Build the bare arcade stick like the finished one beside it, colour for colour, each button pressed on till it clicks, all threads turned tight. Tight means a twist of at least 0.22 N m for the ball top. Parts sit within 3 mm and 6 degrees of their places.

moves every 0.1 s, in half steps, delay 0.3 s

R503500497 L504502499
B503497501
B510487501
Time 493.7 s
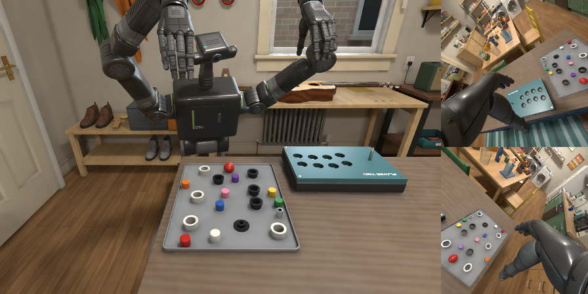C526 R478523401500600500516500401096t515488623i521606624m504606625r487607622l472604602e421523452 L563519440500600500484500599096t515512623i521394624m504394625r487393622l472396602e598529502

R501502498 B518473501
B523462499
B525456498
B522458497
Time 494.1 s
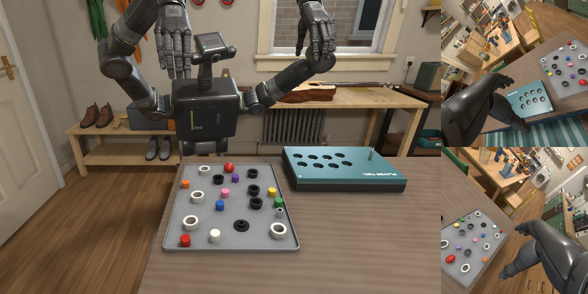C526 R477523398500600499517499401096t515488623i521606624m504606625r487607622l472604602e417523450 L561519438499600500483500599096t515512623i521394624m504394625r487393622l472396602e595528500

B516468498
B508484499
hold
hold
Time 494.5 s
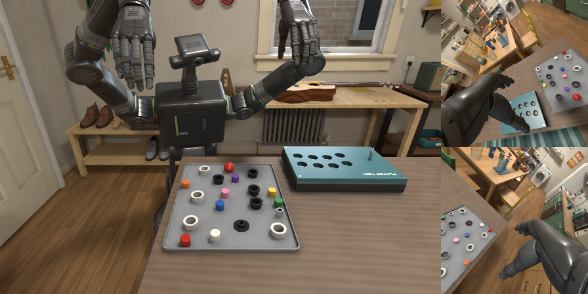C526 R458524383501600500516500401096t515488623i521606624m504606625r487607622l472604602e401523438 L542519423501600500484500599096t515512623i521394624m504394625r487393622l472396602e580527487

L502500501
hold
hold
hold
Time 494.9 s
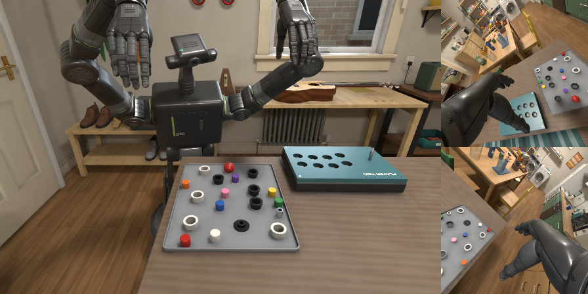C526 R459523384500600500516500401096t515488623i521606624m504606625r487607622l472604602e398522435 L543519423499600500484500599096t515512623i521394624m504394625r487393622l472396602e577528485

hold
hold
hold
hold
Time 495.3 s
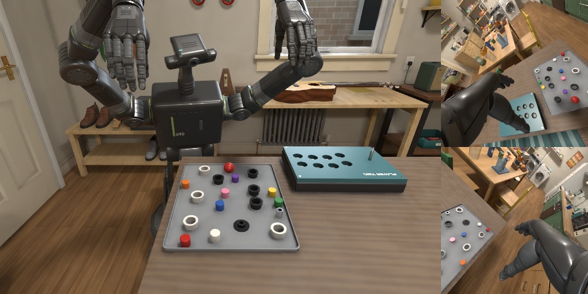C526 R458524383500600500516500401096t515488623i521606624m504606625r487607622l472604602e397523435 L542519422500600500484500599096t515512623i521394624m504394625r487393622l472396602e576528484

hold
Li499500500m500504500
Li498500500m500524497r500516501l500505502
Li496500500m501551480r500543492l502529507
Li495500500m502555456r502562465l506558491
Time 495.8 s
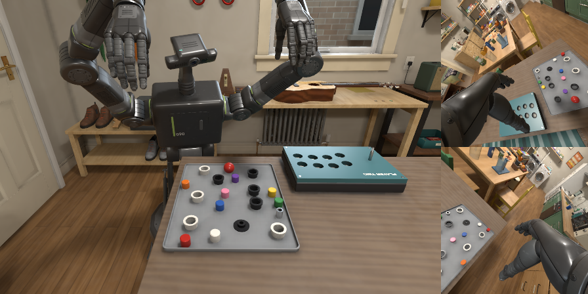C526 R458524383500600500516500401096t515488623i521606624m504606625r487607622l472604602e397523435 L542519422500600500484500599096t515512623i521394624m504394625r487393622l472396602e576528484

Lm502534456r503548448l507559463
Lm501512473l505533455
Ll501507466
Lm500501495l500500489
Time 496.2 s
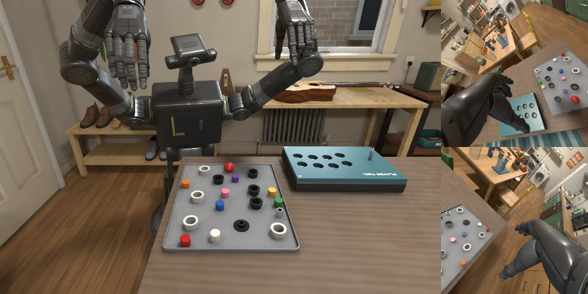C526 R458524383500600500516500401096t515488623i521606624m504606625r487607622l472604602e397523435 L542519422500600500484500599078t515512623i517394624m505444605r488438612l474428608e576528484

R497498503 Lt500499500i500502500m500501496r500500495l500500495
R478508511500498500500 L496500501500504500500t500493501i500507501
R454518520 L494502500500508500500t500488501i500512500
R426530526500496500500 L489504499500514500500t500486500i500508499
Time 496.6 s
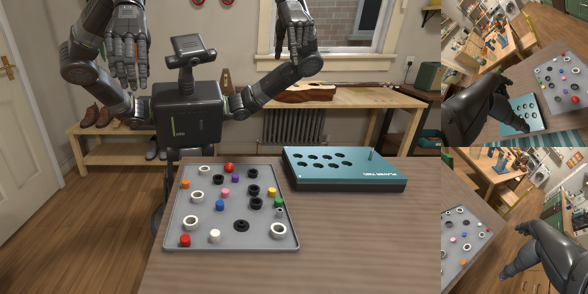C526 R458524383500600500516500401096t515488623i521606624m504606625r487607622l472604602e397523435 L542519422500600500484500599071t515512623i515396624m506456577r490460570l479461562e576528484

R412536533500494500500 L487504498499518498500t500487495
R405542537500492500500 L488506495500520500500t500488488i500506490
R405542539502494499500 L488508495500520500500t500488484i500511483
R407542538502494499500 L490508495500520500500t501490487i501511484
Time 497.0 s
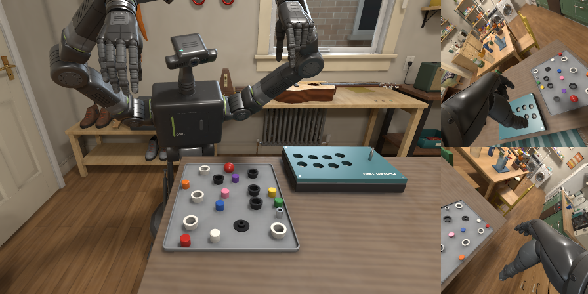C526 R451527386500600500518500402096t515488623i521606624m504606625r487607622l472604602e387526435 L541520422500600500489500599052t515501624i515410626m506457574r490460566l478461560e577529484

R407540538500494500500 L490508495500520500500t500495493i500503493
R407542536500492500500 L490510495500522500500t500499499i500500499
R407542536502492499500e418554541 L488508495500522500500t500497499i500503498m500500499
R407542536502494501500e423554548 L491508497500520500500t500499499i500500498m500499500
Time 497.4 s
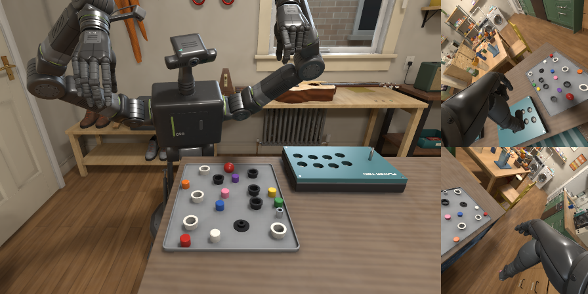C526 R432536394500600500522500402096t515488623i521606624m504606625r487607622l472604602e367535439 L539522421500600500503500600031t516485609i516421610m506457574r490460566l478461560e578531482

R409540538501494502500 L491506497500518500500t500497499i500501500m500499500
R409540538500494500500 L493506498498516501500t500501500i500501500m500500501
R411540537500494500500 L493504498500512500500
R422534532500494500500 L496502501500506500500t500501500
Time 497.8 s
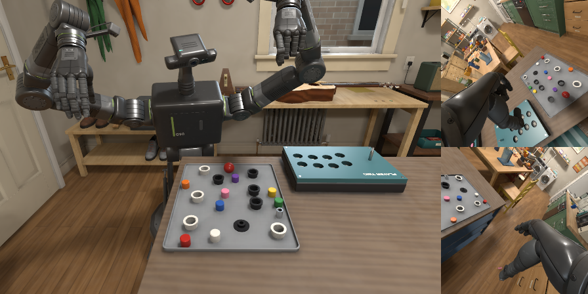C526 R413545401501600500527500404096t515488623i521606624m504606625r487607622l472604602e350546447 L537524419500600500518500598026t516482607i516424607m506457574r490460566l478461560e579533480

R439526527501494502500
R465516517
L502500501
R501498502
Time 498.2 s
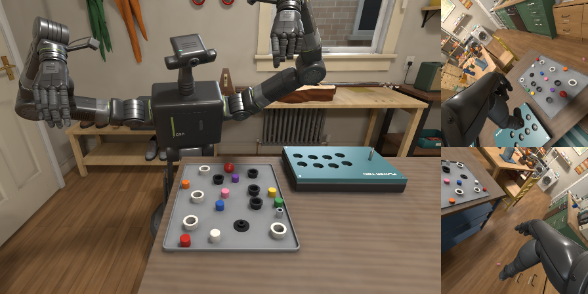C526 R396553408501600499531499405096t515488623i521606624m504606625r487607622l472604602e338559458 L536525419501600500526500597027t516482607i516424607m506456575r490460566l478461560e579534479

hold
hold
hold
hold
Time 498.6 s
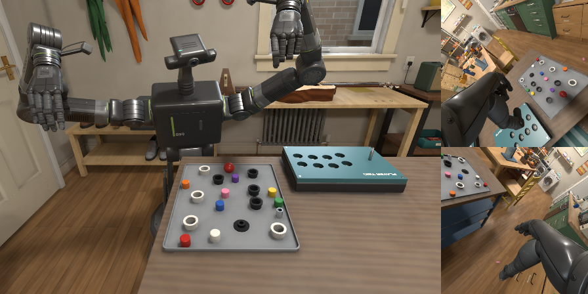C526 R391556410500600500532500405096t515488623i521606624m504606625r487607622l472604602e335562461 L536525419501600500526500597026t516482606i516425607m506456575r490460566l478461560e579534479

R501494504 L501496504
L502496506
hold
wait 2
L501498502
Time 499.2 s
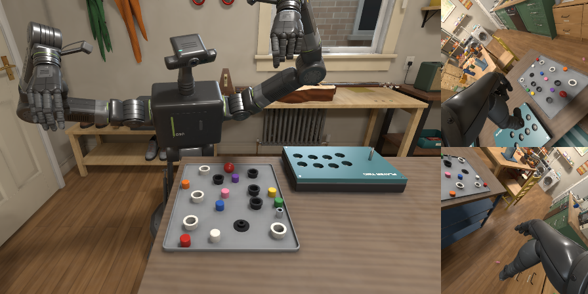C526 R391555410500600500532500405096t515488623i521606624m504606625r487607622l472604602e335562461 L536525419501600500526500597026t516482606i516425607m506456575r490460566l478461560e579534479

L491502492500502500500e496494499
L466516464500504500500e486492481
L426540426499506498500e470494455
L382572393499510498500e451496429
L350604378499514498500e434500413
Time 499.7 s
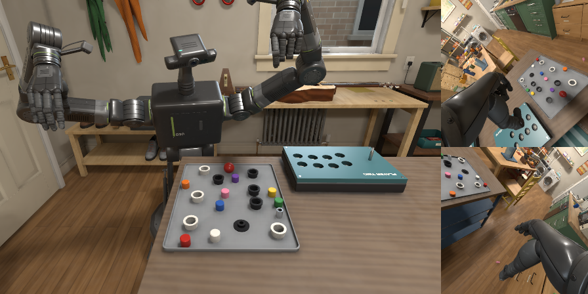C526 R391555410500600500532500405096t515488623i521606624m504606625r487607622l472604602e335562461 L535525418500600500526500596026t516482606i516425607m506456575r490460566l478461560e579534479

L333626381500518500500e426510407
L335634403499520502500e424514412
L357620434499518504500e435518430
L395592465499514504500e451518450
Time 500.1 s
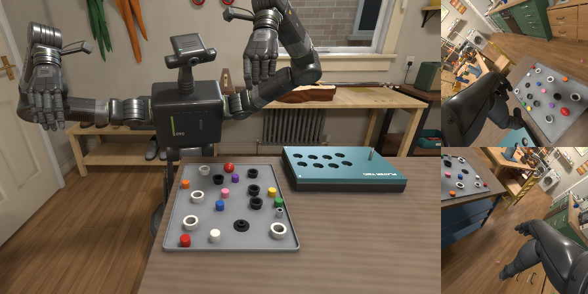C526 R391555410500600500532500405096t515488623i521606624m504606625r487607622l472604602e335562461 L514538400502600500533499595026t516482606i516425607m506456575r490460566l478461560e570533467

L439554485e472514471
L478520496e490508488
L498500501e499502498
L503498503498502501500
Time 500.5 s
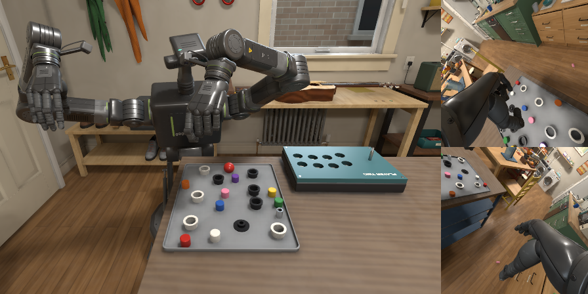C526 R391555410500600500532500405096t515488623i521606624m504606625r487607622l472604602e335562461 L485562385501600501544499590026t516482606i516425607m506456575r490460566l478461560e556535453

hold
L501500502
L501518502500508500500
L501542502500518500500
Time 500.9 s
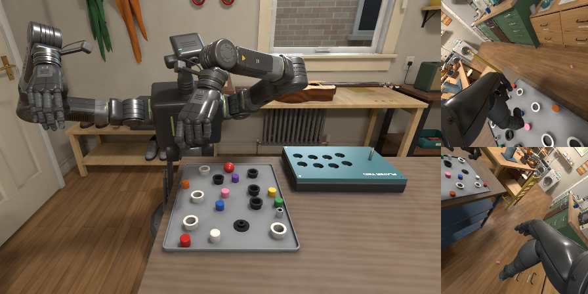C526 R391555410500600500532500405096t515488623i521606624m504606625r487607622l472604602e335561461 L483565384500600500545500589026t516482606i516425607m506456575r490460566l478461560e555536452

L502570501501532502500
L504588501501540502500e531560484
L502592501498532501500e527558486
L501586504498516501500e517546488
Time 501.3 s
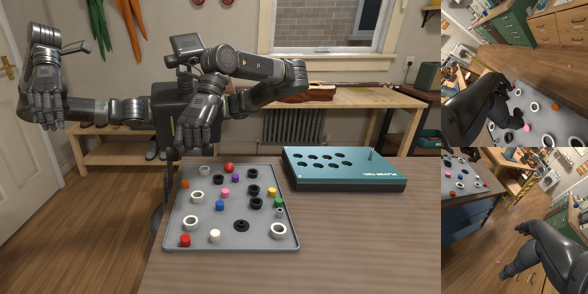C526 R391555410500600500532500405096t515488623i521606624m504606625r487607622l472604602e335561461 L482569384501600500550500586026t516482606i516425607m506456575r490460566l478461560e556539451

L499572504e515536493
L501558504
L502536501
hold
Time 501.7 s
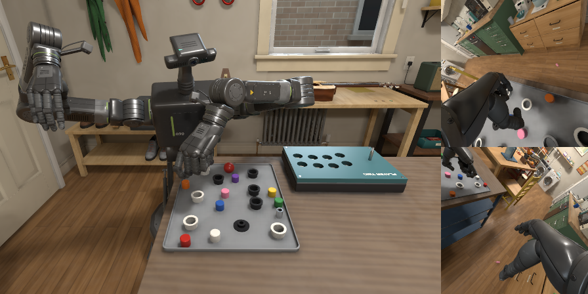C526 R391555410500600500532500405096t515488623i521606624m504606625r487607622l472604602e335562461 L482587384500600500567500574026t516482606i516425607m506456575r490460566l478461560e562550448

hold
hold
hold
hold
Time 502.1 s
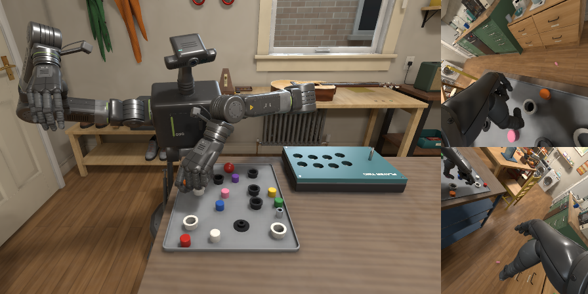C526 R391555410500600500532500405096t515488623i521606624m504606625r487607622l472604602e335562461 L482596384500600500567500574026t516482606i516425607m506456575r490460566l478461560e563554447

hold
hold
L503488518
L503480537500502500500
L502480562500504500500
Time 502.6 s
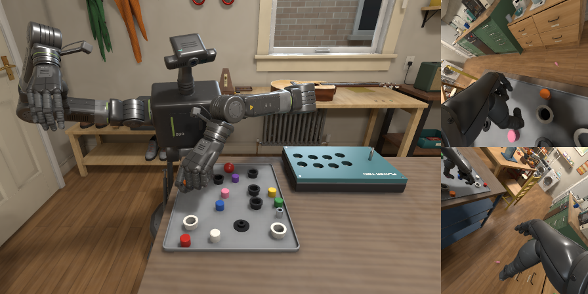C526 R391555410500600500532500405096t515488623i521606624m504606625r487607622l472604602e335562461 L482596384500600500567500574026t516482606i516425607m506456575r490460566l478461560e563554447

L504492576502504499500e529488527
L504506568502504499500e524492524
L503516545
L501514523
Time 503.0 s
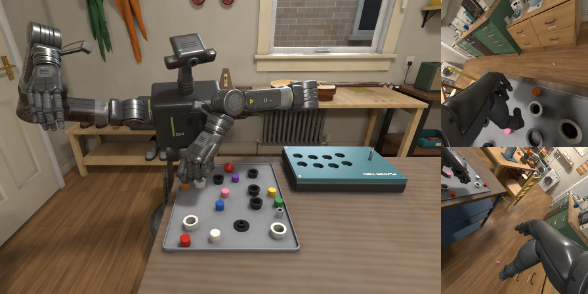C526 R391555410500600500532500405096t515488623i521606624m504606625r487607622l472604602e335562461 L483593392500600500568500573026t516482606i516425607m506456575r490460566l478461560e566552450

hold
hold
hold
L502514501
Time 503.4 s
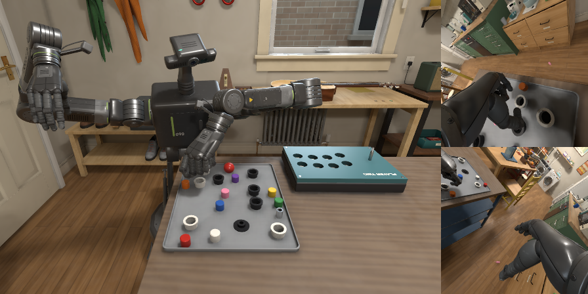C526 R391555410500600500532500405096t515488623i521606624m504606625r487607622l472604602e335562461 L483596400500600500569500572026t516482606i516425607m506456575r490460566l478461560e570551453

L504532499
L504540499
L502534501
L501520502
hold
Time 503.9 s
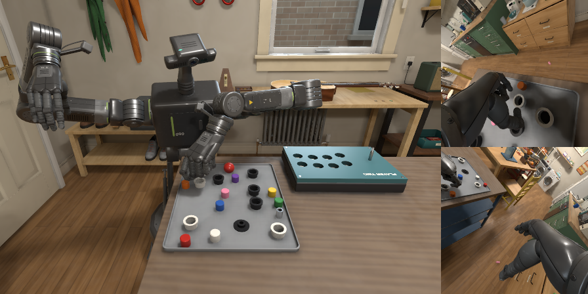C526 R391555410500600500532500405096t515488623i521606624m504606625r487607622l472604602e335562461 L483599399500600500569500572026t516482606i516425607m506456575r490460566l478461560e570553453

L501498502
hold
hold
Lt501495500i501505500
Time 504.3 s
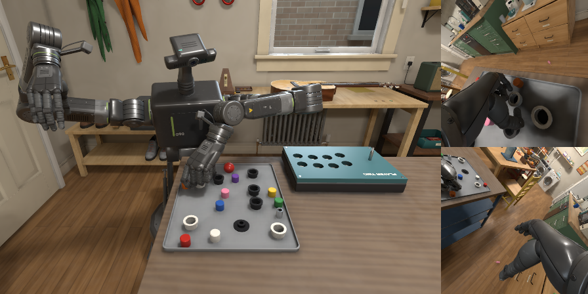C526 R391555410500600500532500405096t515488623i521606624m504606625r487607622l472604602e335562461 L483604399500600501569500572026t516482606i516425607m506456575r490460566l478461560e571555452

hold
Li501505500
Li500504500
hold
Lt499502500i500501500m500500499
Lt499499499i500503499m500500497r500499498l501499498
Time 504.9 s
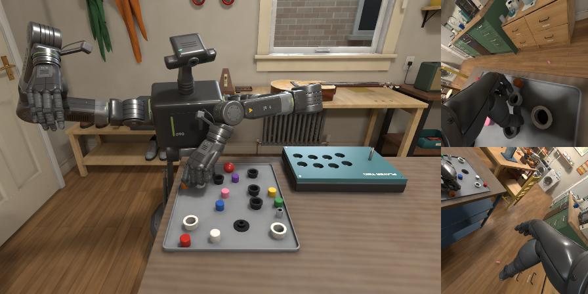C526 R391555410500600500532500405096t515488623i521606624m504606625r487607622l472604602e335562461 L483604399500600501569500572019t517478606i517430608m506456575r490460566l478461560e571555452

Lt500498499r500500497
L501484502t501496499i501505499m500500497r500500497l501499497
L501456502t501495499i501505499m500500497r500500497
L507428502m500500497r500500497l500500498e497468509
L516412506i501505498m500500497r500500497l500500498e496464516
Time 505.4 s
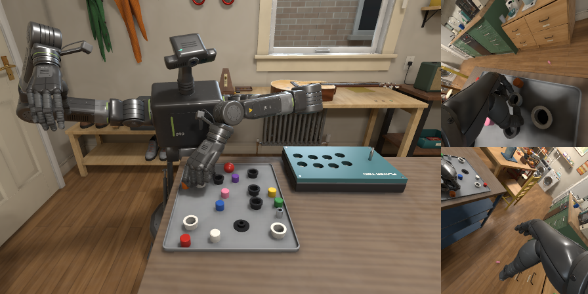C526 R391555410500600500532500405096t515488623i521606624m504606625r487607622l472604602e335562461 L483604399500600501569500572019t516478606i517432607m506456572r490460564l479460558e571555452

L546416507500494500500m500500497r500500497l500500498e518472532
L584444510500486500500m500500497r500500497l500499498e544494549
L618470510500478500500e564508568
R503496503500500500500 L634488514500474500500m500500497r500499498l500499498e569520575
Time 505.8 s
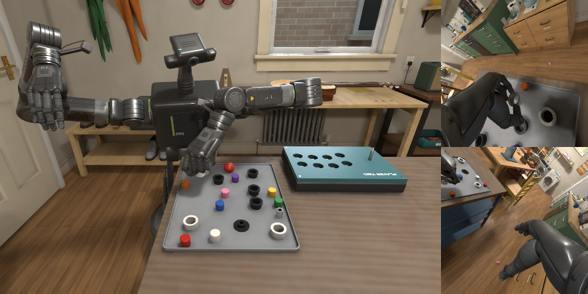C526 R391555410500600500532500405096t515488623i521606624m504606625r487607622l472604602e335561461 L484592399500600500569500572017t517476606i517432608m506456569r490460561l479460555e570550454

L634496516500476500500e563526577
L634498516500476500500e556532575
L638500515499476498500m500499498r499499499l500499498e550534577
L638496515499476498500e541528575
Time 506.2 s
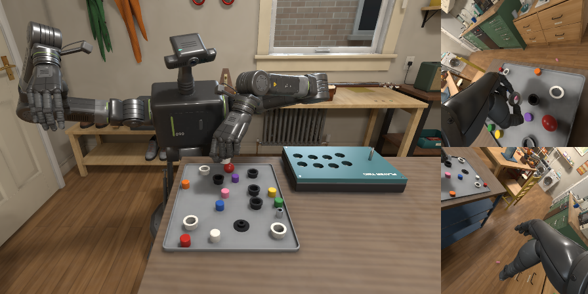C526 R391555410500600500532500405096t515488623i521606624m504606625r487607622l472604602e335561461 L505584401500600500559500581017t517476607i518432608m506456565r491460558l479459553e581551467

L636498515500476500500
L636496515500476500500r500498499
L636498514499476498500
L636498514501476498500
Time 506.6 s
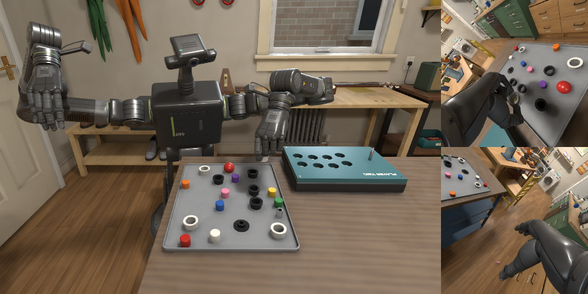C526 R391555410500600500532500405096t515488623i521606624m504606625r487607622l472604602e335562461 L532584403500600500545500589017t517476607i518432608m506455563r490459557l478458551e592557483

L632498515502476499500
L629498513500476500500e508514541
L604508513499480498500
L567526509499488498500
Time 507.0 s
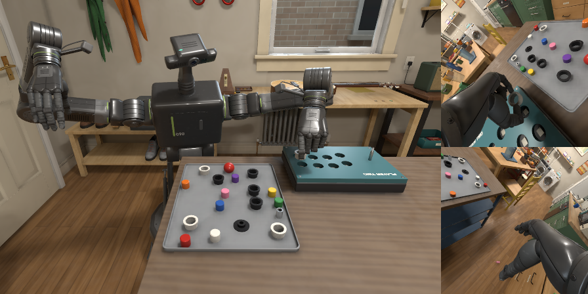C526 R391555410500600500532500405096t515488623i521606624m504606625r487607622l472604602e335562461 L560584405500600500529500596017t517476607i518432608m506455562r490457556l478458550e598564495

L530532503
L511518501
hold
hold
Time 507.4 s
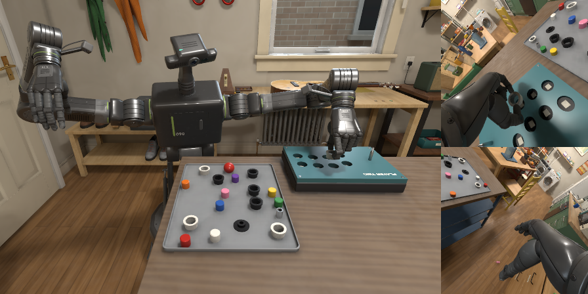C526 R391555410500600500532500405096t515488623i521606624m504606625r487607622l472604602e335562461 L581586407500600500516500599017t517476607i518432608m506455562r490457556l478458550e599567502

hold
hold
L496498501
hold
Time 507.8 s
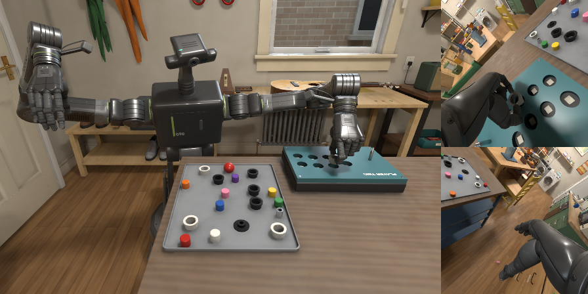C526 R391555410500600500532500405096t515488623i521606624m504606625r487607622l472604602e335562461 L582589407500600500516500599017t517476607i518432608m506455562r490457556l478458550e600568503

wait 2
L501502502
L504506501
L504510501
L502512501
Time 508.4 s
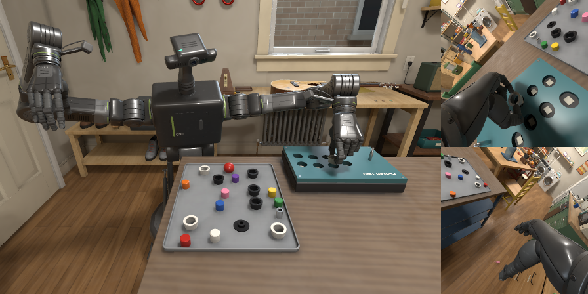C526 R391555410500600500532500405096t515488623i521606624m504606625r487607622l472604602e335562461 L582589407500600500516500599017t517476607i518432608m506455562r490457556l478458550e600568503

L499516502
L499518502
L499512502
hold
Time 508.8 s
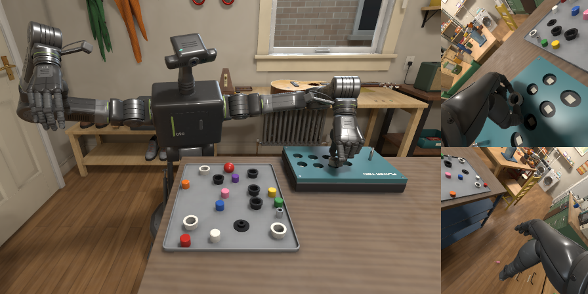C526 R391555410500600500532500405096t515488623i521606624m504606625r487607622l472604602e335562461 L583591407500600500516500599017t517476607i518432608m506455562r490457556l478458550e600569503

hold
hold
Lt500498499i500503499
Lt501500500i500501500
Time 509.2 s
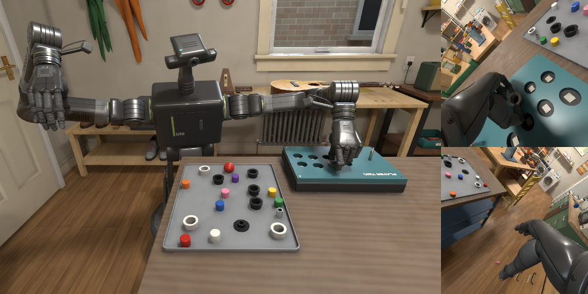C526 R391555410500600500532500405096t515488623i521606624m504606625r487607622l472604602e335562461 L583594407500600500516500599017t517476607i518432608m506455562r490457556l478458550e600570504

Lt500501500i500499500
Lt499502500i500499500
Lt499503500i500498500
Lt499503500i500498500
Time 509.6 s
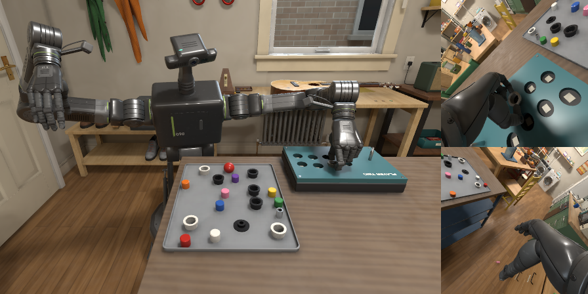C526 R391555410500600500532500405096t515488623i521606624m504606625r487607622l472604602e335562461 L582594407500600500516500599018t518476607i517431608m506455562r490457556l478458550e600570504

Lt499505500i499494500m500501504r500502504l500502503
Lt499503500m500501506r500501503l500501503
Lm500499507r500502507l501502506
Lm500500506l501501503
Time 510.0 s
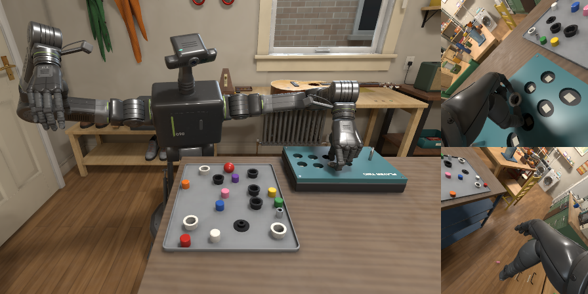C526 R391555410500600500532500405096t515488623i521606624m504606625r487607622l472604602e335562461 L582594407500600500516500599022t517479607i517429608m506455562r490457556l478458550e600570504

L498482501m500500505r500500504l500500502
L496456499m500501504r500500502l500500502
L474440489500496500500r500500502
L439446472500490500500
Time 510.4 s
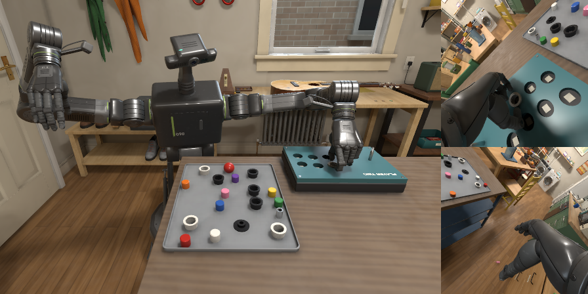C526 R391555410500600500532500405096t515488623i521606624m504606625r487607622l472604602e335562461 L582594407500600500516500599027t516482607i516424608m506456570r490459562l479460556e600570504

L407464455500486500500r500500502l500500502e482456439
L388482446500484500500r500501501
L381494446500484500500
L379498445500484500500l501501501
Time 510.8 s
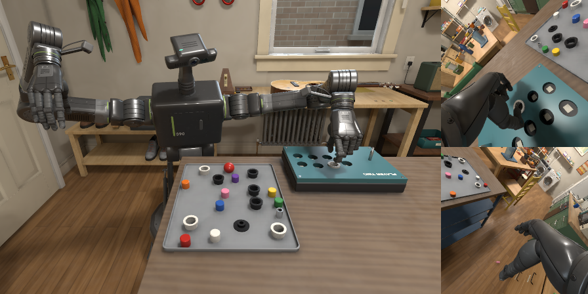C526 R391555410500600500532500405096t515488623i521606624m504606625r487607622l472604602e335562461 L577585405500600500513500599027t516482607i516424608m506457574r490459565l478460558e599566498

L381498444498482501500e453456414
L379498445498482501500e442452411
L381498444498482501500e431454408
L381496444500482500500e422460408
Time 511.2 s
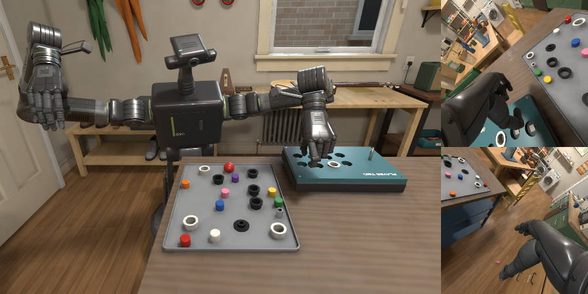C526 R391555410500600500532500405096t515488623i521606624m504606625r487607622l472604602e335562461 L554583394500600501502499600027t516482607i516424608m506457574r490460566l478460559e593557483

L383498443500482500500e412466409
L381498444498482501500e403470414
L381500444498482501500e394476419
L381498444498484501500e385484424
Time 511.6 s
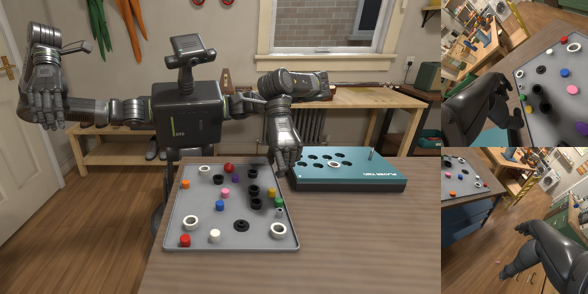C526 R391555410500600500532500405096t515488623i521606624m504606625r487607622l472604602e335562461 L530583382500600500489500599027t516482607i516424608m506457574r490460566l479461560e579548465

L381496444500484500500e374490429
L383500445500482500500e369498439
L393510451498484501500e379508451
L416538463498488501500e401526457
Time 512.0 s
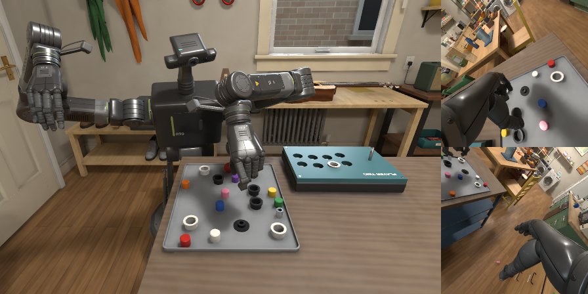C526 R391555410500600500532500405096t515488623i521606624m504606625r487607622l472604602e335562461 L505583371500600500477500597027t516482607i516424608m506457574r490460566l479461560e558543449

L449556476498492501500e441532470
L478560488e476528482
L496540499
L501520504
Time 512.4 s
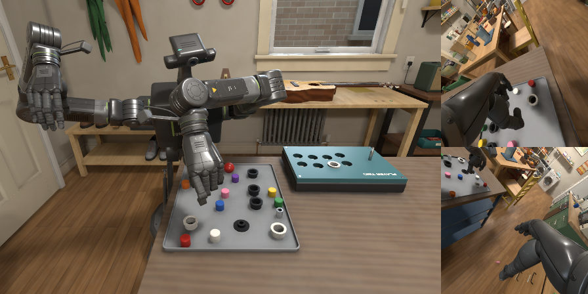C526 R391555410500600500532500405096t515488623i521606624m504606625r487607622l472604602e335562461 L484586361500600501467499594027t516482607i516424608m506457574r490460566l479461560e534544439

hold
L501498502
hold
R502498501
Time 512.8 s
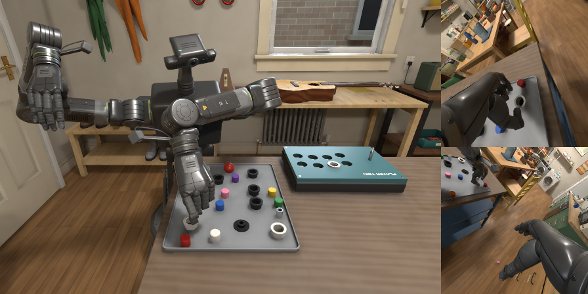C526 R391555410500600500532500405096t515488623i521606624m504606625r487607622l472604602e336562461 L480595359500600500466500594027t516482607i516424608m506457574r490460566l479461560e531548437

hold
L503496503
L506496505
hold
L503498503
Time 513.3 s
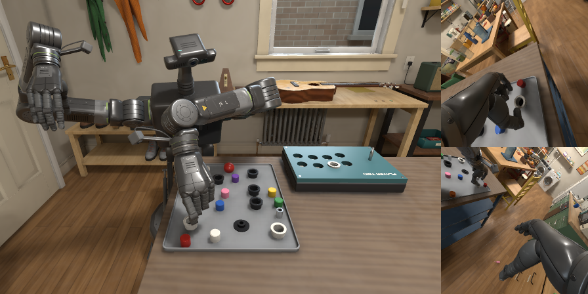C526 R391555410500600500532500405096t515488623i521606624m504606625r487607622l472604602e335562461 L480596359500600500466500594027t516482607i516424608m506457574r490460566l479461560e531548436

hold
hold
L502514501
L502532501
L505542503
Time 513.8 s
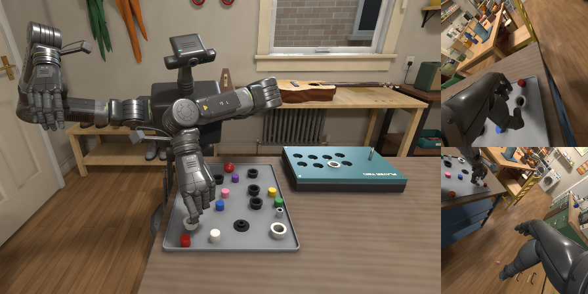C526 R391555410500600500532500405096t515488623i521606624m504606625r487607622l472604602e335562461 L481595359500600500466500594027t516482607i516424608m506457574r490460566l479461560e532548437

L503536503
L503520503
hold
hold
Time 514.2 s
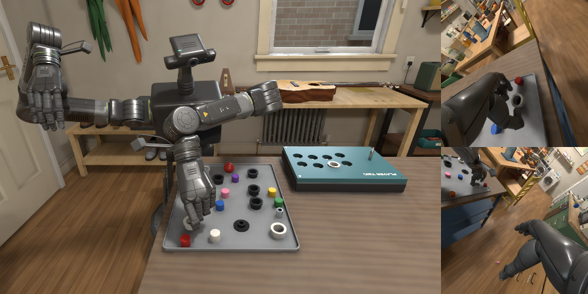C526 R391555410500600500532500405096t515488623i521606624m504606625r487607622l472604602e335562461 L481601359500600500466500594027t516482607i516424608m506457574r490460566l479461560e533550436

L501498502
hold
Lt501495500i501505500
hold
Li501505500
Li500505500
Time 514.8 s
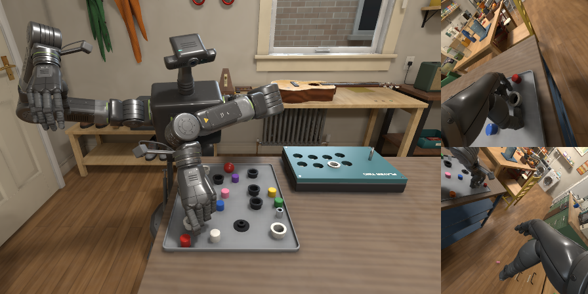C526 R391555410500600500532500405096t515488623i521606624m504606625r487607622l472604602e335562461 L481604359500600500466500594027t516482607i516424608m506457574r490460566l479461560e533552435

hold
Lt500501500
Lt499501499i500502499l500500499
Lt500498499i501504498m500500497r500500497l500500498
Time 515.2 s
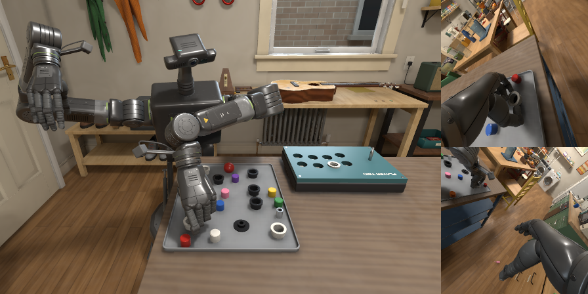C526 R391555410500600500532500405096t515488623i521606624m504606625r487607622l472604602e335562461 L481604359500600500466500594019t517477607i517430608m506457574r490460566l479461560e533552435

L501482502l501500497
L501454502t501495499i501505499m500500497r500500497
L506424507m500500497r500500497l501499497e493468511
L516408512t500495499i500505499m500500497r500500497e501460518
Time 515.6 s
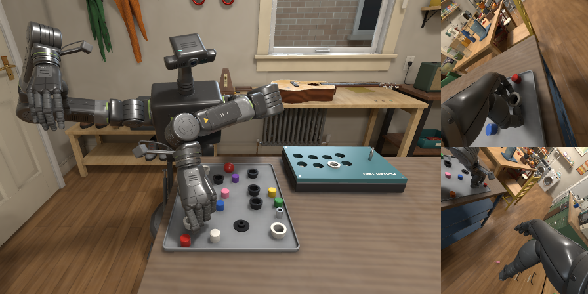C526 R391555410500600500532500405096t515488623i521606624m504606625r487607622l472604602e335562461 L481604359500600500466500594019t516478606i517432608m506457573r490460565l479461559e533552435

L544418527500508500500i501506498m500500497r500500497l500500498e540462528
L578444545500522500500m500500497r500500497l500500498e591476537
L606472562500530500500e631492554
L619488571500532500500t500497498m500500497r500499498l500499498e641508566
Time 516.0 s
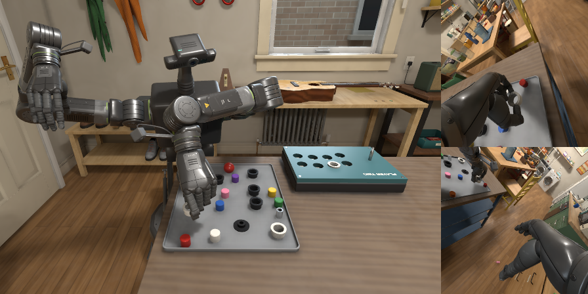C526 R391555410500600500532500405096t515488623i521606624m504606625r487607622l472604602e335562461 L482592360500600500466500594017t517476607i517432608m506456569r490460561l479460555e533546438

L620494573500532500500e635520574
L620498573502534499500i500505498m500499498e622528580
L620498573502534501500t500498499r499499499l500499499e613534589
L622500574502532501500
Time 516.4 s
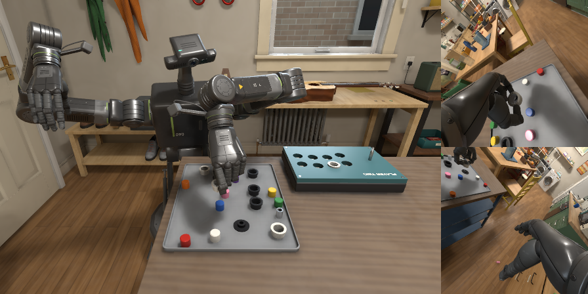C526 R391555410500600500532500405096t515488623i521606624m504606625r487607622l472604602e336562461 L501584370500600499482501598016t517476607i518432608m506456566r491460559l479460553e556543448

L620498573500532500500i501506498r499498499
L622498572500532500500
L620498573502532499500e562550596
L620498573502532499500e549546592
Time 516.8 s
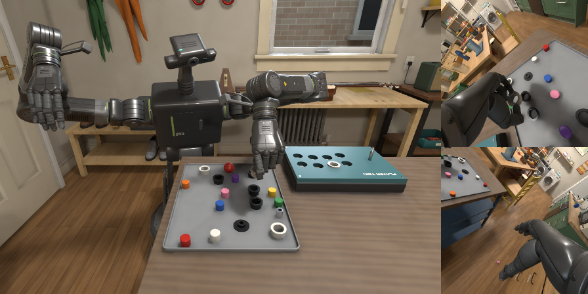C526 R391555410500600500532500405096t515488623i521606624m504606625r487607622l472604602e335562461 L525584384500600500505500600017t517476607i517432608m506455564r490459557l479459552e580550466

L622498572502532499500e538540593
L622498572500532500500
L619498571500532500500
L619498571502532499500
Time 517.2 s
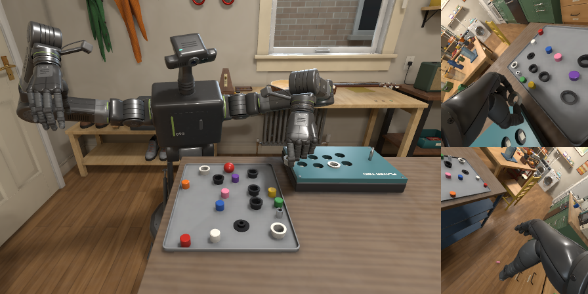C526 R391555410500600500532500405096t515488623i521606624m504606625r487607622l472604602e335562461 L549584398500600500527500596017t517476607i517432608m506455564r490458557l478459552e594560486

L617498571501534498500
L615498570501534498500
L594508557500528500500
L559528537500516500500
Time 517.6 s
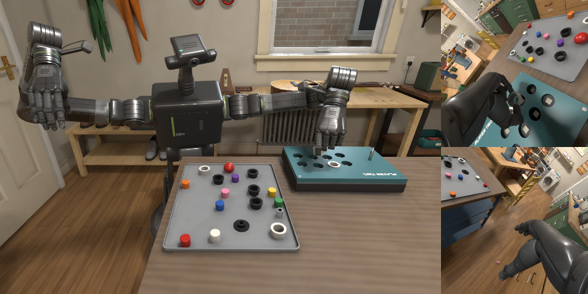C526 R391555410500600500532500405096t515488623i521606624m504606625r487607622l472604602e335562461 L574584412499600500548500588017t517476607i517432608m506455564r490458557l478459552e600568501

L529532519501508498500
L509518508501502498500
hold
hold
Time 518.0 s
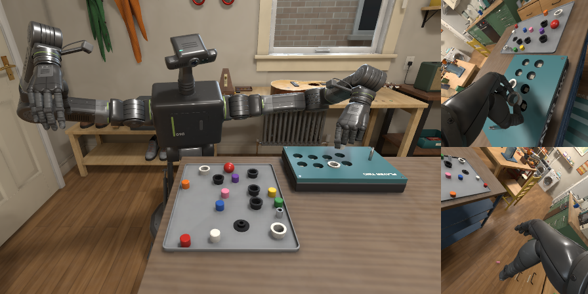C526 R391555410500600500532500405096t515488623i521606624m504606625r487607622l472604602e335562461 L593587423499600499563501578017t517476607i517432608m506455564r490458557l478459552e601573508

L498496501
hold
hold
L498496501
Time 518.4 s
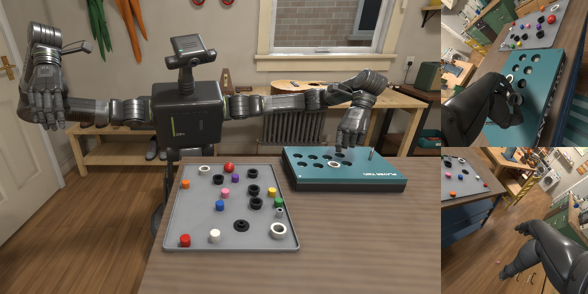C526 R391555410500600500532500405096t515488623i521606624m504606625r487607622l472604602e335562461 L594589424500600500564500577017t517476607i517432608m506455564r490458557l478459552e601573509

L496496499
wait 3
L500504500
L499510498
L500514500
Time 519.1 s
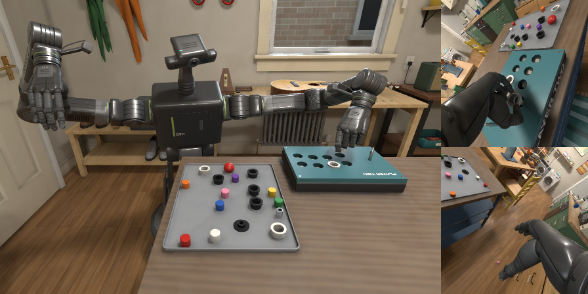C526 R391555410500600500532500405096t515488623i521606624m504606625r487607622l472604602e336562461 L594589423500600500564500577017t517476607i517432608m506455564r490458557l478459552e601573509

L500514500
L501514502
L499514502
L499508502
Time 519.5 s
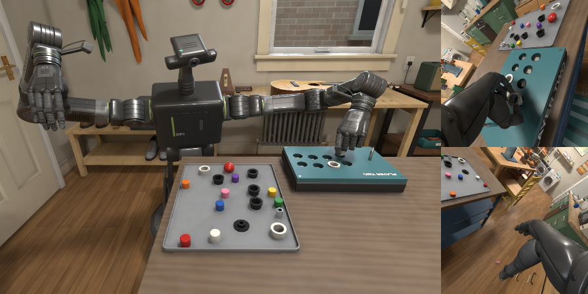C526 R391555410500600500532500405096t515488623i521606624m504606625r487607622l472604602e335562461 L594591423500600500563500577017t517476607i517432608m506455564r490458557l478459552e601574509

hold
hold
Lt499498499i501505498
Lt499499500i500502500
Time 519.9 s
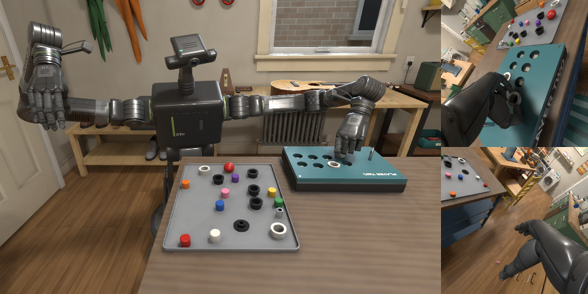C526 R391555410500600500532500405096t515488623i521606624m504606625r487607622l472604602e335562461 L594594423500600500564500577017t517476607i517432608m506455564r490458557l478459552e601574510

Lt500501500i500499500
Lt500502500i500499500
Lt500502499i500498499
Lt500503500i500498500
Lt499505500i499494500m500500502r500501501l500501501
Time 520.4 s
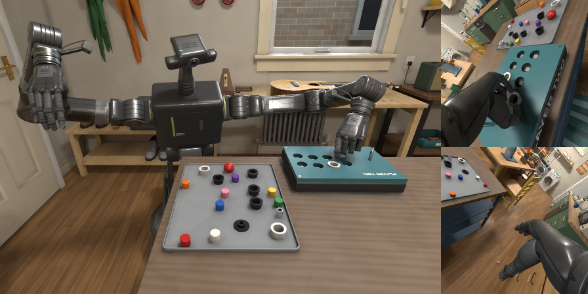C526 R391555410500600500532500405096t515488623i521606624m504606625r487607622l472604602e335562461 L594594423500600500564500577018t517476607i517431609m506455564r490458557l478459552e601574510

Li499494500m500501505r500500503l500501504
Lm500500506r500501504l500501503
Li500499499m500500506l501502503
L498494501m500500505r500502504l501502503
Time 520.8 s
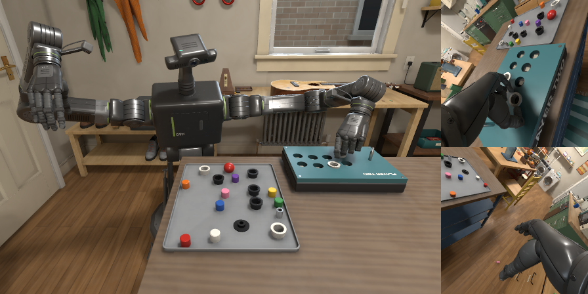C526 R391555410500600500532500405096t515488623i521606624m504606625r487607622l472604602e335562461 L594594423500600500564500577025t517481607i516427608m506456565r490458557l478459552e601574510

L496468499m500501504e498486488
L488442495500498500500r500501503e498478480
L462438478500484500500r500500502l500500501e496476474
L433456458500466500500r500500502l500500501e494480475
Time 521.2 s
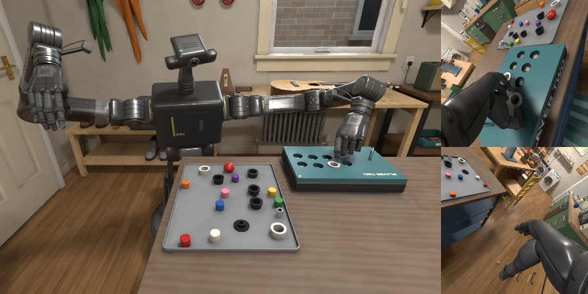C526 R391555410500600500532500405096t515488623i521606624m504606625r487607622l472604602e335562461 L594594423500600500564500577027t516482607i516424607m506456572r490460562l479462557e601574510

L404476439500454500500e493476469
L389488429500446500500r500499501l501499501
L384496426500444500500
L381496425498444501500
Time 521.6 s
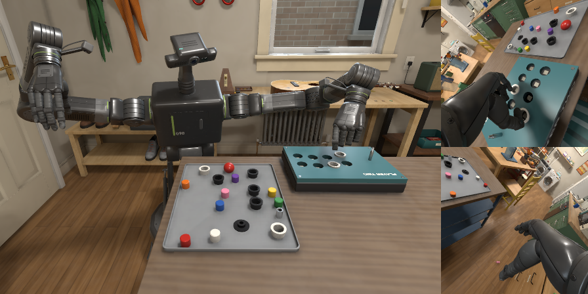C526 R391555410500600500532500405096t515488623i521606624m504606625r487607622l472604602e335561462 L585584417500600500551500586027t516482607i516424607m506457574r490460565l478462558e600570505

L384498426498444501500l500500501
L381498425498444501500e456440403
L383498424498444501500
L384496426498442501500
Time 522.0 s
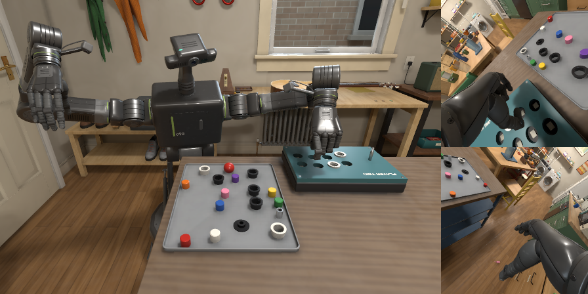C526 R391555410500600500532500405096t515488623i521606624m504606625r487607622l472604602e335562461 L562583402500600501516499599027t516482607i516424607m506457574r490459566l479461559e598564494

L384498426498442501500
L389504429498444501500
L412524443498456501500e408474411
L438544460498468501500e430492435
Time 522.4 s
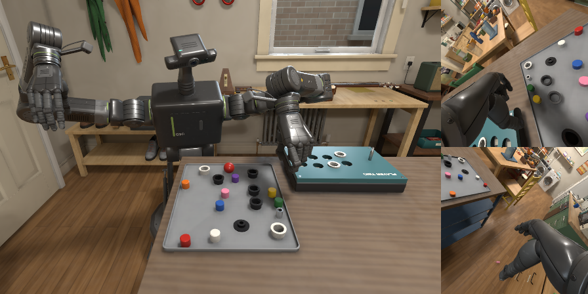C526 R391555410500600500532500405096t515488623i521606624m504606625r487607622l472604602e335562461 L538583387500600501477499597027t516482607i516424607m506457574r490459566l479461560e586552473

L469556480498482501500
L488556493
L498536501
hold
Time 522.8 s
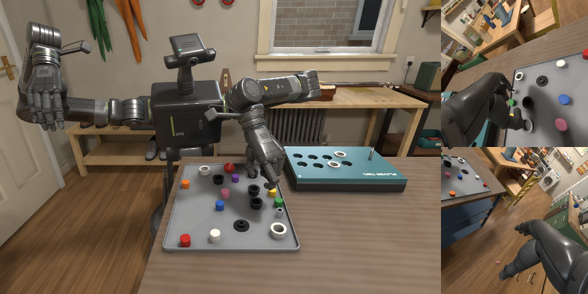C526 R391555410500600500532500405096t515488623i521606624m504606625r487607622l472604602e335562461 L521589376500600500451500587027t516482607i516424607m506457574r490459566l479461560e568546455

hold
hold
hold
hold
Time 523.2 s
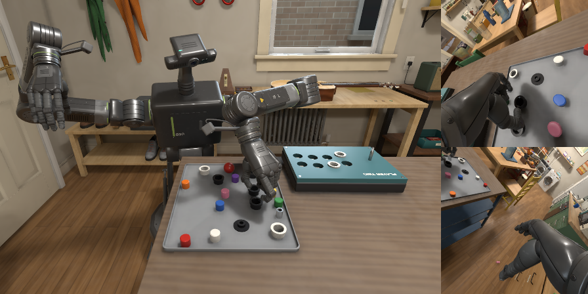C526 R391555410500600500532500405096t515488623i521606624m504606625r487607622l472604602e335562461 L521595376500600500450500586027t516482607i516424607m506457574r490459566l479461560e567549452

hold
L505498503
hold
hold
hold
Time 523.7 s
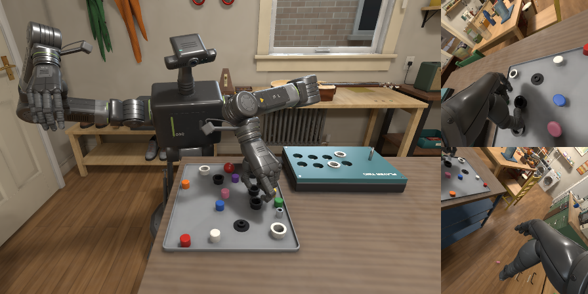C526 R391555410500600500532500405096t515488623i521606624m504606625r487607622l472604602e335562461 L521595376500600500450500586027t516482607i516424607m506457574r490459566l479461560e567549452

L503516503
L504534505
L504544505
L503536503
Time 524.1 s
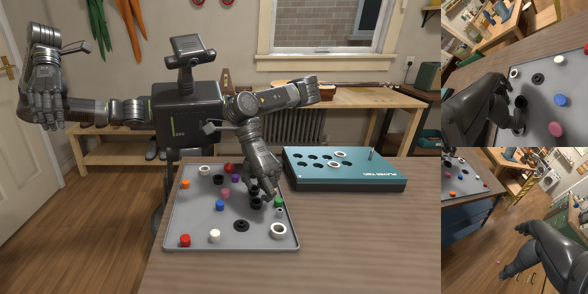C526 R391555410500600500532500405096t515488623i521606624m504606625r487607622l472604602e335562461 L521596376500600500450500586027t516482607i516424607m506457574r490459566l479461560e567549452

L502522501
hold
hold
hold
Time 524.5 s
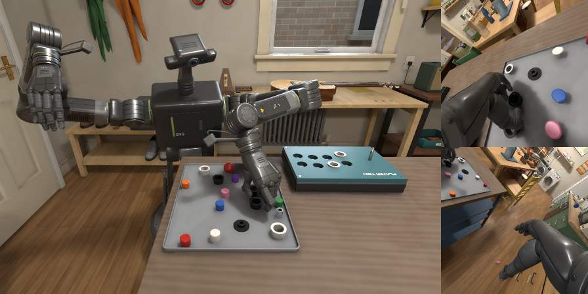C526 R391555410500600500532500405096t515488623i521606624m504606625r487607622l472604602e335562461 L521604376500600500450500586027t516482607i516424607m506457574r490459566l479461560e568553451

Lt501495499i501505500
hold
Lt501495500
Li500504500
hold
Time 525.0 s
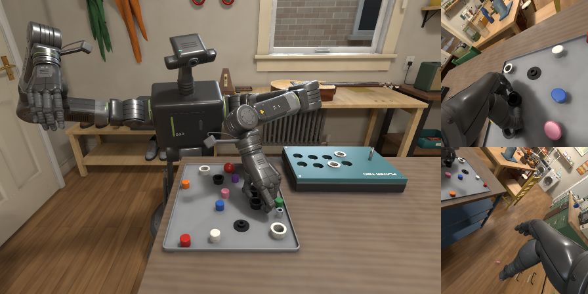C526 R391555410500600500532500405096t515488623i521606624m504606625r487607622l472604602e335562461 L521604376500600500450500586023t516480606i517427607m506457574r490459566l479461560e568553451

Lt500501500
Lt499501499l500500499
Lt499498499i500503499m500500497r500500497l501500497
L501484504e497486503
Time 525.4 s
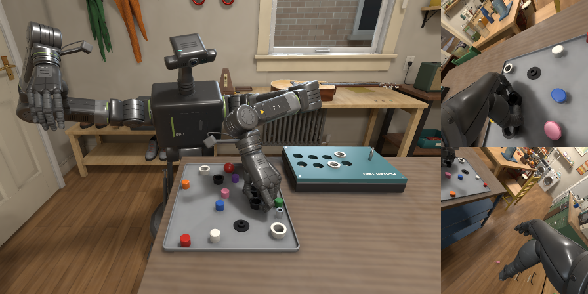C526 R391555410500600500532500405096t515488623i521606624m504606625r487607622l472604602e335562461 L521604376500600500450500586018t517477607i517431608m506457574r490459566l479461560e568553451

L501458504t501495499i501505498m500500497r500500497l501499497
L506428505m500500497r500500497l501499497
L511414507i501506499m500500497
L534418517500506500500t500496499m500500497r500500497l500500498
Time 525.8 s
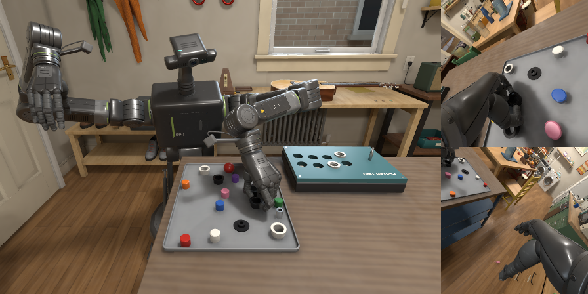C526 R391555410500600500532500405096t515488623i521606624m504606625r487607622l472604602e335562461 L521602376500600500450500586017t516477606i517432607m506457571r490460563l479461557e568552452

L567440534500516500500m500500497r500500497l500500498
L598466548500524500500m500500497l500500498e578512579
L613484558501528502500m500500497r500499497l500499498e584524592
L618494560502528499500
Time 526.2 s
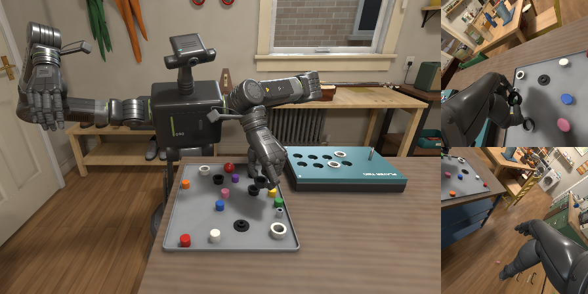C526 R391555410500600500532500405096t515488623i521606624m504606625r487607622l472604602e335562461 L525587378500600500452500588016t518476606i517432608m506457568r490460560l479460554e569547455

L618498560500528500500m500499498l500499499
L618500559500528500500
L618500559500528500500i501506497m500499499r500499499l500499499
L618498559502528499500e537542587
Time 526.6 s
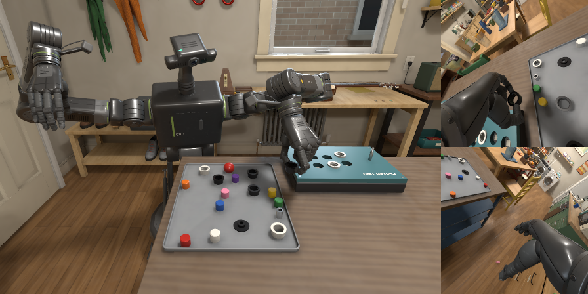C526 R391555410500600500532500405096t515488623i521606624m504606625r487607622l472604602e335562461 L548584389500600500470500595016t517476606i517432608m506457564r490459557l479459552e585551472

L617498561502528499500e529540581
L616498559500528500500e521536575
L608500555500528500500
L589510544500524500500
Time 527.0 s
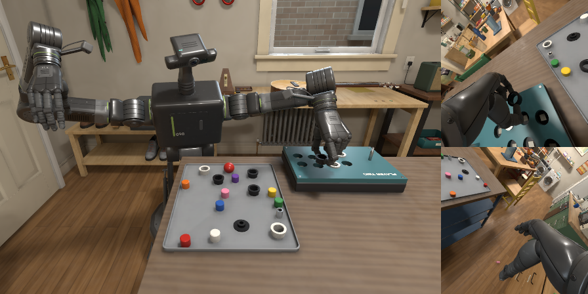C526 R391555410500600500532500405096t515488623i521606624m504606625r487607622l472604602e335562461 L572585400500600500488500599017t518476606i517432608m506456563r490458556l478458551e596561491

L555528529
L523530514501504498500
L506518507
hold
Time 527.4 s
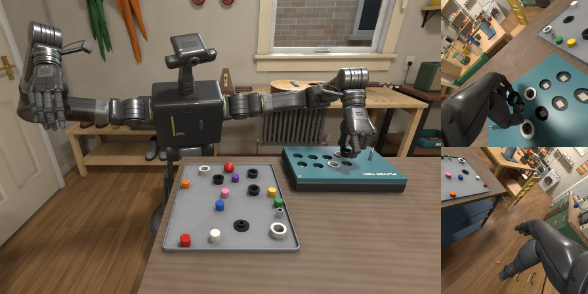C526 R391555410500600500532500405096t515488623i521606624m504606625r487607622l472604602e335562461 L592586410499600500506500600017t518476606i517432608m506456563r490458556l478458551e600568504

hold
hold
hold
hold
L496496499
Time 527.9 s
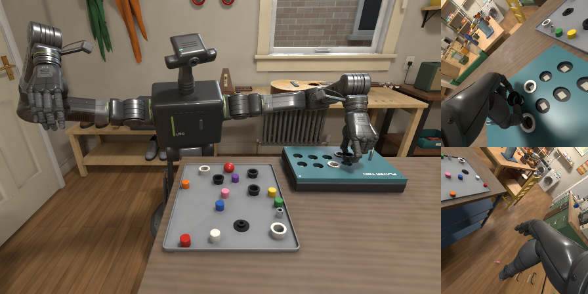C526 R391555410500600500532500405096t515488623i521606624m504606625r487607622l472604602e335562461 L594590411500600501506499600017t518476606i517432608m506456563r490458556l478458551e600570506

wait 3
L501502502
L501508502
L501512502
L501512502
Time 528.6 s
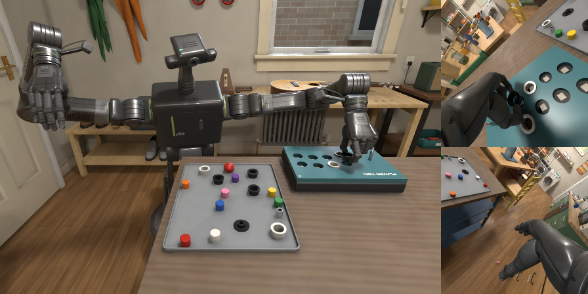C526 R391555410500600500532500405096t515488623i521606624m504606625r487607622l472604602e335562461 L593590410500600501506499600017t518476606i517432608m506456563r490458556l478458551e600570506

L501512502
L501514502
L499510502
hold
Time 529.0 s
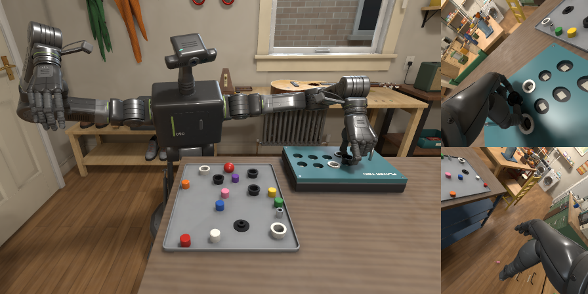C526 R391555410500600500532500405096t515488623i521606624m504606625r487607622l472604602e335562461 L594592410500600501506499600017t518476606i517432608m506456563r490458556l478458551e600571507

L498498501498500501500
hold
hold
Lt500499499i501503499
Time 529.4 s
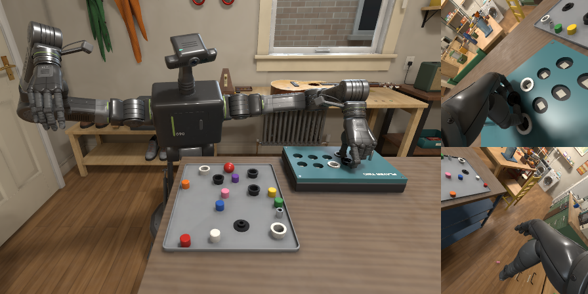C526 R391555410500600500532500405096t515488623i521606624m504606625r487607622l472604602e335562461 L594594410500600501506499600017t517475606i517432607m506456563r490458556l478458551e600572507

Lt499500500i500501500
Lt500501500i500499500
Lt500502500i500499500
Lt500503500i500498500
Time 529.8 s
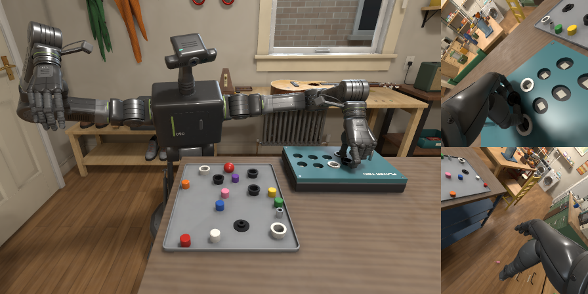C526 R391555410500600500532500405096t515488623i521606624m504606625r487607622l472604602e335562461 L594594410500600500506500600017t517476606i517432607m506456563r490458556l478458551e600572507

Lt500503500i500498500
Lt497506500i499494499m500501504r500500503l500501503
Lt497506500m500500506r500501504
Lt497505500i499497500m500500506r500503505l501502506
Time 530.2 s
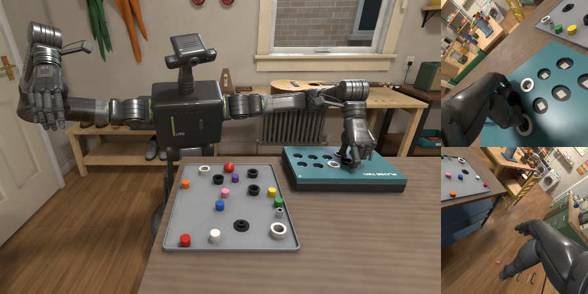C526 R391555410500600500532500405096t515488623i521606624m504606625r487607622l472604602e335562461 L594594410500600500506500600020t517478606i517430608m506456563r490458556l478458551e600572507

Lt500504500m500500506r500501506
L499484502m500501505l500500503
L494456502t502502500r500499503l500500502
L470438492500504500500t502499500m500500502r500500502l500500502
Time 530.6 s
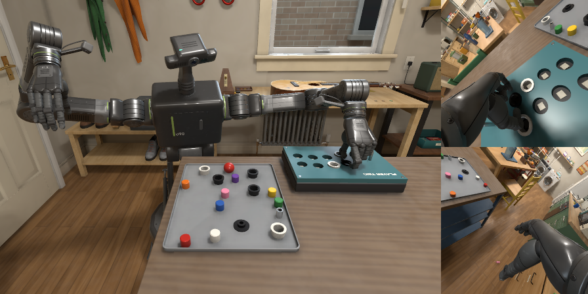C526 R391555410500600500532500405096t515488623i521606624m504606625r487607622l472604602e335562461 L593594410500600500506500600028t514483607i516424607m506456569r490459560l478460554e600572507

L430444481500508500500t501498500
L395464471500512500500t500498499e490468453
L374482465500514500500e488466453
L370492462500516500500e485468444
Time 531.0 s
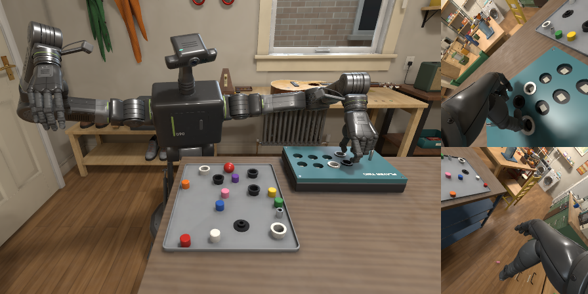C526 R391555410500600500532500405096t515488623i521606624m504606625r487607622l472604602e335562461 L592587410500600500507500600029t516485607i516424608m506457573r490459565l478460558e600570505

L368498463500516500500e482470439
L366500463500516500500e475468430
L368500464498514501500e470468430
L368498463498514501500e462466422
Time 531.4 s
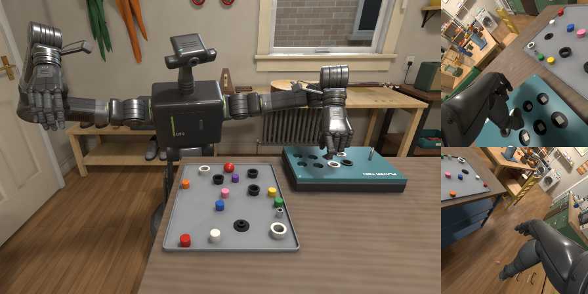C526 R391555410500600500532500405096t515488623i521606624m504606625r487607622l472604602e335562461 L569583403500600500516500599027t516482606i516424608m506457574r490460566l479460559e598563495

L370498464498514501500e455466420
L381512467501514502500e457478425
L406536474501510502500e465494439
L438554483499508502500e479510458
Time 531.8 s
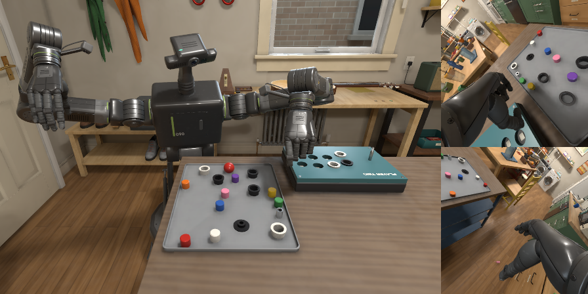C526 R391555410500600500532500405096t515488623i521606624m504606625r487607622l472604602e335562461 L542583396500600500526500596027t516482606i516424608m506457574r490460566l479460559e592557481

L471560494498504501500e496520480
L492544502e502518493
L501522504e504510499
hold
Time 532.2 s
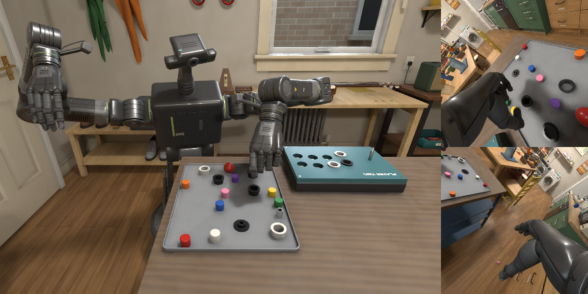C526 R391555410500600500532500405096t515488623i521606624m504606625r487607622l472604602e335562461 L522589390500600501534499594027t516482606i516424608m506457574r490460566l479460559e584554469

hold
hold
hold
hold
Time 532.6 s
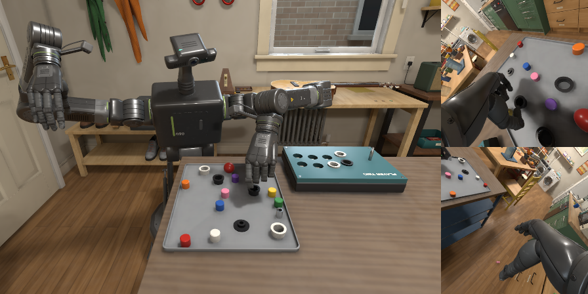C526 R391555410500600500532500405096t515488623i521606624m504606625r487607622l472604602e335562461 L521596390500600500534500594027t516482606i516424608m506457574r490460566l479460559e585556468

L505498503
hold
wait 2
L501514502
L500530500
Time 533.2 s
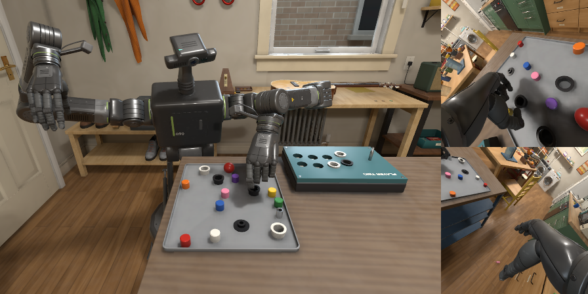C526 R391555410500600500532500405096t515488623i521606624m504606625r487607622l472604602e335562461 L521596390500600500534500594027t516482606i516424608m506457574r490460566l479460559e585557469

L502540501
L502536501
L502522501
hold
hold
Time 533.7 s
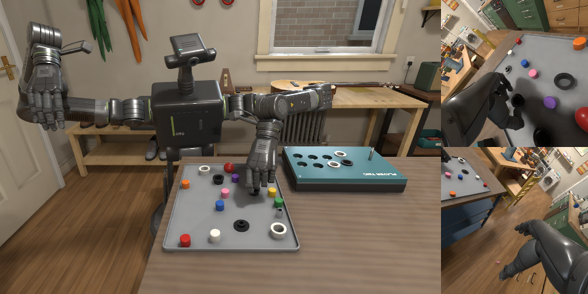C526 R391555410500600500532500405096t515488623i521606624m504606625r487607622l472604602e335562461 L521601390500600500534500594027t516482606i516424608m506457574r490460566l479460559e586559468

L501498502
hold
Lt501495500i501505500
hold
Li501505500
Lt500498500i500504500
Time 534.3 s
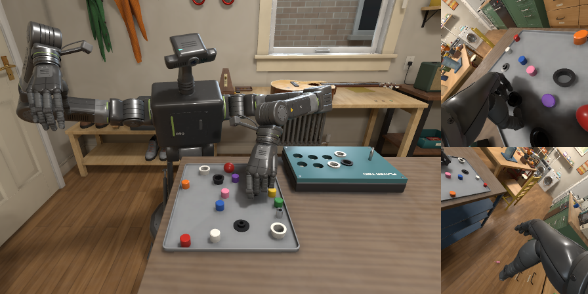C526 R391555410500600500532500405096t515488623i521606624m504606625r487607622l472604602e335562461 L521604390500600500534500594027t516482606i516424608m506457574r490460566l479460559e586560468

hold
Lt500503500i500501500
Lt500500499i501502499m500500499r500500499
Lt500497499i501504498m500500497r500500497l500500497
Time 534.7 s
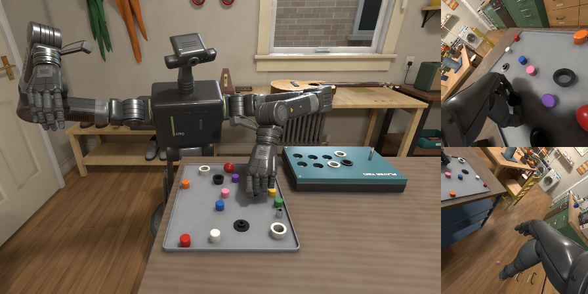C526 R391555410500600500532500405096t515488623i521606624m504606625r487607622l472604602e335562461 L521604390500600500534500594019t517478606i517430608m506457574r490460566l479460559e586560468

L501484502t500495499i501505498l501500497
L501458502i500505499m500500497r500500497
L503432503t500496499i500505499m500500497r500500497l501499498e494472502
L510414505m500500497l500500498e492464509
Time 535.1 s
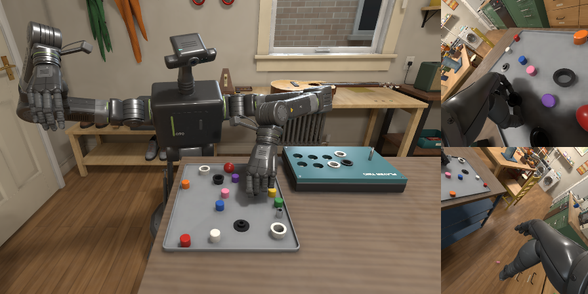C526 R391555410500600500532500405096t515488623i521606624m504606625r487607622l472604602e335562461 L521604390500600500534500594018t517478606i518432607m506456572r491460564l478460558e586560468

L534418515500496500500i501506498m500500497r499500497l500500498
L567440528500488500500m500500497r499500497l500500498
L597464538500482500500
L614484545500480500500m500500497r500499498l500499498e541520575
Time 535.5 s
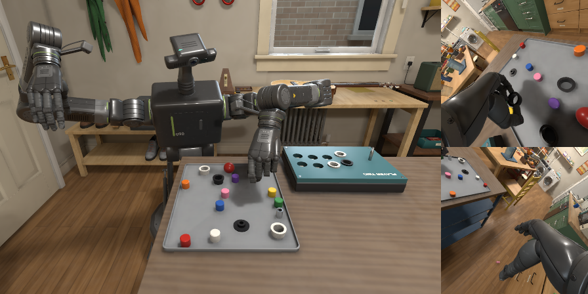C526 R391555410500600500532500405096t515488623i521606624m504606625r487607622l472604602e335562461 L523590390500600500534500594017t517476606i517432608m506456568r491460561l479460555e585555469

L623496547500480500500e541528582
L623498547500480500500e535528581
L618500546500480500500i501506498m500499498r500499499l500499499
L612500546502480499500
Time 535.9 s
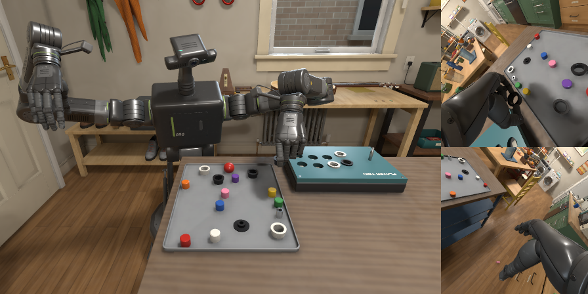C526 R391555410500600500532500405096t515488623i521606624m504606625r487607622l472604602e335562461 L542584397500600500523500597017t517476606i517432608m506456565r490459558l478459552e591557480

L590510536502484499500
L557526523r500499499
L526530511
L508518506
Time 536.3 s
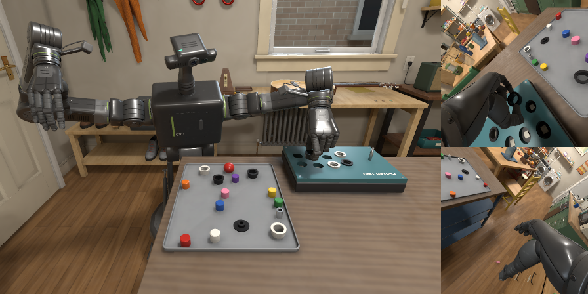C526 R391555410500600500532500405096t515488623i521606624m504606625r487607622l472604602e335562461 L566585406499600500509500600017t517476606i517432608m506455563r490458557l478458551e598563496

hold
hold
hold
hold
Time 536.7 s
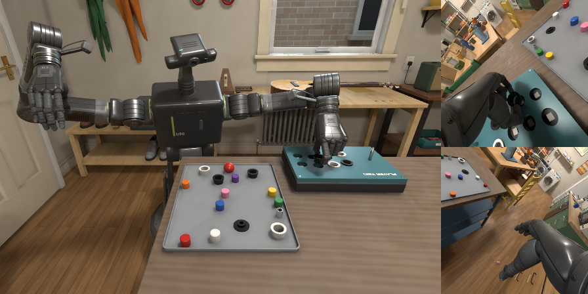C526 R391555410500600500532500405096t515488623i521606624m504606625r487607622l472604602e335562461 L571589408500600500507500600017t517476606i517432608m506455563r490458556l478458551e599567501

hold
L498498501
hold
L498498501
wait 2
L501502502
L501508502
L501512502
L501514502
L498514501
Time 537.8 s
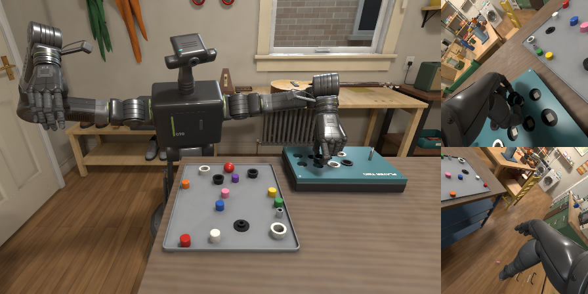C526 R391555410500600500532500405096t515488623i521606624m504606625r487607622l472604602e335562461 L571590407500600500507500600017t517476606i517432608m506455563r490458556l478458551e599567501

L498514501
L499510502
L499506502
hold
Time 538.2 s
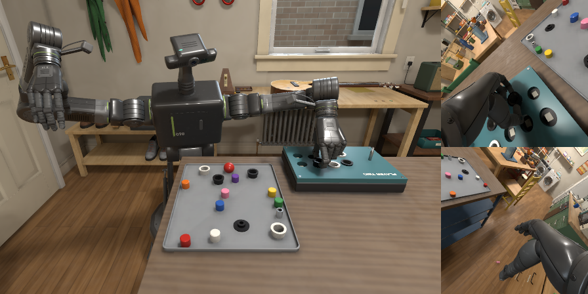C526 R391555410500600500532500405096t515488623i521606624m504606625r487607622l472604602e335562461 L571593407500600500507500600017t517476606i517432608m506455563r490458556l478458551e600568501

hold
hold
Lt500499499i501503499
Lt499500500i500501500
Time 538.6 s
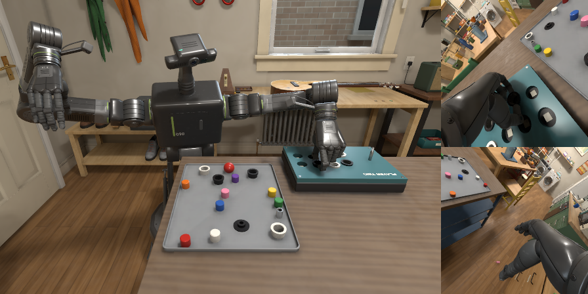C526 R391555410500600500532500405096t515488623i521606624m504606625r487607622l472604602e335562461 L571594407500600500507500600017t517476606i517432608m506455563r490458556l478458551e600569502

Lt500501500i500499500
Lt500502500i500499500
Lt500503500i500498500
Lt500503500i500497500
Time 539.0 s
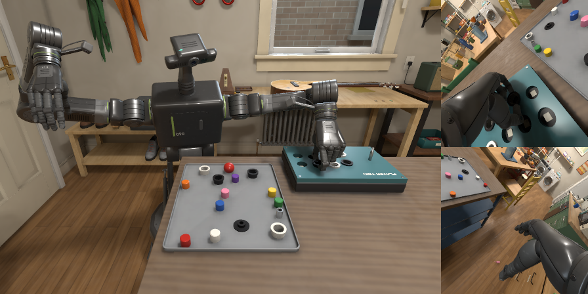C526 R391555410500600500532500405096t515488623i521606624m504606625r487607622l472604602e335562461 L571594407500600500507500600018t517476606i517431608m506455563r490458556l478458551e600569502

Lt499505500i499494499m500501504r500500503l501502502
Lt499503500m500502507r500501504l500501503
Lm500502508r500503504l501502506
Lm500500506r500501505
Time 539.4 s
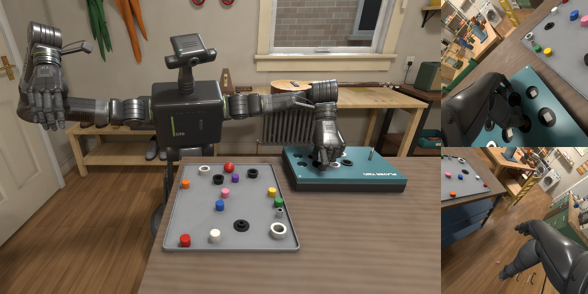C526 R391555410500600500532500405096t515488623i521606624m504606625r487607622l472604602e335562461 L571594407500600500507500600022t517479607i517429608m506455563r490458556l478458551e600569502

L500484500m500499505l500500503
L498458499r500500504l500500502
L484440482498498501500l500500502
L463444453500494500500r500500502e482456439
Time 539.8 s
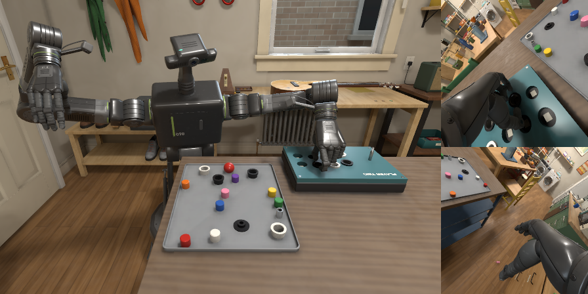C526 R391555410500600500532500405096t515488623i521606624m504606625r487607622l472604602e335562461 L571594407500600500507500600026t516482607i516424607m506457571r490460561l479461556e600569502

L444462425500490500500e470444415
L432480406499488498500r500500501
L426492399499488498500
L423498398500488500500
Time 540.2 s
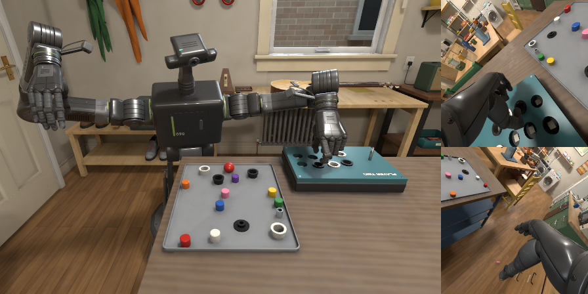C526 R391555410500600500532500405096t515488623i521606624m504606625r487607622l472604602e335562461 L568585403499600500505500600027t516482607i516424607m506456574r490460565l479460559e598564496

L423498398498488501500
L425498397498488501500e426474399
L426500399498488499500e417476404
L425500397498488499500e406484403
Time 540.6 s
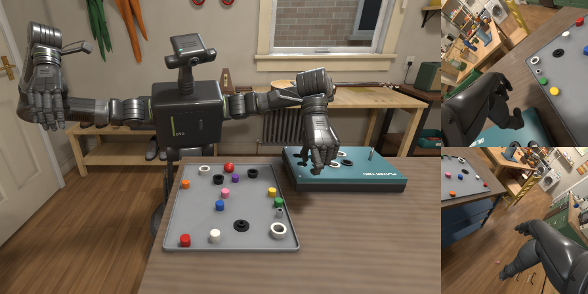C526 R391555410500600500532500405096t515488623i521606624m504606625r487607622l472604602e335562461 L553583384500600501497499600027t516482607i516424607m506456574r490460566l479460559e588555475

L434516411498490501500e415498419
L448538432498492501500
L471556459
L488558481
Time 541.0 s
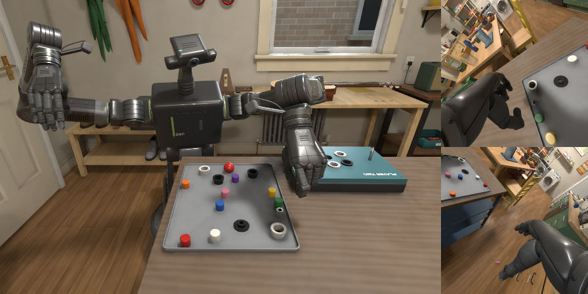C526 R391555410500600500532500405096t515488623i521606624m504606625r487607622l472604602e335562461 L538583363500600501489499599027t516482607i516424607m506456574r490460566l479460559e572550456

L499542496
L502520501
hold
hold
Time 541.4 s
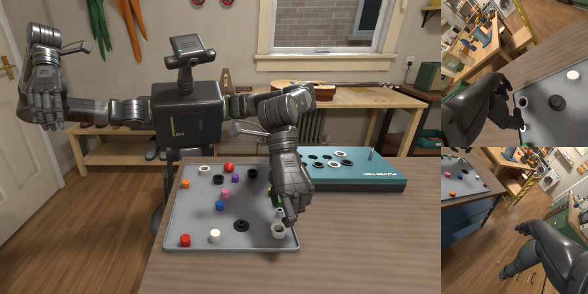C526 R391555410500600500532500405096t515488623i521606624m504606625r487607622l472604602e335562461 L530593352500600501485499599027t516482607i516424607m506456574r490460566l479460559e563554447

L501498504
hold
hold
hold
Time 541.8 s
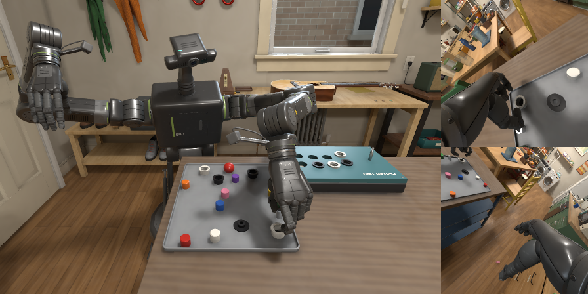C526 R391555410500600500532500405096t515488623i521606624m504606625r487607622l472604602e335562461 L530596352500600500485500599027t516482607i516424607m506456574r490460566l479460559e563555447

hold
hold
L503496503
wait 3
L502516501
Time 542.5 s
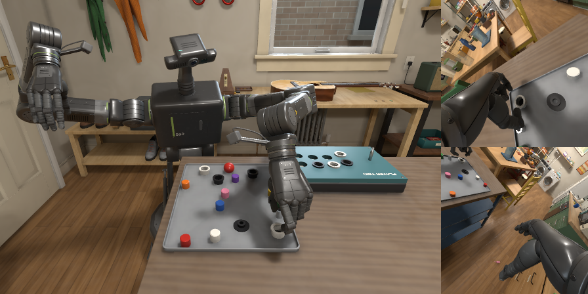C526 R391555410500600500532500405096t515488623i521606624m504606625r487607622l472604602e335562461 L530596352500600500485500599027t516482607i516424607m506456574r490460566l479460559e564555447

L504534501
L505542503
L503534503
L501520502
hold
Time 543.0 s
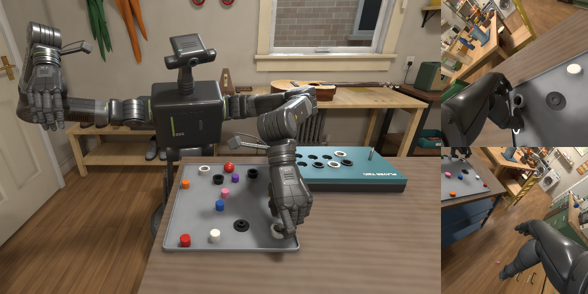C526 R391555410500600500532500405096t515488623i521606624m504606625r487607622l472604602e335562461 L530600352500600500485500599027t516482607i516424607m506456574r490460566l479460559e564556447

hold
hold
Lt501495500i501505500
hold
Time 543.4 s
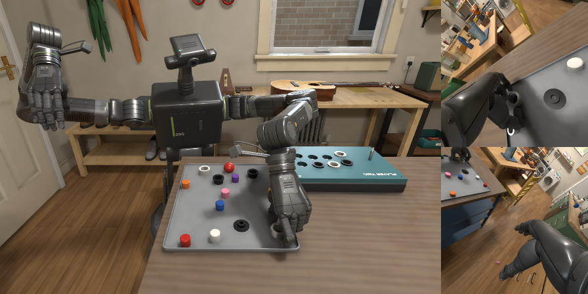C526 R391555410500600500532500405096t515488623i521606624m504606625r487607622l472604602e335562461 L531604352500600500485500599027t516482607i516424607m506456574r490460566l479460559e565559447

hold
Li500505501
hold
Lt500501500i500503500
Li500501499
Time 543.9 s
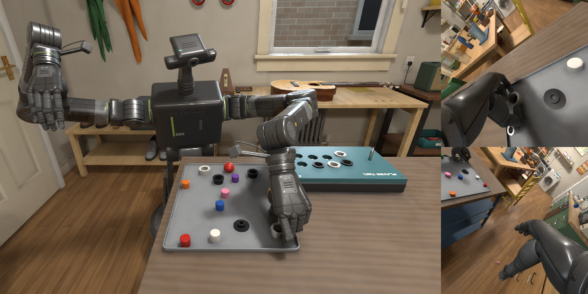C526 R391555410500600500532500405096t515488623i521606624m504606625r487607622l472604602e335562461 L531604352500600500485500599020t517477607i517429607m506456574r490460566l479460559e565559447

Lt500498499i501503498m500500497r500500497l500500498
L501482504l501500497e494486500
L503454503t500495499i501505499m500500497r500500497
L506424507m500500497r500500497l501499498
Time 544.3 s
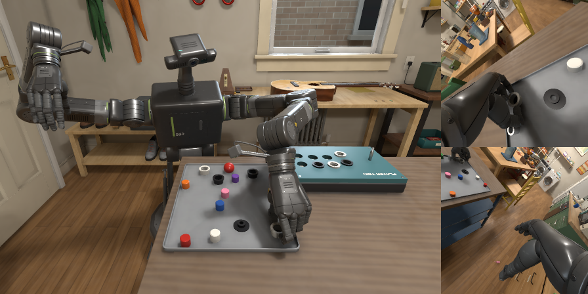C526 R391555410500600500532500405096t515488623i521606624m504606625r487607622l472604602e335562461 L530604352500600500485500599019t517478607i517431608m506456574r490460566l479460559e565559447

L510410514t500496499m500500497l500500498
L528418538500510500500t500495499i500505499m500500497r500500497l500500498
L552444570500528500500m500500497r500500497l500500498
L573472597500540500500i501506498m500500497l500499498e594512584
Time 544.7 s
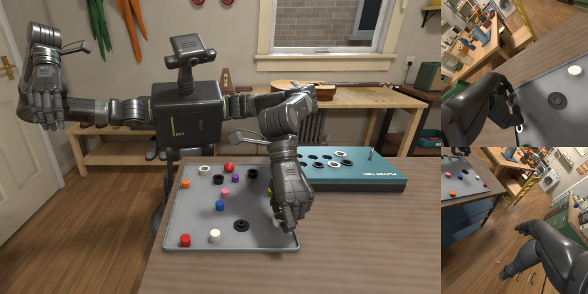C526 R391555410500600500532500405096t515488623i521606624m504606625r487607622l472604602e335562461 L531594353500600500485500599017t517476606i517432608m506456570r491460562l479460556e564555447

L583488611501544502500m500500497r500499497l500499498e598526598
L585496614501546502500e589534603
L582500613502546499500m500499498r499499498l500499498e576540600
L581500611502544499500e563540598
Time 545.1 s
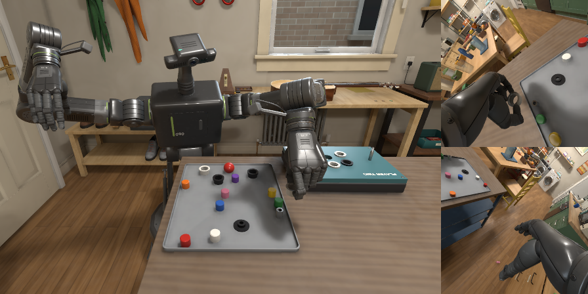C526 R391555410500600500532500405096t515488623i521606624m504606625r487607622l472604602e335562461 L542584367500600500505500600017t517476607i517432608m506456566r491460559l479459553e575553458

L584500613502544499500e552540595
L584498613501544502500m500499499r500498499e542540592
L582498613501544502500e530538585
L579500610502544501500e522532575
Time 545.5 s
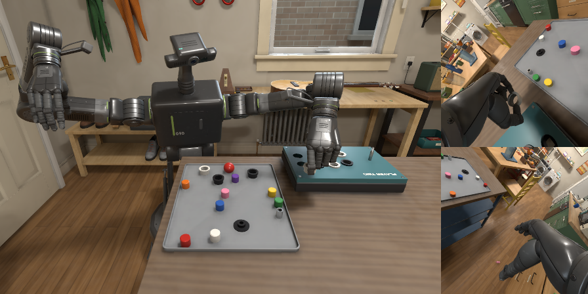C526 R391555410500600500532500405096t515488623i521606624m504606625r487607622l472604602e335561462 L558584389500600499534500594017t517476607i517432608m506455564r490459556l478458551e591560478

L576502607502544499500e515528564
L563512585502536499500e509524552
L541528554502522499500e507520538
L518532526e504514522
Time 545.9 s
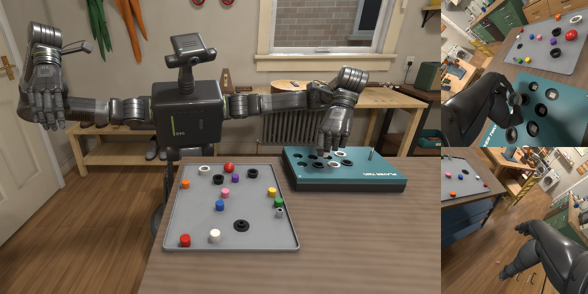C526 R391555410500600500532500405096t515488623i521606624m504606625r487607622l472604602e335562461 L575584410500600499561501579017t517476607i517432608m506454563r490457556l478458551e599567496

L505518511e501506510
hold
hold
hold
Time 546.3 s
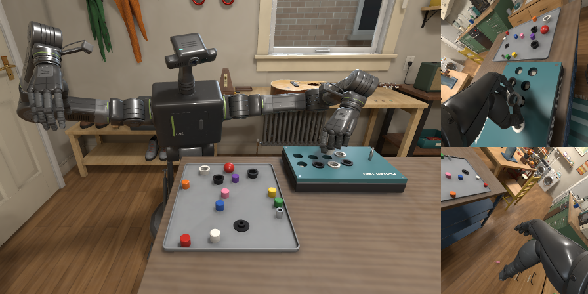C526 R391555410500600500532500405096t515488623i521606624m504606625r487607622l472604602e335562461 L583589420500600500571500570017t517476607i517432608m506454563r490457556l478458551e600572505

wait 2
L498498501
hold
L498498501
L498498501
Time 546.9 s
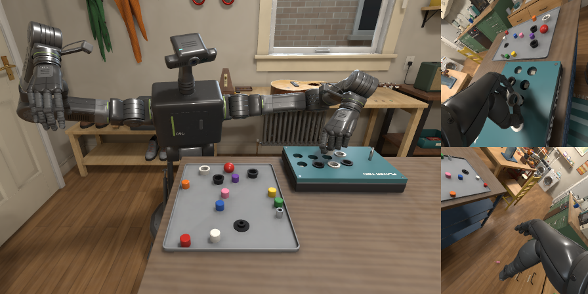C526 R391555410500600500532500405096t515488623i521606624m504606625r487607622l472604602e335562461 L583589420500600500571500571017t517476607i517432608m506454563r490457556l478458551e600572505

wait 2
L498504501
L498508501
L500512500
L501512502
L499514502
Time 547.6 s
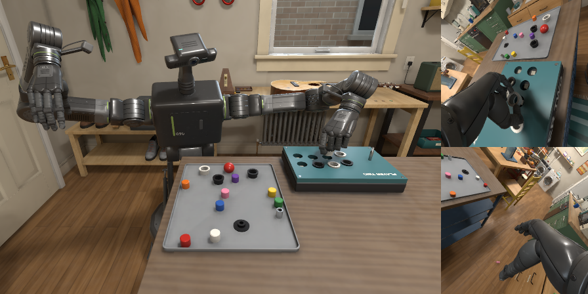C526 R391555410500600500532500405096t515488623i521606624m504606625r487607622l472604602e335562461 L582590420500600500571500571017t517476607i517432608m506454563r490457556l478458551e600572505

L499514502
L498510501
hold
hold
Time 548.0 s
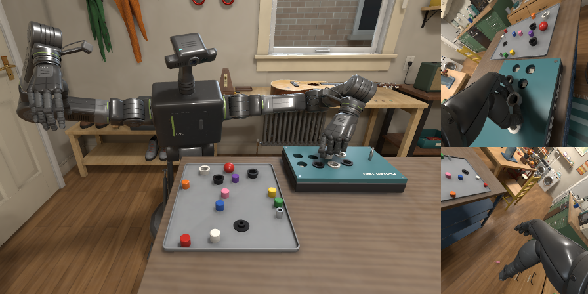C526 R391555410500600500532500405096t515488623i521606624m504606625r487607622l472604602e335562461 L582593420500600500571500571017t517476607i517432608m506454563r490457556l478458551e600573506

hold
Lt500498499i500503499
Lt501500500i500501500
Lt500501500i500499500
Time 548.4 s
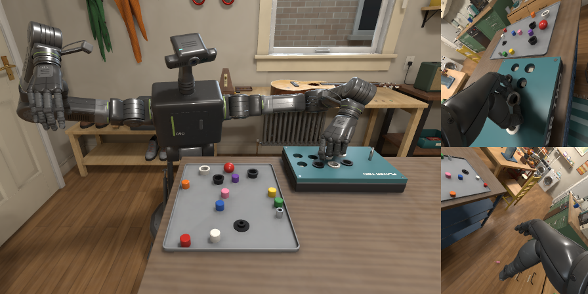C526 R391555410500600500532500405096t515488623i521606624m504606625r487607622l472604602e335562461 L582594420500600500571500571017t517476607i517432608m506454563r490457556l478458551e600573506

Lt499502500i500499500
Lt499503500i500498500
Lt499503500i500497500
Lt499506500i499493499m500501504r500500503l500502502
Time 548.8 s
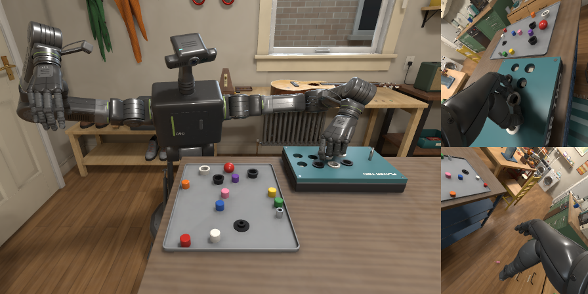C526 R391555410500600500532500405096t515488623i521606624m504606625r487607622l472604602e335562461 L582594420500600500571500571019t517477607i517431609m506454563r490457556l478458551e600573506

Lt500503499i499495499m500502507r500501504l501503503
Lm500502507r500502507l500501504
Lm500501507l500501503
L499482502r500500504l500500502
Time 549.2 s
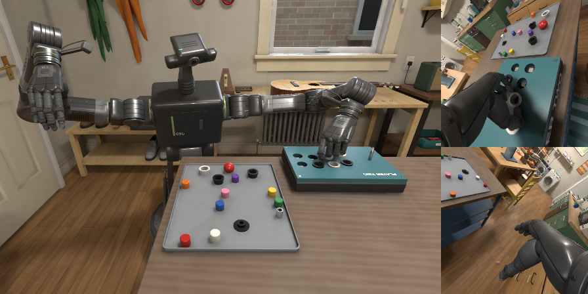C526 R391555410500600500532500405096t515488623i521606624m504606625r487607622l472604602e335562461 L582594420500600500571500571026t516482607i517426608m506455565r490457557l478459552e600573506

L496456501m500500503r500500502l500500502
L474440497500502500500r500500502l501500502
L435444492500506500500
L400462488500508500500m500500501r500500502l500500502
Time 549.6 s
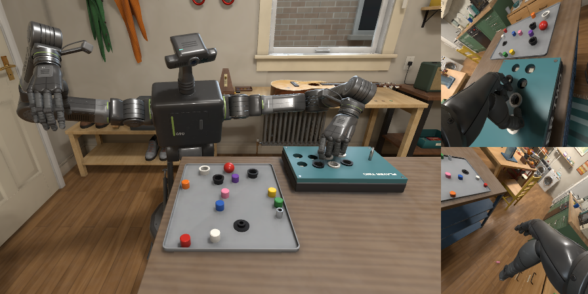C526 R391555410500600500532500405096t515488623i521606624m504606625r487607622l472604602e335562461 L582592420500600500571500571026t516482606i516424608m506457573r490459563l478461556e600573506

L379482486500510500500r500501501l500500502e494480466
L371494487500510500500e493478462
L369498489500510500500e489476457
Re502500499 L370500491498510501500e485476450
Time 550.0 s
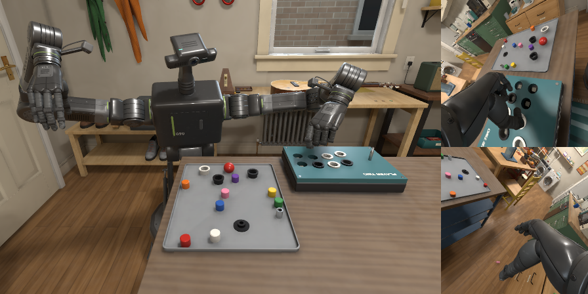C526 R391555410500600500532500405096t515488623i521606624m504606625r487607622l472604602e335562461 L568583418500600500574500568026t516482606i516424608m506457574r490459566l478461558e600570501

L370498491499510502500e481474445
L369498494501512502500e477472438
L367494496501512502500e471470431
L366496500498510501500e464468427
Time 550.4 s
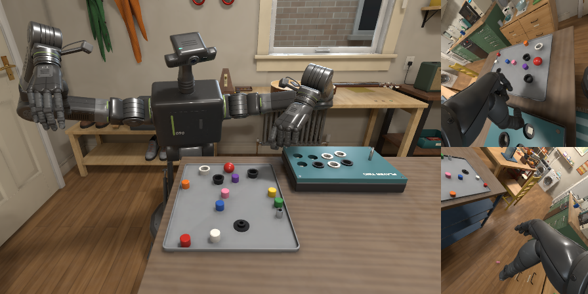C526 R391555410500600500532500405096t515488623i521606624m504606625r487607622l472604602e335561462 L542583416501600500578500562026t516482606i516424608m506457574r490460566l479461559e597565492

L369500502498510501500e459470427
L371500503498510501500e451464427
Re501504496 L372500505501510502500e445464427
L385514507501510502500e447474435
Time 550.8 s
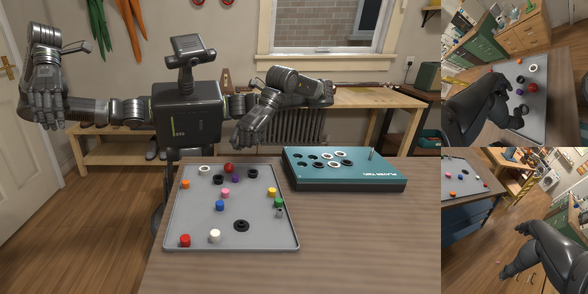C526 R391555410500600500532500405096t515488623i521606624m504606625r487607622l472604602e335561462 L515583415501600500583499556026t516482606i516424608m506457574r490460566l479461559e591559479

L407538505499508502500e459492448
L443554505
L475558506
L495542504
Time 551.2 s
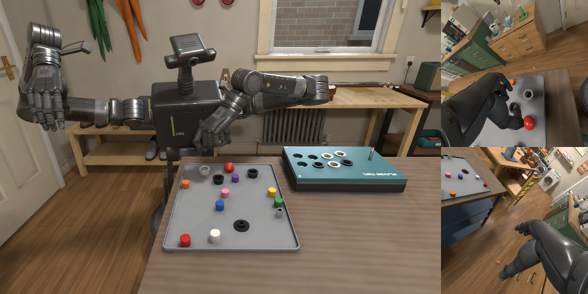C526 R391555410500600500532500405096t515488623i521606624m504606625r487607622l472604602e335562462 L491585416500600501587499550026t516482606i516424608m506457574r490460566l479461559e580552465

L502520501500502500500
hold
L501498502500500500500
hold
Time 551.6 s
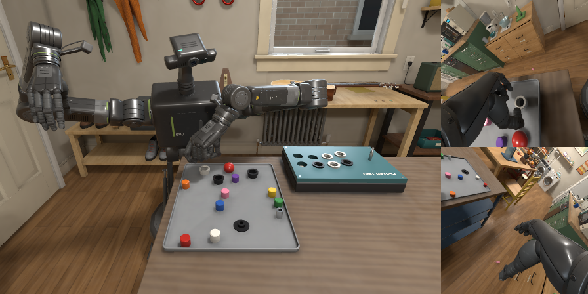C526 R391555410500600500532500405096t515488623i521606624m504606625r487607622l472604602e335562461 L485595417500600500587500549026t516482606i516424608m506457574r490460566l479461559e578554460

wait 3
L502498501
L504498501
hold
hold
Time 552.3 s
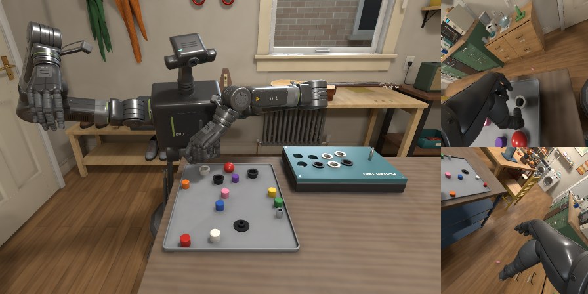C526 R391555410500600500532500405096t515488623i521606624m504606625r487607622l472604602e335562461 L485596417500600500587500549026t516482606i516424608m506457574r490460566l479461559e578554460

hold
L501516502
L502532499
L502542499
L502536501e501510498
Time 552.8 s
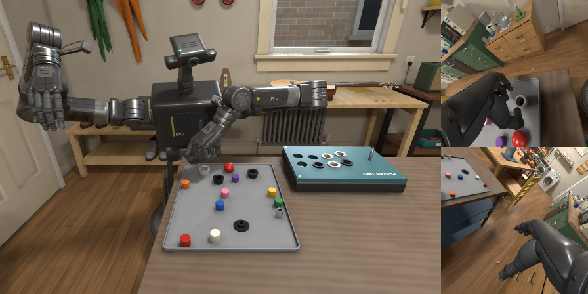C526 R391555410500600500532500405096t515488623i521606624m504606625r487607622l472604602e335562461 L485596416500600500587500549026t516482606i516424608m506457574r490460566l479461559e578554460

L501520504
hold
L501498502
hold
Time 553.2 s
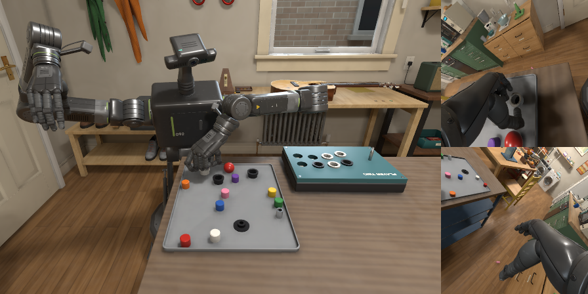C526 R391555410500600500532500405096t515488623i521606624m504606625r487607622l472604602e335562461 L485603416500600501587500549026t516482606i516424608m506457574r490460566l479461559e578558459

hold
Lt500496500i500505500
hold
Li501505500
Lt501498500i501505500
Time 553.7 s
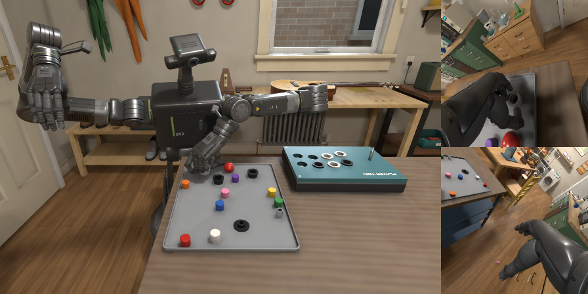C526 R391555410500600500532500405096t515488623i521606624m504606625r487607622l472604602e335562461 L486604416500600500587500549026t516482606i516424608m506457574r490460566l479461559e578557459

hold
Lt500498500
Lt499500500
Lt500497499i500503498m500500498r500499498l500500499
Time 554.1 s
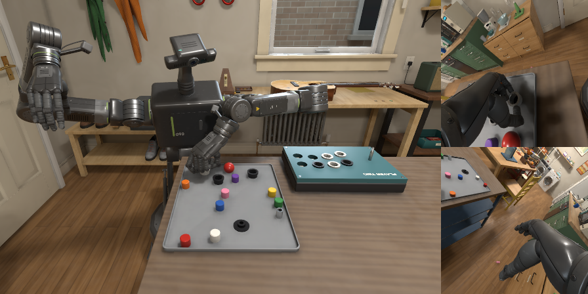C526 R391555410500600500532500405096t515488623i521606624m504606625r487607622l472604602e335562461 L486604416500600500587500549019t517478606i517431608m506457574r490460566l479461559e578557459

Lt500496499i500504498m500500497r500500497l501500497
Lm500500497r500500497
L501482502t501496499i501505499m500500497r500500497l501499497
L501454502m500500497r500500497l501499498
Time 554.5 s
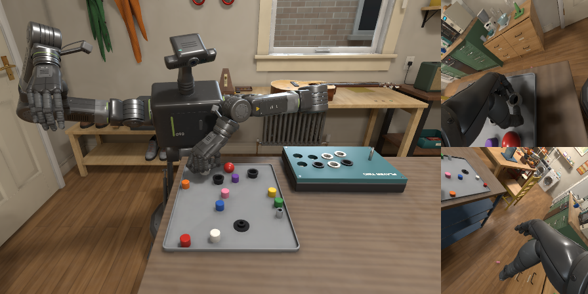C526 R391555410500600500532500405096t515488623i521606624m504606625r487607622l472604602e335562461 L485604416500600500587500549017t517477606i517432607m506457573r490460565l478461559e578557459

L507424502t500496499m500500497r500500497l500500498
L520410502m500500497r500500497l500500498
L550418500500488500500e517474537
L593446495500470500500i501506498m500500497r500499497l500499498e542488565
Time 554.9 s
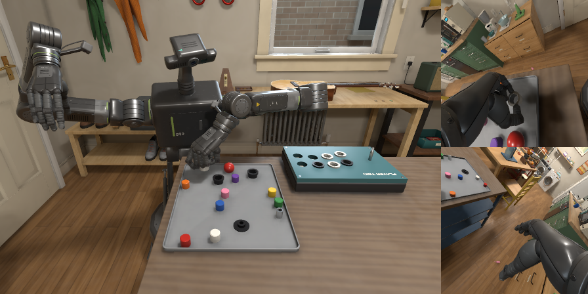C526 R391555410500600500532500405096t515488623i521606624m504606625r487607622l472604602e335562461 L485598416500600500587500549016t518476606i517432608m506457569r490460561l479460555e578556459

L625472494500456500500e556506581
L640490493500454500500m500500497l500499498e556524583
L639498491500456500500m500499498r499499499e549530581
L641500491499454498500e542532577
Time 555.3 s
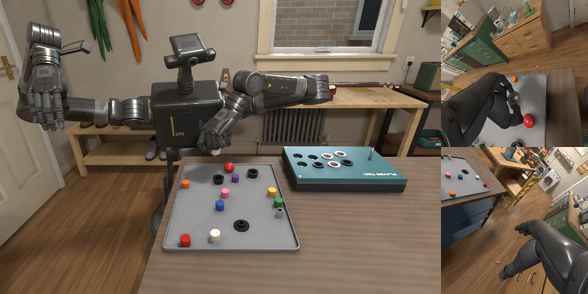C526 R391555410500600500532500405096t515488623i521606624m504606625r487607622l472604602e335561461 L498585415500600500580500560016t517476607i517432608m506457566r491459558l479460553e582552467

L641498491499454498500e535530575
L640496493499456498500m500499499r500498499l500499499e526526565
L640498493500456500500e522530558
L633498491499456498500e516526547
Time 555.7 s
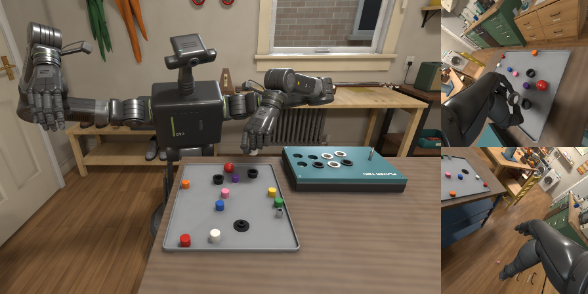C526 R391555410500600500532500405096t515488623i521606624m504606625r487607622l472604602e335562461 L526584413500600500557500582017t517476607i518432608m506456564r490458557l478459551e593557484

L607510495499464498500e511522536
L568526496499478498500
L533530498500490500500
L510518499
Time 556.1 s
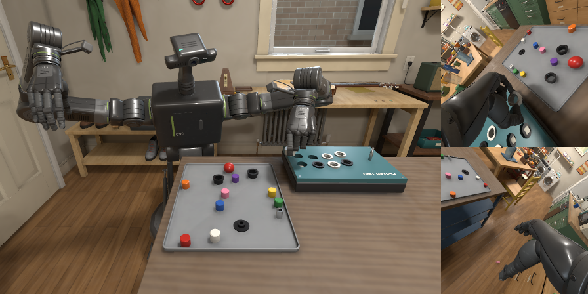C526 R391555410500600500532500405096t515488623i521606624m504606625r487607622l472604602e335561461 L553584410499600500530501595017t517476607i518432608m506455563r490457556l478458550e598563496

hold
hold
hold
hold
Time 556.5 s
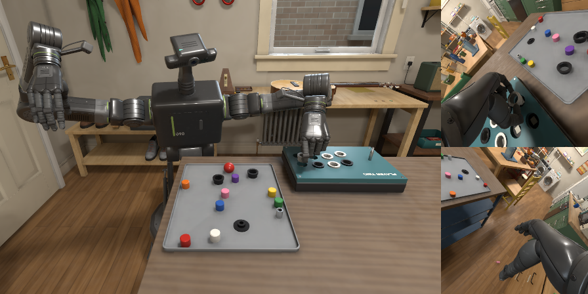C526 R391555410500600500532500405096t515488623i521606624m504606625r487607622l472604602e335561461 L560589410499600500523500597017t517476607i518432608m506455563r490457556l478458550e599566500

hold
hold
L497498503
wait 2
L500496500
hold
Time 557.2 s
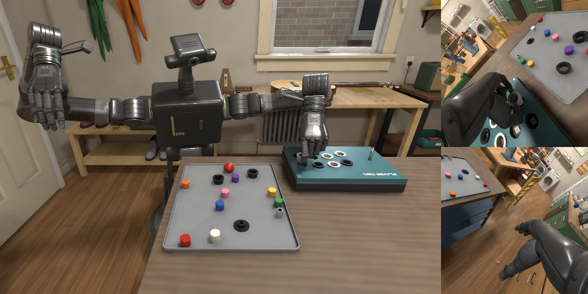C526 R391555410500600500532500405096t515488623i521606624m504606625r487607622l472604602e335561461 L559589410500600500523500597017t517476607i518432608m506455563r490457556l478458550e599566500

L501498502
L502504501
L502510501
L502514499
L500512500
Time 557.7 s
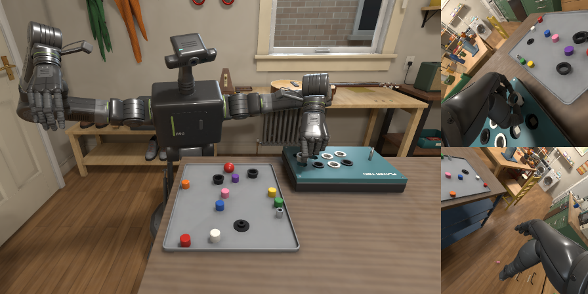C526 R391555410500600500532500405096t515488623i521606624m504606625r487607622l472604602e335561461 L559589410500600500523500597017t517476607i518432608m506455563r490457556l478458550e599566500

L501514502
L499514502
L499510502
hold
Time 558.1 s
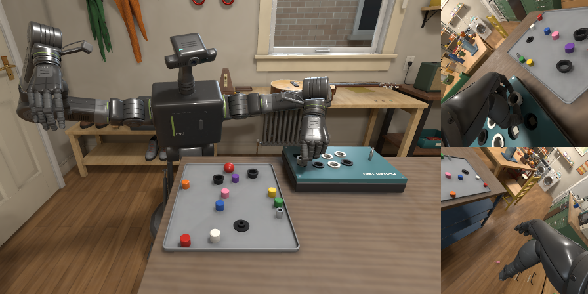C526 R391555410500600500532500405096t515488623i521606624m504606625r487607622l472604602e335561461 L560592409500600500523500597017t517476607i518432608m506455563r490457556l478458550e599567500

L501498502
hold
hold
Lt500498499i500503499
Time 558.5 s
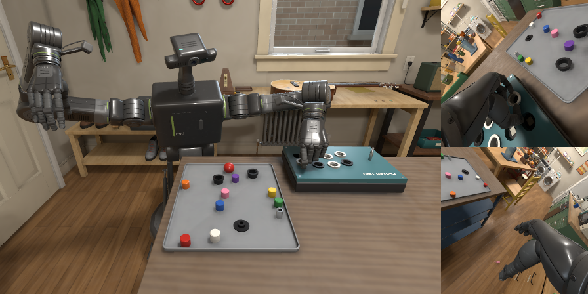C526 R391555410500600500532500405096t515488623i521606624m504606625r487607622l472604602e335561461 L560594410500600500523500597017t517476607i518432608m506455563r490457556l478458550e599568501

Lt499500500i500501500
Lt500501500i500499500
Lt500502500i500499500
Lt500503500i500498500
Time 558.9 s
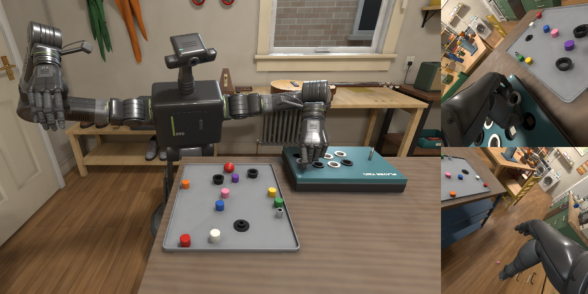C526 R391555410500600500532500405096t515488623i521606624m504606625r487607622l472604602e335561461 L560594410500600500523500597017t517476607i517432608m506455563r490457556l478458550e599568501

Lt500503500i500497500
Lt499506500i499494499m500501504r500502504l500502503
Lt499504500m500501506r500501503l500501503
Lm500500506r500502507l501502506
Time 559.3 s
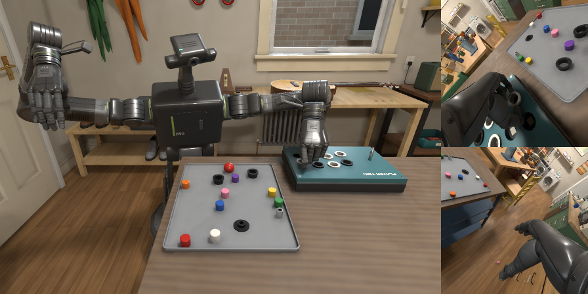C526 R391555410500600500532500405096t515488623i521606624m504606625r487607622l472604602e335561461 L560594410500600500523500597021t517478607i517430608m506455563r490457556l478458550e599568501

Lm500500506r500500504l501501503
L498482501m500500505r500500504l501502503
L494452502m500501504r500500502l501501503
L468436499499510498500r500500502
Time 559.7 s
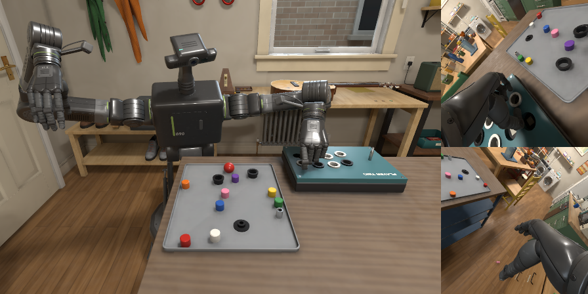C526 R391555410500600500532500405096t515488623i521606624m504606625r487607622l472604602e335561461 L560594410500600500523500597028t516483607i516424607m506456569r490459561l478460555e599568501

L427446495499526498500m500500501r500500502l500500502e484462455
L390468489502540499500m500500501r500501501e480460441
L369486487502546499500r500501501e474464428
L358494486500550500500r500501501e468466420
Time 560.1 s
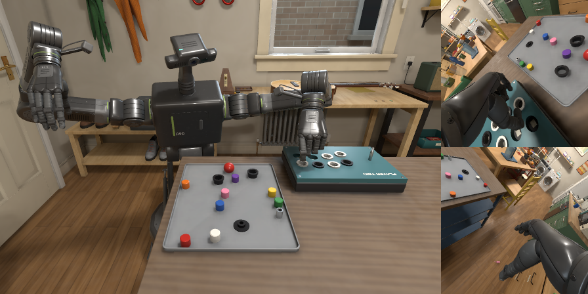C526 R391555410500600500532500405096t515488623i521606624m504606625r487607622l472604602e335561461 L556586409500600499528501596027t516483607i516424607m506457573r490459564l479461558e599565498

L356500487500550500500e463470417
L358498486499550502500e452472410
L358500486501550502500e444480404
L371510487499546502500e444490410
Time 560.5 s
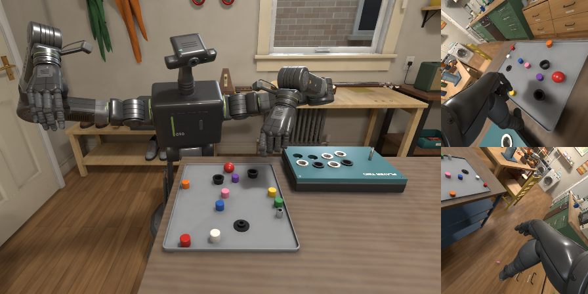C526 R391555410500600500532500405096t515488623i521606624m504606625r487607622l472604602e335562461 L530583407501600500557499582027t516483607i516424607m506457574r490460566l479461559e593558485

L397534491500538500500e455506428
L436552496499524502500e474518456
L470562498
L492548500
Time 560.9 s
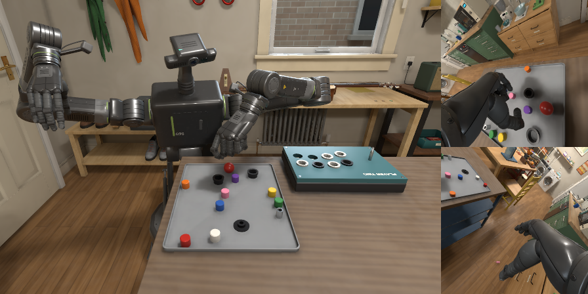C526 R391555410500600500532500405096t515488623i521606624m504606625r487607622l472604602e335561462 L502585404501600500581499559027t516483607i516424607m506457574r490460566l479461559e583553467

L501524502
L501504504500500500500
hold
hold
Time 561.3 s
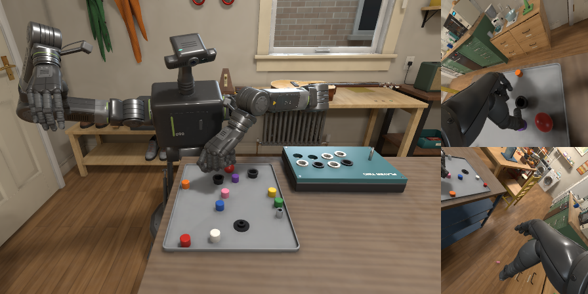C526 R391555410500600500532500405096t515488623i521606624m504606625r487607622l472604602e335561461 L496595403500600500585500553027t516483607i516424607m506457574r490460566l479461559e580557461

L502498501
hold
L505498503
hold
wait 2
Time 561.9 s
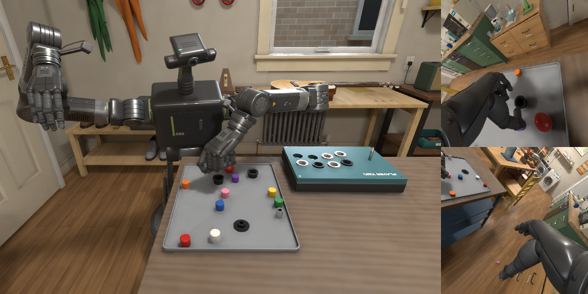C526 R391555410500600500532500405096t515488623i521606624m504606625r487607622l472604602e335561462 L496596403500600500585500553027t516483607i516424607m506457574r490460566l479461559e580557461

L502516499
L501534498
L502542499
L502536501
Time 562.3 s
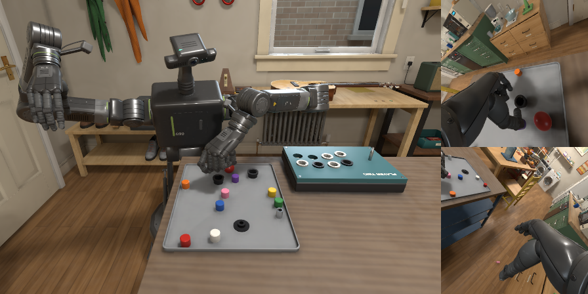C526 R391555410500600500532500405096t515488623i521606624m504606625r487607622l472604602e335561462 L497596404500600500585500553027t516483607i516424607m506457574r490460566l479461559e580557461

L501520502
L501506502
hold
hold
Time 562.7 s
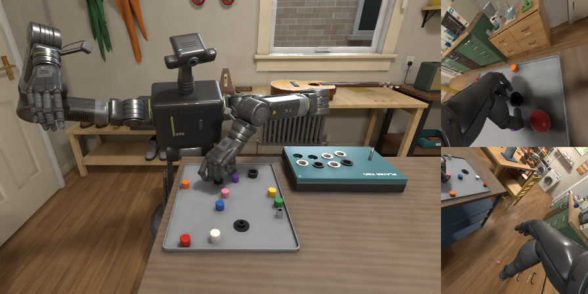C526 R391555410500600500532500405096t515488623i521606624m504606625r487607622l472604602e335561462 L497603403500600500585500553027t516483607i516424607m506457574r490460566l479461559e581561460

Lt501494499i501505500
hold
Lt501495500
Li500505500
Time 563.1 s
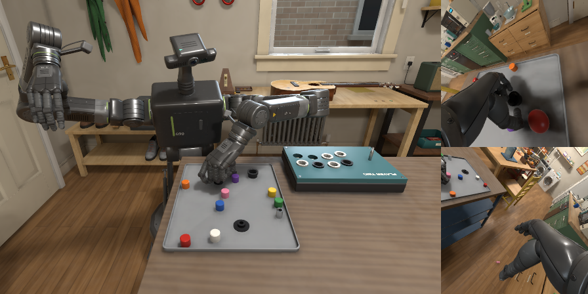C526 R391555410500600500532500405096t515488623i521606624m504606625r487607622l472604602e335561462 L497604403500600500585500553027t516483607i516424607m506457574r490460566l479461559e581562460

hold
Lt500501500
Li500501499m500500499
Lt500498499i501502499m500500497r500500497l500499498
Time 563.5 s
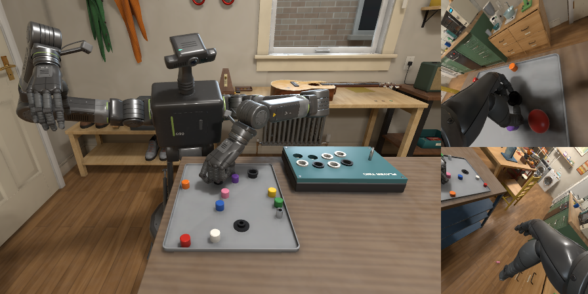C526 R391555410500600500532500405096t515488623i521606624m504606625r487607622l472604602e335561462 L497604403500600500585500553018t517477607i517430607m506457574r490460566l479461559e581562460

L501482502l501500497
L501452502t500495498i501505499m500500497r500500497l501499497e494476502
L507424504t500496499m500500497r500500497l501499498e493466506
L519406507m500500497r500500497l501500498e498462513
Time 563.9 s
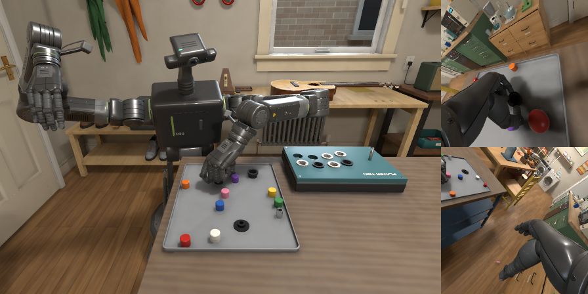C526 R391555410500600500532500405096t515488623i521606624m504606625r487607622l472604602e335561462 L497604403500600500585500553018t517477606i517432607m506457572r490460564l479461558e581562460

L548418515500496500500i500505499m500500497r500500497l500500498
L591446525500492500500m500500497r500500497l500500498
L625476533500488500500m500500497l500500498
L638492536500488500500i501506498m500500497r500499497l500499498e559530593
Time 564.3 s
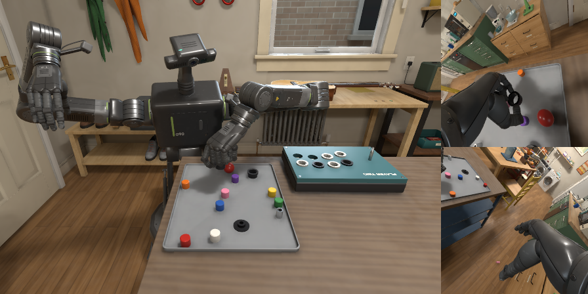C526 R391555410500600500532500405096t515488623i521606624m504606625r487607622l472604602e335561461 L499589403500600500585500553017t517476606i518432607m506456569r490460561l479460555e580556462

L640498535500488500500
L641498537502488499500m500499498l500499499
L639498538502488499500m500499498r499499499l500499499
L640498535502488499500
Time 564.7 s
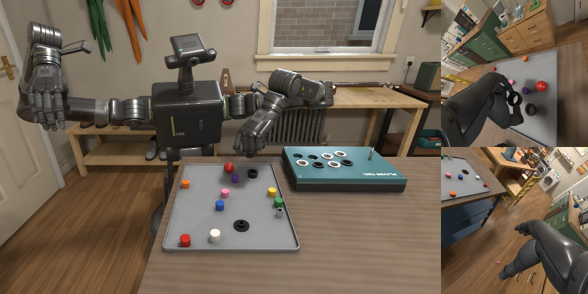C526 R391555410500600500532500405096t515488623i521606624m504606625r487607622l472604602e335562461 L523584409500600499580501560016t517476606i517432608m506456565r491459558l479460552e590559476

L636498534499490498500e517526570
L633500533499490498500r500498499e511522564
L609510530499490498500e509518550
L571528520
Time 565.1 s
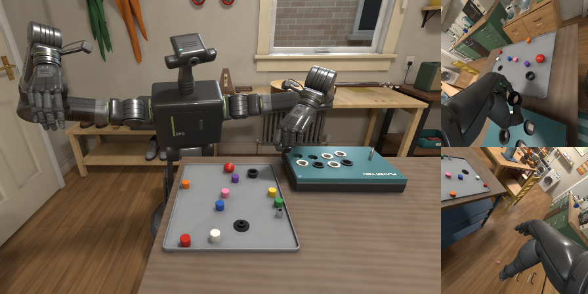C526 R391555410500600500532500405096t515488623i521606624m504606625r487607622l472604602e335562462 L551584416499600500575501566017t517476606i517432608m506455563r490459557l478459551e598566493

L534530511
L511518503502498499500
hold
L498498501
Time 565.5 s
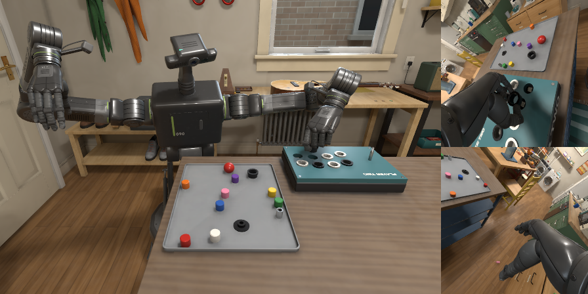C526 R391555410500600500532500405096t515488623i521606624m504606625r487607622l472604602e335562461 L571588421500600499572501570017t517476606i517432608m506455563r490457556l478458551e600571505

hold
hold
hold
L496496501
hold
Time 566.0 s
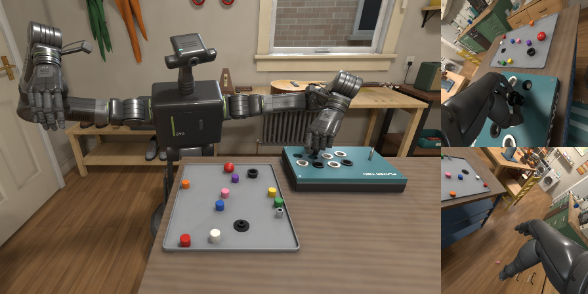C526 R391555410500600500532500405096t515488623i521606624m504606625r487607622l472604602e335561461 L572590421500600500571500571017t517476606i517432608m506455563r490457556l478458551e600571505

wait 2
L498502501
L500508500
L500512500
L500512500
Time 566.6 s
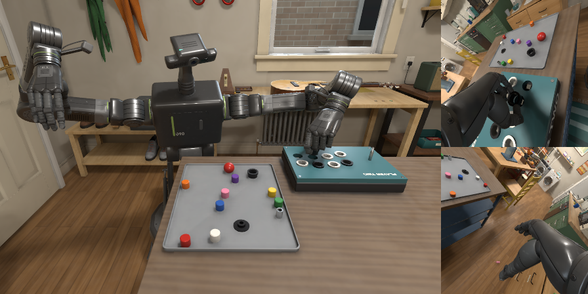C526 R391555410500600500532500405096t515488623i521606624m504606625r487607622l472604602e335561461 L571589420500600500571500571017t517476606i517432608m506455563r490457556l478458551e600571505

L499514502
L499514502
L501510502
hold
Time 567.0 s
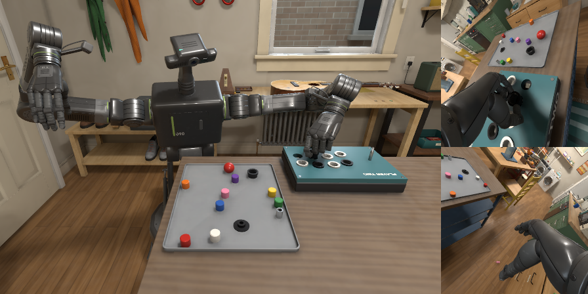C526 R391555410500600500532500405096t515488623i521606624m504606625r487607622l472604602e335561461 L571592420500600500571500571017t517476606i517432608m506455563r490457556l478458551e600572506

hold
hold
Lt500498499i501505498
Lt500499500i500502500
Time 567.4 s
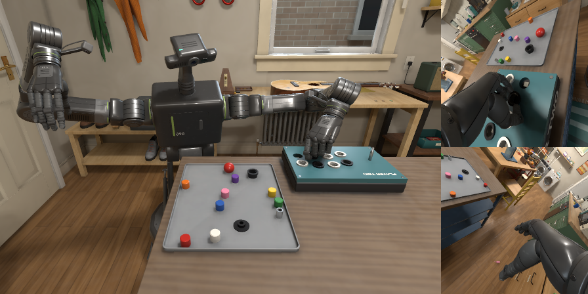C526 R391555410500600500532500405096t515488623i521606624m504606625r487607622l472604602e335561461 L571594420500600500571500571017t517475606i517432608m506455563r490457556l478458551e600573506

Lt500501500i500499500
Lt500502500i500499500
Li500498499
Lt500503500i500498500
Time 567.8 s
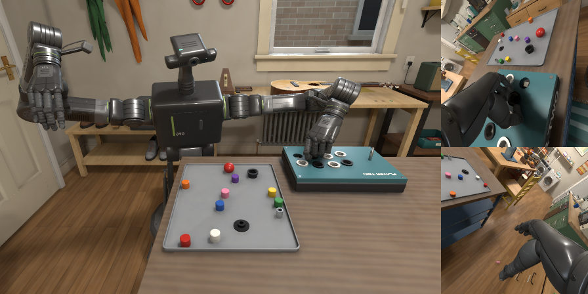C526 R391555410500600500532500405096t515488623i521606624m504606625r487607622l472604602e335561461 L571594420500600500571500571017t517476607i517431608m506455563r490457556l478458551e600573506

Lt499506500i499494499m500500502r500501501l500501501
Lt499505500i499495500m500501506r500501502l501502503
Lr500502506l500502505
Lm500500506r500501504l500500504
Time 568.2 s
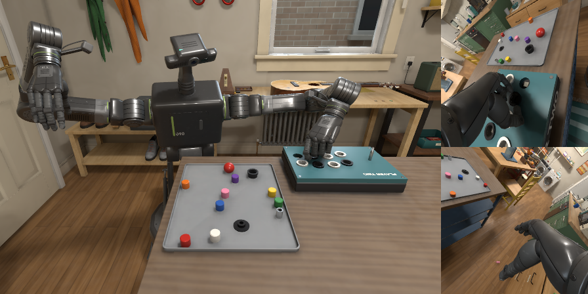C526 R391555410500600500532500405096t515488623i521606624m504606625r487607622l472604602e335561461 L571594420500600500571500571021t517479607i517429608m506455563r490457556l478458551e600573506

L498492501m500500506r500501507l500500503
L494468502t500499500r500501505
L485442500m500500503r500501503l500500502
L448440493500498500500r500500502
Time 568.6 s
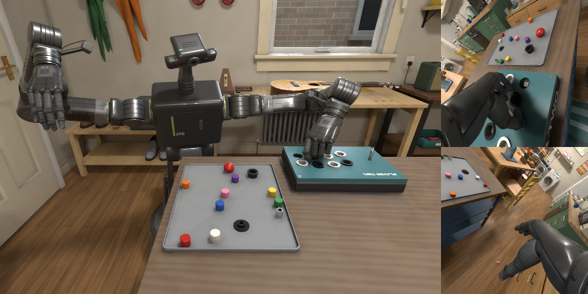C526 R391555410500600500532500405096t515488623i521606624m504606625r487607622l472604602e335561461 L571594420500600500571500571027t516483607i516424608m506456570r490459561l478460556e600573506

L407456482500494500500l500500502
L376476477499492498500e488470453
L365488474498490501500e486466448
L363496474498490501500e480460439
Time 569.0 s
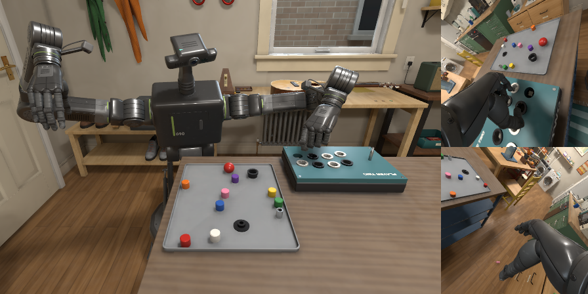C526 R391555410500600500532500405096t515488623i521606624m504606625r487607622l472604602e335561461 L565585419500600500570500571026t516482607i516424608m506456574r490460566l478460558e600570503

L368504477500492500500l501501501
L388524482500492500500
L414546486499494502500
L450558492499496502500
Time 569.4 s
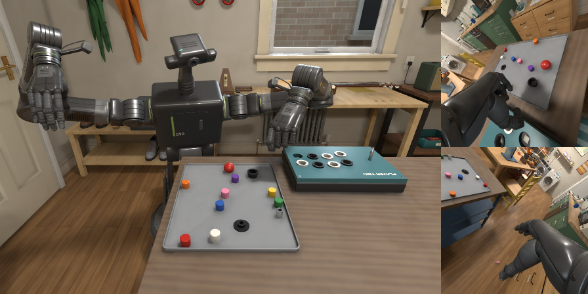C526 R391555410500600500532500405096t515488623i521606624m504606625r487607622l472604602e335562461 L538583414501600500565500576026t516482607i516424608m506456574r490460566l478460559e597563492

L481554499
L497534503
hold
L501500502
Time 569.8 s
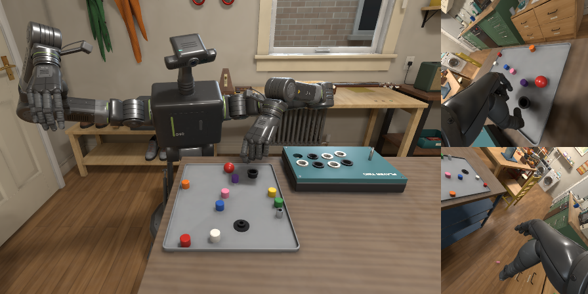C526 R391555410500600500532500405096t515488623i521606624m504606625r487607622l472604602e335562461 L523592411500600500563500578026t516482607i516424608m506456574r490460566l479461560e593561482

hold
hold
hold
hold
L502498501
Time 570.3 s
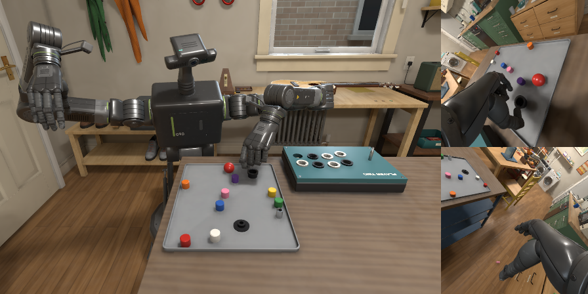C526 R391555410500600500532500405096t515488623i521606624m504606625r487607622l472604602e335562461 L523596411500600500563500578026t516482607i516424608m506456574r490460566l479461560e594563483

hold
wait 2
L502516499
L502534499e503506503
L502542499
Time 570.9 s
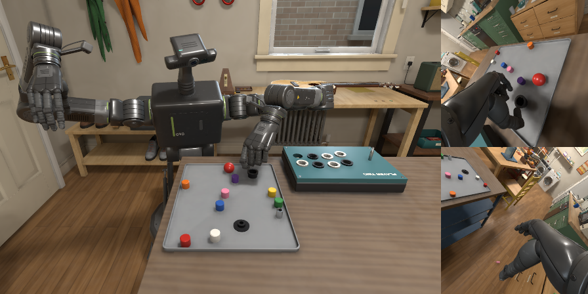C526 R391555410500600500532500405096t515488623i521606624m504606625r487607622l472604602e335562461 L523596411500600500563500578026t516482607i516424608m506456574r490460566l479461560e594563483

L501534502
L501520502
L501506502
hold
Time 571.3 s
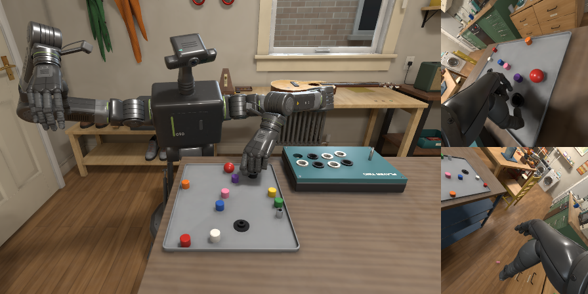C526 R391555410500600500532500405096t515488623i521606624m504606625r487607622l472604602e335562461 L523602411500600500563500578026t516482607i516424608m506456574r490460566l479461560e594564483

hold
Lt501495500i501505500
hold
Li501505500
Li500505500
hold
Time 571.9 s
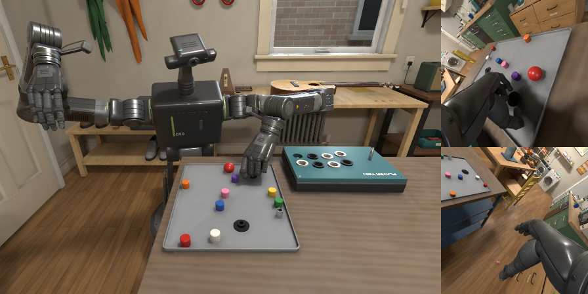C526 R391555410500600500532500405096t515488623i521606624m504606625r487607622l472604602e335562461 L523604411500600500563500578025t516481607i516425608m506456574r490460566l479461560e595565483

Lt499503500i500501500
Lt499500499i500502499m500500499r500500498l500499499
Lt500497499i501503498m500500497r500500497l501500497
L501484502t500497499
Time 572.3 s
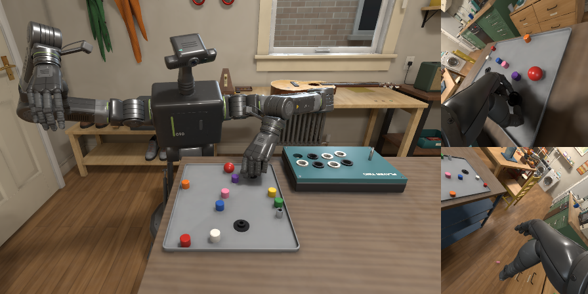C526 R391555410500600500532500405096t515488623i521606624m504606625r487607622l472604602e335562461 L523604411500600500563500578019t517478607i517431608m506456574r490460566l479461560e595565483

L501460502t501496499i501505499m500500497r500500497l501500497
L503432503t500496499m500500497r500500497
L507416504i500506499m500500497r500500497l500500497
L531418512m500500497r500500497l500500498
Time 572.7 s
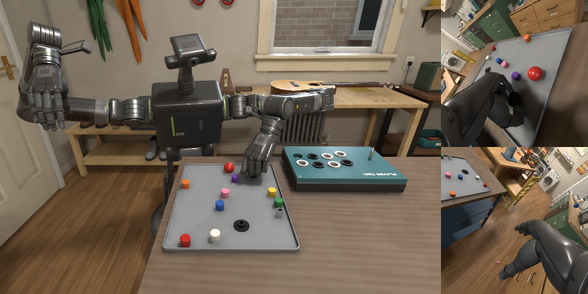C526 R391555410500600500532500405096t515488623i521606624m504606625r487607622l472604602e335562461 L523603411500600500563500578018t517477606i517432607m506456571r490460564l479461557e595565483

L566438524500502500500i501506498m500500497r500500497l500500498e513498542
L598464535m500500497l500499498e522514566
L615484541500504500500m500500497r500499497l500499498
L617496542
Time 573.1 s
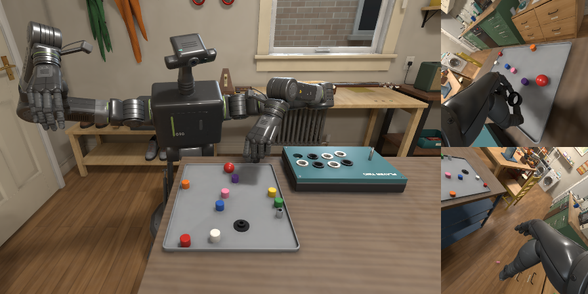C526 R391555410500600500532500405096t515488623i521606624m504606625r487607622l472604602e335562461 L525589411500600500563500578017t517476606i517432608m506456568r490460560l479461554e594561484

L615502541502504499500m500499498l500499499
L591512531r499499499l500499499
L556526521
L524528510
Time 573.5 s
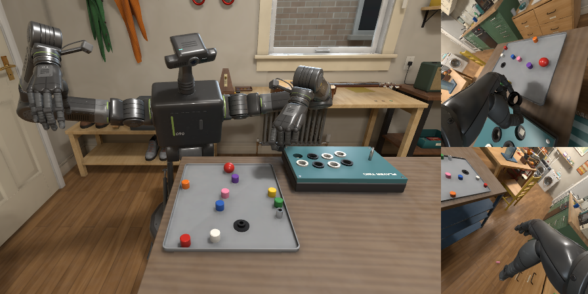C526 R391555410500600500532500405096t515488623i521606624m504606625r487607622l472604602e335561462 L547584419500600499564501577017t517476607i517432608m506456564r491459557l479460552e599566498

L507516504r500498499
hold
L499498502
hold
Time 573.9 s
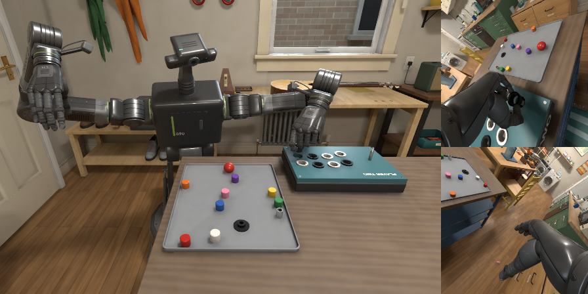C526 R391555410500600500532500405096t515488623i521606624m504606625r487607622l472604602e335561461 L560589423500600500565500576017t517476607i517432608m506455563r490458556l478459551e600571506

hold
L500504500
L499508498
L499512498
L500512500
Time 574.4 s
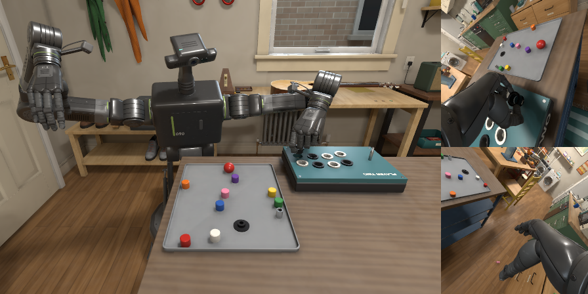C526 R391555410500600500532500405096t515488623i521606624m504606625r487607622l472604602e335561461 L560589423500600500565500576017t517476607i517432608m506455563r490457556l478459551e600572507

L501514502
L499514502
L499510502
hold
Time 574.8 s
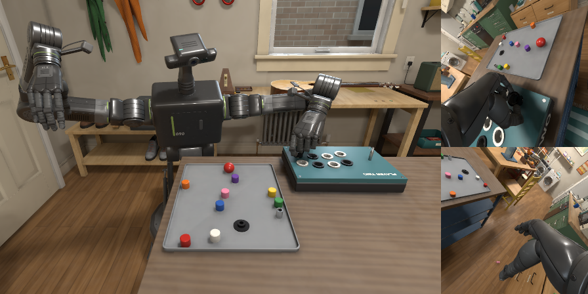C526 R391555410500600500532500405096t515488623i521606624m504606625r487607622l472604602e335561461 L560592422500600500565500576017t517476607i517432608m506455563r490457556l478459551e600572507

hold
hold
hold
hold
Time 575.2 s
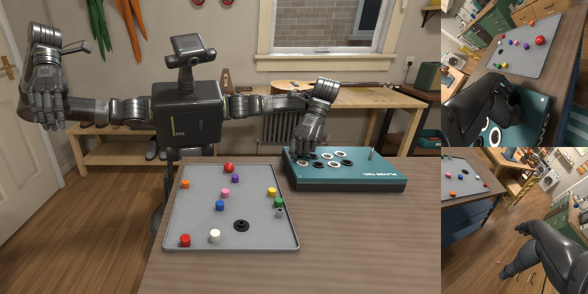C526 R391555410500600500532500405096t515488623i521606624m504606625r487607622l472604602e335561461 L560594422500600500565500576017t517476607i517432608m506455563r490457556l478459551e601573508

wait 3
Lt499499499i500503499
Lt500500499i500501500
Lt500501500i500499500
Lt500502500i500499500
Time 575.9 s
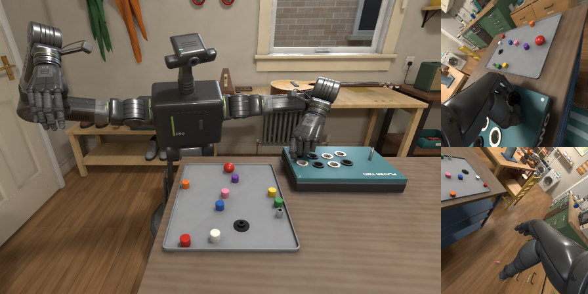C526 R391555410500600500532500405096t515488623i521606624m504606625r487607622l472604602e335561461 L560594422500600500565500576017t517476607i517432608m506455563r490457556l478459551e601573508

Lt500503500i500498499
Lt500503500i500497499
Lt499506500i499493499m500501504r500502504l500500502
Lt499503500i499495500m500501507l500501503
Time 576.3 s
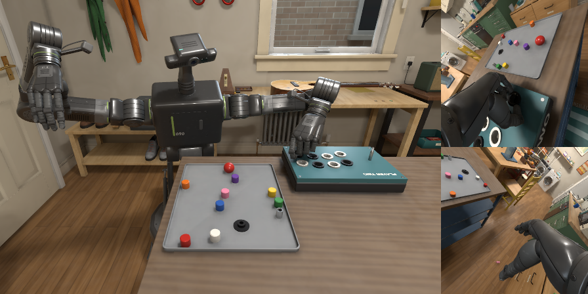C526 R391555410500600500532500405096t515488623i521606624m504606625r487607622l472604602e335561461 L560594422500600500565500576019t517477607i517430609m506455563r490457556l478459551e601573508

Lm500502507r500502507l500502506
Lm500500506
L496482501m500500504l500500503
L496456499m500499503r500500502l501500502
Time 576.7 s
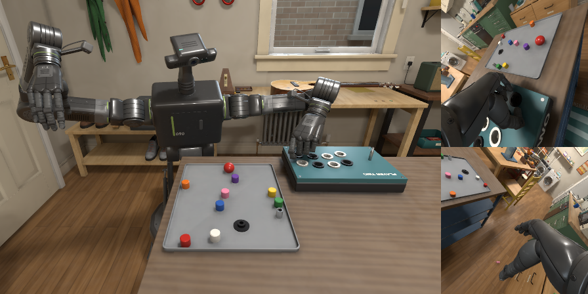C526 R391555410500600500532500405096t515488623i521606624m504606625r487607622l472604602e335561461 L560594422500600500565500576027t517482606i516424608m506456567r490459559l478459553e601573508

L480442483500498500500m500500502r500500502
L454446458500494500500r500500502e488460441
L427464432500490500500l500500501e481452422
L413480418498488501500l500500501
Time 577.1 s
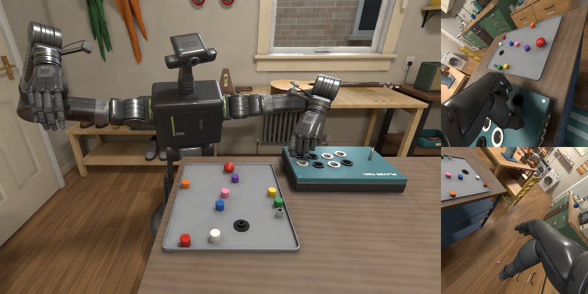C526 R391555410500600500532500405096t515488623i521606624m504606625r487607622l472604602e335561461 L560591422500600500565500576027t516482606i516424608m506457573r490459564l478460558e600572506

L406496411500488500500
L406496409498488501500
L405496412498488501500e450460402
L407498413498486501500e443462407
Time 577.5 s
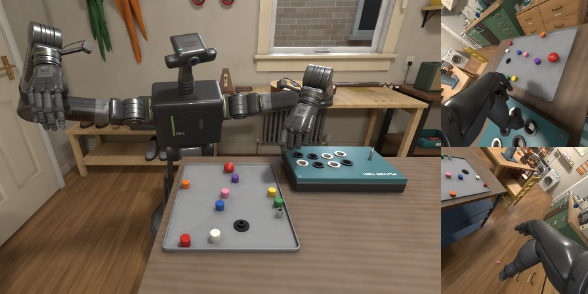C526 R391555410500600500532500405096t515488623i521606624m504606625r487607622l472604602e335562461 L547583410500600500560500580027t516482606i516424608m506457574r490459565l479461559e597564492

L406498411498486499500e431464404
L406500409498486499500e423472404
L405498407498488501500e414476407
L408498411498488501500e408478415
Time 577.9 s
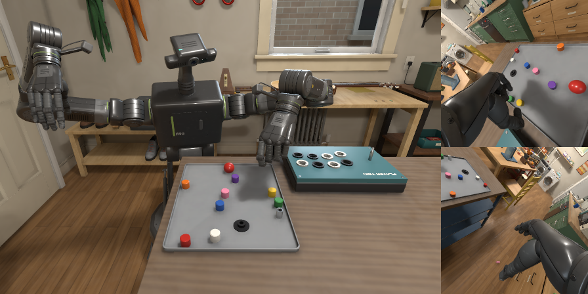C526 R391555410500600500532500405096t515488623i521606624m504606625r487607622l472604602e335561462 L528583392500600500553500585027t516482606i516424608m506457574r490459566l479461559e587556472

L408500411498486501500
L408496411498486501500
L408498411498488501500
L408500411498488501500
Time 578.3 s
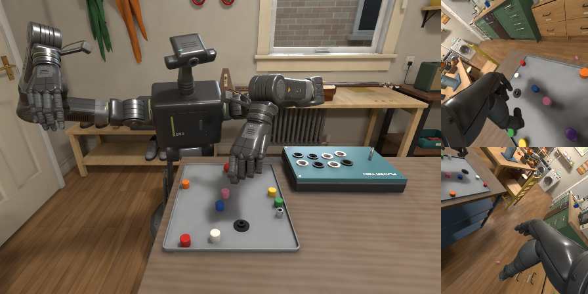C526 R391555410500600500532500405096t515488623i521606624m504606625r487607622l472604602e335562461 L509583374500600501546499589027t516482606i516424608m506457574r490459566l479461559e570550454

L418512420498488501500e371510447
L432534435498490501500
L457550454498492499500
L481556479
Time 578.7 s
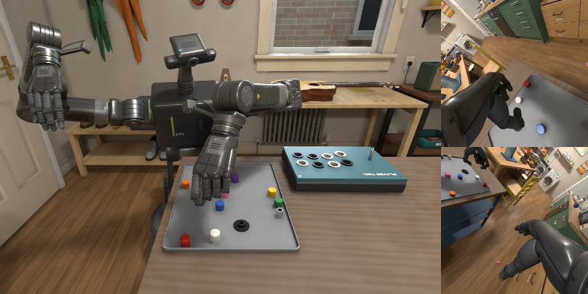C526 R391555410500600500532500405096t515488623i521606624m504606625r487607622l472604602e335561461 L490583356500600501538499593027t516482606i516424608m506457574r490459566l479461559e546550440

L498542494
L502522501
hold
hold
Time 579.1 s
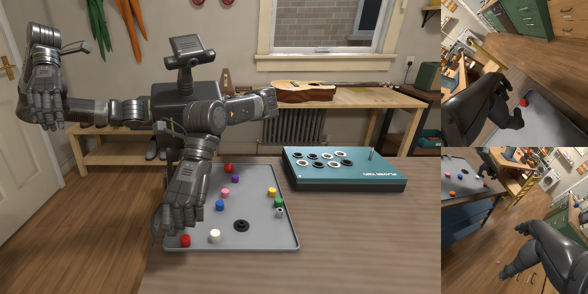C526 R391555410500600500532500405096t515488623i521606624m504606625r487607622l472604602e335562461 L479592346501600500533499594027t516482606i516424608m506457574r490459566l479461559e530554434

hold
L503498503
hold
L503506503
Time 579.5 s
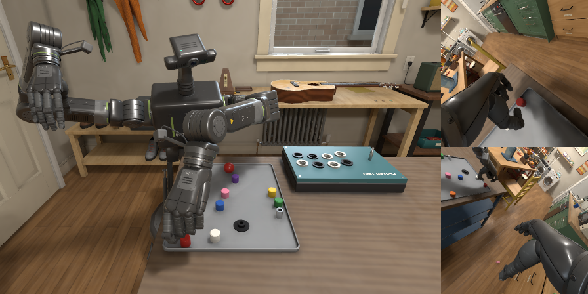C526 R391555410500600500532500405096t515488623i521606624m504606625r487607622l472604602e335562461 L479595346501600500533500594027t516482606i516424608m506457574r490459566l479461559e531556433

L504524501
L504538501
L504538501
L502526501
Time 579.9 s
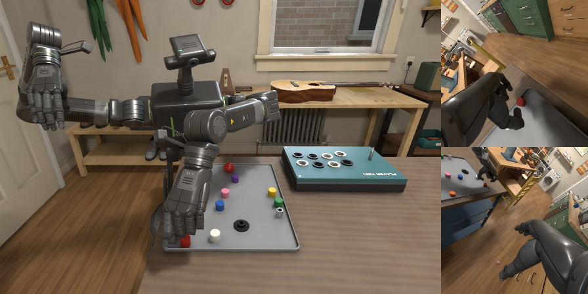C526 R391555410500600500532500405096t515488623i521606624m504606625r487607622l472604602e335562461 L479595346501600500533500594027t516482606i516424608m506457574r490459566l479461559e531556433

L501512504
hold
hold
hold
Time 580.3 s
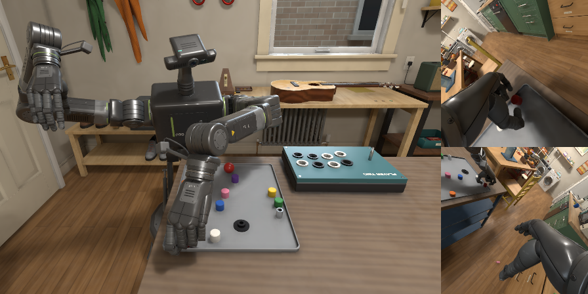C526 R391555410500600500532500405096t515488623i521606624m504606625r487607622l472604602e335562461 L479603345501600500533500594027t516482606i516424608m506457574r490459566l479461559e533560433

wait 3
L503498503
hold
hold
Lt501495500i501506500
Lt501489500i501511500
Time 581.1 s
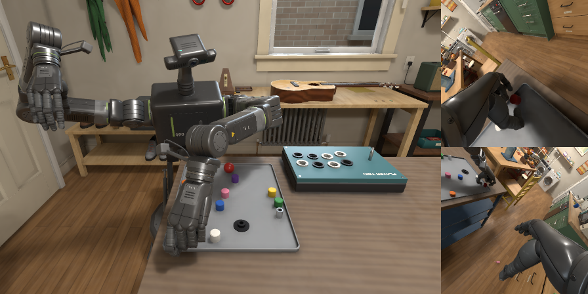C526 R391555410500600500532500405096t515488623i521606624m504606625r487607622l472604602e335562461 L479603345501600500533500594027t516482606i516424608m506457574r490459566l479461559e533560433

Lt501489500i501512500
Li501505500
Lt500496500i500505500
Lt500497500i500503500
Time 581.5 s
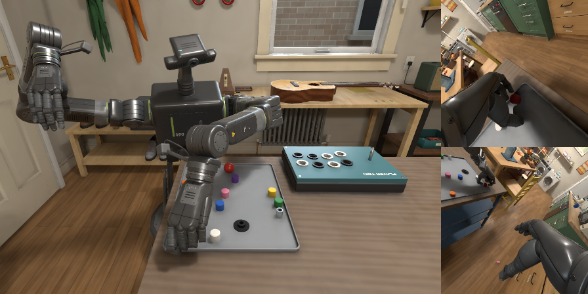C526 R391555410500600500532500405096t515488623i521606624m504606625r487607622l472604602e335562461 L480603345501600500533500594016t517475607i517432608m506457574r490459566l479461559e534560433

Lt499506499i500503499m500500499
Lt500503498i501504497m500500497r500500497l500500498
L501482502l501500497
L501452504t501497499i501505498m500500497r500500497e484480503
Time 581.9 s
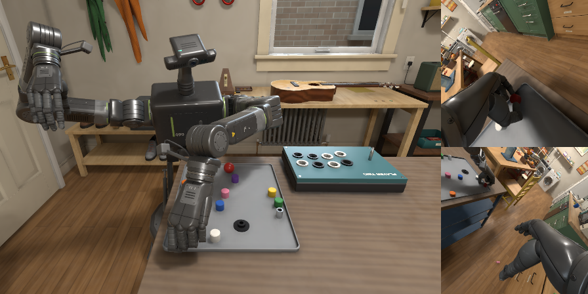C526 R391555410500600500532500405096t515488623i521606624m504606625r487607622l472604602e335562461 L480603345501600500533500594009t517470607i517436608m506457574r490459566l479461559e534560433

L509422508i500504500m500500497r500500497l501499497e488466508
L519406515501502502500m500500497e498460515
L549420531501506502500t500497500i501505499m500500497r500500497l500500498
L583446552500510500500i501506498m500500497r500500497l500500498
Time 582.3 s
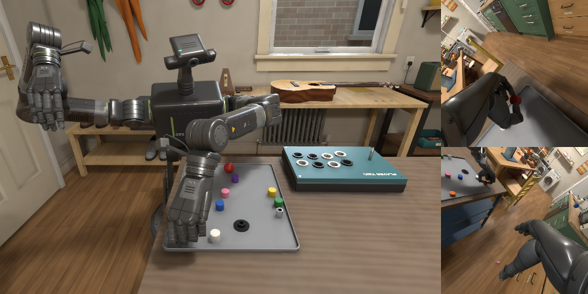C526 R391555410500600500532500405096t515488623i521606624m504606625r487607622l472604602e335562461 L480598345501600500533500595010t517473605i518439606m506457571r490459562l479461557e533558433

L611476569500514500500m500500497l500500498
L621490576500514500500t499498498m500500497r500499497l500499498e630502559
L624494578500516500500e623506568
L620496579500516500500m500499498l500499499e609512570
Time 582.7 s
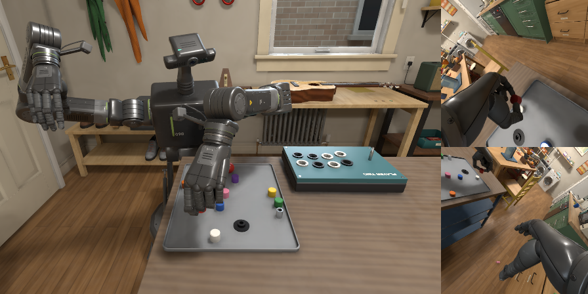C526 R391555410500600500532500405096t515488623i521606624m504606625r487607622l472604602e335561461 L491584352500600500537500593009t518471607i518439608m506457567r490459559l479460554e541551438

L620498579502516501500r499499499l500499499e599522573
L622496578502514501500
L624498578502514499500
L624498578502516499500
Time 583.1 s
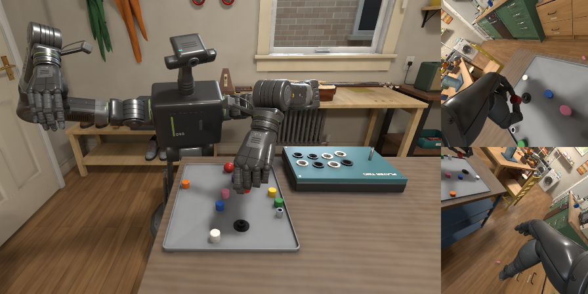C526 R391555410500600500532500405096t515488623i521606624m504606625r487607622l472604602e335562461 L516583367500600499547501588009t517471606i518439608m506456564r490459557l478459552e567552451

L624498578502516499500e562528582
L621496576502514499500e551522579
L621494576500514500500e542524577
L622496578502516501500e536526571
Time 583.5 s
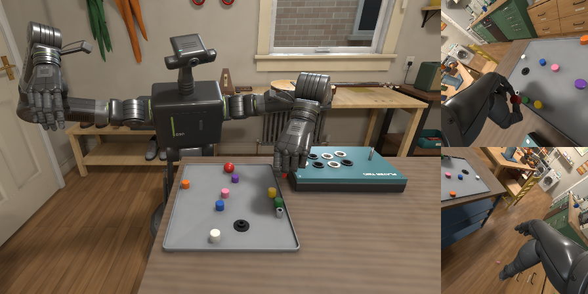C526 R391555410500600500532500405096t515488623i521606624m504606625r487607622l472604602e335562461 L540583382500600499555500583009t517471606i518439608m506456563r490458556l478458551e584558467

L619498577502516499500e527524563
L616500574502514499500e522520554
L595508559500512500500
L562524540
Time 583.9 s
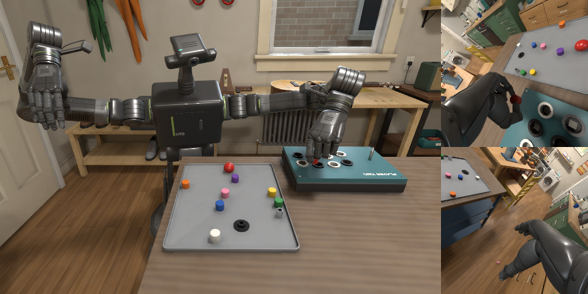C526 R391555410500600500532500405096t515488623i521606624m504606625r487607622l472604602e335561461 L565582397499600500564501577009t517471606i518439608m506456563r490458556l478458551e594563483

L529530520502504499500
hold
hold
hold
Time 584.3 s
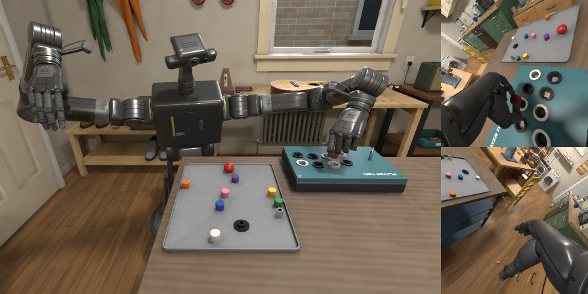C526 R391555410500600500532500405096t515488623i521606624m504606625r487607622l472604602e335562461 L582586407499600499569501573009t517471606i518439608m506456563r490458556l478458551e598567493

L499498502
hold
L499504498
L498510494
L499514496
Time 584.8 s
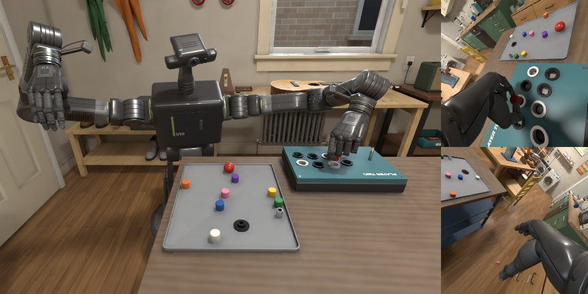C526 R391555410500600500532500405096t515488623i521606624m504606625r487607622l472604602e335562461 L582587408500600500569500572009t517471606i518439608m506456563r490458556l478458551e598568494

L498514499
L499516502
L499516502t499498499i501507496m500499499r500499499
L501512502
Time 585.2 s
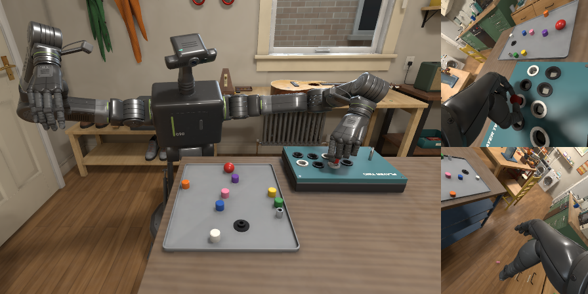C526 R391555410500600500532500405096t515488623i521606624m504606625r487607622l472604602e335562461 L582589407500600501569500572009t517471606i518439608m506456563r490458556l478458551e598569493

hold
hold
hold
hold
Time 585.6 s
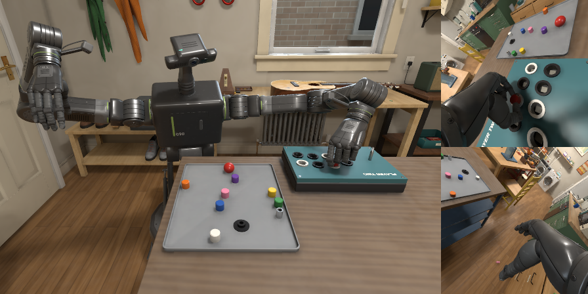C526 R391555410500600500532500405096t515488623i521606624m504606625r487607622l472604602e335562461 L582593407500600500569500572010t517471607i518439608m506455563r490457556l478458551e599570494

hold
L498498501
hold
hold
L499496502
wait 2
Lt500499499i501504498
Lt500501500i500501500
Li500499500
Lt500502500i500498500
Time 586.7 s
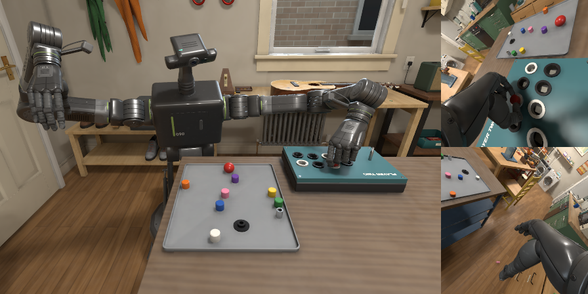C526 R391555410500600500532500405096t515488623i521606624m504606625r487607622l472604602e335562461 L582593407500600500569500572010t517471607i518439608m506455562r490457556l478458551e599570494

Lt500502500i500497500
Lt500503500i500497500
Lt499505500i499493500m500501504r500501504l501502502
Lt500502500m500502507l501503503
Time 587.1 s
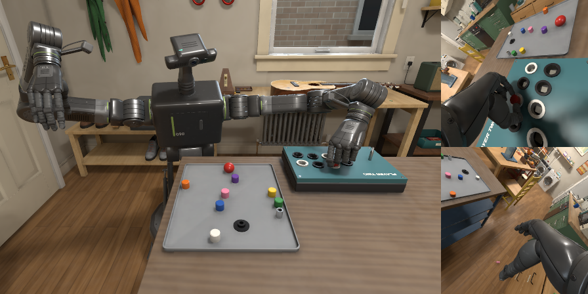C526 R391555410500600500532500405096t515488623i521606624m504606625r487607622l472604602e335562461 L582593407500600500569500572012t517473607i518437608m506455562r490457556l478458551e599570494

Lm500501508r500502507l500502505
Lm500501507
L496482501m500500505r500500504l500500503
L493456498r500500502
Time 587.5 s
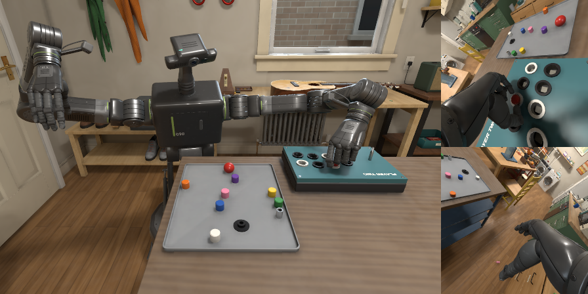C526 R391555410500600500532500405096t515488623i521606624m504606625r487607622l472604602e335562461 L582593407500600500569500572019t517477607i517431608m506456566r490458559l479460553e599570494

L472442483498494501500r500500502l501500502
L435452459499482498500m500500501e487470464
L406472438499472498500r500500502l501500502e484466453
L388486427500468500500
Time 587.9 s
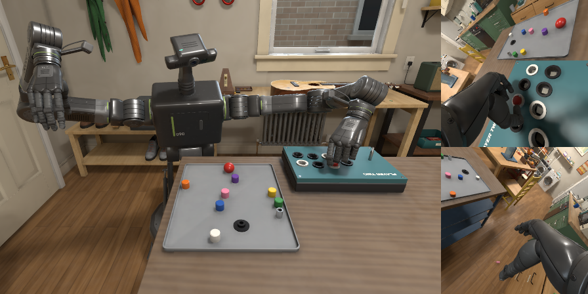C526 R391555410500600500532500405096t515488623i521606624m504606625r487607622l472604602e335562461 L582589406499600500569500572018t517477607i517430608m506457573r490459564l478461557e598569493

L386496426500466500500l500500501
L385498424498466501500
L388498427498468501500e457468425
L386498426498468501500e445462421
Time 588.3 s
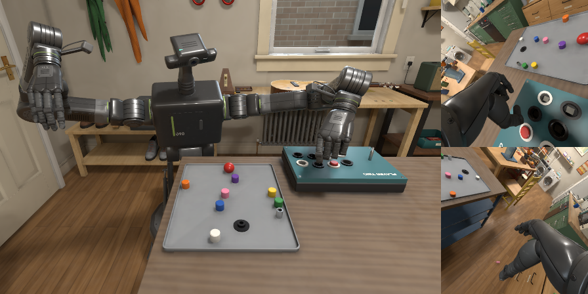C526 R391555410500600500532500405096t515488623i521606624m504606625r487607622l472604602e335562461 L566583396500600500557500582018t517477607i517430608m506457574r490459566l479461559e595563484

L386496426498466501500e433458418
L388498425498466501500e425464418
L390498427498468501500e412464416
L390498427500468500500
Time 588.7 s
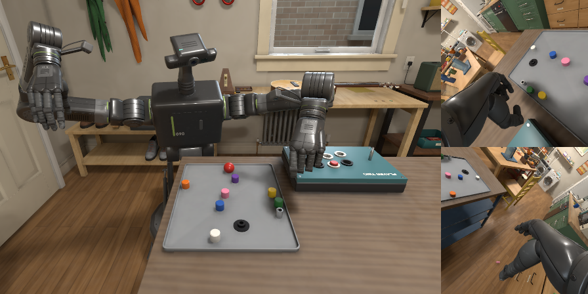C526 R391555410500600500532500405096t515488623i521606624m504606625r487607622l472604602e335561462 L543583380500600500537500593018t517477607i517430608m506457574r490459566l479461560e586557469

L388496427500466500500
L388498427498466501500
L398510432498470501500
L414532444498474499500e393508449
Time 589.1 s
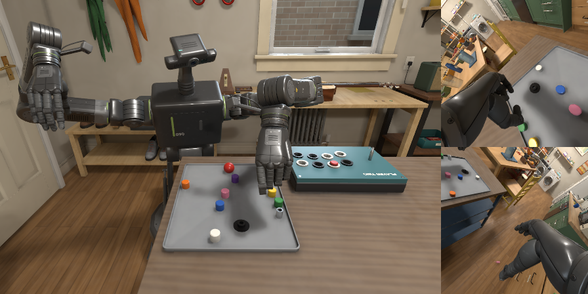C526 R391555410500600500532500405096t515488623i521606624m504606625r487607622l472604602e335562461 L520583365500600501515499599018t517477607i517430608m506457574r490459566l479461560e568549453

L442550461498482499500e424516464
L471556481498490501500
L494546495
L502522501
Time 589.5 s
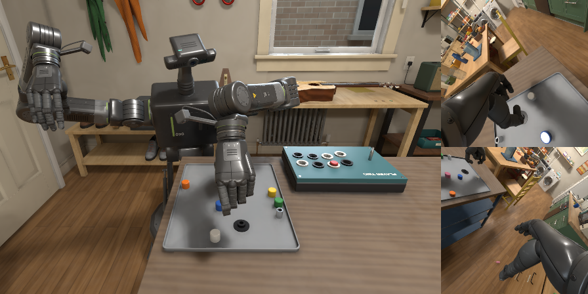C526 R391555410500600500532500405096t515488623i521606624m504606625r487607622l472604602e335562461 L499586352500600501494499600018t517477607i517430608m506457574r490459566l479461560e545548440

hold
hold
hold
hold
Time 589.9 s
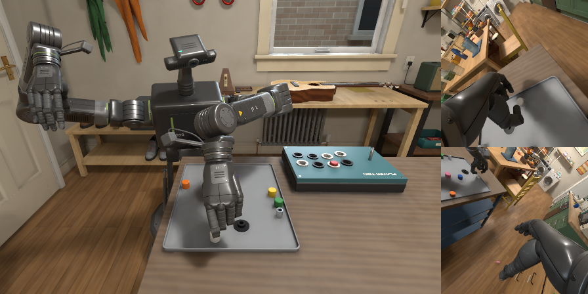C526 R391555410500600500532500405096t515488623i521606624m504606625r487607622l472604602e336562461 L495595349500600500489500599018t517477607i517430608m506457574r490459566l479461560e541552437

hold
L503498503
hold
L503498503
hold
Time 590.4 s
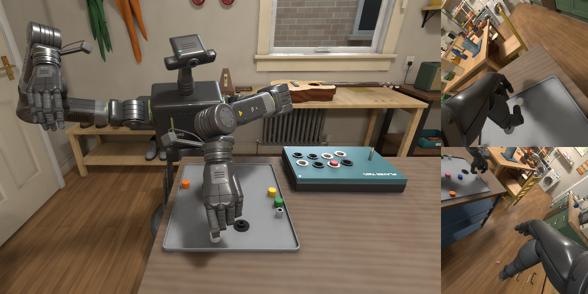C526 R391555410500600500532500405096t515488623i521606624m504606625r487607622l472604602e335562461 L495595349500600500490500599018t517477607i517430608m506457574r490459566l479461560e541552437

hold
L503514503
L503530503
L504540501
L502536501
L502522501
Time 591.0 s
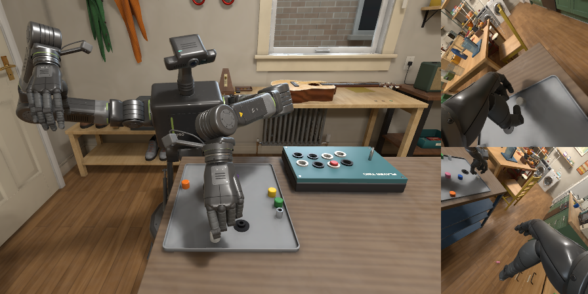C526 R391555410500600500532500405096t515488623i521606624m504606625r487607622l472604602e336562461 L495597349500600500490500599018t517477607i517430608m506457574r490459566l479461560e541552437

hold
hold
hold
hold
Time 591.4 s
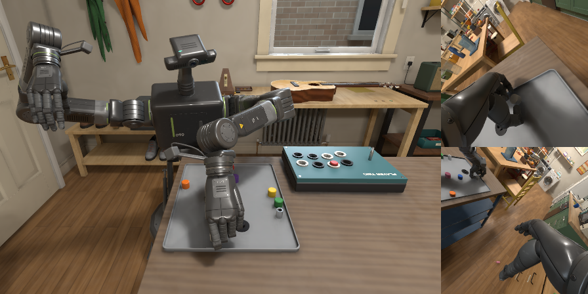C526 R391555410500600500532500405096t515488623i521606624m504606625r487607622l472604602e336562461 L496603349500600500490500599018t517477607i517430608m506457574r490459566l479461560e543555436

Lt500497500i500503500
Lt501495500i501506500
hold
Li501506500
Lt500498500
hold
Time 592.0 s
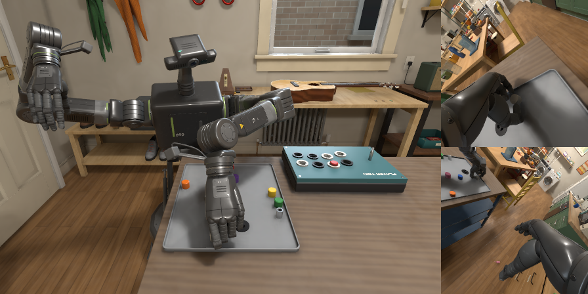C526 R391555410500600500532500405096t515488623i521606624m504606625r487607622l472604602e336562461 L496603349500600500490500599013t517473607i517434608m506457574r490459566l479461560e543556436

Lt499501499i500502499r500500499
Lt500498498i501504497m500500497r500500497l501499498
L501494504
L501470504t501495498i501505498m500500497r500500497l501500497
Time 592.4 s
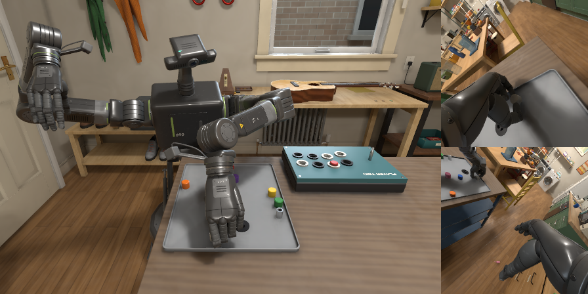C526 R391555410500600500532500405096t515488623i521606624m504606625r487607622l472604602e336562461 L496603349500600500490500599010t518472607i518437609m506457574r490459566l479461560e543556436

L503442503m500500497r500500497l501500497e487474506
L509418508t500497499m500500497
L520412519500502500500m500500497r500500497l500500498
L548434542500508500500i501506498m500500497r500500497l500500498
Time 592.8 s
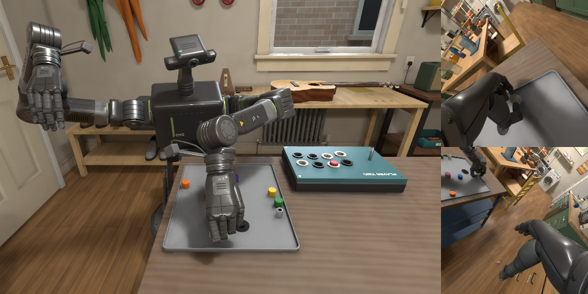C526 R391555410500600500532500405096t515488623i521606624m504606625r487607622l472604602e336562461 L496600349500600500489500599008t518471606i518438608m506457571r490459563l479461557e543555437

L579456562500514500500
L598478577500516500500m500500497r500499497l500499498e613494562
L604488582500518500500e612500573
L603494584500518500500m500500497l500499498e607512578
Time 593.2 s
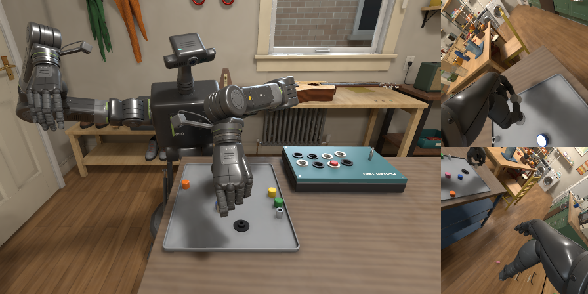C526 R391555410500600500532500405096t515488623i521606624m504606625r487607622l472604602e335561462 L502586354500600500493500600008t518470606i518437608m506457567r490459559l479460554e546548440

L603496586502518499500e600522583
L603494586502516499500m500499498r500499499l500499499e589522586
L603496584502516501500
L605496585501518502500
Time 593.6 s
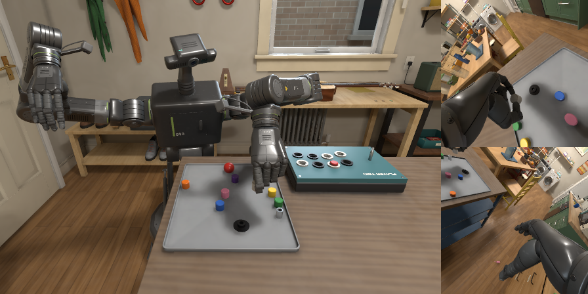C526 R391555410500600500532500405096t515488623i521606624m504606625r487607622l472604602e335562461 L522584370500600499505501600008t518470606i518438608m506457564r490459557l478459552e569548455

L607496585500518500500
L604496583502518499500
L603496584502518499500e542534590
L597498579502516499500
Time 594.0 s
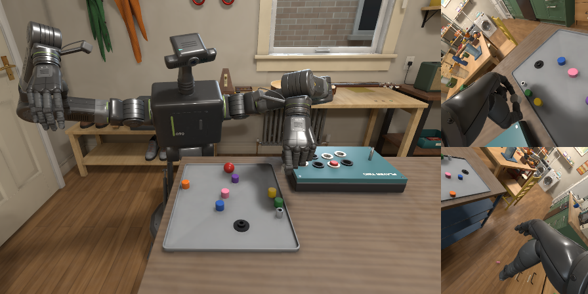C526 R391555410500600500532500405096t515488623i521606624m504606625r487607622l472604602e335561462 L543583386500600499517501599008t518470606i518438608m506456563r490458556l478459551e587554473

L589502573502516499500
L564516554
L537530533500506500500
L514526512
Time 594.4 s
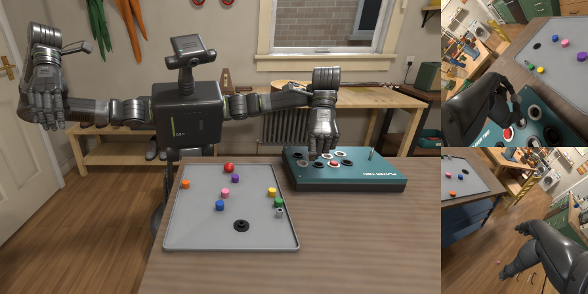C526 R391555410500600500532500405096t515488623i521606624m504606625r487607622l472604602e335562461 L564583402500600500528500596008t518470606i518438608m506456563r490458556l478458551e596562492

hold
hold
hold
hold
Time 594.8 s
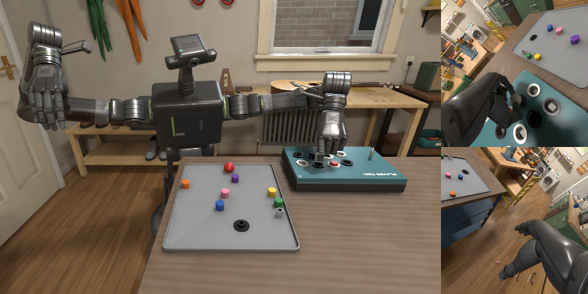C526 R391555410500600500532500405096t515488623i521606624m504606625r487607622l472604602e335562461 L571588408500600499532501595008t518470606i518438608m506456563r490458556l478458551e599568500

hold
L498496501
L496496501
hold
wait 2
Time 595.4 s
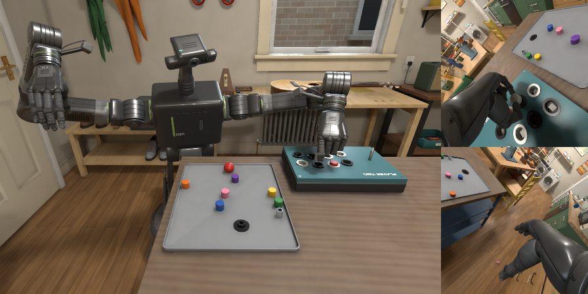C526 R391555410500600500532500405096t515488623i521606624m504606625r487607622l472604602e335562461 L571587408500600500532500595008t518470606i518438608m506456563r490458556l478458551e599568500

L502506499
L503512497
L504516499
L502514499
L501514502
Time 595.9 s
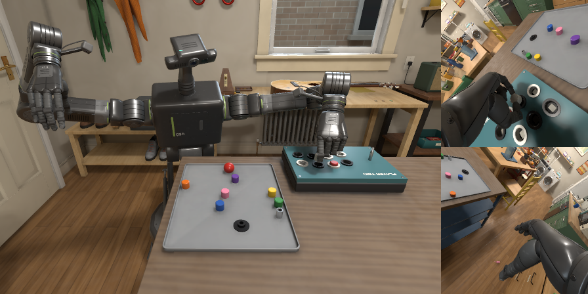C526 R391555410500600500532500405096t515488623i521606624m504606625r487607622l472604602e335562461 L571588407500600500532500595008t518470606i518438608m506456563r490458556l478458551e599568500

L501514502
L501510502
hold
hold
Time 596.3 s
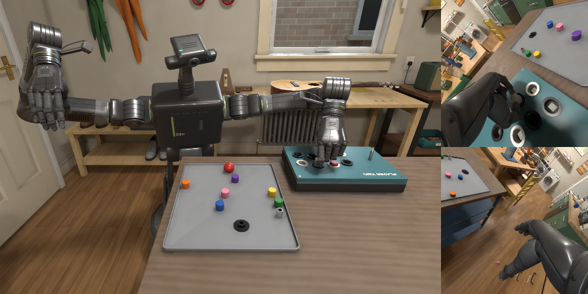C526 R391555410500600500532500405096t515488623i521606624m504606625r487607622l472604602e335562461 L571592407500600500532500595008t518470606i518438608m506456563r490458556l478458551e599569500

hold
Lt500499500i500503499
Lt501500500i500501500
Lt500501500i500499500
Lt500502500i500498500
Lt499503500i500498499
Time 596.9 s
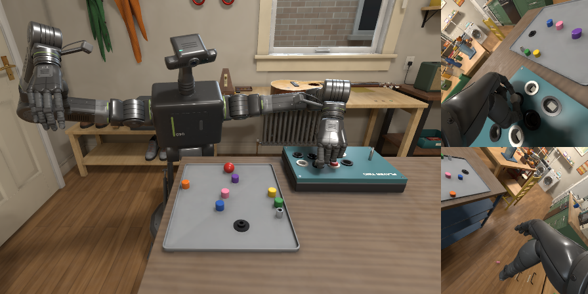C526 R391555410500600500532500405096t515488623i521606624m504606625r487607622l472604602e335562461 L571593407500600500532500595008t518470607i518437608m506456563r490458556l478458551e600569501

Lt499503499i500497499
Lt499505500i499494499m500501504r500501502l500501501
Lt499503500i499495500m500502507r500502506l501502505
Li499497500m500501509l500501504
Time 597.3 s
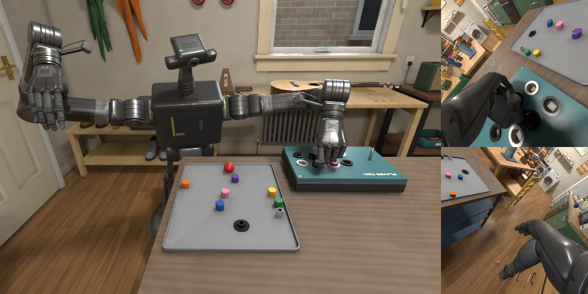C526 R391555410500600500532500405096t515488623i521606624m504606625r487607622l472604602e335562461 L572593407500600500532500595012t518472607i518435609m506456563r490458556l478458551e600569501

Ll500501503
L496482501m500499504r500500502l500500502
L493454498m500499503r500500502
L467440487500494500500l500500502e490468466
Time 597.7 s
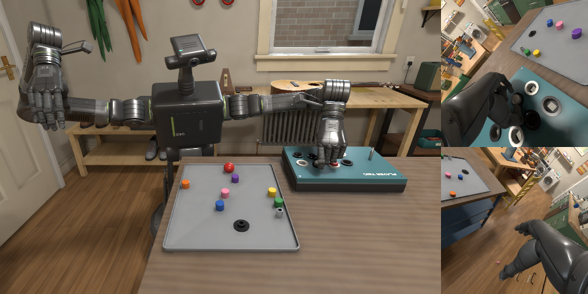C526 R391555410500600500532500405096t515488623i521606624m504606625r487607622l472604602e335562461 L572593407500600500532500595018t517476607i517430608m506457569r490460561l479460555e600569501

L426454468500486500500r500500502e482454447
L389474452500478500500r500500502l500500502
L373490444500474500500
L372496442500474500500
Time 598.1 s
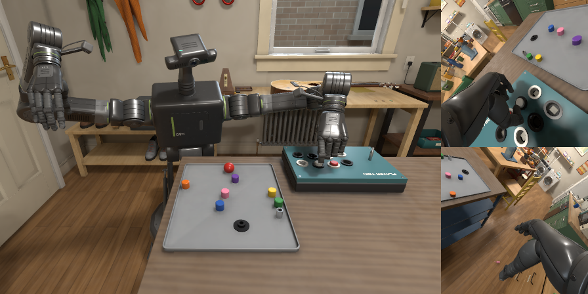C526 R391555410500600500532500405096t515488623i521606624m504606625r487607622l472604602e335562461 L569586406500600500531500595018t517476607i517430608m506456574r490460564l478460557e599566498

L370498443500474500500l501501501e443448402
L372498442500474500500e431444402
L372496442498474501500e419446403
L372496442498474501500e405454401
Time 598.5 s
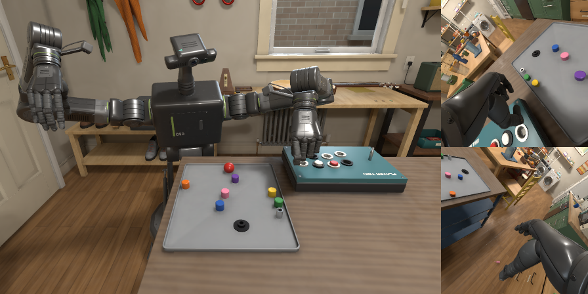C526 R391555410500600500532500405096t515488623i521606624m504606625r487607622l472604602e335562461 L546583395500600500515500599018t517476607i517430608m506456574r490460566l478460559e592557482

L372498442498474501500e395460406
L380508448498476501500e396472417
L399532455498480501500e405490428
L431548471498486501500
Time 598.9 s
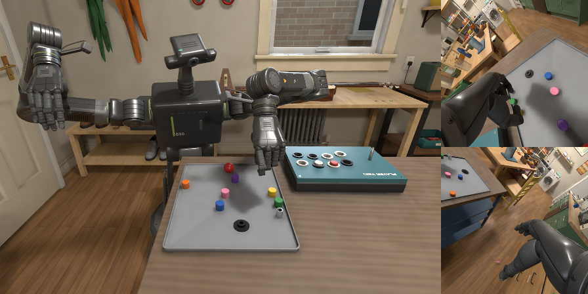C526 R391555410500600500532500405096t515488623i521606624m504606625r487607622l472604602e335562461 L520583384500600501497499600018t517476607i517430608m506456574r490460566l479461560e576546463

L464558486
L491546497
L501524502
hold
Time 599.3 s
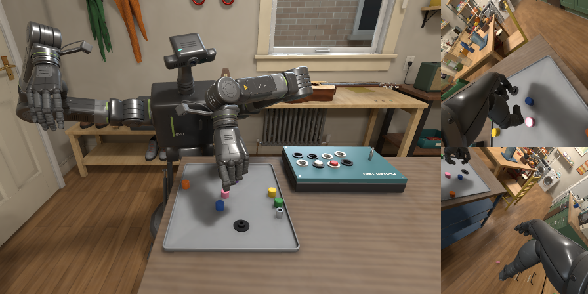C526 R391555410500600500532500405096t515488623i521606624m504606625r487607622l472604602e335561461 L499588375501600500483500599018t517476607i517430608m506456574r490460566l479461560e558543449

hold
hold
hold
hold
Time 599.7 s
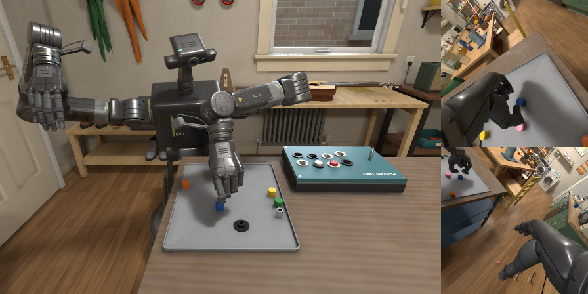C526 R391555410500600500532500405096t515488623i521606624m504606625r487607622l472604602e335561461 L497595374500600500483500598018t517476607i517430608m506456574r490460566l479461560e557546447

hold
L504498501
hold
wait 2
L501514504
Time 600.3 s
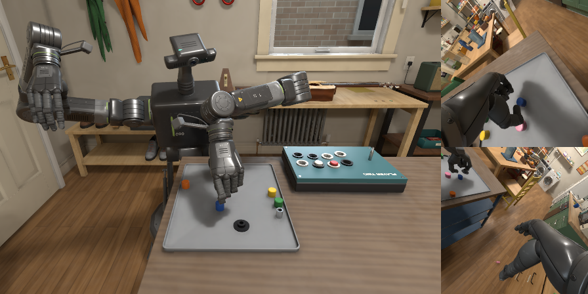C526 R391555410500600500532500405096t515488623i521606624m504606625r487607622l472604602e335561461 L498595374500600500483500598018t517476607i517430608m506456574r490460566l479461560e557546447

L503530503
L503540503
L502536501
L501522502
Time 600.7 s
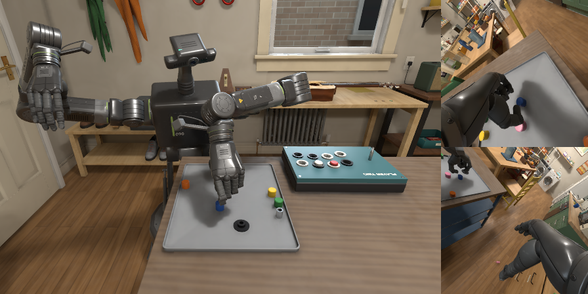C526 R391555410500600500532500405096t515488623i521606624m504606625r487607622l472604602e335561461 L498597374500600500483500598018t517476607i517430608m506456574r490460566l479461560e557546447

hold
hold
hold
hold
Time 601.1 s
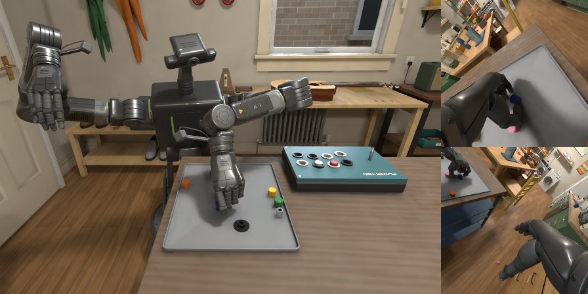C526 R391555410500600500532500405096t515488623i521606624m504606625r487607622l472604602e335561461 L498603374500600500483500598018t517476607i517430608m506456574r490460566l479461560e558550446

Lt501495500i501505500
hold
Li500505500
Li500505500
Lt500499500
Lt500498500
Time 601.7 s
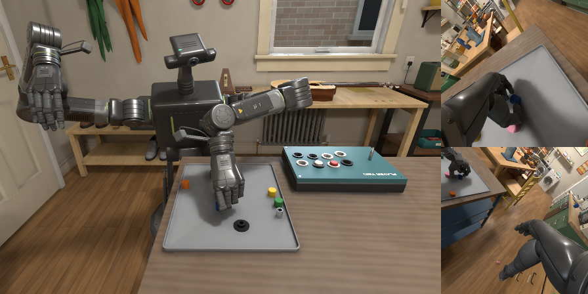C526 R391555410500600500532500405096t515488623i521606624m504606625r487607622l472604602e335561461 L498603374500600500483500598013t517473607i518433608m506456574r490460566l479461560e558550446

Lt499501499i500501499
Lt500498498i501504498m500500497r500500498l500499498
L502484501t500497498r500500497l501500497e496490501
L502456501t501495498i501505498m500500497l501500497e493480506
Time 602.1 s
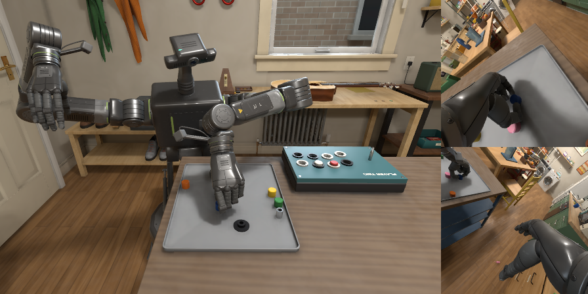C526 R391555410500600500532500405096t515488623i521606624m504606625r487607622l472604602e335561461 L498603374500600500483500598010t518471607i518437608m506456574r490460566l479461560e558550446

L506428507m500500497r500500497l501500497e496468514
L514412512m500500497r500500497
L541418525500504500500t500497499i501506498m500500497l500500498
L574442545501514502500m500500497r499500497l500500498
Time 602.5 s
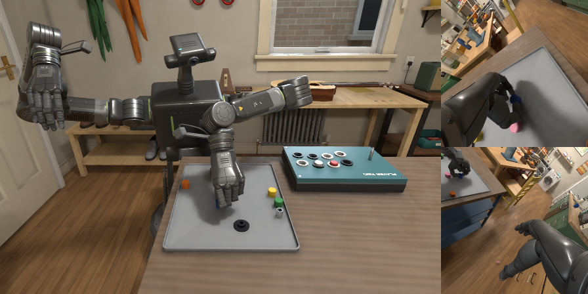C526 R391555410500600500532500405096t515488623i521606624m504606625r487607622l472604602e335561462 L498600374500600500483500598009t518471606i518438608m506456571r491460563l479461557e558548446

L604470561501520502500e596512576
L615486570500524500500m500500497r500499497l500499498e602524588
L617494571502524499500e595534593
L616492572502524499500m500500497r500499498l500499498e588544597
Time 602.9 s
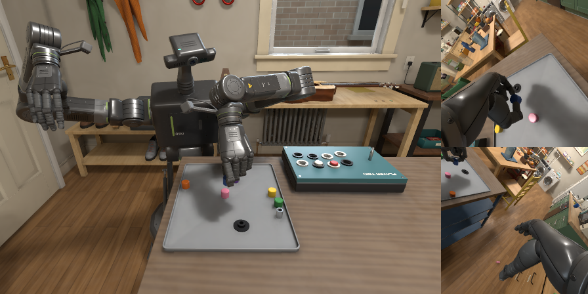C526 R391555410500600500532500405096t515488623i521606624m504606625r487607622l472604602e335561462 L505585378500600500486500599008t518470606i518437608m506456568r491460560l479461554e564543453

L617494571500522500500e576546600
L616494572500522500500
L615494570500522500500m500499499r499498499l500499499
L611498569502522499500
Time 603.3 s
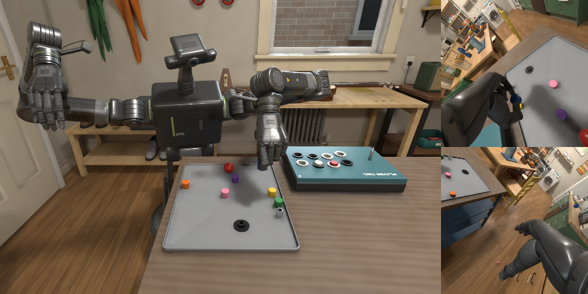C526 R391555410500600500532500405096t515488623i521606624m504606625r487607622l472604602e335562461 L529583392500600500503500600008t518470606i518437608m506456565r491459557l479460552e584550472

L592508556502518499500
L559526537502512499500
L526530517
L508518506
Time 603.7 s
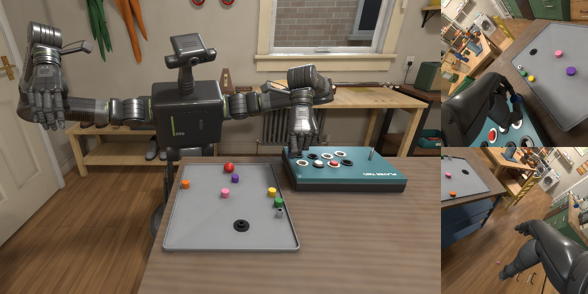C526 R391555410500600500532500405096t515488623i521606624m504606625r487607622l472604602e335562462 L552582405500600500518501598009t518470607i518437608m506455563r490458556l478459551e596560492

hold
L499498502
hold
hold
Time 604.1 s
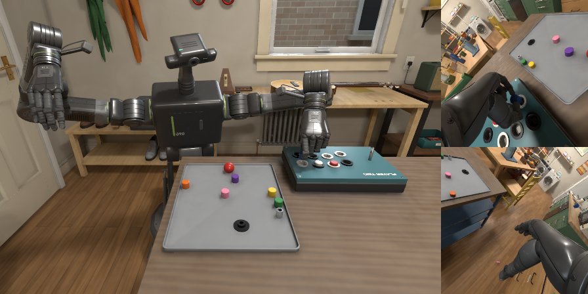C526 R391555410500600500532500405096t515488623i521606624m504606625r487607622l472604602e335562461 L560587410500600500523500597009t518470607i518437608m506455563r490458556l478459551e599566499

L500504500
L502510499
L502512499
L500512500
L499516502
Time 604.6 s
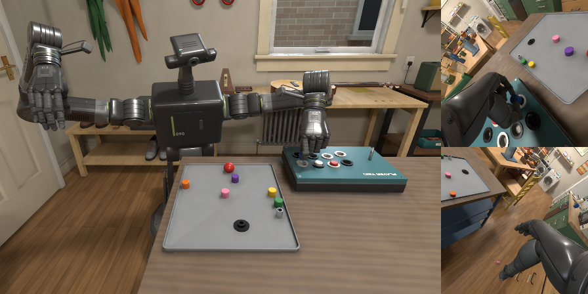C526 R391555410500600500532500405096t515488623i521606624m504606625r487607622l472604602e335561461 L560588410500600500523500597009t518470607i518437608m506455563r490458556l478459551e599566499

L501520502
L501514502
hold
hold
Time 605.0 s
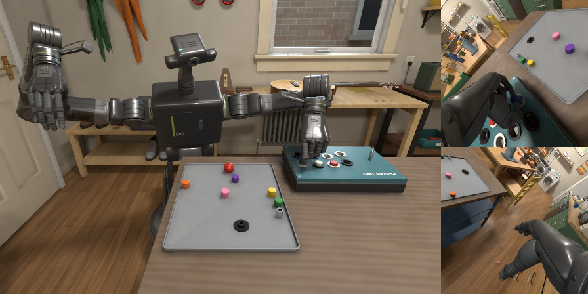C526 R391555410500600500532500405096t515488623i521606624m504606625r487607622l472604602e335561461 L560591410500600500523500597009t518470607i518437608m506455563r490458556l478459551e599567500

hold
hold
hold
L498498501
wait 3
Lt500499499i500503498
Lt499500500i500501500
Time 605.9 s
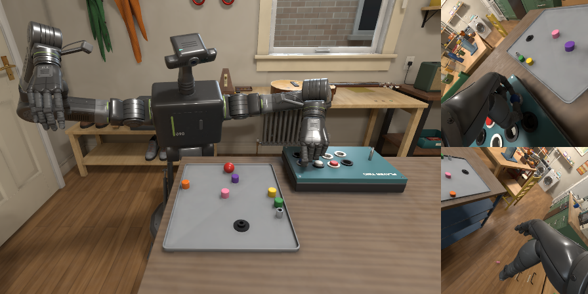C526 R391555410500600500532500405096t515488623i521606624m504606625r487607622l472604602e335561461 L560593409500600500523500597009t518470607i518437608m506455563r490458556l478459551e599568500

Lt500501500i500499500
Lt500502500i500498500
Lt500503500i500498500
Lt500503500i500497499
Lt499505500i499494500m500501504r500500503l500501503
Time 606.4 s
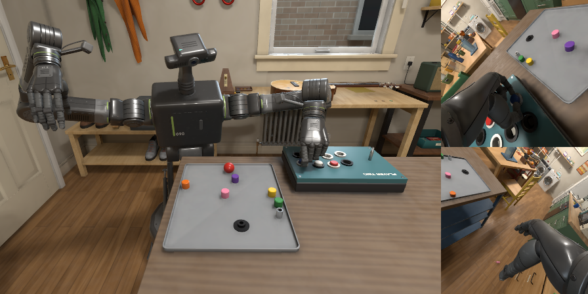C526 R391555410500600500532500405096t515488623i521606624m504606625r487607622l472604602e335561461 L560593409500600500523500597010t518471607i518437609m506455563r490458556l478459551e599568500

Lt499503500m500501506r500501504
Li499497500m500500506r500502507l501502506
Lm500500506l500501504
L497482503m500500505r500500504l500500502
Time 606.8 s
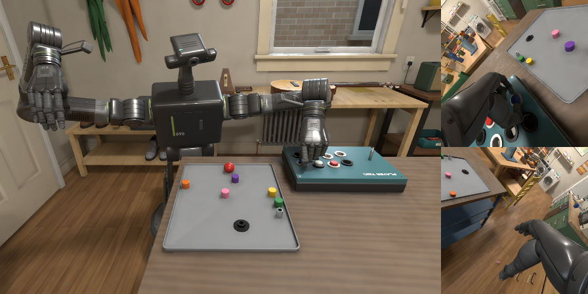C526 R391555410500600500532500405096t515488623i521606624m504606625r487607622l472604602e335561461 L560593409500600500523500597015t518475607i518433608m506455563r490458557l478459551e599568500

L494456502m500501504r500500502l500500502e496482493
L470442497500502500500r500500502e491468476
L428452490500506500500m500500501e485460457
L391472485500510500500m500500501r500500502l501500501e479456444
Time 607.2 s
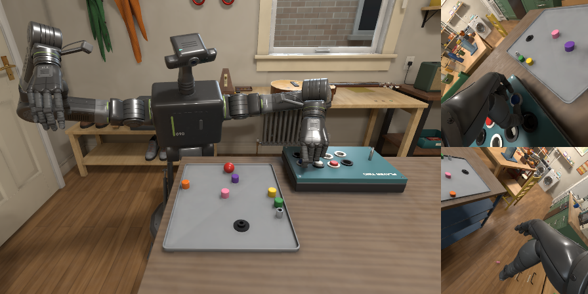C526 R391555410500600500532500405096t515488623i521606624m504606625r487607622l472604602e335562461 L560592410500600501523499597018t517476607i517430608m506456572r490459563l478460557e599567500

L374486484500512500500l501500501e474458435
L370496483500512500500e465458425
L369498481500510500500l500500501
L369498481498510501500
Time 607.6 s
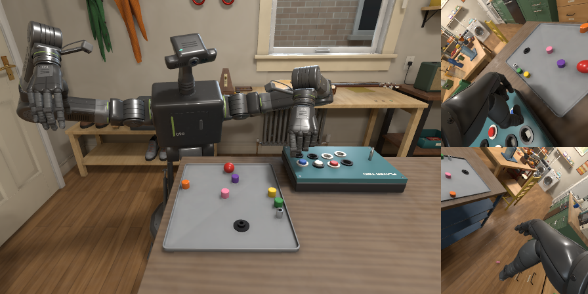C526 R391555410500600500532500405096t515488623i521606624m504606625r487607622l472604602e335561461 L547583408500600500527500596018t517476607i517430608m506457574r490459565l478461558e596560492

L368498483498512501500
L368498483498512501500e434460420
L371498482501510502500e424460421
L370498483501510502500e419464424
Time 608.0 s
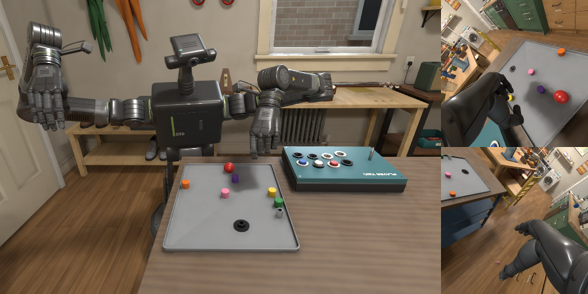C526 R391555410500600500532500405096t515488623i521606624m504606625r487607622l472604602e335562461 L521583404500600501534499594018t517476607i517430608m506457574r490459566l478461559e588552477

L369496481499512502500e413472426
L382512483498510501500e417484433
L404532487498508501500e431496445
L436550494498506501500
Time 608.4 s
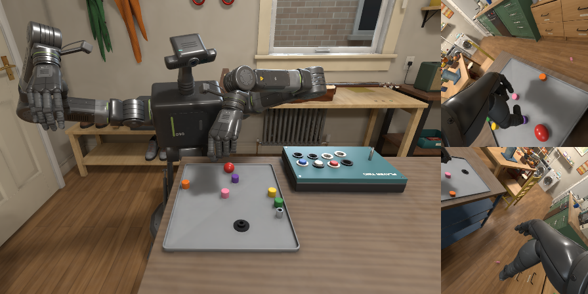C526 R391555410500600500532500405096t515488623i521606624m504606625r487607622l472604602e335562461 L494583400500600501541499591018t517476607i517430608m506457574r490459566l478461560e573544461

L470556498
L492544500
L501520502501500502500
hold
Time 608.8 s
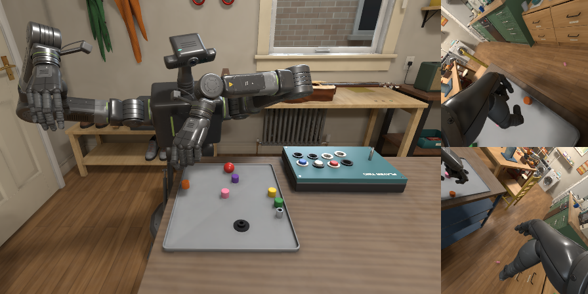C526 R391555410500600500532500405096t515488623i521606624m504606625r487607622l472604602e335561461 L474589398501600500547500588018t517476607i517430608m506457574r490459566l478461560e559542450

hold
L502498501
hold
hold
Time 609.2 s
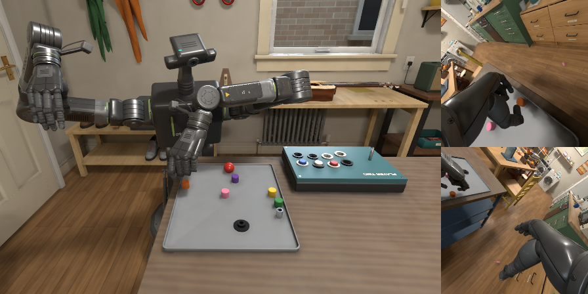C526 R391555410500600500532500405096t515488623i521606624m504606625r487607622l472604602e335561461 L473595398500600501547499588018t517476607i517430608m506457574r490459566l478461560e558545448

L502498501
L504498501
hold
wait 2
L501514502
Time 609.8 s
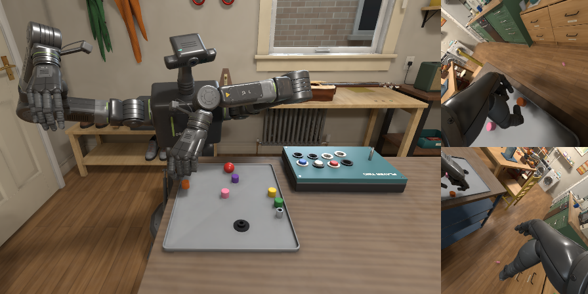C526 R391555410500600500532500405096t515488623i521606624m504606625r487607622l472604602e335561461 L473595397500600501547500588018t517476607i517430608m506457574r490459566l478461560e559545448

L501532502
L502542501
L502536501
L502520501
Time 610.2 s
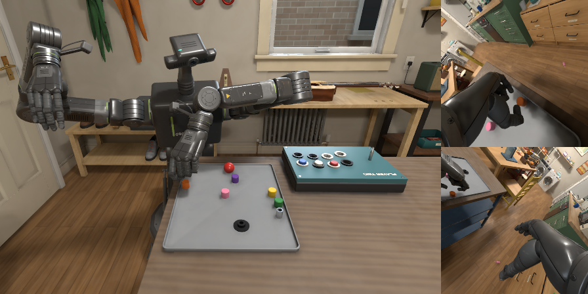C526 R391555410500600500532500405096t515488623i521606624m504606625r487607622l472604602e335561461 L473597397500600500547500588018t517476607i517430608m506457574r490459566l478461560e559545448

hold
L501500504
hold
hold
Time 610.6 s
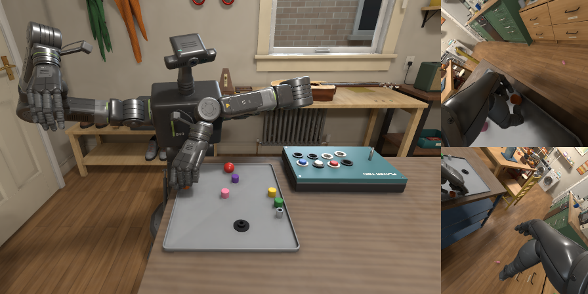C526 R391555410500600500532500405096t515488623i521606624m504606625r487607622l472604602e335562461 L473603397500600501547500588018t517476607i517430608m506457574r490459566l478461560e559549447

hold
hold
L501496502
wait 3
Lt501495500i501505500
hold
Lt500496500i501505500
Lt500498500i501505500
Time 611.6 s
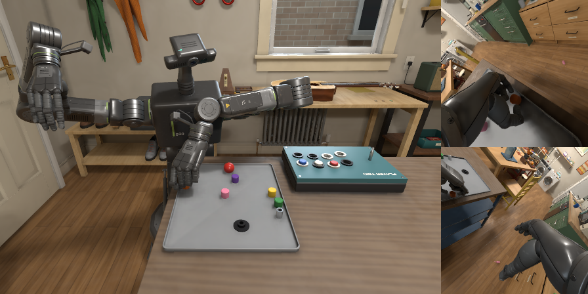C526 R391555410500600500532500405096t515488623i521606624m504606625r487607622l472604602e335561461 L473603397500600501547500588018t517476607i517430608m506457574r490459566l478461560e559549447

Li500504500
Lt500498500i500501500
Lt500500499i500502499r500500499
L501498502t500498498i501504498m500500497r500500497l501500498
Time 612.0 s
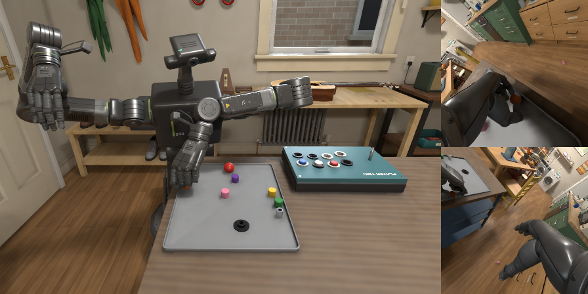C526 R391555410500600500532500405096t515488623i521606624m504606625r487607622l472604602e335561461 L473603397500600501547500588010t518472607i518436608m506457574r490459566l478461560e559549447

L501482502t500498498e497490503
L501454502t500495498i501505498m500500497r500500497l501500497e495474510
L507426504i500506498m500500497r500500497
L519410507m500500497l501500498
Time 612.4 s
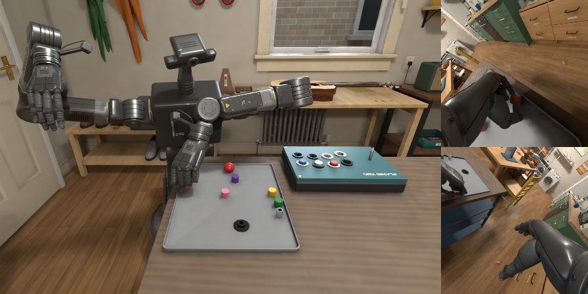C526 R391555410500600500532500405096t515488623i521606624m504606625r487607622l472604602e335561461 L473603397500600501547499588009t518471606i518438608m507457573r490459565l479461559e559549447

L550418514500504500500i501506498m500500497r500500497l501500498
L589444523500510500500m500500497l500500498
L618474531500514500500e593528566
L633490533500516500500m500500497r500499497l500500498e599538579
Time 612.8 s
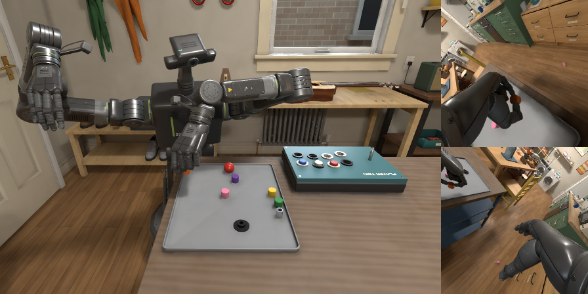C526 R391555410500600500532500405096t515488623i521606624m504606625r487607622l472604602e335562461 L475589398500600500547500588008t518470606i518437608m507457569r490460562l479461556e560544450

L634494535500516500500e590542584
L634494535500516500500
L634496537500516500500m500499498r500499498l500499499
L634496535500516500500
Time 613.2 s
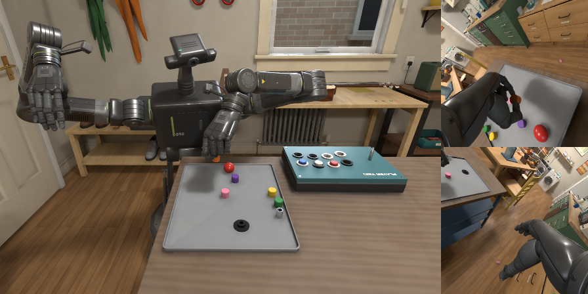C526 R391555410500600500532500405096t515488623i521606624m504606625r487607622l472604602e335561461 L499584403500600500555500583008t518470606i518437608m507457566r490459559l479461553e576547462

L634496535501516498500e545544580
L634496535501516498500m500499499r500499499l500499499e536536579
L632496536501516498500
L631494534500516500500
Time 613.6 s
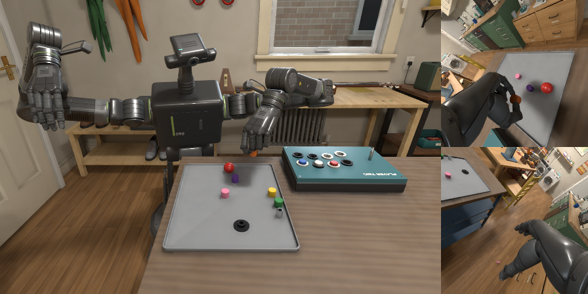C526 R391555410500600500532500405096t515488623i521606624m504606625r487607622l472604602e335561462 L526583410499600499564501577008t518470606i518437608m507456563r490458557l478460552e592558480

L629498534500514500500
L627498533500514500500
L602508528501512498500
L566524518501508498500
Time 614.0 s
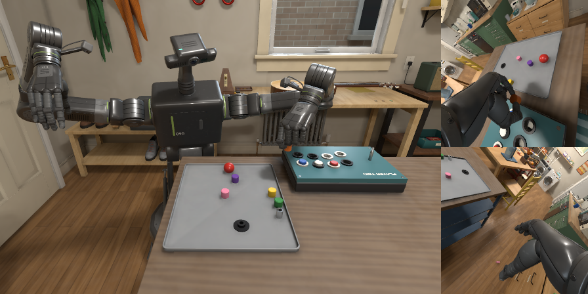C526 R391555410500600500532500405096t515488623i521606624m504606625r487607622l472604602e335561462 L552582416499600500572501569009t518470606i518437608m507455563r490457556l478459551e598566495

L532530509
L509518503499502498500
hold
L498496501
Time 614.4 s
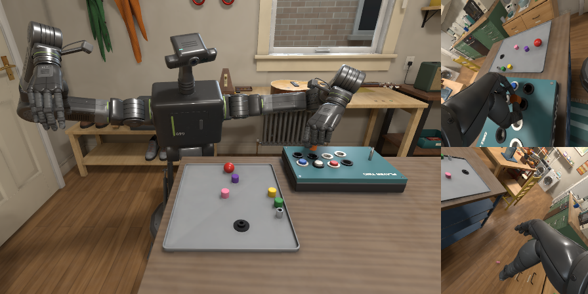C526 R391555410500600500532500405096t515488623i521606624m504606625r487607622l472604602e335561462 L571586420499600500577500564009t518470606i518437608m507455563r490457556l478459551e600570502

L498496501500500500500
hold
L498504501
L498510501
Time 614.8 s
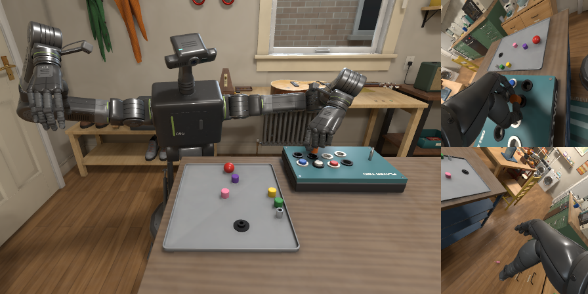C526 R391555410500600500532500405096t515488623i521606624m504606625r487607622l472604602e335561462 L571587420500600500577500564009t518470606i518437608m507455563r490457556l478459551e600571503

L498512501
L500512500
L500516500
L501520502
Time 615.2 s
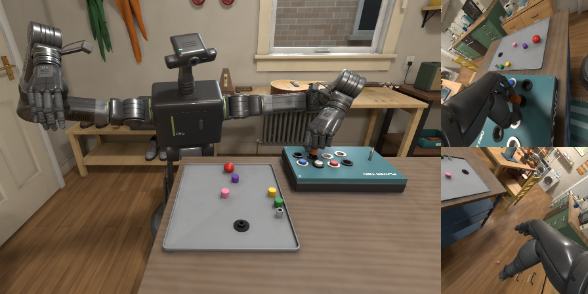C526 R391555410500600500532500405096t515488623i521606624m504606625r487607622l472604602e335561462 L571589420500600500577500564009t518470606i518437608m507455563r490457556l478459551e600572503

L499514502
L499504502
hold
hold
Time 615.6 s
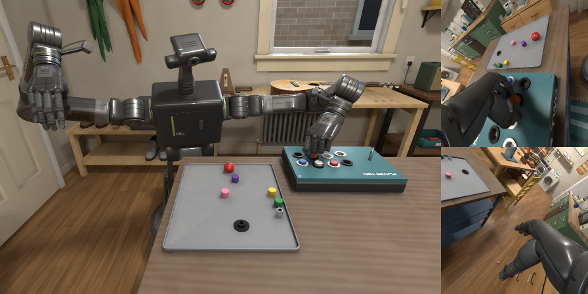C526 R391555410500600500532500405096t515488623i521606624m504606625r487607622l472604602e335561462 L571593420500600500577500564009t518470606i518437608m507455563r490457556l478459551e600573504

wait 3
L498498501
hold
hold
L499498502
hold
Lt500499499i500504498
Lt501500500i500501500
Lt500501500i500499500
Lt499502500i500498500
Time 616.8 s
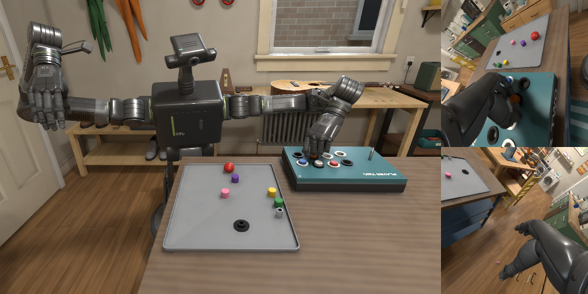C526 R391555410500600500532500405096t515488623i521606624m504606625r487607622l472604602e335561462 L571593420500600500577500564009t518470606i518437608m507455563r490457556l478459551e600573504

Lt499503500i500498500
Lt500503500i500497499
Lt499505500i499494500m500501504r500500503l500500502
Lt499503500i499495500m500502507r500501504l500501503
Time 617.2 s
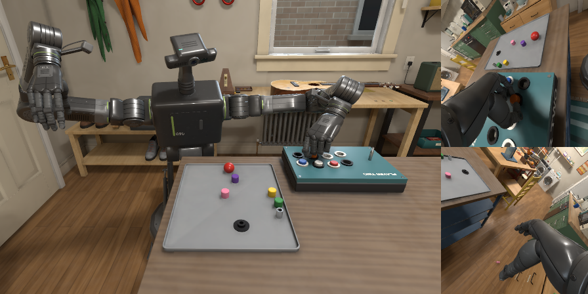C526 R391555410500600500532500405096t515488623i521606624m504606625r487607622l472604602e335561462 L571593420500600500577500564011t518471607i518436609m507455563r490457556l478459551e600573504

Li499497500m500502507r500503504l501502506
Lm500500506r500502505
L496482501m500500505r500501505l500500503
L494454500l500500502e498482486
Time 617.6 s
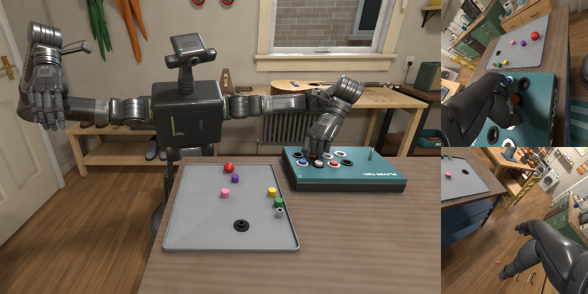C526 R391555410500600500532500405096t515488623i521606624m504606625r487607622l472604602e335561462 L571593420500600500577500564018t517476607i517430608m507456566r490458558l478459553e600573504

L467442493500498500500l500500502e497474476
L426452483500492500500r500500502e494472466
L389474471500486500500e490476453
L371488466500484500500e484474448
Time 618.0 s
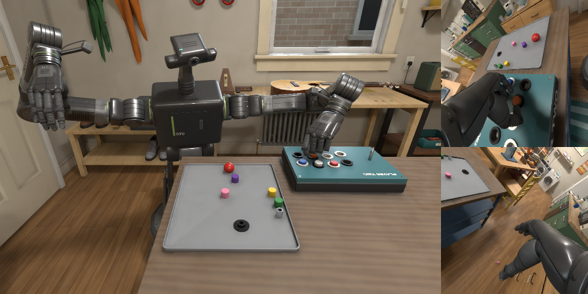C526 R391555410500600500532500405096t515488623i521606624m504606625r487607622l472604602e335561462 L571589420500600500577500564018t516476607i517430608m507457573r490460564l478460558e600572503

L367496467500484500500e480468441
L367498467500486500500e476462434
L367498467498486501500
L367496467498484501500
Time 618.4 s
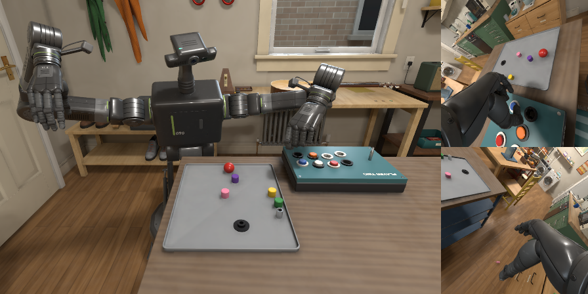C526 R391555410500600500532500405096t515488623i521606624m504606625r487607622l472604602e335561462 L552583415500600500572500570018t516476607i517430608m507457574r490460566l478461559e598566495

L379510472499486502500
L396532475499488502500e460474435
L430550483501492502500
L464556492500494500500
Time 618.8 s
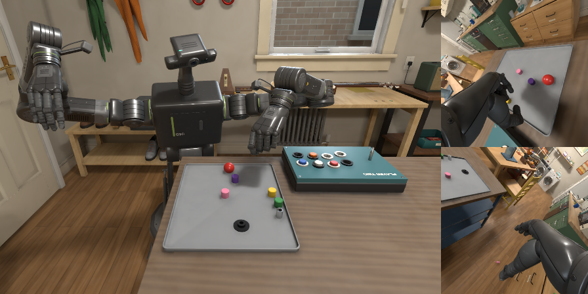C526 R391555410500600500532500405096t515488623i521606624m504606625r487607622l472604602e335562461 L525583408501600500564500577018t516476607i517430608m507457574r490460566l478461559e592558480

L489544499498498501500
hold
L503504503
hold
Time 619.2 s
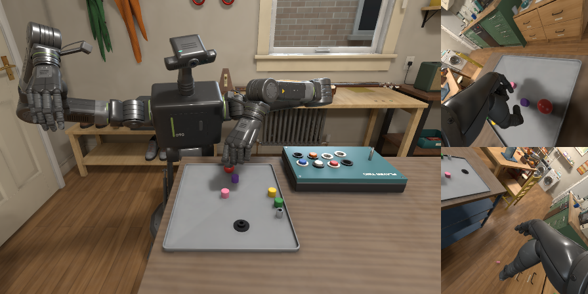C526 R391555410500600500532500405096t515488623i521606624m504606625r487607622l472604602e336562461 L509592404500600501559499580018t516476607i517430608m507457574r490460566l478461559e586556470

hold
hold
hold
L502500501
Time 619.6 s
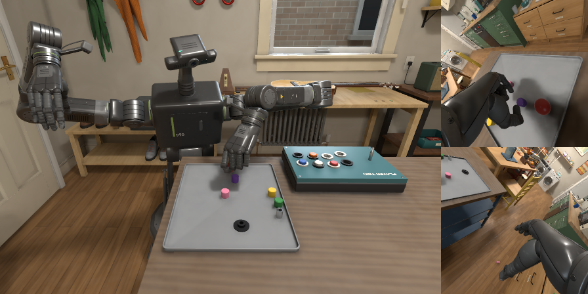C526 R391555410500600500532500405096t515488623i521606624m504606625r487607622l472604602e336562461 L509595404500600500559500580018t516476607i517430608m507457574r490460566l478461559e586557470

hold
L502498501
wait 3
L501516502
L502532501
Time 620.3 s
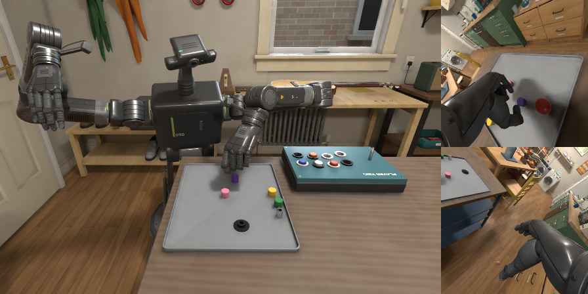C526 R391555410500600500532500405096t515488623i521606624m504606625r487607622l472604602e335562461 L509595404500600500559500580018t516476607i517430608m507457574r490460566l478461559e586557470

L502542501
L502536499
L501522502
hold
L501498502
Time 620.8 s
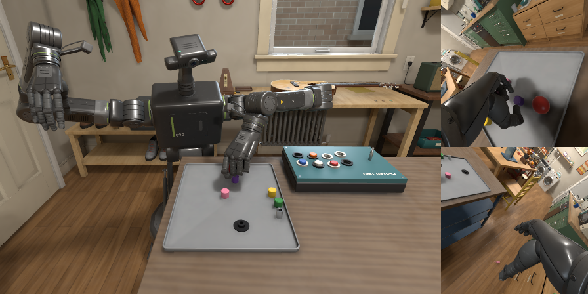C526 R391555410500600500532500405096t515488623i521606624m504606625r487607622l472604602e335562461 L509600404500600500559500581018t516476607i517430608m507457574r490460566l478461559e587559470

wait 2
Lt501495500i501506500
hold
Li501506500
Li500504500
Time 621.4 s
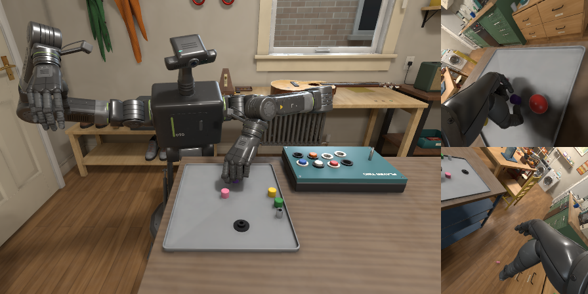C526 R391555410500600500532500405096t515488623i521606624m504606625r487607622l472604602e335562461 L509603404500600500559500580018t516476607i517430608m507457574r490460566l478461559e587561470

hold
Lt500502499i500502499
Lt500500499i501503498m500500499r500500498l501500499
Lt500497498i501504497m500500497r500500497l501500497
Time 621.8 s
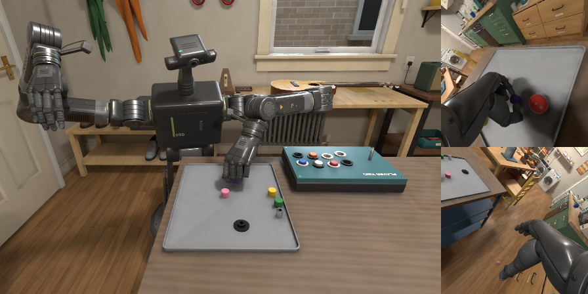C526 R391555410500600500532500405096t515488623i521606624m504606625r487607622l472604602e335562461 L509603404500600500559500580010t517472607i518436608m507457574r490460566l478461559e587561470

L501482502i501503498
L501454502t500496499i500504499m500500497r500500497e497478503
L507426504i500505499m500500497r500500497l500500498e492466507
L519408507m500500497l500500498
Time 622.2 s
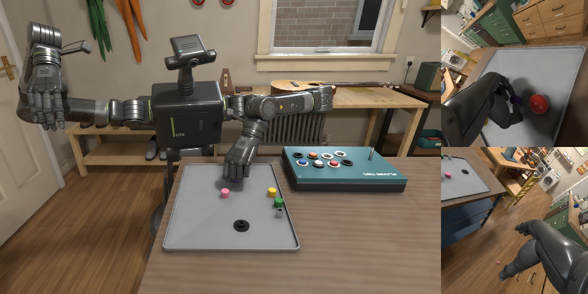C526 R391555410500600500532500405096t515488623i521606624m504606625r487607622l472604602e335562461 L509603404500600500559500580010t517472606i518438607m507457573r490460564l479461558e587561470

L550420514500502500500i501506498m500500497r500500497l500499498
L590446521500506500500m500500497r500500497l500499498
L622472530500508500500
L636488534502508499500m500500497r500499498l500499498
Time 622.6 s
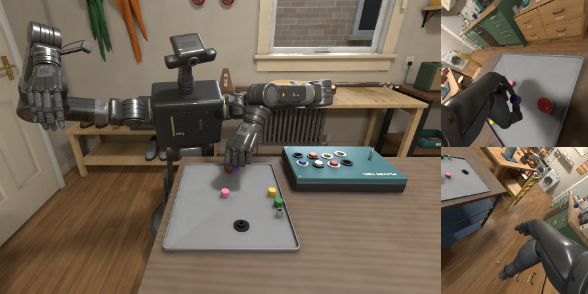C526 R391555410500600500532500405096t515488623i521606624m504606625r487607622l472604602e335561462 L511591404500600499559500580008t517470606i518437608m507457569r491460561l479460555e587556472

L638494536502508499500e534536578
L635494532500510500500e526530572
L635494532500510500500m500499499r499499499l500499499e519526563
L638496534502508499500
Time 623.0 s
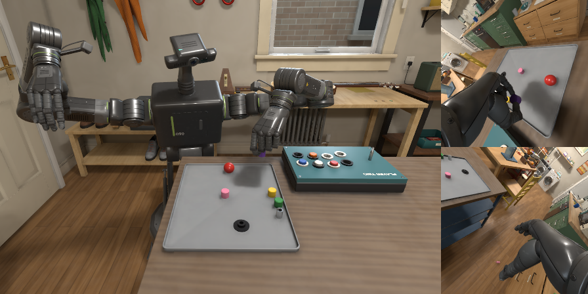C526 R391555410500600500532500405096t515488623i521606624m504606625r487607622l472604602e335561461 L532583409500600500563500578008t518470606i518438608m507457565r491460558l479459553e594561484

L635496532502508499500
L631496532499508498500m500499499r500499499
L606506527499508498500
L570524519
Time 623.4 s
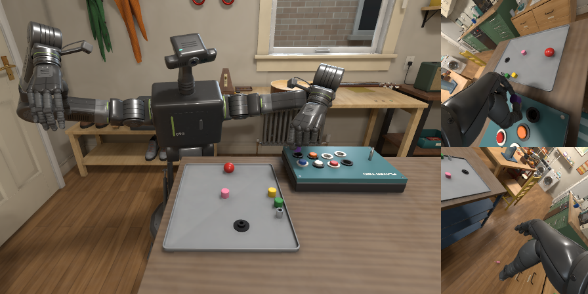C526 R391555410500600500532500405096t515488623i521606624m504606625r487607622l472604602e335562461 L559583415499600500568501574008t518470606i518437608m507456563r490459557l478458552e599567498

L534530511
L511518503
hold
hold
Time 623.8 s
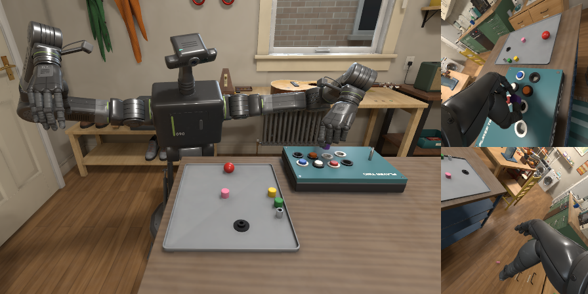C526 R391555410500600500532500405096t515488623i521606624m504606625r487607622l472604602e335562461 L581585420499600500571501571009t518470606i518437608m507455562r490458556l478458551e600571503

hold
hold
hold
L497496503
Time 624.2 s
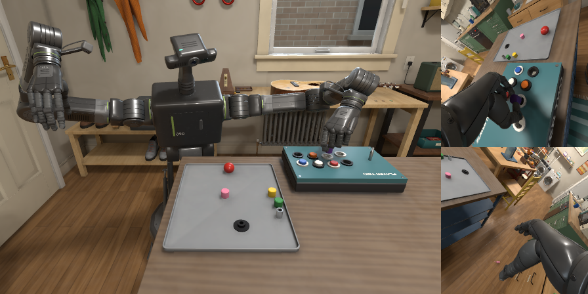C526 R391555410500600500532500405096t515488623i521606624m504606625r487607622l472604602e335562461 L583587420500600500571500571009t518470606i518437608m507455562r490458556l478458551e600571504

hold
hold
L498498501
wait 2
L498504501
L498510501
L500512500
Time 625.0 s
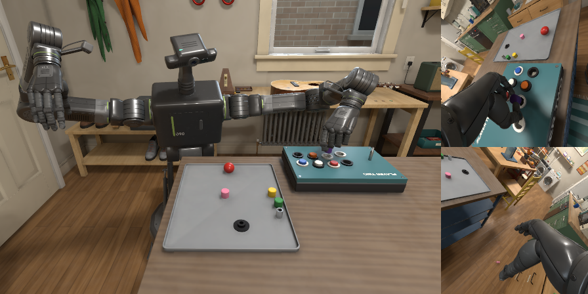C526 R391555410500600500532500405096t515488623i521606624m504606625r487607622l472604602e335562461 L582587420500600500571500571009t518470606i518437608m507455562r490458556l478458551e600571504

L500512500
L500516500
L499520502
L499514502
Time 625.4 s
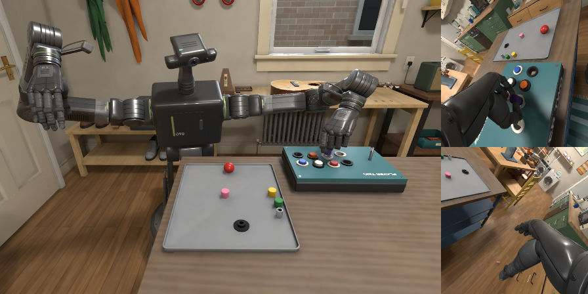C526 R391555410500600500532500405096t515488623i521606624m504606625r487607622l472604602e335562461 L582589420500600500571500571009t518470606i518437608m507455562r490458556l478458551e600572505

hold
hold
hold
Lt500499499i501503498
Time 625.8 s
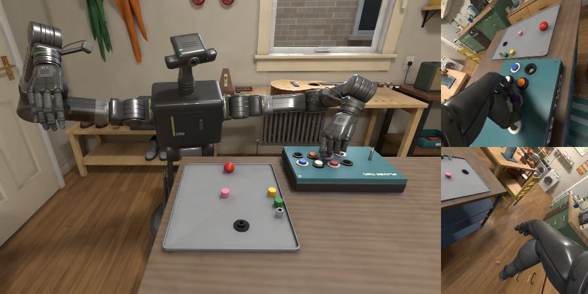C526 R391555410500600500532500405096t515488623i521606624m504606625r487607622l472604602e335562461 L582593420500600500571500571009t518470606i518437608m507455562r490458556l478458551e600573506

Lt501500500i500501500
Lt500501500i500499500
Lt500502500i500498500
Lt499503500i500498499
Lt499503500i499497499
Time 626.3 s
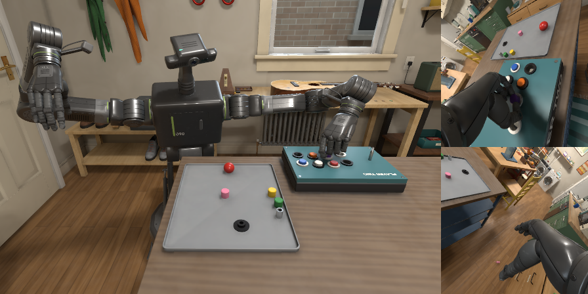C526 R391555410500600500532500405096t515488623i521606624m504606625r487607622l472604602e335562461 L582593420500600500571500571009t518470606i518437608m507455562r490458556l478458551e600573506

Lt499505500i499494500m500501504r500500503l501502502
Lt499503500i499495500m500502507r500501504l500501503
Lt500502500m500502508r500503505l500502505
Lm500500506r500501506l500501503
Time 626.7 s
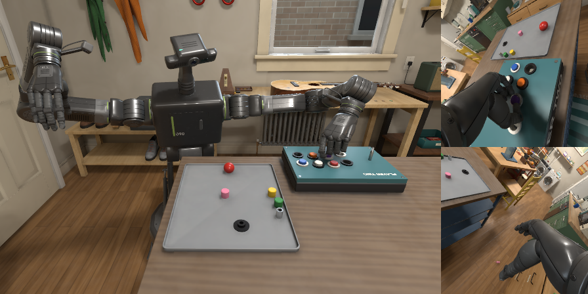C526 R391555410500600500532500405096t515488623i521606624m504606625r487607622l472604602e335562461 L582593420500600500571500571014t517473607i517434608m507455562r490458556l478458551e600573506

L498482501m500499505
L496456499r500499503l500500502
L472444490500498500500r500500502e496476474
L432452475500494500500e496472466
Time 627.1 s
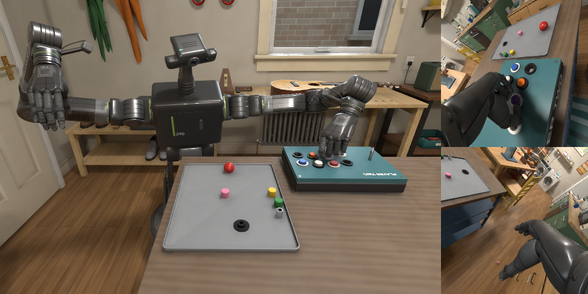C526 R391555410500600500532500405096t515488623i521606624m504606625r487607622l472604602e335562461 L582593420500600500571500571018t517477607i517429608m507457571r490460562l478460556e600573506

L398472460500490500500r500500501l501500502e494474458
L381488452500488500500e488478447
Re503500497 L378496449500488500500e485472444
L376496450498488501500l500501501
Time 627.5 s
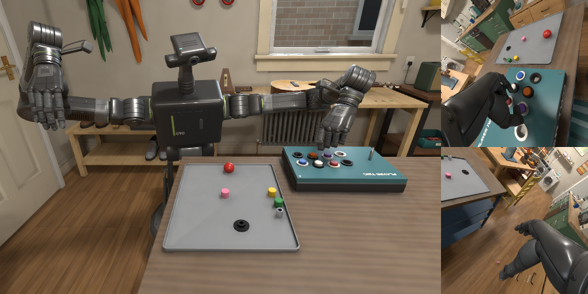C526 R391555410500600500532500405096t515488623i521606624m504606625r487607622l472604602e335561462 L576584417500600500570500572019t517477607i517429608m507456574r490460565l478460558e600569502

L376498450498488501500
L377494451498488501500
L377498453500488500500e460460424
L379498451498486501500
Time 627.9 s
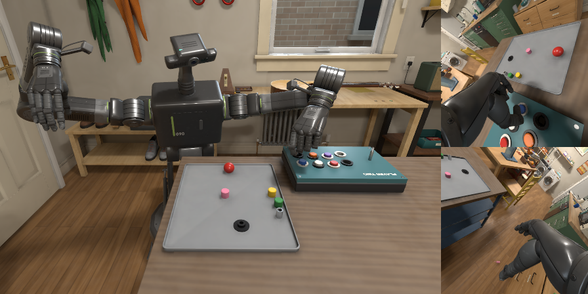C526 R391555410500600500532500405096t515488623i521606624m504606625r487607622l472604602e335561462 L552583407500600501563499577019t517477607i517429608m507456574r490460566l479460559e597564490

L378498449498486501500
L379500451499488502500
L391512456501490502500e436470427
L410532464500490500500
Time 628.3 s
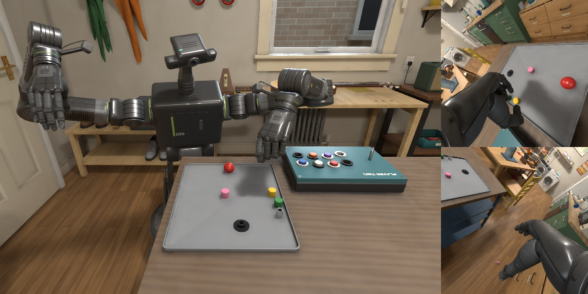C526 R391555410500600500532500405096t515488623i521606624m504606625r487607622l472604602e335561462 L527583397501600500557499582019t517477607i517429608m507456574r490460566l478461560e589556475

L441548476498492501500i500501500
L470556490
L493544498
L501522502
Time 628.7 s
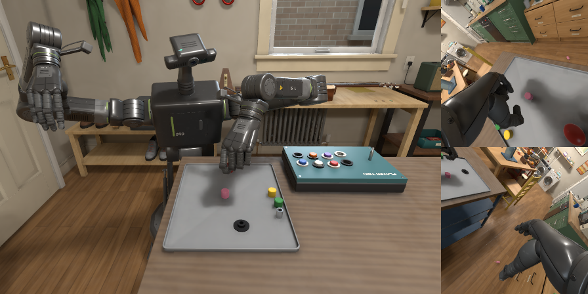C526 R391555410500600500532500405096t515488623i521606624m504606625r487607622l472604602e335561462 L505586388500600501550499587019t517477607i517429608m507456574r490460566l478461560e576550460

hold
hold
hold
hold
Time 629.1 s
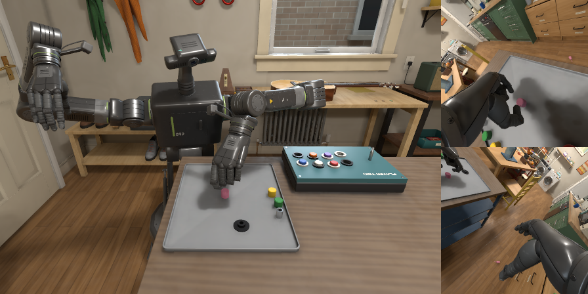C526 R391555410500600500532500405096t515488623i521606624m504606625r487607622l472604602e335561462 L501595386500600500548500587018t517477607i517430608m507456574r490460566l478461560e574553457

hold
L505498503
hold
L505498503
hold
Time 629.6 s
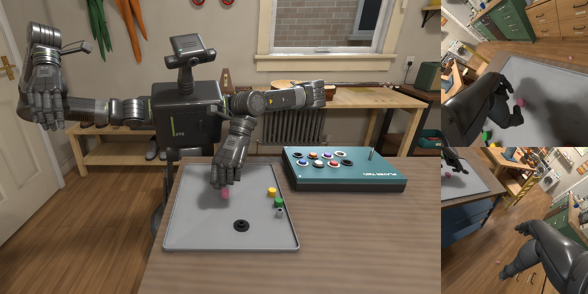C526 R391555410500600500532500405096t515488623i521606624m504606625r487607622l472604602e335561462 L501595386500600500548500587018t517477607i517430608m507456574r490460566l478461560e574553457

hold
hold
L501514502
L502532501
L502542501
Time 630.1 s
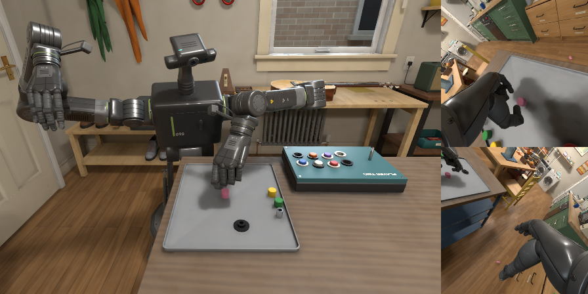C526 R391555410500600500532500405096t515488623i521606624m504606625r487607622l472604602e335561462 L501595386500600500548500587018t517477607i517430608m507456574r490460566l478461560e575554457

L502536499e503514497
L501522502e499506496
Le500500500
hold
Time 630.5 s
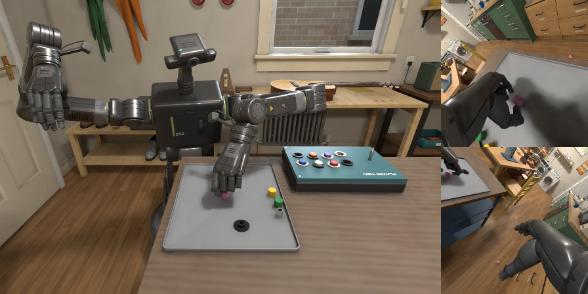C526 R391555410500600500532500405096t515488623i521606624m504606625r487607622l472604602e335561462 L501601386500600500549500587018t517477607i517430608m507456574r490460566l478461560e575556457

hold
L502500501
hold
Lt500497500i500503500
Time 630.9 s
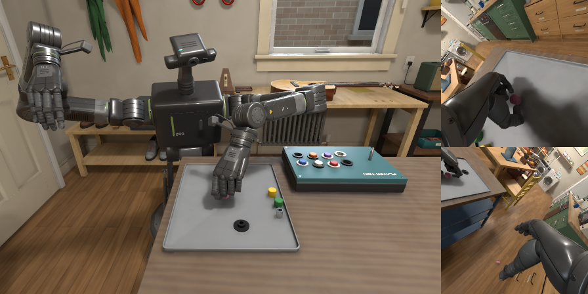C526 R391555410500600500532500405096t515488623i521606624m504606625r487607622l472604602e335561462 L501603386500600500549500587018t517477607i517430608m507456574r490460566l478461560e576556457

Lt501495500i501505500
Li501505500
Lt500497500i500505500
Lt500498500i500504500
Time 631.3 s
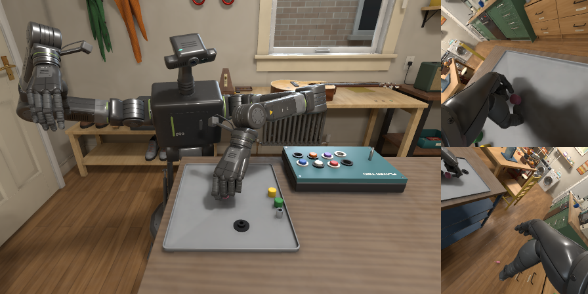C526 R391555410500600500532500405096t515488623i521606624m504606625r487607622l472604602e335561462 L501603386500600500548500587016t517475607i517432608m507456574r490460566l478461560e576557457

Lt500498500
Lt500501499
Lt500499498i501503498m500500498r500500498l501499498
L501494502t500497498i501504497m500500497r500500497
L501470502t500495499i501505498m500500497l501500497
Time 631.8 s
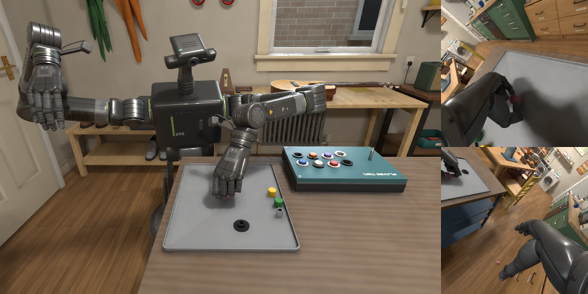C526 R391555410500600500532500405096t515488623i521606624m504606625r487607622l472604602e335561462 L501603386500600500548500587010t518472607i518437608m507456574r490460566l478461560e576557457

L503442503m500500497r500500497l501500497
L511418507m500500497r500500497
L521412515m500500497r500500497l500500498
L552428534500506500500m500500497r500500497l500500498e527482542
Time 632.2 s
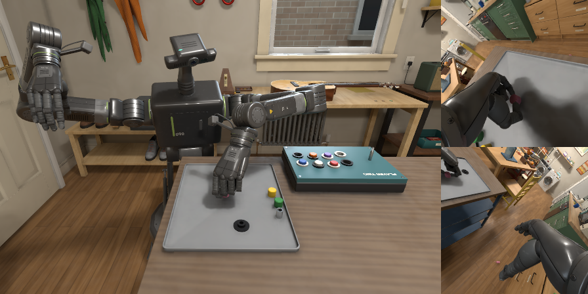C526 R391555410500600500532500405096t515488623i521606624m504606625r487607622l472604602e335561462 L501602386500600500548500587009t518471606i518438607m507456571r490460563l479460558e575556457

L583454554500510500500
L606478568500512500500i501506497m500500497r500499497l500499498
L612492573500512500500
L612496573502512499500m500500497l500499498
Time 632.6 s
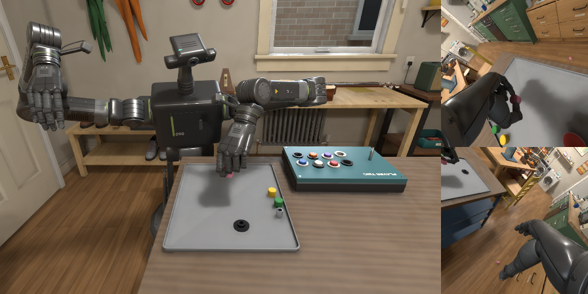C526 R391555410500600500532500405096t515488623i521606624m504606625r487607622l472604602e335561462 L506586389500600500550500587008t518470606i518437608m507456567r490460560l479460555e577551461

L612496575502510499500e550536596
L610494573502510499500m500499498r499499499l500499499e541534594
L612494575500512500500e534540592
L609494572500512500500e525540584
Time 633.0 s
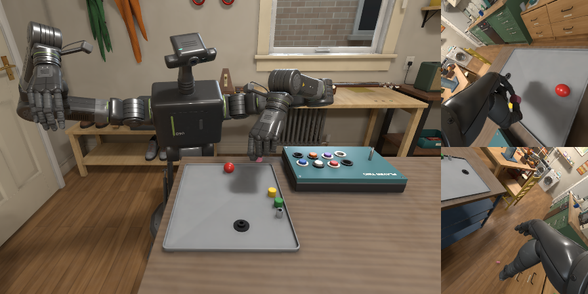C526 R391555410500600500532500405096t515488623i521606624m504606625r487607622l472604602e335561462 L528583402500600500556501583008t518470607i518437608m507456564r491459557l479459552e591558479

L599502566502510499500r500499499e518538574
L570518546502508499500e510528553
L541532525
L516524510
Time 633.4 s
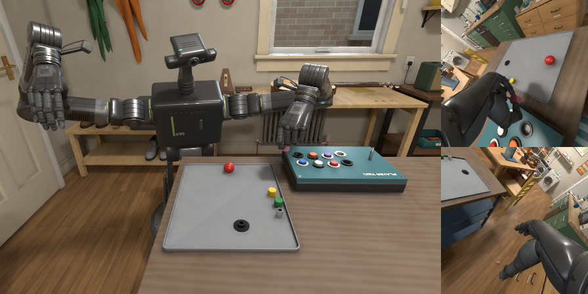C526 R391555410500600500532500405096t515488623i521606624m504606625r487607622l472604602e335561462 L550582417499600499563501578009t518470607i518437608m507455562r490458557l478459551e599566498

L504510505
hold
hold
hold
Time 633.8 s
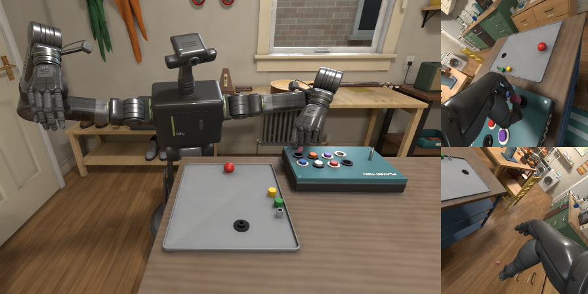C526 R391555410500600500532500405096t515488623i521606624m504606625r487607622l472604602e335561462 L560587423499600500565500576009t518470607i518437608m507455562r490458556l478458551e600571506

hold
hold
L498496501
L496496501
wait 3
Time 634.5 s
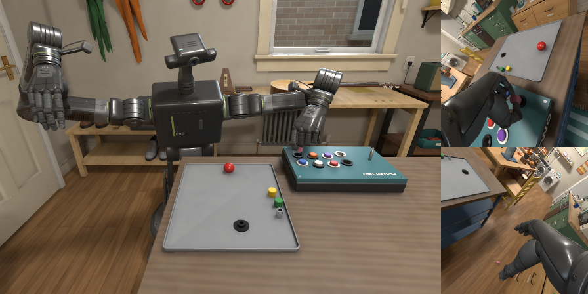C526 R391555410500600500532500405096t515488623i521606624m504606625r487607622l472604602e335561462 L560587423500600500565500576009t518470607i518437608m507455562r490458556l478458551e600571506

L500504500
L499512498
L499516498
L500514500
L501514502
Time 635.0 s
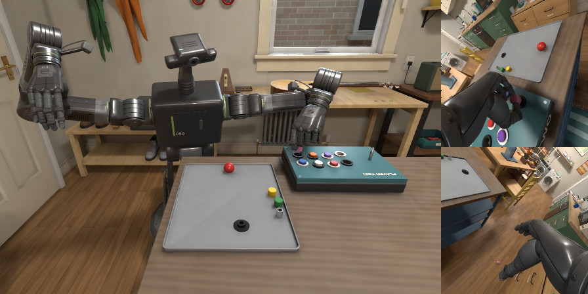C526 R391555410500600500532500405096t515488623i521606624m504606625r487607622l472604602e335561462 L560587423500600500565500576009t518470607i518437608m507455562r490458556l478458551e600571506

L499518502
L499514502
hold
hold
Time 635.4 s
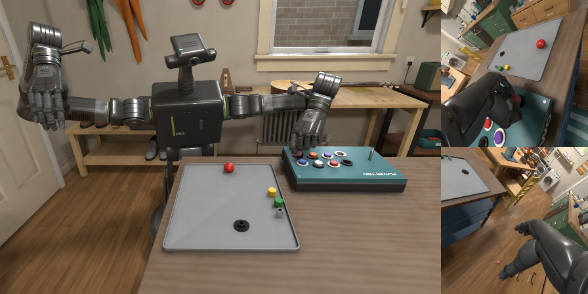C526 R391555410500600500532500405096t515488623i521606624m504606625r487607622l472604602e335561462 L560591422500600500565500576009t518470607i518437608m507455562r490458556l478458551e600572507

hold
Lt500499499i500503498
Lt499500500i500501500
Lt500501500i500499500
Lt500502500i500498500
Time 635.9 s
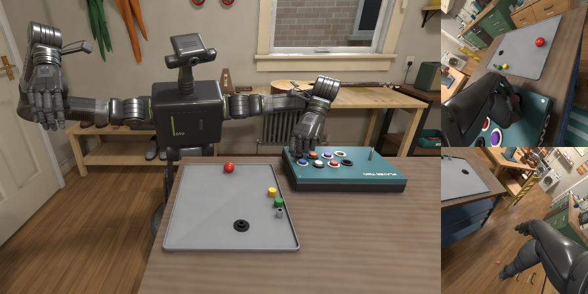C526 R391555410500600500532500405096t515488623i521606624m504606625r487607622l472604602e335561462 L560593422500600500565500576009t518470607i518437608m507455562r490458556l478458551e600572507

Lt500503500i500498500
Lt500503500i500497499
Lt499505500i499494500m500501504r500500503l500501502
Lt499503500m500502507r500501504l501503503
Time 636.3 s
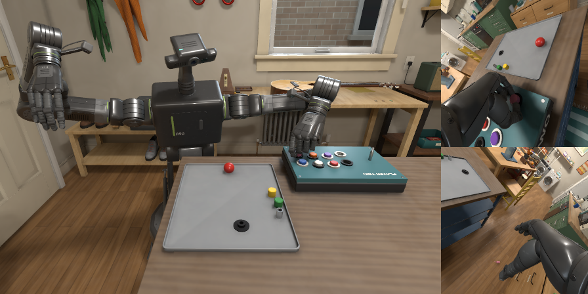C526 R391555410500600500532500405096t515488623i521606624m504606625r487607622l472604602e335561462 L560593422500600500565500576011t517471607i518436608m507455562r490458556l478458551e600572507

Lt500502500i500497500m500502508r500503504l500502505
Lm500500506r500502505
L500484500m500500505r500500504l500500503
L498458499r500500504
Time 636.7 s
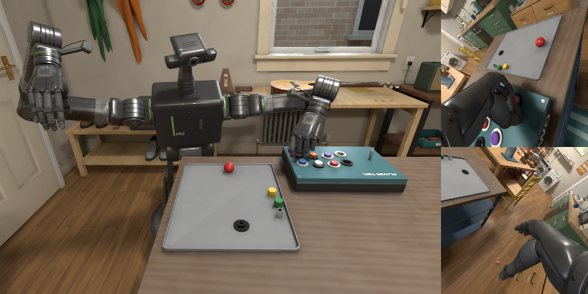C526 R391555410500600500532500405096t515488623i521606624m504606625r487607622l472604602e335561462 L560593422500600500565500576018t517476607i517430608m507456566r490458558l478460553e600572507

L484444480500496500500l501500502
L460452449499488498500r500500502
L438470420499480498500l501500502e481456416
L427484403500476500500r500500501l500500501e472450408
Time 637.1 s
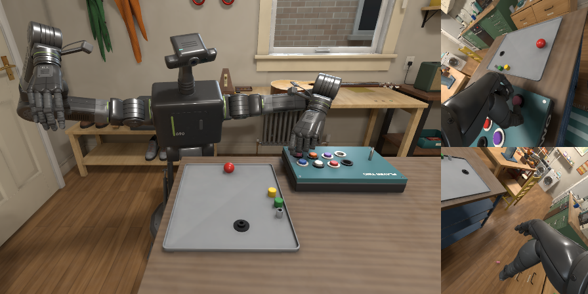C526 R391555410500600500532500405096t515488623i521606624m504606625r487607622l472604602e335561462 L560590422500600500565500576018t517477607i517430608m507457573r490460564l478461557e600571506

L426494399498476501500
L424500400498476501500
L431512410498478501500
L445536429498482501500
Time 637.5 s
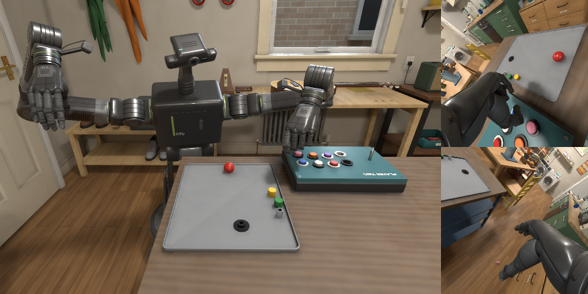C526 R391555410500600500532500405096t515488623i521606624m504606625r487607622l472604602e335561462 L549583408500600500556500583018t517477607i517430608m507457574r490460566l479461559e597563491

L465552454498488501500
L485558477
L496544493
hold
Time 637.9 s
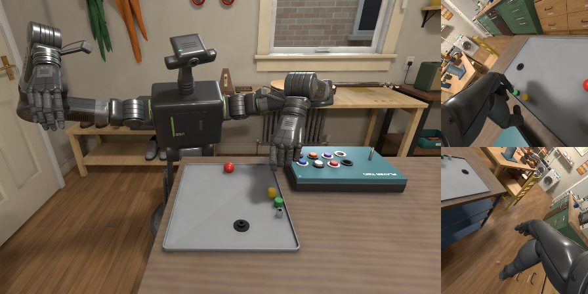C526 R391555410500600500532500405096t515488623i521606624m504606625r487607622l472604602e335561462 L535586390500600500543500590018t517477607i517430608m507457574r490460566l478461559e589558474

hold
hold
hold
hold
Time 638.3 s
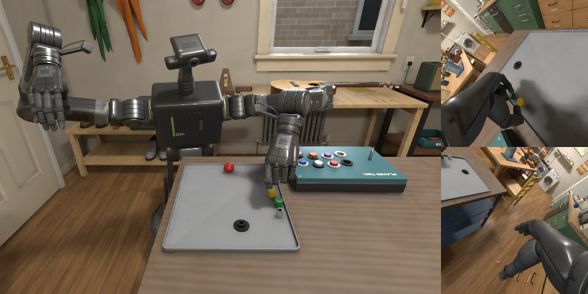C526 R391555410500600500532500405096t515488623i521606624m504606625r487607622l472604602e335561462 L533595387500600500541500591018t517477607i517430608m507457574r490460566l478461559e588561472

hold
hold
L503498503
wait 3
L500516500e500500500
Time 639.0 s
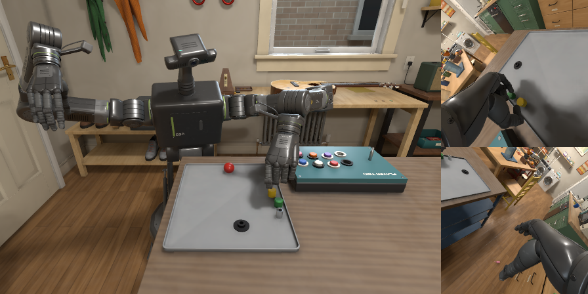C526 R391555410500600500532500405096t515488623i521606624m504606625r487607622l472604602e335561462 L533595387500600500541500591018t517477607i517430608m507457574r490460566l478461559e588561472

L502534499
L502542501
L501536502
L501522502
hold
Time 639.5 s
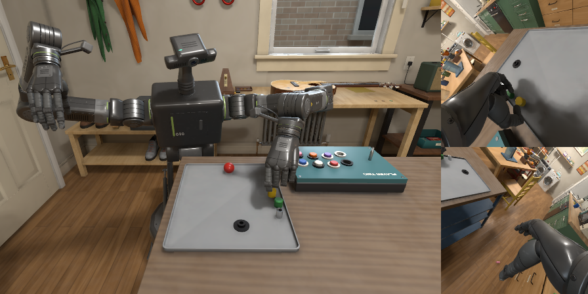C526 R391555410500600500532500405096t515488623i521606624m504606625r487607622l472604602e335561462 L533598387500600500541500591018t517477607i517430608m507457574r490460566l478461559e589561472

hold
hold
hold
Lt500497500i500503500
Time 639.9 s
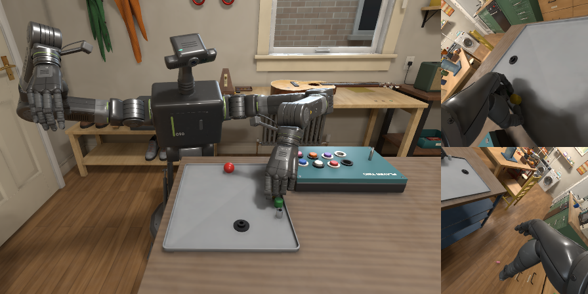C526 R391555410500600500532500405096t515488623i521606624m504606625r487607622l472604602e335561462 L534603387500600500541500591018t517477607i517430608m507457574r490460566l478461559e589563473

Lt500495500i500505500
Li500505500
Li500505500
Lt500498500i500504500
hold
Lt500502499i500501499
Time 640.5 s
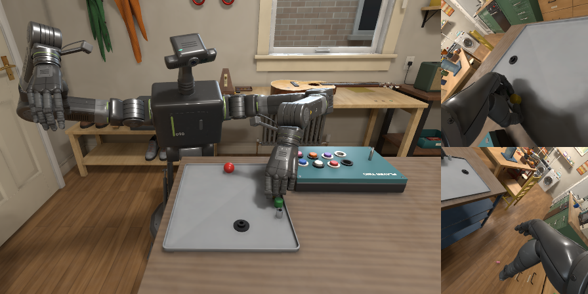C526 R391555410500600500532500405096t515488623i521606624m504606625r487607622l472604602e335561462 L534603387500600500541500591012t517473607i517434608m507457574r490460566l478461559e589563473

Lt500499498i500503498m500500499r500500499l500500499
L501494502t501497498i501505498m500500497r500500497l501500497
L501470502i501504499
L501442502t501496499i501504499m500500497r500500497l501499497
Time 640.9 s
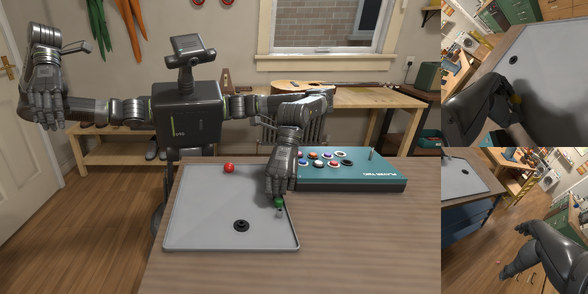C526 R391555410500600500532500405096t515488623i521606624m504606625r487607622l472604602e335561462 L534603387500600500541500591011t517473606i518437608m507457574r490460566l478461559e589563473

L509418508t500496499i501505498m500500497r500500497l501499498
L522410516m500500497l501499498e499470511
Re503502495 L555428536500506500500m500500497r500500497l500500498e515482535
L585454554500512500500
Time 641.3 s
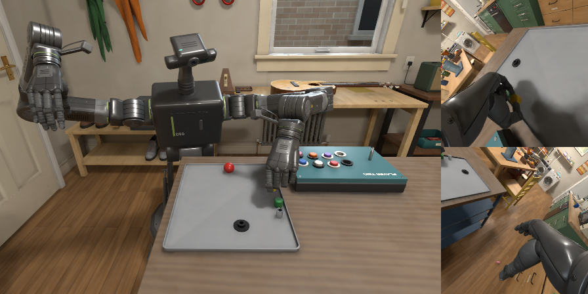C526 R391555410500600500532500405096t515488623i521606624m504606625r487607622l472604602e335561462 L534596387500600500541500591008t518470606i518438608m507457570r490460562l479460556e589562472

L610482567502516499500i501506498m500500497r500499497l500500498
L613488570500516500500
L612494573500514500500
L612494573500514500500m500499498r499499498l500499499e521526571
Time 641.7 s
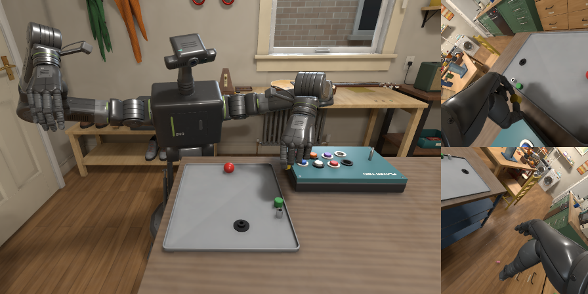C526 R391555410500600500532500405096t515488623i521606624m504606625r487607622l472604602e335562462 L546584394500600500546500589008t518470606i518437608m507457567r490460559l479460554e592559479

L614494572502516499500e515520564
L614494572502516499500
L609498570502514499500m500499499r500499499l500499499
L601502564499514498500
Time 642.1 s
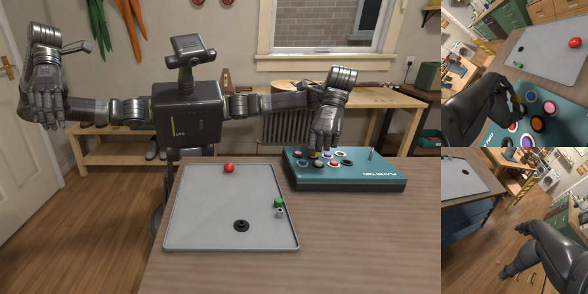C526 R391555410500600500532500405096t515488623i521606624m504606625r487607622l472604602e335561462 L569583408500600499555501584008t518470606i518437608m507456564r490459557l479459552e598566495

L570516546499510498500
L540530528
L514524511502502499500
hold
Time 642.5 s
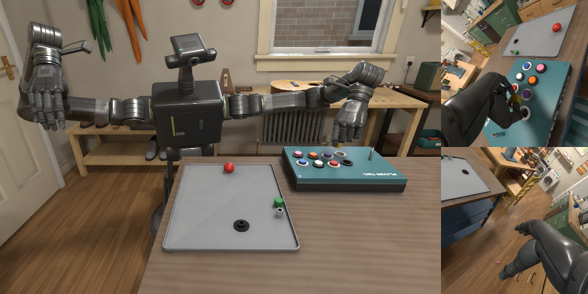C526 R391555410500600500532500405096t515488623i521606624m504606625r487607622l472604602e335561462 L591583421500600499563501578009t518470606i518437608m507455563r490458556l478458551e600570505

hold
hold
hold
hold
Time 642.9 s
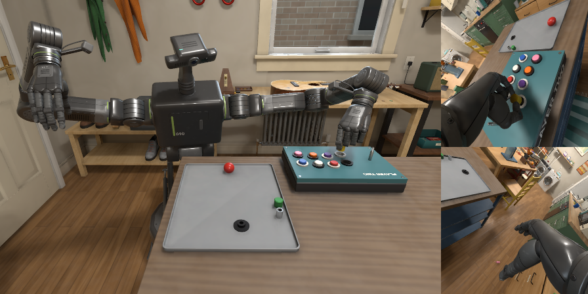C526 R391555410500600500532500405096t515488623i521606624m504606625r487607622l472604602e335561462 L594588423500600500564500577009t518470606i518437608m507455563r490458556l478458551e600572508

hold
L496496501
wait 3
L500504500
L501510498
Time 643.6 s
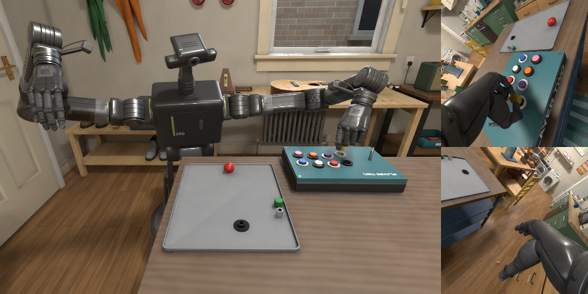C526 R391555410500600500532500405096t515488623i521606624m504606625r487607622l472604602e335561462 L594587423500600500564500577009t518470606i518437608m507455563r490458556l478458551e600572508

L502514499
L500514500
L499516502
L499518502
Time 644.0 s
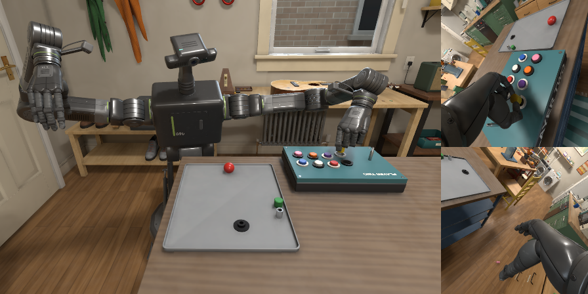C526 R391555410500600500532500405096t515488623i521606624m504606625r487607622l472604602e335561462 L594589423500600500564500577009t518470606i518437608m507455563r490458556l478458551e601572508

L499512502
hold
hold
Lt499498499i501507497r500499500
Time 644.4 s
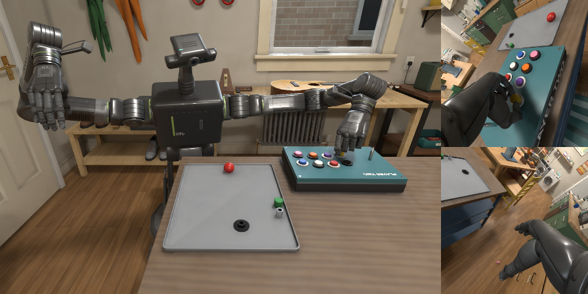C526 R391555410500600500532500405096t515488623i521606624m504606625r487607622l472604602e335561462 L594592423500600500564500577009t518470606i518437608m507455563r490458556l478458551e601573509

hold
Lt499499499i500503498
Lt501500500i500499500r500501500
Lt500501500
Lt500502500i500499500
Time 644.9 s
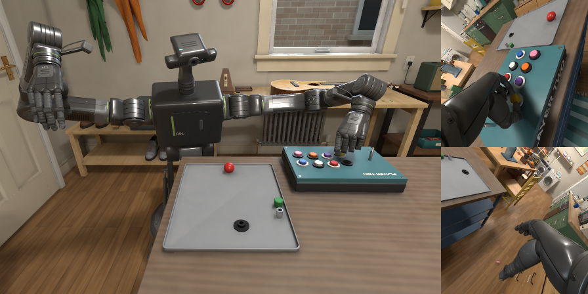C526 R391555410500600500532500405096t515488623i521606624m504606625r487607622l472604602e335561462 L594593423500600500564500577009t518470607i518438608m507455563r490457556l478458551e601574509

Lt500503500i500498500
Lt500503500i500497499
Lt499506500i499494499m500501504r500500503l500501503
Lt499503500m500501506r500501504
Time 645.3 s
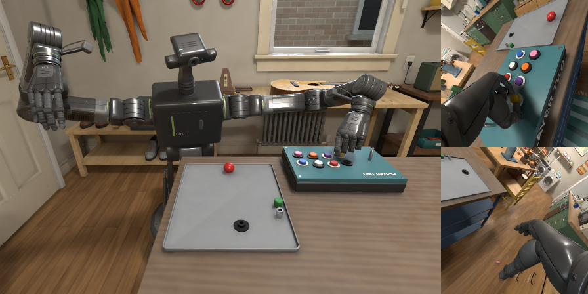C526 R391555410500600500532500405096t515488623i521606624m504606625r487607622l472604602e335561462 L594593423500600500564500577011t518471607i518436609m507455563r490458556l478458551e601574509

Li499497500m500500506r500501507l501502506
Lm499500506
L498482501m499500505r500501504l500500503
L495454497m500501504r500500502l500500502
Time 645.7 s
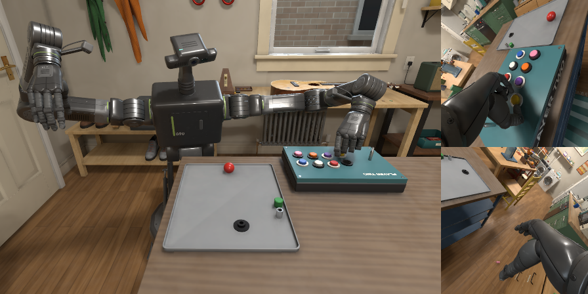C526 R391555410500600500532500405096t515488623i521606624m504606625r487607622l472604602e335561462 L594593423500600500564500577018t517477607i517430608m507456566r490458559l478459553e601574509

L476442482500490500500r500500502l500500502
L446452458500472500500m500500501r500500502l501501502
L418474435499456498500m500500501e493476469
L399488422499448498500e489470457
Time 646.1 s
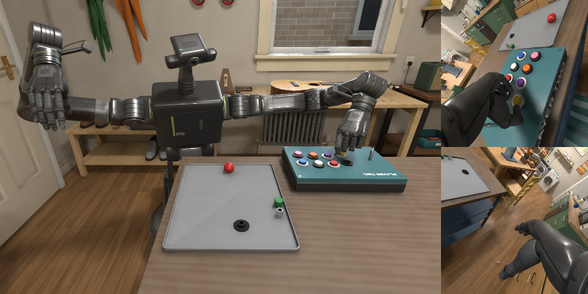C526 R391555410500600500532500405096t515488623i521606624m504606625r487607622l472604602e335561462 L594589422500600500564500577018t517476607i517430608m506456573r490460564l478460557e601573508

L391494416500444500500e487464443
L391498414500442500500e480460427
L390496412498442501500
L391498414498442501500
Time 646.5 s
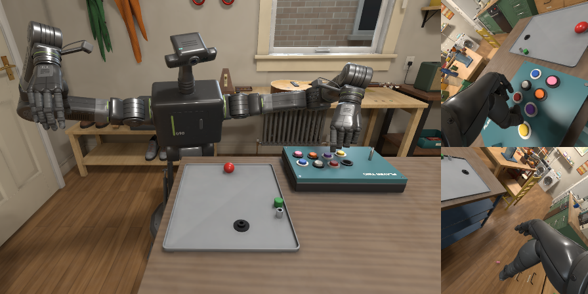C526 R391555410500600500532500405096t515488623i521606624m504606625r487607622l472604602e335561462 L580583411501600500542500591018t517476607i517430608m506457574r490460566l479461559e599568501

L391498414498440501500
L393498415498440501500e426442386
L405510426498448501500
L426530443498460501500
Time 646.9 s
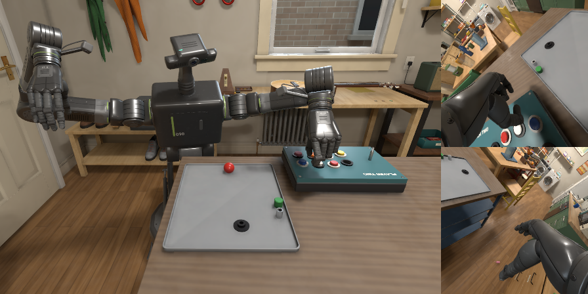C526 R391555410500600500532500405096t515488623i521606624m504606625r487607622l472604602e335561462 L558583394500600501504499600018t517476607i517430608m506457574r490460566l479461560e593559484

L454548464498474501500
L478558484
L494546495498496501500
L501524502
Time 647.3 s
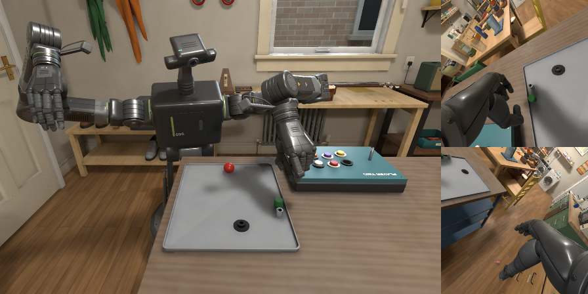C526 R391555410500600500532500405096t515488623i521606624m504606625r487607622l472604602e335561462 L538586379500600501469499595018t517476607i517430608m506457574r490460566l479461560e579550464

hold
hold
hold
hold
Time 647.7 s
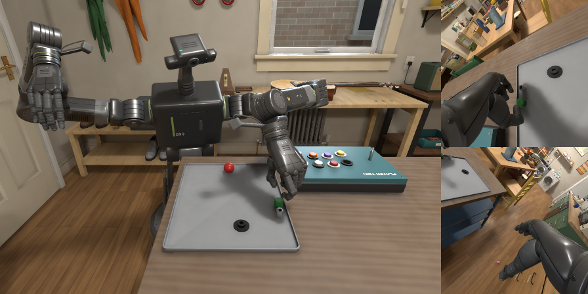C526 R391555410500600500532500405096t515488623i521606624m504606625r487607622l472604602e335561462 L535595376500600500464500593018t517476607i517430608m506457574r490460566l479461560e578553460

hold
L503498503
L505498503
hold
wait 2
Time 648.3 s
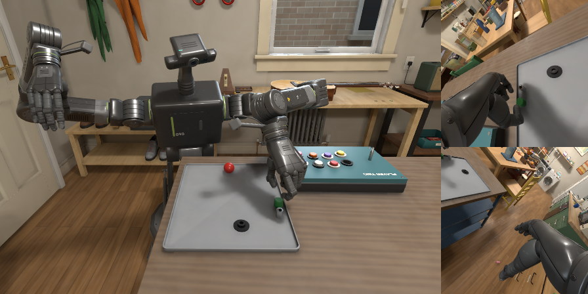C526 R391555410500600500532500405096t515488623i521606624m504606625r487607622l472604602e335561462 L535595376500600500464500593018t517476607i517430608m506457574r490460566l479461560e578553460

L501514502
L501532502
L503542503e504510499
L503536503e502506499
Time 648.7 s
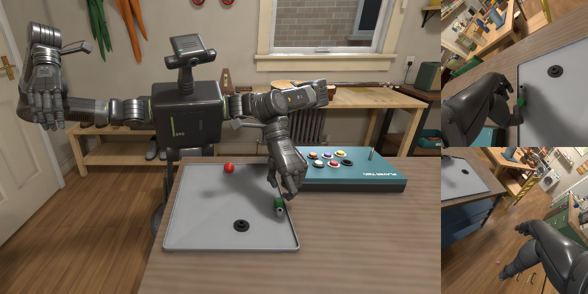C526 R391555410500600500532500405096t515488623i521606624m504606625r487607622l472604602e335561462 L536595376500600500464500593018t517476607i517430608m506457574r490460566l479461560e578554461

L501520502e502506499
L501506502
L501498502
hold
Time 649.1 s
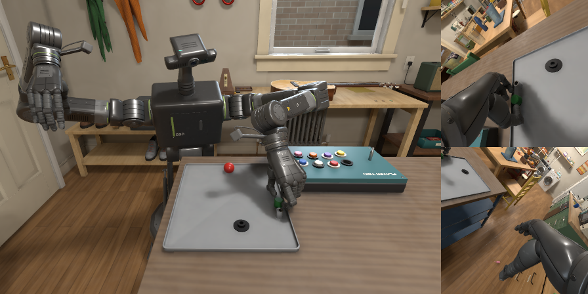C526 R391555410500600500532500405096t515488623i521606624m504606625r487607622l472604602e335562462 L536603376500600500464500593018t517476607i517430608m506457574r490460566l479461560e579555461

hold
Lt500495500i500505500
hold
Li501505500
Li501505500
hold
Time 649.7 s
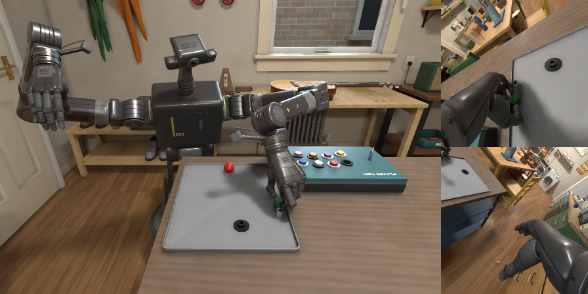C526 R391555410500600500532500405096t515488623i521606624m504606625r487607622l472604602e335562461 L536603376500600500464500593017t517475607i517431608m506457574r490460566l479461560e579556460

Lt500498500
Lt500500499i500501499m500500499
Lt500498498i500503498m500500497r500500497l500500498
L501484502t501498498i501504498
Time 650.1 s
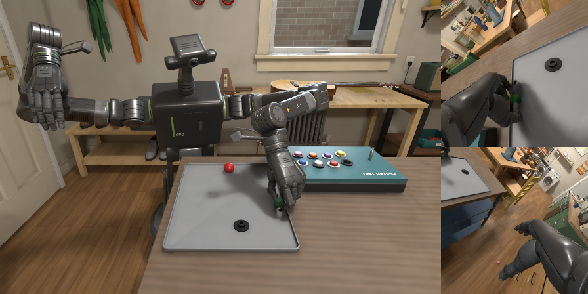C526 R391555410500600500532500405096t515488623i521606624m504606625r487607622l472604602e335562461 L536603376500600500464500593010t517472607i518437608m506457574r490460566l479461560e579556460

L501458502t501496498i501505498m500500497r500500497l501500497
L506430505m500500497r500500497
L511414509i500505498m500500497r500500497l501499497
L534420521500504500500t500497499m500500497r500500497
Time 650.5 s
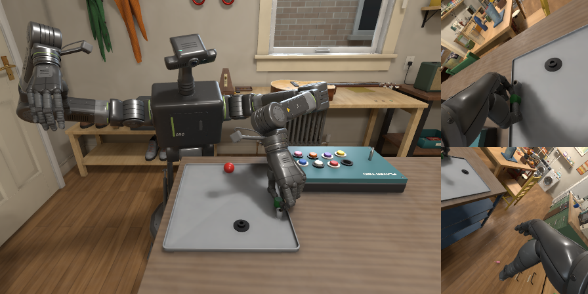C526 R391555410500600500532500405096t515488623i521606624m504606625r487607622l472604602e335562461 L536603376500600500464500593009t517471606i518437607m506457572r490460564l479461558e579556460

L565442541500512500500m500500497r500500497l500500498e535490554
L594466557500516500500i501506498m500500497r500500497l500500498
L608482568500520500500
L611494569502520499500m500500497r499499498l500499498
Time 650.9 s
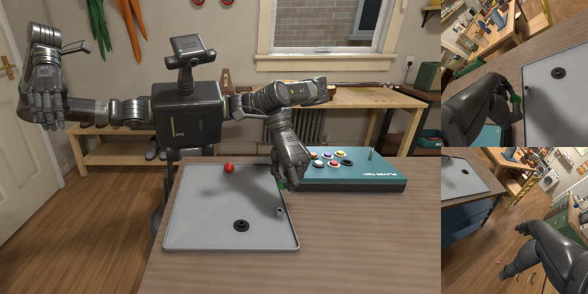C526 R391555410500600500532500405096t515488623i521606624m504606625r487607622l472604602e335562461 L538588378500600500465500594008t518470606i518437608m506457568r491460561l480460555e579551463

L612496568502520499500
L611494569500520500500
L611494569500520500500m500499499r500499499l500499499
L609496570500520500500e522530579
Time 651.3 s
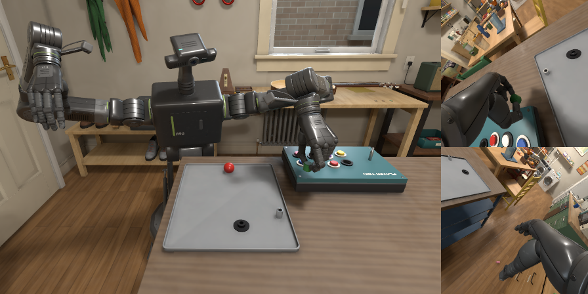C526 R391555410500600500532500405096t515488623i521606624m504606625r487607622l472604602e335561462 L559583390500600500477500597008t518470606i518437608m506457565r490460558l479460553e591556480

L606498566500518500500e516528568
L583506552500514500500r500498499
L552524534502510499500
L524528516
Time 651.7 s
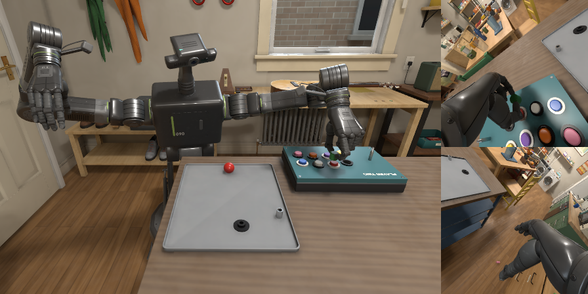C526 R391555410500600500532500405096t515488623i521606624m504606625r487607622l472604602e335561462 L581583403500600500491500600008t518470606i518437608m506456563r490459557l478459551e598564497

L508518506
hold
hold
hold
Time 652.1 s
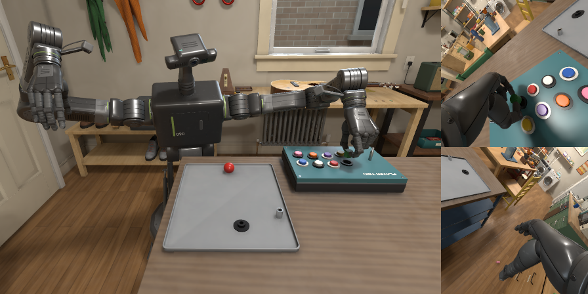C526 R391555410500600500532500405096t515488623i521606624m504606625r487607622l472604602e335561462 L593587410500600500498500600008t518470606i518437608m506456563r490457556l478459551e600569506

hold
hold
L496496501
hold
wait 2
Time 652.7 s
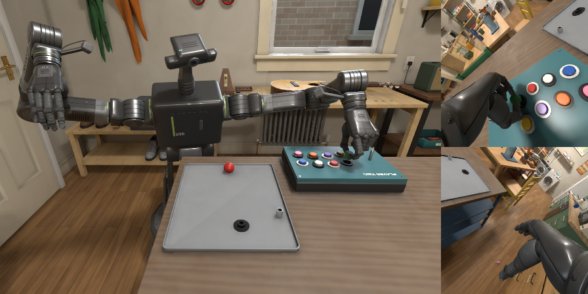C526 R391555410500600500532500405096t515488623i521606624m504606625r487607622l472604602e335561461 L594587410500600501498499600008t518470606i518437608m506456563r490457556l478459551e600570506

L501504502
L502510501
L502514501
L501514502
L499516502
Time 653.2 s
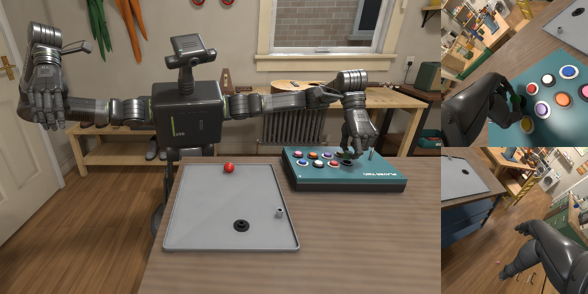C526 R391555410500600500532500405096t515488623i521606624m504606625r487607622l472604602e335561462 L593588410500600500498500600008t518470606i518437608m506456563r490457556l478459551e600570506

L499518502
L498512501
hold
Lt498497498m500499500
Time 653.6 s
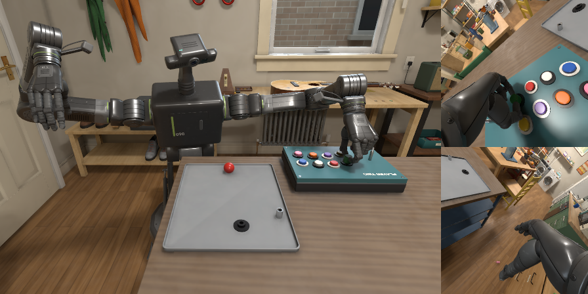C526 R391555410500600500532500405096t515488623i521606624m504606625r487607622l472604602e335561462 L594591410500600501498499600008t518470606i518437608m506456563r490457556l478459551e600571507

hold
hold
Lt500499499i500503498
Lt501500500i500501500m500501500
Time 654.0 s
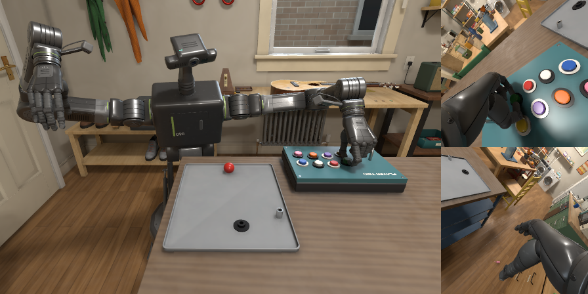C526 R391555410500600500532500405096t515488623i521606624m504606625r487607622l472604602e335561462 L594593410500600500498500600008t518470606i518437608m506455563r490457556l478459551e600571507

Lt501501500i500499500
Lt501502500i500498500
Lt500503500i500498499
Lt500504500i500497500
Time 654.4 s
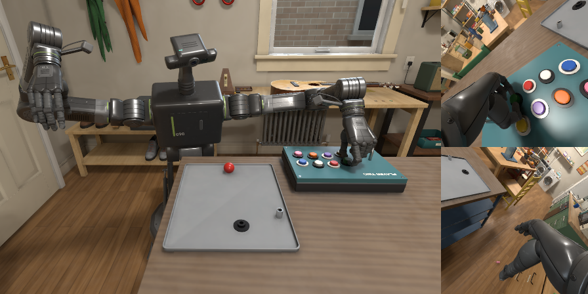C526 R391555410500600500532500405096t515488623i521606624m504606625r487607622l472604602e335561462 L594593410500600500498500600009t517470606i518437608m506455563r490457556l478459551e600571507

L501498502t499507501i499495500m500501504r500502504l500500502
Lm500501507l500501503
Lt499505500m500501507r500502507l501502506
Lm500500506
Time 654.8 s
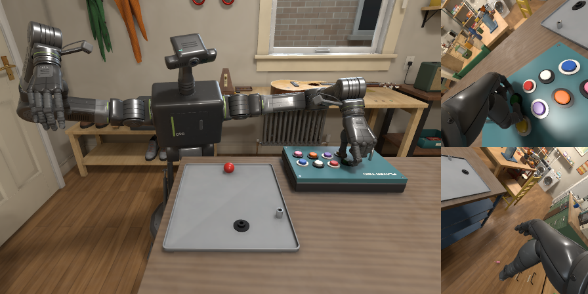C526 R391555410500600500532500405096t515488623i521606624m504606625r487607622l472604602e335561462 L593593410500600500498500600013t517473606i518434608m506456563r490457556l478459551e600571507

L499484502m500500505l500500503
L496458499r500500502l500500502
L473442485498500501500t500498500r500500502l500500502
L437452463t500497500r500500502
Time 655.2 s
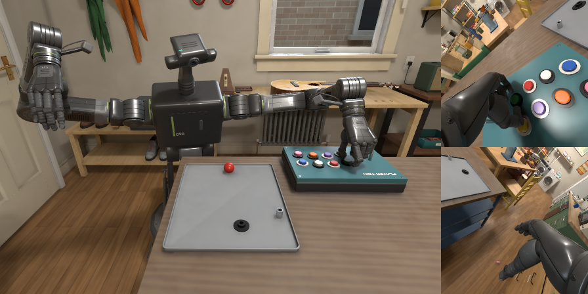C526 R391555410500600500532500405096t515488623i521606624m504606625r487607622l472604602e335561462 L594593410500600501498499600020t516479607i517430608m506457571r490459563l479461556e600571507

L406470443498500499500e486460439
L392488434498500499500e482460432
L385494430e478464425
L385498430498500501500e471468419
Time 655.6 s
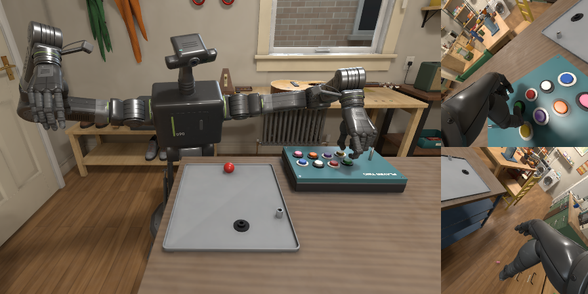C526 R391555410500600500532500405096t515488623i521606624m504606625r487607622l472604602e335561462 L588584407500600500498500600019t516478607i517430608m506457574r490459565l479461559e599568502

L385496430496500501500e465466419
L390498433e459468418
L387498430496500501500e448468411
L389498431e442472413
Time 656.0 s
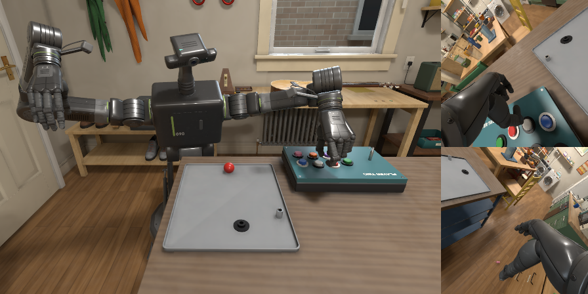C526 R391555410500600500532500405096t515488623i521606624m504606625r487607622l472604602e335561462 L566583393500600499498501600018t516477607i517430608m506457574r490459566l479460559e595560487

L388498433e434476411
L388496432496500499500e427476416
L388500432e418482416
L392502434e414486423
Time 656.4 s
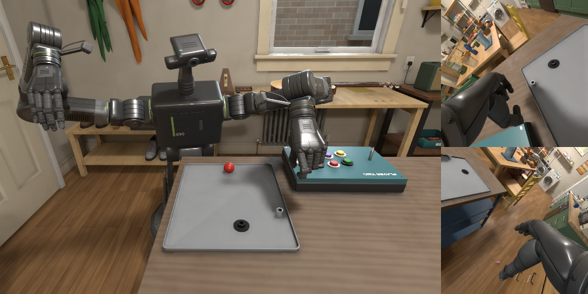C526 R391555410500600500532500405096t515488623i521606624m504606625r487607622l472604602e335562461 L543583379500600498498502600018t516477607i517430608m506457574r490459566l479460559e585553470

L406520443496502501500e426500435
L431542458
L461560476
L484558490
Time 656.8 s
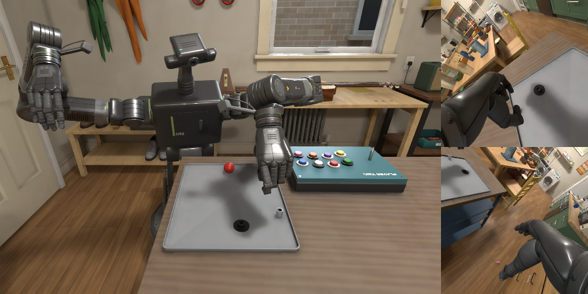C526 R391555410500600500532500405096t515488623i521606624m504606625r487607622l472604602e335561462 L520583365501600496498504600018t516477607i517430608m506457574r490459566l479460559e568549453

L498544501
L501520504
L503504503
hold
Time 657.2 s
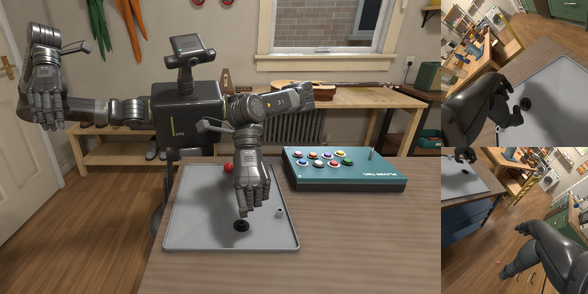C526 R391555410500600500532500405096t515488623i521606624m504606625r487607622l472604602e335561462 L510594359500600495498505600018t516477607i517430608m506457574r490459566l479460559e561553446

hold
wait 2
L503496503
L505496503
hold
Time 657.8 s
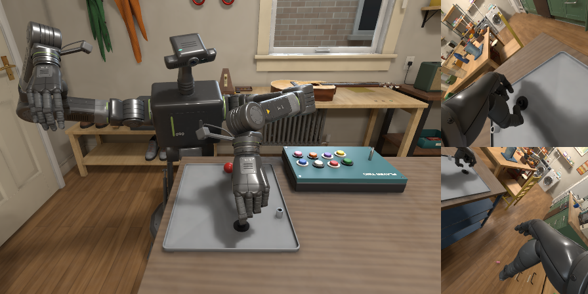C526 R391555410500600500532500405096t515488623i521606624m504606625r487607622l472604602e335561462 L510597359500600495499505600018t516477607i517430608m506457574r490459566l479460559e562554446

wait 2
L501498502500498500500i500502499
Lt501498499i501504498m500500499r500500499l500500499
Lt501500500i500501500m500499500r500500501l500500501
Lt500498499i500503499m500500499r500500499l501500500
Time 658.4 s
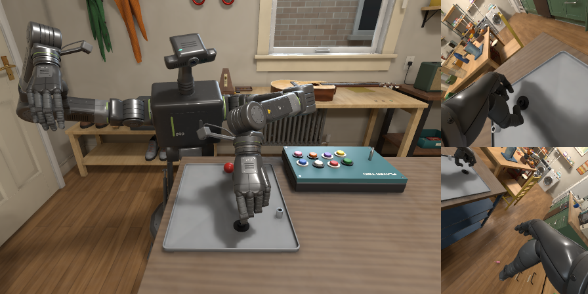C526 R391555410500600500532500405096t515488623i521606624m504606625r487607622l472604602e335561462 L510597359500600495499505600018t516477607i517430608m506457574r490459566l479460559e562554446

L501498504t500499500i500499501m500500501r500500501l500500501
hold
hold
hold
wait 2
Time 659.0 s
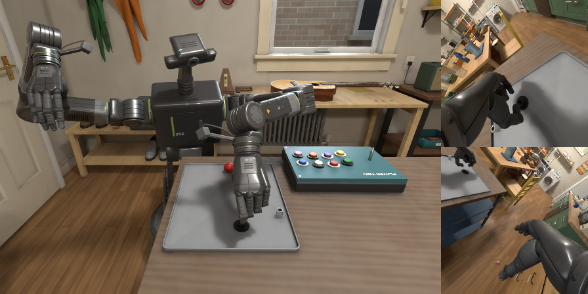C526 R391555410500600500532500405096t515488623i521606624m504606625r487607622l472604602e335561462 L510597359500600495498505600015t517474606i517432608m506457574r490459566l478461560e562554446

L502516501
L504534501
L504542501e503518495
L502534501e501510498
L501518502
L501508502
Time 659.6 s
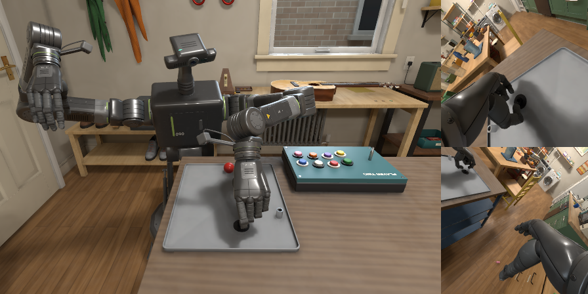C526 R391555410500600500532500405096t515488623i521606624m504606625r487607622l472604602e335561462 L511601359500600495498505600015t517474606i517432608m506457574r490459566l478461560e563556446

hold
hold
hold
Lt500495500i500505500
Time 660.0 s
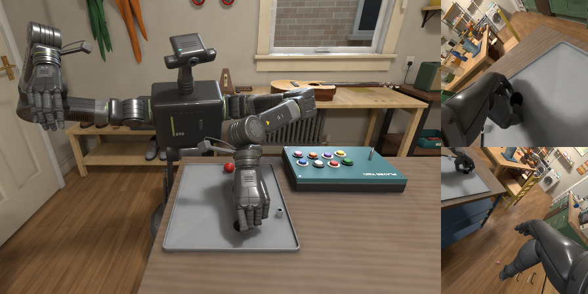C526 R391555410500600500532500405096t515488623i521606624m504606625r487607622l472604602e335561462 L511605359500600495498505600015t517474606i517432608m506457574r490459566l478461560e563557446

hold
Li500505500
Li500504500
hold
Lt500498500i500502500
Lt500501500i500501499
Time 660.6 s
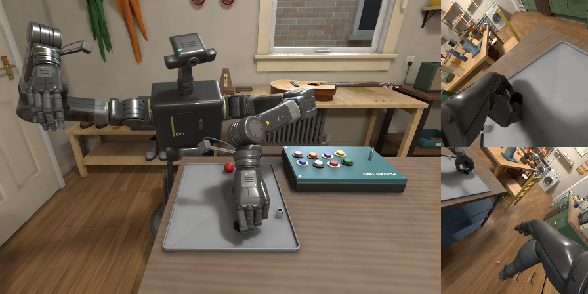C526 R391555410500600500532500405096t515488623i521606624m504606625r487607622l472604602e335561462 L511605359500600495498505600008t517470606i518436608m506457574r490459566l478461560e563557446

Lt501500499i501503498m500500498r500500498l501500498
L501480502m500500497r500500497
L501452502t500498499i500503499m500500497l501500497
L504422505i500502500m500500497r500500497
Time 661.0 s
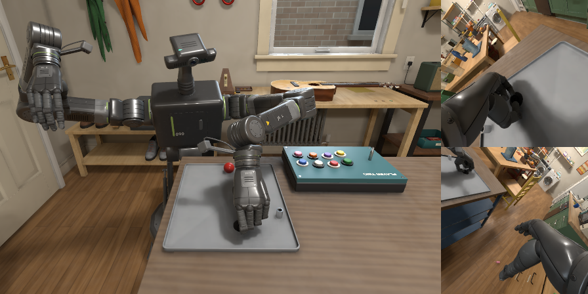C526 R391555410500600500532500405096t515488623i521606624m504606625r487607622l472604602e335561462 L511605359500600495498505600007t517469606i518438608m506457574r490459566l478461560e563557446

L511406509m500500497r500500497l500500498
L535410521500504500500i501503499m500500497l500500498e515466523
L571430541500508500500t500498500r500499498l500499498e547480546
L603456559500512500500m500499498e577498569
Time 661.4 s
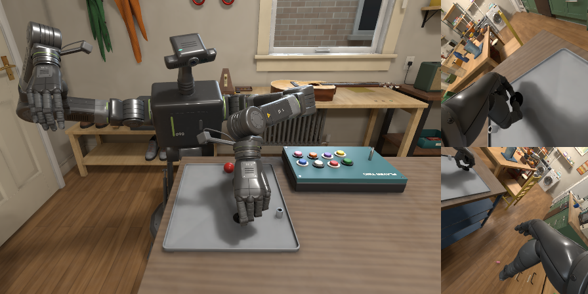C526 R391555410500600500532500405096t515488623i521606624m504606625r487607622l472604602e335561462 L511597359500600495498505600006t518469606i518439608m507457571r490460563l479460557e562554446

L621472570500514500500e589516580
L626484571500514500500e584524583
L624486571500512500500e576530588
L622486572501512502500e565532585
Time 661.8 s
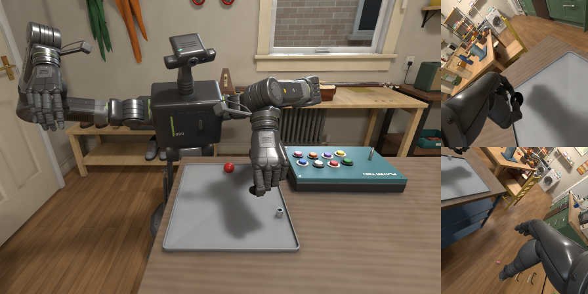C526 R391555410500600500532500405096t515488623i521606624m504606625r487607622l472604602e335561462 L523583365500600495502505600006t518468606i519439608m507456568r490459560l479460555e571550455

L624488573502514501500e557534585
L626488573502514499500e546530584
L626488573502514499500
L624488571502514499500
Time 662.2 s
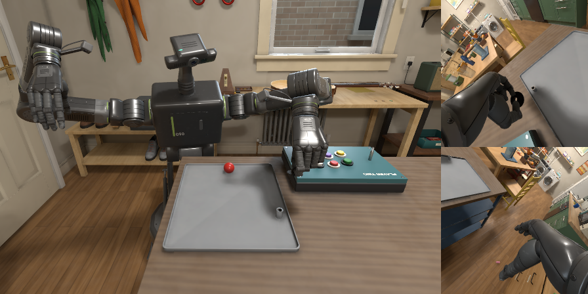C526 R391555410500600500532500405096t515488623i521606624m504606625r487607622l472604602e335561462 L548580379499600494511506599005t518468607i519440608m507456567r490459560l479459554e587556473

L623484569500514500500
L622486572500512500500
L624486573500512500500
L621488570499514498500e506504534
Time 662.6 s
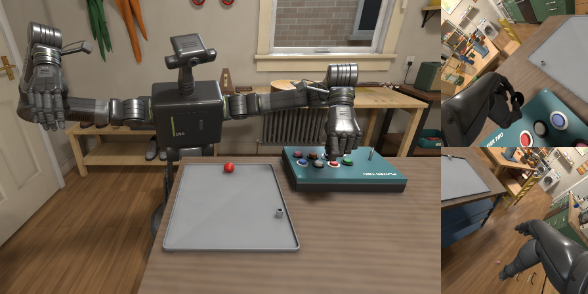C526 R391555410500600500532500405096t515488623i521606624m504606625r487607622l472604602e335561462 L573578393499600495521505598005t518468607i519440608m507456567r490459560l479459554e596562489

L619490569501514498500t500497498i500503499
L596500557502512499500
L564522539
L533530519499504498500
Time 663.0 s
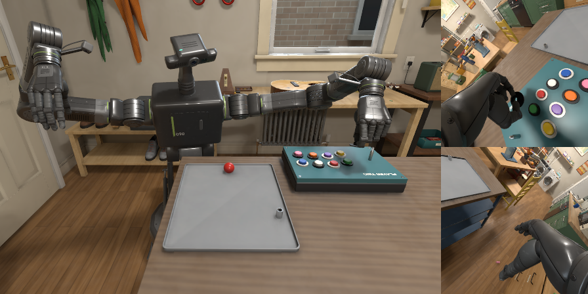C526 R391555410500600500532500405096t515488623i521606624m504606625r487607622l472604602e335561462 L598576407498600495530506595005t518468607i519440608m507456567r490459560l479459554e599566498

Lt500499499
Li500503499m500501501
L496496501r499500501l500500501
Lm500500502l500501501
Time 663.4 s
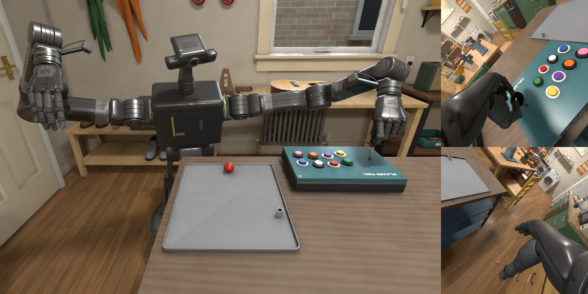C526 R391555410500600500532500405096t515488623i521606624m504606625r487607622l472604602e335562461 L613579415498600495535505593005t518468606i518440608m507456567r490459560l479459554e599568502

Lt500500499m500500502r500500502
Ll500501501
L496498501i501502499m500500502
Lr500500501l501500501
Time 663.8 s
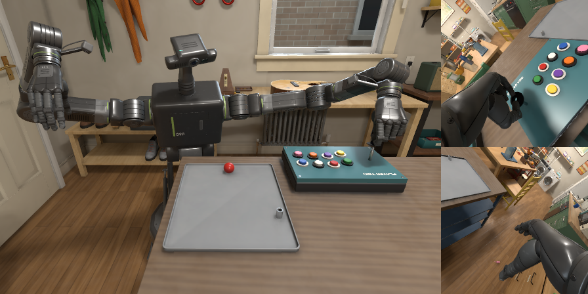C526 R391555410500600500532500405096t515488623i521606624m504606625r487607622l472604602e335562461 L613580415498600495535506593005t518468606i518440608m507456568r490459561l479460555e600568502

L496498501t500498499i501503499
Li500503499m500500499r500500499
Lm500500498l500499499
Lr500500498
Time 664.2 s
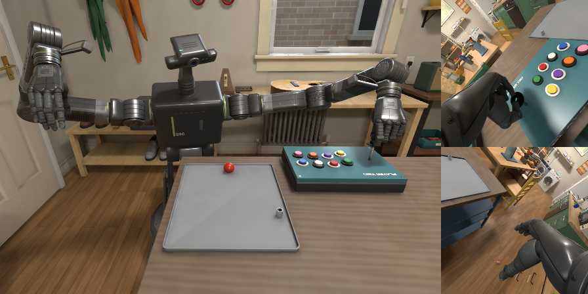C526 R391555410500600500532500405096t515488623i521606624m504606625r487607622l472604602e335562461 L613580415498600495535506593005t518468606i519440608m507456570r490459562l478461556e600568502

L498496501502500499500i500502499l500500499
L500498500511500497500t500500499r499500500
L501500498519500494500m500500501r500500501l500501501
L501504498517500495500m500500502r500500502
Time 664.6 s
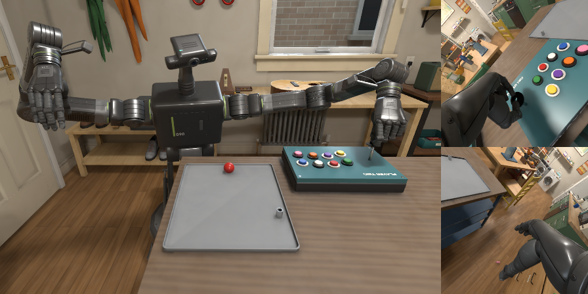C526 R391555410500600500532500405096t515488623i521606624m504606625r487607622l472604602e335562461 L613580415498600495535506593005t518468606i518440609m507456569r490459561l479460556e600568502

L499508498
L499514502t500498500i501503499
L499516502t500498499m500500499r500500499
L499516502t500497499m500500498r500500498l501499499
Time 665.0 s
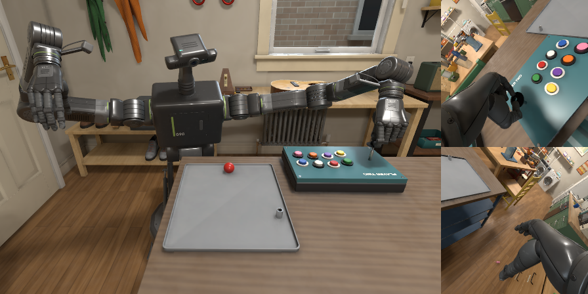C526 R391555410500600500532500405096t515488623i521606624m504606625r487607622l472604602e335562461 L613581415501600504535496593005t518468606i518440608m507456570r490459562l478461556e599566498

L498516501t500498499
L499520502t500499499
L499524502m500500501r500500501
L499526502i500502499l500501501
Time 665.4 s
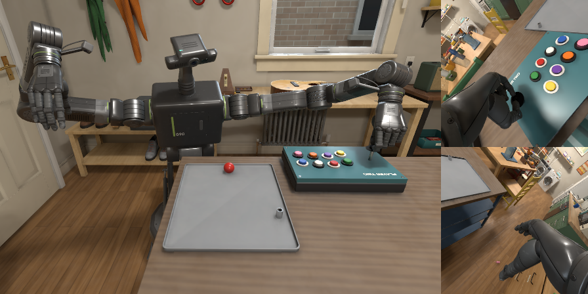C526 R391555410500600500532500405096t515488623i521606624m504606625r487607622l472604602e335562461 L614584415501600505535495593005t518468606i519440609m507456569r490459562l479460556e599567498

L499524502m500500502
L499516502t500500499r500500501l500501501
L499510502m500500502r500500502l500500501
Ll500500501
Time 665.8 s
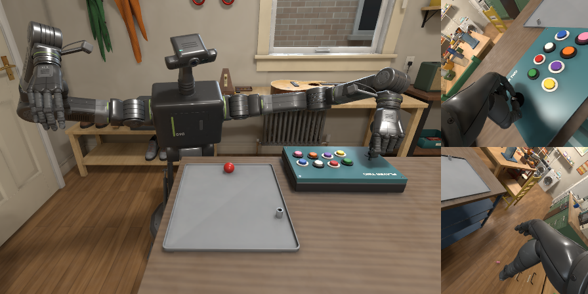C526 R391555410500600500532500405096t515488623i521606624m504606625r487607622l472604602e335562461 L614589415501600505535495593005t518468606i518440609m507456569r490459562l479460556e599569500

hold
L499498502i500503499
Lt500498500m500500499r500500499l500500499
Li501504498m500500498r500500498
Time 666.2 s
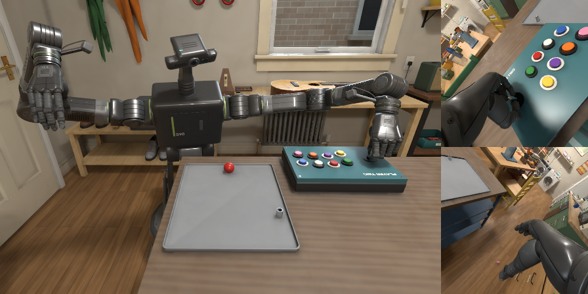C526 R391555410500600500532500405096t515488623i521606624m504606625r487607622l472604602e335562461 L613592415501600505535495593005t518468606i518440609m507457571r490459564l479461557e600570501

Lt500499500i501502499m500500499r500500499
Lt500500499i501500500m500500501r500500501l500500501
Lt500501499i500499500
Lt500503501i499498500
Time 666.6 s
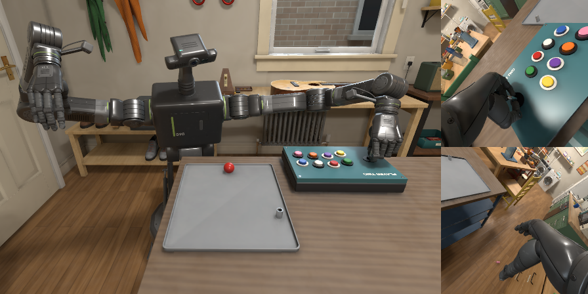C526 R391555410500600500532500405096t515488623i521606624m504606625r487607622l472604602e335562461 L613592415501600505535495593005t518468606i518440609m507456571r490459563l478461557e600570501

Lt500504500i499497500
Lt500506501i499493499m500500501r500500501
Li499493499m500500502l501500501
Li499495499r500500502
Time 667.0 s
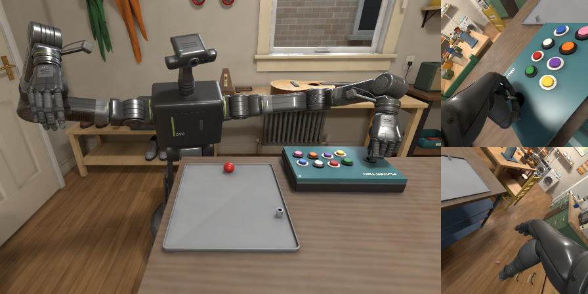C526 R391555410500600500532500405096t515488623i521606624m504606625r487607622l472604602e335562461 L614592415501600505535495593006t518469606i518439609m507456572r490459564l478461558e600570501

Ll501500501
Lr500501501l500500501
L498482501m500500501
L498456501
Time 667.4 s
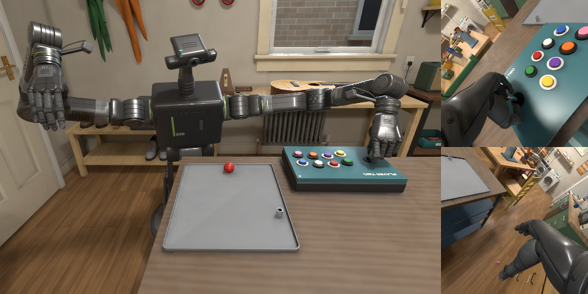C526 R391555410500600500532500405096t515488623i521606624m504606625r487607622l472604602e335562461 L614592415501600505535495593016t518475607i517431608m507457573r490459565l479461558e600570501

L488434495500496500500
L470426484500492500500e490468474
L442440465498486501500e491470478
L411470447498478499500e494482479
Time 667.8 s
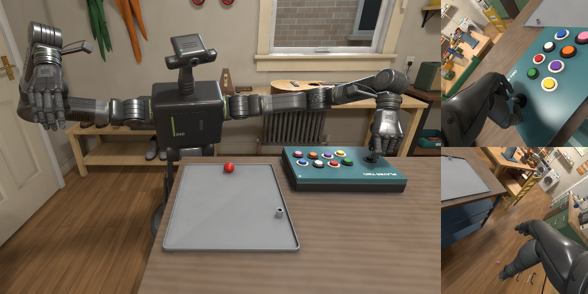C526 R391555410500600500532500405096t515488623i521606624m504606625r487607622l472604602e335562461 L613587415501600505535495593016t518475607i517431608m507457574r491460566l479461559e599569500

L391496437498472499500e493486477
L385506430498470499500
L388504432498470501500
L386504432496472501500
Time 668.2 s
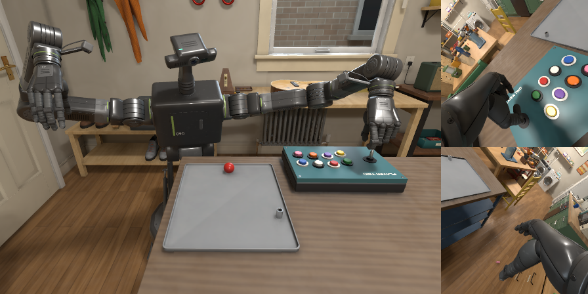C526 R391555410500600500532500405096t515488623i521606624m504606625r487607622l472604602e335561462 L600578407501600504524496597016t518475607i517431608m507457574r491460566l479461559e598564496

L386504432496472501500
L386506432496470501500e466470429
L386506432498470501500e456462423
L385504430496470499500e446460418
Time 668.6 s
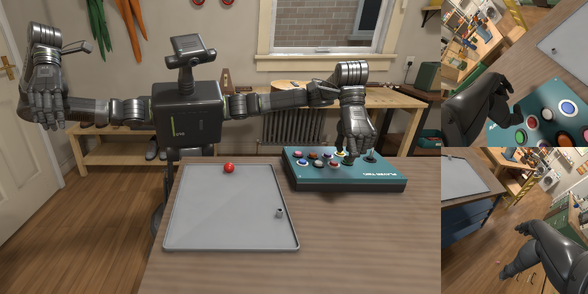C526 R391555410500600500532500405096t515488623i521606624m504606625r487607622l472604602e335561462 L577580393500600503504497600016t518475607i517431608m507457574r491460566l479461559e595561487

L388504432496470499500
L390506433496470501500
L401522440498472501500
L419542453498478501500
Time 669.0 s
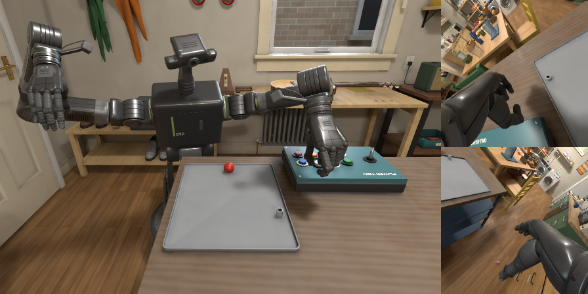C526 R391555410500600500532500405096t515488623i521606624m504606625r487607622l472604602e335561462 L554581379500600501484499599016t518475607i517431608m507457574r491460566l479461559e587554473

L448556472498486501500e465508458
L475558487e485512479
L495544497e500514494
hold
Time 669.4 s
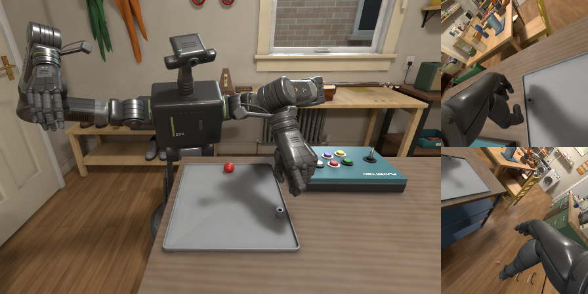C526 R391555410500600500532500405096t515488623i521606624m504606625r487607622l472604602e335561462 L535587367500600501467499594016t518475607i517431608m507457574r491460566l479461559e573551457

L503504503
hold
hold
hold
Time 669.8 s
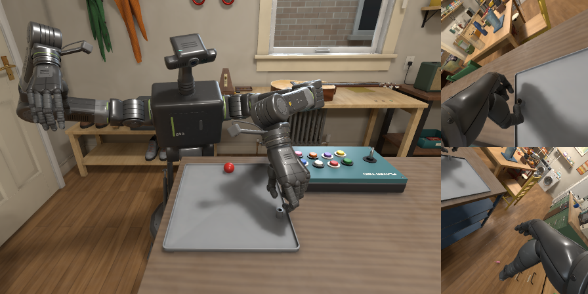C526 R391555410500600500532500405096t515488623i521606624m504606625r487607622l472604602e335562462 L534595366500600500466500594016t518475607i517431608m507457574r491460566l479461559e572553454

hold
L502498501
L504498501
hold
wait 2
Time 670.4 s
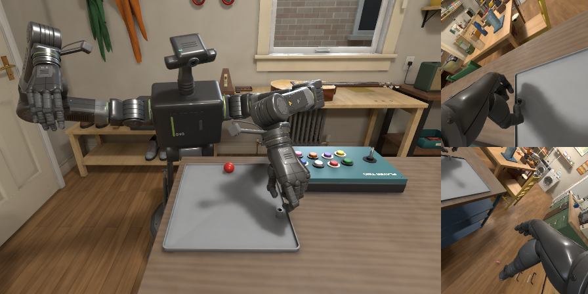C526 R391555410500600500532500405096t515488623i521606624m504606625r487607622l472604602e335561462 L534595366500600500466500594016t518475607i517431608m507457574r491460566l479461559e572553455

L503516503
L503532503
L503542503
L503534503
L501520504
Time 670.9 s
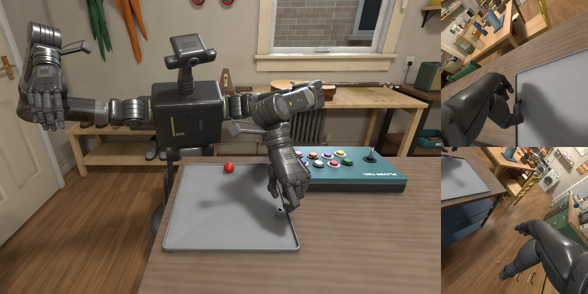C526 R391555410500600500532500405096t515488623i521606624m504606625r487607622l472604602e335561462 L534596366500600500466500594016t518475607i517431608m507457574r491460566l479461559e572554455

hold
L501498502
hold
hold
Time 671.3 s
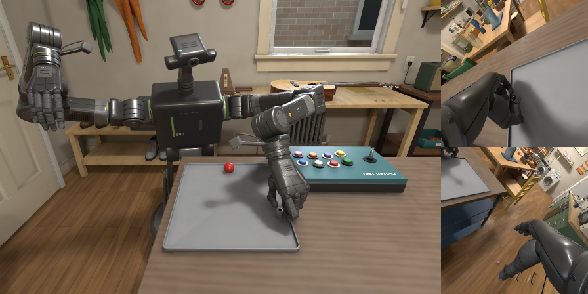C526 R391555410500600500532500405096t515488623i521606624m504606625r487607622l472604602e335561462 L534603367500600500466500594016t518475607i517431608m507457574r491460566l479461559e574557454

Lt500495500i501506500
Li501510500
Li501505500
Li501505500
Lt500499500
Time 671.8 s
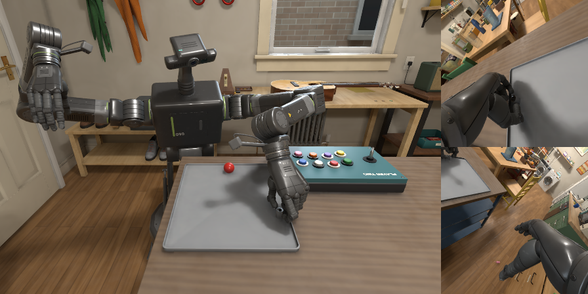C526 R391555410500600500532500405096t515488623i521606624m504606625r487607622l472604602e335561462 L534603366500600500466500594013t518473607i517434608m507457574r491460566l479461559e574557454

Lt500498500
Lt500496500
Lt500498499
Lt500498498i500503498m500500499r500500499l500500499
Lt500497497i500505497m500500497r500500497l501500497
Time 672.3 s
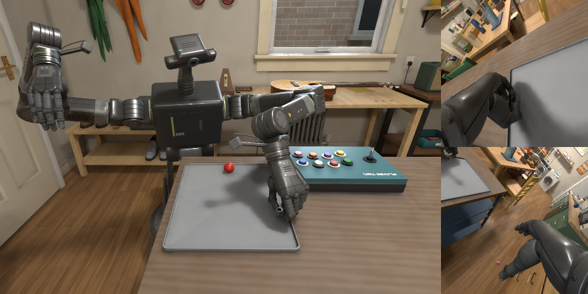C526 R391555410500600500532500405096t515488623i521606624m504606625r487607622l472604602e335561462 L534603366500600500466500594006t518469607i519440608m507457574r491460566l479461559e574557454

L501484502
L501458502t500497499i501506498m500500497r500500497
L503430503i501505498m500500497r500500497l500500498
L509412508t500499500i501504499m500500497l500500498e492466507
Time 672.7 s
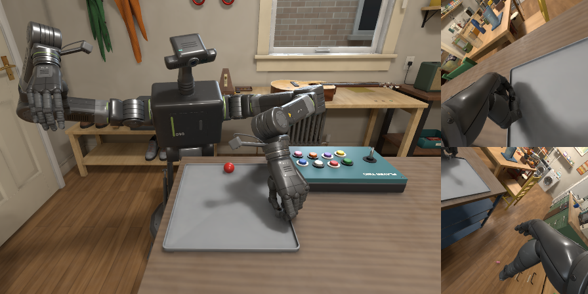C526 R391555410500600500532500405096t515488623i521606624m504606625r487607622l472604602e335561462 L534603367500600500466500594003t518467606i518441607m507456572r491460564l479461557e574557454

L531414520500504500500m500500497r499499498l500499498e507468525
L560430540500514500500e535484546
L591456558500520500500t499500499i500503498e560506568
L606470566500524500500e568518582
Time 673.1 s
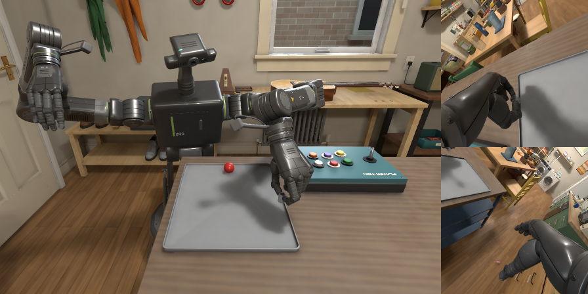C526 R391555410500600500532500405096t515488623i521606624m504606625r487607622l472604602e335561462 L535589367500600500466500594003t518467606i518441608m507456569r491460561l479461555e573553455

L609476570500526500500
L610480573500526500500
L612482573500526500500
L611482571502526499500
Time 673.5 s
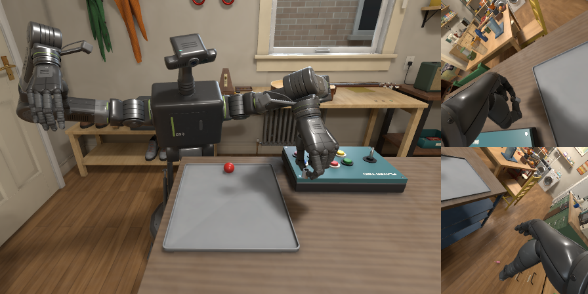C526 R391555410500600500532500405096t515488623i521606624m504606625r487607622l472604602e335561461 L553581378500600500479500598004t518468606i518441608m507456567r490460560l479460554e583552468

L611484571502526499500e529522569
L611482571500526500500
L610482573500526500500
L609484572500526500500
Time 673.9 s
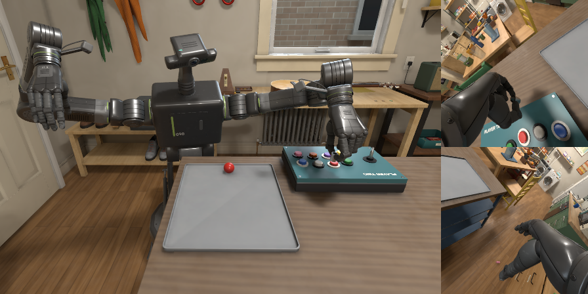C526 R391555410500600500532500405096t515488623i521606624m504606625r487607622l472604602e335561462 L575578392500600500497500600004t517468606i518441608m507456567r490460560l479460554e593559484

L609486570502526499500
L604488567502526499500
L583500554501520498500
L553520538499512498500
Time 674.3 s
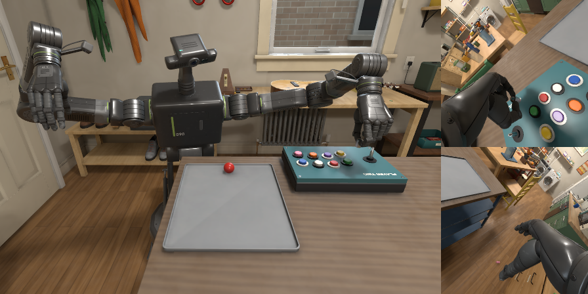C526 R391555410500600500532500405096t515488623i521606624m504606625r487607622l472604602e335562461 L598575406499600500515501599004t517468606i518441608m507456567r490460560l479460554e598564496

L524528518
hold
hold
hold
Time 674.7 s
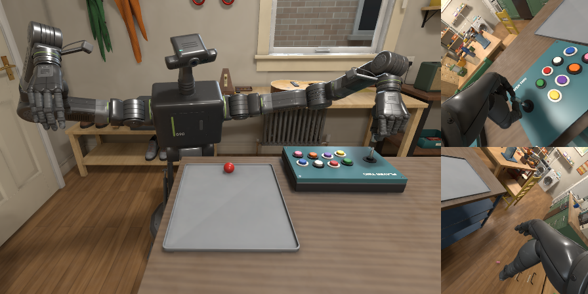C526 R391555410500600500532500405096t515488623i521606624m504606625r487607622l472604602e335562461 L613577415500600500527500596004t517468606i518441608m507456567r490460560l479460554e599566499

L499496502
hold
L499498502
L498500501496500501500
L500506500486500502500
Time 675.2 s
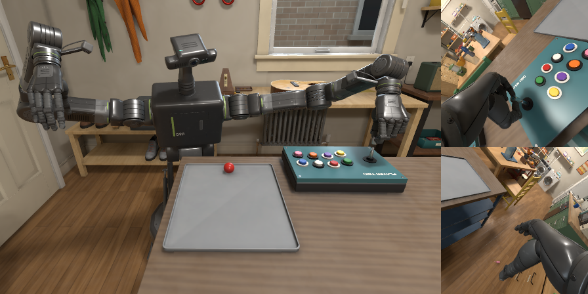C526 R391555410500600500532500405096t515488623i521606624m504606625r487607622l472604602e335562461 L613578415500600500527500596004t517468606i518441608m507456567r490460560l479460554e599567500

L501510502484500501500
L501512502
L498512501
L498514501
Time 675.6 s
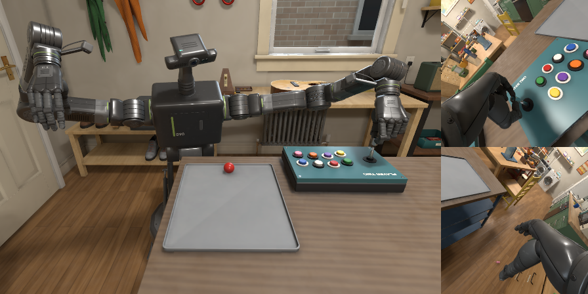C526 R391555410500600500532500405096t515488623i521606624m504606625r487607622l472604602e335562461 L614579415499600494526506596004t517468606i518441608m507456567r490460560l479460554e600568502

L499516502
L499516502
L499516502
L498518501
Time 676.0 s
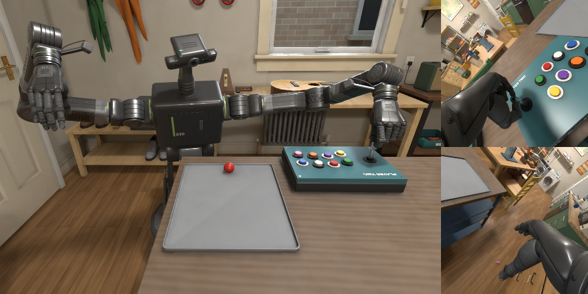C526 R391555410500600500532500405096t515488623i521606624m504606625r487607622l472604602e335562461 L614582414499600492527508596004t517468606i518441608m507456567r490460560l479460554e600571505

L499520502
L499520502
L499514502
hold
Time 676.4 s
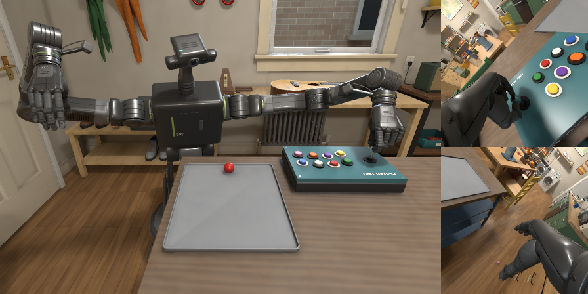C526 R391555410500600500532500405096t515488623i521606624m504606625r487607622l472604602e335562461 L614586414499600492527508596004t517468606i518441608m507456567r490460560l479460554e600572507

hold
hold
hold
hold
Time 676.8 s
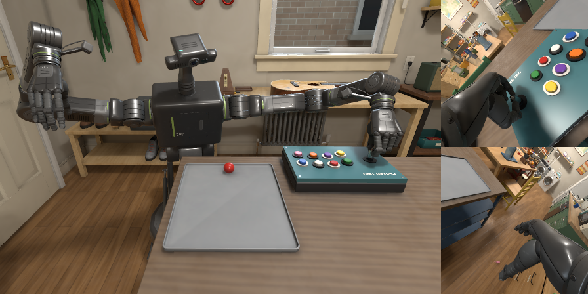C526 R391555410500600500532500405096t515488623i521606624m504606625r487607622l472604602e335562461 L613589414499600492527508596004t517468606i518441608m507456567r490460560l479460554e601573508

Li500502499
Li500501500
Lt500501500i500499500
Lt500502500i500498500
Lt500503501i500497500
Lt500504500i500497500
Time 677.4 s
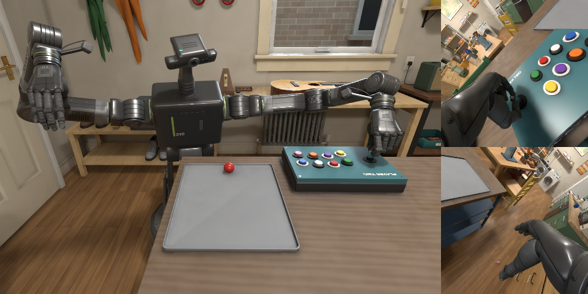C526 R391555410500600500532500405096t515488623i521606624m504606625r487607622l472604602e335562461 L613589415499600492527508596004t517468606i518441608m507456567r490460560l479460554e601573508

Lt500504500i499494500m500500503r500500502l500500502
Lt500502500m500500505r500501503l500500503
Lm500500505
Lm499500504r500500502
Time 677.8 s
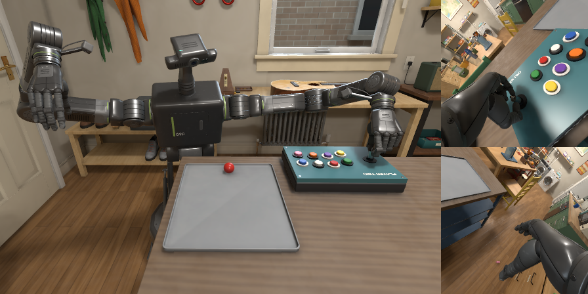C526 R391555410500600500532500405096t515488623i521606624m504606625r487607622l472604602e335562461 L614589415499600492526508596010t517472606i518437608m507456567r490460560l479460554e601573508

L498484501r500500502l500500502
L498462501r500500502e498484486
L498444501r500500502e494474481
L499440502l500501501
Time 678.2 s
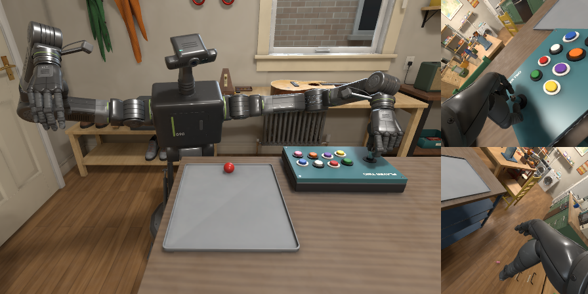C526 R391555410500600500532500405096t515488623i521606624m504606625r487607622l472604602e335562461 L614589415499600492527508596013t517473606i517433608m506457573r490460563l478460557e601573508

L499456502
L499476502l501501501
hold
L499496502
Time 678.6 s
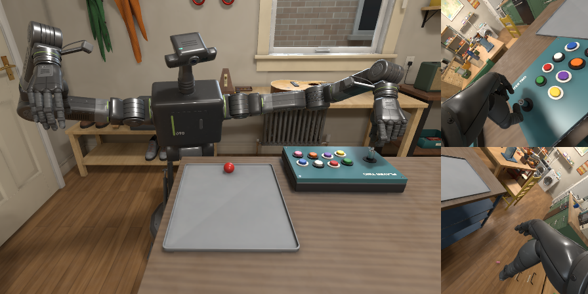C526 R391555410500600500532500405096t515488623i521606624m504606625r487607622l472604602e335561462 L614579415499600492527508596013t517473606i517433608m506457574r490460566l478460559e600569505

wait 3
L498498501
L496498501
hold
hold
L498496501
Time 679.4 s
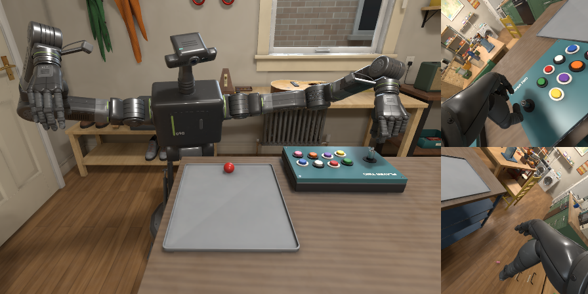C526 R391555410500600500532500405096t515488623i521606624m504606625r487607622l472604602e335561462 L614578415499600492527508596013t517473606i517433608m506457574r490460566l479461560e600568504

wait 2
Lt513494503i500494503m500500505r500500501
Lt535477500i497467509m499489532r500500516l500501504
Lt546458489i501443502m497446551r497474548l496493529
Lt536445475i508437487m498402530r492423547l488459544
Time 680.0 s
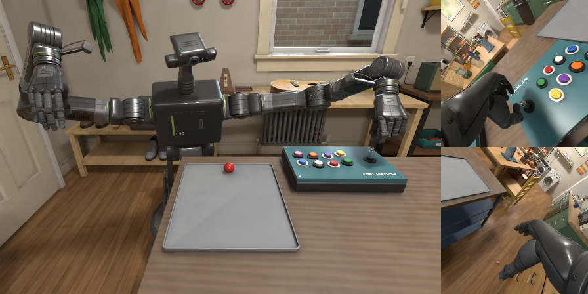C526 R391555410500600500532500405096t515488623i521606624m504606625r487607622l472604602e335561462 L613577414499600492527508596013t518473606i517433608m506457574r490460566l479461560e600568504

Lt508444467i508457481m500402495r493402517l478424525
Lt490460474i509480486r496424488l484425497
Lt487480486i504497497m501488491l494459486
Lt496499501i499511510m500507505r500491492l500490492
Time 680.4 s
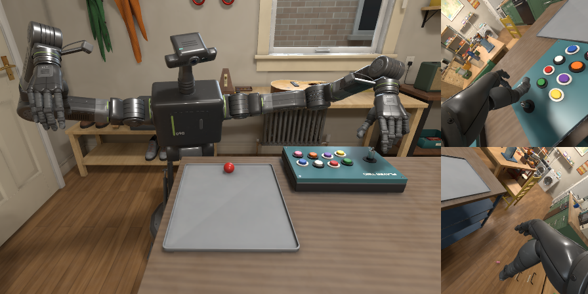C526 R391555410500600500532500405096t515488623i521606624m504606625r487607622l472604602e335561462 L613577414499600492527508596034t570426593i520369608m503384626r485414621l469442600e600568504

Lt497514510i492539526m499545520r501518511l500505504
Lt490528514i491569527m500587501r504571513l507541513
L499498502t478540509i495576515m502592464r507595480l516573493
Lt468545497i499556501m502558453r506574454l516568466
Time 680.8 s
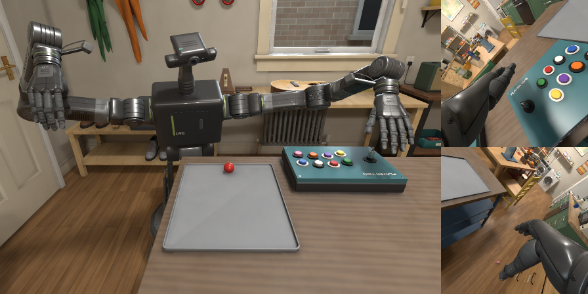C526 R391555410500600500532500405096t515488623i521606624m504606625r487607622l472604602e335561462 L613577414499600492527508596022t559399576i524365606m504357612r483360603l459383591e600568504

Lr504531453l519533457
Lt484519496i500509497m501503490r501505477
Lt493504496m500501494r500500492l501500492
L494498500t497501498r500500497l500500497
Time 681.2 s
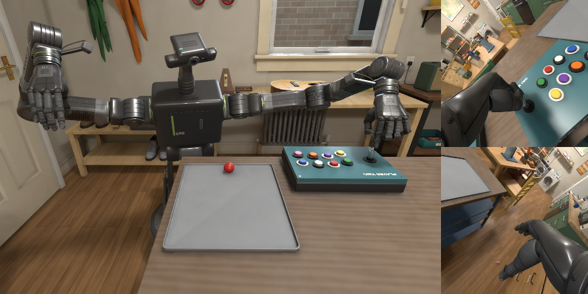C526 R391555410500600500532500405096t515488623i521606624m504606625r487607622l472604602e335561462 L613578414499600492527508596000t532444585i517448626m506455583r490459581l476459576e600568504

L467498495t499500498i500499500m500500497
L438498487501500502500r500500499
L415502482t499499499i500498501
L409512481502500501500i500498501
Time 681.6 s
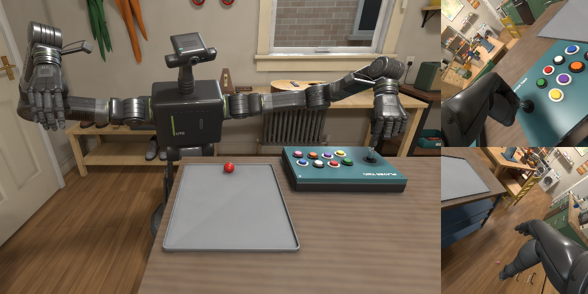C526 R391555410500600500532500405096t515488623i521606624m504606625r487607622l472604602e335561462 L612578414499600492527508596000t522456582i517453624m506457575r490460567l478461560e600569504

L434530489
L465544496
L490540501
L498524501
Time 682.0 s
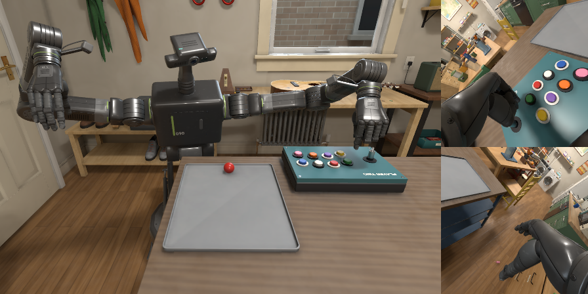C526 R391555410500600500532500405096t515488623i521606624m504606625r487607622l472604602e335561462 L596580411499600493527507596000t521456581i518452625m506457575r490460566l478461559e600569504

L503520503
L506528505
L509536508
L513546509
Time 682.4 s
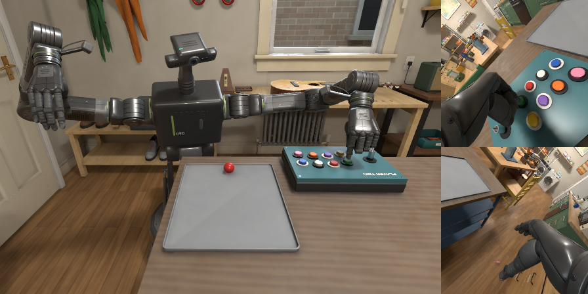C526 R391555410500600500532500405096t515488623i521606624m504606625r487607622l472604602e335561462 L594587410499600493526507596000t521456581i518452625m506457575r490460566l478461559e600572507

L512548507
L510542505i499500500
L505514503508500500500
Re501500502 L495486497e497484484
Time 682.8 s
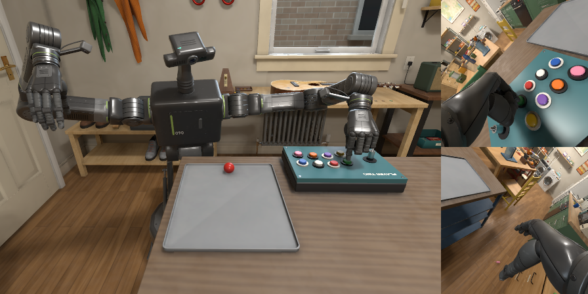C526 R390555411500600500532500405096t515488623i521606624m504606625r487607622l472604602e335561462 L594588411498599490527510596000t521456581i518452625m506457575r490460566l478461559e601573508

Re501502498 L474478491i500501500
L450476488
L440486489
L449496490
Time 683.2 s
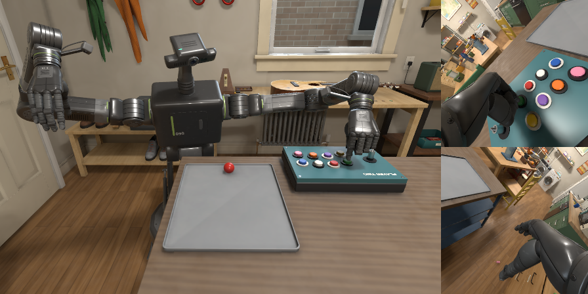C526 R392555410500600500532500405096t515488623i521606624m504606625r487607622l472604602e335561462 L594587410498600493526507596000t521456581i517452625m506457575r490460566l478461559e600572507

L469506495
L487512498
L498520501
L506528505
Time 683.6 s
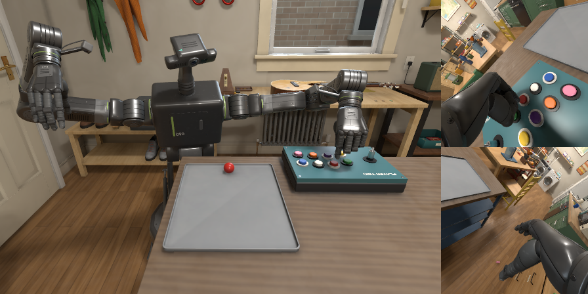C526 R391555410500600500532500405096t515488623i521606624m504606625r487607622l472604602e335561462 L583585408498600493526507596000t521456581i517452624m506457575r490460566l478461559e600570504

L508534506
L512546507
L512546507
L511542507i500499500
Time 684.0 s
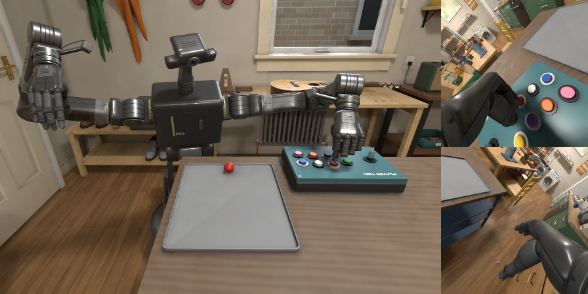C526 R391555410500600500532500405096t515488623i521606624m504606625r487607622l472604602e335561462 L582588407498600492527509596000t521456581i517453624m506457575r490460566l478461559e600571505

L505514503i500498501
L496486499i500499500
L474478497i500501500
L451476502i500499500e495484491
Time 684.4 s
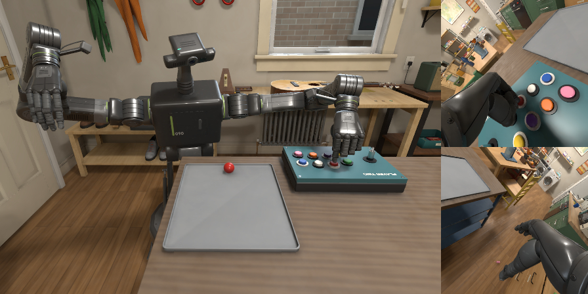C526 R390555410500600500532500405096t515488623i521606624m504606625r487607622l472604602e335561462 L582588407497599490527510596000t521456581i517452624m506457575r490460566l478461559e600572506

L442488507i499500500e496486495
L449498505i499500500e499490496
L469508501i500501500
L487512500i500501500
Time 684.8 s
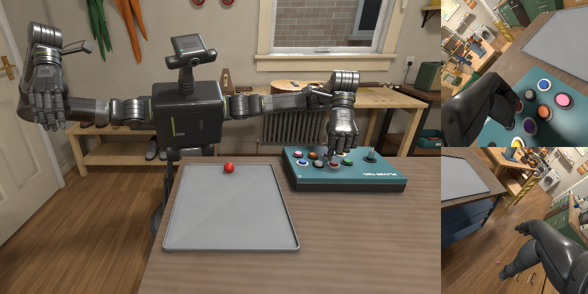C526 R392555410500600500532500405096t515488623i521606624m504606625r487607622l472604602e335561461 L577585407498600493526507596000t521456581i517452624m506457575r490460566l478461559e600570503

L499522504
L506528507
L508534506
L511544507
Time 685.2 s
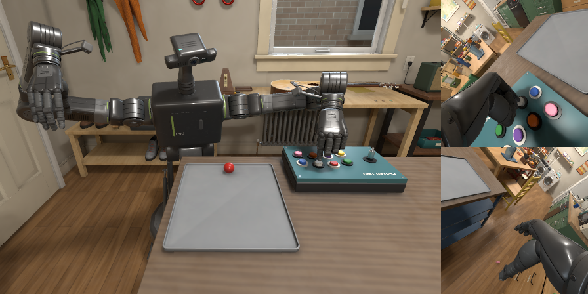C526 R391555410500600500532500405096t515488623i521606624m504606625r487607622l472604602e335561462 L571587408498600493527507596000t521456581i517452624m506457575r490460566l478461559e600569503

L511544507i500499500
L508540506
L502512501i500498501
L494486500
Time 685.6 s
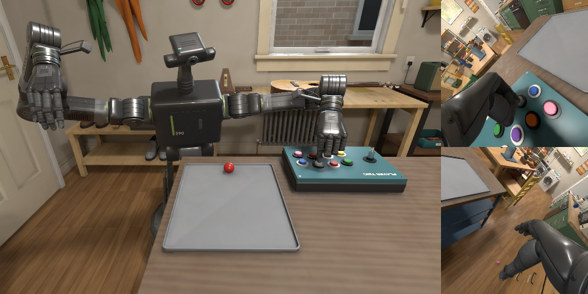C526 R390555411500600500532500405096t515488623i521606624m504606625r487607622l472604602e335561462 L571588408498599490526510596000t521456580i517452624m506457575r490460566l478461559e600570505

L474478504
L450476509i499500500
L444486515i500501500
L450498513
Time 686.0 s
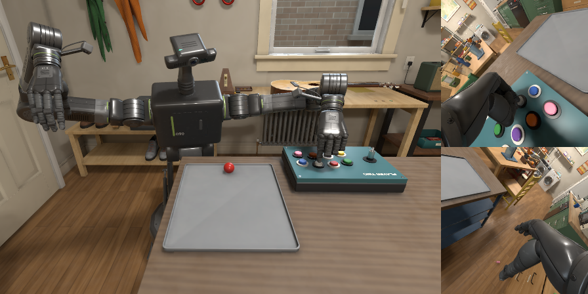C526 R392555410500600500532500405096t515488623i521606624m504606625r487607622l472604602e335561461 L571587408498600493526507596000t521456580i517451625m506457575r490460566l478461559e600570503

L469508507i500501500
L487512504
L499520502
L504528505
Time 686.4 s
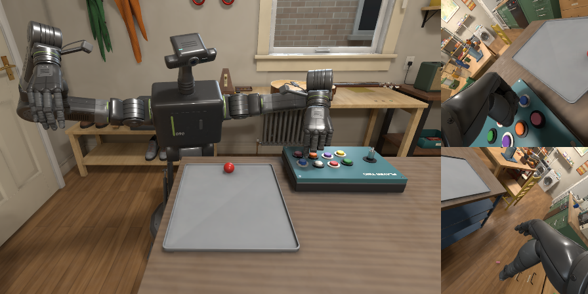C526 R391555410500600500532500405096t515488623i521606624m504606625r487607622l472604602e335561462 L561585410498600493526507596000t521456580i517452625m506457575r490460566l478461559e600569502

L506532507
L511542507
L511542507i500498501
L510538505
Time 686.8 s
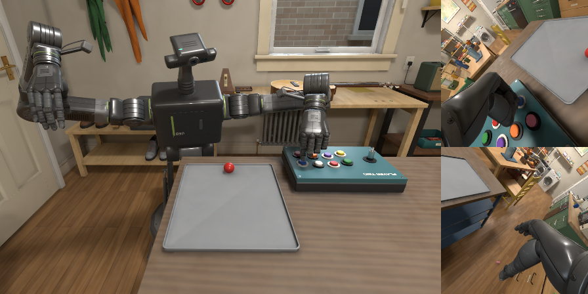C526 R391555410500600500532500405096t515488623i521606624m504606625r487607622l472604602e335561462 L560588410498600492527508596000t521456580i517453624m506457575r490460566l478461559e600570502

L504512501e498494492
Re501504496 L499486502e494482487
L499478525
L499478552
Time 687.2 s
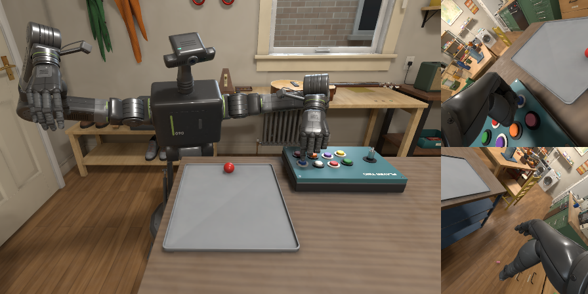C526 R391555411500600500532500405096t515488623i521606624m504606625r487607622l472604602e335561462 L560588410497599490527510596000t521456580i517452625m506457575r490460566l478461559e600571504

L499488567i500501500
L499498561
L500506535
L501512516
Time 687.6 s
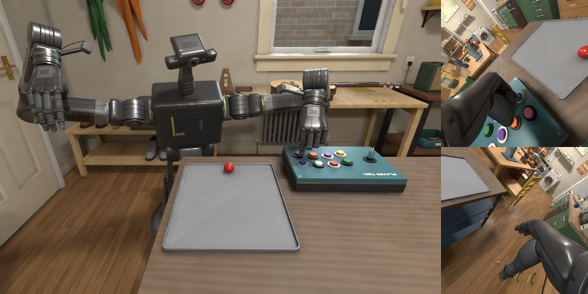C526 R391555410500600500532500405096t515488623i521606624m504606625r487607622l472604602e336562461 L560585417498600493526507596000t521456580i517451625m506457575r490460566l478461559e600570506

L502520506
L504526505
L506530507
L507538508
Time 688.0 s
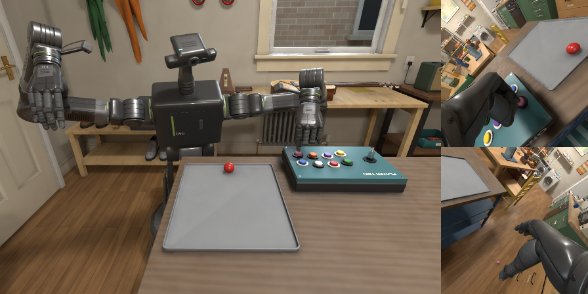C526 R391555410500600500532500405096t515488623i521606624m504606625r487607622l472604602e335562461 L560587423498600493527507596000t521456580i518453624m506457575r490460566l478461559e601573512

L508540506
L507534504i499499500
L502510501i499498501
L499486498
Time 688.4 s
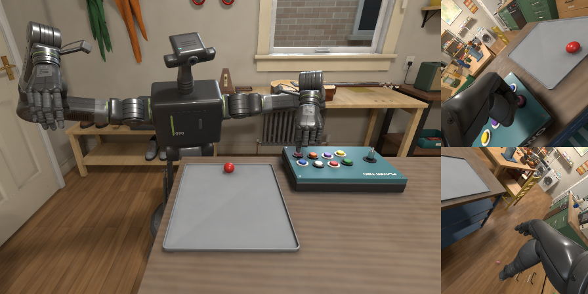C526 R390555411500600500532500405096t515488623i521606624m504606625r487607622l472604602e335561461 L560588423498599490526510596000t521456580i517452625m506457575r490460566l478461559e601574515

L499480496
Li500499500
Li500501500
L497496505
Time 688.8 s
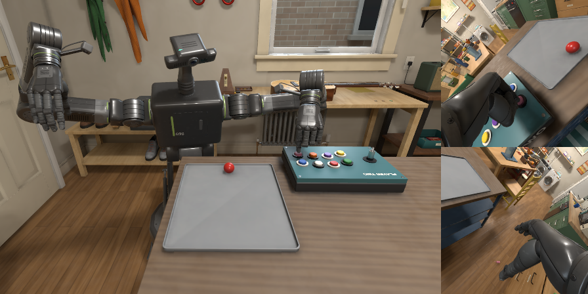C526 R391555410500600500532500405096t515488623i521606624m504606625r487607622l472604602e335562461 L561587423498600493526507596000t521456580i517452625m506457575r490460566l478461559e601574513

hold
L512498498
L536494493
L552496491
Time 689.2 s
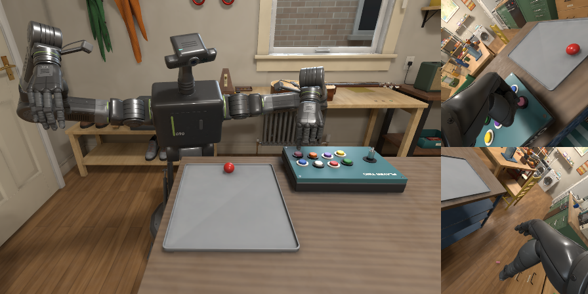C526 R391555410500600500532500405096t515488623i521606624m504606625r487607622l472604602e335562461 L560585423498600493527507596000t521456580i517453624m506457575r490460566l478461559e601573512

L554500492
L540506494
L522508497
L508514500
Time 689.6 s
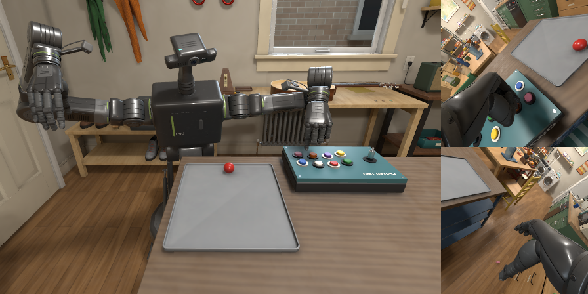C526 R391555410500600500532500405096t515488623i521606624m504606625r487607622l472604602e335562461 L567585422498600493527507596000t521456580i517453624m506457575r490460566l478461559e601573512

L503522503
L504530505
L507538508
L509544508
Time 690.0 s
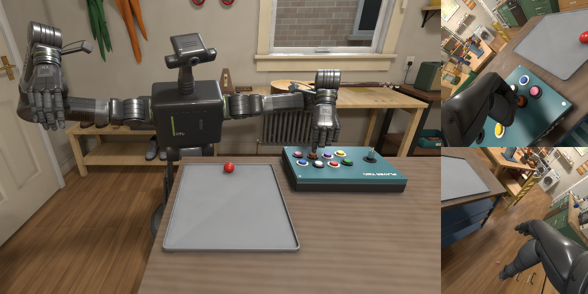C526 R391555410500600500532500405096t515488623i521606624m504606625r487607622l472604602e335562461 L572587421498600493527507596000t521456580i517453624m506457575r490460566l478461559e601574514

Li500499500
L505526503
L500496500
L510482497i500498501
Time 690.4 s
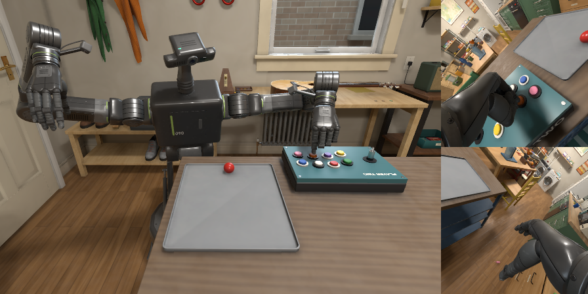C526 R390555411500600500532500405096t515488623i521606624m504606625r487607622l472604602e335561461 L572588421498599490526510596000t521456580i517452624m506457575r490460566l478461559e601575516

L531478499i499497501
L547482503i500502500
L549494504i500503499
L538504501
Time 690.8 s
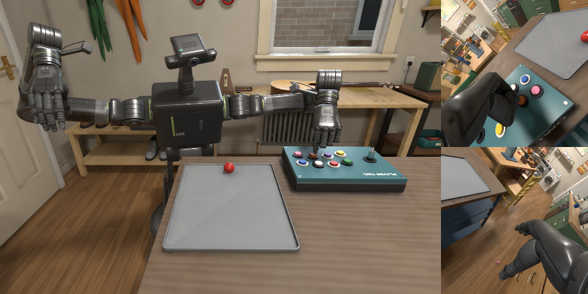C526 R392555410500600500532500405096t515488623i521606624m504606625r487607622l472604602e335562461 L574586420498600493526507596000t521456580i517450625m506457575r490460566l478461559e601575514

L523508499
L511514501
L506524505
L504530507
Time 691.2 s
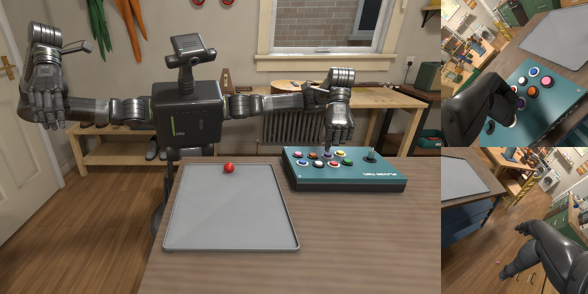C526 R391555410500600500532500405096t515488623i521606624m504606625r487607622l472604602e335562461 L582586420498600493527507596000t521456580i517452625m506457575r490460566l478461559e601575514

L507540508
L509544508
L510544505
L507528502
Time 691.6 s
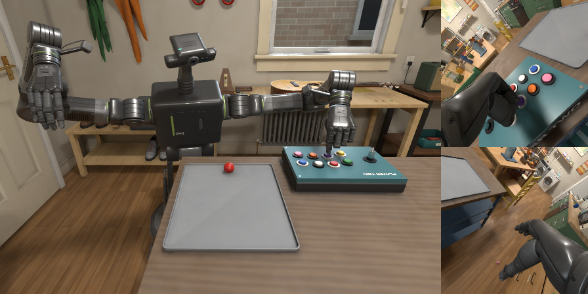C526 R391555411500600500532500405096t515488623i521606624m504606625r487607622l472604602e335561461 L583587420498600491527509596000t521456580i517452625m506457575r490460566l478461559e601576516

L500498500
L509482503
L532476509
L547480517
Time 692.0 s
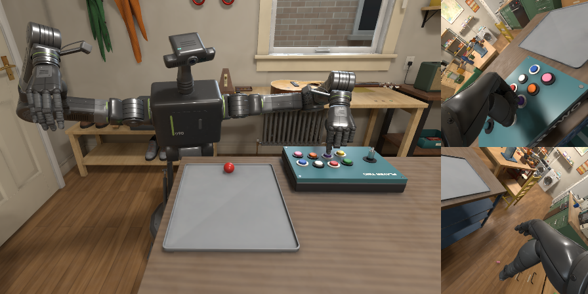C526 R391555410500600500532500405096t515488623i521606624m504606625r487607622l472604602e335562461 L583588420498600491527509596000t521456580i517452625m506457575r490460566l478461559e601576517

L550494520
L538504516
L521510506
L509516503
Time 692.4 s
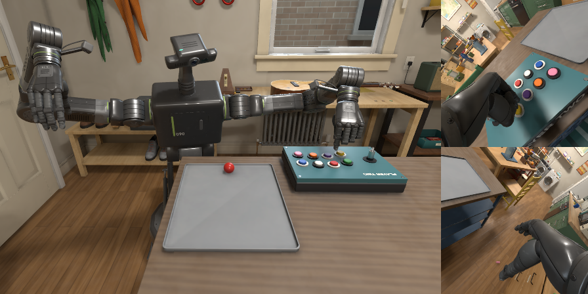C526 R391555410500600500532500405096t515488623i521606624m504606625r487607622l472604602e336562461 L590585422498600493526507596000t521456580i517452625m506457575r490460566l478461559e601575515

L505524503
L506530507
L509540508
L511546507
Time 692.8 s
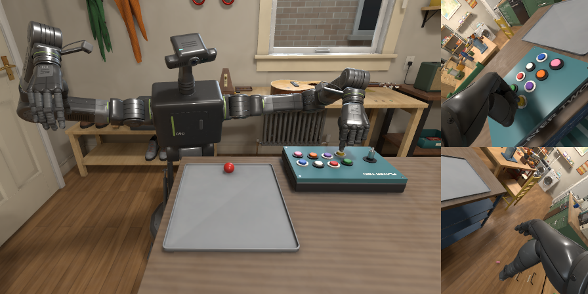C526 R391555410500600500532500405096t515488623i521606624m504606625r487607622l472604602e335562461 L594587423498600493526507596000t521456580i517452624m506457575r490460566l478461559e601576517

hold
L507528504
L500498500
L497474497
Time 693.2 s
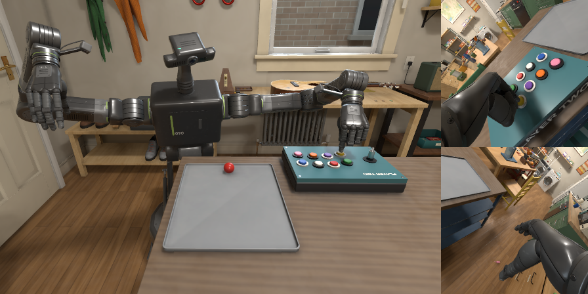C526 R390555411500600500532500405096t515488623i521606624m504606625r487607622l472604602e335561461 L594588424498599490527511596000t521456580i517452625m506457575r490460566l478461559e600577519

L496456499
L494454502
L497474505
L499490502
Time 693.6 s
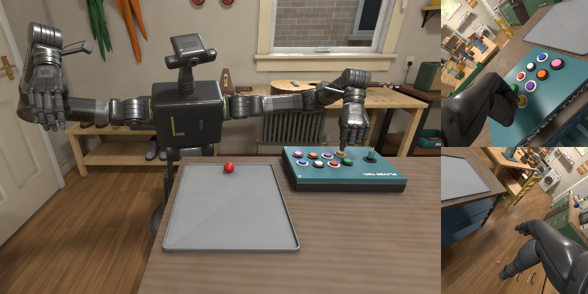C526 R392555410500600500532500405096t515488623i521606624m504606625r487607622l472604602e335562461 L595585423498600493526507596000t521456580i517452625m506457575r490460566l478461559e601577517

hold
hold
hold
Lt499500508i499491503m500500504
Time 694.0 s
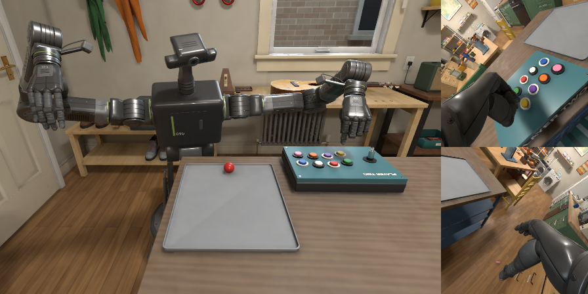C526 R391555410500600500532500405096t515488623i521606624m504606625r487607622l472604602e335562461 L594581424498600493527507596000t521456580i517452625m506457575r490460566l478461559e601575515

Lt498509529i500472505m499496522
Lt495533542i502458503m499473543
Lt495551534i504454498m500448545l501500500
Lt497546515i506468495m501444527
Lt499528500i505483496m501464507
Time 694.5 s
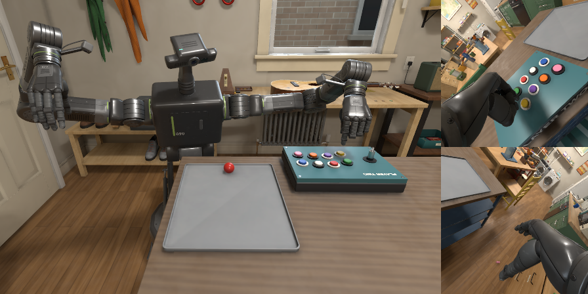C526 R391555410500600500532500405096t515488623i521606624m504606625r487607622l472604602e335562461 L594581424498600493527507596000t520456591i516442627m506457582r490460566l478461559e601575515

Lt499512497m501482499
hold
hold
Lm500499500
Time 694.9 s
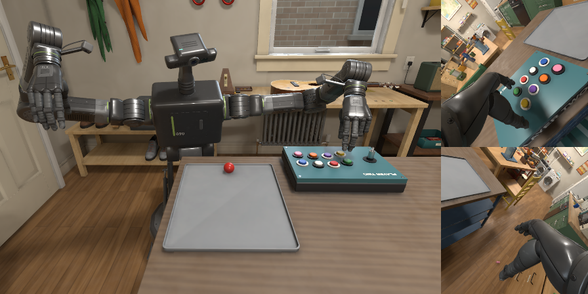C526 R391555410500600500532500405096t515488623i521606624m504606625r487607622l472604602e335562461 L594581423498600493527507596093t516507624i522398625m506400626r490460566l478461559e601575515

hold
L494496500500502500500t500491502i500503501m500504500
L474488497500506500500t500485502i500509501m500510500
L448482493502512499500t500483501i500511501m500513500
L408488486501520498500t500488500i500512500m500513500
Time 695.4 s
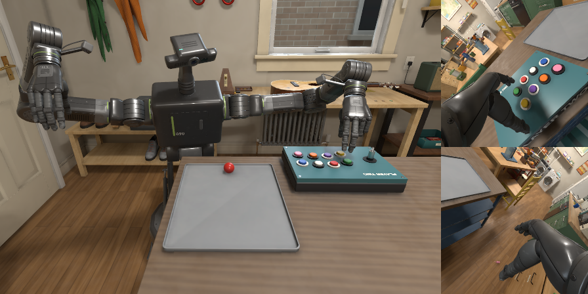C526 R391555410500600500532500405096t515488623i521606624m504606625r487607622l472604602e335562461 L594581423498600493527507596096t515512623i523394624m506394625r490460566l479461559e601575515

L378498482501526498500t500490500i500511500m500513500
L363504483502530499500t500488500i500511500m500512500
L359504484504532499500i500511500m500512500
L357504484504532499500t500494500i501511500m500510500e494476437
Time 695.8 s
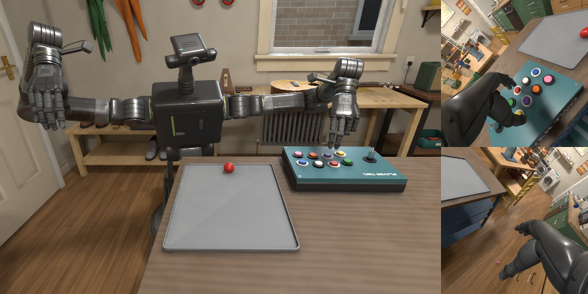C526 R391555410500600500532500405096t515488623i521606624m504606625r487607622l472604602e335562461 L581579421498600494536506593071t515494624i523408625m506408625r490460566l479461559e601574511

L359506488502530499500t500497500i501505500m500505500e489474436
L360506492502530499500t500498500i500504500m500503500e486474431
L361506496502530499500t501497500e478474421
L359506496502532499500t500499500i500502500e472474414
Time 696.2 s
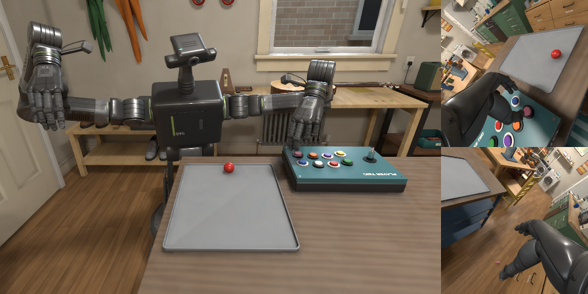C526 R391555410500600500532500405096t515488623i521606624m504606625r487607622l472604602e335561461 L553580418499600497556503583047t515484624i524422626m506423625r490460566l479461559e600570501

L360506498502532499500t500497500i500502500m500502500e465474410
L369516502502530499500t500501500i500501500m500501500e461482413
L387528505502526499500t500501500e464486427
L428546503502516501500t500501500m500499500
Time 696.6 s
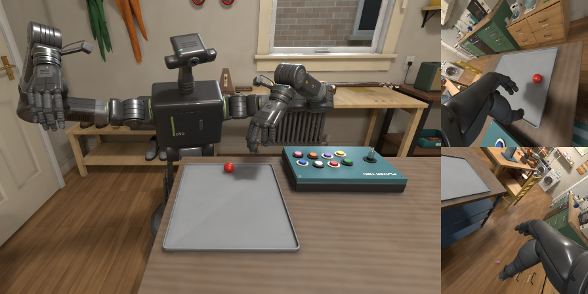C526 R391555410500600500532500405096t515488623i521606624m504606625r487607622l472604602e335562461 L525582417500600499572501569042t515482624i524424626m506424625r490460566l479461559e595565486

L467550502
L492534502
L501512504498500501500
hold
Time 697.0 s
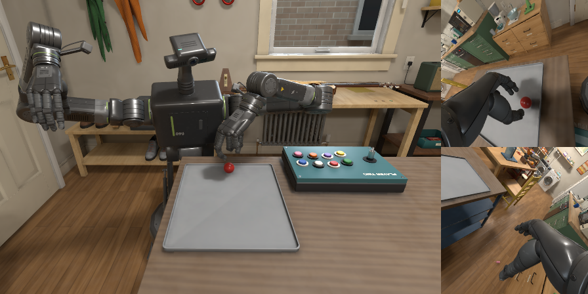C526 R391555410500600500532500405096t515488623i521606624m504606625r487607622l472604602e335562461 L505589418500600501582499557042t515482624i524425626m506425625r490460566l479461559e588562471

hold
hold
hold
hold
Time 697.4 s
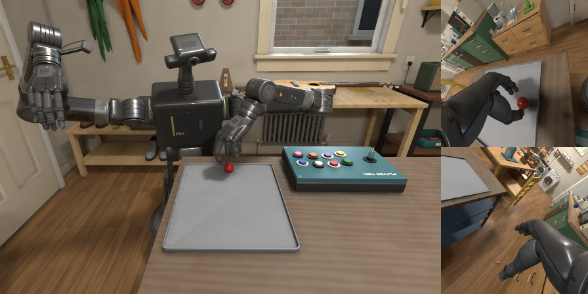C526 R391555410500600500532500405096t515488623i521606624m504606625r487607622l472604602e335562461 L504592418500600500582500557042t515482624i524425626m506425625r490460566l479461559e589564471

L502498501
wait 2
L501502504
L501516504
L501530504
L503538503
L502536501
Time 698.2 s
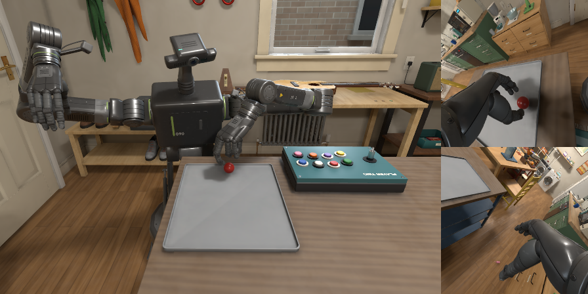C526 R391555410500600500532500405096t515488623i521606624m504606625r487607622l472604602e335562461 L505592418500600500582500557042t515482624i524425626m506425625r490460566l479461559e589564471

L501524502
hold
hold
hold
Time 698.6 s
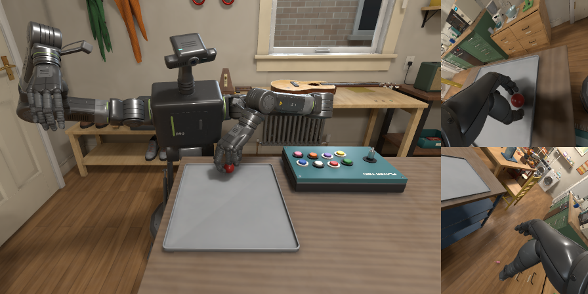C526 R391555410500600500532500405096t515488623i521606624m504606625r487607622l472604602e335562461 L505600418500600500582500557042t515482624i524425626m506425625r490460566l479461559e590567472

Lt500494500i500506500m500505500
Lt500488500i500511500m500511500
Lt500496500i500502500m500501500
Lt501491498i500504499m500504499r500500498l500500499
Lt502486496i499507498m500505498r500500497l501500497
Lt502484496i499510498m500508498
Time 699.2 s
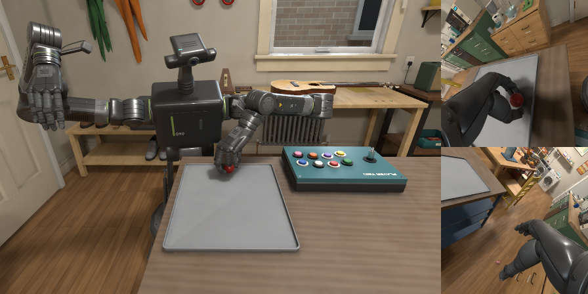C526 R391555410500600500532500405096t515488623i521606624m504606625r487607622l472604602e335562461 L505600418500600500582500557032t515477625i524430626m506429625r490460566l479461559e590568472

L501482502t501486496r500500497l501499497
L501454502t500490498i499508498m500505499r500500497l501499497
L507426502
L515410502r500500497l500500498e492460502
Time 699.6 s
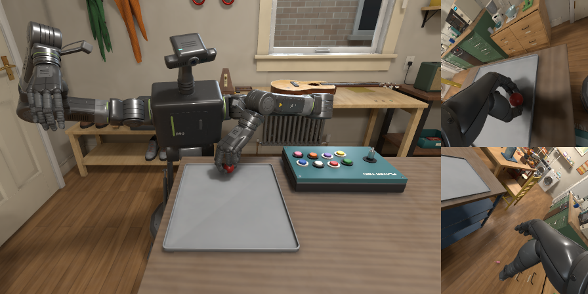C526 R391555410500600500532500405096t515488623i521606624m504606625r487607622l472604602e335562461 L505600418500600500582500557027t515473624i524431626m506431625r490460563l479461557e590568472

L543416497500496500500i499506498l500500498
L581436492500490500500
L616460490500484500500t501489497r500499498l500499498
L634474489500478500500
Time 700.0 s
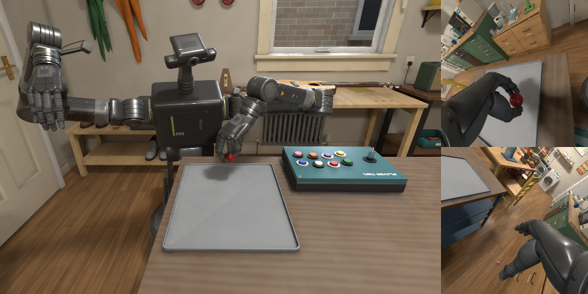C526 R391555410500600500532500405096t515488623i521606624m504606625r487607622l472604602e335562461 L506588418500600500582500557027t515474624i524432625m506432625r490460560l479460554e589563471

L637482490500474500500t502488497i499507499m500505498r500499498
L636484493500468500500t502487497m500506498r500499499l500499499e525512561
L634484495500462500500t502485496i498509498e517508557
L637482496499454498500t501484496m500507498r499499499e514508552
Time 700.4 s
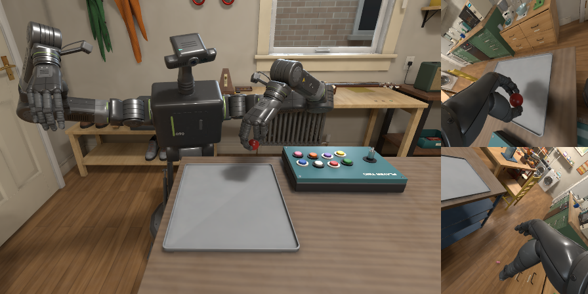C526 R391555410500600500532500405096t515488623i521606624m504606625r487607622l472604602e335562461 L526578416500600500576500565027t515474624i524432625m506431625r490459558l479459552e594564481

L635484499501448498500t501483496i499510498m500508498r499499499e511508545
L632484500499444498500r499499499
L621484501500444500500
L616486503499442498500
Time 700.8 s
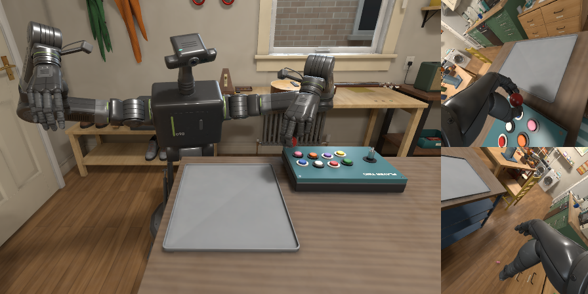C526 R391555410500600500532500405096t515488623i521606624m504606625r487607622l472604602e335562461 L553575414499600500557501582027t515474624i524432625m506432625r490458557l478458551e598566493

L610486505499442498500
L604486506499442498500
L600486505499440498500
L592488508499440498500
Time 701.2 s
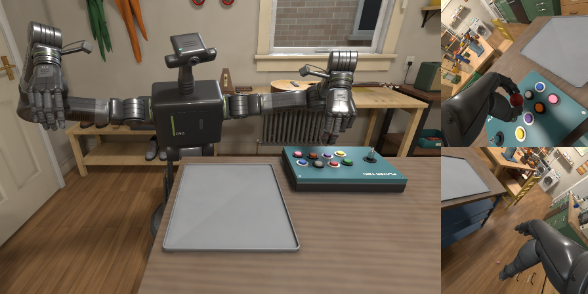C526 R391555410500600500532500405096t515488623i521606624m504606625r487607622l472604602e335562461 L579573413499600500521500598027t515474624i525432626m507432625r490458556l478458551e599568500

L583490506499442498500e496488501
L575492507499444498500
L557504504499456498500
L539522503499474498500
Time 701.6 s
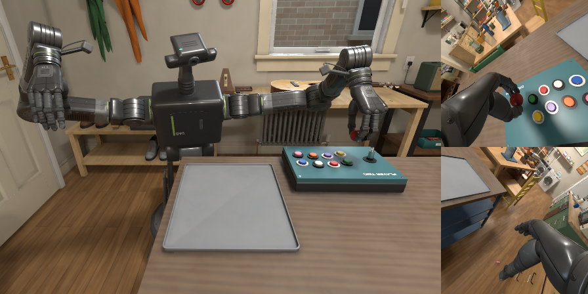C526 R391555410500600500532500405096t515488623i521606624m504606625r487607622l472604602e335562461 L600571414499600500480500598027t515474624i525432626m507432625r490458556l478458551e599568501

L521528502
Lt501489497i498507498m499505498r500499500
L501502502
hold
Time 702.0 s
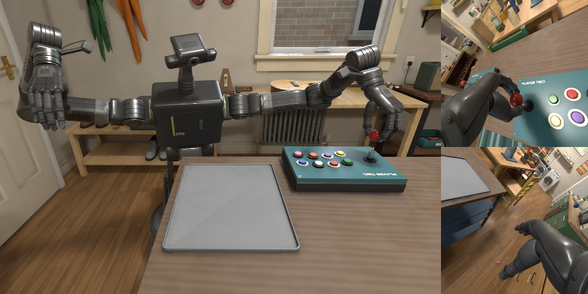C526 R391555410500600500532500405096t515488623i521606624m504606625r487607622l472604602e335562461 L612573415500600500452500588027t515474624i525432626m507432625r490458556l478458551e599567502

hold
hold
hold
L496496501
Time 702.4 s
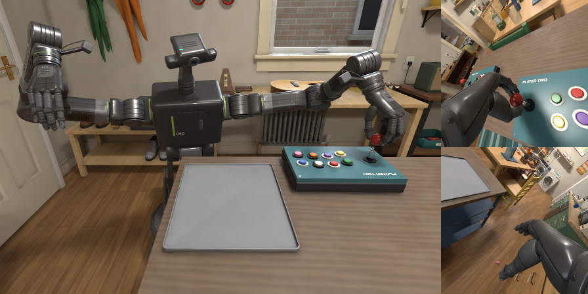C526 R391555410500600500532500405096t515488623i521606624m504606625r487607622l472604602e335562461 L613575415500600500451500587027t515475624i524432625m506432625r490457556l478458551e600568503

L494496502
hold
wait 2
L499502502
L497508503
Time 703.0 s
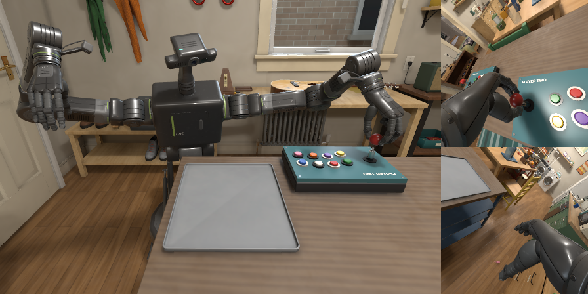C526 R391555410500600500532500405096t515488623i521606624m504606625r487607622l472604602e335562461 L613575415500600500451500587027t515475624i524432625m506432625r490457556l478458551e600568503

L497512503
L499512502
L499510502
L498510501
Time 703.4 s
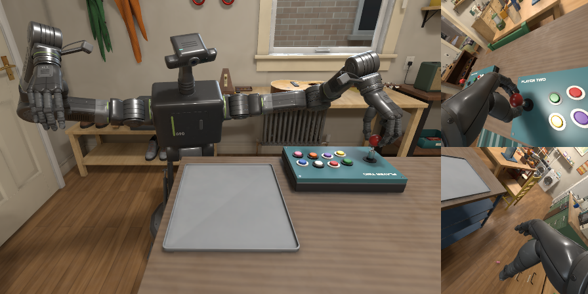C526 R391555410500600500532500405096t515488623i521606624m504606625r487607622l472604602e335562461 L613576415500600500451500587027t515475624i524432625m506432625r490457556l478458551e600569503

L498508501
L501508502
hold
L499500502
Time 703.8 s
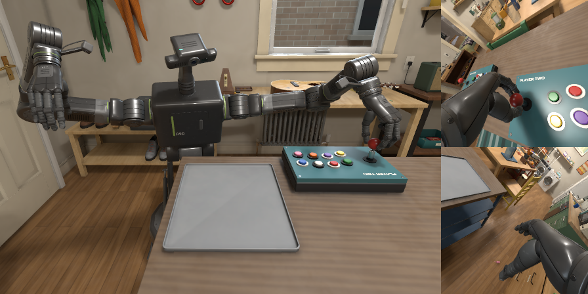C526 R391555410500600500532500405096t515488623i521606624m504606625r487607622l472604602e335562461 L613579415500600500451500587027t515475624i524432625m506432625r490457556l478458551e600570504

hold
hold
L499498502500520500500
L499498502500542500500
L499498502501562502500
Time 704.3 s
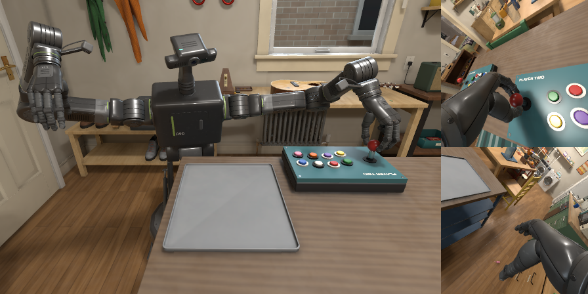C526 R391555410500600500532500405096t515488623i521606624m504606625r487607622l472604602e335562461 L613580415500600500451500587027t515475624i524432625m506432625r490457556l478458551e600570505

L499498502501570502500t500487497m501505498
L499498502500576500500t500485497i499508498m501506498
L499498502500576500500t500484496i499509498m500507498
L498498501500578500500t500486496i499508498m500506498
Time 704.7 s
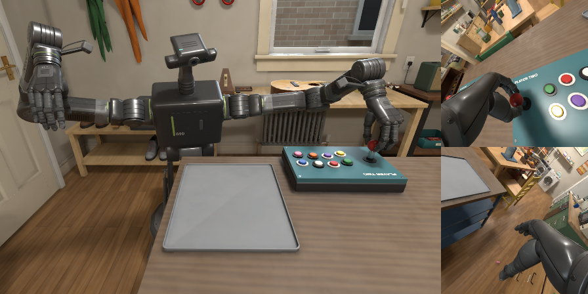C526 R391555410500600500532500405096t515488623i521606624m504606625r487607622l472604602e335562461 L613580415500600500480500598027t515474624i523432625m506432625r490457556l478458551e600571506

L498498501500578500500t500488497i499507498m500505498e494482452
L498498501499576498500
L499498502499574498500t500486496
L499498502500564500500t500488498
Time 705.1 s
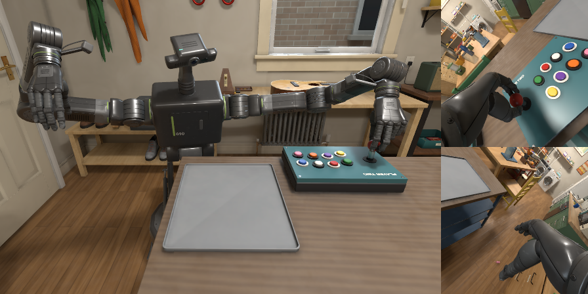C526 R391555410500600500532500405096t515488623i521606624m504606625r487607622l472604602e335562461 L613580415499600500532500595027t515474624i524433625m506432625r490457556l478458551e600570500

L499496502500550500500t500486497
L498496501500528500500t501485496i499508498m500506498
Lt501483495i499509498m500507498
Lt500488497i499506499m500505499
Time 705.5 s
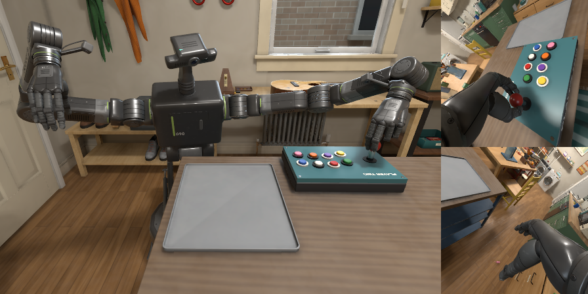C526 R391555410500600500532500405096t515488623i521606624m504606625r487607622l472604602e335562461 L613580415499600500572500569027t515474624i524433625m506432624r490457556l478458551e596566488

Lt500486497i499507499
Lt500488497i499506498
Lt500494499i500503499m500502499
Lt500499500i500500499m500500499
Lt500501500i500499500m500499500
Lt500501500i500498500m500498500
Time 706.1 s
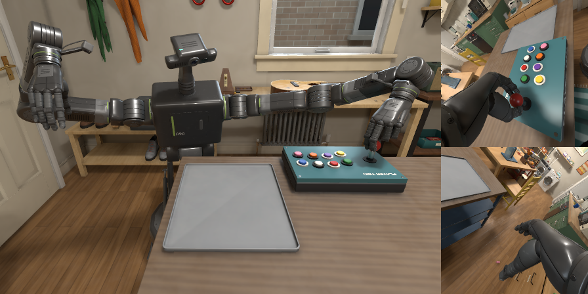C526 R391555410500600500532500405096t515488623i521606624m504606625r487607622l472604602e335562461 L613580415499600500577500563027t515475624i524432625m506432625r490457556l478458551e595564484

L499498502t500502499i500498500m500498500
Lt500502499i500497500m500497500
Lt500504500i500496500m500497500
Lt500503500r500501502l500501502
L499496502499486498500r500503504l500501503
L499494502499462498500m500499500r500502507l501503504
L499494502500438500500l501501505e522518566
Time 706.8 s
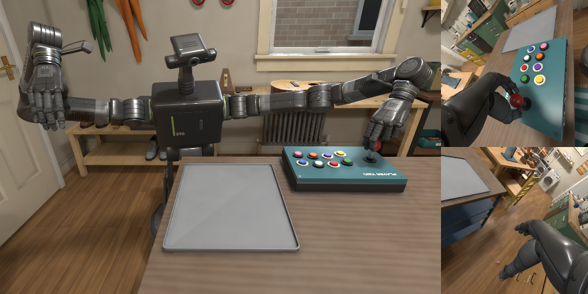C526 R391555410500600500532500405096t515488623i521606624m504606625r487607622l472604602e335562461 L613580415499600500577500563035t515478624i524428625m506428625r490457556l478458551e595564484

L499496502500420500500r500500504
L499498502498412501500l500500503
L498498501498408501500r500500502
L498496501498408501500r500500502l500500502
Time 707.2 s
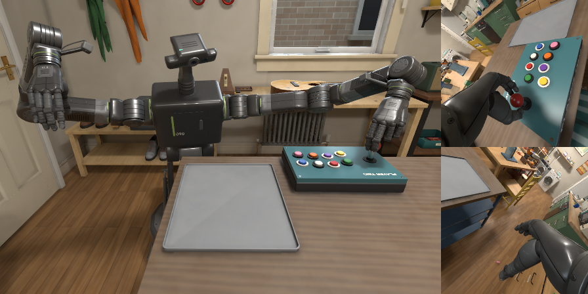C526 R391555410500600500532500405096t515488623i521606624m504606625r487607622l472604602e335562461 L613580415500600501561499579039t515480624i524426625m506427625r490459562l479461555e597567491

L496496501500408500500
L496496501500408500500
L498498501500408500500e499494496
L498498501498408501500
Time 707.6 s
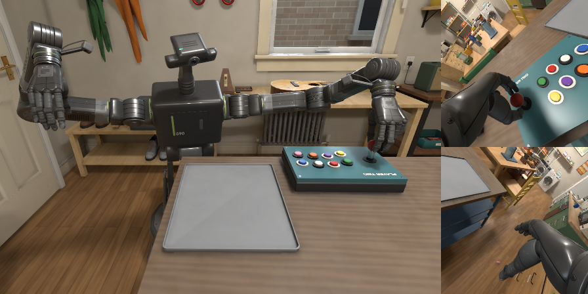C526 R391555410500600500532500405096t515488623i521606624m504606625r487607622l472604602e335561461 L613580415500600500503500600039t515480624i524426625m506427625r490459565l478461558e600570504

L498496501498406501500
Re502500499 L498498501500414500500e492478461
L498496501500430500500
L501496502500454500500
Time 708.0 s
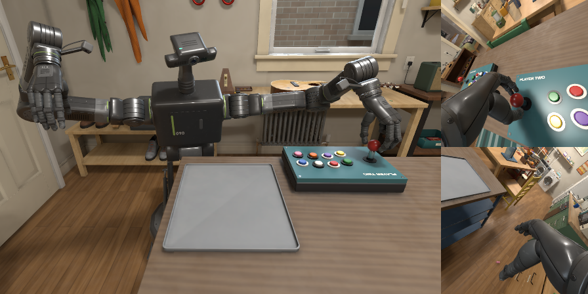C526 R391555410500600500532500405096t515488623i521606624m504606625r487607622l472604602e335561462 L613580415500600500443500582039t515480624i524426625m506427625r490459566l478461559e600570504

L499496502500478500500
hold
hold
hold
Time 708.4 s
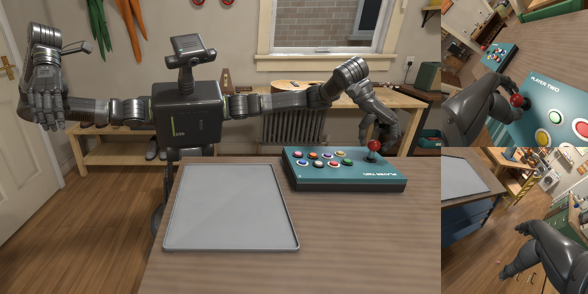C526 R391555410500600500532500405096t515488623i521606624m504606625r487607622l472604602e335561462 L613579415500600499411500546039t515480624i524426625m506427625r490459566l478461559e599567497

Lt500498500i500502500m500502500
Lt500492500i500508500m500507500
Lt501498500i500501500m500500501
Lt501491498i499504499m500503499r500500499l501500499
Lt502483496i499507498m500507497r500500497l501500497
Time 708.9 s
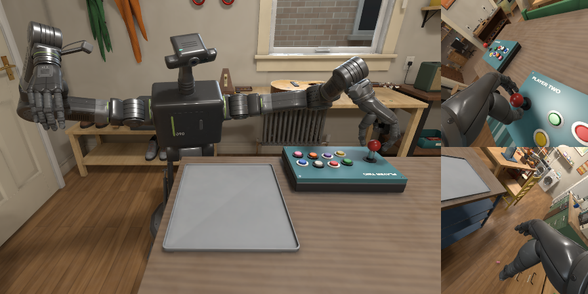C526 R391555410500600500532500405096t515488623i521606624m504606625r487607622l472604602e335561462 L613580415500600500410500543038t515480624i524427625m506427625r490459566l478461559e599566497

Lt502477493i498512497m500512496
L501496502500504500500r500500497
L501496502500524500500r500500497l501500498
L501496502500550500500l501499498
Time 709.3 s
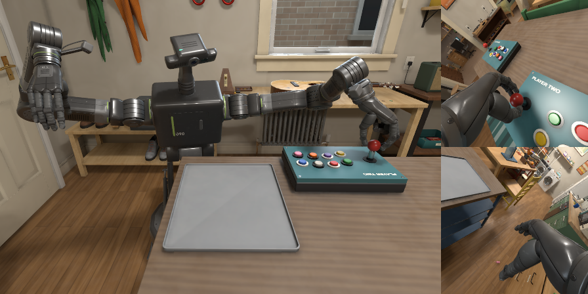C526 R391555410500600500532500405096t515488623i521606624m504606625r487607622l472604602e335561462 L613580415500600500410500544028t515474623i524431625m506431624r490459565l479461558e599566497

L501496502500572500500r500500497l500499498
L501496502500586500500t501479493l500500498
L501498502498590501500r500499497l500500498
L500498500498592501500
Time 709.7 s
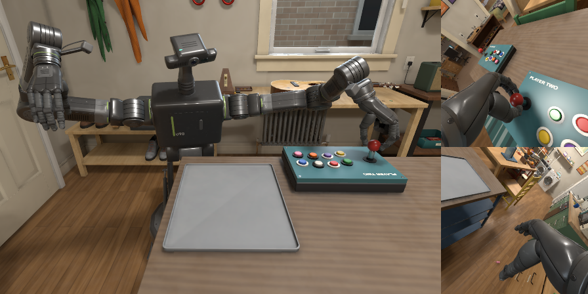C526 R391555410500600500532500405096t515488623i521606624m504606625r487607622l472604602e335561462 L613580415500600500418500557026t516473623i523432625m506432624r490460561l479460555e599568499

L498498501498594501500r500499498l500499498
L498498501500594500500e498494486
Re503500495 L498498501500594500500r500499498
L498496501500594500500e494482454
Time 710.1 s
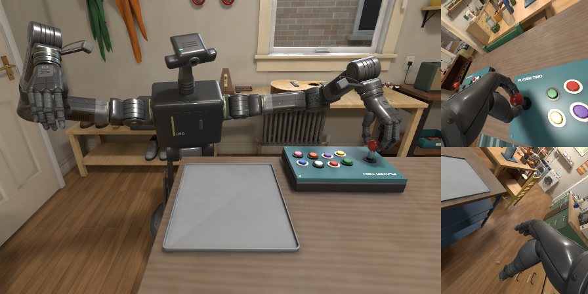C526 R391555410500600500532500405096t515488623i521606624m504606625r487607622l472604602e335561462 L613580415500600500465500594026t516473623i523432625m506432624r490459558l479460553e600571505

L498498501500594500500
L498496501500590500500
L498498501500578500500
L496498501499560498500
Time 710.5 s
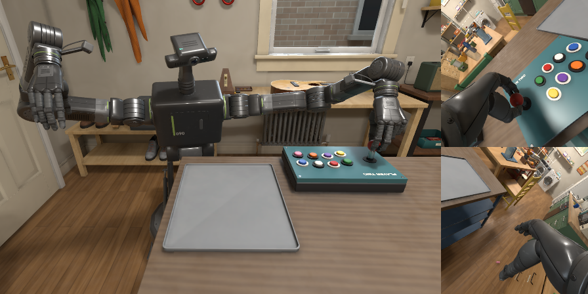C526 R391555410500600500532500405096t515488623i521606624m504606625r487607622l472604602e335561461 L613580415499600500529500596026t516473623i523432625m506432624r490458556l478459551e599569500

L496496501499534498500
hold
L496496501502504499500
hold
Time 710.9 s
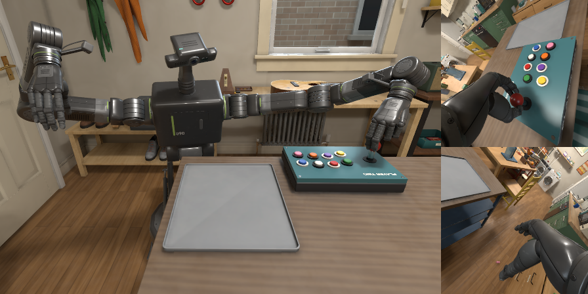C526 R391555410500600500532500405096t515488623i521606624m504606625r487607622l472604602e335561462 L613580415499600500573501568026t516473623i523432625m506432624r490458556l478459551e596565486

hold
Lt500478494i499510498r500499500l500499500
Lt500489497i500505499m500504499
Lt501500500i499500500m500501500r500501500l500501500
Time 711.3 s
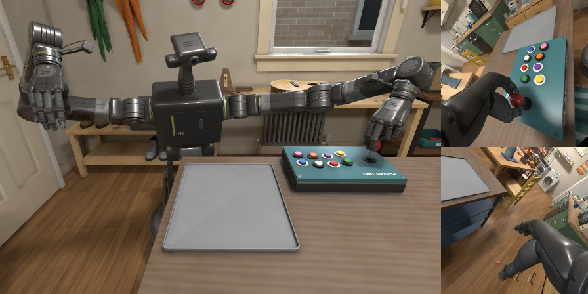C526 R392555410500600500532500405096t515488623i521606624m504606625r487607622l472604602e335561462 L613580415499600500578501563026t516473623i523432625m506432624r490458556l478459551e594564483

Lt500501500i500499500m500499500r500501500l500501500
Lt500501500i500498500m500498500
Lt500501500i500497500m500497500
L499498502t500501500i500497500m500497500
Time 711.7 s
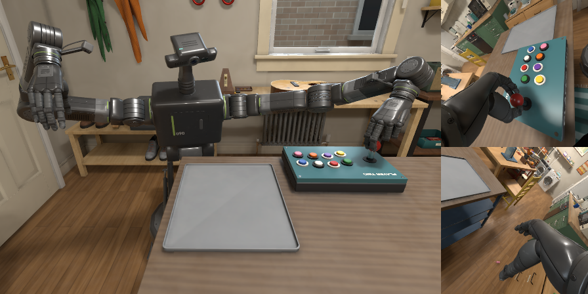C526 R391555410500600500532500405096t515488623i521606624m504606625r487607622l472604602e335561462 L613580415499600500578501563028t516475624i524432625m506432625r490457556l478458551e594564483

hold
Lt500501500
L499498502500486500500
L499498502500462500500e519512549
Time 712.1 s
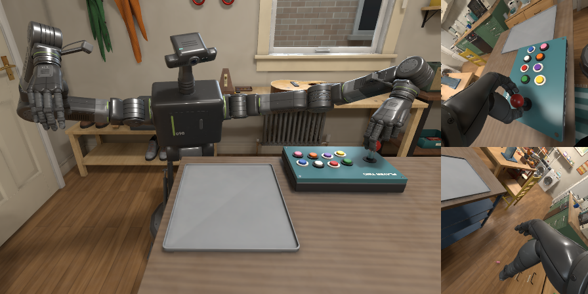C526 R391555410500600500532500405096t515488623i521606624m504606625r487607622l472604602e335561462 L613580415500600500578500563034t516478624i523429625m506429625r490458556l478459551e594564483

L499498504500436500500
L499496504500420500500t500501500m500499500r500500503l500500502
L499496502498412499500i500499500r500501504l501501503
L498496501498408499500t499502500l501502504
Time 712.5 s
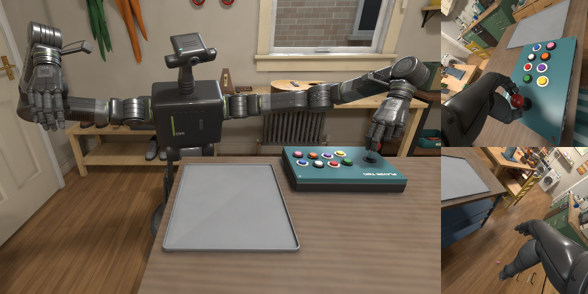C526 R391555410500600500532500405096t515488623i521606624m504606625r487607622l472604602e335561462 L613580415500600501566500575035t516478624i523428625m506428625r490458556l478459551e596565487

L498496501498408501500i500498500m500499500r500501506l501501505
L498496501498408501500
L496498501500408500500r500500504l500500503
L496498501500406500500l500500502e499492496
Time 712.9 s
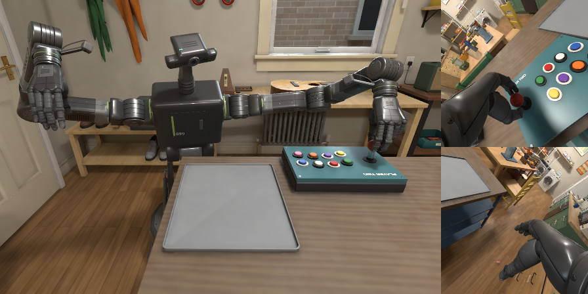C526 R391555410500600500532500405096t515488623i521606624m504606625r487607622l472604602e335561462 L613580415500600500511500599037t515480624i523427625m506427625r490459560l479461555e600570502

L498496501500406500500r500500502
L498496501498408501500
L498498501500416500500
Re502500499 L500498500500430500500e493480462
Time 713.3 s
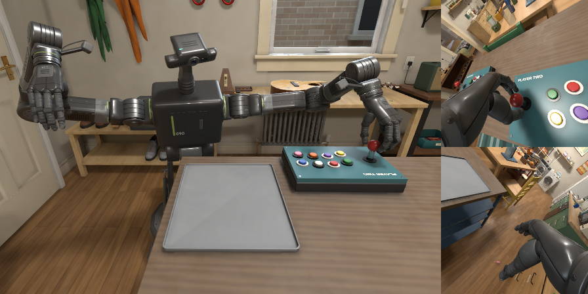C526 R391555410500600500532500405096t515488623i521606624m504606625r487607622l472604602e335561462 L613580415500600500449500586039t515480624i523426625m506427625r490460565l478461559e600571505

L498496501500454500500
L499496502500478500500
hold
hold
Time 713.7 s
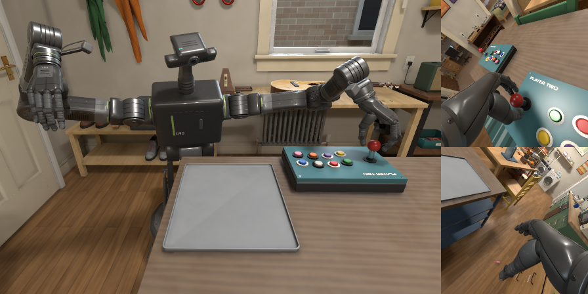C526 R391555410500600500532500405096t515488623i521606624m504606625r487607622l472604602e335561462 L613580415500600500412500548039t515480624i523426625m506427625r490460566l478461559e599567498

hold
hold
hold
Lt500495500i500505500m500504500
Lt500490500i500510500m500510500
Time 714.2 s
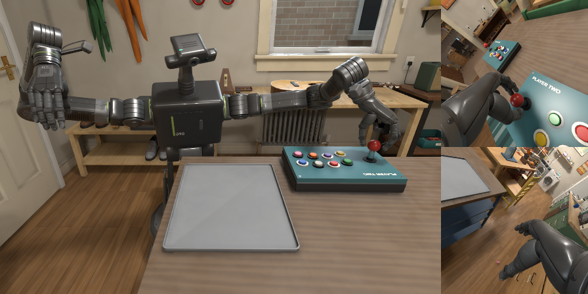C526 R391555410500600500532500405096t515488623i521606624m504606625r487607622l472604602e335561462 L613580415500600500410500543039t515480624i523426625m506427625r490460566l478461559e598566497

Lt500495500i500501500m500501500r500500499
Lt501488498i499504499m500504499r500500497l500500498
Lt502480494i499507498m500508497l501500497
Lt502478493i499510497m499510496r500500497
L501498502500514500500t502478493i499511497m499512496r500500497l501499498
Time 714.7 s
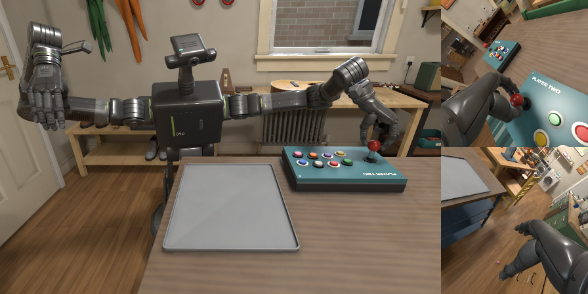C526 R391555410500600500532500405096t515488623i521606624m504606625r487607622l472604602e335561462 L613580415500600500410500543029t515475624i524431625m506431625r490460566l478461559e598566497

L501498502500536500500l501499498
L501498502500562500500r500500497l500500498
L501498502498580501500t501478493l500500498
L501498502498588501500r499500497l500500498
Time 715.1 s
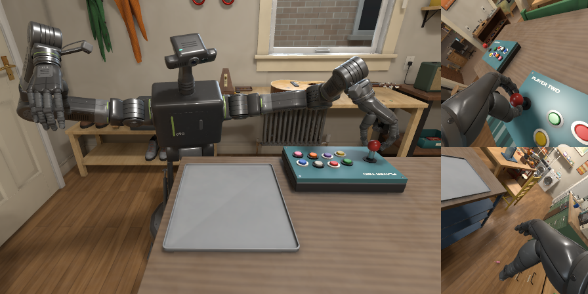C526 R391555410500600500532500405096t515488623i521606624m504606625r487607622l472604602e335561462 L612580415500600500411500546026t515473624i523432625m506431624r491460562l479461556e599566497

L501498502500592500500
L501498502500592500500r500499498l500499498
L501498502500594500500e498498494
Re503504491 L501498502498594501500
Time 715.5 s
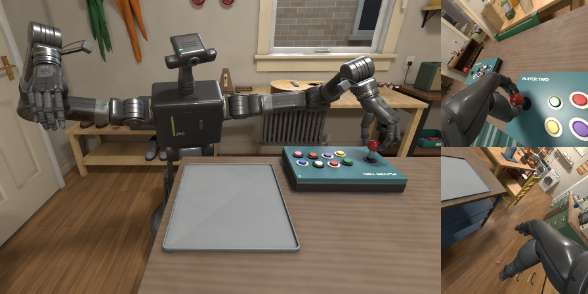C526 R391555410500600500532500405096t515488623i521606624m504606625r487607622l472604602e335561462 L613580415500600500444500583026t516473624i523432625m505432624r490460559l479460554e600570504

L500498500500594500500t500478493r499499499l500499499e497486463
L500498500500592500500
L498498501500594500500
L498498501500586500500r500499499
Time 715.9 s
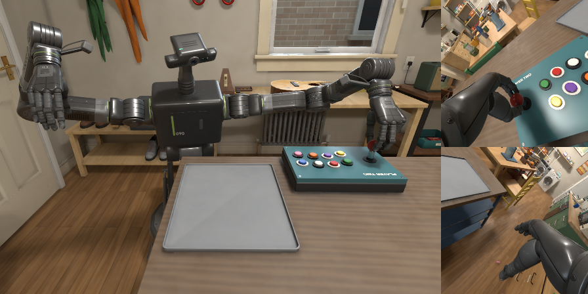C526 R391555410500600500532500405096t515488623i521606624m504606625r487607622l472604602e335561462 L613580415500600500505500600026t516473624i523432625m505432625r491459558l479459552e600570503

L498498501500570500500
L496498501500548500500
hold
hold
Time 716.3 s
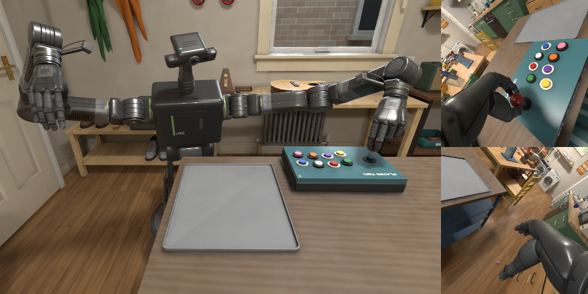C526 R391555410500600500532500405096t515488623i521606624m504606625r487607622l472604602e335562461 L613580415499600500562500578026t516473624i523432625m505432624r490458557l478458551e597566491

hold
Lt500488497i500505499m500505498
Lt501500500i500500501m500501500
Lt500501500i500499500m500499500
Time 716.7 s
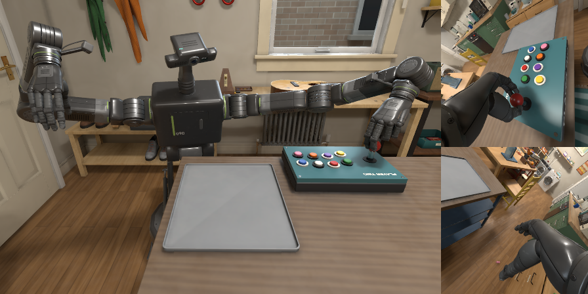C526 R391555410500600500532500405096t515488623i521606624m504606625r487607622l472604602e335562461 L613580415499600500577501564026t515473624i523432625m505432625r490458556l478458551e595564484

L498498501t500501500i500498500m500498500
Lt500501500i500497500m500497500
Lt500501500i500497500m500497500
Lt500502500
hold
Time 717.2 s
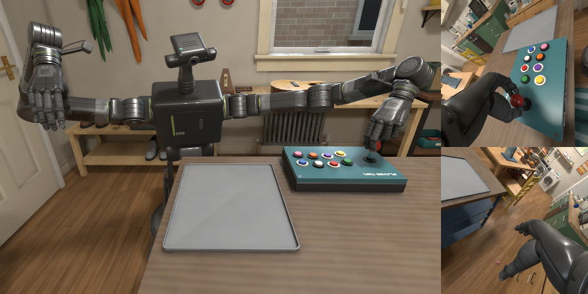C526 R391555410500600500532500405096t515488623i521606624m504606625r487607622l472604602e335562461 L613580415499600500577501563030t516476624i524431625m505431625r490458556l478458551e595564484

hold
Lt500502500r500501502l500501501
L499498502499486498500i500499500m500499500r500501504l500502504e508500520
L499498502499462498500m501499500l501503504
L499496504500436500500i500498500r500501506l501501505
L499498504500416500500
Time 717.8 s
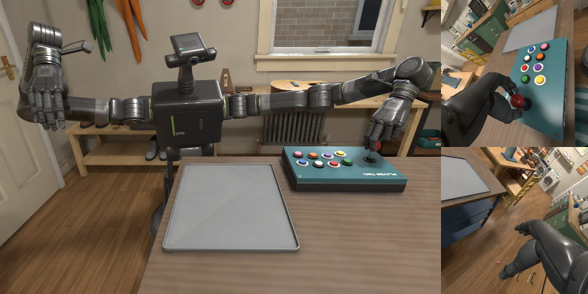C526 R391555410500600500532500405096t515488623i521606624m504606625r487607622l472604602e335562461 L613580415499600500577500564036t516479624i524428625m505428625r490458557l478459552e595564484

L498498501500406500500r500501505l500500503
L498498501498404501500t499500500r500500502
L496496501498404501500r500500502l500500502
L496496501498404501500
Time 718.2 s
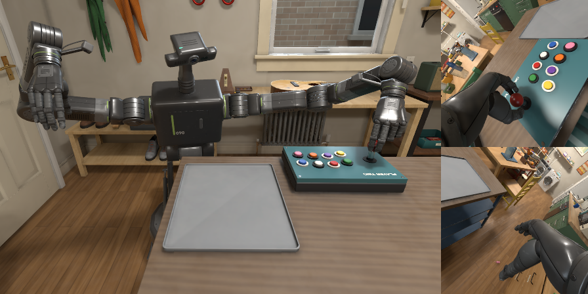C526 R391555410500600500532500405096t515488623i521606624m504606625r487607622l472604602e335561462 L613580415500600501540499592038t516480624i524426625m506427625r490460564l479461557e598567496

L496496501500404500500
Re501500502 L498496501500404500500e498490492
L498496501500404500500
L500496500498402501500
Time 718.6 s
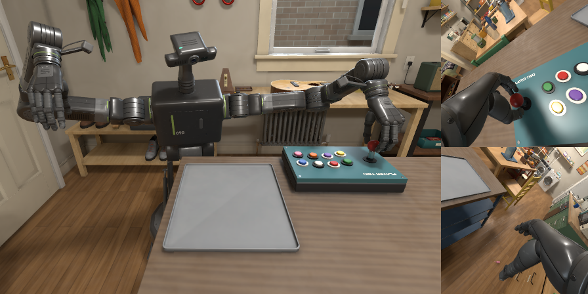C526 R391555410500600500532500405096t515488623i521606624m504606625r487607622l472604602e335561462 L613580415500600500475500597038t515480624i524426625m506427625r490460566l478461559e600571505

L498496501498412501500
L498498501500428500500
L499498502502452499500e490482467
L499498502502476499500
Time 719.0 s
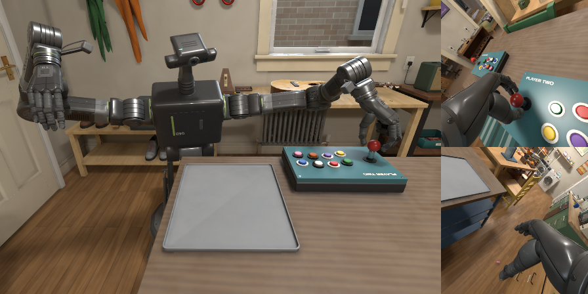C526 R391555410500600500532500405096t515488623i521606624m504606625r487607622l472604602e335561462 L613580415500600499420500560038t515480624i524426625m506427625r490460566l478461559e600568502

hold
L499498502500500500500
hold
Lt500497500i500502500m500502500
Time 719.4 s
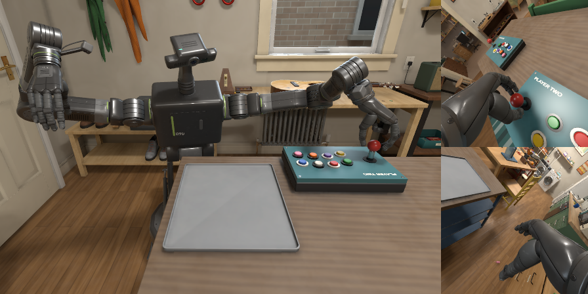C526 R391555410500600500532500405096t515488623i521606624m504606625r487607622l472604602e335561462 L613580415500600500406500535038t515480624i524426625m506427625r490460566l478461559e598565495

Lt500495500i500507500m500507500
Li500510500m500509500
Lt500496500i500504500m500504500
Lt500499500i500499500m499500500
Lt501490498i499503499m500503499r500500499l501500499
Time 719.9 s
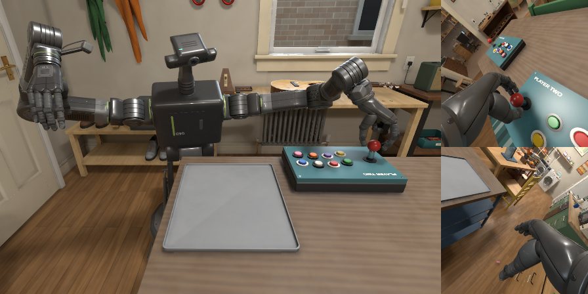C526 R391555410500600500532500405096t515488623i521606624m504606625r487607622l472604602e335561462 L613580415500600500406500535034t515478624i524429625m506429625r490460566l478461559e598565495

Lt502482495i499508498m500508497r500500497l501500497
Lt502477493i498512497m500512496
L501498502500504500500m499512495r500500497
L500498500500526500500t502478493i498512497m499513495r500500497l500500498
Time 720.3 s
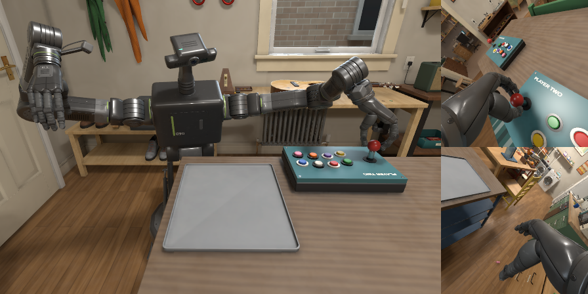C526 R391555410500600500532500405096t515488623i521606624m504606625r487607622l472604602e335561462 L613580415500600500406500535029t515475624i524431625m506431625r490460566l479461559e598565495

L501498502500552500500i499512497l500500498
L499498502500576500500m500512496r500500497l501499498
L499498502500588500500t501477493r500500497l501499498
L499498502501594502500
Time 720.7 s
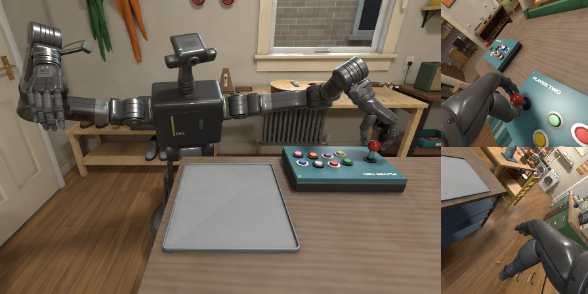C526 R391555410500600500532500405096t515488623i521606624m504606625r487607622l472604602e335561462 L613580415500600500411500546026t515474624i523433625m505432625r490460562l479460556e598566496

L499498502501596502500r500499497l500500498
L499498502498598501500
L499498502498598501500e498496492
Re501504496 L499498502500598500500r499499499l500499499
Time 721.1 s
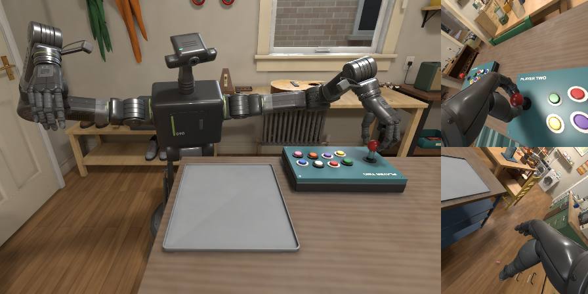C526 R391555410500600500532500405096t515488623i521606624m504606625r487607622l472604602e335561462 L613580415500600501453499588026t515474624i524433625m506432625r490460559l479460553e600570504

L498498501500596500500e494482454
L498498501500598500500
L498498501499594498500r500498499l500499499
L498498501499580498500
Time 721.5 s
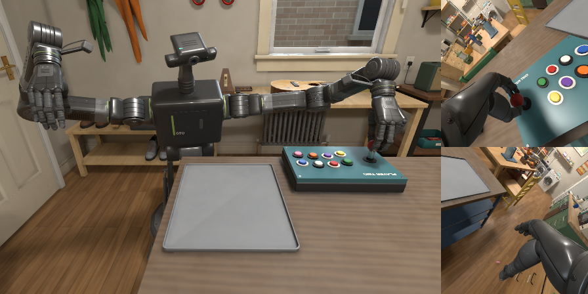C526 R391555410500600500532500405096t515488623i521606624m504606625r487607622l472604602e335561462 L613580415499600500518500598026t515474624i524433625m506432625r490459557l479459552e600570503

L498498501500562500500
L498498501500536500500
hold
L497498503
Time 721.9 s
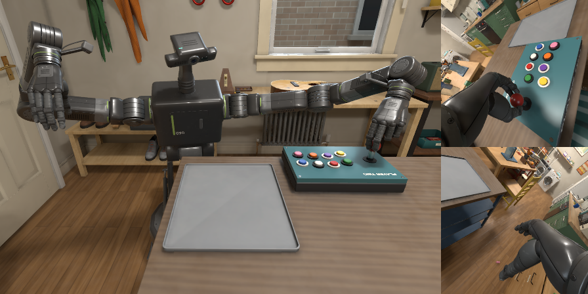C526 R391555410500600500532500405096t515488623i521606624m504606625r487607622l472604602e335561462 L613580415499600500570500571026t515474624i524433625m506433625r490457556l478458551e597566489

hold
hold
hold
Lt500488497i499506499m500506498
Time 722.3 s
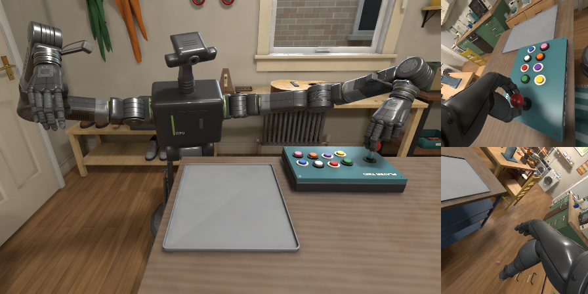C526 R391555410500600500532500405096t515488623i521606624m504606625r487607622l472604602e335561462 L613580415499600500577501564026t515474624i524433625m506433625r490457556l478458551e595564484

Lt500499500i500500501m500501500
Lt500501500i500499500m500499500
Lt500501500i500498500m500498500
Lt500501500i500497500m500497500
Lt500502500i500497500m500497500
Lt500504500i500496500m500496500r500501504l500502503
Li500496500
Lt500502500r500502507l501502506
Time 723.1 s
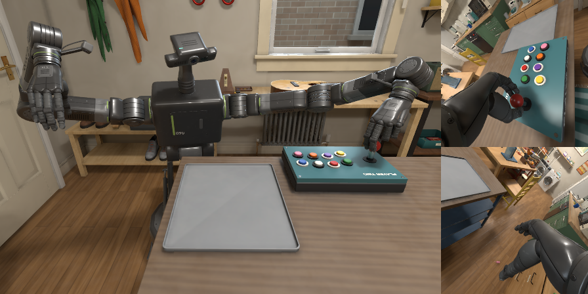C526 R391555410500600500532500405096t515488623i521606624m504606625r487607622l472604602e335561462 L613580415500600500577500564032t515477625i524431626m506430625r490457556l478458551e595564484

Lm501499500l500500504
L501496502500488500500r500500503l500500502
L501496502500462500500r500500502l500500502e516510545
L499498502499436498500r500500502
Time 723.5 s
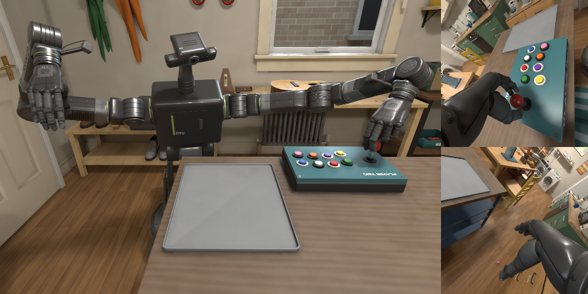C526 R391555410500600500532500405096t515488623i521606624m504606625r487607622l472604602e335561462 L613580415500600500577500564039t515481624i524426626m506427625r490459562l478460555e595564484

L497498503500416500500
L499496502500408500500r500500502l501500501
L498496501498404501500r500501501
L498498501498404501500l500500501
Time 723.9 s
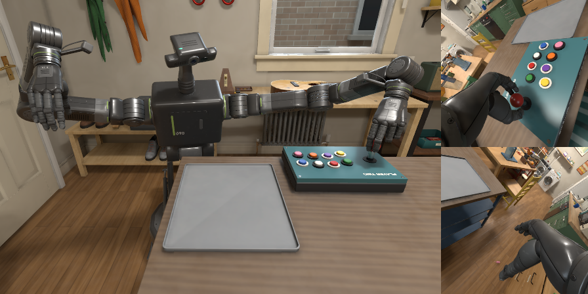C526 R391555410500600500532500405096t515488623i521606624m504606625r487607622l472604602e335561462 L613580415500600501554499584040t515481624i524426626m507426625r490459565l478460558e597566492

L496498501498402501500l500501501
L496496501500402500500
Re502500499 L498496501500402500500e498488492
L498498501500402500500
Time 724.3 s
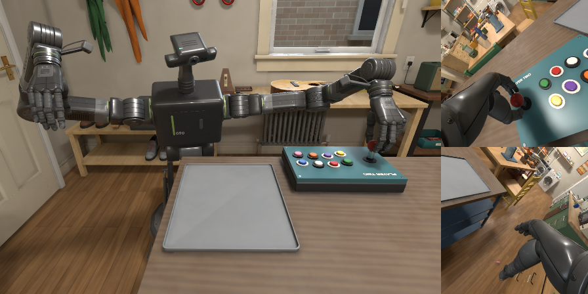C526 R391555410500600500532500405096t515488623i521606624m504606625r487607622l472604602e335561462 L613580415500600500492500600040t515481624i524426626m507426625r490460566l479460559e600570504

L498496501500404500500
L498496501500414500500
L498496501500428500500
L499498502500450500500
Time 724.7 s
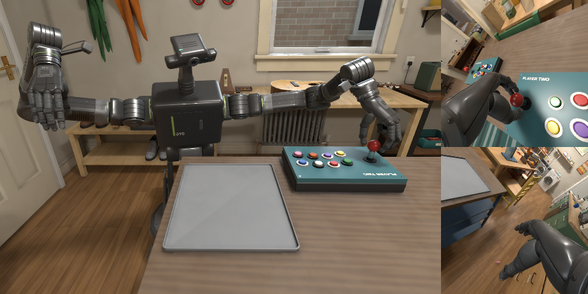C526 R391555410500600500532500405096t515488623i521606624m504606625r487607622l472604602e335561462 L613580415500600500431500572040t515481624i524426626m507426625r490460566l479461559e600569504

hold
L501498502500494500500
hold
hold
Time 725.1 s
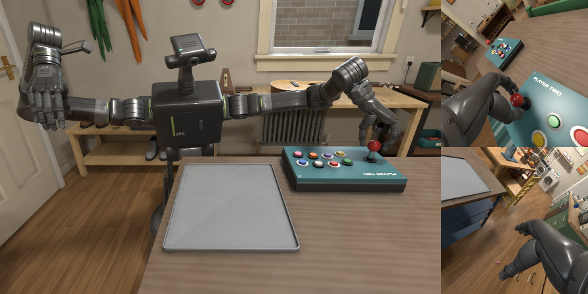C526 R391555410500600500532500405096t515488623i521606624m504606625r487607622l472604602e335561462 L613580415500600500407500536040t515481624i524426626m507426625r490460566l479461559e598566496

Lt500497500i500504500m500503500
Lt500491500i500506500m500505500
Lt500495500i500506500m500505500
Lt500495500i500506500m500505500
L499498502t500501500i500501500m500502500
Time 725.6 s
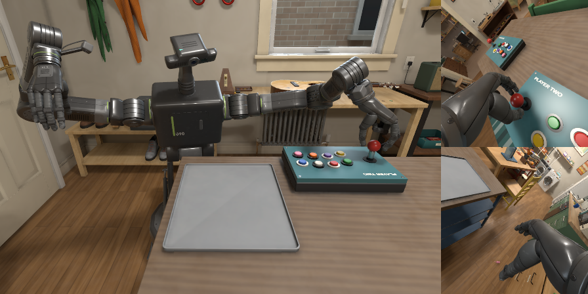C526 R391555410500600500532500405096t515488623i521606624m504606625r487607622l472604602e335561462 L613580415500600500406500535039t515480624i524427626m507427625r490460566l479461559e598566495

Lt501490498i499505499m500504499r500500499l500500499
Lt502481495i498509497m499508497r500500497l501500498
Lt503474492i498513496m499511496l501499497
L499498502500504500500t502476492r500500497
L499498502500526500500t502476492i499513496m500512495r500500497l501500497
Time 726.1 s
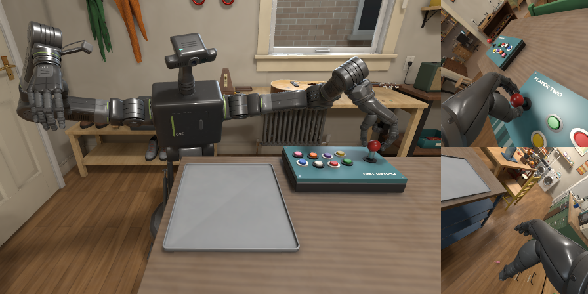C526 R391555410500600500532500405096t515488623i521606624m504606625r487607622l472604602e335561462 L613580415500600500407500536028t515475625i524432626m507431626r490460565l478461559e598566495

L501498502500552500500r500500497l500500498
L501498502500576500500r500500497l500500498e507516544
L499498502500588500500r500500497l500500498
L499498502500596500500
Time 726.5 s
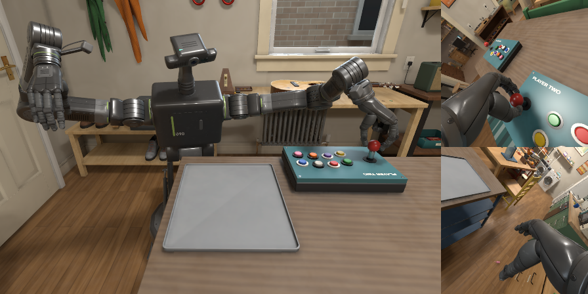C526 R391555410500600500532500405096t515488623i521606624m504606625r487607622l472604602e335561462 L613580415500600500411500546026t515474624i524433625m506432625r490460562l479461555e598566496

L499498502500596500500m499511496r500499498l500499498
L499498502500598500500
L499498502500596500500
L501498502500596500500r499499499l500499499e496488472
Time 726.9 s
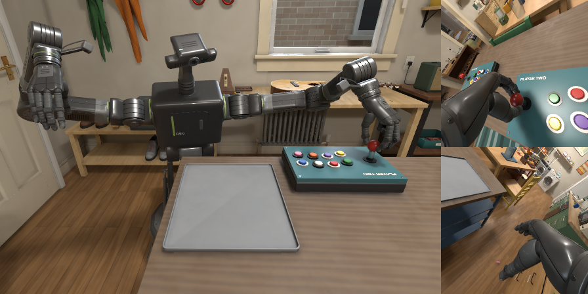C526 R391555410500600500532500405096t515488623i521606624m504606625r487607622l472604602e335561462 L613580415500600501454500589026t515474624i525433625m506432625r490460559l479461553e600570504

Re503500495 L501498502500596500500
L498498501500598500500e489476436
L498498501500594500500r500499499l500499499
L498498501500582500500
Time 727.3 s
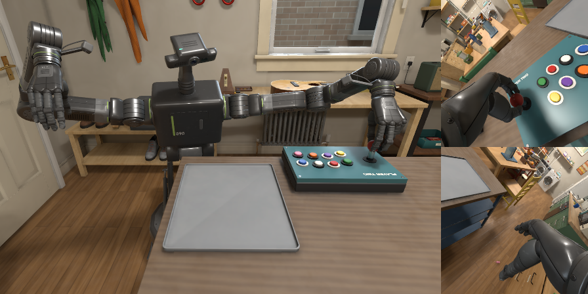C526 R391555410500600500532500405096t515488623i521606624m504606625r487607622l472604602e335561462 L613580415500600501518499598026t515474624i525433625m506432625r490459557l478459552e600570503

L498498501500562500500
L498498501500536500500
hold
hold
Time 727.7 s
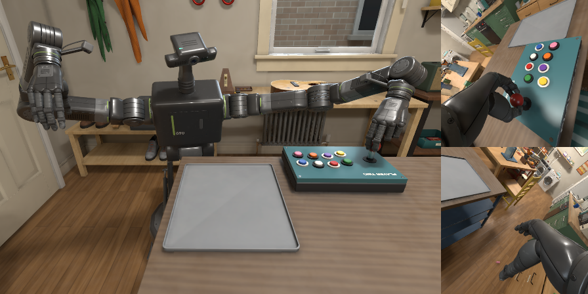C526 R391555410500600500532500405096t515488623i521606624m504606625r487607622l472604602e335561462 L613580415499600500570501571026t515474624i525433625m506432625r490458556l478458551e597565490

hold
hold
Lt500487497i499506498m500506498r500499500
Lt500499500i500500501m500501500r500500499
Lt500501500i500499500m500499500r500501500
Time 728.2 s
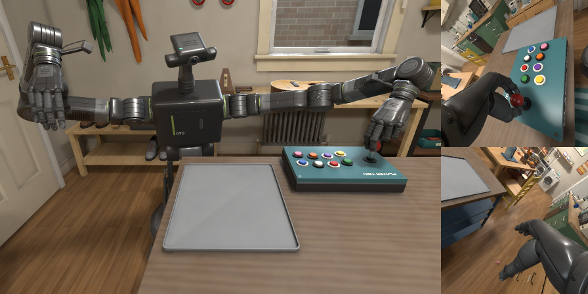C526 R391555410500600500532500405096t515488623i521606624m504606625r487607622l472604602e335561462 L613580415499600500577501563026t515474624i525433625m506432625r490458556l478458551e595563484

Lt500501500i500498500m500498500r500501500
L499498502t500501500i500498500m500497500
Lt500502500i500497500m500497500r500499500
Lt500504500i500495500m500496500r500501502l500502503
Li499496500r500501506l500501503
Lt500502500r500501505l501502506
Ll501501503
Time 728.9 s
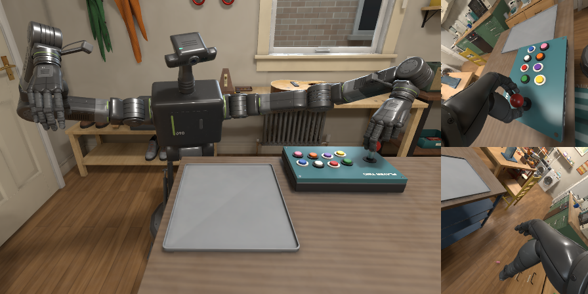C526 R391555410500600500532500405096t515488623i521606624m504606625r487607622l472604602e335561462 L613580415499600500577500563034t515478625i525430626m506429625r490458556l478458551e595563484

L499496502499486498500m501500500r500499504
L499498502499462498500l500500502
L499498502500436500500e524520572
L499498502500416500500r500500502
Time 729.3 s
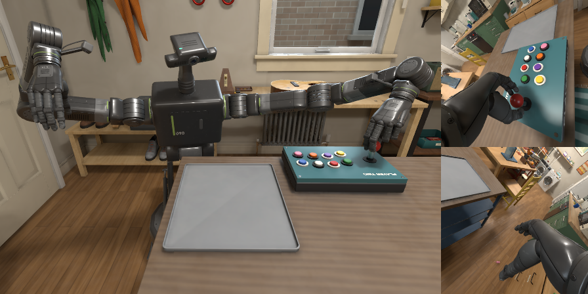C526 R391555410500600500532500405096t515488623i521606624m504606625r487607622l472604602e335561462 L613580415499600500577500564039t515481624i524427626m506426625r490460561l479460556e595564484

L499496502500406500500l500500502
L498496501498404501500r500501501
L498496501498404501500
L496498501498402501500l501501501
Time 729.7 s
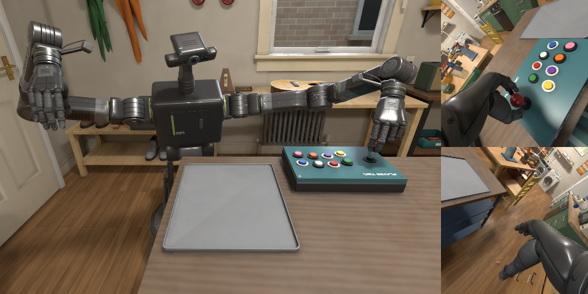C526 R391555410500600500532500405096t515488623i521606624m504606625r487607622l472604602e335561462 L613580415500600501540499592039t515481624i524427626m507426625r490459565l478460558e598567496

L496498501500402500500
L498496501500402500500
Re501500502 L498496501500404500500e497482476
Re502506493 L498498501500404500500
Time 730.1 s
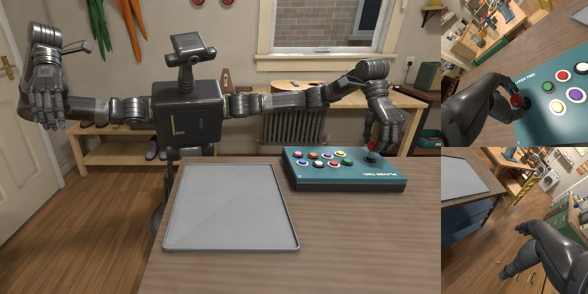C526 R391555410500600500532500405096t515488623i521606624m504606625r487607622l472604602e335561462 L613580415500600500475500597039t515481624i524427626m507426625r490460566l479461560e600570505

L498496501499410498500
L498494501499428498500
L499496502500452500500
L499498502500478500500
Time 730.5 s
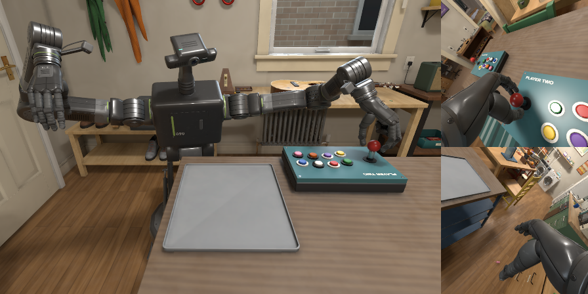C526 R391555410500600500532500405096t515488623i521606624m504606625r487607622l472604602e335561462 L613580415500600500421500561039t515481624i524427626m507426625r490460566l479461560e599568502

hold
hold
L501498502500500500500
Lt500497500i500503500m500502500
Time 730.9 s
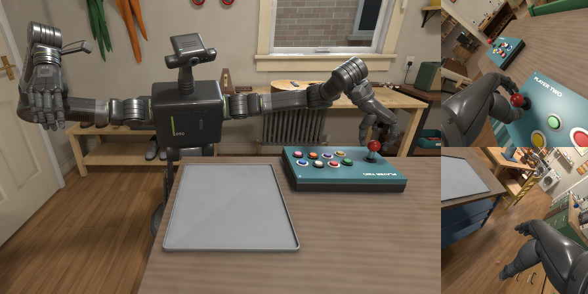C526 R391555410500600500532500405096t515488623i521606624m504606625r487607622l472604602e335562461 L613580415500600500406500535039t515481624i524427626m507426625r490460566l479461560e598565496

Lt500494500i500506500m500508500
Lm500505500
Lt500495500i500506500m500505500
Lt500497499i500502499m500502499
Lt501487497i499506498m499506498r500500498l500499498
Lt502479494i498510497m499510496r500500497l500500497
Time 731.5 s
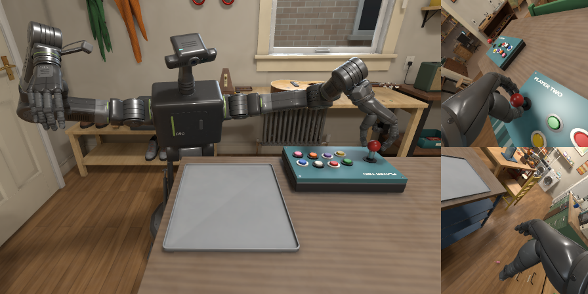C526 R391555410500600500532500405096t515488623i521606624m504606625r487607622l472604602e335562461 L613580415500600500406500535030t515476625i524431626m507431625r490460566l479461560e598565495

Lt502476493i498512497m499511496l501500497
L499496502500504500500t501480494i499510497r500500497l501500497
L499496502500526500500m500510497r500500497
L499496502501552502500l500500498
L499498502501576502500r500500497l500500498
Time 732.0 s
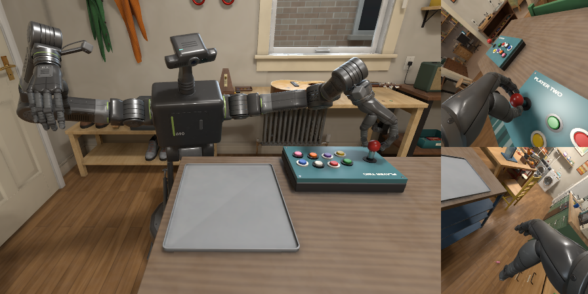C526 R391555410500600500532500405096t515488623i521606624m504606625r487607622l472604602e335562461 L613580415500600500407500536027t515474624i523433625m506432625r490460563l479461557e598565495

L499498502498590501500
L499498502498596501500t501477493i498512497m500512496r500499497l500499498
L499498502500598500500l500499498e503508522
L499498502500598500500
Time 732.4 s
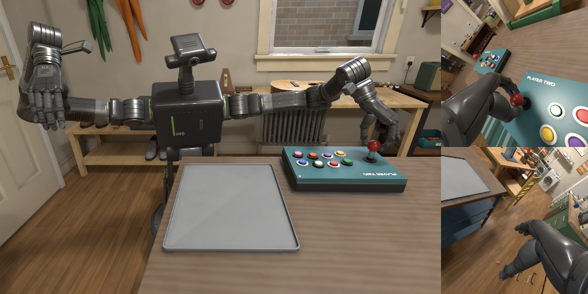C526 R391555410500600500532500405096t515488623i521606624m504606625r487607622l472604602e335562461 L613580415500600501427499568027t515474624i524433625m506432625r491460560l479461554e599568500

L499498502500598500500r499499499l500499499
L499498502500596500500
Re502500499 L498498501501596502500e492482454
L498498501501598502500r500499499l500499499
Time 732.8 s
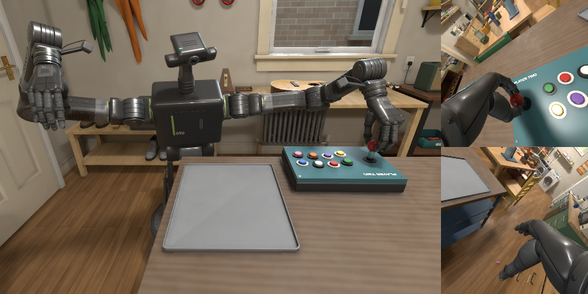C526 R391555410500600500532500405096t515488623i521606624m504606625r487607622l472604602e335561462 L613580415500600500485500599026t515474624i523433625m507432625r491459557l479460552e600570506

L499498502500594500500
L499498502500580500500t501480494i499510497m499510496r500499499
L499498502500562500500t501478493i499511497m499511496r500499499
L499498502499536498500t500484496i499508498m500508497
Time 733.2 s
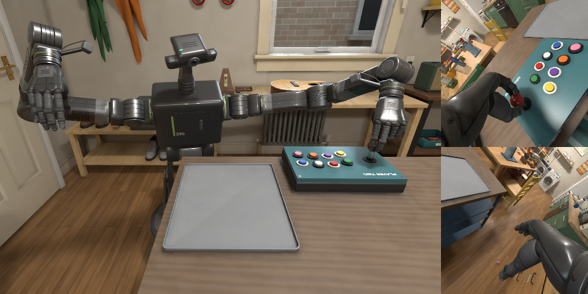C526 R391555410500600500532500405096t515488623i521606624m504606625r487607622l472604602e335562462 L613580415499600501549500587026t515474624i523433625m507432625r490458557l478458551e599567497

L499498502499516498500
hold
hold
hold
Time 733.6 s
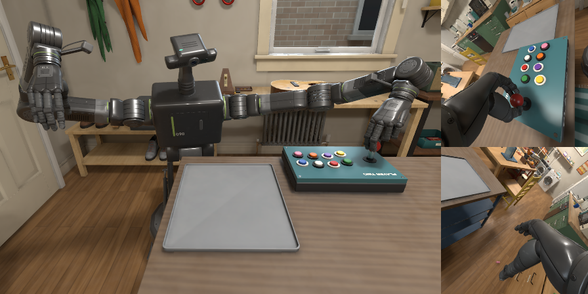C526 R391555410500600500532500405096t515488623i521606624m504606625r487607622l472604602e335561462 L613580415500600500577500564027t515474624i524433625m506432625r490457556l478458551e595564485

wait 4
Lt500492498i500504499m500504499
Lt500499500i500501500m500501500
Lt500501500i500499500m500499500
Lt500501500i500498500m500498500
Lt500502500i500498500m500498500
L501498502t500503500i500497500m500497500
Lt500504500i500496500m500496500r500501504l500501503
Lr500501503
Lr500502507l501502506
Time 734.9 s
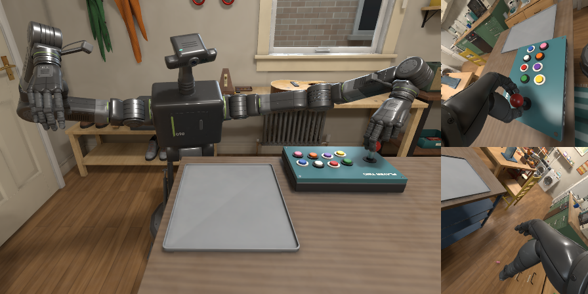C526 R391555410500600500532500405096t515488623i521606624m504606625r487607622l472604602e335561462 L613580415500600500578500563032t515477624i524431625m507430625r490457556l478458551e595563484

Lr500501504l500501503
L499498502500486500500l500500503
L499498502500460500500r500500502l500500502
L499498502500434500500e521522571
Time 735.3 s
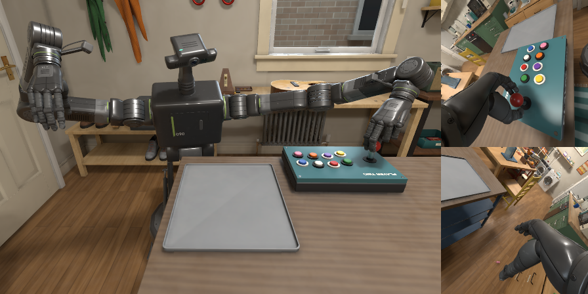C526 R391555410500600500532500405096t515488623i521606624m504606625r487607622l472604602e335561462 L613580415500600500578500563039t515480624i524427625m507426625r490459560l478459554e595563484

L499496502500416500500r500500502
L497496503498408501500r500500502l501500501
L499498502498404501500
L498496501498404501500
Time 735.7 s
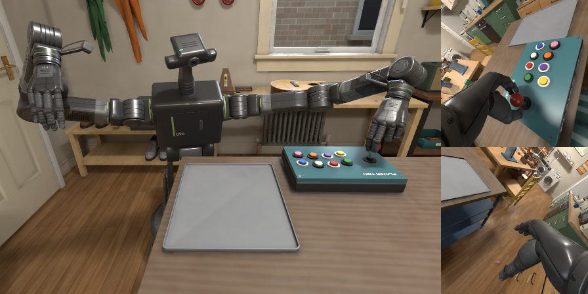C526 R391555410500600500532500405096t515488623i521606624m504606625r487607622l472604602e335561462 L613580415500600501560499580039t515481624i524427625m507426625r490459564l478460558e597566492

L498496499500402500500l500501501
L496496501500402500500
Re500502500 L496498501500404500500e498488494
L498498501500402500500
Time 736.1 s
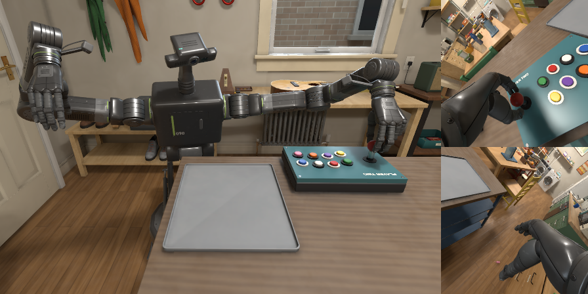C526 R391555410500600500532500405096t515488623i521606624m504606625r487607622l472604602e335561462 L613580415500600500500500600039t515481624i524427625m507426625r490459565l479460559e600570504

L498496501499404498500
L498496501499412498500
L499498502500428500500
L501498502500452500500
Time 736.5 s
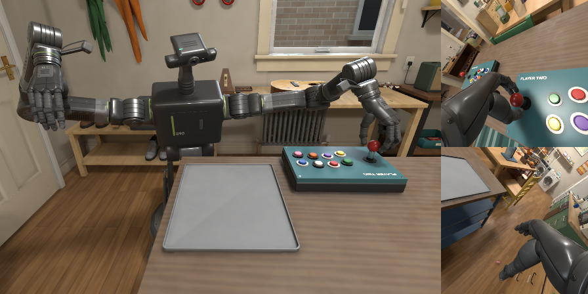C526 R391555410500600500532500405096t515488623i521606624m504606625r487607622l472604602e335561462 L613580415499600500437499578039t515481624i524427625m507426625r490459565l479461559e600569504

L501498502500478500500
L499498502500494500500
L499498502
hold
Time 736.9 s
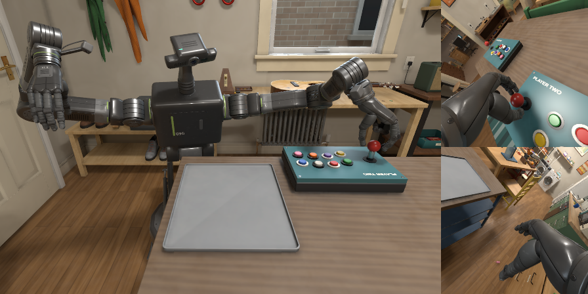C526 R391555410500600500532500405096t515488623i521606624m504606625r487607622l472604602e335561462 L613580415500600500407500538039t515481624i524427625m507426625r490459565l479461559e598566496

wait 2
Lt500494500i500505500m500506500
Lt500490500m500510500
Lt500495500i500505500m500505500
Lt500501500i500505500m500502500
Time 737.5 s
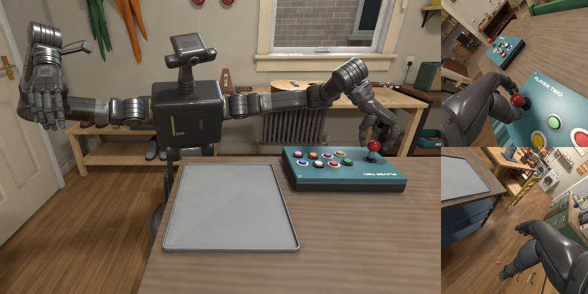C526 R391555410500600500532500405096t515488623i521606624m504606625r487607622l472604602e335561462 L613580415500600500407500535039t515481624i524427625m507426625r490459565l479461559e598565496

Lt500498499i500501500m500502499
Lt501488497i499504499m499507498r500500499l500500499
Lt502479495i499508498m499510497r500500497l501500497
Lt502477494i499510497m499511496
L499498502500514500500m500511496r500500497l501499497
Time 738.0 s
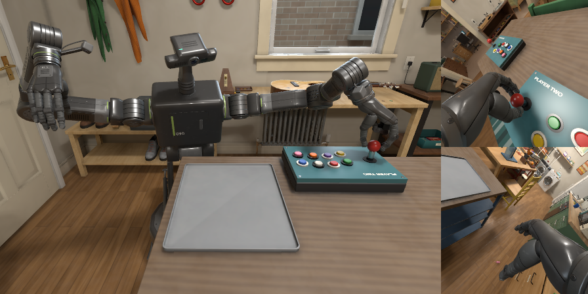C526 R391555410500600500532500405096t515488623i521606624m504606625r487607622l472604602e335561462 L613580415500600500407500536030t515477624i524432626m507432626r490459565l479461559e598565496

L501498502500538500500t501478493i498510497r500500497l501499497
L501498502501564502500m500512496e506512540
L501498502500584500500t501477493i498510497r500500497l500500498
L499498502500592500500t501476492i498511497m500513495l500500498
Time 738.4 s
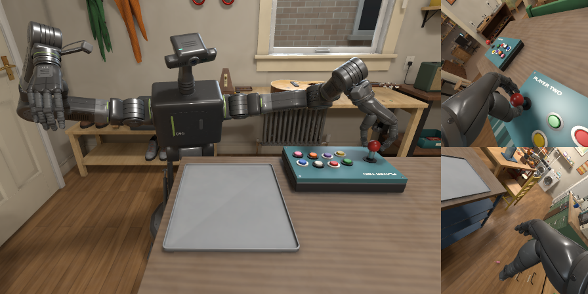C526 R391555410500600500532500405096t515488623i521606624m504606625r487607622l472604602e335561462 L613580415500600500409500541027t515474624i524433625m506433625r490459562l479461556e598566496

L499498502500598500500r500499497l500500498
L499498502501598502500l500499498
L499498502499598502500i499512497
L499498502498598501500r499499499
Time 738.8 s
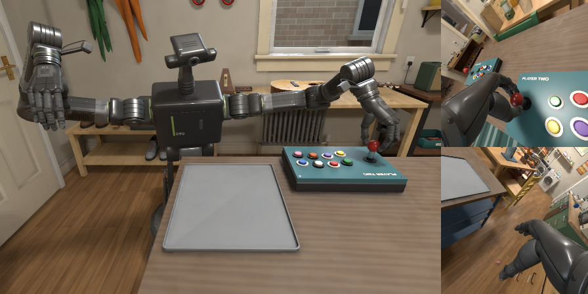C526 R391555410500600500532500405096t515488623i521606624m504606625r487607622l472604602e335561462 L613580415500600501445500584026t515474624i524432625m506433625r491460559l479460553e600569504

L499498502500598500500e495486464
Re501504496 L499498502500598500500r499499499l500499499
L499498502500596500500e486472427
L499498502500588500500
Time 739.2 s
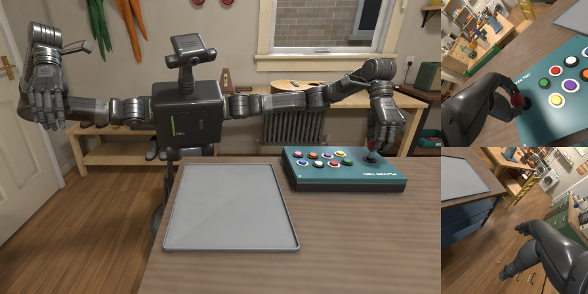C526 R391555410500600500532500405096t515488623i521606624m504606625r487607622l472604602e335561462 L613580415500600500510500600026t515474624i524432625m506432626r490458557l479459552e600570504

L499498502499574498500
L497498503500550500500
hold
hold
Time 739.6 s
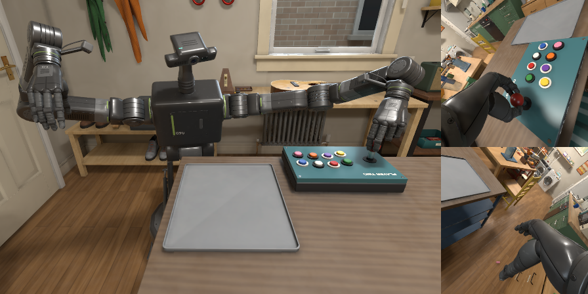C526 R391555410500600500532500405096t515488623i521606624m504606625r487607622l472604602e335561462 L613580415499600500566501575026t515474624i524433625m506432626r490458556l478458551e597565492

L499498502499500498500
hold
hold
Lt502482495i498508498m500510497
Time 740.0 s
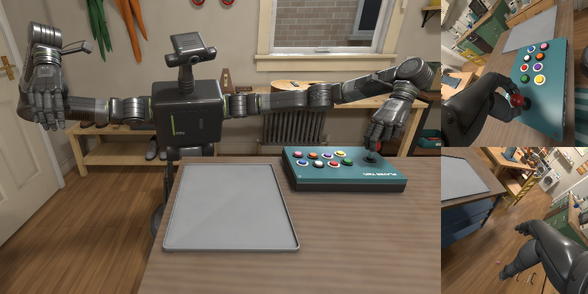C526 R391555410500600500532500405096t515488623i521606624m504606625r487607622l472604602e335561462 L613580415499600500577501563026t514474624i524433625m506432625r490458556l478458551e595563484

Lt501494499i499503499m500503499
Lt500501500i500499500m500499500
L499498502t500501500i500499500m500499500
Lt500501500i500498500m500498500
Lt500502500i500498500m500498500
Lt500505500i500495500m500495500r500501501l500501501
Lt501504500i500495500r500503503
Li500497500r500501506l501502505
Lm500500499r500501505l501501504
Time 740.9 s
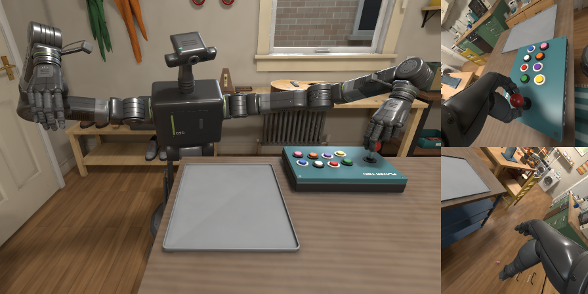C526 R391555410500600500532500405096t515488623i521606624m504606625r487607622l472604602e335561462 L613580415500600500577500563032t514477624i524430625m506429626r490458556l478458551e595563485

L499496502500496500500l501502504
L499496502500474500500r500500502l501502503
L499496502500448500500i499500500r500500502l500501503
Re502500499 L499498504500426500500r500500502l500500502e521520577
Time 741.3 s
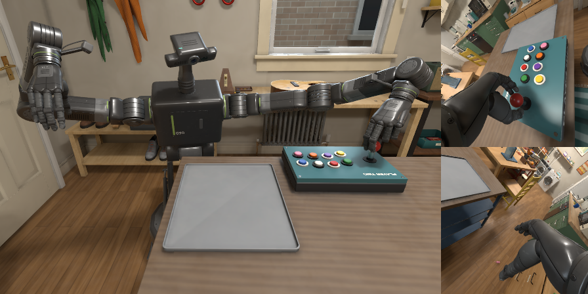C526 R391555410500600500532500405096t515488623i521606624m504606625r487607622l472604602e335561462 L613580415500600500577500563039t515480624i524426625m506426626r490460561l479460555e595563485

L499498502500412500500r500500502
L498498501500404500500r500500502l500499501
L496494499498402501500
L496496501498402501500
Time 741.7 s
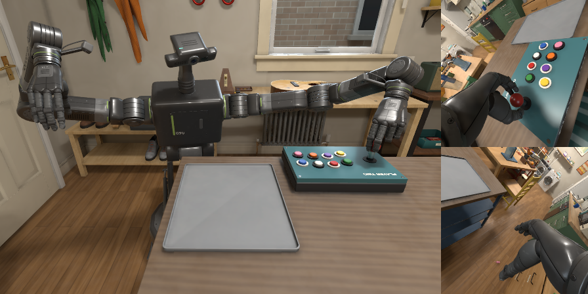C526 R391555410500600500532500405096t515488623i521606624m504606625r487607622l472604602e335561462 L613580415500600500555500584039t515481624i524426625m506426625r490460564l479462558e598566494

L499498502500402500500
L498498501500404500500
L498496501500404500500e495484485
Re502504493 L498496501500402500500
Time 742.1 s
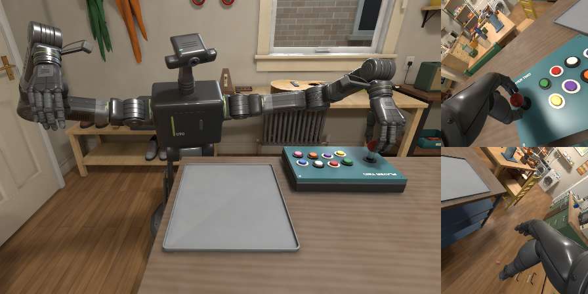C526 R391555410500600500532500405096t515488623i521606624m504606625r487607622l472604602e335561462 L613580415500600500491500600039t515481624i523426625m506426625r490460566l478461559e600570505

L498496501499406498500
L498498501499420498500
L498498501500440500500
L499498502500464500500
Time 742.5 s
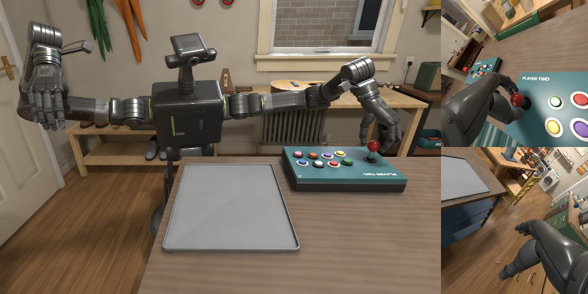C526 R391555410500600500532500405096t515488623i521606624m504606625r487607622l472604602e335561462 L613580415499600500431499573039t515481624i523426625m506426625r490460566l478461559e600568503

L499498502500486500500
hold
hold
hold
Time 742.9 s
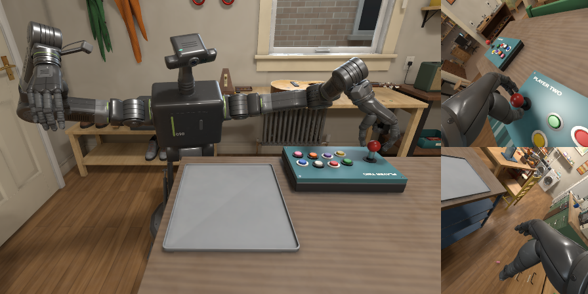C526 R391555410500600500532500405096t515488623i521606624m504606625r487607622l472604602e335562461 L613580415500600500407500536039t515481624i523426625m506426625r490460566l478461559e598565496

Lt500494500i500505500m500505500
Lt500490500i500510500m500510500
Lt500494499i500503500m500502500
Lt500501500i500501500m500499500
Lt501491498i500504499m500504499r500500499
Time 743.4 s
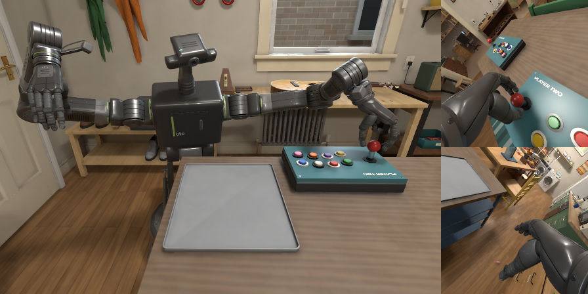C526 R391555410500600500532500405096t515488623i521606624m504606625r487607622l472604602e335562461 L613580415500600500407500535037t515480624i523427625m506427625r490460566l478461559e598565496

Lt502482495i499509497m500509497r500500497l501500497
Li499509498
Lr500500497
L501496502500514500500t501483496i499509498m499508498r500500497l501499498
L501498502500538500500l501499498
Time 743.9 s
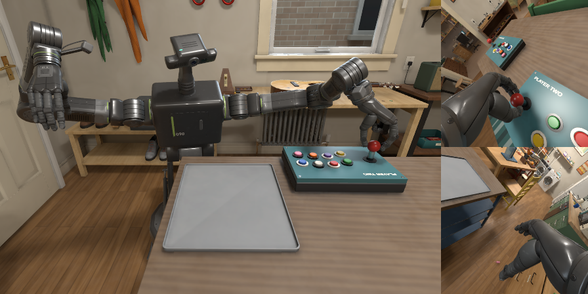C526 R391555410500600500532500405096t515488623i521606624m504606625r487607622l472604602e335562461 L613580415500600500407500536028t515475624i524432625m507432625r490460565l478461559e598565496

L501498502500564500500t501482495r500500497l500499498e507514538
L499498502500584500500t501481495m500508497r500499497l500500498
L499498502500594500500t501479494i499510498m500509497l500500498
L501498502500598500500t501477493i498512497m500510496r500499497l500499498
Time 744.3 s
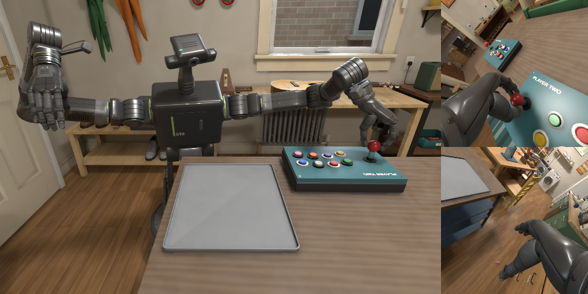C526 R391555410500600500532500405096t515488623i521606624m504606625r487607622l472604602e335562461 L613580415500600500411500545027t515474624i524432625m506432625r490460561l479460555e599566498

L501498502501596502500m500511496l500499498
L499498502499598502500r500499498
L499498502498596501500r500499499l500499499e495490483
L499498502500598500500
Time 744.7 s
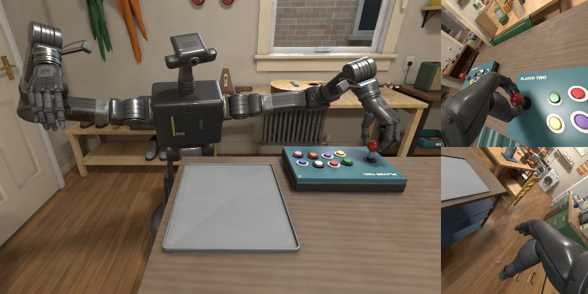C526 R391555410500600500532500405096t515488623i521606624m504606625r487607622l472604602e335562461 L613580415500600501453500588026t515474624i524432625m506432625r490459558l479460553e600570505

L499498502500598500500
L499498502500598500500r499499499
L499498502500590500500
L499498502499572498500
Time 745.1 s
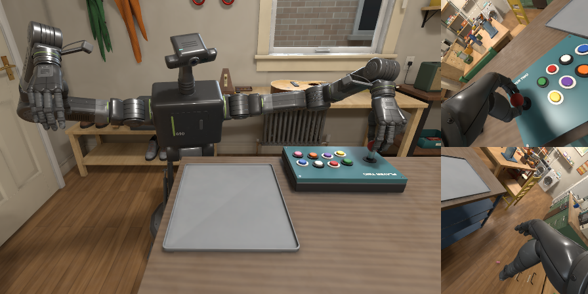C526 R391555410500600500532500405096t515488623i521606624m504606625r487607622l472604602e335562461 L613580415500600500518500598026t515474624i523432625m506432625r490458556l478458551e600569503

L499498502499548498500
L499498502500522500500
L499498502500506500500
hold
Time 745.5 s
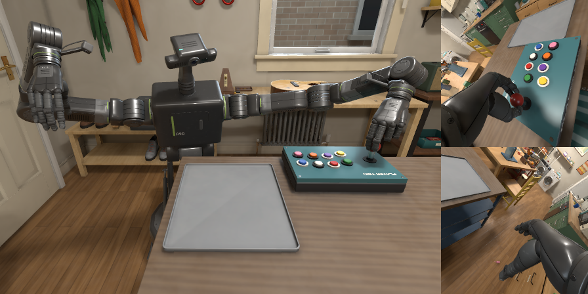C526 R391555410500600500532500405096t515488623i521606624m504606625r487607622l472604602e335562461 L613580415499600500571500571026t515474624i523432625m506432625r489458556l478458551e596564488

hold
Lt501488497i499506498m500505498
Lt501500500i500501500m500501500
Lt500501500i500499500m500499500
Lt500501500i500498500m500499500
Lt500502500i500498500m500498500
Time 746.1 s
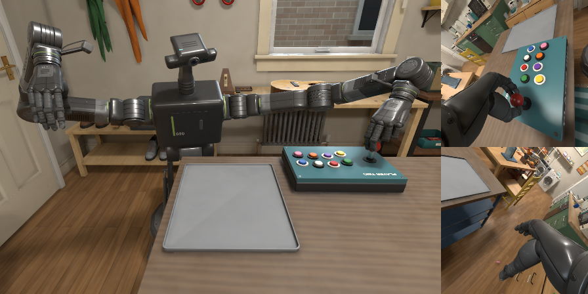C526 R391555410500600500532500405096t515488623i521606624m504606625r487607622l472604602e335562461 L613580415500600500577500563028t515475624i524431625m506432625r489458556l478458551e595563485

Lt500502500i500497500m500497500
Lt500505500i500496500m500495500r500500503l501502502
Lt500503500r500501503l500501503
Lm501498500r500502507l501502506
Lr500500504l500501504
L499496502500486500500r500500503e507502517
L499498502500462500500r500500502l500500502
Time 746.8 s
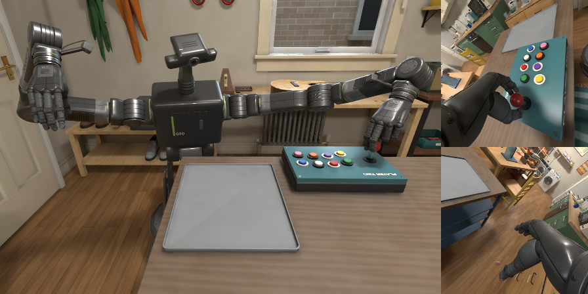C526 R391555410500600500532500405096t515488623i521606624m504606625r487607622l472604602e335562461 L613580415500600500577500563039t514480624i524426625m506426625r490458559l478459553e595563485

L499496502500436500500
L499498502500416500500r500500502
L498496501498406499500r500500502l501500501
L496496501498404499500l501500501e508516562
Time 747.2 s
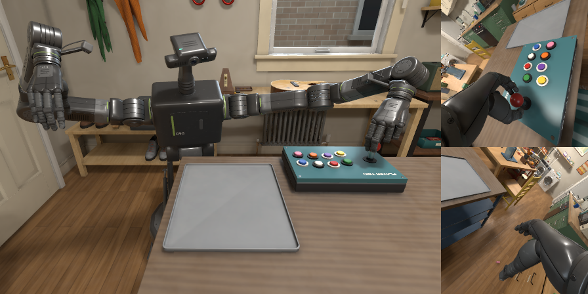C526 R391555410500600500532500405096t515488623i521606624m504606625r487607622l472604602e335561462 L613580415500600501566500575039t514480624i524426625m507426625r490459563l478460557e596564489

L496496501498404501500
L496496501498402501500r500501501
L498498501500404500500
L498498501500404500500
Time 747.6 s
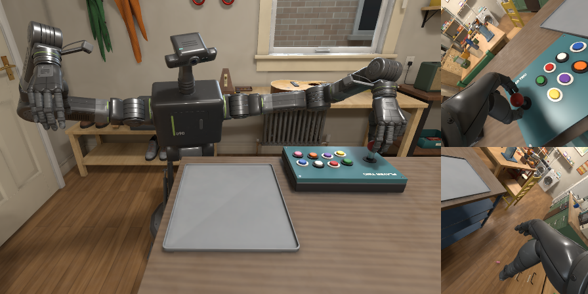C526 R391555410500600500532500405096t515488623i521606624m504606625r487607622l472604602e335561462 L613580415500600500508500600039t514480624i524426625m507426625r490459565l479460559e600569503

L498498501500402500500l500501501e495482476
Re503502495 L498496501498402501500
L498494501498412501500e489472457
L498500501500428500500
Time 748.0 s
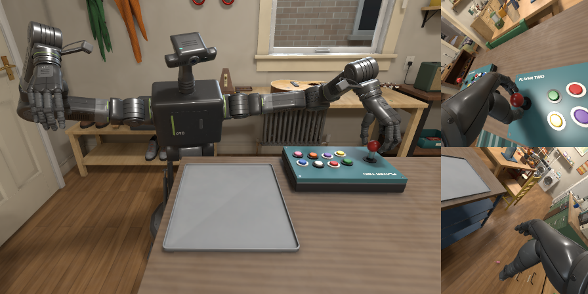C526 R391555410500600500532500405096t515488623i521606624m504606625r487607622l472604602e335561462 L613580415500600500445500583039t514480624i524426625m507426625r490460566l479460559e600570505

L501494502500452500500
L499498504500476500500
hold
hold
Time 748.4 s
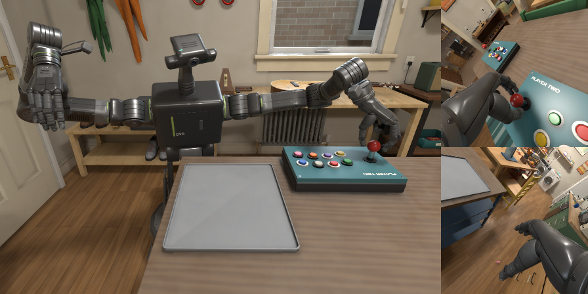C526 R391555410500600500532500405096t515488623i521606624m504606625r487607622l472604602e335562461 L613580415500600499409500541039t514480624i524426625m507426625r490460566l478461560e599565498

L500498500
Lt501497500i500503500m500503500
Lt501495500i500509500m500508500
Li500505500
Lt500496500i500506500
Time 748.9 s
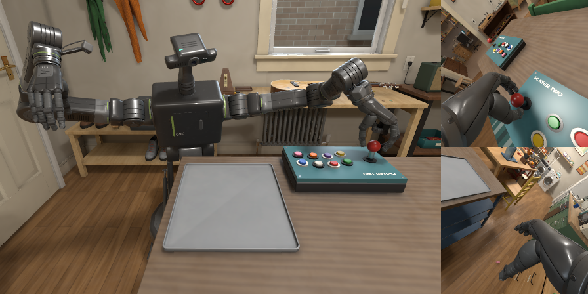C526 R391555410500600500532500405096t515488623i521606624m504606625r487607622l472604602e335562461 L613580415500600500406500535039t514480624i524426625m507426625r490460566l478461560e598564496

Lt500497499i500503499m500502499
Lt501488497i499507498m499506498r500499498l501499498
Lt502479494i499511497m499510496r500500497
Lt502477493i498512497m499511496l501500497
L499496502500504500500t502477493i498513497m500511496r500500497l501500497
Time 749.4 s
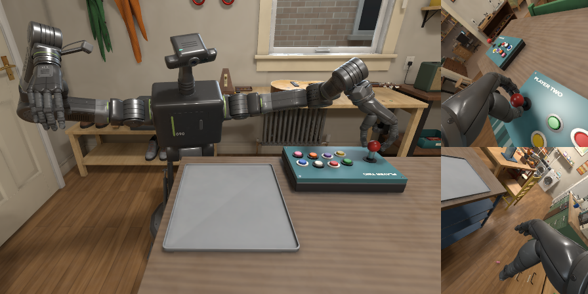C526 R391555410500600500532500405096t515488623i521606624m504606625r487607622l472604602e335562461 L613580415500600500407500536028t515476624i524433625m507432625r490460566l479461560e598564496

L499496502500526500500t502477493r500500497
L499496502500552500500r500500497l501500498
L499498502500574500500r500500497l500500498
L499498502500588500500
L499498502500596500500t501477493r500499497l500500498
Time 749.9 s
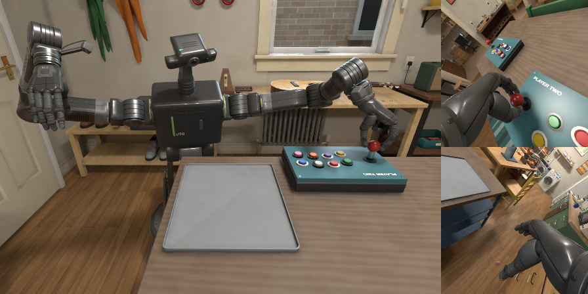C526 R391555410500600500532500405096t515488623i521606624m504606625r487607622l472604602e335562461 L613580415500600500409500541026t515475624i524433626m506433625r490460562l479461556e598565497

L499498502500598500500
L499498502501598502500r500499498l500499498
L499498502501596502500e497492490
L499498502500598500500
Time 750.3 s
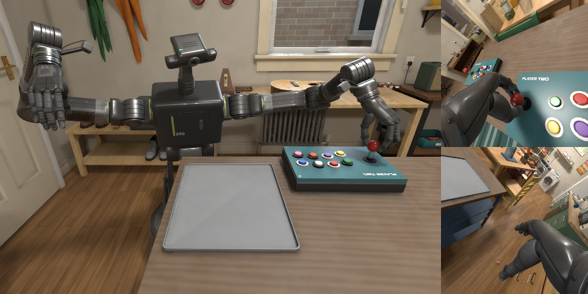C526 R391555410500600500532500405096t515488623i521606624m504606625r487607622l472604602e335562461 L613580415500600500446500584026t516474624i524433626m506433625r490460559l479461554e600569505

L499498502500598500500i498513496r500499499l500499499
L499498502500598500500
L499498502500596500500
L499498502500582500500r499499499l500499500
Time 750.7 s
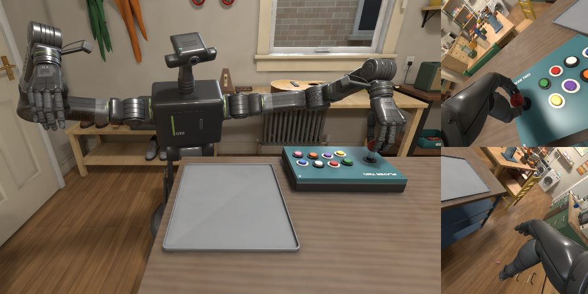C526 R391555410500600500532500405096t515488623i521606624m504606625r487607622l472604602e335561462 L613580415500600500509500600026t515474624i524433626m506433625r490459557l478460552e600569504

L499498502500562500500
L499498502500536500500e486480460
hold
hold
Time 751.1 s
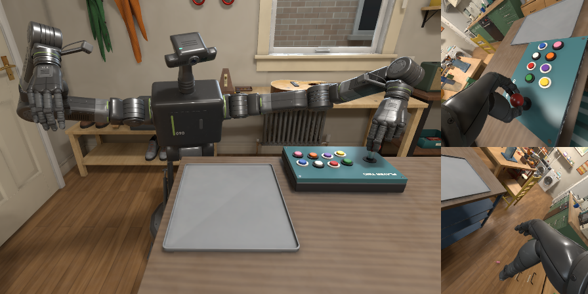C526 R391555410500600500532500405096t515488623i521606624m504606625r487607622l472604602e335561462 L613580415500600500567500575026t515474624i523433626m506433625r490458556l478459551e597565490

hold
hold
Lt501488497i499507498m500506498
Lt500499500i500500501m500501500
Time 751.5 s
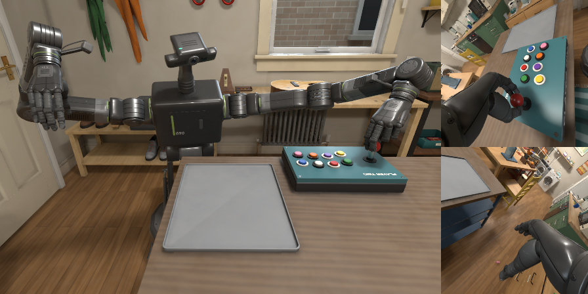C526 R391555410500600500532500405096t515488623i521606624m504606625r487607622l472604602e335561462 L613580415499600500577501563026t515474624i523433626m506433625r489458556l478458551e595562485

Lt500501500i500499500m500499500
Lt500501500i500499500m500498500
L499498502t500502500i500498500m500498500
Lt500502500i500497500m500498500
Lt500505500i500494499m500495500r500500503l501502502
Lt500503500i500496499r500501504l500501503
Lm500498500r500502507l501502505
Ll500501503
L499496502500486500500t501500500r500500504l500500502
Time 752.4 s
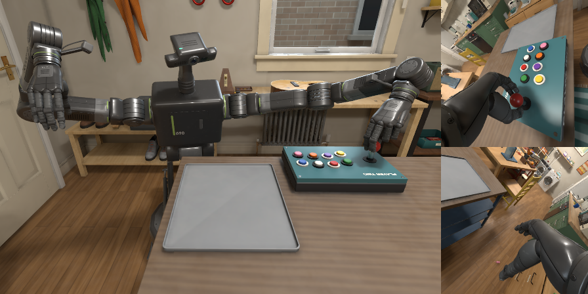C526 R391555410500600500532500405096t515488623i521606624m504606625r487607622l472604602e335561462 L613580415499600500577500563037t514479624i524427625m506427625r490458557l478459552e595562485

L499496502500460500500r500500502l500500502
L499498504499436498500r500500502
L499498502499416498500
L499498502500406500500r500500502l501500501
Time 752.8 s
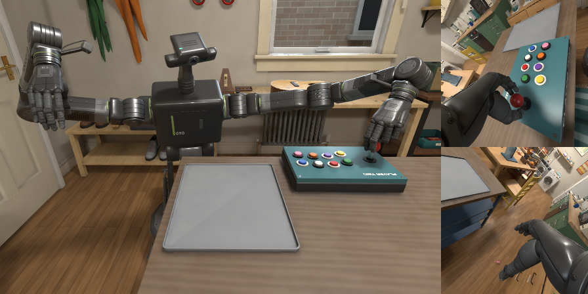C526 R391555410500600500532500405096t515488623i521606624m504606625r487607622l472604602e335561462 L613580415499600500573500568039t515480624i524426625m506426625r490459564l478460556e595563486

L498496501498404501500l501500501
L498496501498404501500
L498496501498402501500l500500501
L498498501498402501500
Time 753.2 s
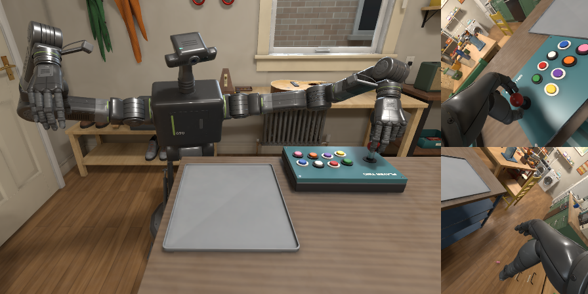C526 R391555410500600500532500405096t515488623i521606624m504606625r487607622l472604602e335561462 L613580415500600501525499597039t515480624i524426625m506426625r490460566l478460558e599568500

Re501500502 L498498501500402500500l500501501e498488494
L498496501500402500500
L498494501500402500500
L498496501500412500500l501500500
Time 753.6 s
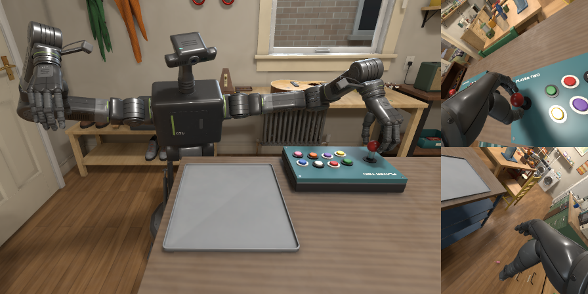C526 R391555410500600500532500405096t515488623i521606624m504606625r487607622l472604602e335561462 L613580415500600500459500591039t515480624i524426625m506426625r490459566l478460559e600570506

L498498501500430500500
L499498502500452500500
L499498502500476500500
hold
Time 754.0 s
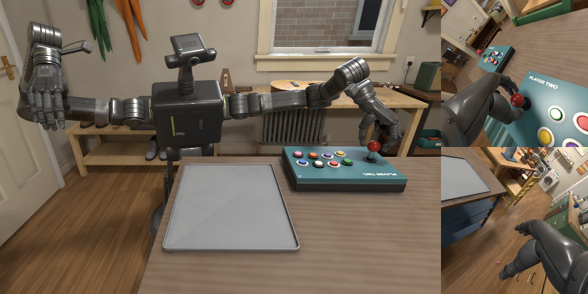C526 R391555410500600500532500405096t515488623i521606624m504606625r487607622l472604602e335561462 L613580415500600500413500550039t515480624i524426625m506426625r490459566l479461560e599566500

hold
Lt500498500i500502500m500503500
Lt500492500i500508500m500505500
Lt500490500i500510500m500505500
Lt500496500i500504500m500505500
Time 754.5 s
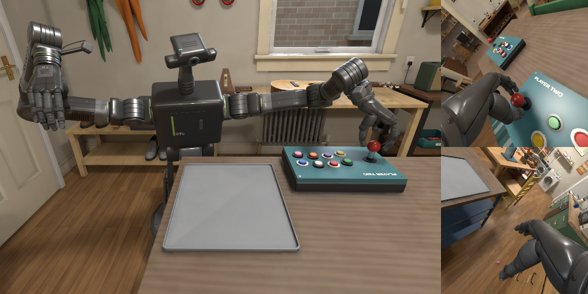C526 R391555410500600500532500405096t515488623i521606624m504606625r487607622l472604602e335561462 L613580415500600500406500535039t515480624i524426625m506426625r490459566l479461560e598565496

Lt500502500i500499500m500505500
Lt500495499i499504499m500503499r500500499
Lt501485496i499508498m500505497r500500497l500500498
Lt501484496l501500497
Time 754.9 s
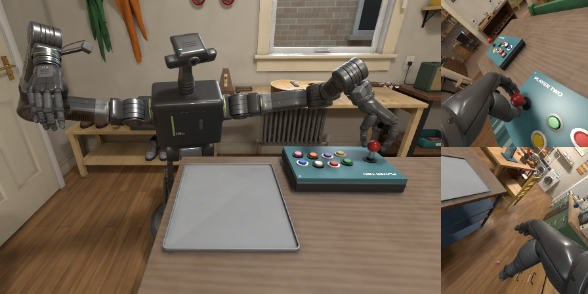C526 R391555410500600500532500405096t515488623i521606624m504606625r487607622l472604602e335561462 L613580415500600500406500535029t515476625i524431626m506431626r490459566l479461560e598565496

L499498502500504500500t501483496i499508498m500506498r500500497
L499498502500526500500t501483496m500507498r500500497l501499497
L499498502500552500500i499509498r500500497
L501498502500576500500r500500497l500500498e507516544
L501498502500590500500r500500497l500500498
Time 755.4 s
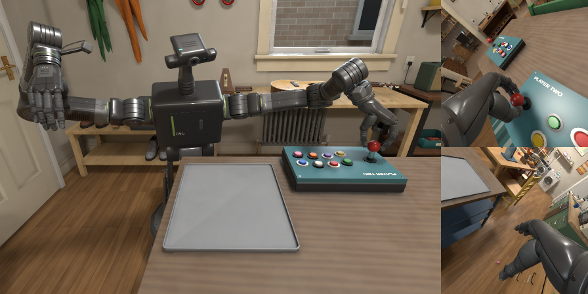C526 R391555410500600500532500405096t515488623i521606624m504606625r487607622l472604602e335561462 L613580415500600500407500536027t515474624i524432625m506432625r490460564l479461557e598565496

L501498502500596500500t502481495i498510498m500508497l500500498
L499498502500596500500t502479494i498511497m500509497r500499497l500499498
L499498502500596500500t502477492i498513496m500510496l500499498
L499498502500598500500t502480494i499511497m500509497r500499498
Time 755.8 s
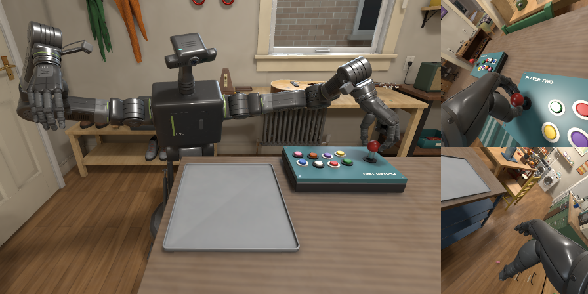C526 R391555410500600500532500405096t515488623i521606624m504606625r487607622l472604602e335561462 L613580415500600500433500574027t515474624i524432625m506432625r490460560l479460554e600568504

L499498502500596500500t502478493i499512496m500510496r500499498l500499499e494490475
L499498502500596500500t502477493i498513497l500499499
L499498502500598500500r500499499
L498498501500596500500m499511496r500498499
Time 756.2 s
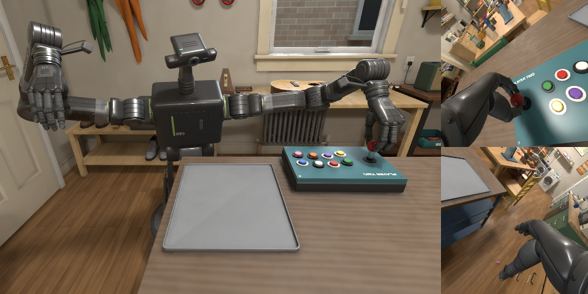C526 R391555410500600500532500405096t515488623i521606624m504606625r487607622l472604602e335561462 L613580415500600500493500600026t515474624i524432625m506432625r490459557l478459552e600570505

L498498501500582500500t502481494i498511497m499509497
L497498503500562500500t501483495i499510497m500508497e480474433
Re502504493 L497498503499536498500t502481494i499511497m500508497
Lt502479494m500509497
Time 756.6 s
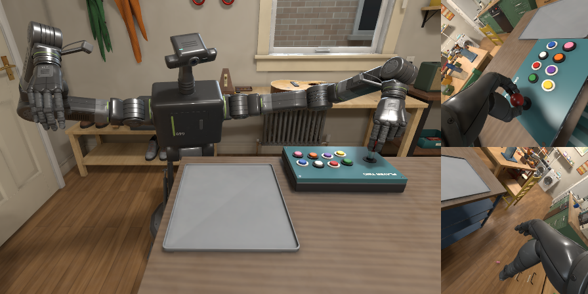C526 R391555410500600500532500405096t515488623i521606624m504606625r487607622l472604602e335561462 L613580415499600500556500583026t515474624i524432626m506432625r490458556l478458551e598566494

Lt503476492i498512496m500510496
hold
hold
Lt502488497i499506498m500505498
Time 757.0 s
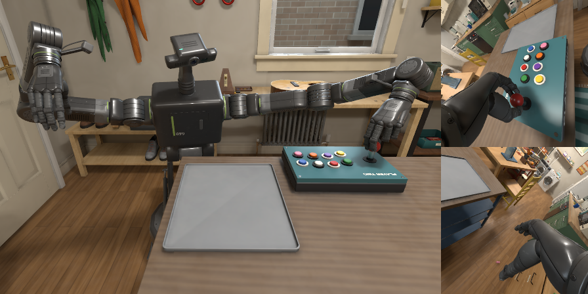C526 R391555410500600500532500405096t515488623i521606624m504606625r487607622l472604602e335562461 L613580415500600500578501563026t514474624i524433625m506433625r490457555l478458551e595563485

Lt500501500i501500500m500501500
Lt500501500i500499500m500499500
Lt500502500i500499500m500498500
Lt500501500i500498500m500498500
Lt500502500i500497500m500497500
Lt501504500i500495500m500495500r500502504l500501503
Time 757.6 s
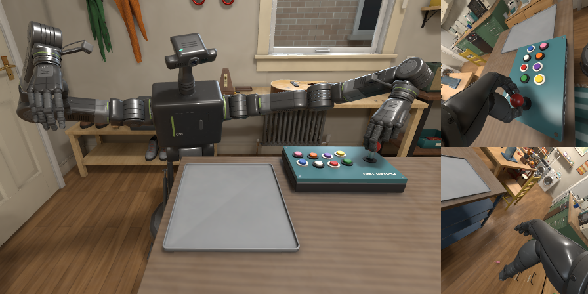C526 R391555410500600500532500405096t515488623i521606624m504606625r487607622l472604602e335562461 L613580415500600500578500563030t514476624i524432625m506431625r490457555l478458551e595563485

hold
Li500498500m500498500r500502507l501502506
Lr500500504l500501504
L499498502500486500500r500500504l500500503
L501498502500462500500m501500500l500500502e513508542
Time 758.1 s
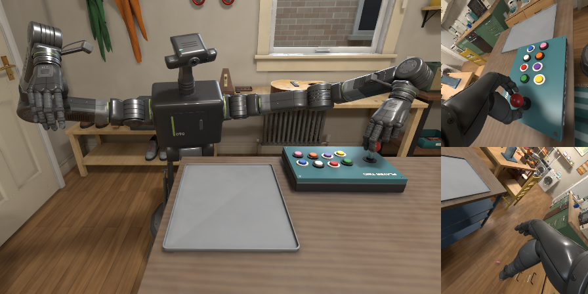C526 R391555410500600500532500405096t515488623i521606624m504606625r487607622l472604602e335562461 L613580415500600500577500563039t515480624i524426625m506426625r490458559l478459553e595563485

L501498502500436500500r500500502
L499496502500416500500r500500502
L497498503498406501500l501500501
L496496501498404501500r500501501
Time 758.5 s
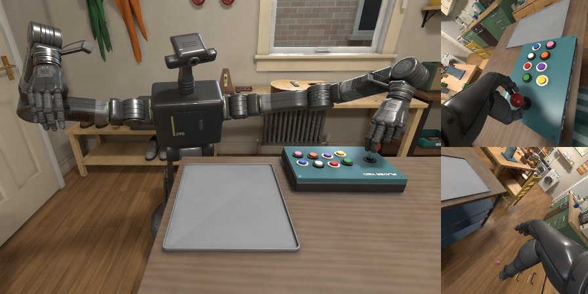C526 R391555410500600500532500405096t515488623i521606624m504606625r487607622l472604602e335562461 L613580415500600501566500575039t515480624i524426625m506426625r490459564l478460558e596564489

L498496501498404501500
L498496501500404500500r500501501l500501501
L498496501500402500500
L496496501500402500500e496488493
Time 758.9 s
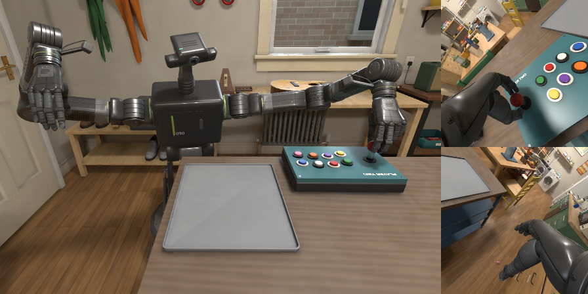C526 R391555410500600500532500405096t515488623i521606624m504606625r487607622l472604602e335561462 L613581415500600500508500600039t515480624i524426625m507426625r490459566l479460559e600569503

L498496501498404501500
L498496501498402501500
L498498501500412500500
L498498501500428500500e489476457
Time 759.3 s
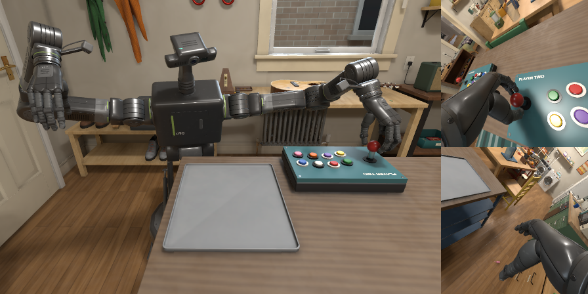C526 R391555410500600500532500405096t515488623i521606624m504606625r487607622l472604602e335561462 L613580415500600500444500583039t515480624i524426625m507426625r490460566l479461560e600569506

L501498502500452500500
L501496502500476500500
L499496502
hold
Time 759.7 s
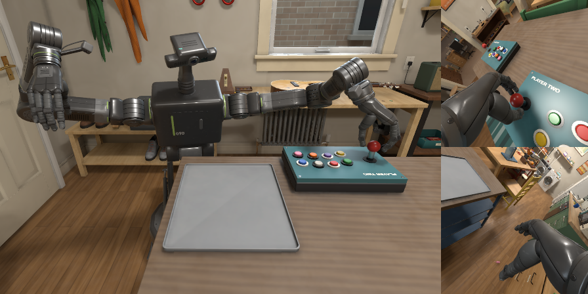C526 R391555410500600500532500405096t515488623i521606624m504606625r487607622l472604602e335561462 L613580415500600499409500541039t515480624i524426625m507426625r490460566l479461560e599565498

hold
Lt500498500i500502500m500503500
Lt500492500i500508500m500508500
Lt500498500i500501500m500501500
Lt501490498i499504499m499504498r500500498l500499499
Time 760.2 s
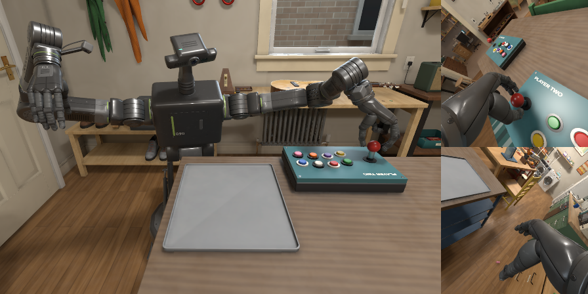C526 R391555410500600500532500405096t515488623i521606624m504606625r487607622l472604602e335562461 L613580415500600500406500535039t515480624i524426625m507426625r490460566l479461560e598564496

Lt500499500i499501500m500502500r499500500l500499500
Lt501490498i499506499m500506499r500500498l500500499
Lt502481495i499510498m500509498r500500497l501500497
Lt502477493i499512497m499511496
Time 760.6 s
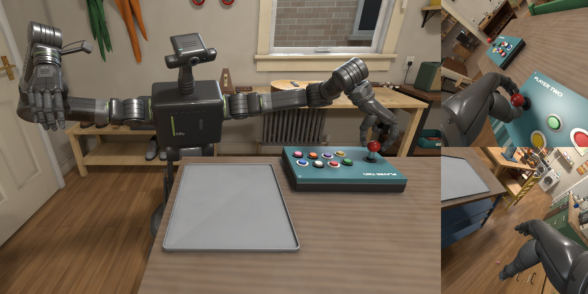C526 R391555410500600500532500405096t515488623i521606624m504606625r487607622l472604602e335562461 L613580415500600500406500535030t515475624i524431625m506431624r490460565l478461559e598564496

L499498502500504500500r500500497
L499498502500526500500t502477493m500511496r500500497l501499498
L501498502500552500500i499511497l501499498
L501498502500576500500r500500497l500500498
L499498502500590500500l500500498
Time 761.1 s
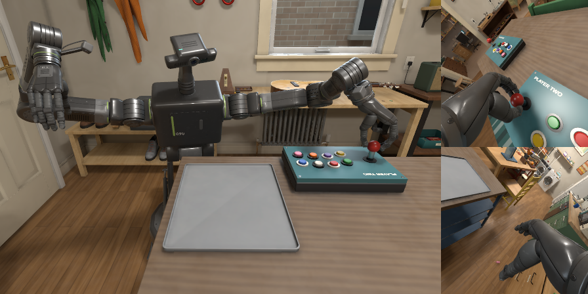C526 R391555410500600500532500405096t515488623i521606624m504606625r487607622l472604602e335562461 L613580415500600500407500536026t515474624i524432625m506433625r490460562l479461556e598564497

L499498502500596500500r500499497l500500498
L499498502500598500500
L499500502500598500500
L499498502500596500500r499499499l500499499e495494491
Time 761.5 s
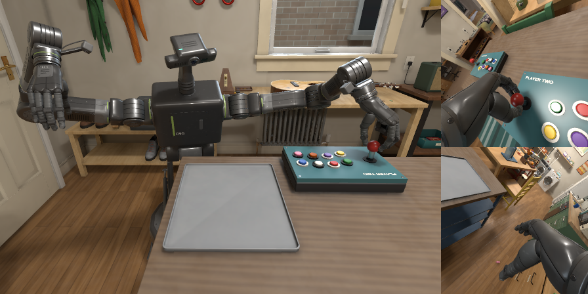C526 R391555410500600500532500405096t515488623i521606624m504606625r487607622l472604602e335562461 L613580415500600500433500574026t515474624i524433625m507433625r490460559l479460554e600568504

L499498502500598500500
L499498502500598500500
L499500502500598500500m499511496r500499499l500499499
L499498502500594500500
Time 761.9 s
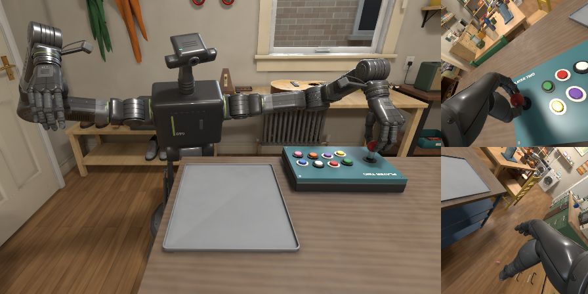C526 R391555410500600500532500405096t515488623i521606624m504606625r487607622l472604602e335562461 L613580415500600500493500600026t515474624i524433625m507433625r490459557l479460552e600570505

L497498503500580500500
L497498503500562500500e477474432
L497498503500536500500
hold
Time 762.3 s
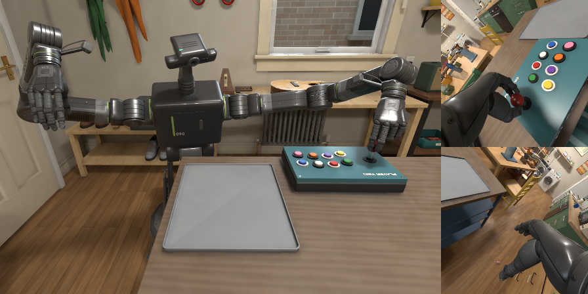C526 R391555410500600500532500405096t515488623i521606624m504606625r487607622l472604602e335562461 L613580415500600500556500583026t515473624i524432625m506433625r490458556l478458551e598566494

hold
hold
Lt502483495i498509498m500508497r500499500
Lt501494499i499503499m500503499
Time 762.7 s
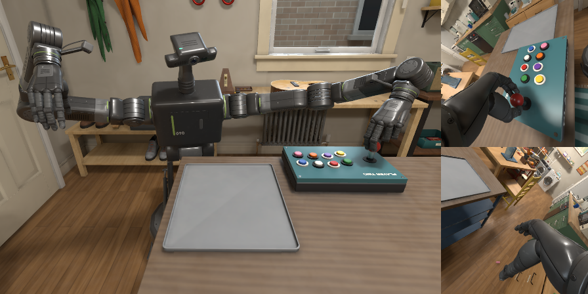C526 R391555410500600500532500405096t515488623i521606624m504606625r487607622l472604602e335561462 L613580415499600500577501563026t514474624i524433625m506433625r490458556l478458551e595562485

Lt500501500i500499500m500499500r500501500
L499498502499500498500t500501500i501499500m500499500r500501500
Lt500501500i501498500m500498500
Lt500502500i500498500m500498500
Lt500504500i500496500m500496500
Li500498500m500496500
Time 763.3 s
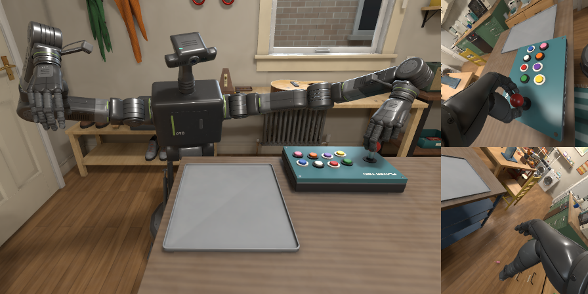C526 R391555410500600500532500405096t515488623i521606624m504606625r487607622l472604602e335561462 L613580415500600500578500563030t514476624i524431625m506431625r490458556l478458551e595562485

Li500498500m500498500r500500501l500501501
Lt501501500r500502503
L498498501500496500500r500501506l501502505
L499498502500474500500m501500500r500501504l501501503
L499498502500448500500i499499500r500500503l500501503
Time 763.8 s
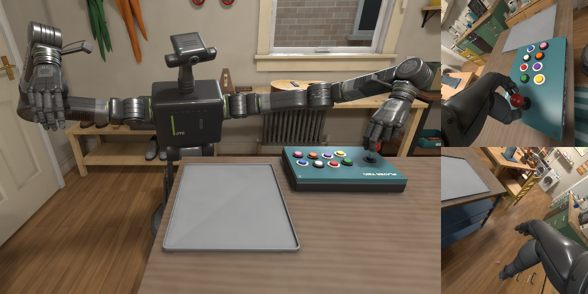C526 R391555410500600500532500405096t515488623i521606624m504606625r487607622l472604602e335561462 L613580415500600500577500563037t514479624i524428625m506427625r490458556l478458551e595563485

L499496504500424500500r500500502l500501504
L499496502500410500500
L498496501500404500500r500500502l501500504
L498498501498404501500r500500502
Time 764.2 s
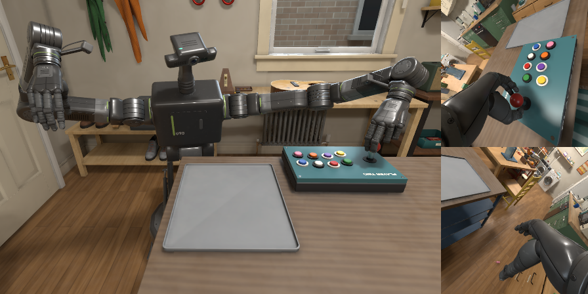C526 R391555410500600500532500405096t515488623i521606624m504606625r487607622l472604602e335561462 L613581415500600500566500575038t515480624i524427625m506427625r490460561l478460555e597565491

Re502500499 L498498501498404501500r500500502e503506539
L498498501498402501500r500500502
L496496501500402500500
L496496501500402500500
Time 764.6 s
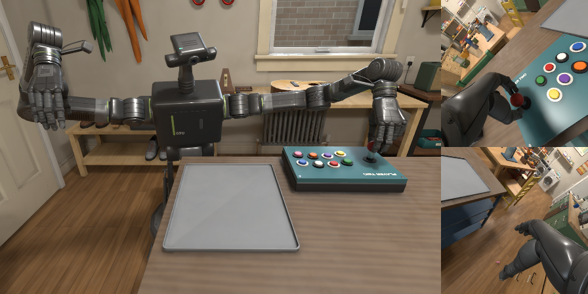C526 R391555410500600500532500405096t515488623i521606624m504606625r487607622l472604602e335561462 L613580415500600501508499600038t515480624i523426625m507427625r490460564l479461559e600569504

L498496501500404500500
L500496500500406500500
L498496501499418498500e490472459
L498498501499438498500
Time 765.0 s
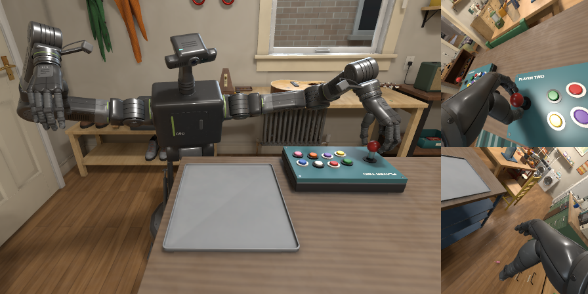C526 R391555410500600500532500405096t515488623i521606624m504606625r487607622l472604602e335561462 L613581415500600500444500583038t515480624i523426625m507427625r490460566l479461560e600569505

L499496502500466500500
hold
hold
L499500502500500500500
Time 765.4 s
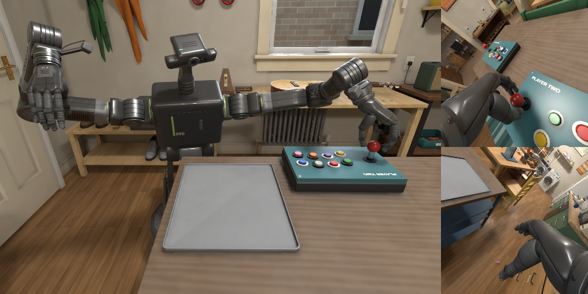C526 R391555410500600500532500405096t515488623i521606624m504606625r487607622l472604602e335561462 L613580415501600499409501541038t515480624i523426625m507427625r490460566l479461560e598564498

hold
hold
Lt500495500i500505500m500505500
Lt500491500i500510500m500509500
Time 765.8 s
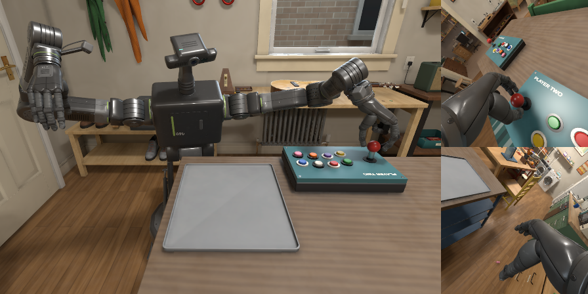C526 R391555410500600500532500405096t515488623i521606624m504606625r487607622l472604602e335561462 L613580415500600500407500536038t515480624i523426625m507427625r490460566l479461560e598564497

L501496502t501495500i500502500m500502500l500500499
Lt501488497i500504499m499504498r500500497l500500497
Lt502479494i499508498m499508497
Lt502478493i499509497m499509496r500500497
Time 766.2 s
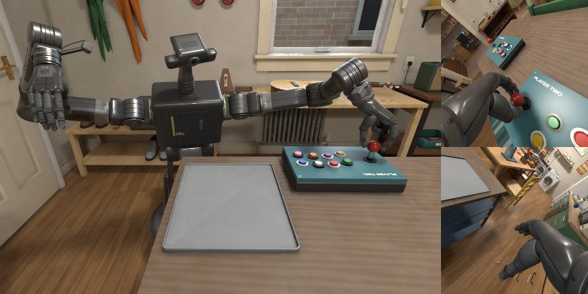C526 R391555410500600500532500405096t515488623i521606624m504606625r487607622l472604602e335561462 L613580415500600500407500535029t515475624i524431625m507431625r490460566l479461560e598564497

L501498502500514500500t502477493i499511497m500511497r500500497l501499498
L501498502500540500500l501499498
L501496502500568500500r500500497l501499498
L501498502500588500500r500500497l500500498
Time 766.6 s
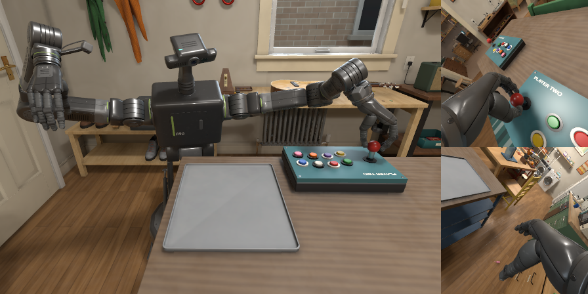C526 R391555410500600500532500405096t515488623i521606624m504606625r487607622l472604602e335561462 L613581415500600500407500536026t515474624i524432625m506432624r490460563l479461557e598564497

L501498502500596500500l500500498
L501498502500600500500r500499497l500500498
L498498501498600501500
L499498502498600501500l500499498e498496494
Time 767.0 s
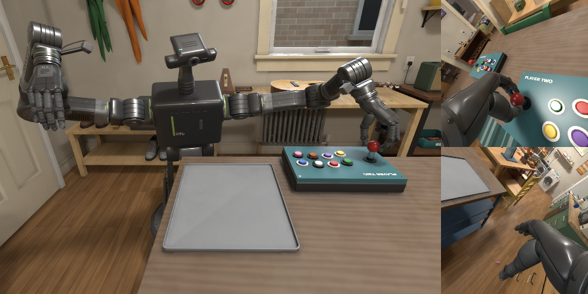C526 R391555410500600500532500405096t515488623i521606624m504606625r487607622l472604602e335561462 L613581415500600500435500576026t515473624i524432625m506433625r491460559l479460554e600567503

L499498502500602500500
L498498501500602500500r499499499
L498498501500602500500
L499498502500602500500
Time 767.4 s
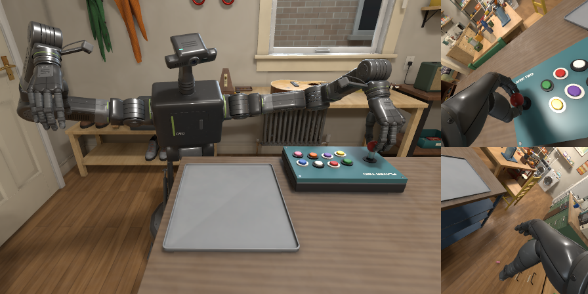C526 R391555410500600500532500405096t515488623i521606624m504606625r487607622l472604602e335561462 L613580415500600500497500600026t515473624i524432625m506433625r491459557l479459552e600570506

L499498502500592500500t501478493r500498499e475468409
Re501504496 L497498503500576500500
L497498503500552500500
hold
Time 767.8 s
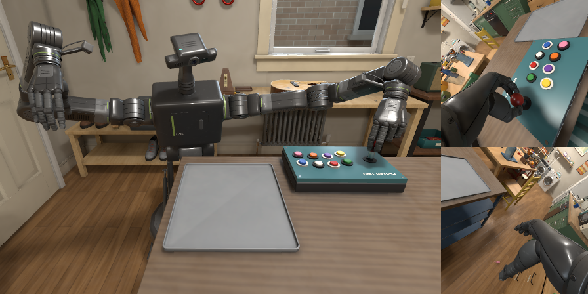C526 R391555410500600500532500405096t515488623i521606624m504606625r487607622l472604602e335561462 L613581415500600500562500578026t515473624i524432625m506433625r490458556l479459551e598566494

hold
L497498503499500498500
hold
hold
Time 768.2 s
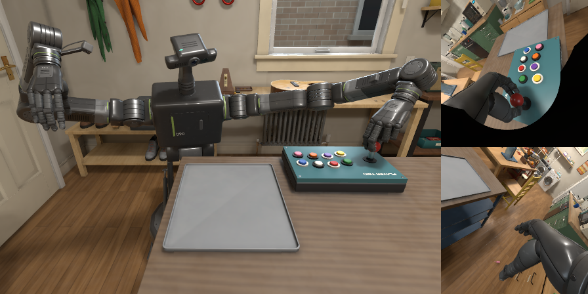C526 R391555410500600500532500405096t515488623i521606624m504606625r487607622l472604602e335562461 L613581415499600500583501556026t514473624i524432625m506433625r490457556l479459551e593562481

L499498502t502482495i499508498m500508497
Lt501494499i499503500m500503500
Lt500501500i500499500m500499500
Lt500501500i500499500
L499498502t500501500i500498500m500498500
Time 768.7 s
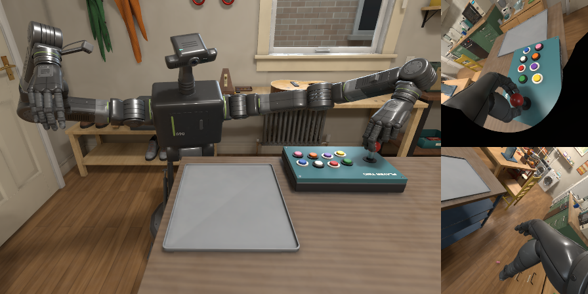C526 R391555410500600500532500405096t515488623i521606624m504606625r487607622l472604602e335562461 L613581415499600500583501556026t514474624i524432625m506433625r490457556l479459551e593562482

Lt500501500i500497500m500497500
Lt500503500i500496500m500496500
Lt500504500i500498500
Lm500498500r500501501l500501501
Lt501502500i500499500r500501502l500501504
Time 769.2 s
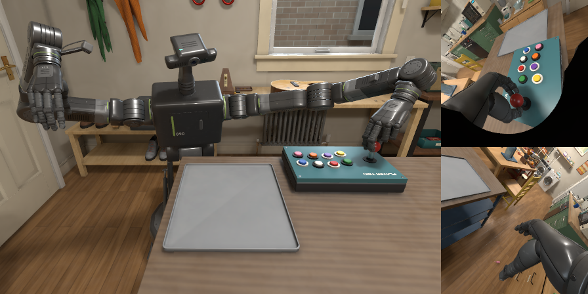C526 R391555410500600500532500405096t515488623i521606624m504606625r487607622l472604602e335562461 L613580415500600500583500556032t514477624i524429625m506430625r490457556l479459551e593562482

L499498502500496500500m500499500r500502506l500501503
L499498502500472500500r500501504l501501506e512508534
L499498502500446500500r500502507
L499496504500420500500l501501504
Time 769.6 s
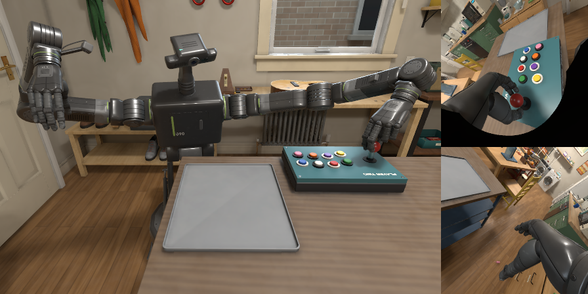C526 R391555410500600500532500405096t515488623i521606624m504606625r487607622l472604602e335562461 L613580415500600500583500556038t514480624i524427625m506427625r490458557l478460553e593562482

L499496502499406498500r500501503l500500502
L498496501498400499500r500500502l500500501e515520577
L496496501498400501500
L496498501498400501500
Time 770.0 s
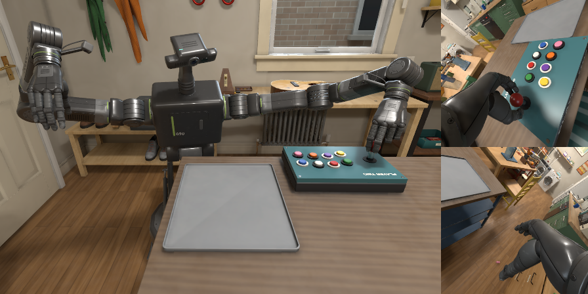C526 R391555410500600500532500405096t515488623i521606624m504606625r487607622l472604602e335562461 L613581415500600501553499585039t514480624i524427625m506426625r490460565l479461559e597565493

L498498501498400501500
L498498501498398501500
L498496501500398500500
L498496501500398500500e494478466
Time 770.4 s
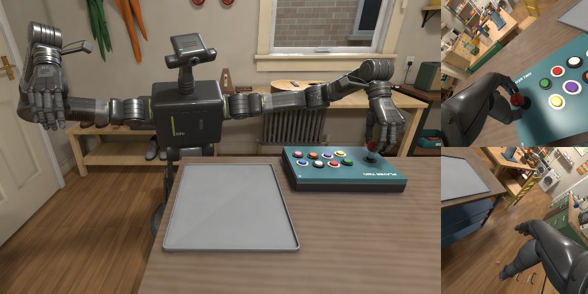C526 R391555410500600500532500405096t515488623i521606624m504606625r487607622l472604602e335562461 L613581415500600500488500599039t514480624i524427625m506426625r490460566l479461559e600569506

L498496501500402500500
L498496501500416500500
L498498501500436500500
L499498502500464500500
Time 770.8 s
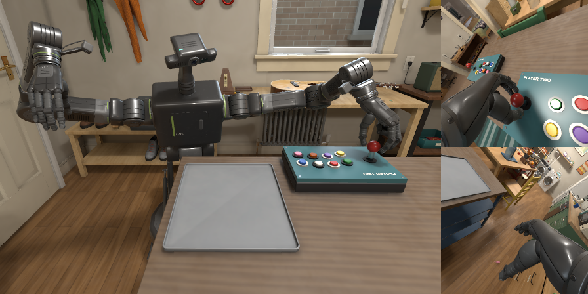C526 R391555410500600500532500405096t515488623i521606624m504606625r487607622l472604602e335562461 L613581415500600500426500568039t514480624i524427625m506426625r490460566l479461559e600568504

L499498502500486500500
hold
hold
hold
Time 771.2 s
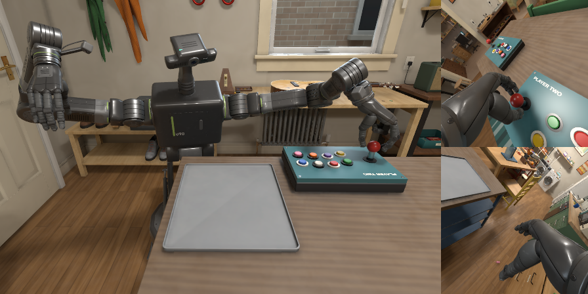C526 R391555410500600500532500405096t515488623i521606624m504606625r487607622l472604602e335562461 L613580415500600499407500536039t514480624i524427625m506426625r490460566l479461559e598564497

Lt501495500i500505500m500505500
Lt501490500i500509500m500510500
Lt501494499i499502500m500502499r500500499
Lt500501500i500499500m500501500r499500500
Lt500493498i499504499m500503498r500500499
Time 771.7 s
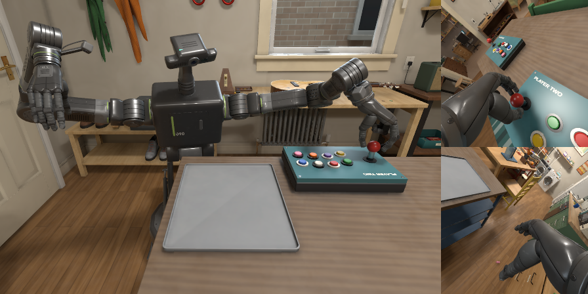C526 R391555410500600500532500405096t515488623i521606624m504606625r487607622l472604602e335562461 L613581415500600500406500535034t515478624i524429625m506429625r490460566l479461559e598564496

Lt501483496i499509498m500509498r500500497l500500497
Lt502476493i499512497m500512496
Lr500500497l501500497
L501496502500512500500t502477493i499511497r500500497l501499498e500496508
L501496502500534500500i498511497l501499498
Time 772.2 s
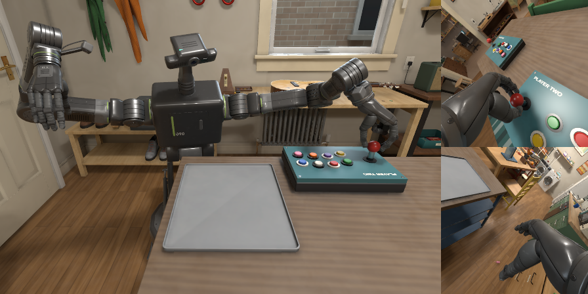C526 R391555410500600500532500405096t515488623i521606624m504606625r487607622l472604602e335562461 L613581415500600500406500535027t515474624i524432625m506433625r490460564l479461558e598564496

L499498502500558500500r500500497l500500498
L499498502500574500500t502477493r500500497l500500498
L499498502500574500500
L501498502500562500500r500499498l500499498
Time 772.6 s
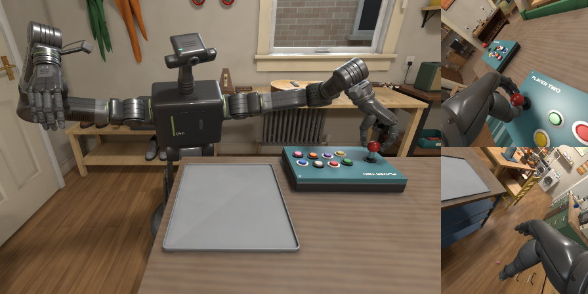C526 R391555410500600500532500405096t515488623i521606624m504606625r487607622l472604602e335562461 L613581415500600500413500549026t515474624i524433625m506433625r490460561l479460555e598564499

L499498502500542500500
L499496502500520500500
Lr499499499l500499499
hold
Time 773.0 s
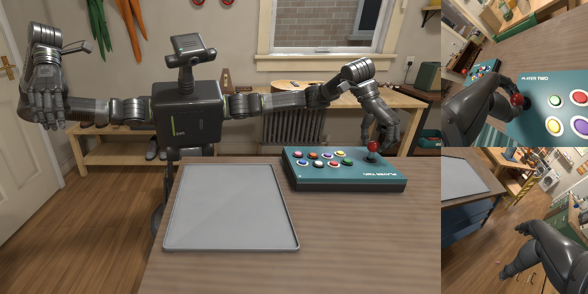C526 R391555410500600500532500405096t515488623i521606624m504606625r487607622l472604602e335562461 L613581415500600500444500583026t516474624i524433625m506433625r490460558l479459553e600568505

hold
Lr500499499
hold
hold
L496496501
hold
L498496501500502500500
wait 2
Lt500488497i499506499m500505498
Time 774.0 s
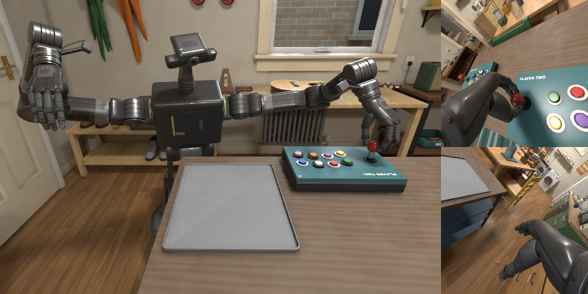C526 R391555410500600500532500405096t515488623i521606624m504606625r487607622l472604602e335562461 L613581415500600500447500585026t516474624i524433625m506433625r490458556l478458551e600569506

Lt500499500i500500501m500501500
Lt500501500i500499500m500499500
Lt500501500i500499500m500498500
Lt500502500i500498500m500498500
Lt500502500i500497500m500497500
Lt500504500i500496500m500497500
Lt500503500i500498500m500497500r500501502l500501501
Li500499500r500501504l501502503
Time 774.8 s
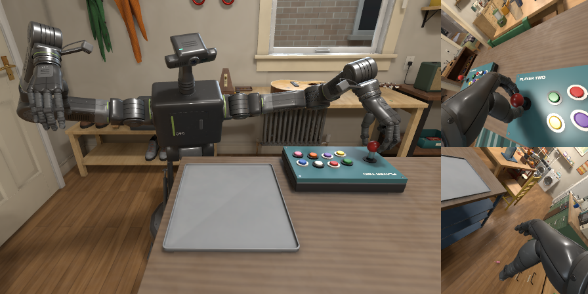C526 R391555410500600500532500405096t515488623i521606624m504606625r487607622l472604602e335562461 L613580415500600500448500586032t516477624i524430626m506430625r490458556l478458551e600569506

Li500499500l501503504
L499498502500486500500m500499500r500501506l501501505
L499498502500464500500
L496496501500440500500r500500504l500500503e495484476
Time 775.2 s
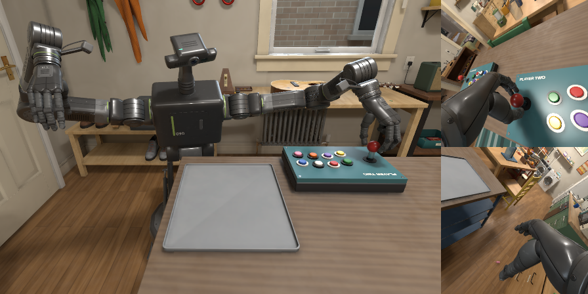C526 R391555410500600500532500405096t515488623i521606624m504606625r487607622l472604602e335562461 L613580415500600500448500586037t516480624i524427626m506427625r490459559l478460553e600569506

L498496501500424500500t499500500r500500502
L498496501499422498500r500500502l500500502
L498498501499434498500e490476459
L499496502500456500500
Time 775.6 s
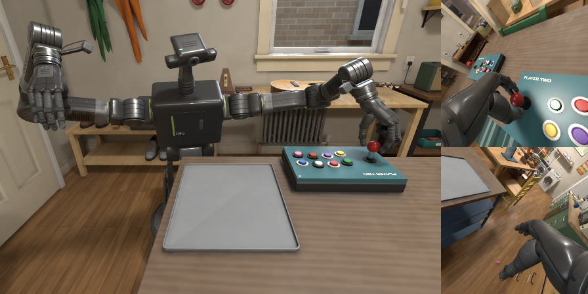C526 R391555410500600500532500405096t515488623i521606624m504606625r487607622l472604602e335562461 L613580415499600500426499567038t516480624i524426626m506426625r490460564l479461558e600568504

L499496502500478500500
hold
hold
hold
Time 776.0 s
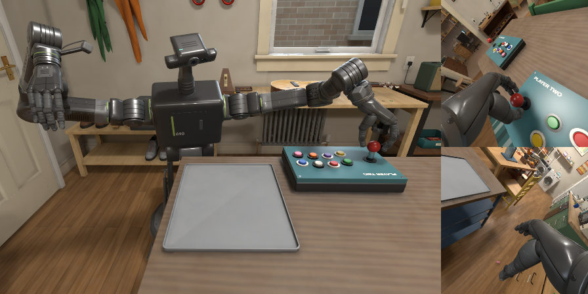C526 R391555410500600500532500405096t515488623i521606624m504606625r487607622l472604602e335562461 L613580415500600500406500533039t515480624i524426626m506426625r490460566l479461559e598563497

L501496502
hold
Lt500495500i500506500m500505500
Lm500510500
Lt500495500i500506500m500505500
Lt500496500i500501500m500505500
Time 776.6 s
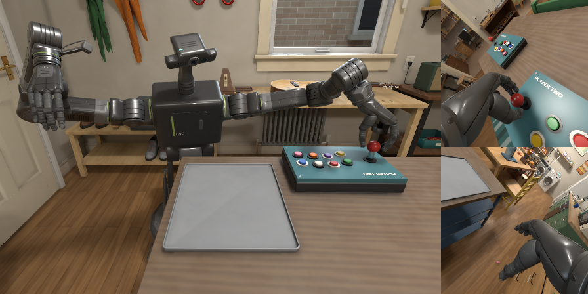C526 R391555410500600500532500405096t515488623i521606624m504606625r487607622l472604602e335562461 L613580415500600500405500532039t515480624i524426626m506426625r490460566l479461559e598563496

Lt501494499i499504499m500502499
Lt502483496i499509498m500508497r500500498l500500498
Lt503473491i498515496m500513495r500500497l501500497
Lt503472490i498516495m500514494
L498498501500512500500t503471489i498517495m499515494r500500497l501499497
L498498501500536500500t503471490r500500497
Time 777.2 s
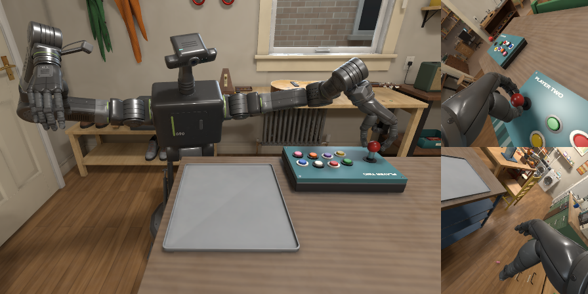C526 R391555410500600500532500405096t515488623i521606624m504606625r487607622l472604602e335562461 L613580415500600500405500532028t515475624i524432626m506433625r490460566l478461559e598563496

L498498501500562500500l500500498
L499498502498580501500r500500497l500500498
L499498502498588501500
L499498502500590500500r500499497l500499498
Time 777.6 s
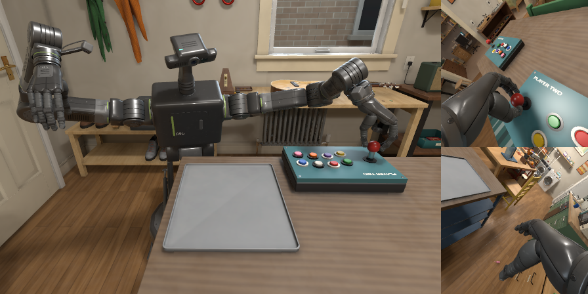C526 R391555410500600500532500405096t515488623i521606624m504606625r487607622l472604602e335562461 L613580415500600500409500541026t515474624i524432626m506434625r490460562l479460555e598564498

L496498501500592500500
L496498501500592500500e498502509
L497498503500592500500m500513495r500499499l500499498
L497498503500594500500
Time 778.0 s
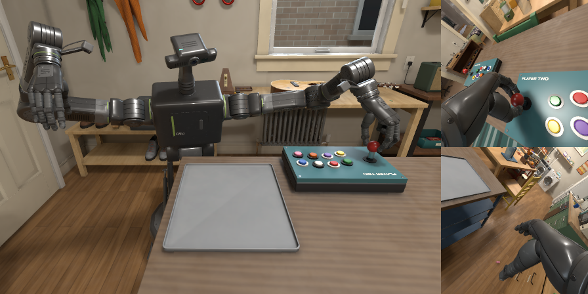C526 R391555410500600500532500405096t515488623i521606624m504606625r487607622l472604602e335562461 L613580415500600500446500584025t515474624i524432626m505434625r490460559l479460553e600569505

L496498501500584500500
L496498501500570500500t499471490r499499499
L494498502500548500500
Lt496472489r499499499
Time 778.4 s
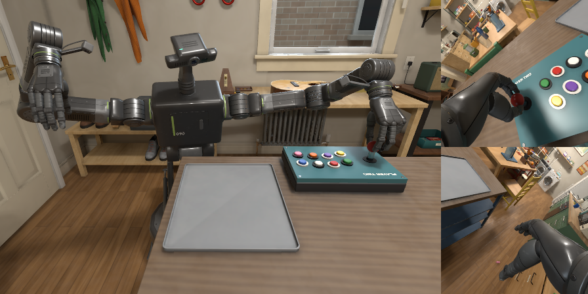C526 R392555410500600500532500405096t515488623i521606624m504606625r487607622l472604602e335562461 L613580415500600500506500600025t518474624i524432626m505435625r490459557l478458551e600569505

L495498504502508499500
Lt494472490m501511496
hold
L495498504502508501500
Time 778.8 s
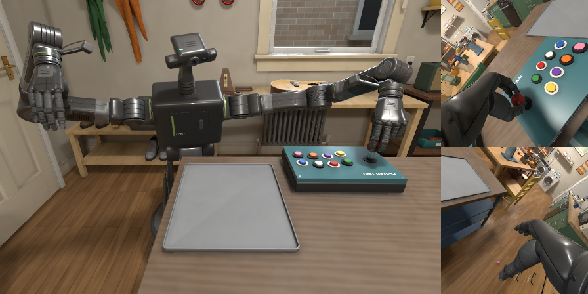C526 R392555410500600500532500405096t515488623i521606624m504606625r487607622l472604602e335562461 L613580415500600499539501592024t520473624i524432626m505436625r490458556l478458551e599567499

L495498504502534501500t493473490r500499500
L495498504502560499500e484478446
L495498504502550499500t492475491i498516495m501511496
L495498504502526499500t491475491m501510496
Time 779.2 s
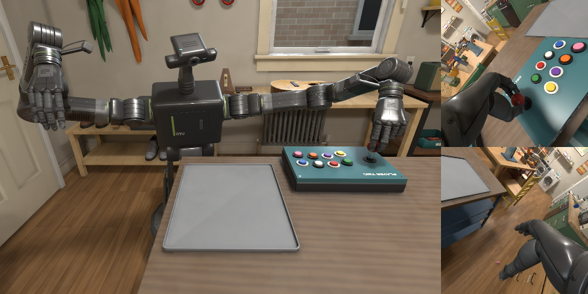C526 R391555410500600500532500405096t515488623i521606624m504606625r487607622l472604602e335562461 L613580415500600499541501591024t520473624i524432626m505435625r490458556l478458551e599567499

hold
Lt490475491i498515496
hold
Lt494487496i499508498m501505498
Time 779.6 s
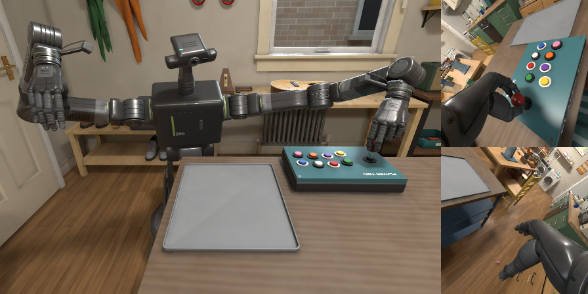C526 R391555410500600500532500405096t515488623i521606624m504606625r487607622l472604602e335562461 L613580415500600499564501577024t519474624i524432626m505436625r490457556l478458551e597564492

Lt501500500i500500499m500501500
Lt500501500i500499500m500499500
Lt500501500i500498500m500498500
Lt499501500i500498500m500497500
Lt499502500i500497500m500497500
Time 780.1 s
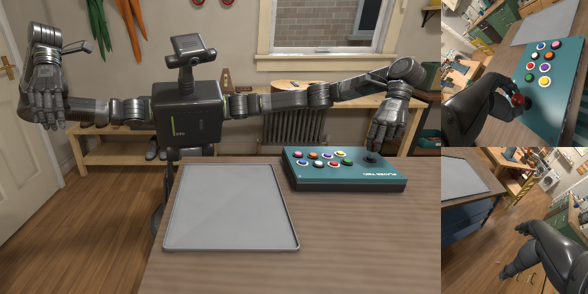C526 R391555410500600500532500405096t515488623i521606624m504606625r487607622l472604602e335562461 L613580415500600499565501576027t520475624i524431625m505435625r490457556l478458551e597564492

L497498503t497506500i500495500m501493500r500502503l500501503
Lt497504500i499497500m502493500r500501503
Lt497503500r500502506l501502506
Lt498500500m501499500r500500504l500501503
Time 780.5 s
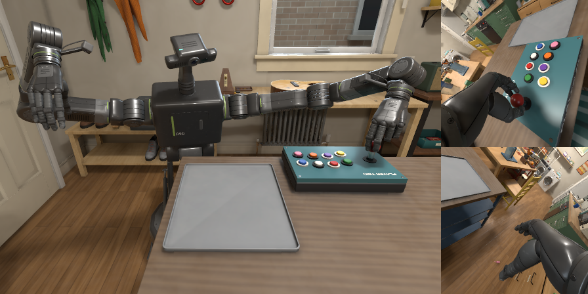C526 R391555410500600500532500405096t515488623i521606624m504606625r487607622l472604602e335562461 L613580415500600500566500576032t520477624i524428626m504431625r490457556l478458551e597564491

L499498502500486500500t498500500r500501503
L499498502500460500500r500500502l500500502
L499496502500434500500r500500502
L499496502500416500500r500500502
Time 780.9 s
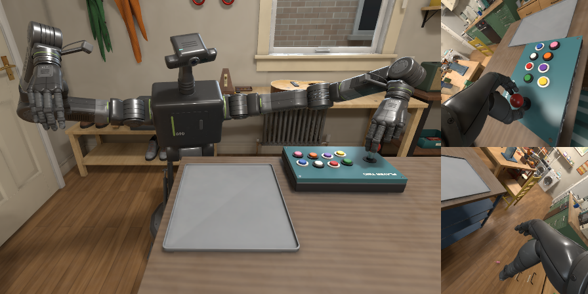C526 R391555410500600500532500405096t515488623i521606624m504606625r487607622l472604602e335562461 L613580415500600500565500576040t516481624i524426626m506425625r490459562l478460556e597564491

L499496502499410498500r500500502l501500502
L498498501499406498500
L498496501498404501500r500501501e500502527
L496496501498404501500r500501501l500501501
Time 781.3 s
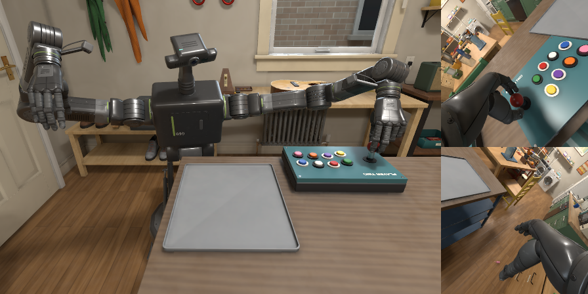C526 R391555410500600500532500405096t515488623i521606624m504606625r487607622l472604602e335562461 L613580415500600501524499597040t515481624i524426626m506426625r490459564l478460558e599567501

L498496501498404501500
L498498501500404500500
L498498501500412500500
L498498501500428500500
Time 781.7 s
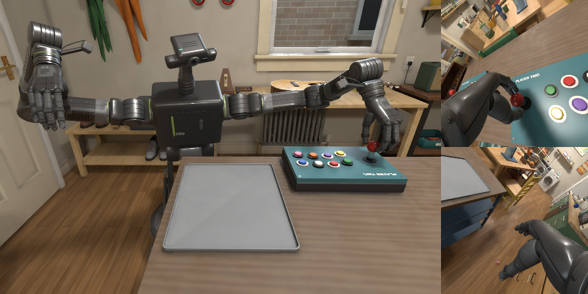C526 R391555410500600500532500405096t515488623i521606624m504606625r487607622l472604602e335562461 L613580416500600500459500591040t515481624i524426626m506426625r490460566l478461560e600569507

L498496501500452500500
L499496502500476500500
hold
hold
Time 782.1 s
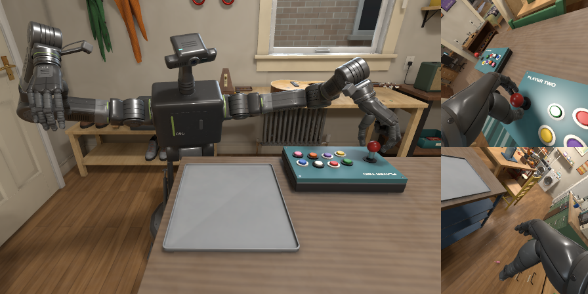C526 R391555410500600500532500405096t515488623i521606624m504606625r487607622l472604602e335562461 L613580415500600500417500556040t515481624i524426626m506426625r490460566l478461560e599566501

hold
L500498500
hold
Lt500494500i500506500m500505500
Lt500490500m500510500
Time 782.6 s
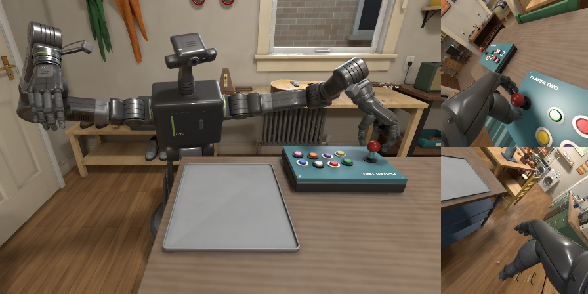C526 R391555410500600500532500405096t515488623i521606624m504606625r487607622l472604602e335562461 L613580415500600500414500551040t515481624i524426626m506426625r490460566l478461560e599565500

Lt500495500i500506500m500505500
Lt500501500m500505500
Lt501490497i499506498m500504498r500500499l501499499
Lt502478494i499511497m500510496r500500497l501500497
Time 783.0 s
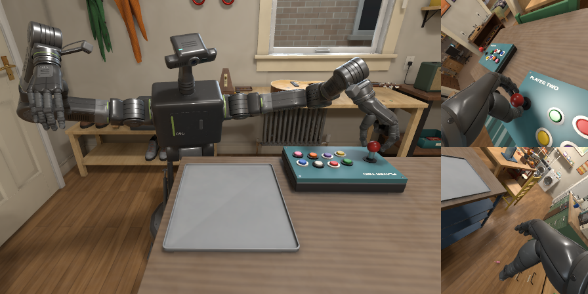C526 R391555410500600500532500405096t515488623i521606624m504606625r487607622l472604602e335562461 L613580415500600500414500551029t515475625i524430626m506431626r490460566l478461560e599565499

Lt503469489i498515495m499513494
Lt503471490r500500497l501500497
L499496502500512500500t503471490i498515496m499514495r500500497l501499497
L499496502500532500500e502502520
L499496502500552500500r500500497l500500498
L499498502500568500500r500499497l500500498
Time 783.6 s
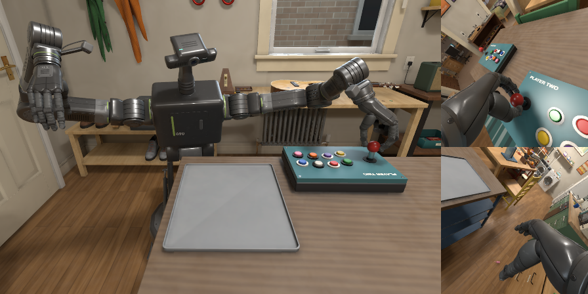C526 R391555410500600500532500405096t515488623i521606624m504606625r487607622l472604602e335562461 L613580415500600500414500551026t515473624i524432625m506433625r490460563l479461557e599565500

L498498501498568501500t498472490i498516495l500500498
L498498499498560501500
L496498499500540500500t490473490i499517495m501510496r500499498l500499498
L494496500500522500500
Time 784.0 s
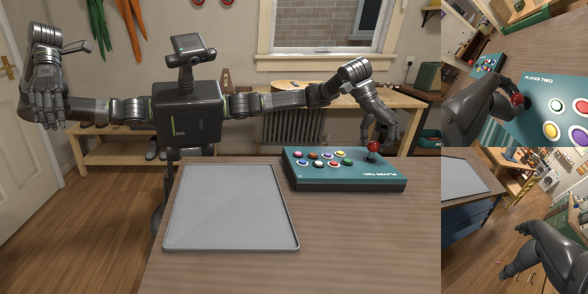C526 R392555410500600500532500405096t515488623i521606624m504606625r487607622l472604602e335561461 L613580416500600501434500575024t521473624i524432626m505434625r490460560l479460554e600567504

Lt487472489
Lt486472489r499499499l500499499
hold
L494498500500498500500t485473489r500499499
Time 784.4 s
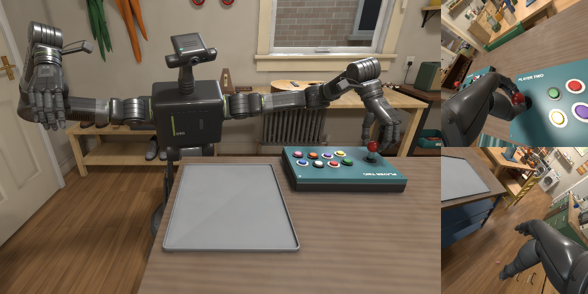C526 R392555410500600500532500405096t515488623i521606624m504606625r487607622l472604602e335562461 L614580416500600500458500591023t525472624i524432626m504436625r490459557l478459552e600569507

L494498500500482500500t484473489i498516495r500499499
L494496500500468500500t483474490m502509496
L496496499500474500500
hold
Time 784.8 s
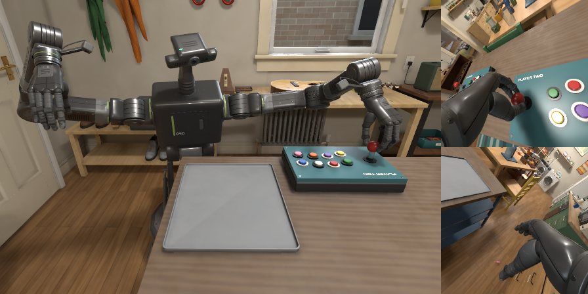C526 R392555410500600500532500405096t515488623i521606624m504606625r487607622l472604602e335562461 L613580416500600500457500590023t524472624i524432626m504436625r490458556l478458551e600569507

Li498514496m501512495
hold
hold
Lt493486496i499507498m501506498
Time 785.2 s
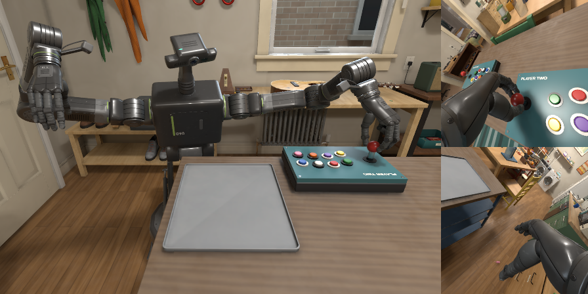C526 R391555410500600500532500405096t515488623i521606624m504606625r487607622l472604602e335562461 L613580415500600500443500582025t519473624i524433625m505434625r490457556l478458551e600569506

Lt501500500i501500500m501500500
Lt500501500i500499500m500499500
Lt499501500i500498500m500498500
L496498501t498501500i499498500m500498500
Lt498502500i500497500m500497500
Lt497509500i500492500m501492500r500501504l500501503
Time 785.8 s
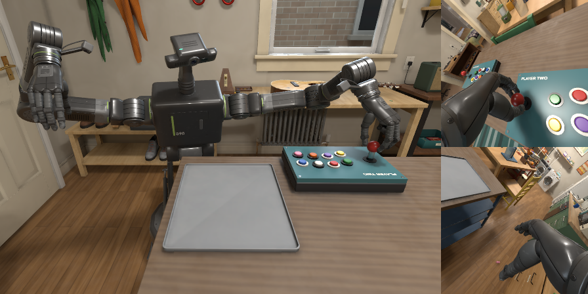C526 R391555410500600500532500405096t515488623i521606624m504606625r487607622l472604602e335561461 L613580415500600500443500582028t521475625i525431626m505433625r490457556l478458551e600568505

Lt497513499i500488500m501485499
Lt497513500i500488500r500502507l501502506
Li500493500m501492500l501501503
Lr500500504
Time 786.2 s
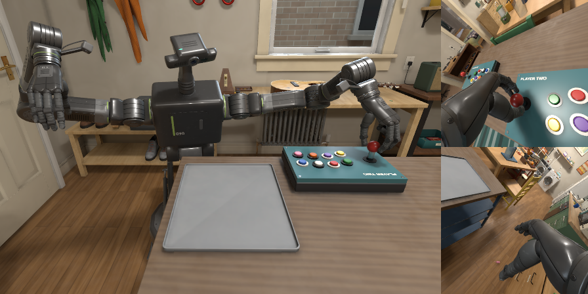C526 R391555410500600500532500405096t515488623i521606624m504606625r487607622l472604602e335562461 L613580415500600500444500583035t518478625i524427626m505428626r490458556l478459551e600568506

Lr500500502l500500502
L499480502r500500502
L499452502r500500502
L492424502r500500502l500500502e492466473
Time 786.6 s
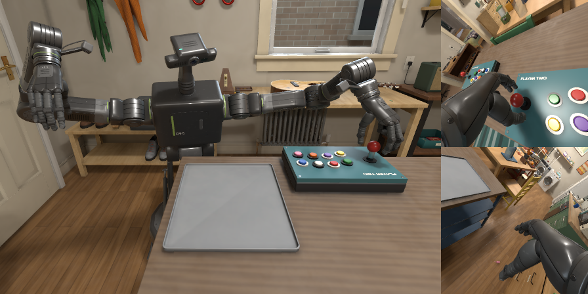C526 R391555410500600500532500405096t515488623i521606624m504606625r487607622l472604602e335562461 L613580415500600500444500583060t515491625i524416626m506415625r490459563l479460556e600569506

L483410505e489456472
L458422515500512500500
L428450526500534500500l501500501
L407480536502550499500
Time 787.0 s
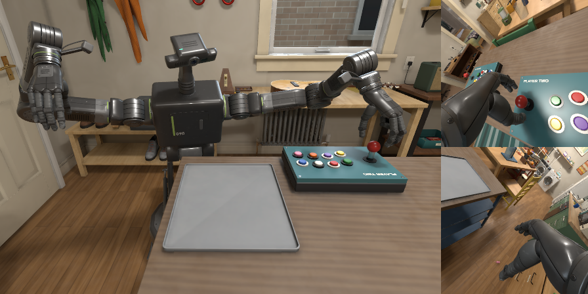C526 R391555410500600500532500405096t515488623i521606624m504606625r487607622l472604602e335562461 L613573415500600500444500583060t515491625i524416626m506415625r490459566l478461558e599565503

L391488541500554500500
L382490544500556500500
L380492545500554500500
L380492545501554502500e500498513
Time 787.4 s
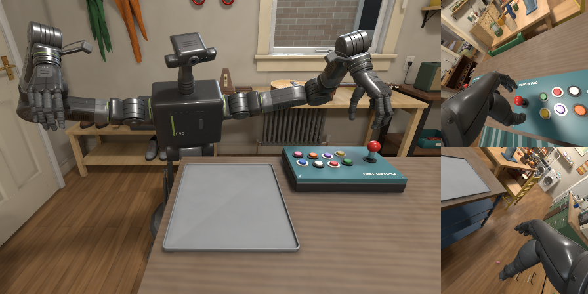C526 R391555410500600500532500405096t515488623i521606624m504606625r487607622l472604602e335561461 L600562420500600500460500592060t515491625i524416626m506415625r490459566l479461560e599562503

L380492545501554502500
L380492545501556502500
L382492544501554502500
L393494539502550501500
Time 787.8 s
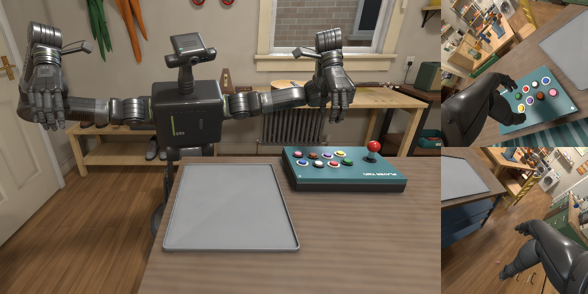C526 R391555410500600500532500405096t515488623i521606624m504606625r487607622l472604602e335561461 L577560428501600500496500600060t515491625i524416626m506415625r490459566l479461560e599564506

L414494532502540501500
L444496521501526502500
L472498511
L493498504501504502500
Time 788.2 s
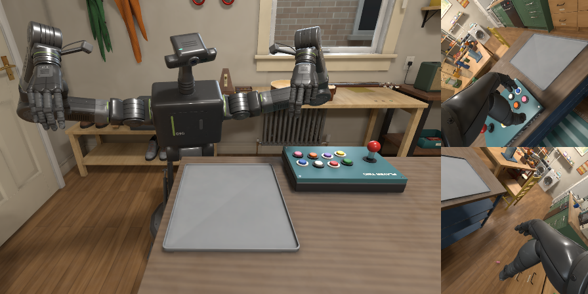C526 R391555410500600500532500405096t515488623i521606624m504606625r487607622l472604602e335562461 L554559437501600500532500595060t515491625i524416626m506415625r490459566l479461560e599562505

hold
L501498502
hold
hold
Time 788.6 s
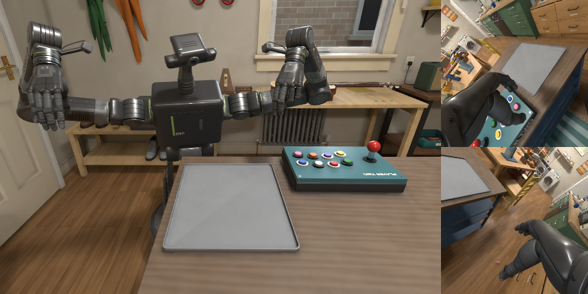C526 R391555410500600500532500405096t515488623i521606624m504606625r487607622l472604602e335562461 L547559440500600500543500590060t515491625i524416626m506415625r490459566l479461560e598561504

L500500500
hold
hold
hold
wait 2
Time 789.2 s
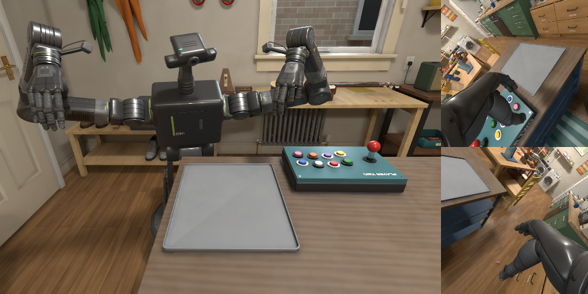C526 R391555410500600500532500405096t515488623i521606624m504606625r487607622l472604602e335562461 L547559439500600500543500590060t515491625i524416626m506415625r490459566l479461560e598561504

hold
hold
hold
hold
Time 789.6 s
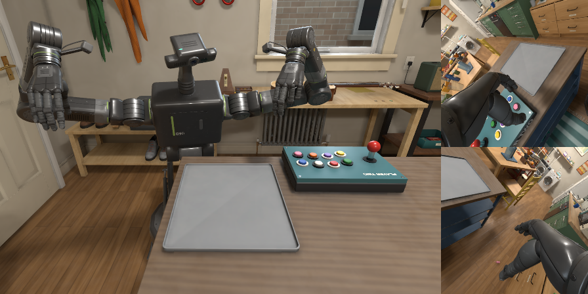C526 R391555410500600500532500405096t515488623i521606624m504606625r487607622l472604602e335562461 L547559439500600500543500590060t515491625i524416626m506415625r490459566l479461560e598561504

hold
hold
hold
hold
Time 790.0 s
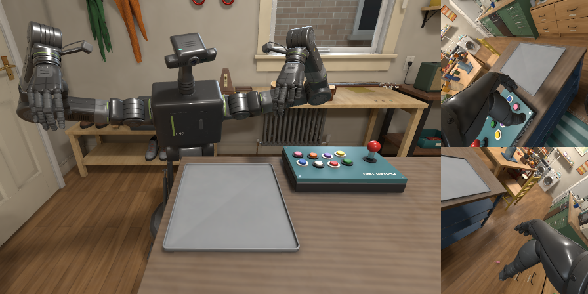C526 R391555410500600500532500405096t515488623i521606624m504606625r487607622l472604602e335562461 L547559439500600500543500590060t515491625i524416626m506415625r490459566l479461560e598561504

done
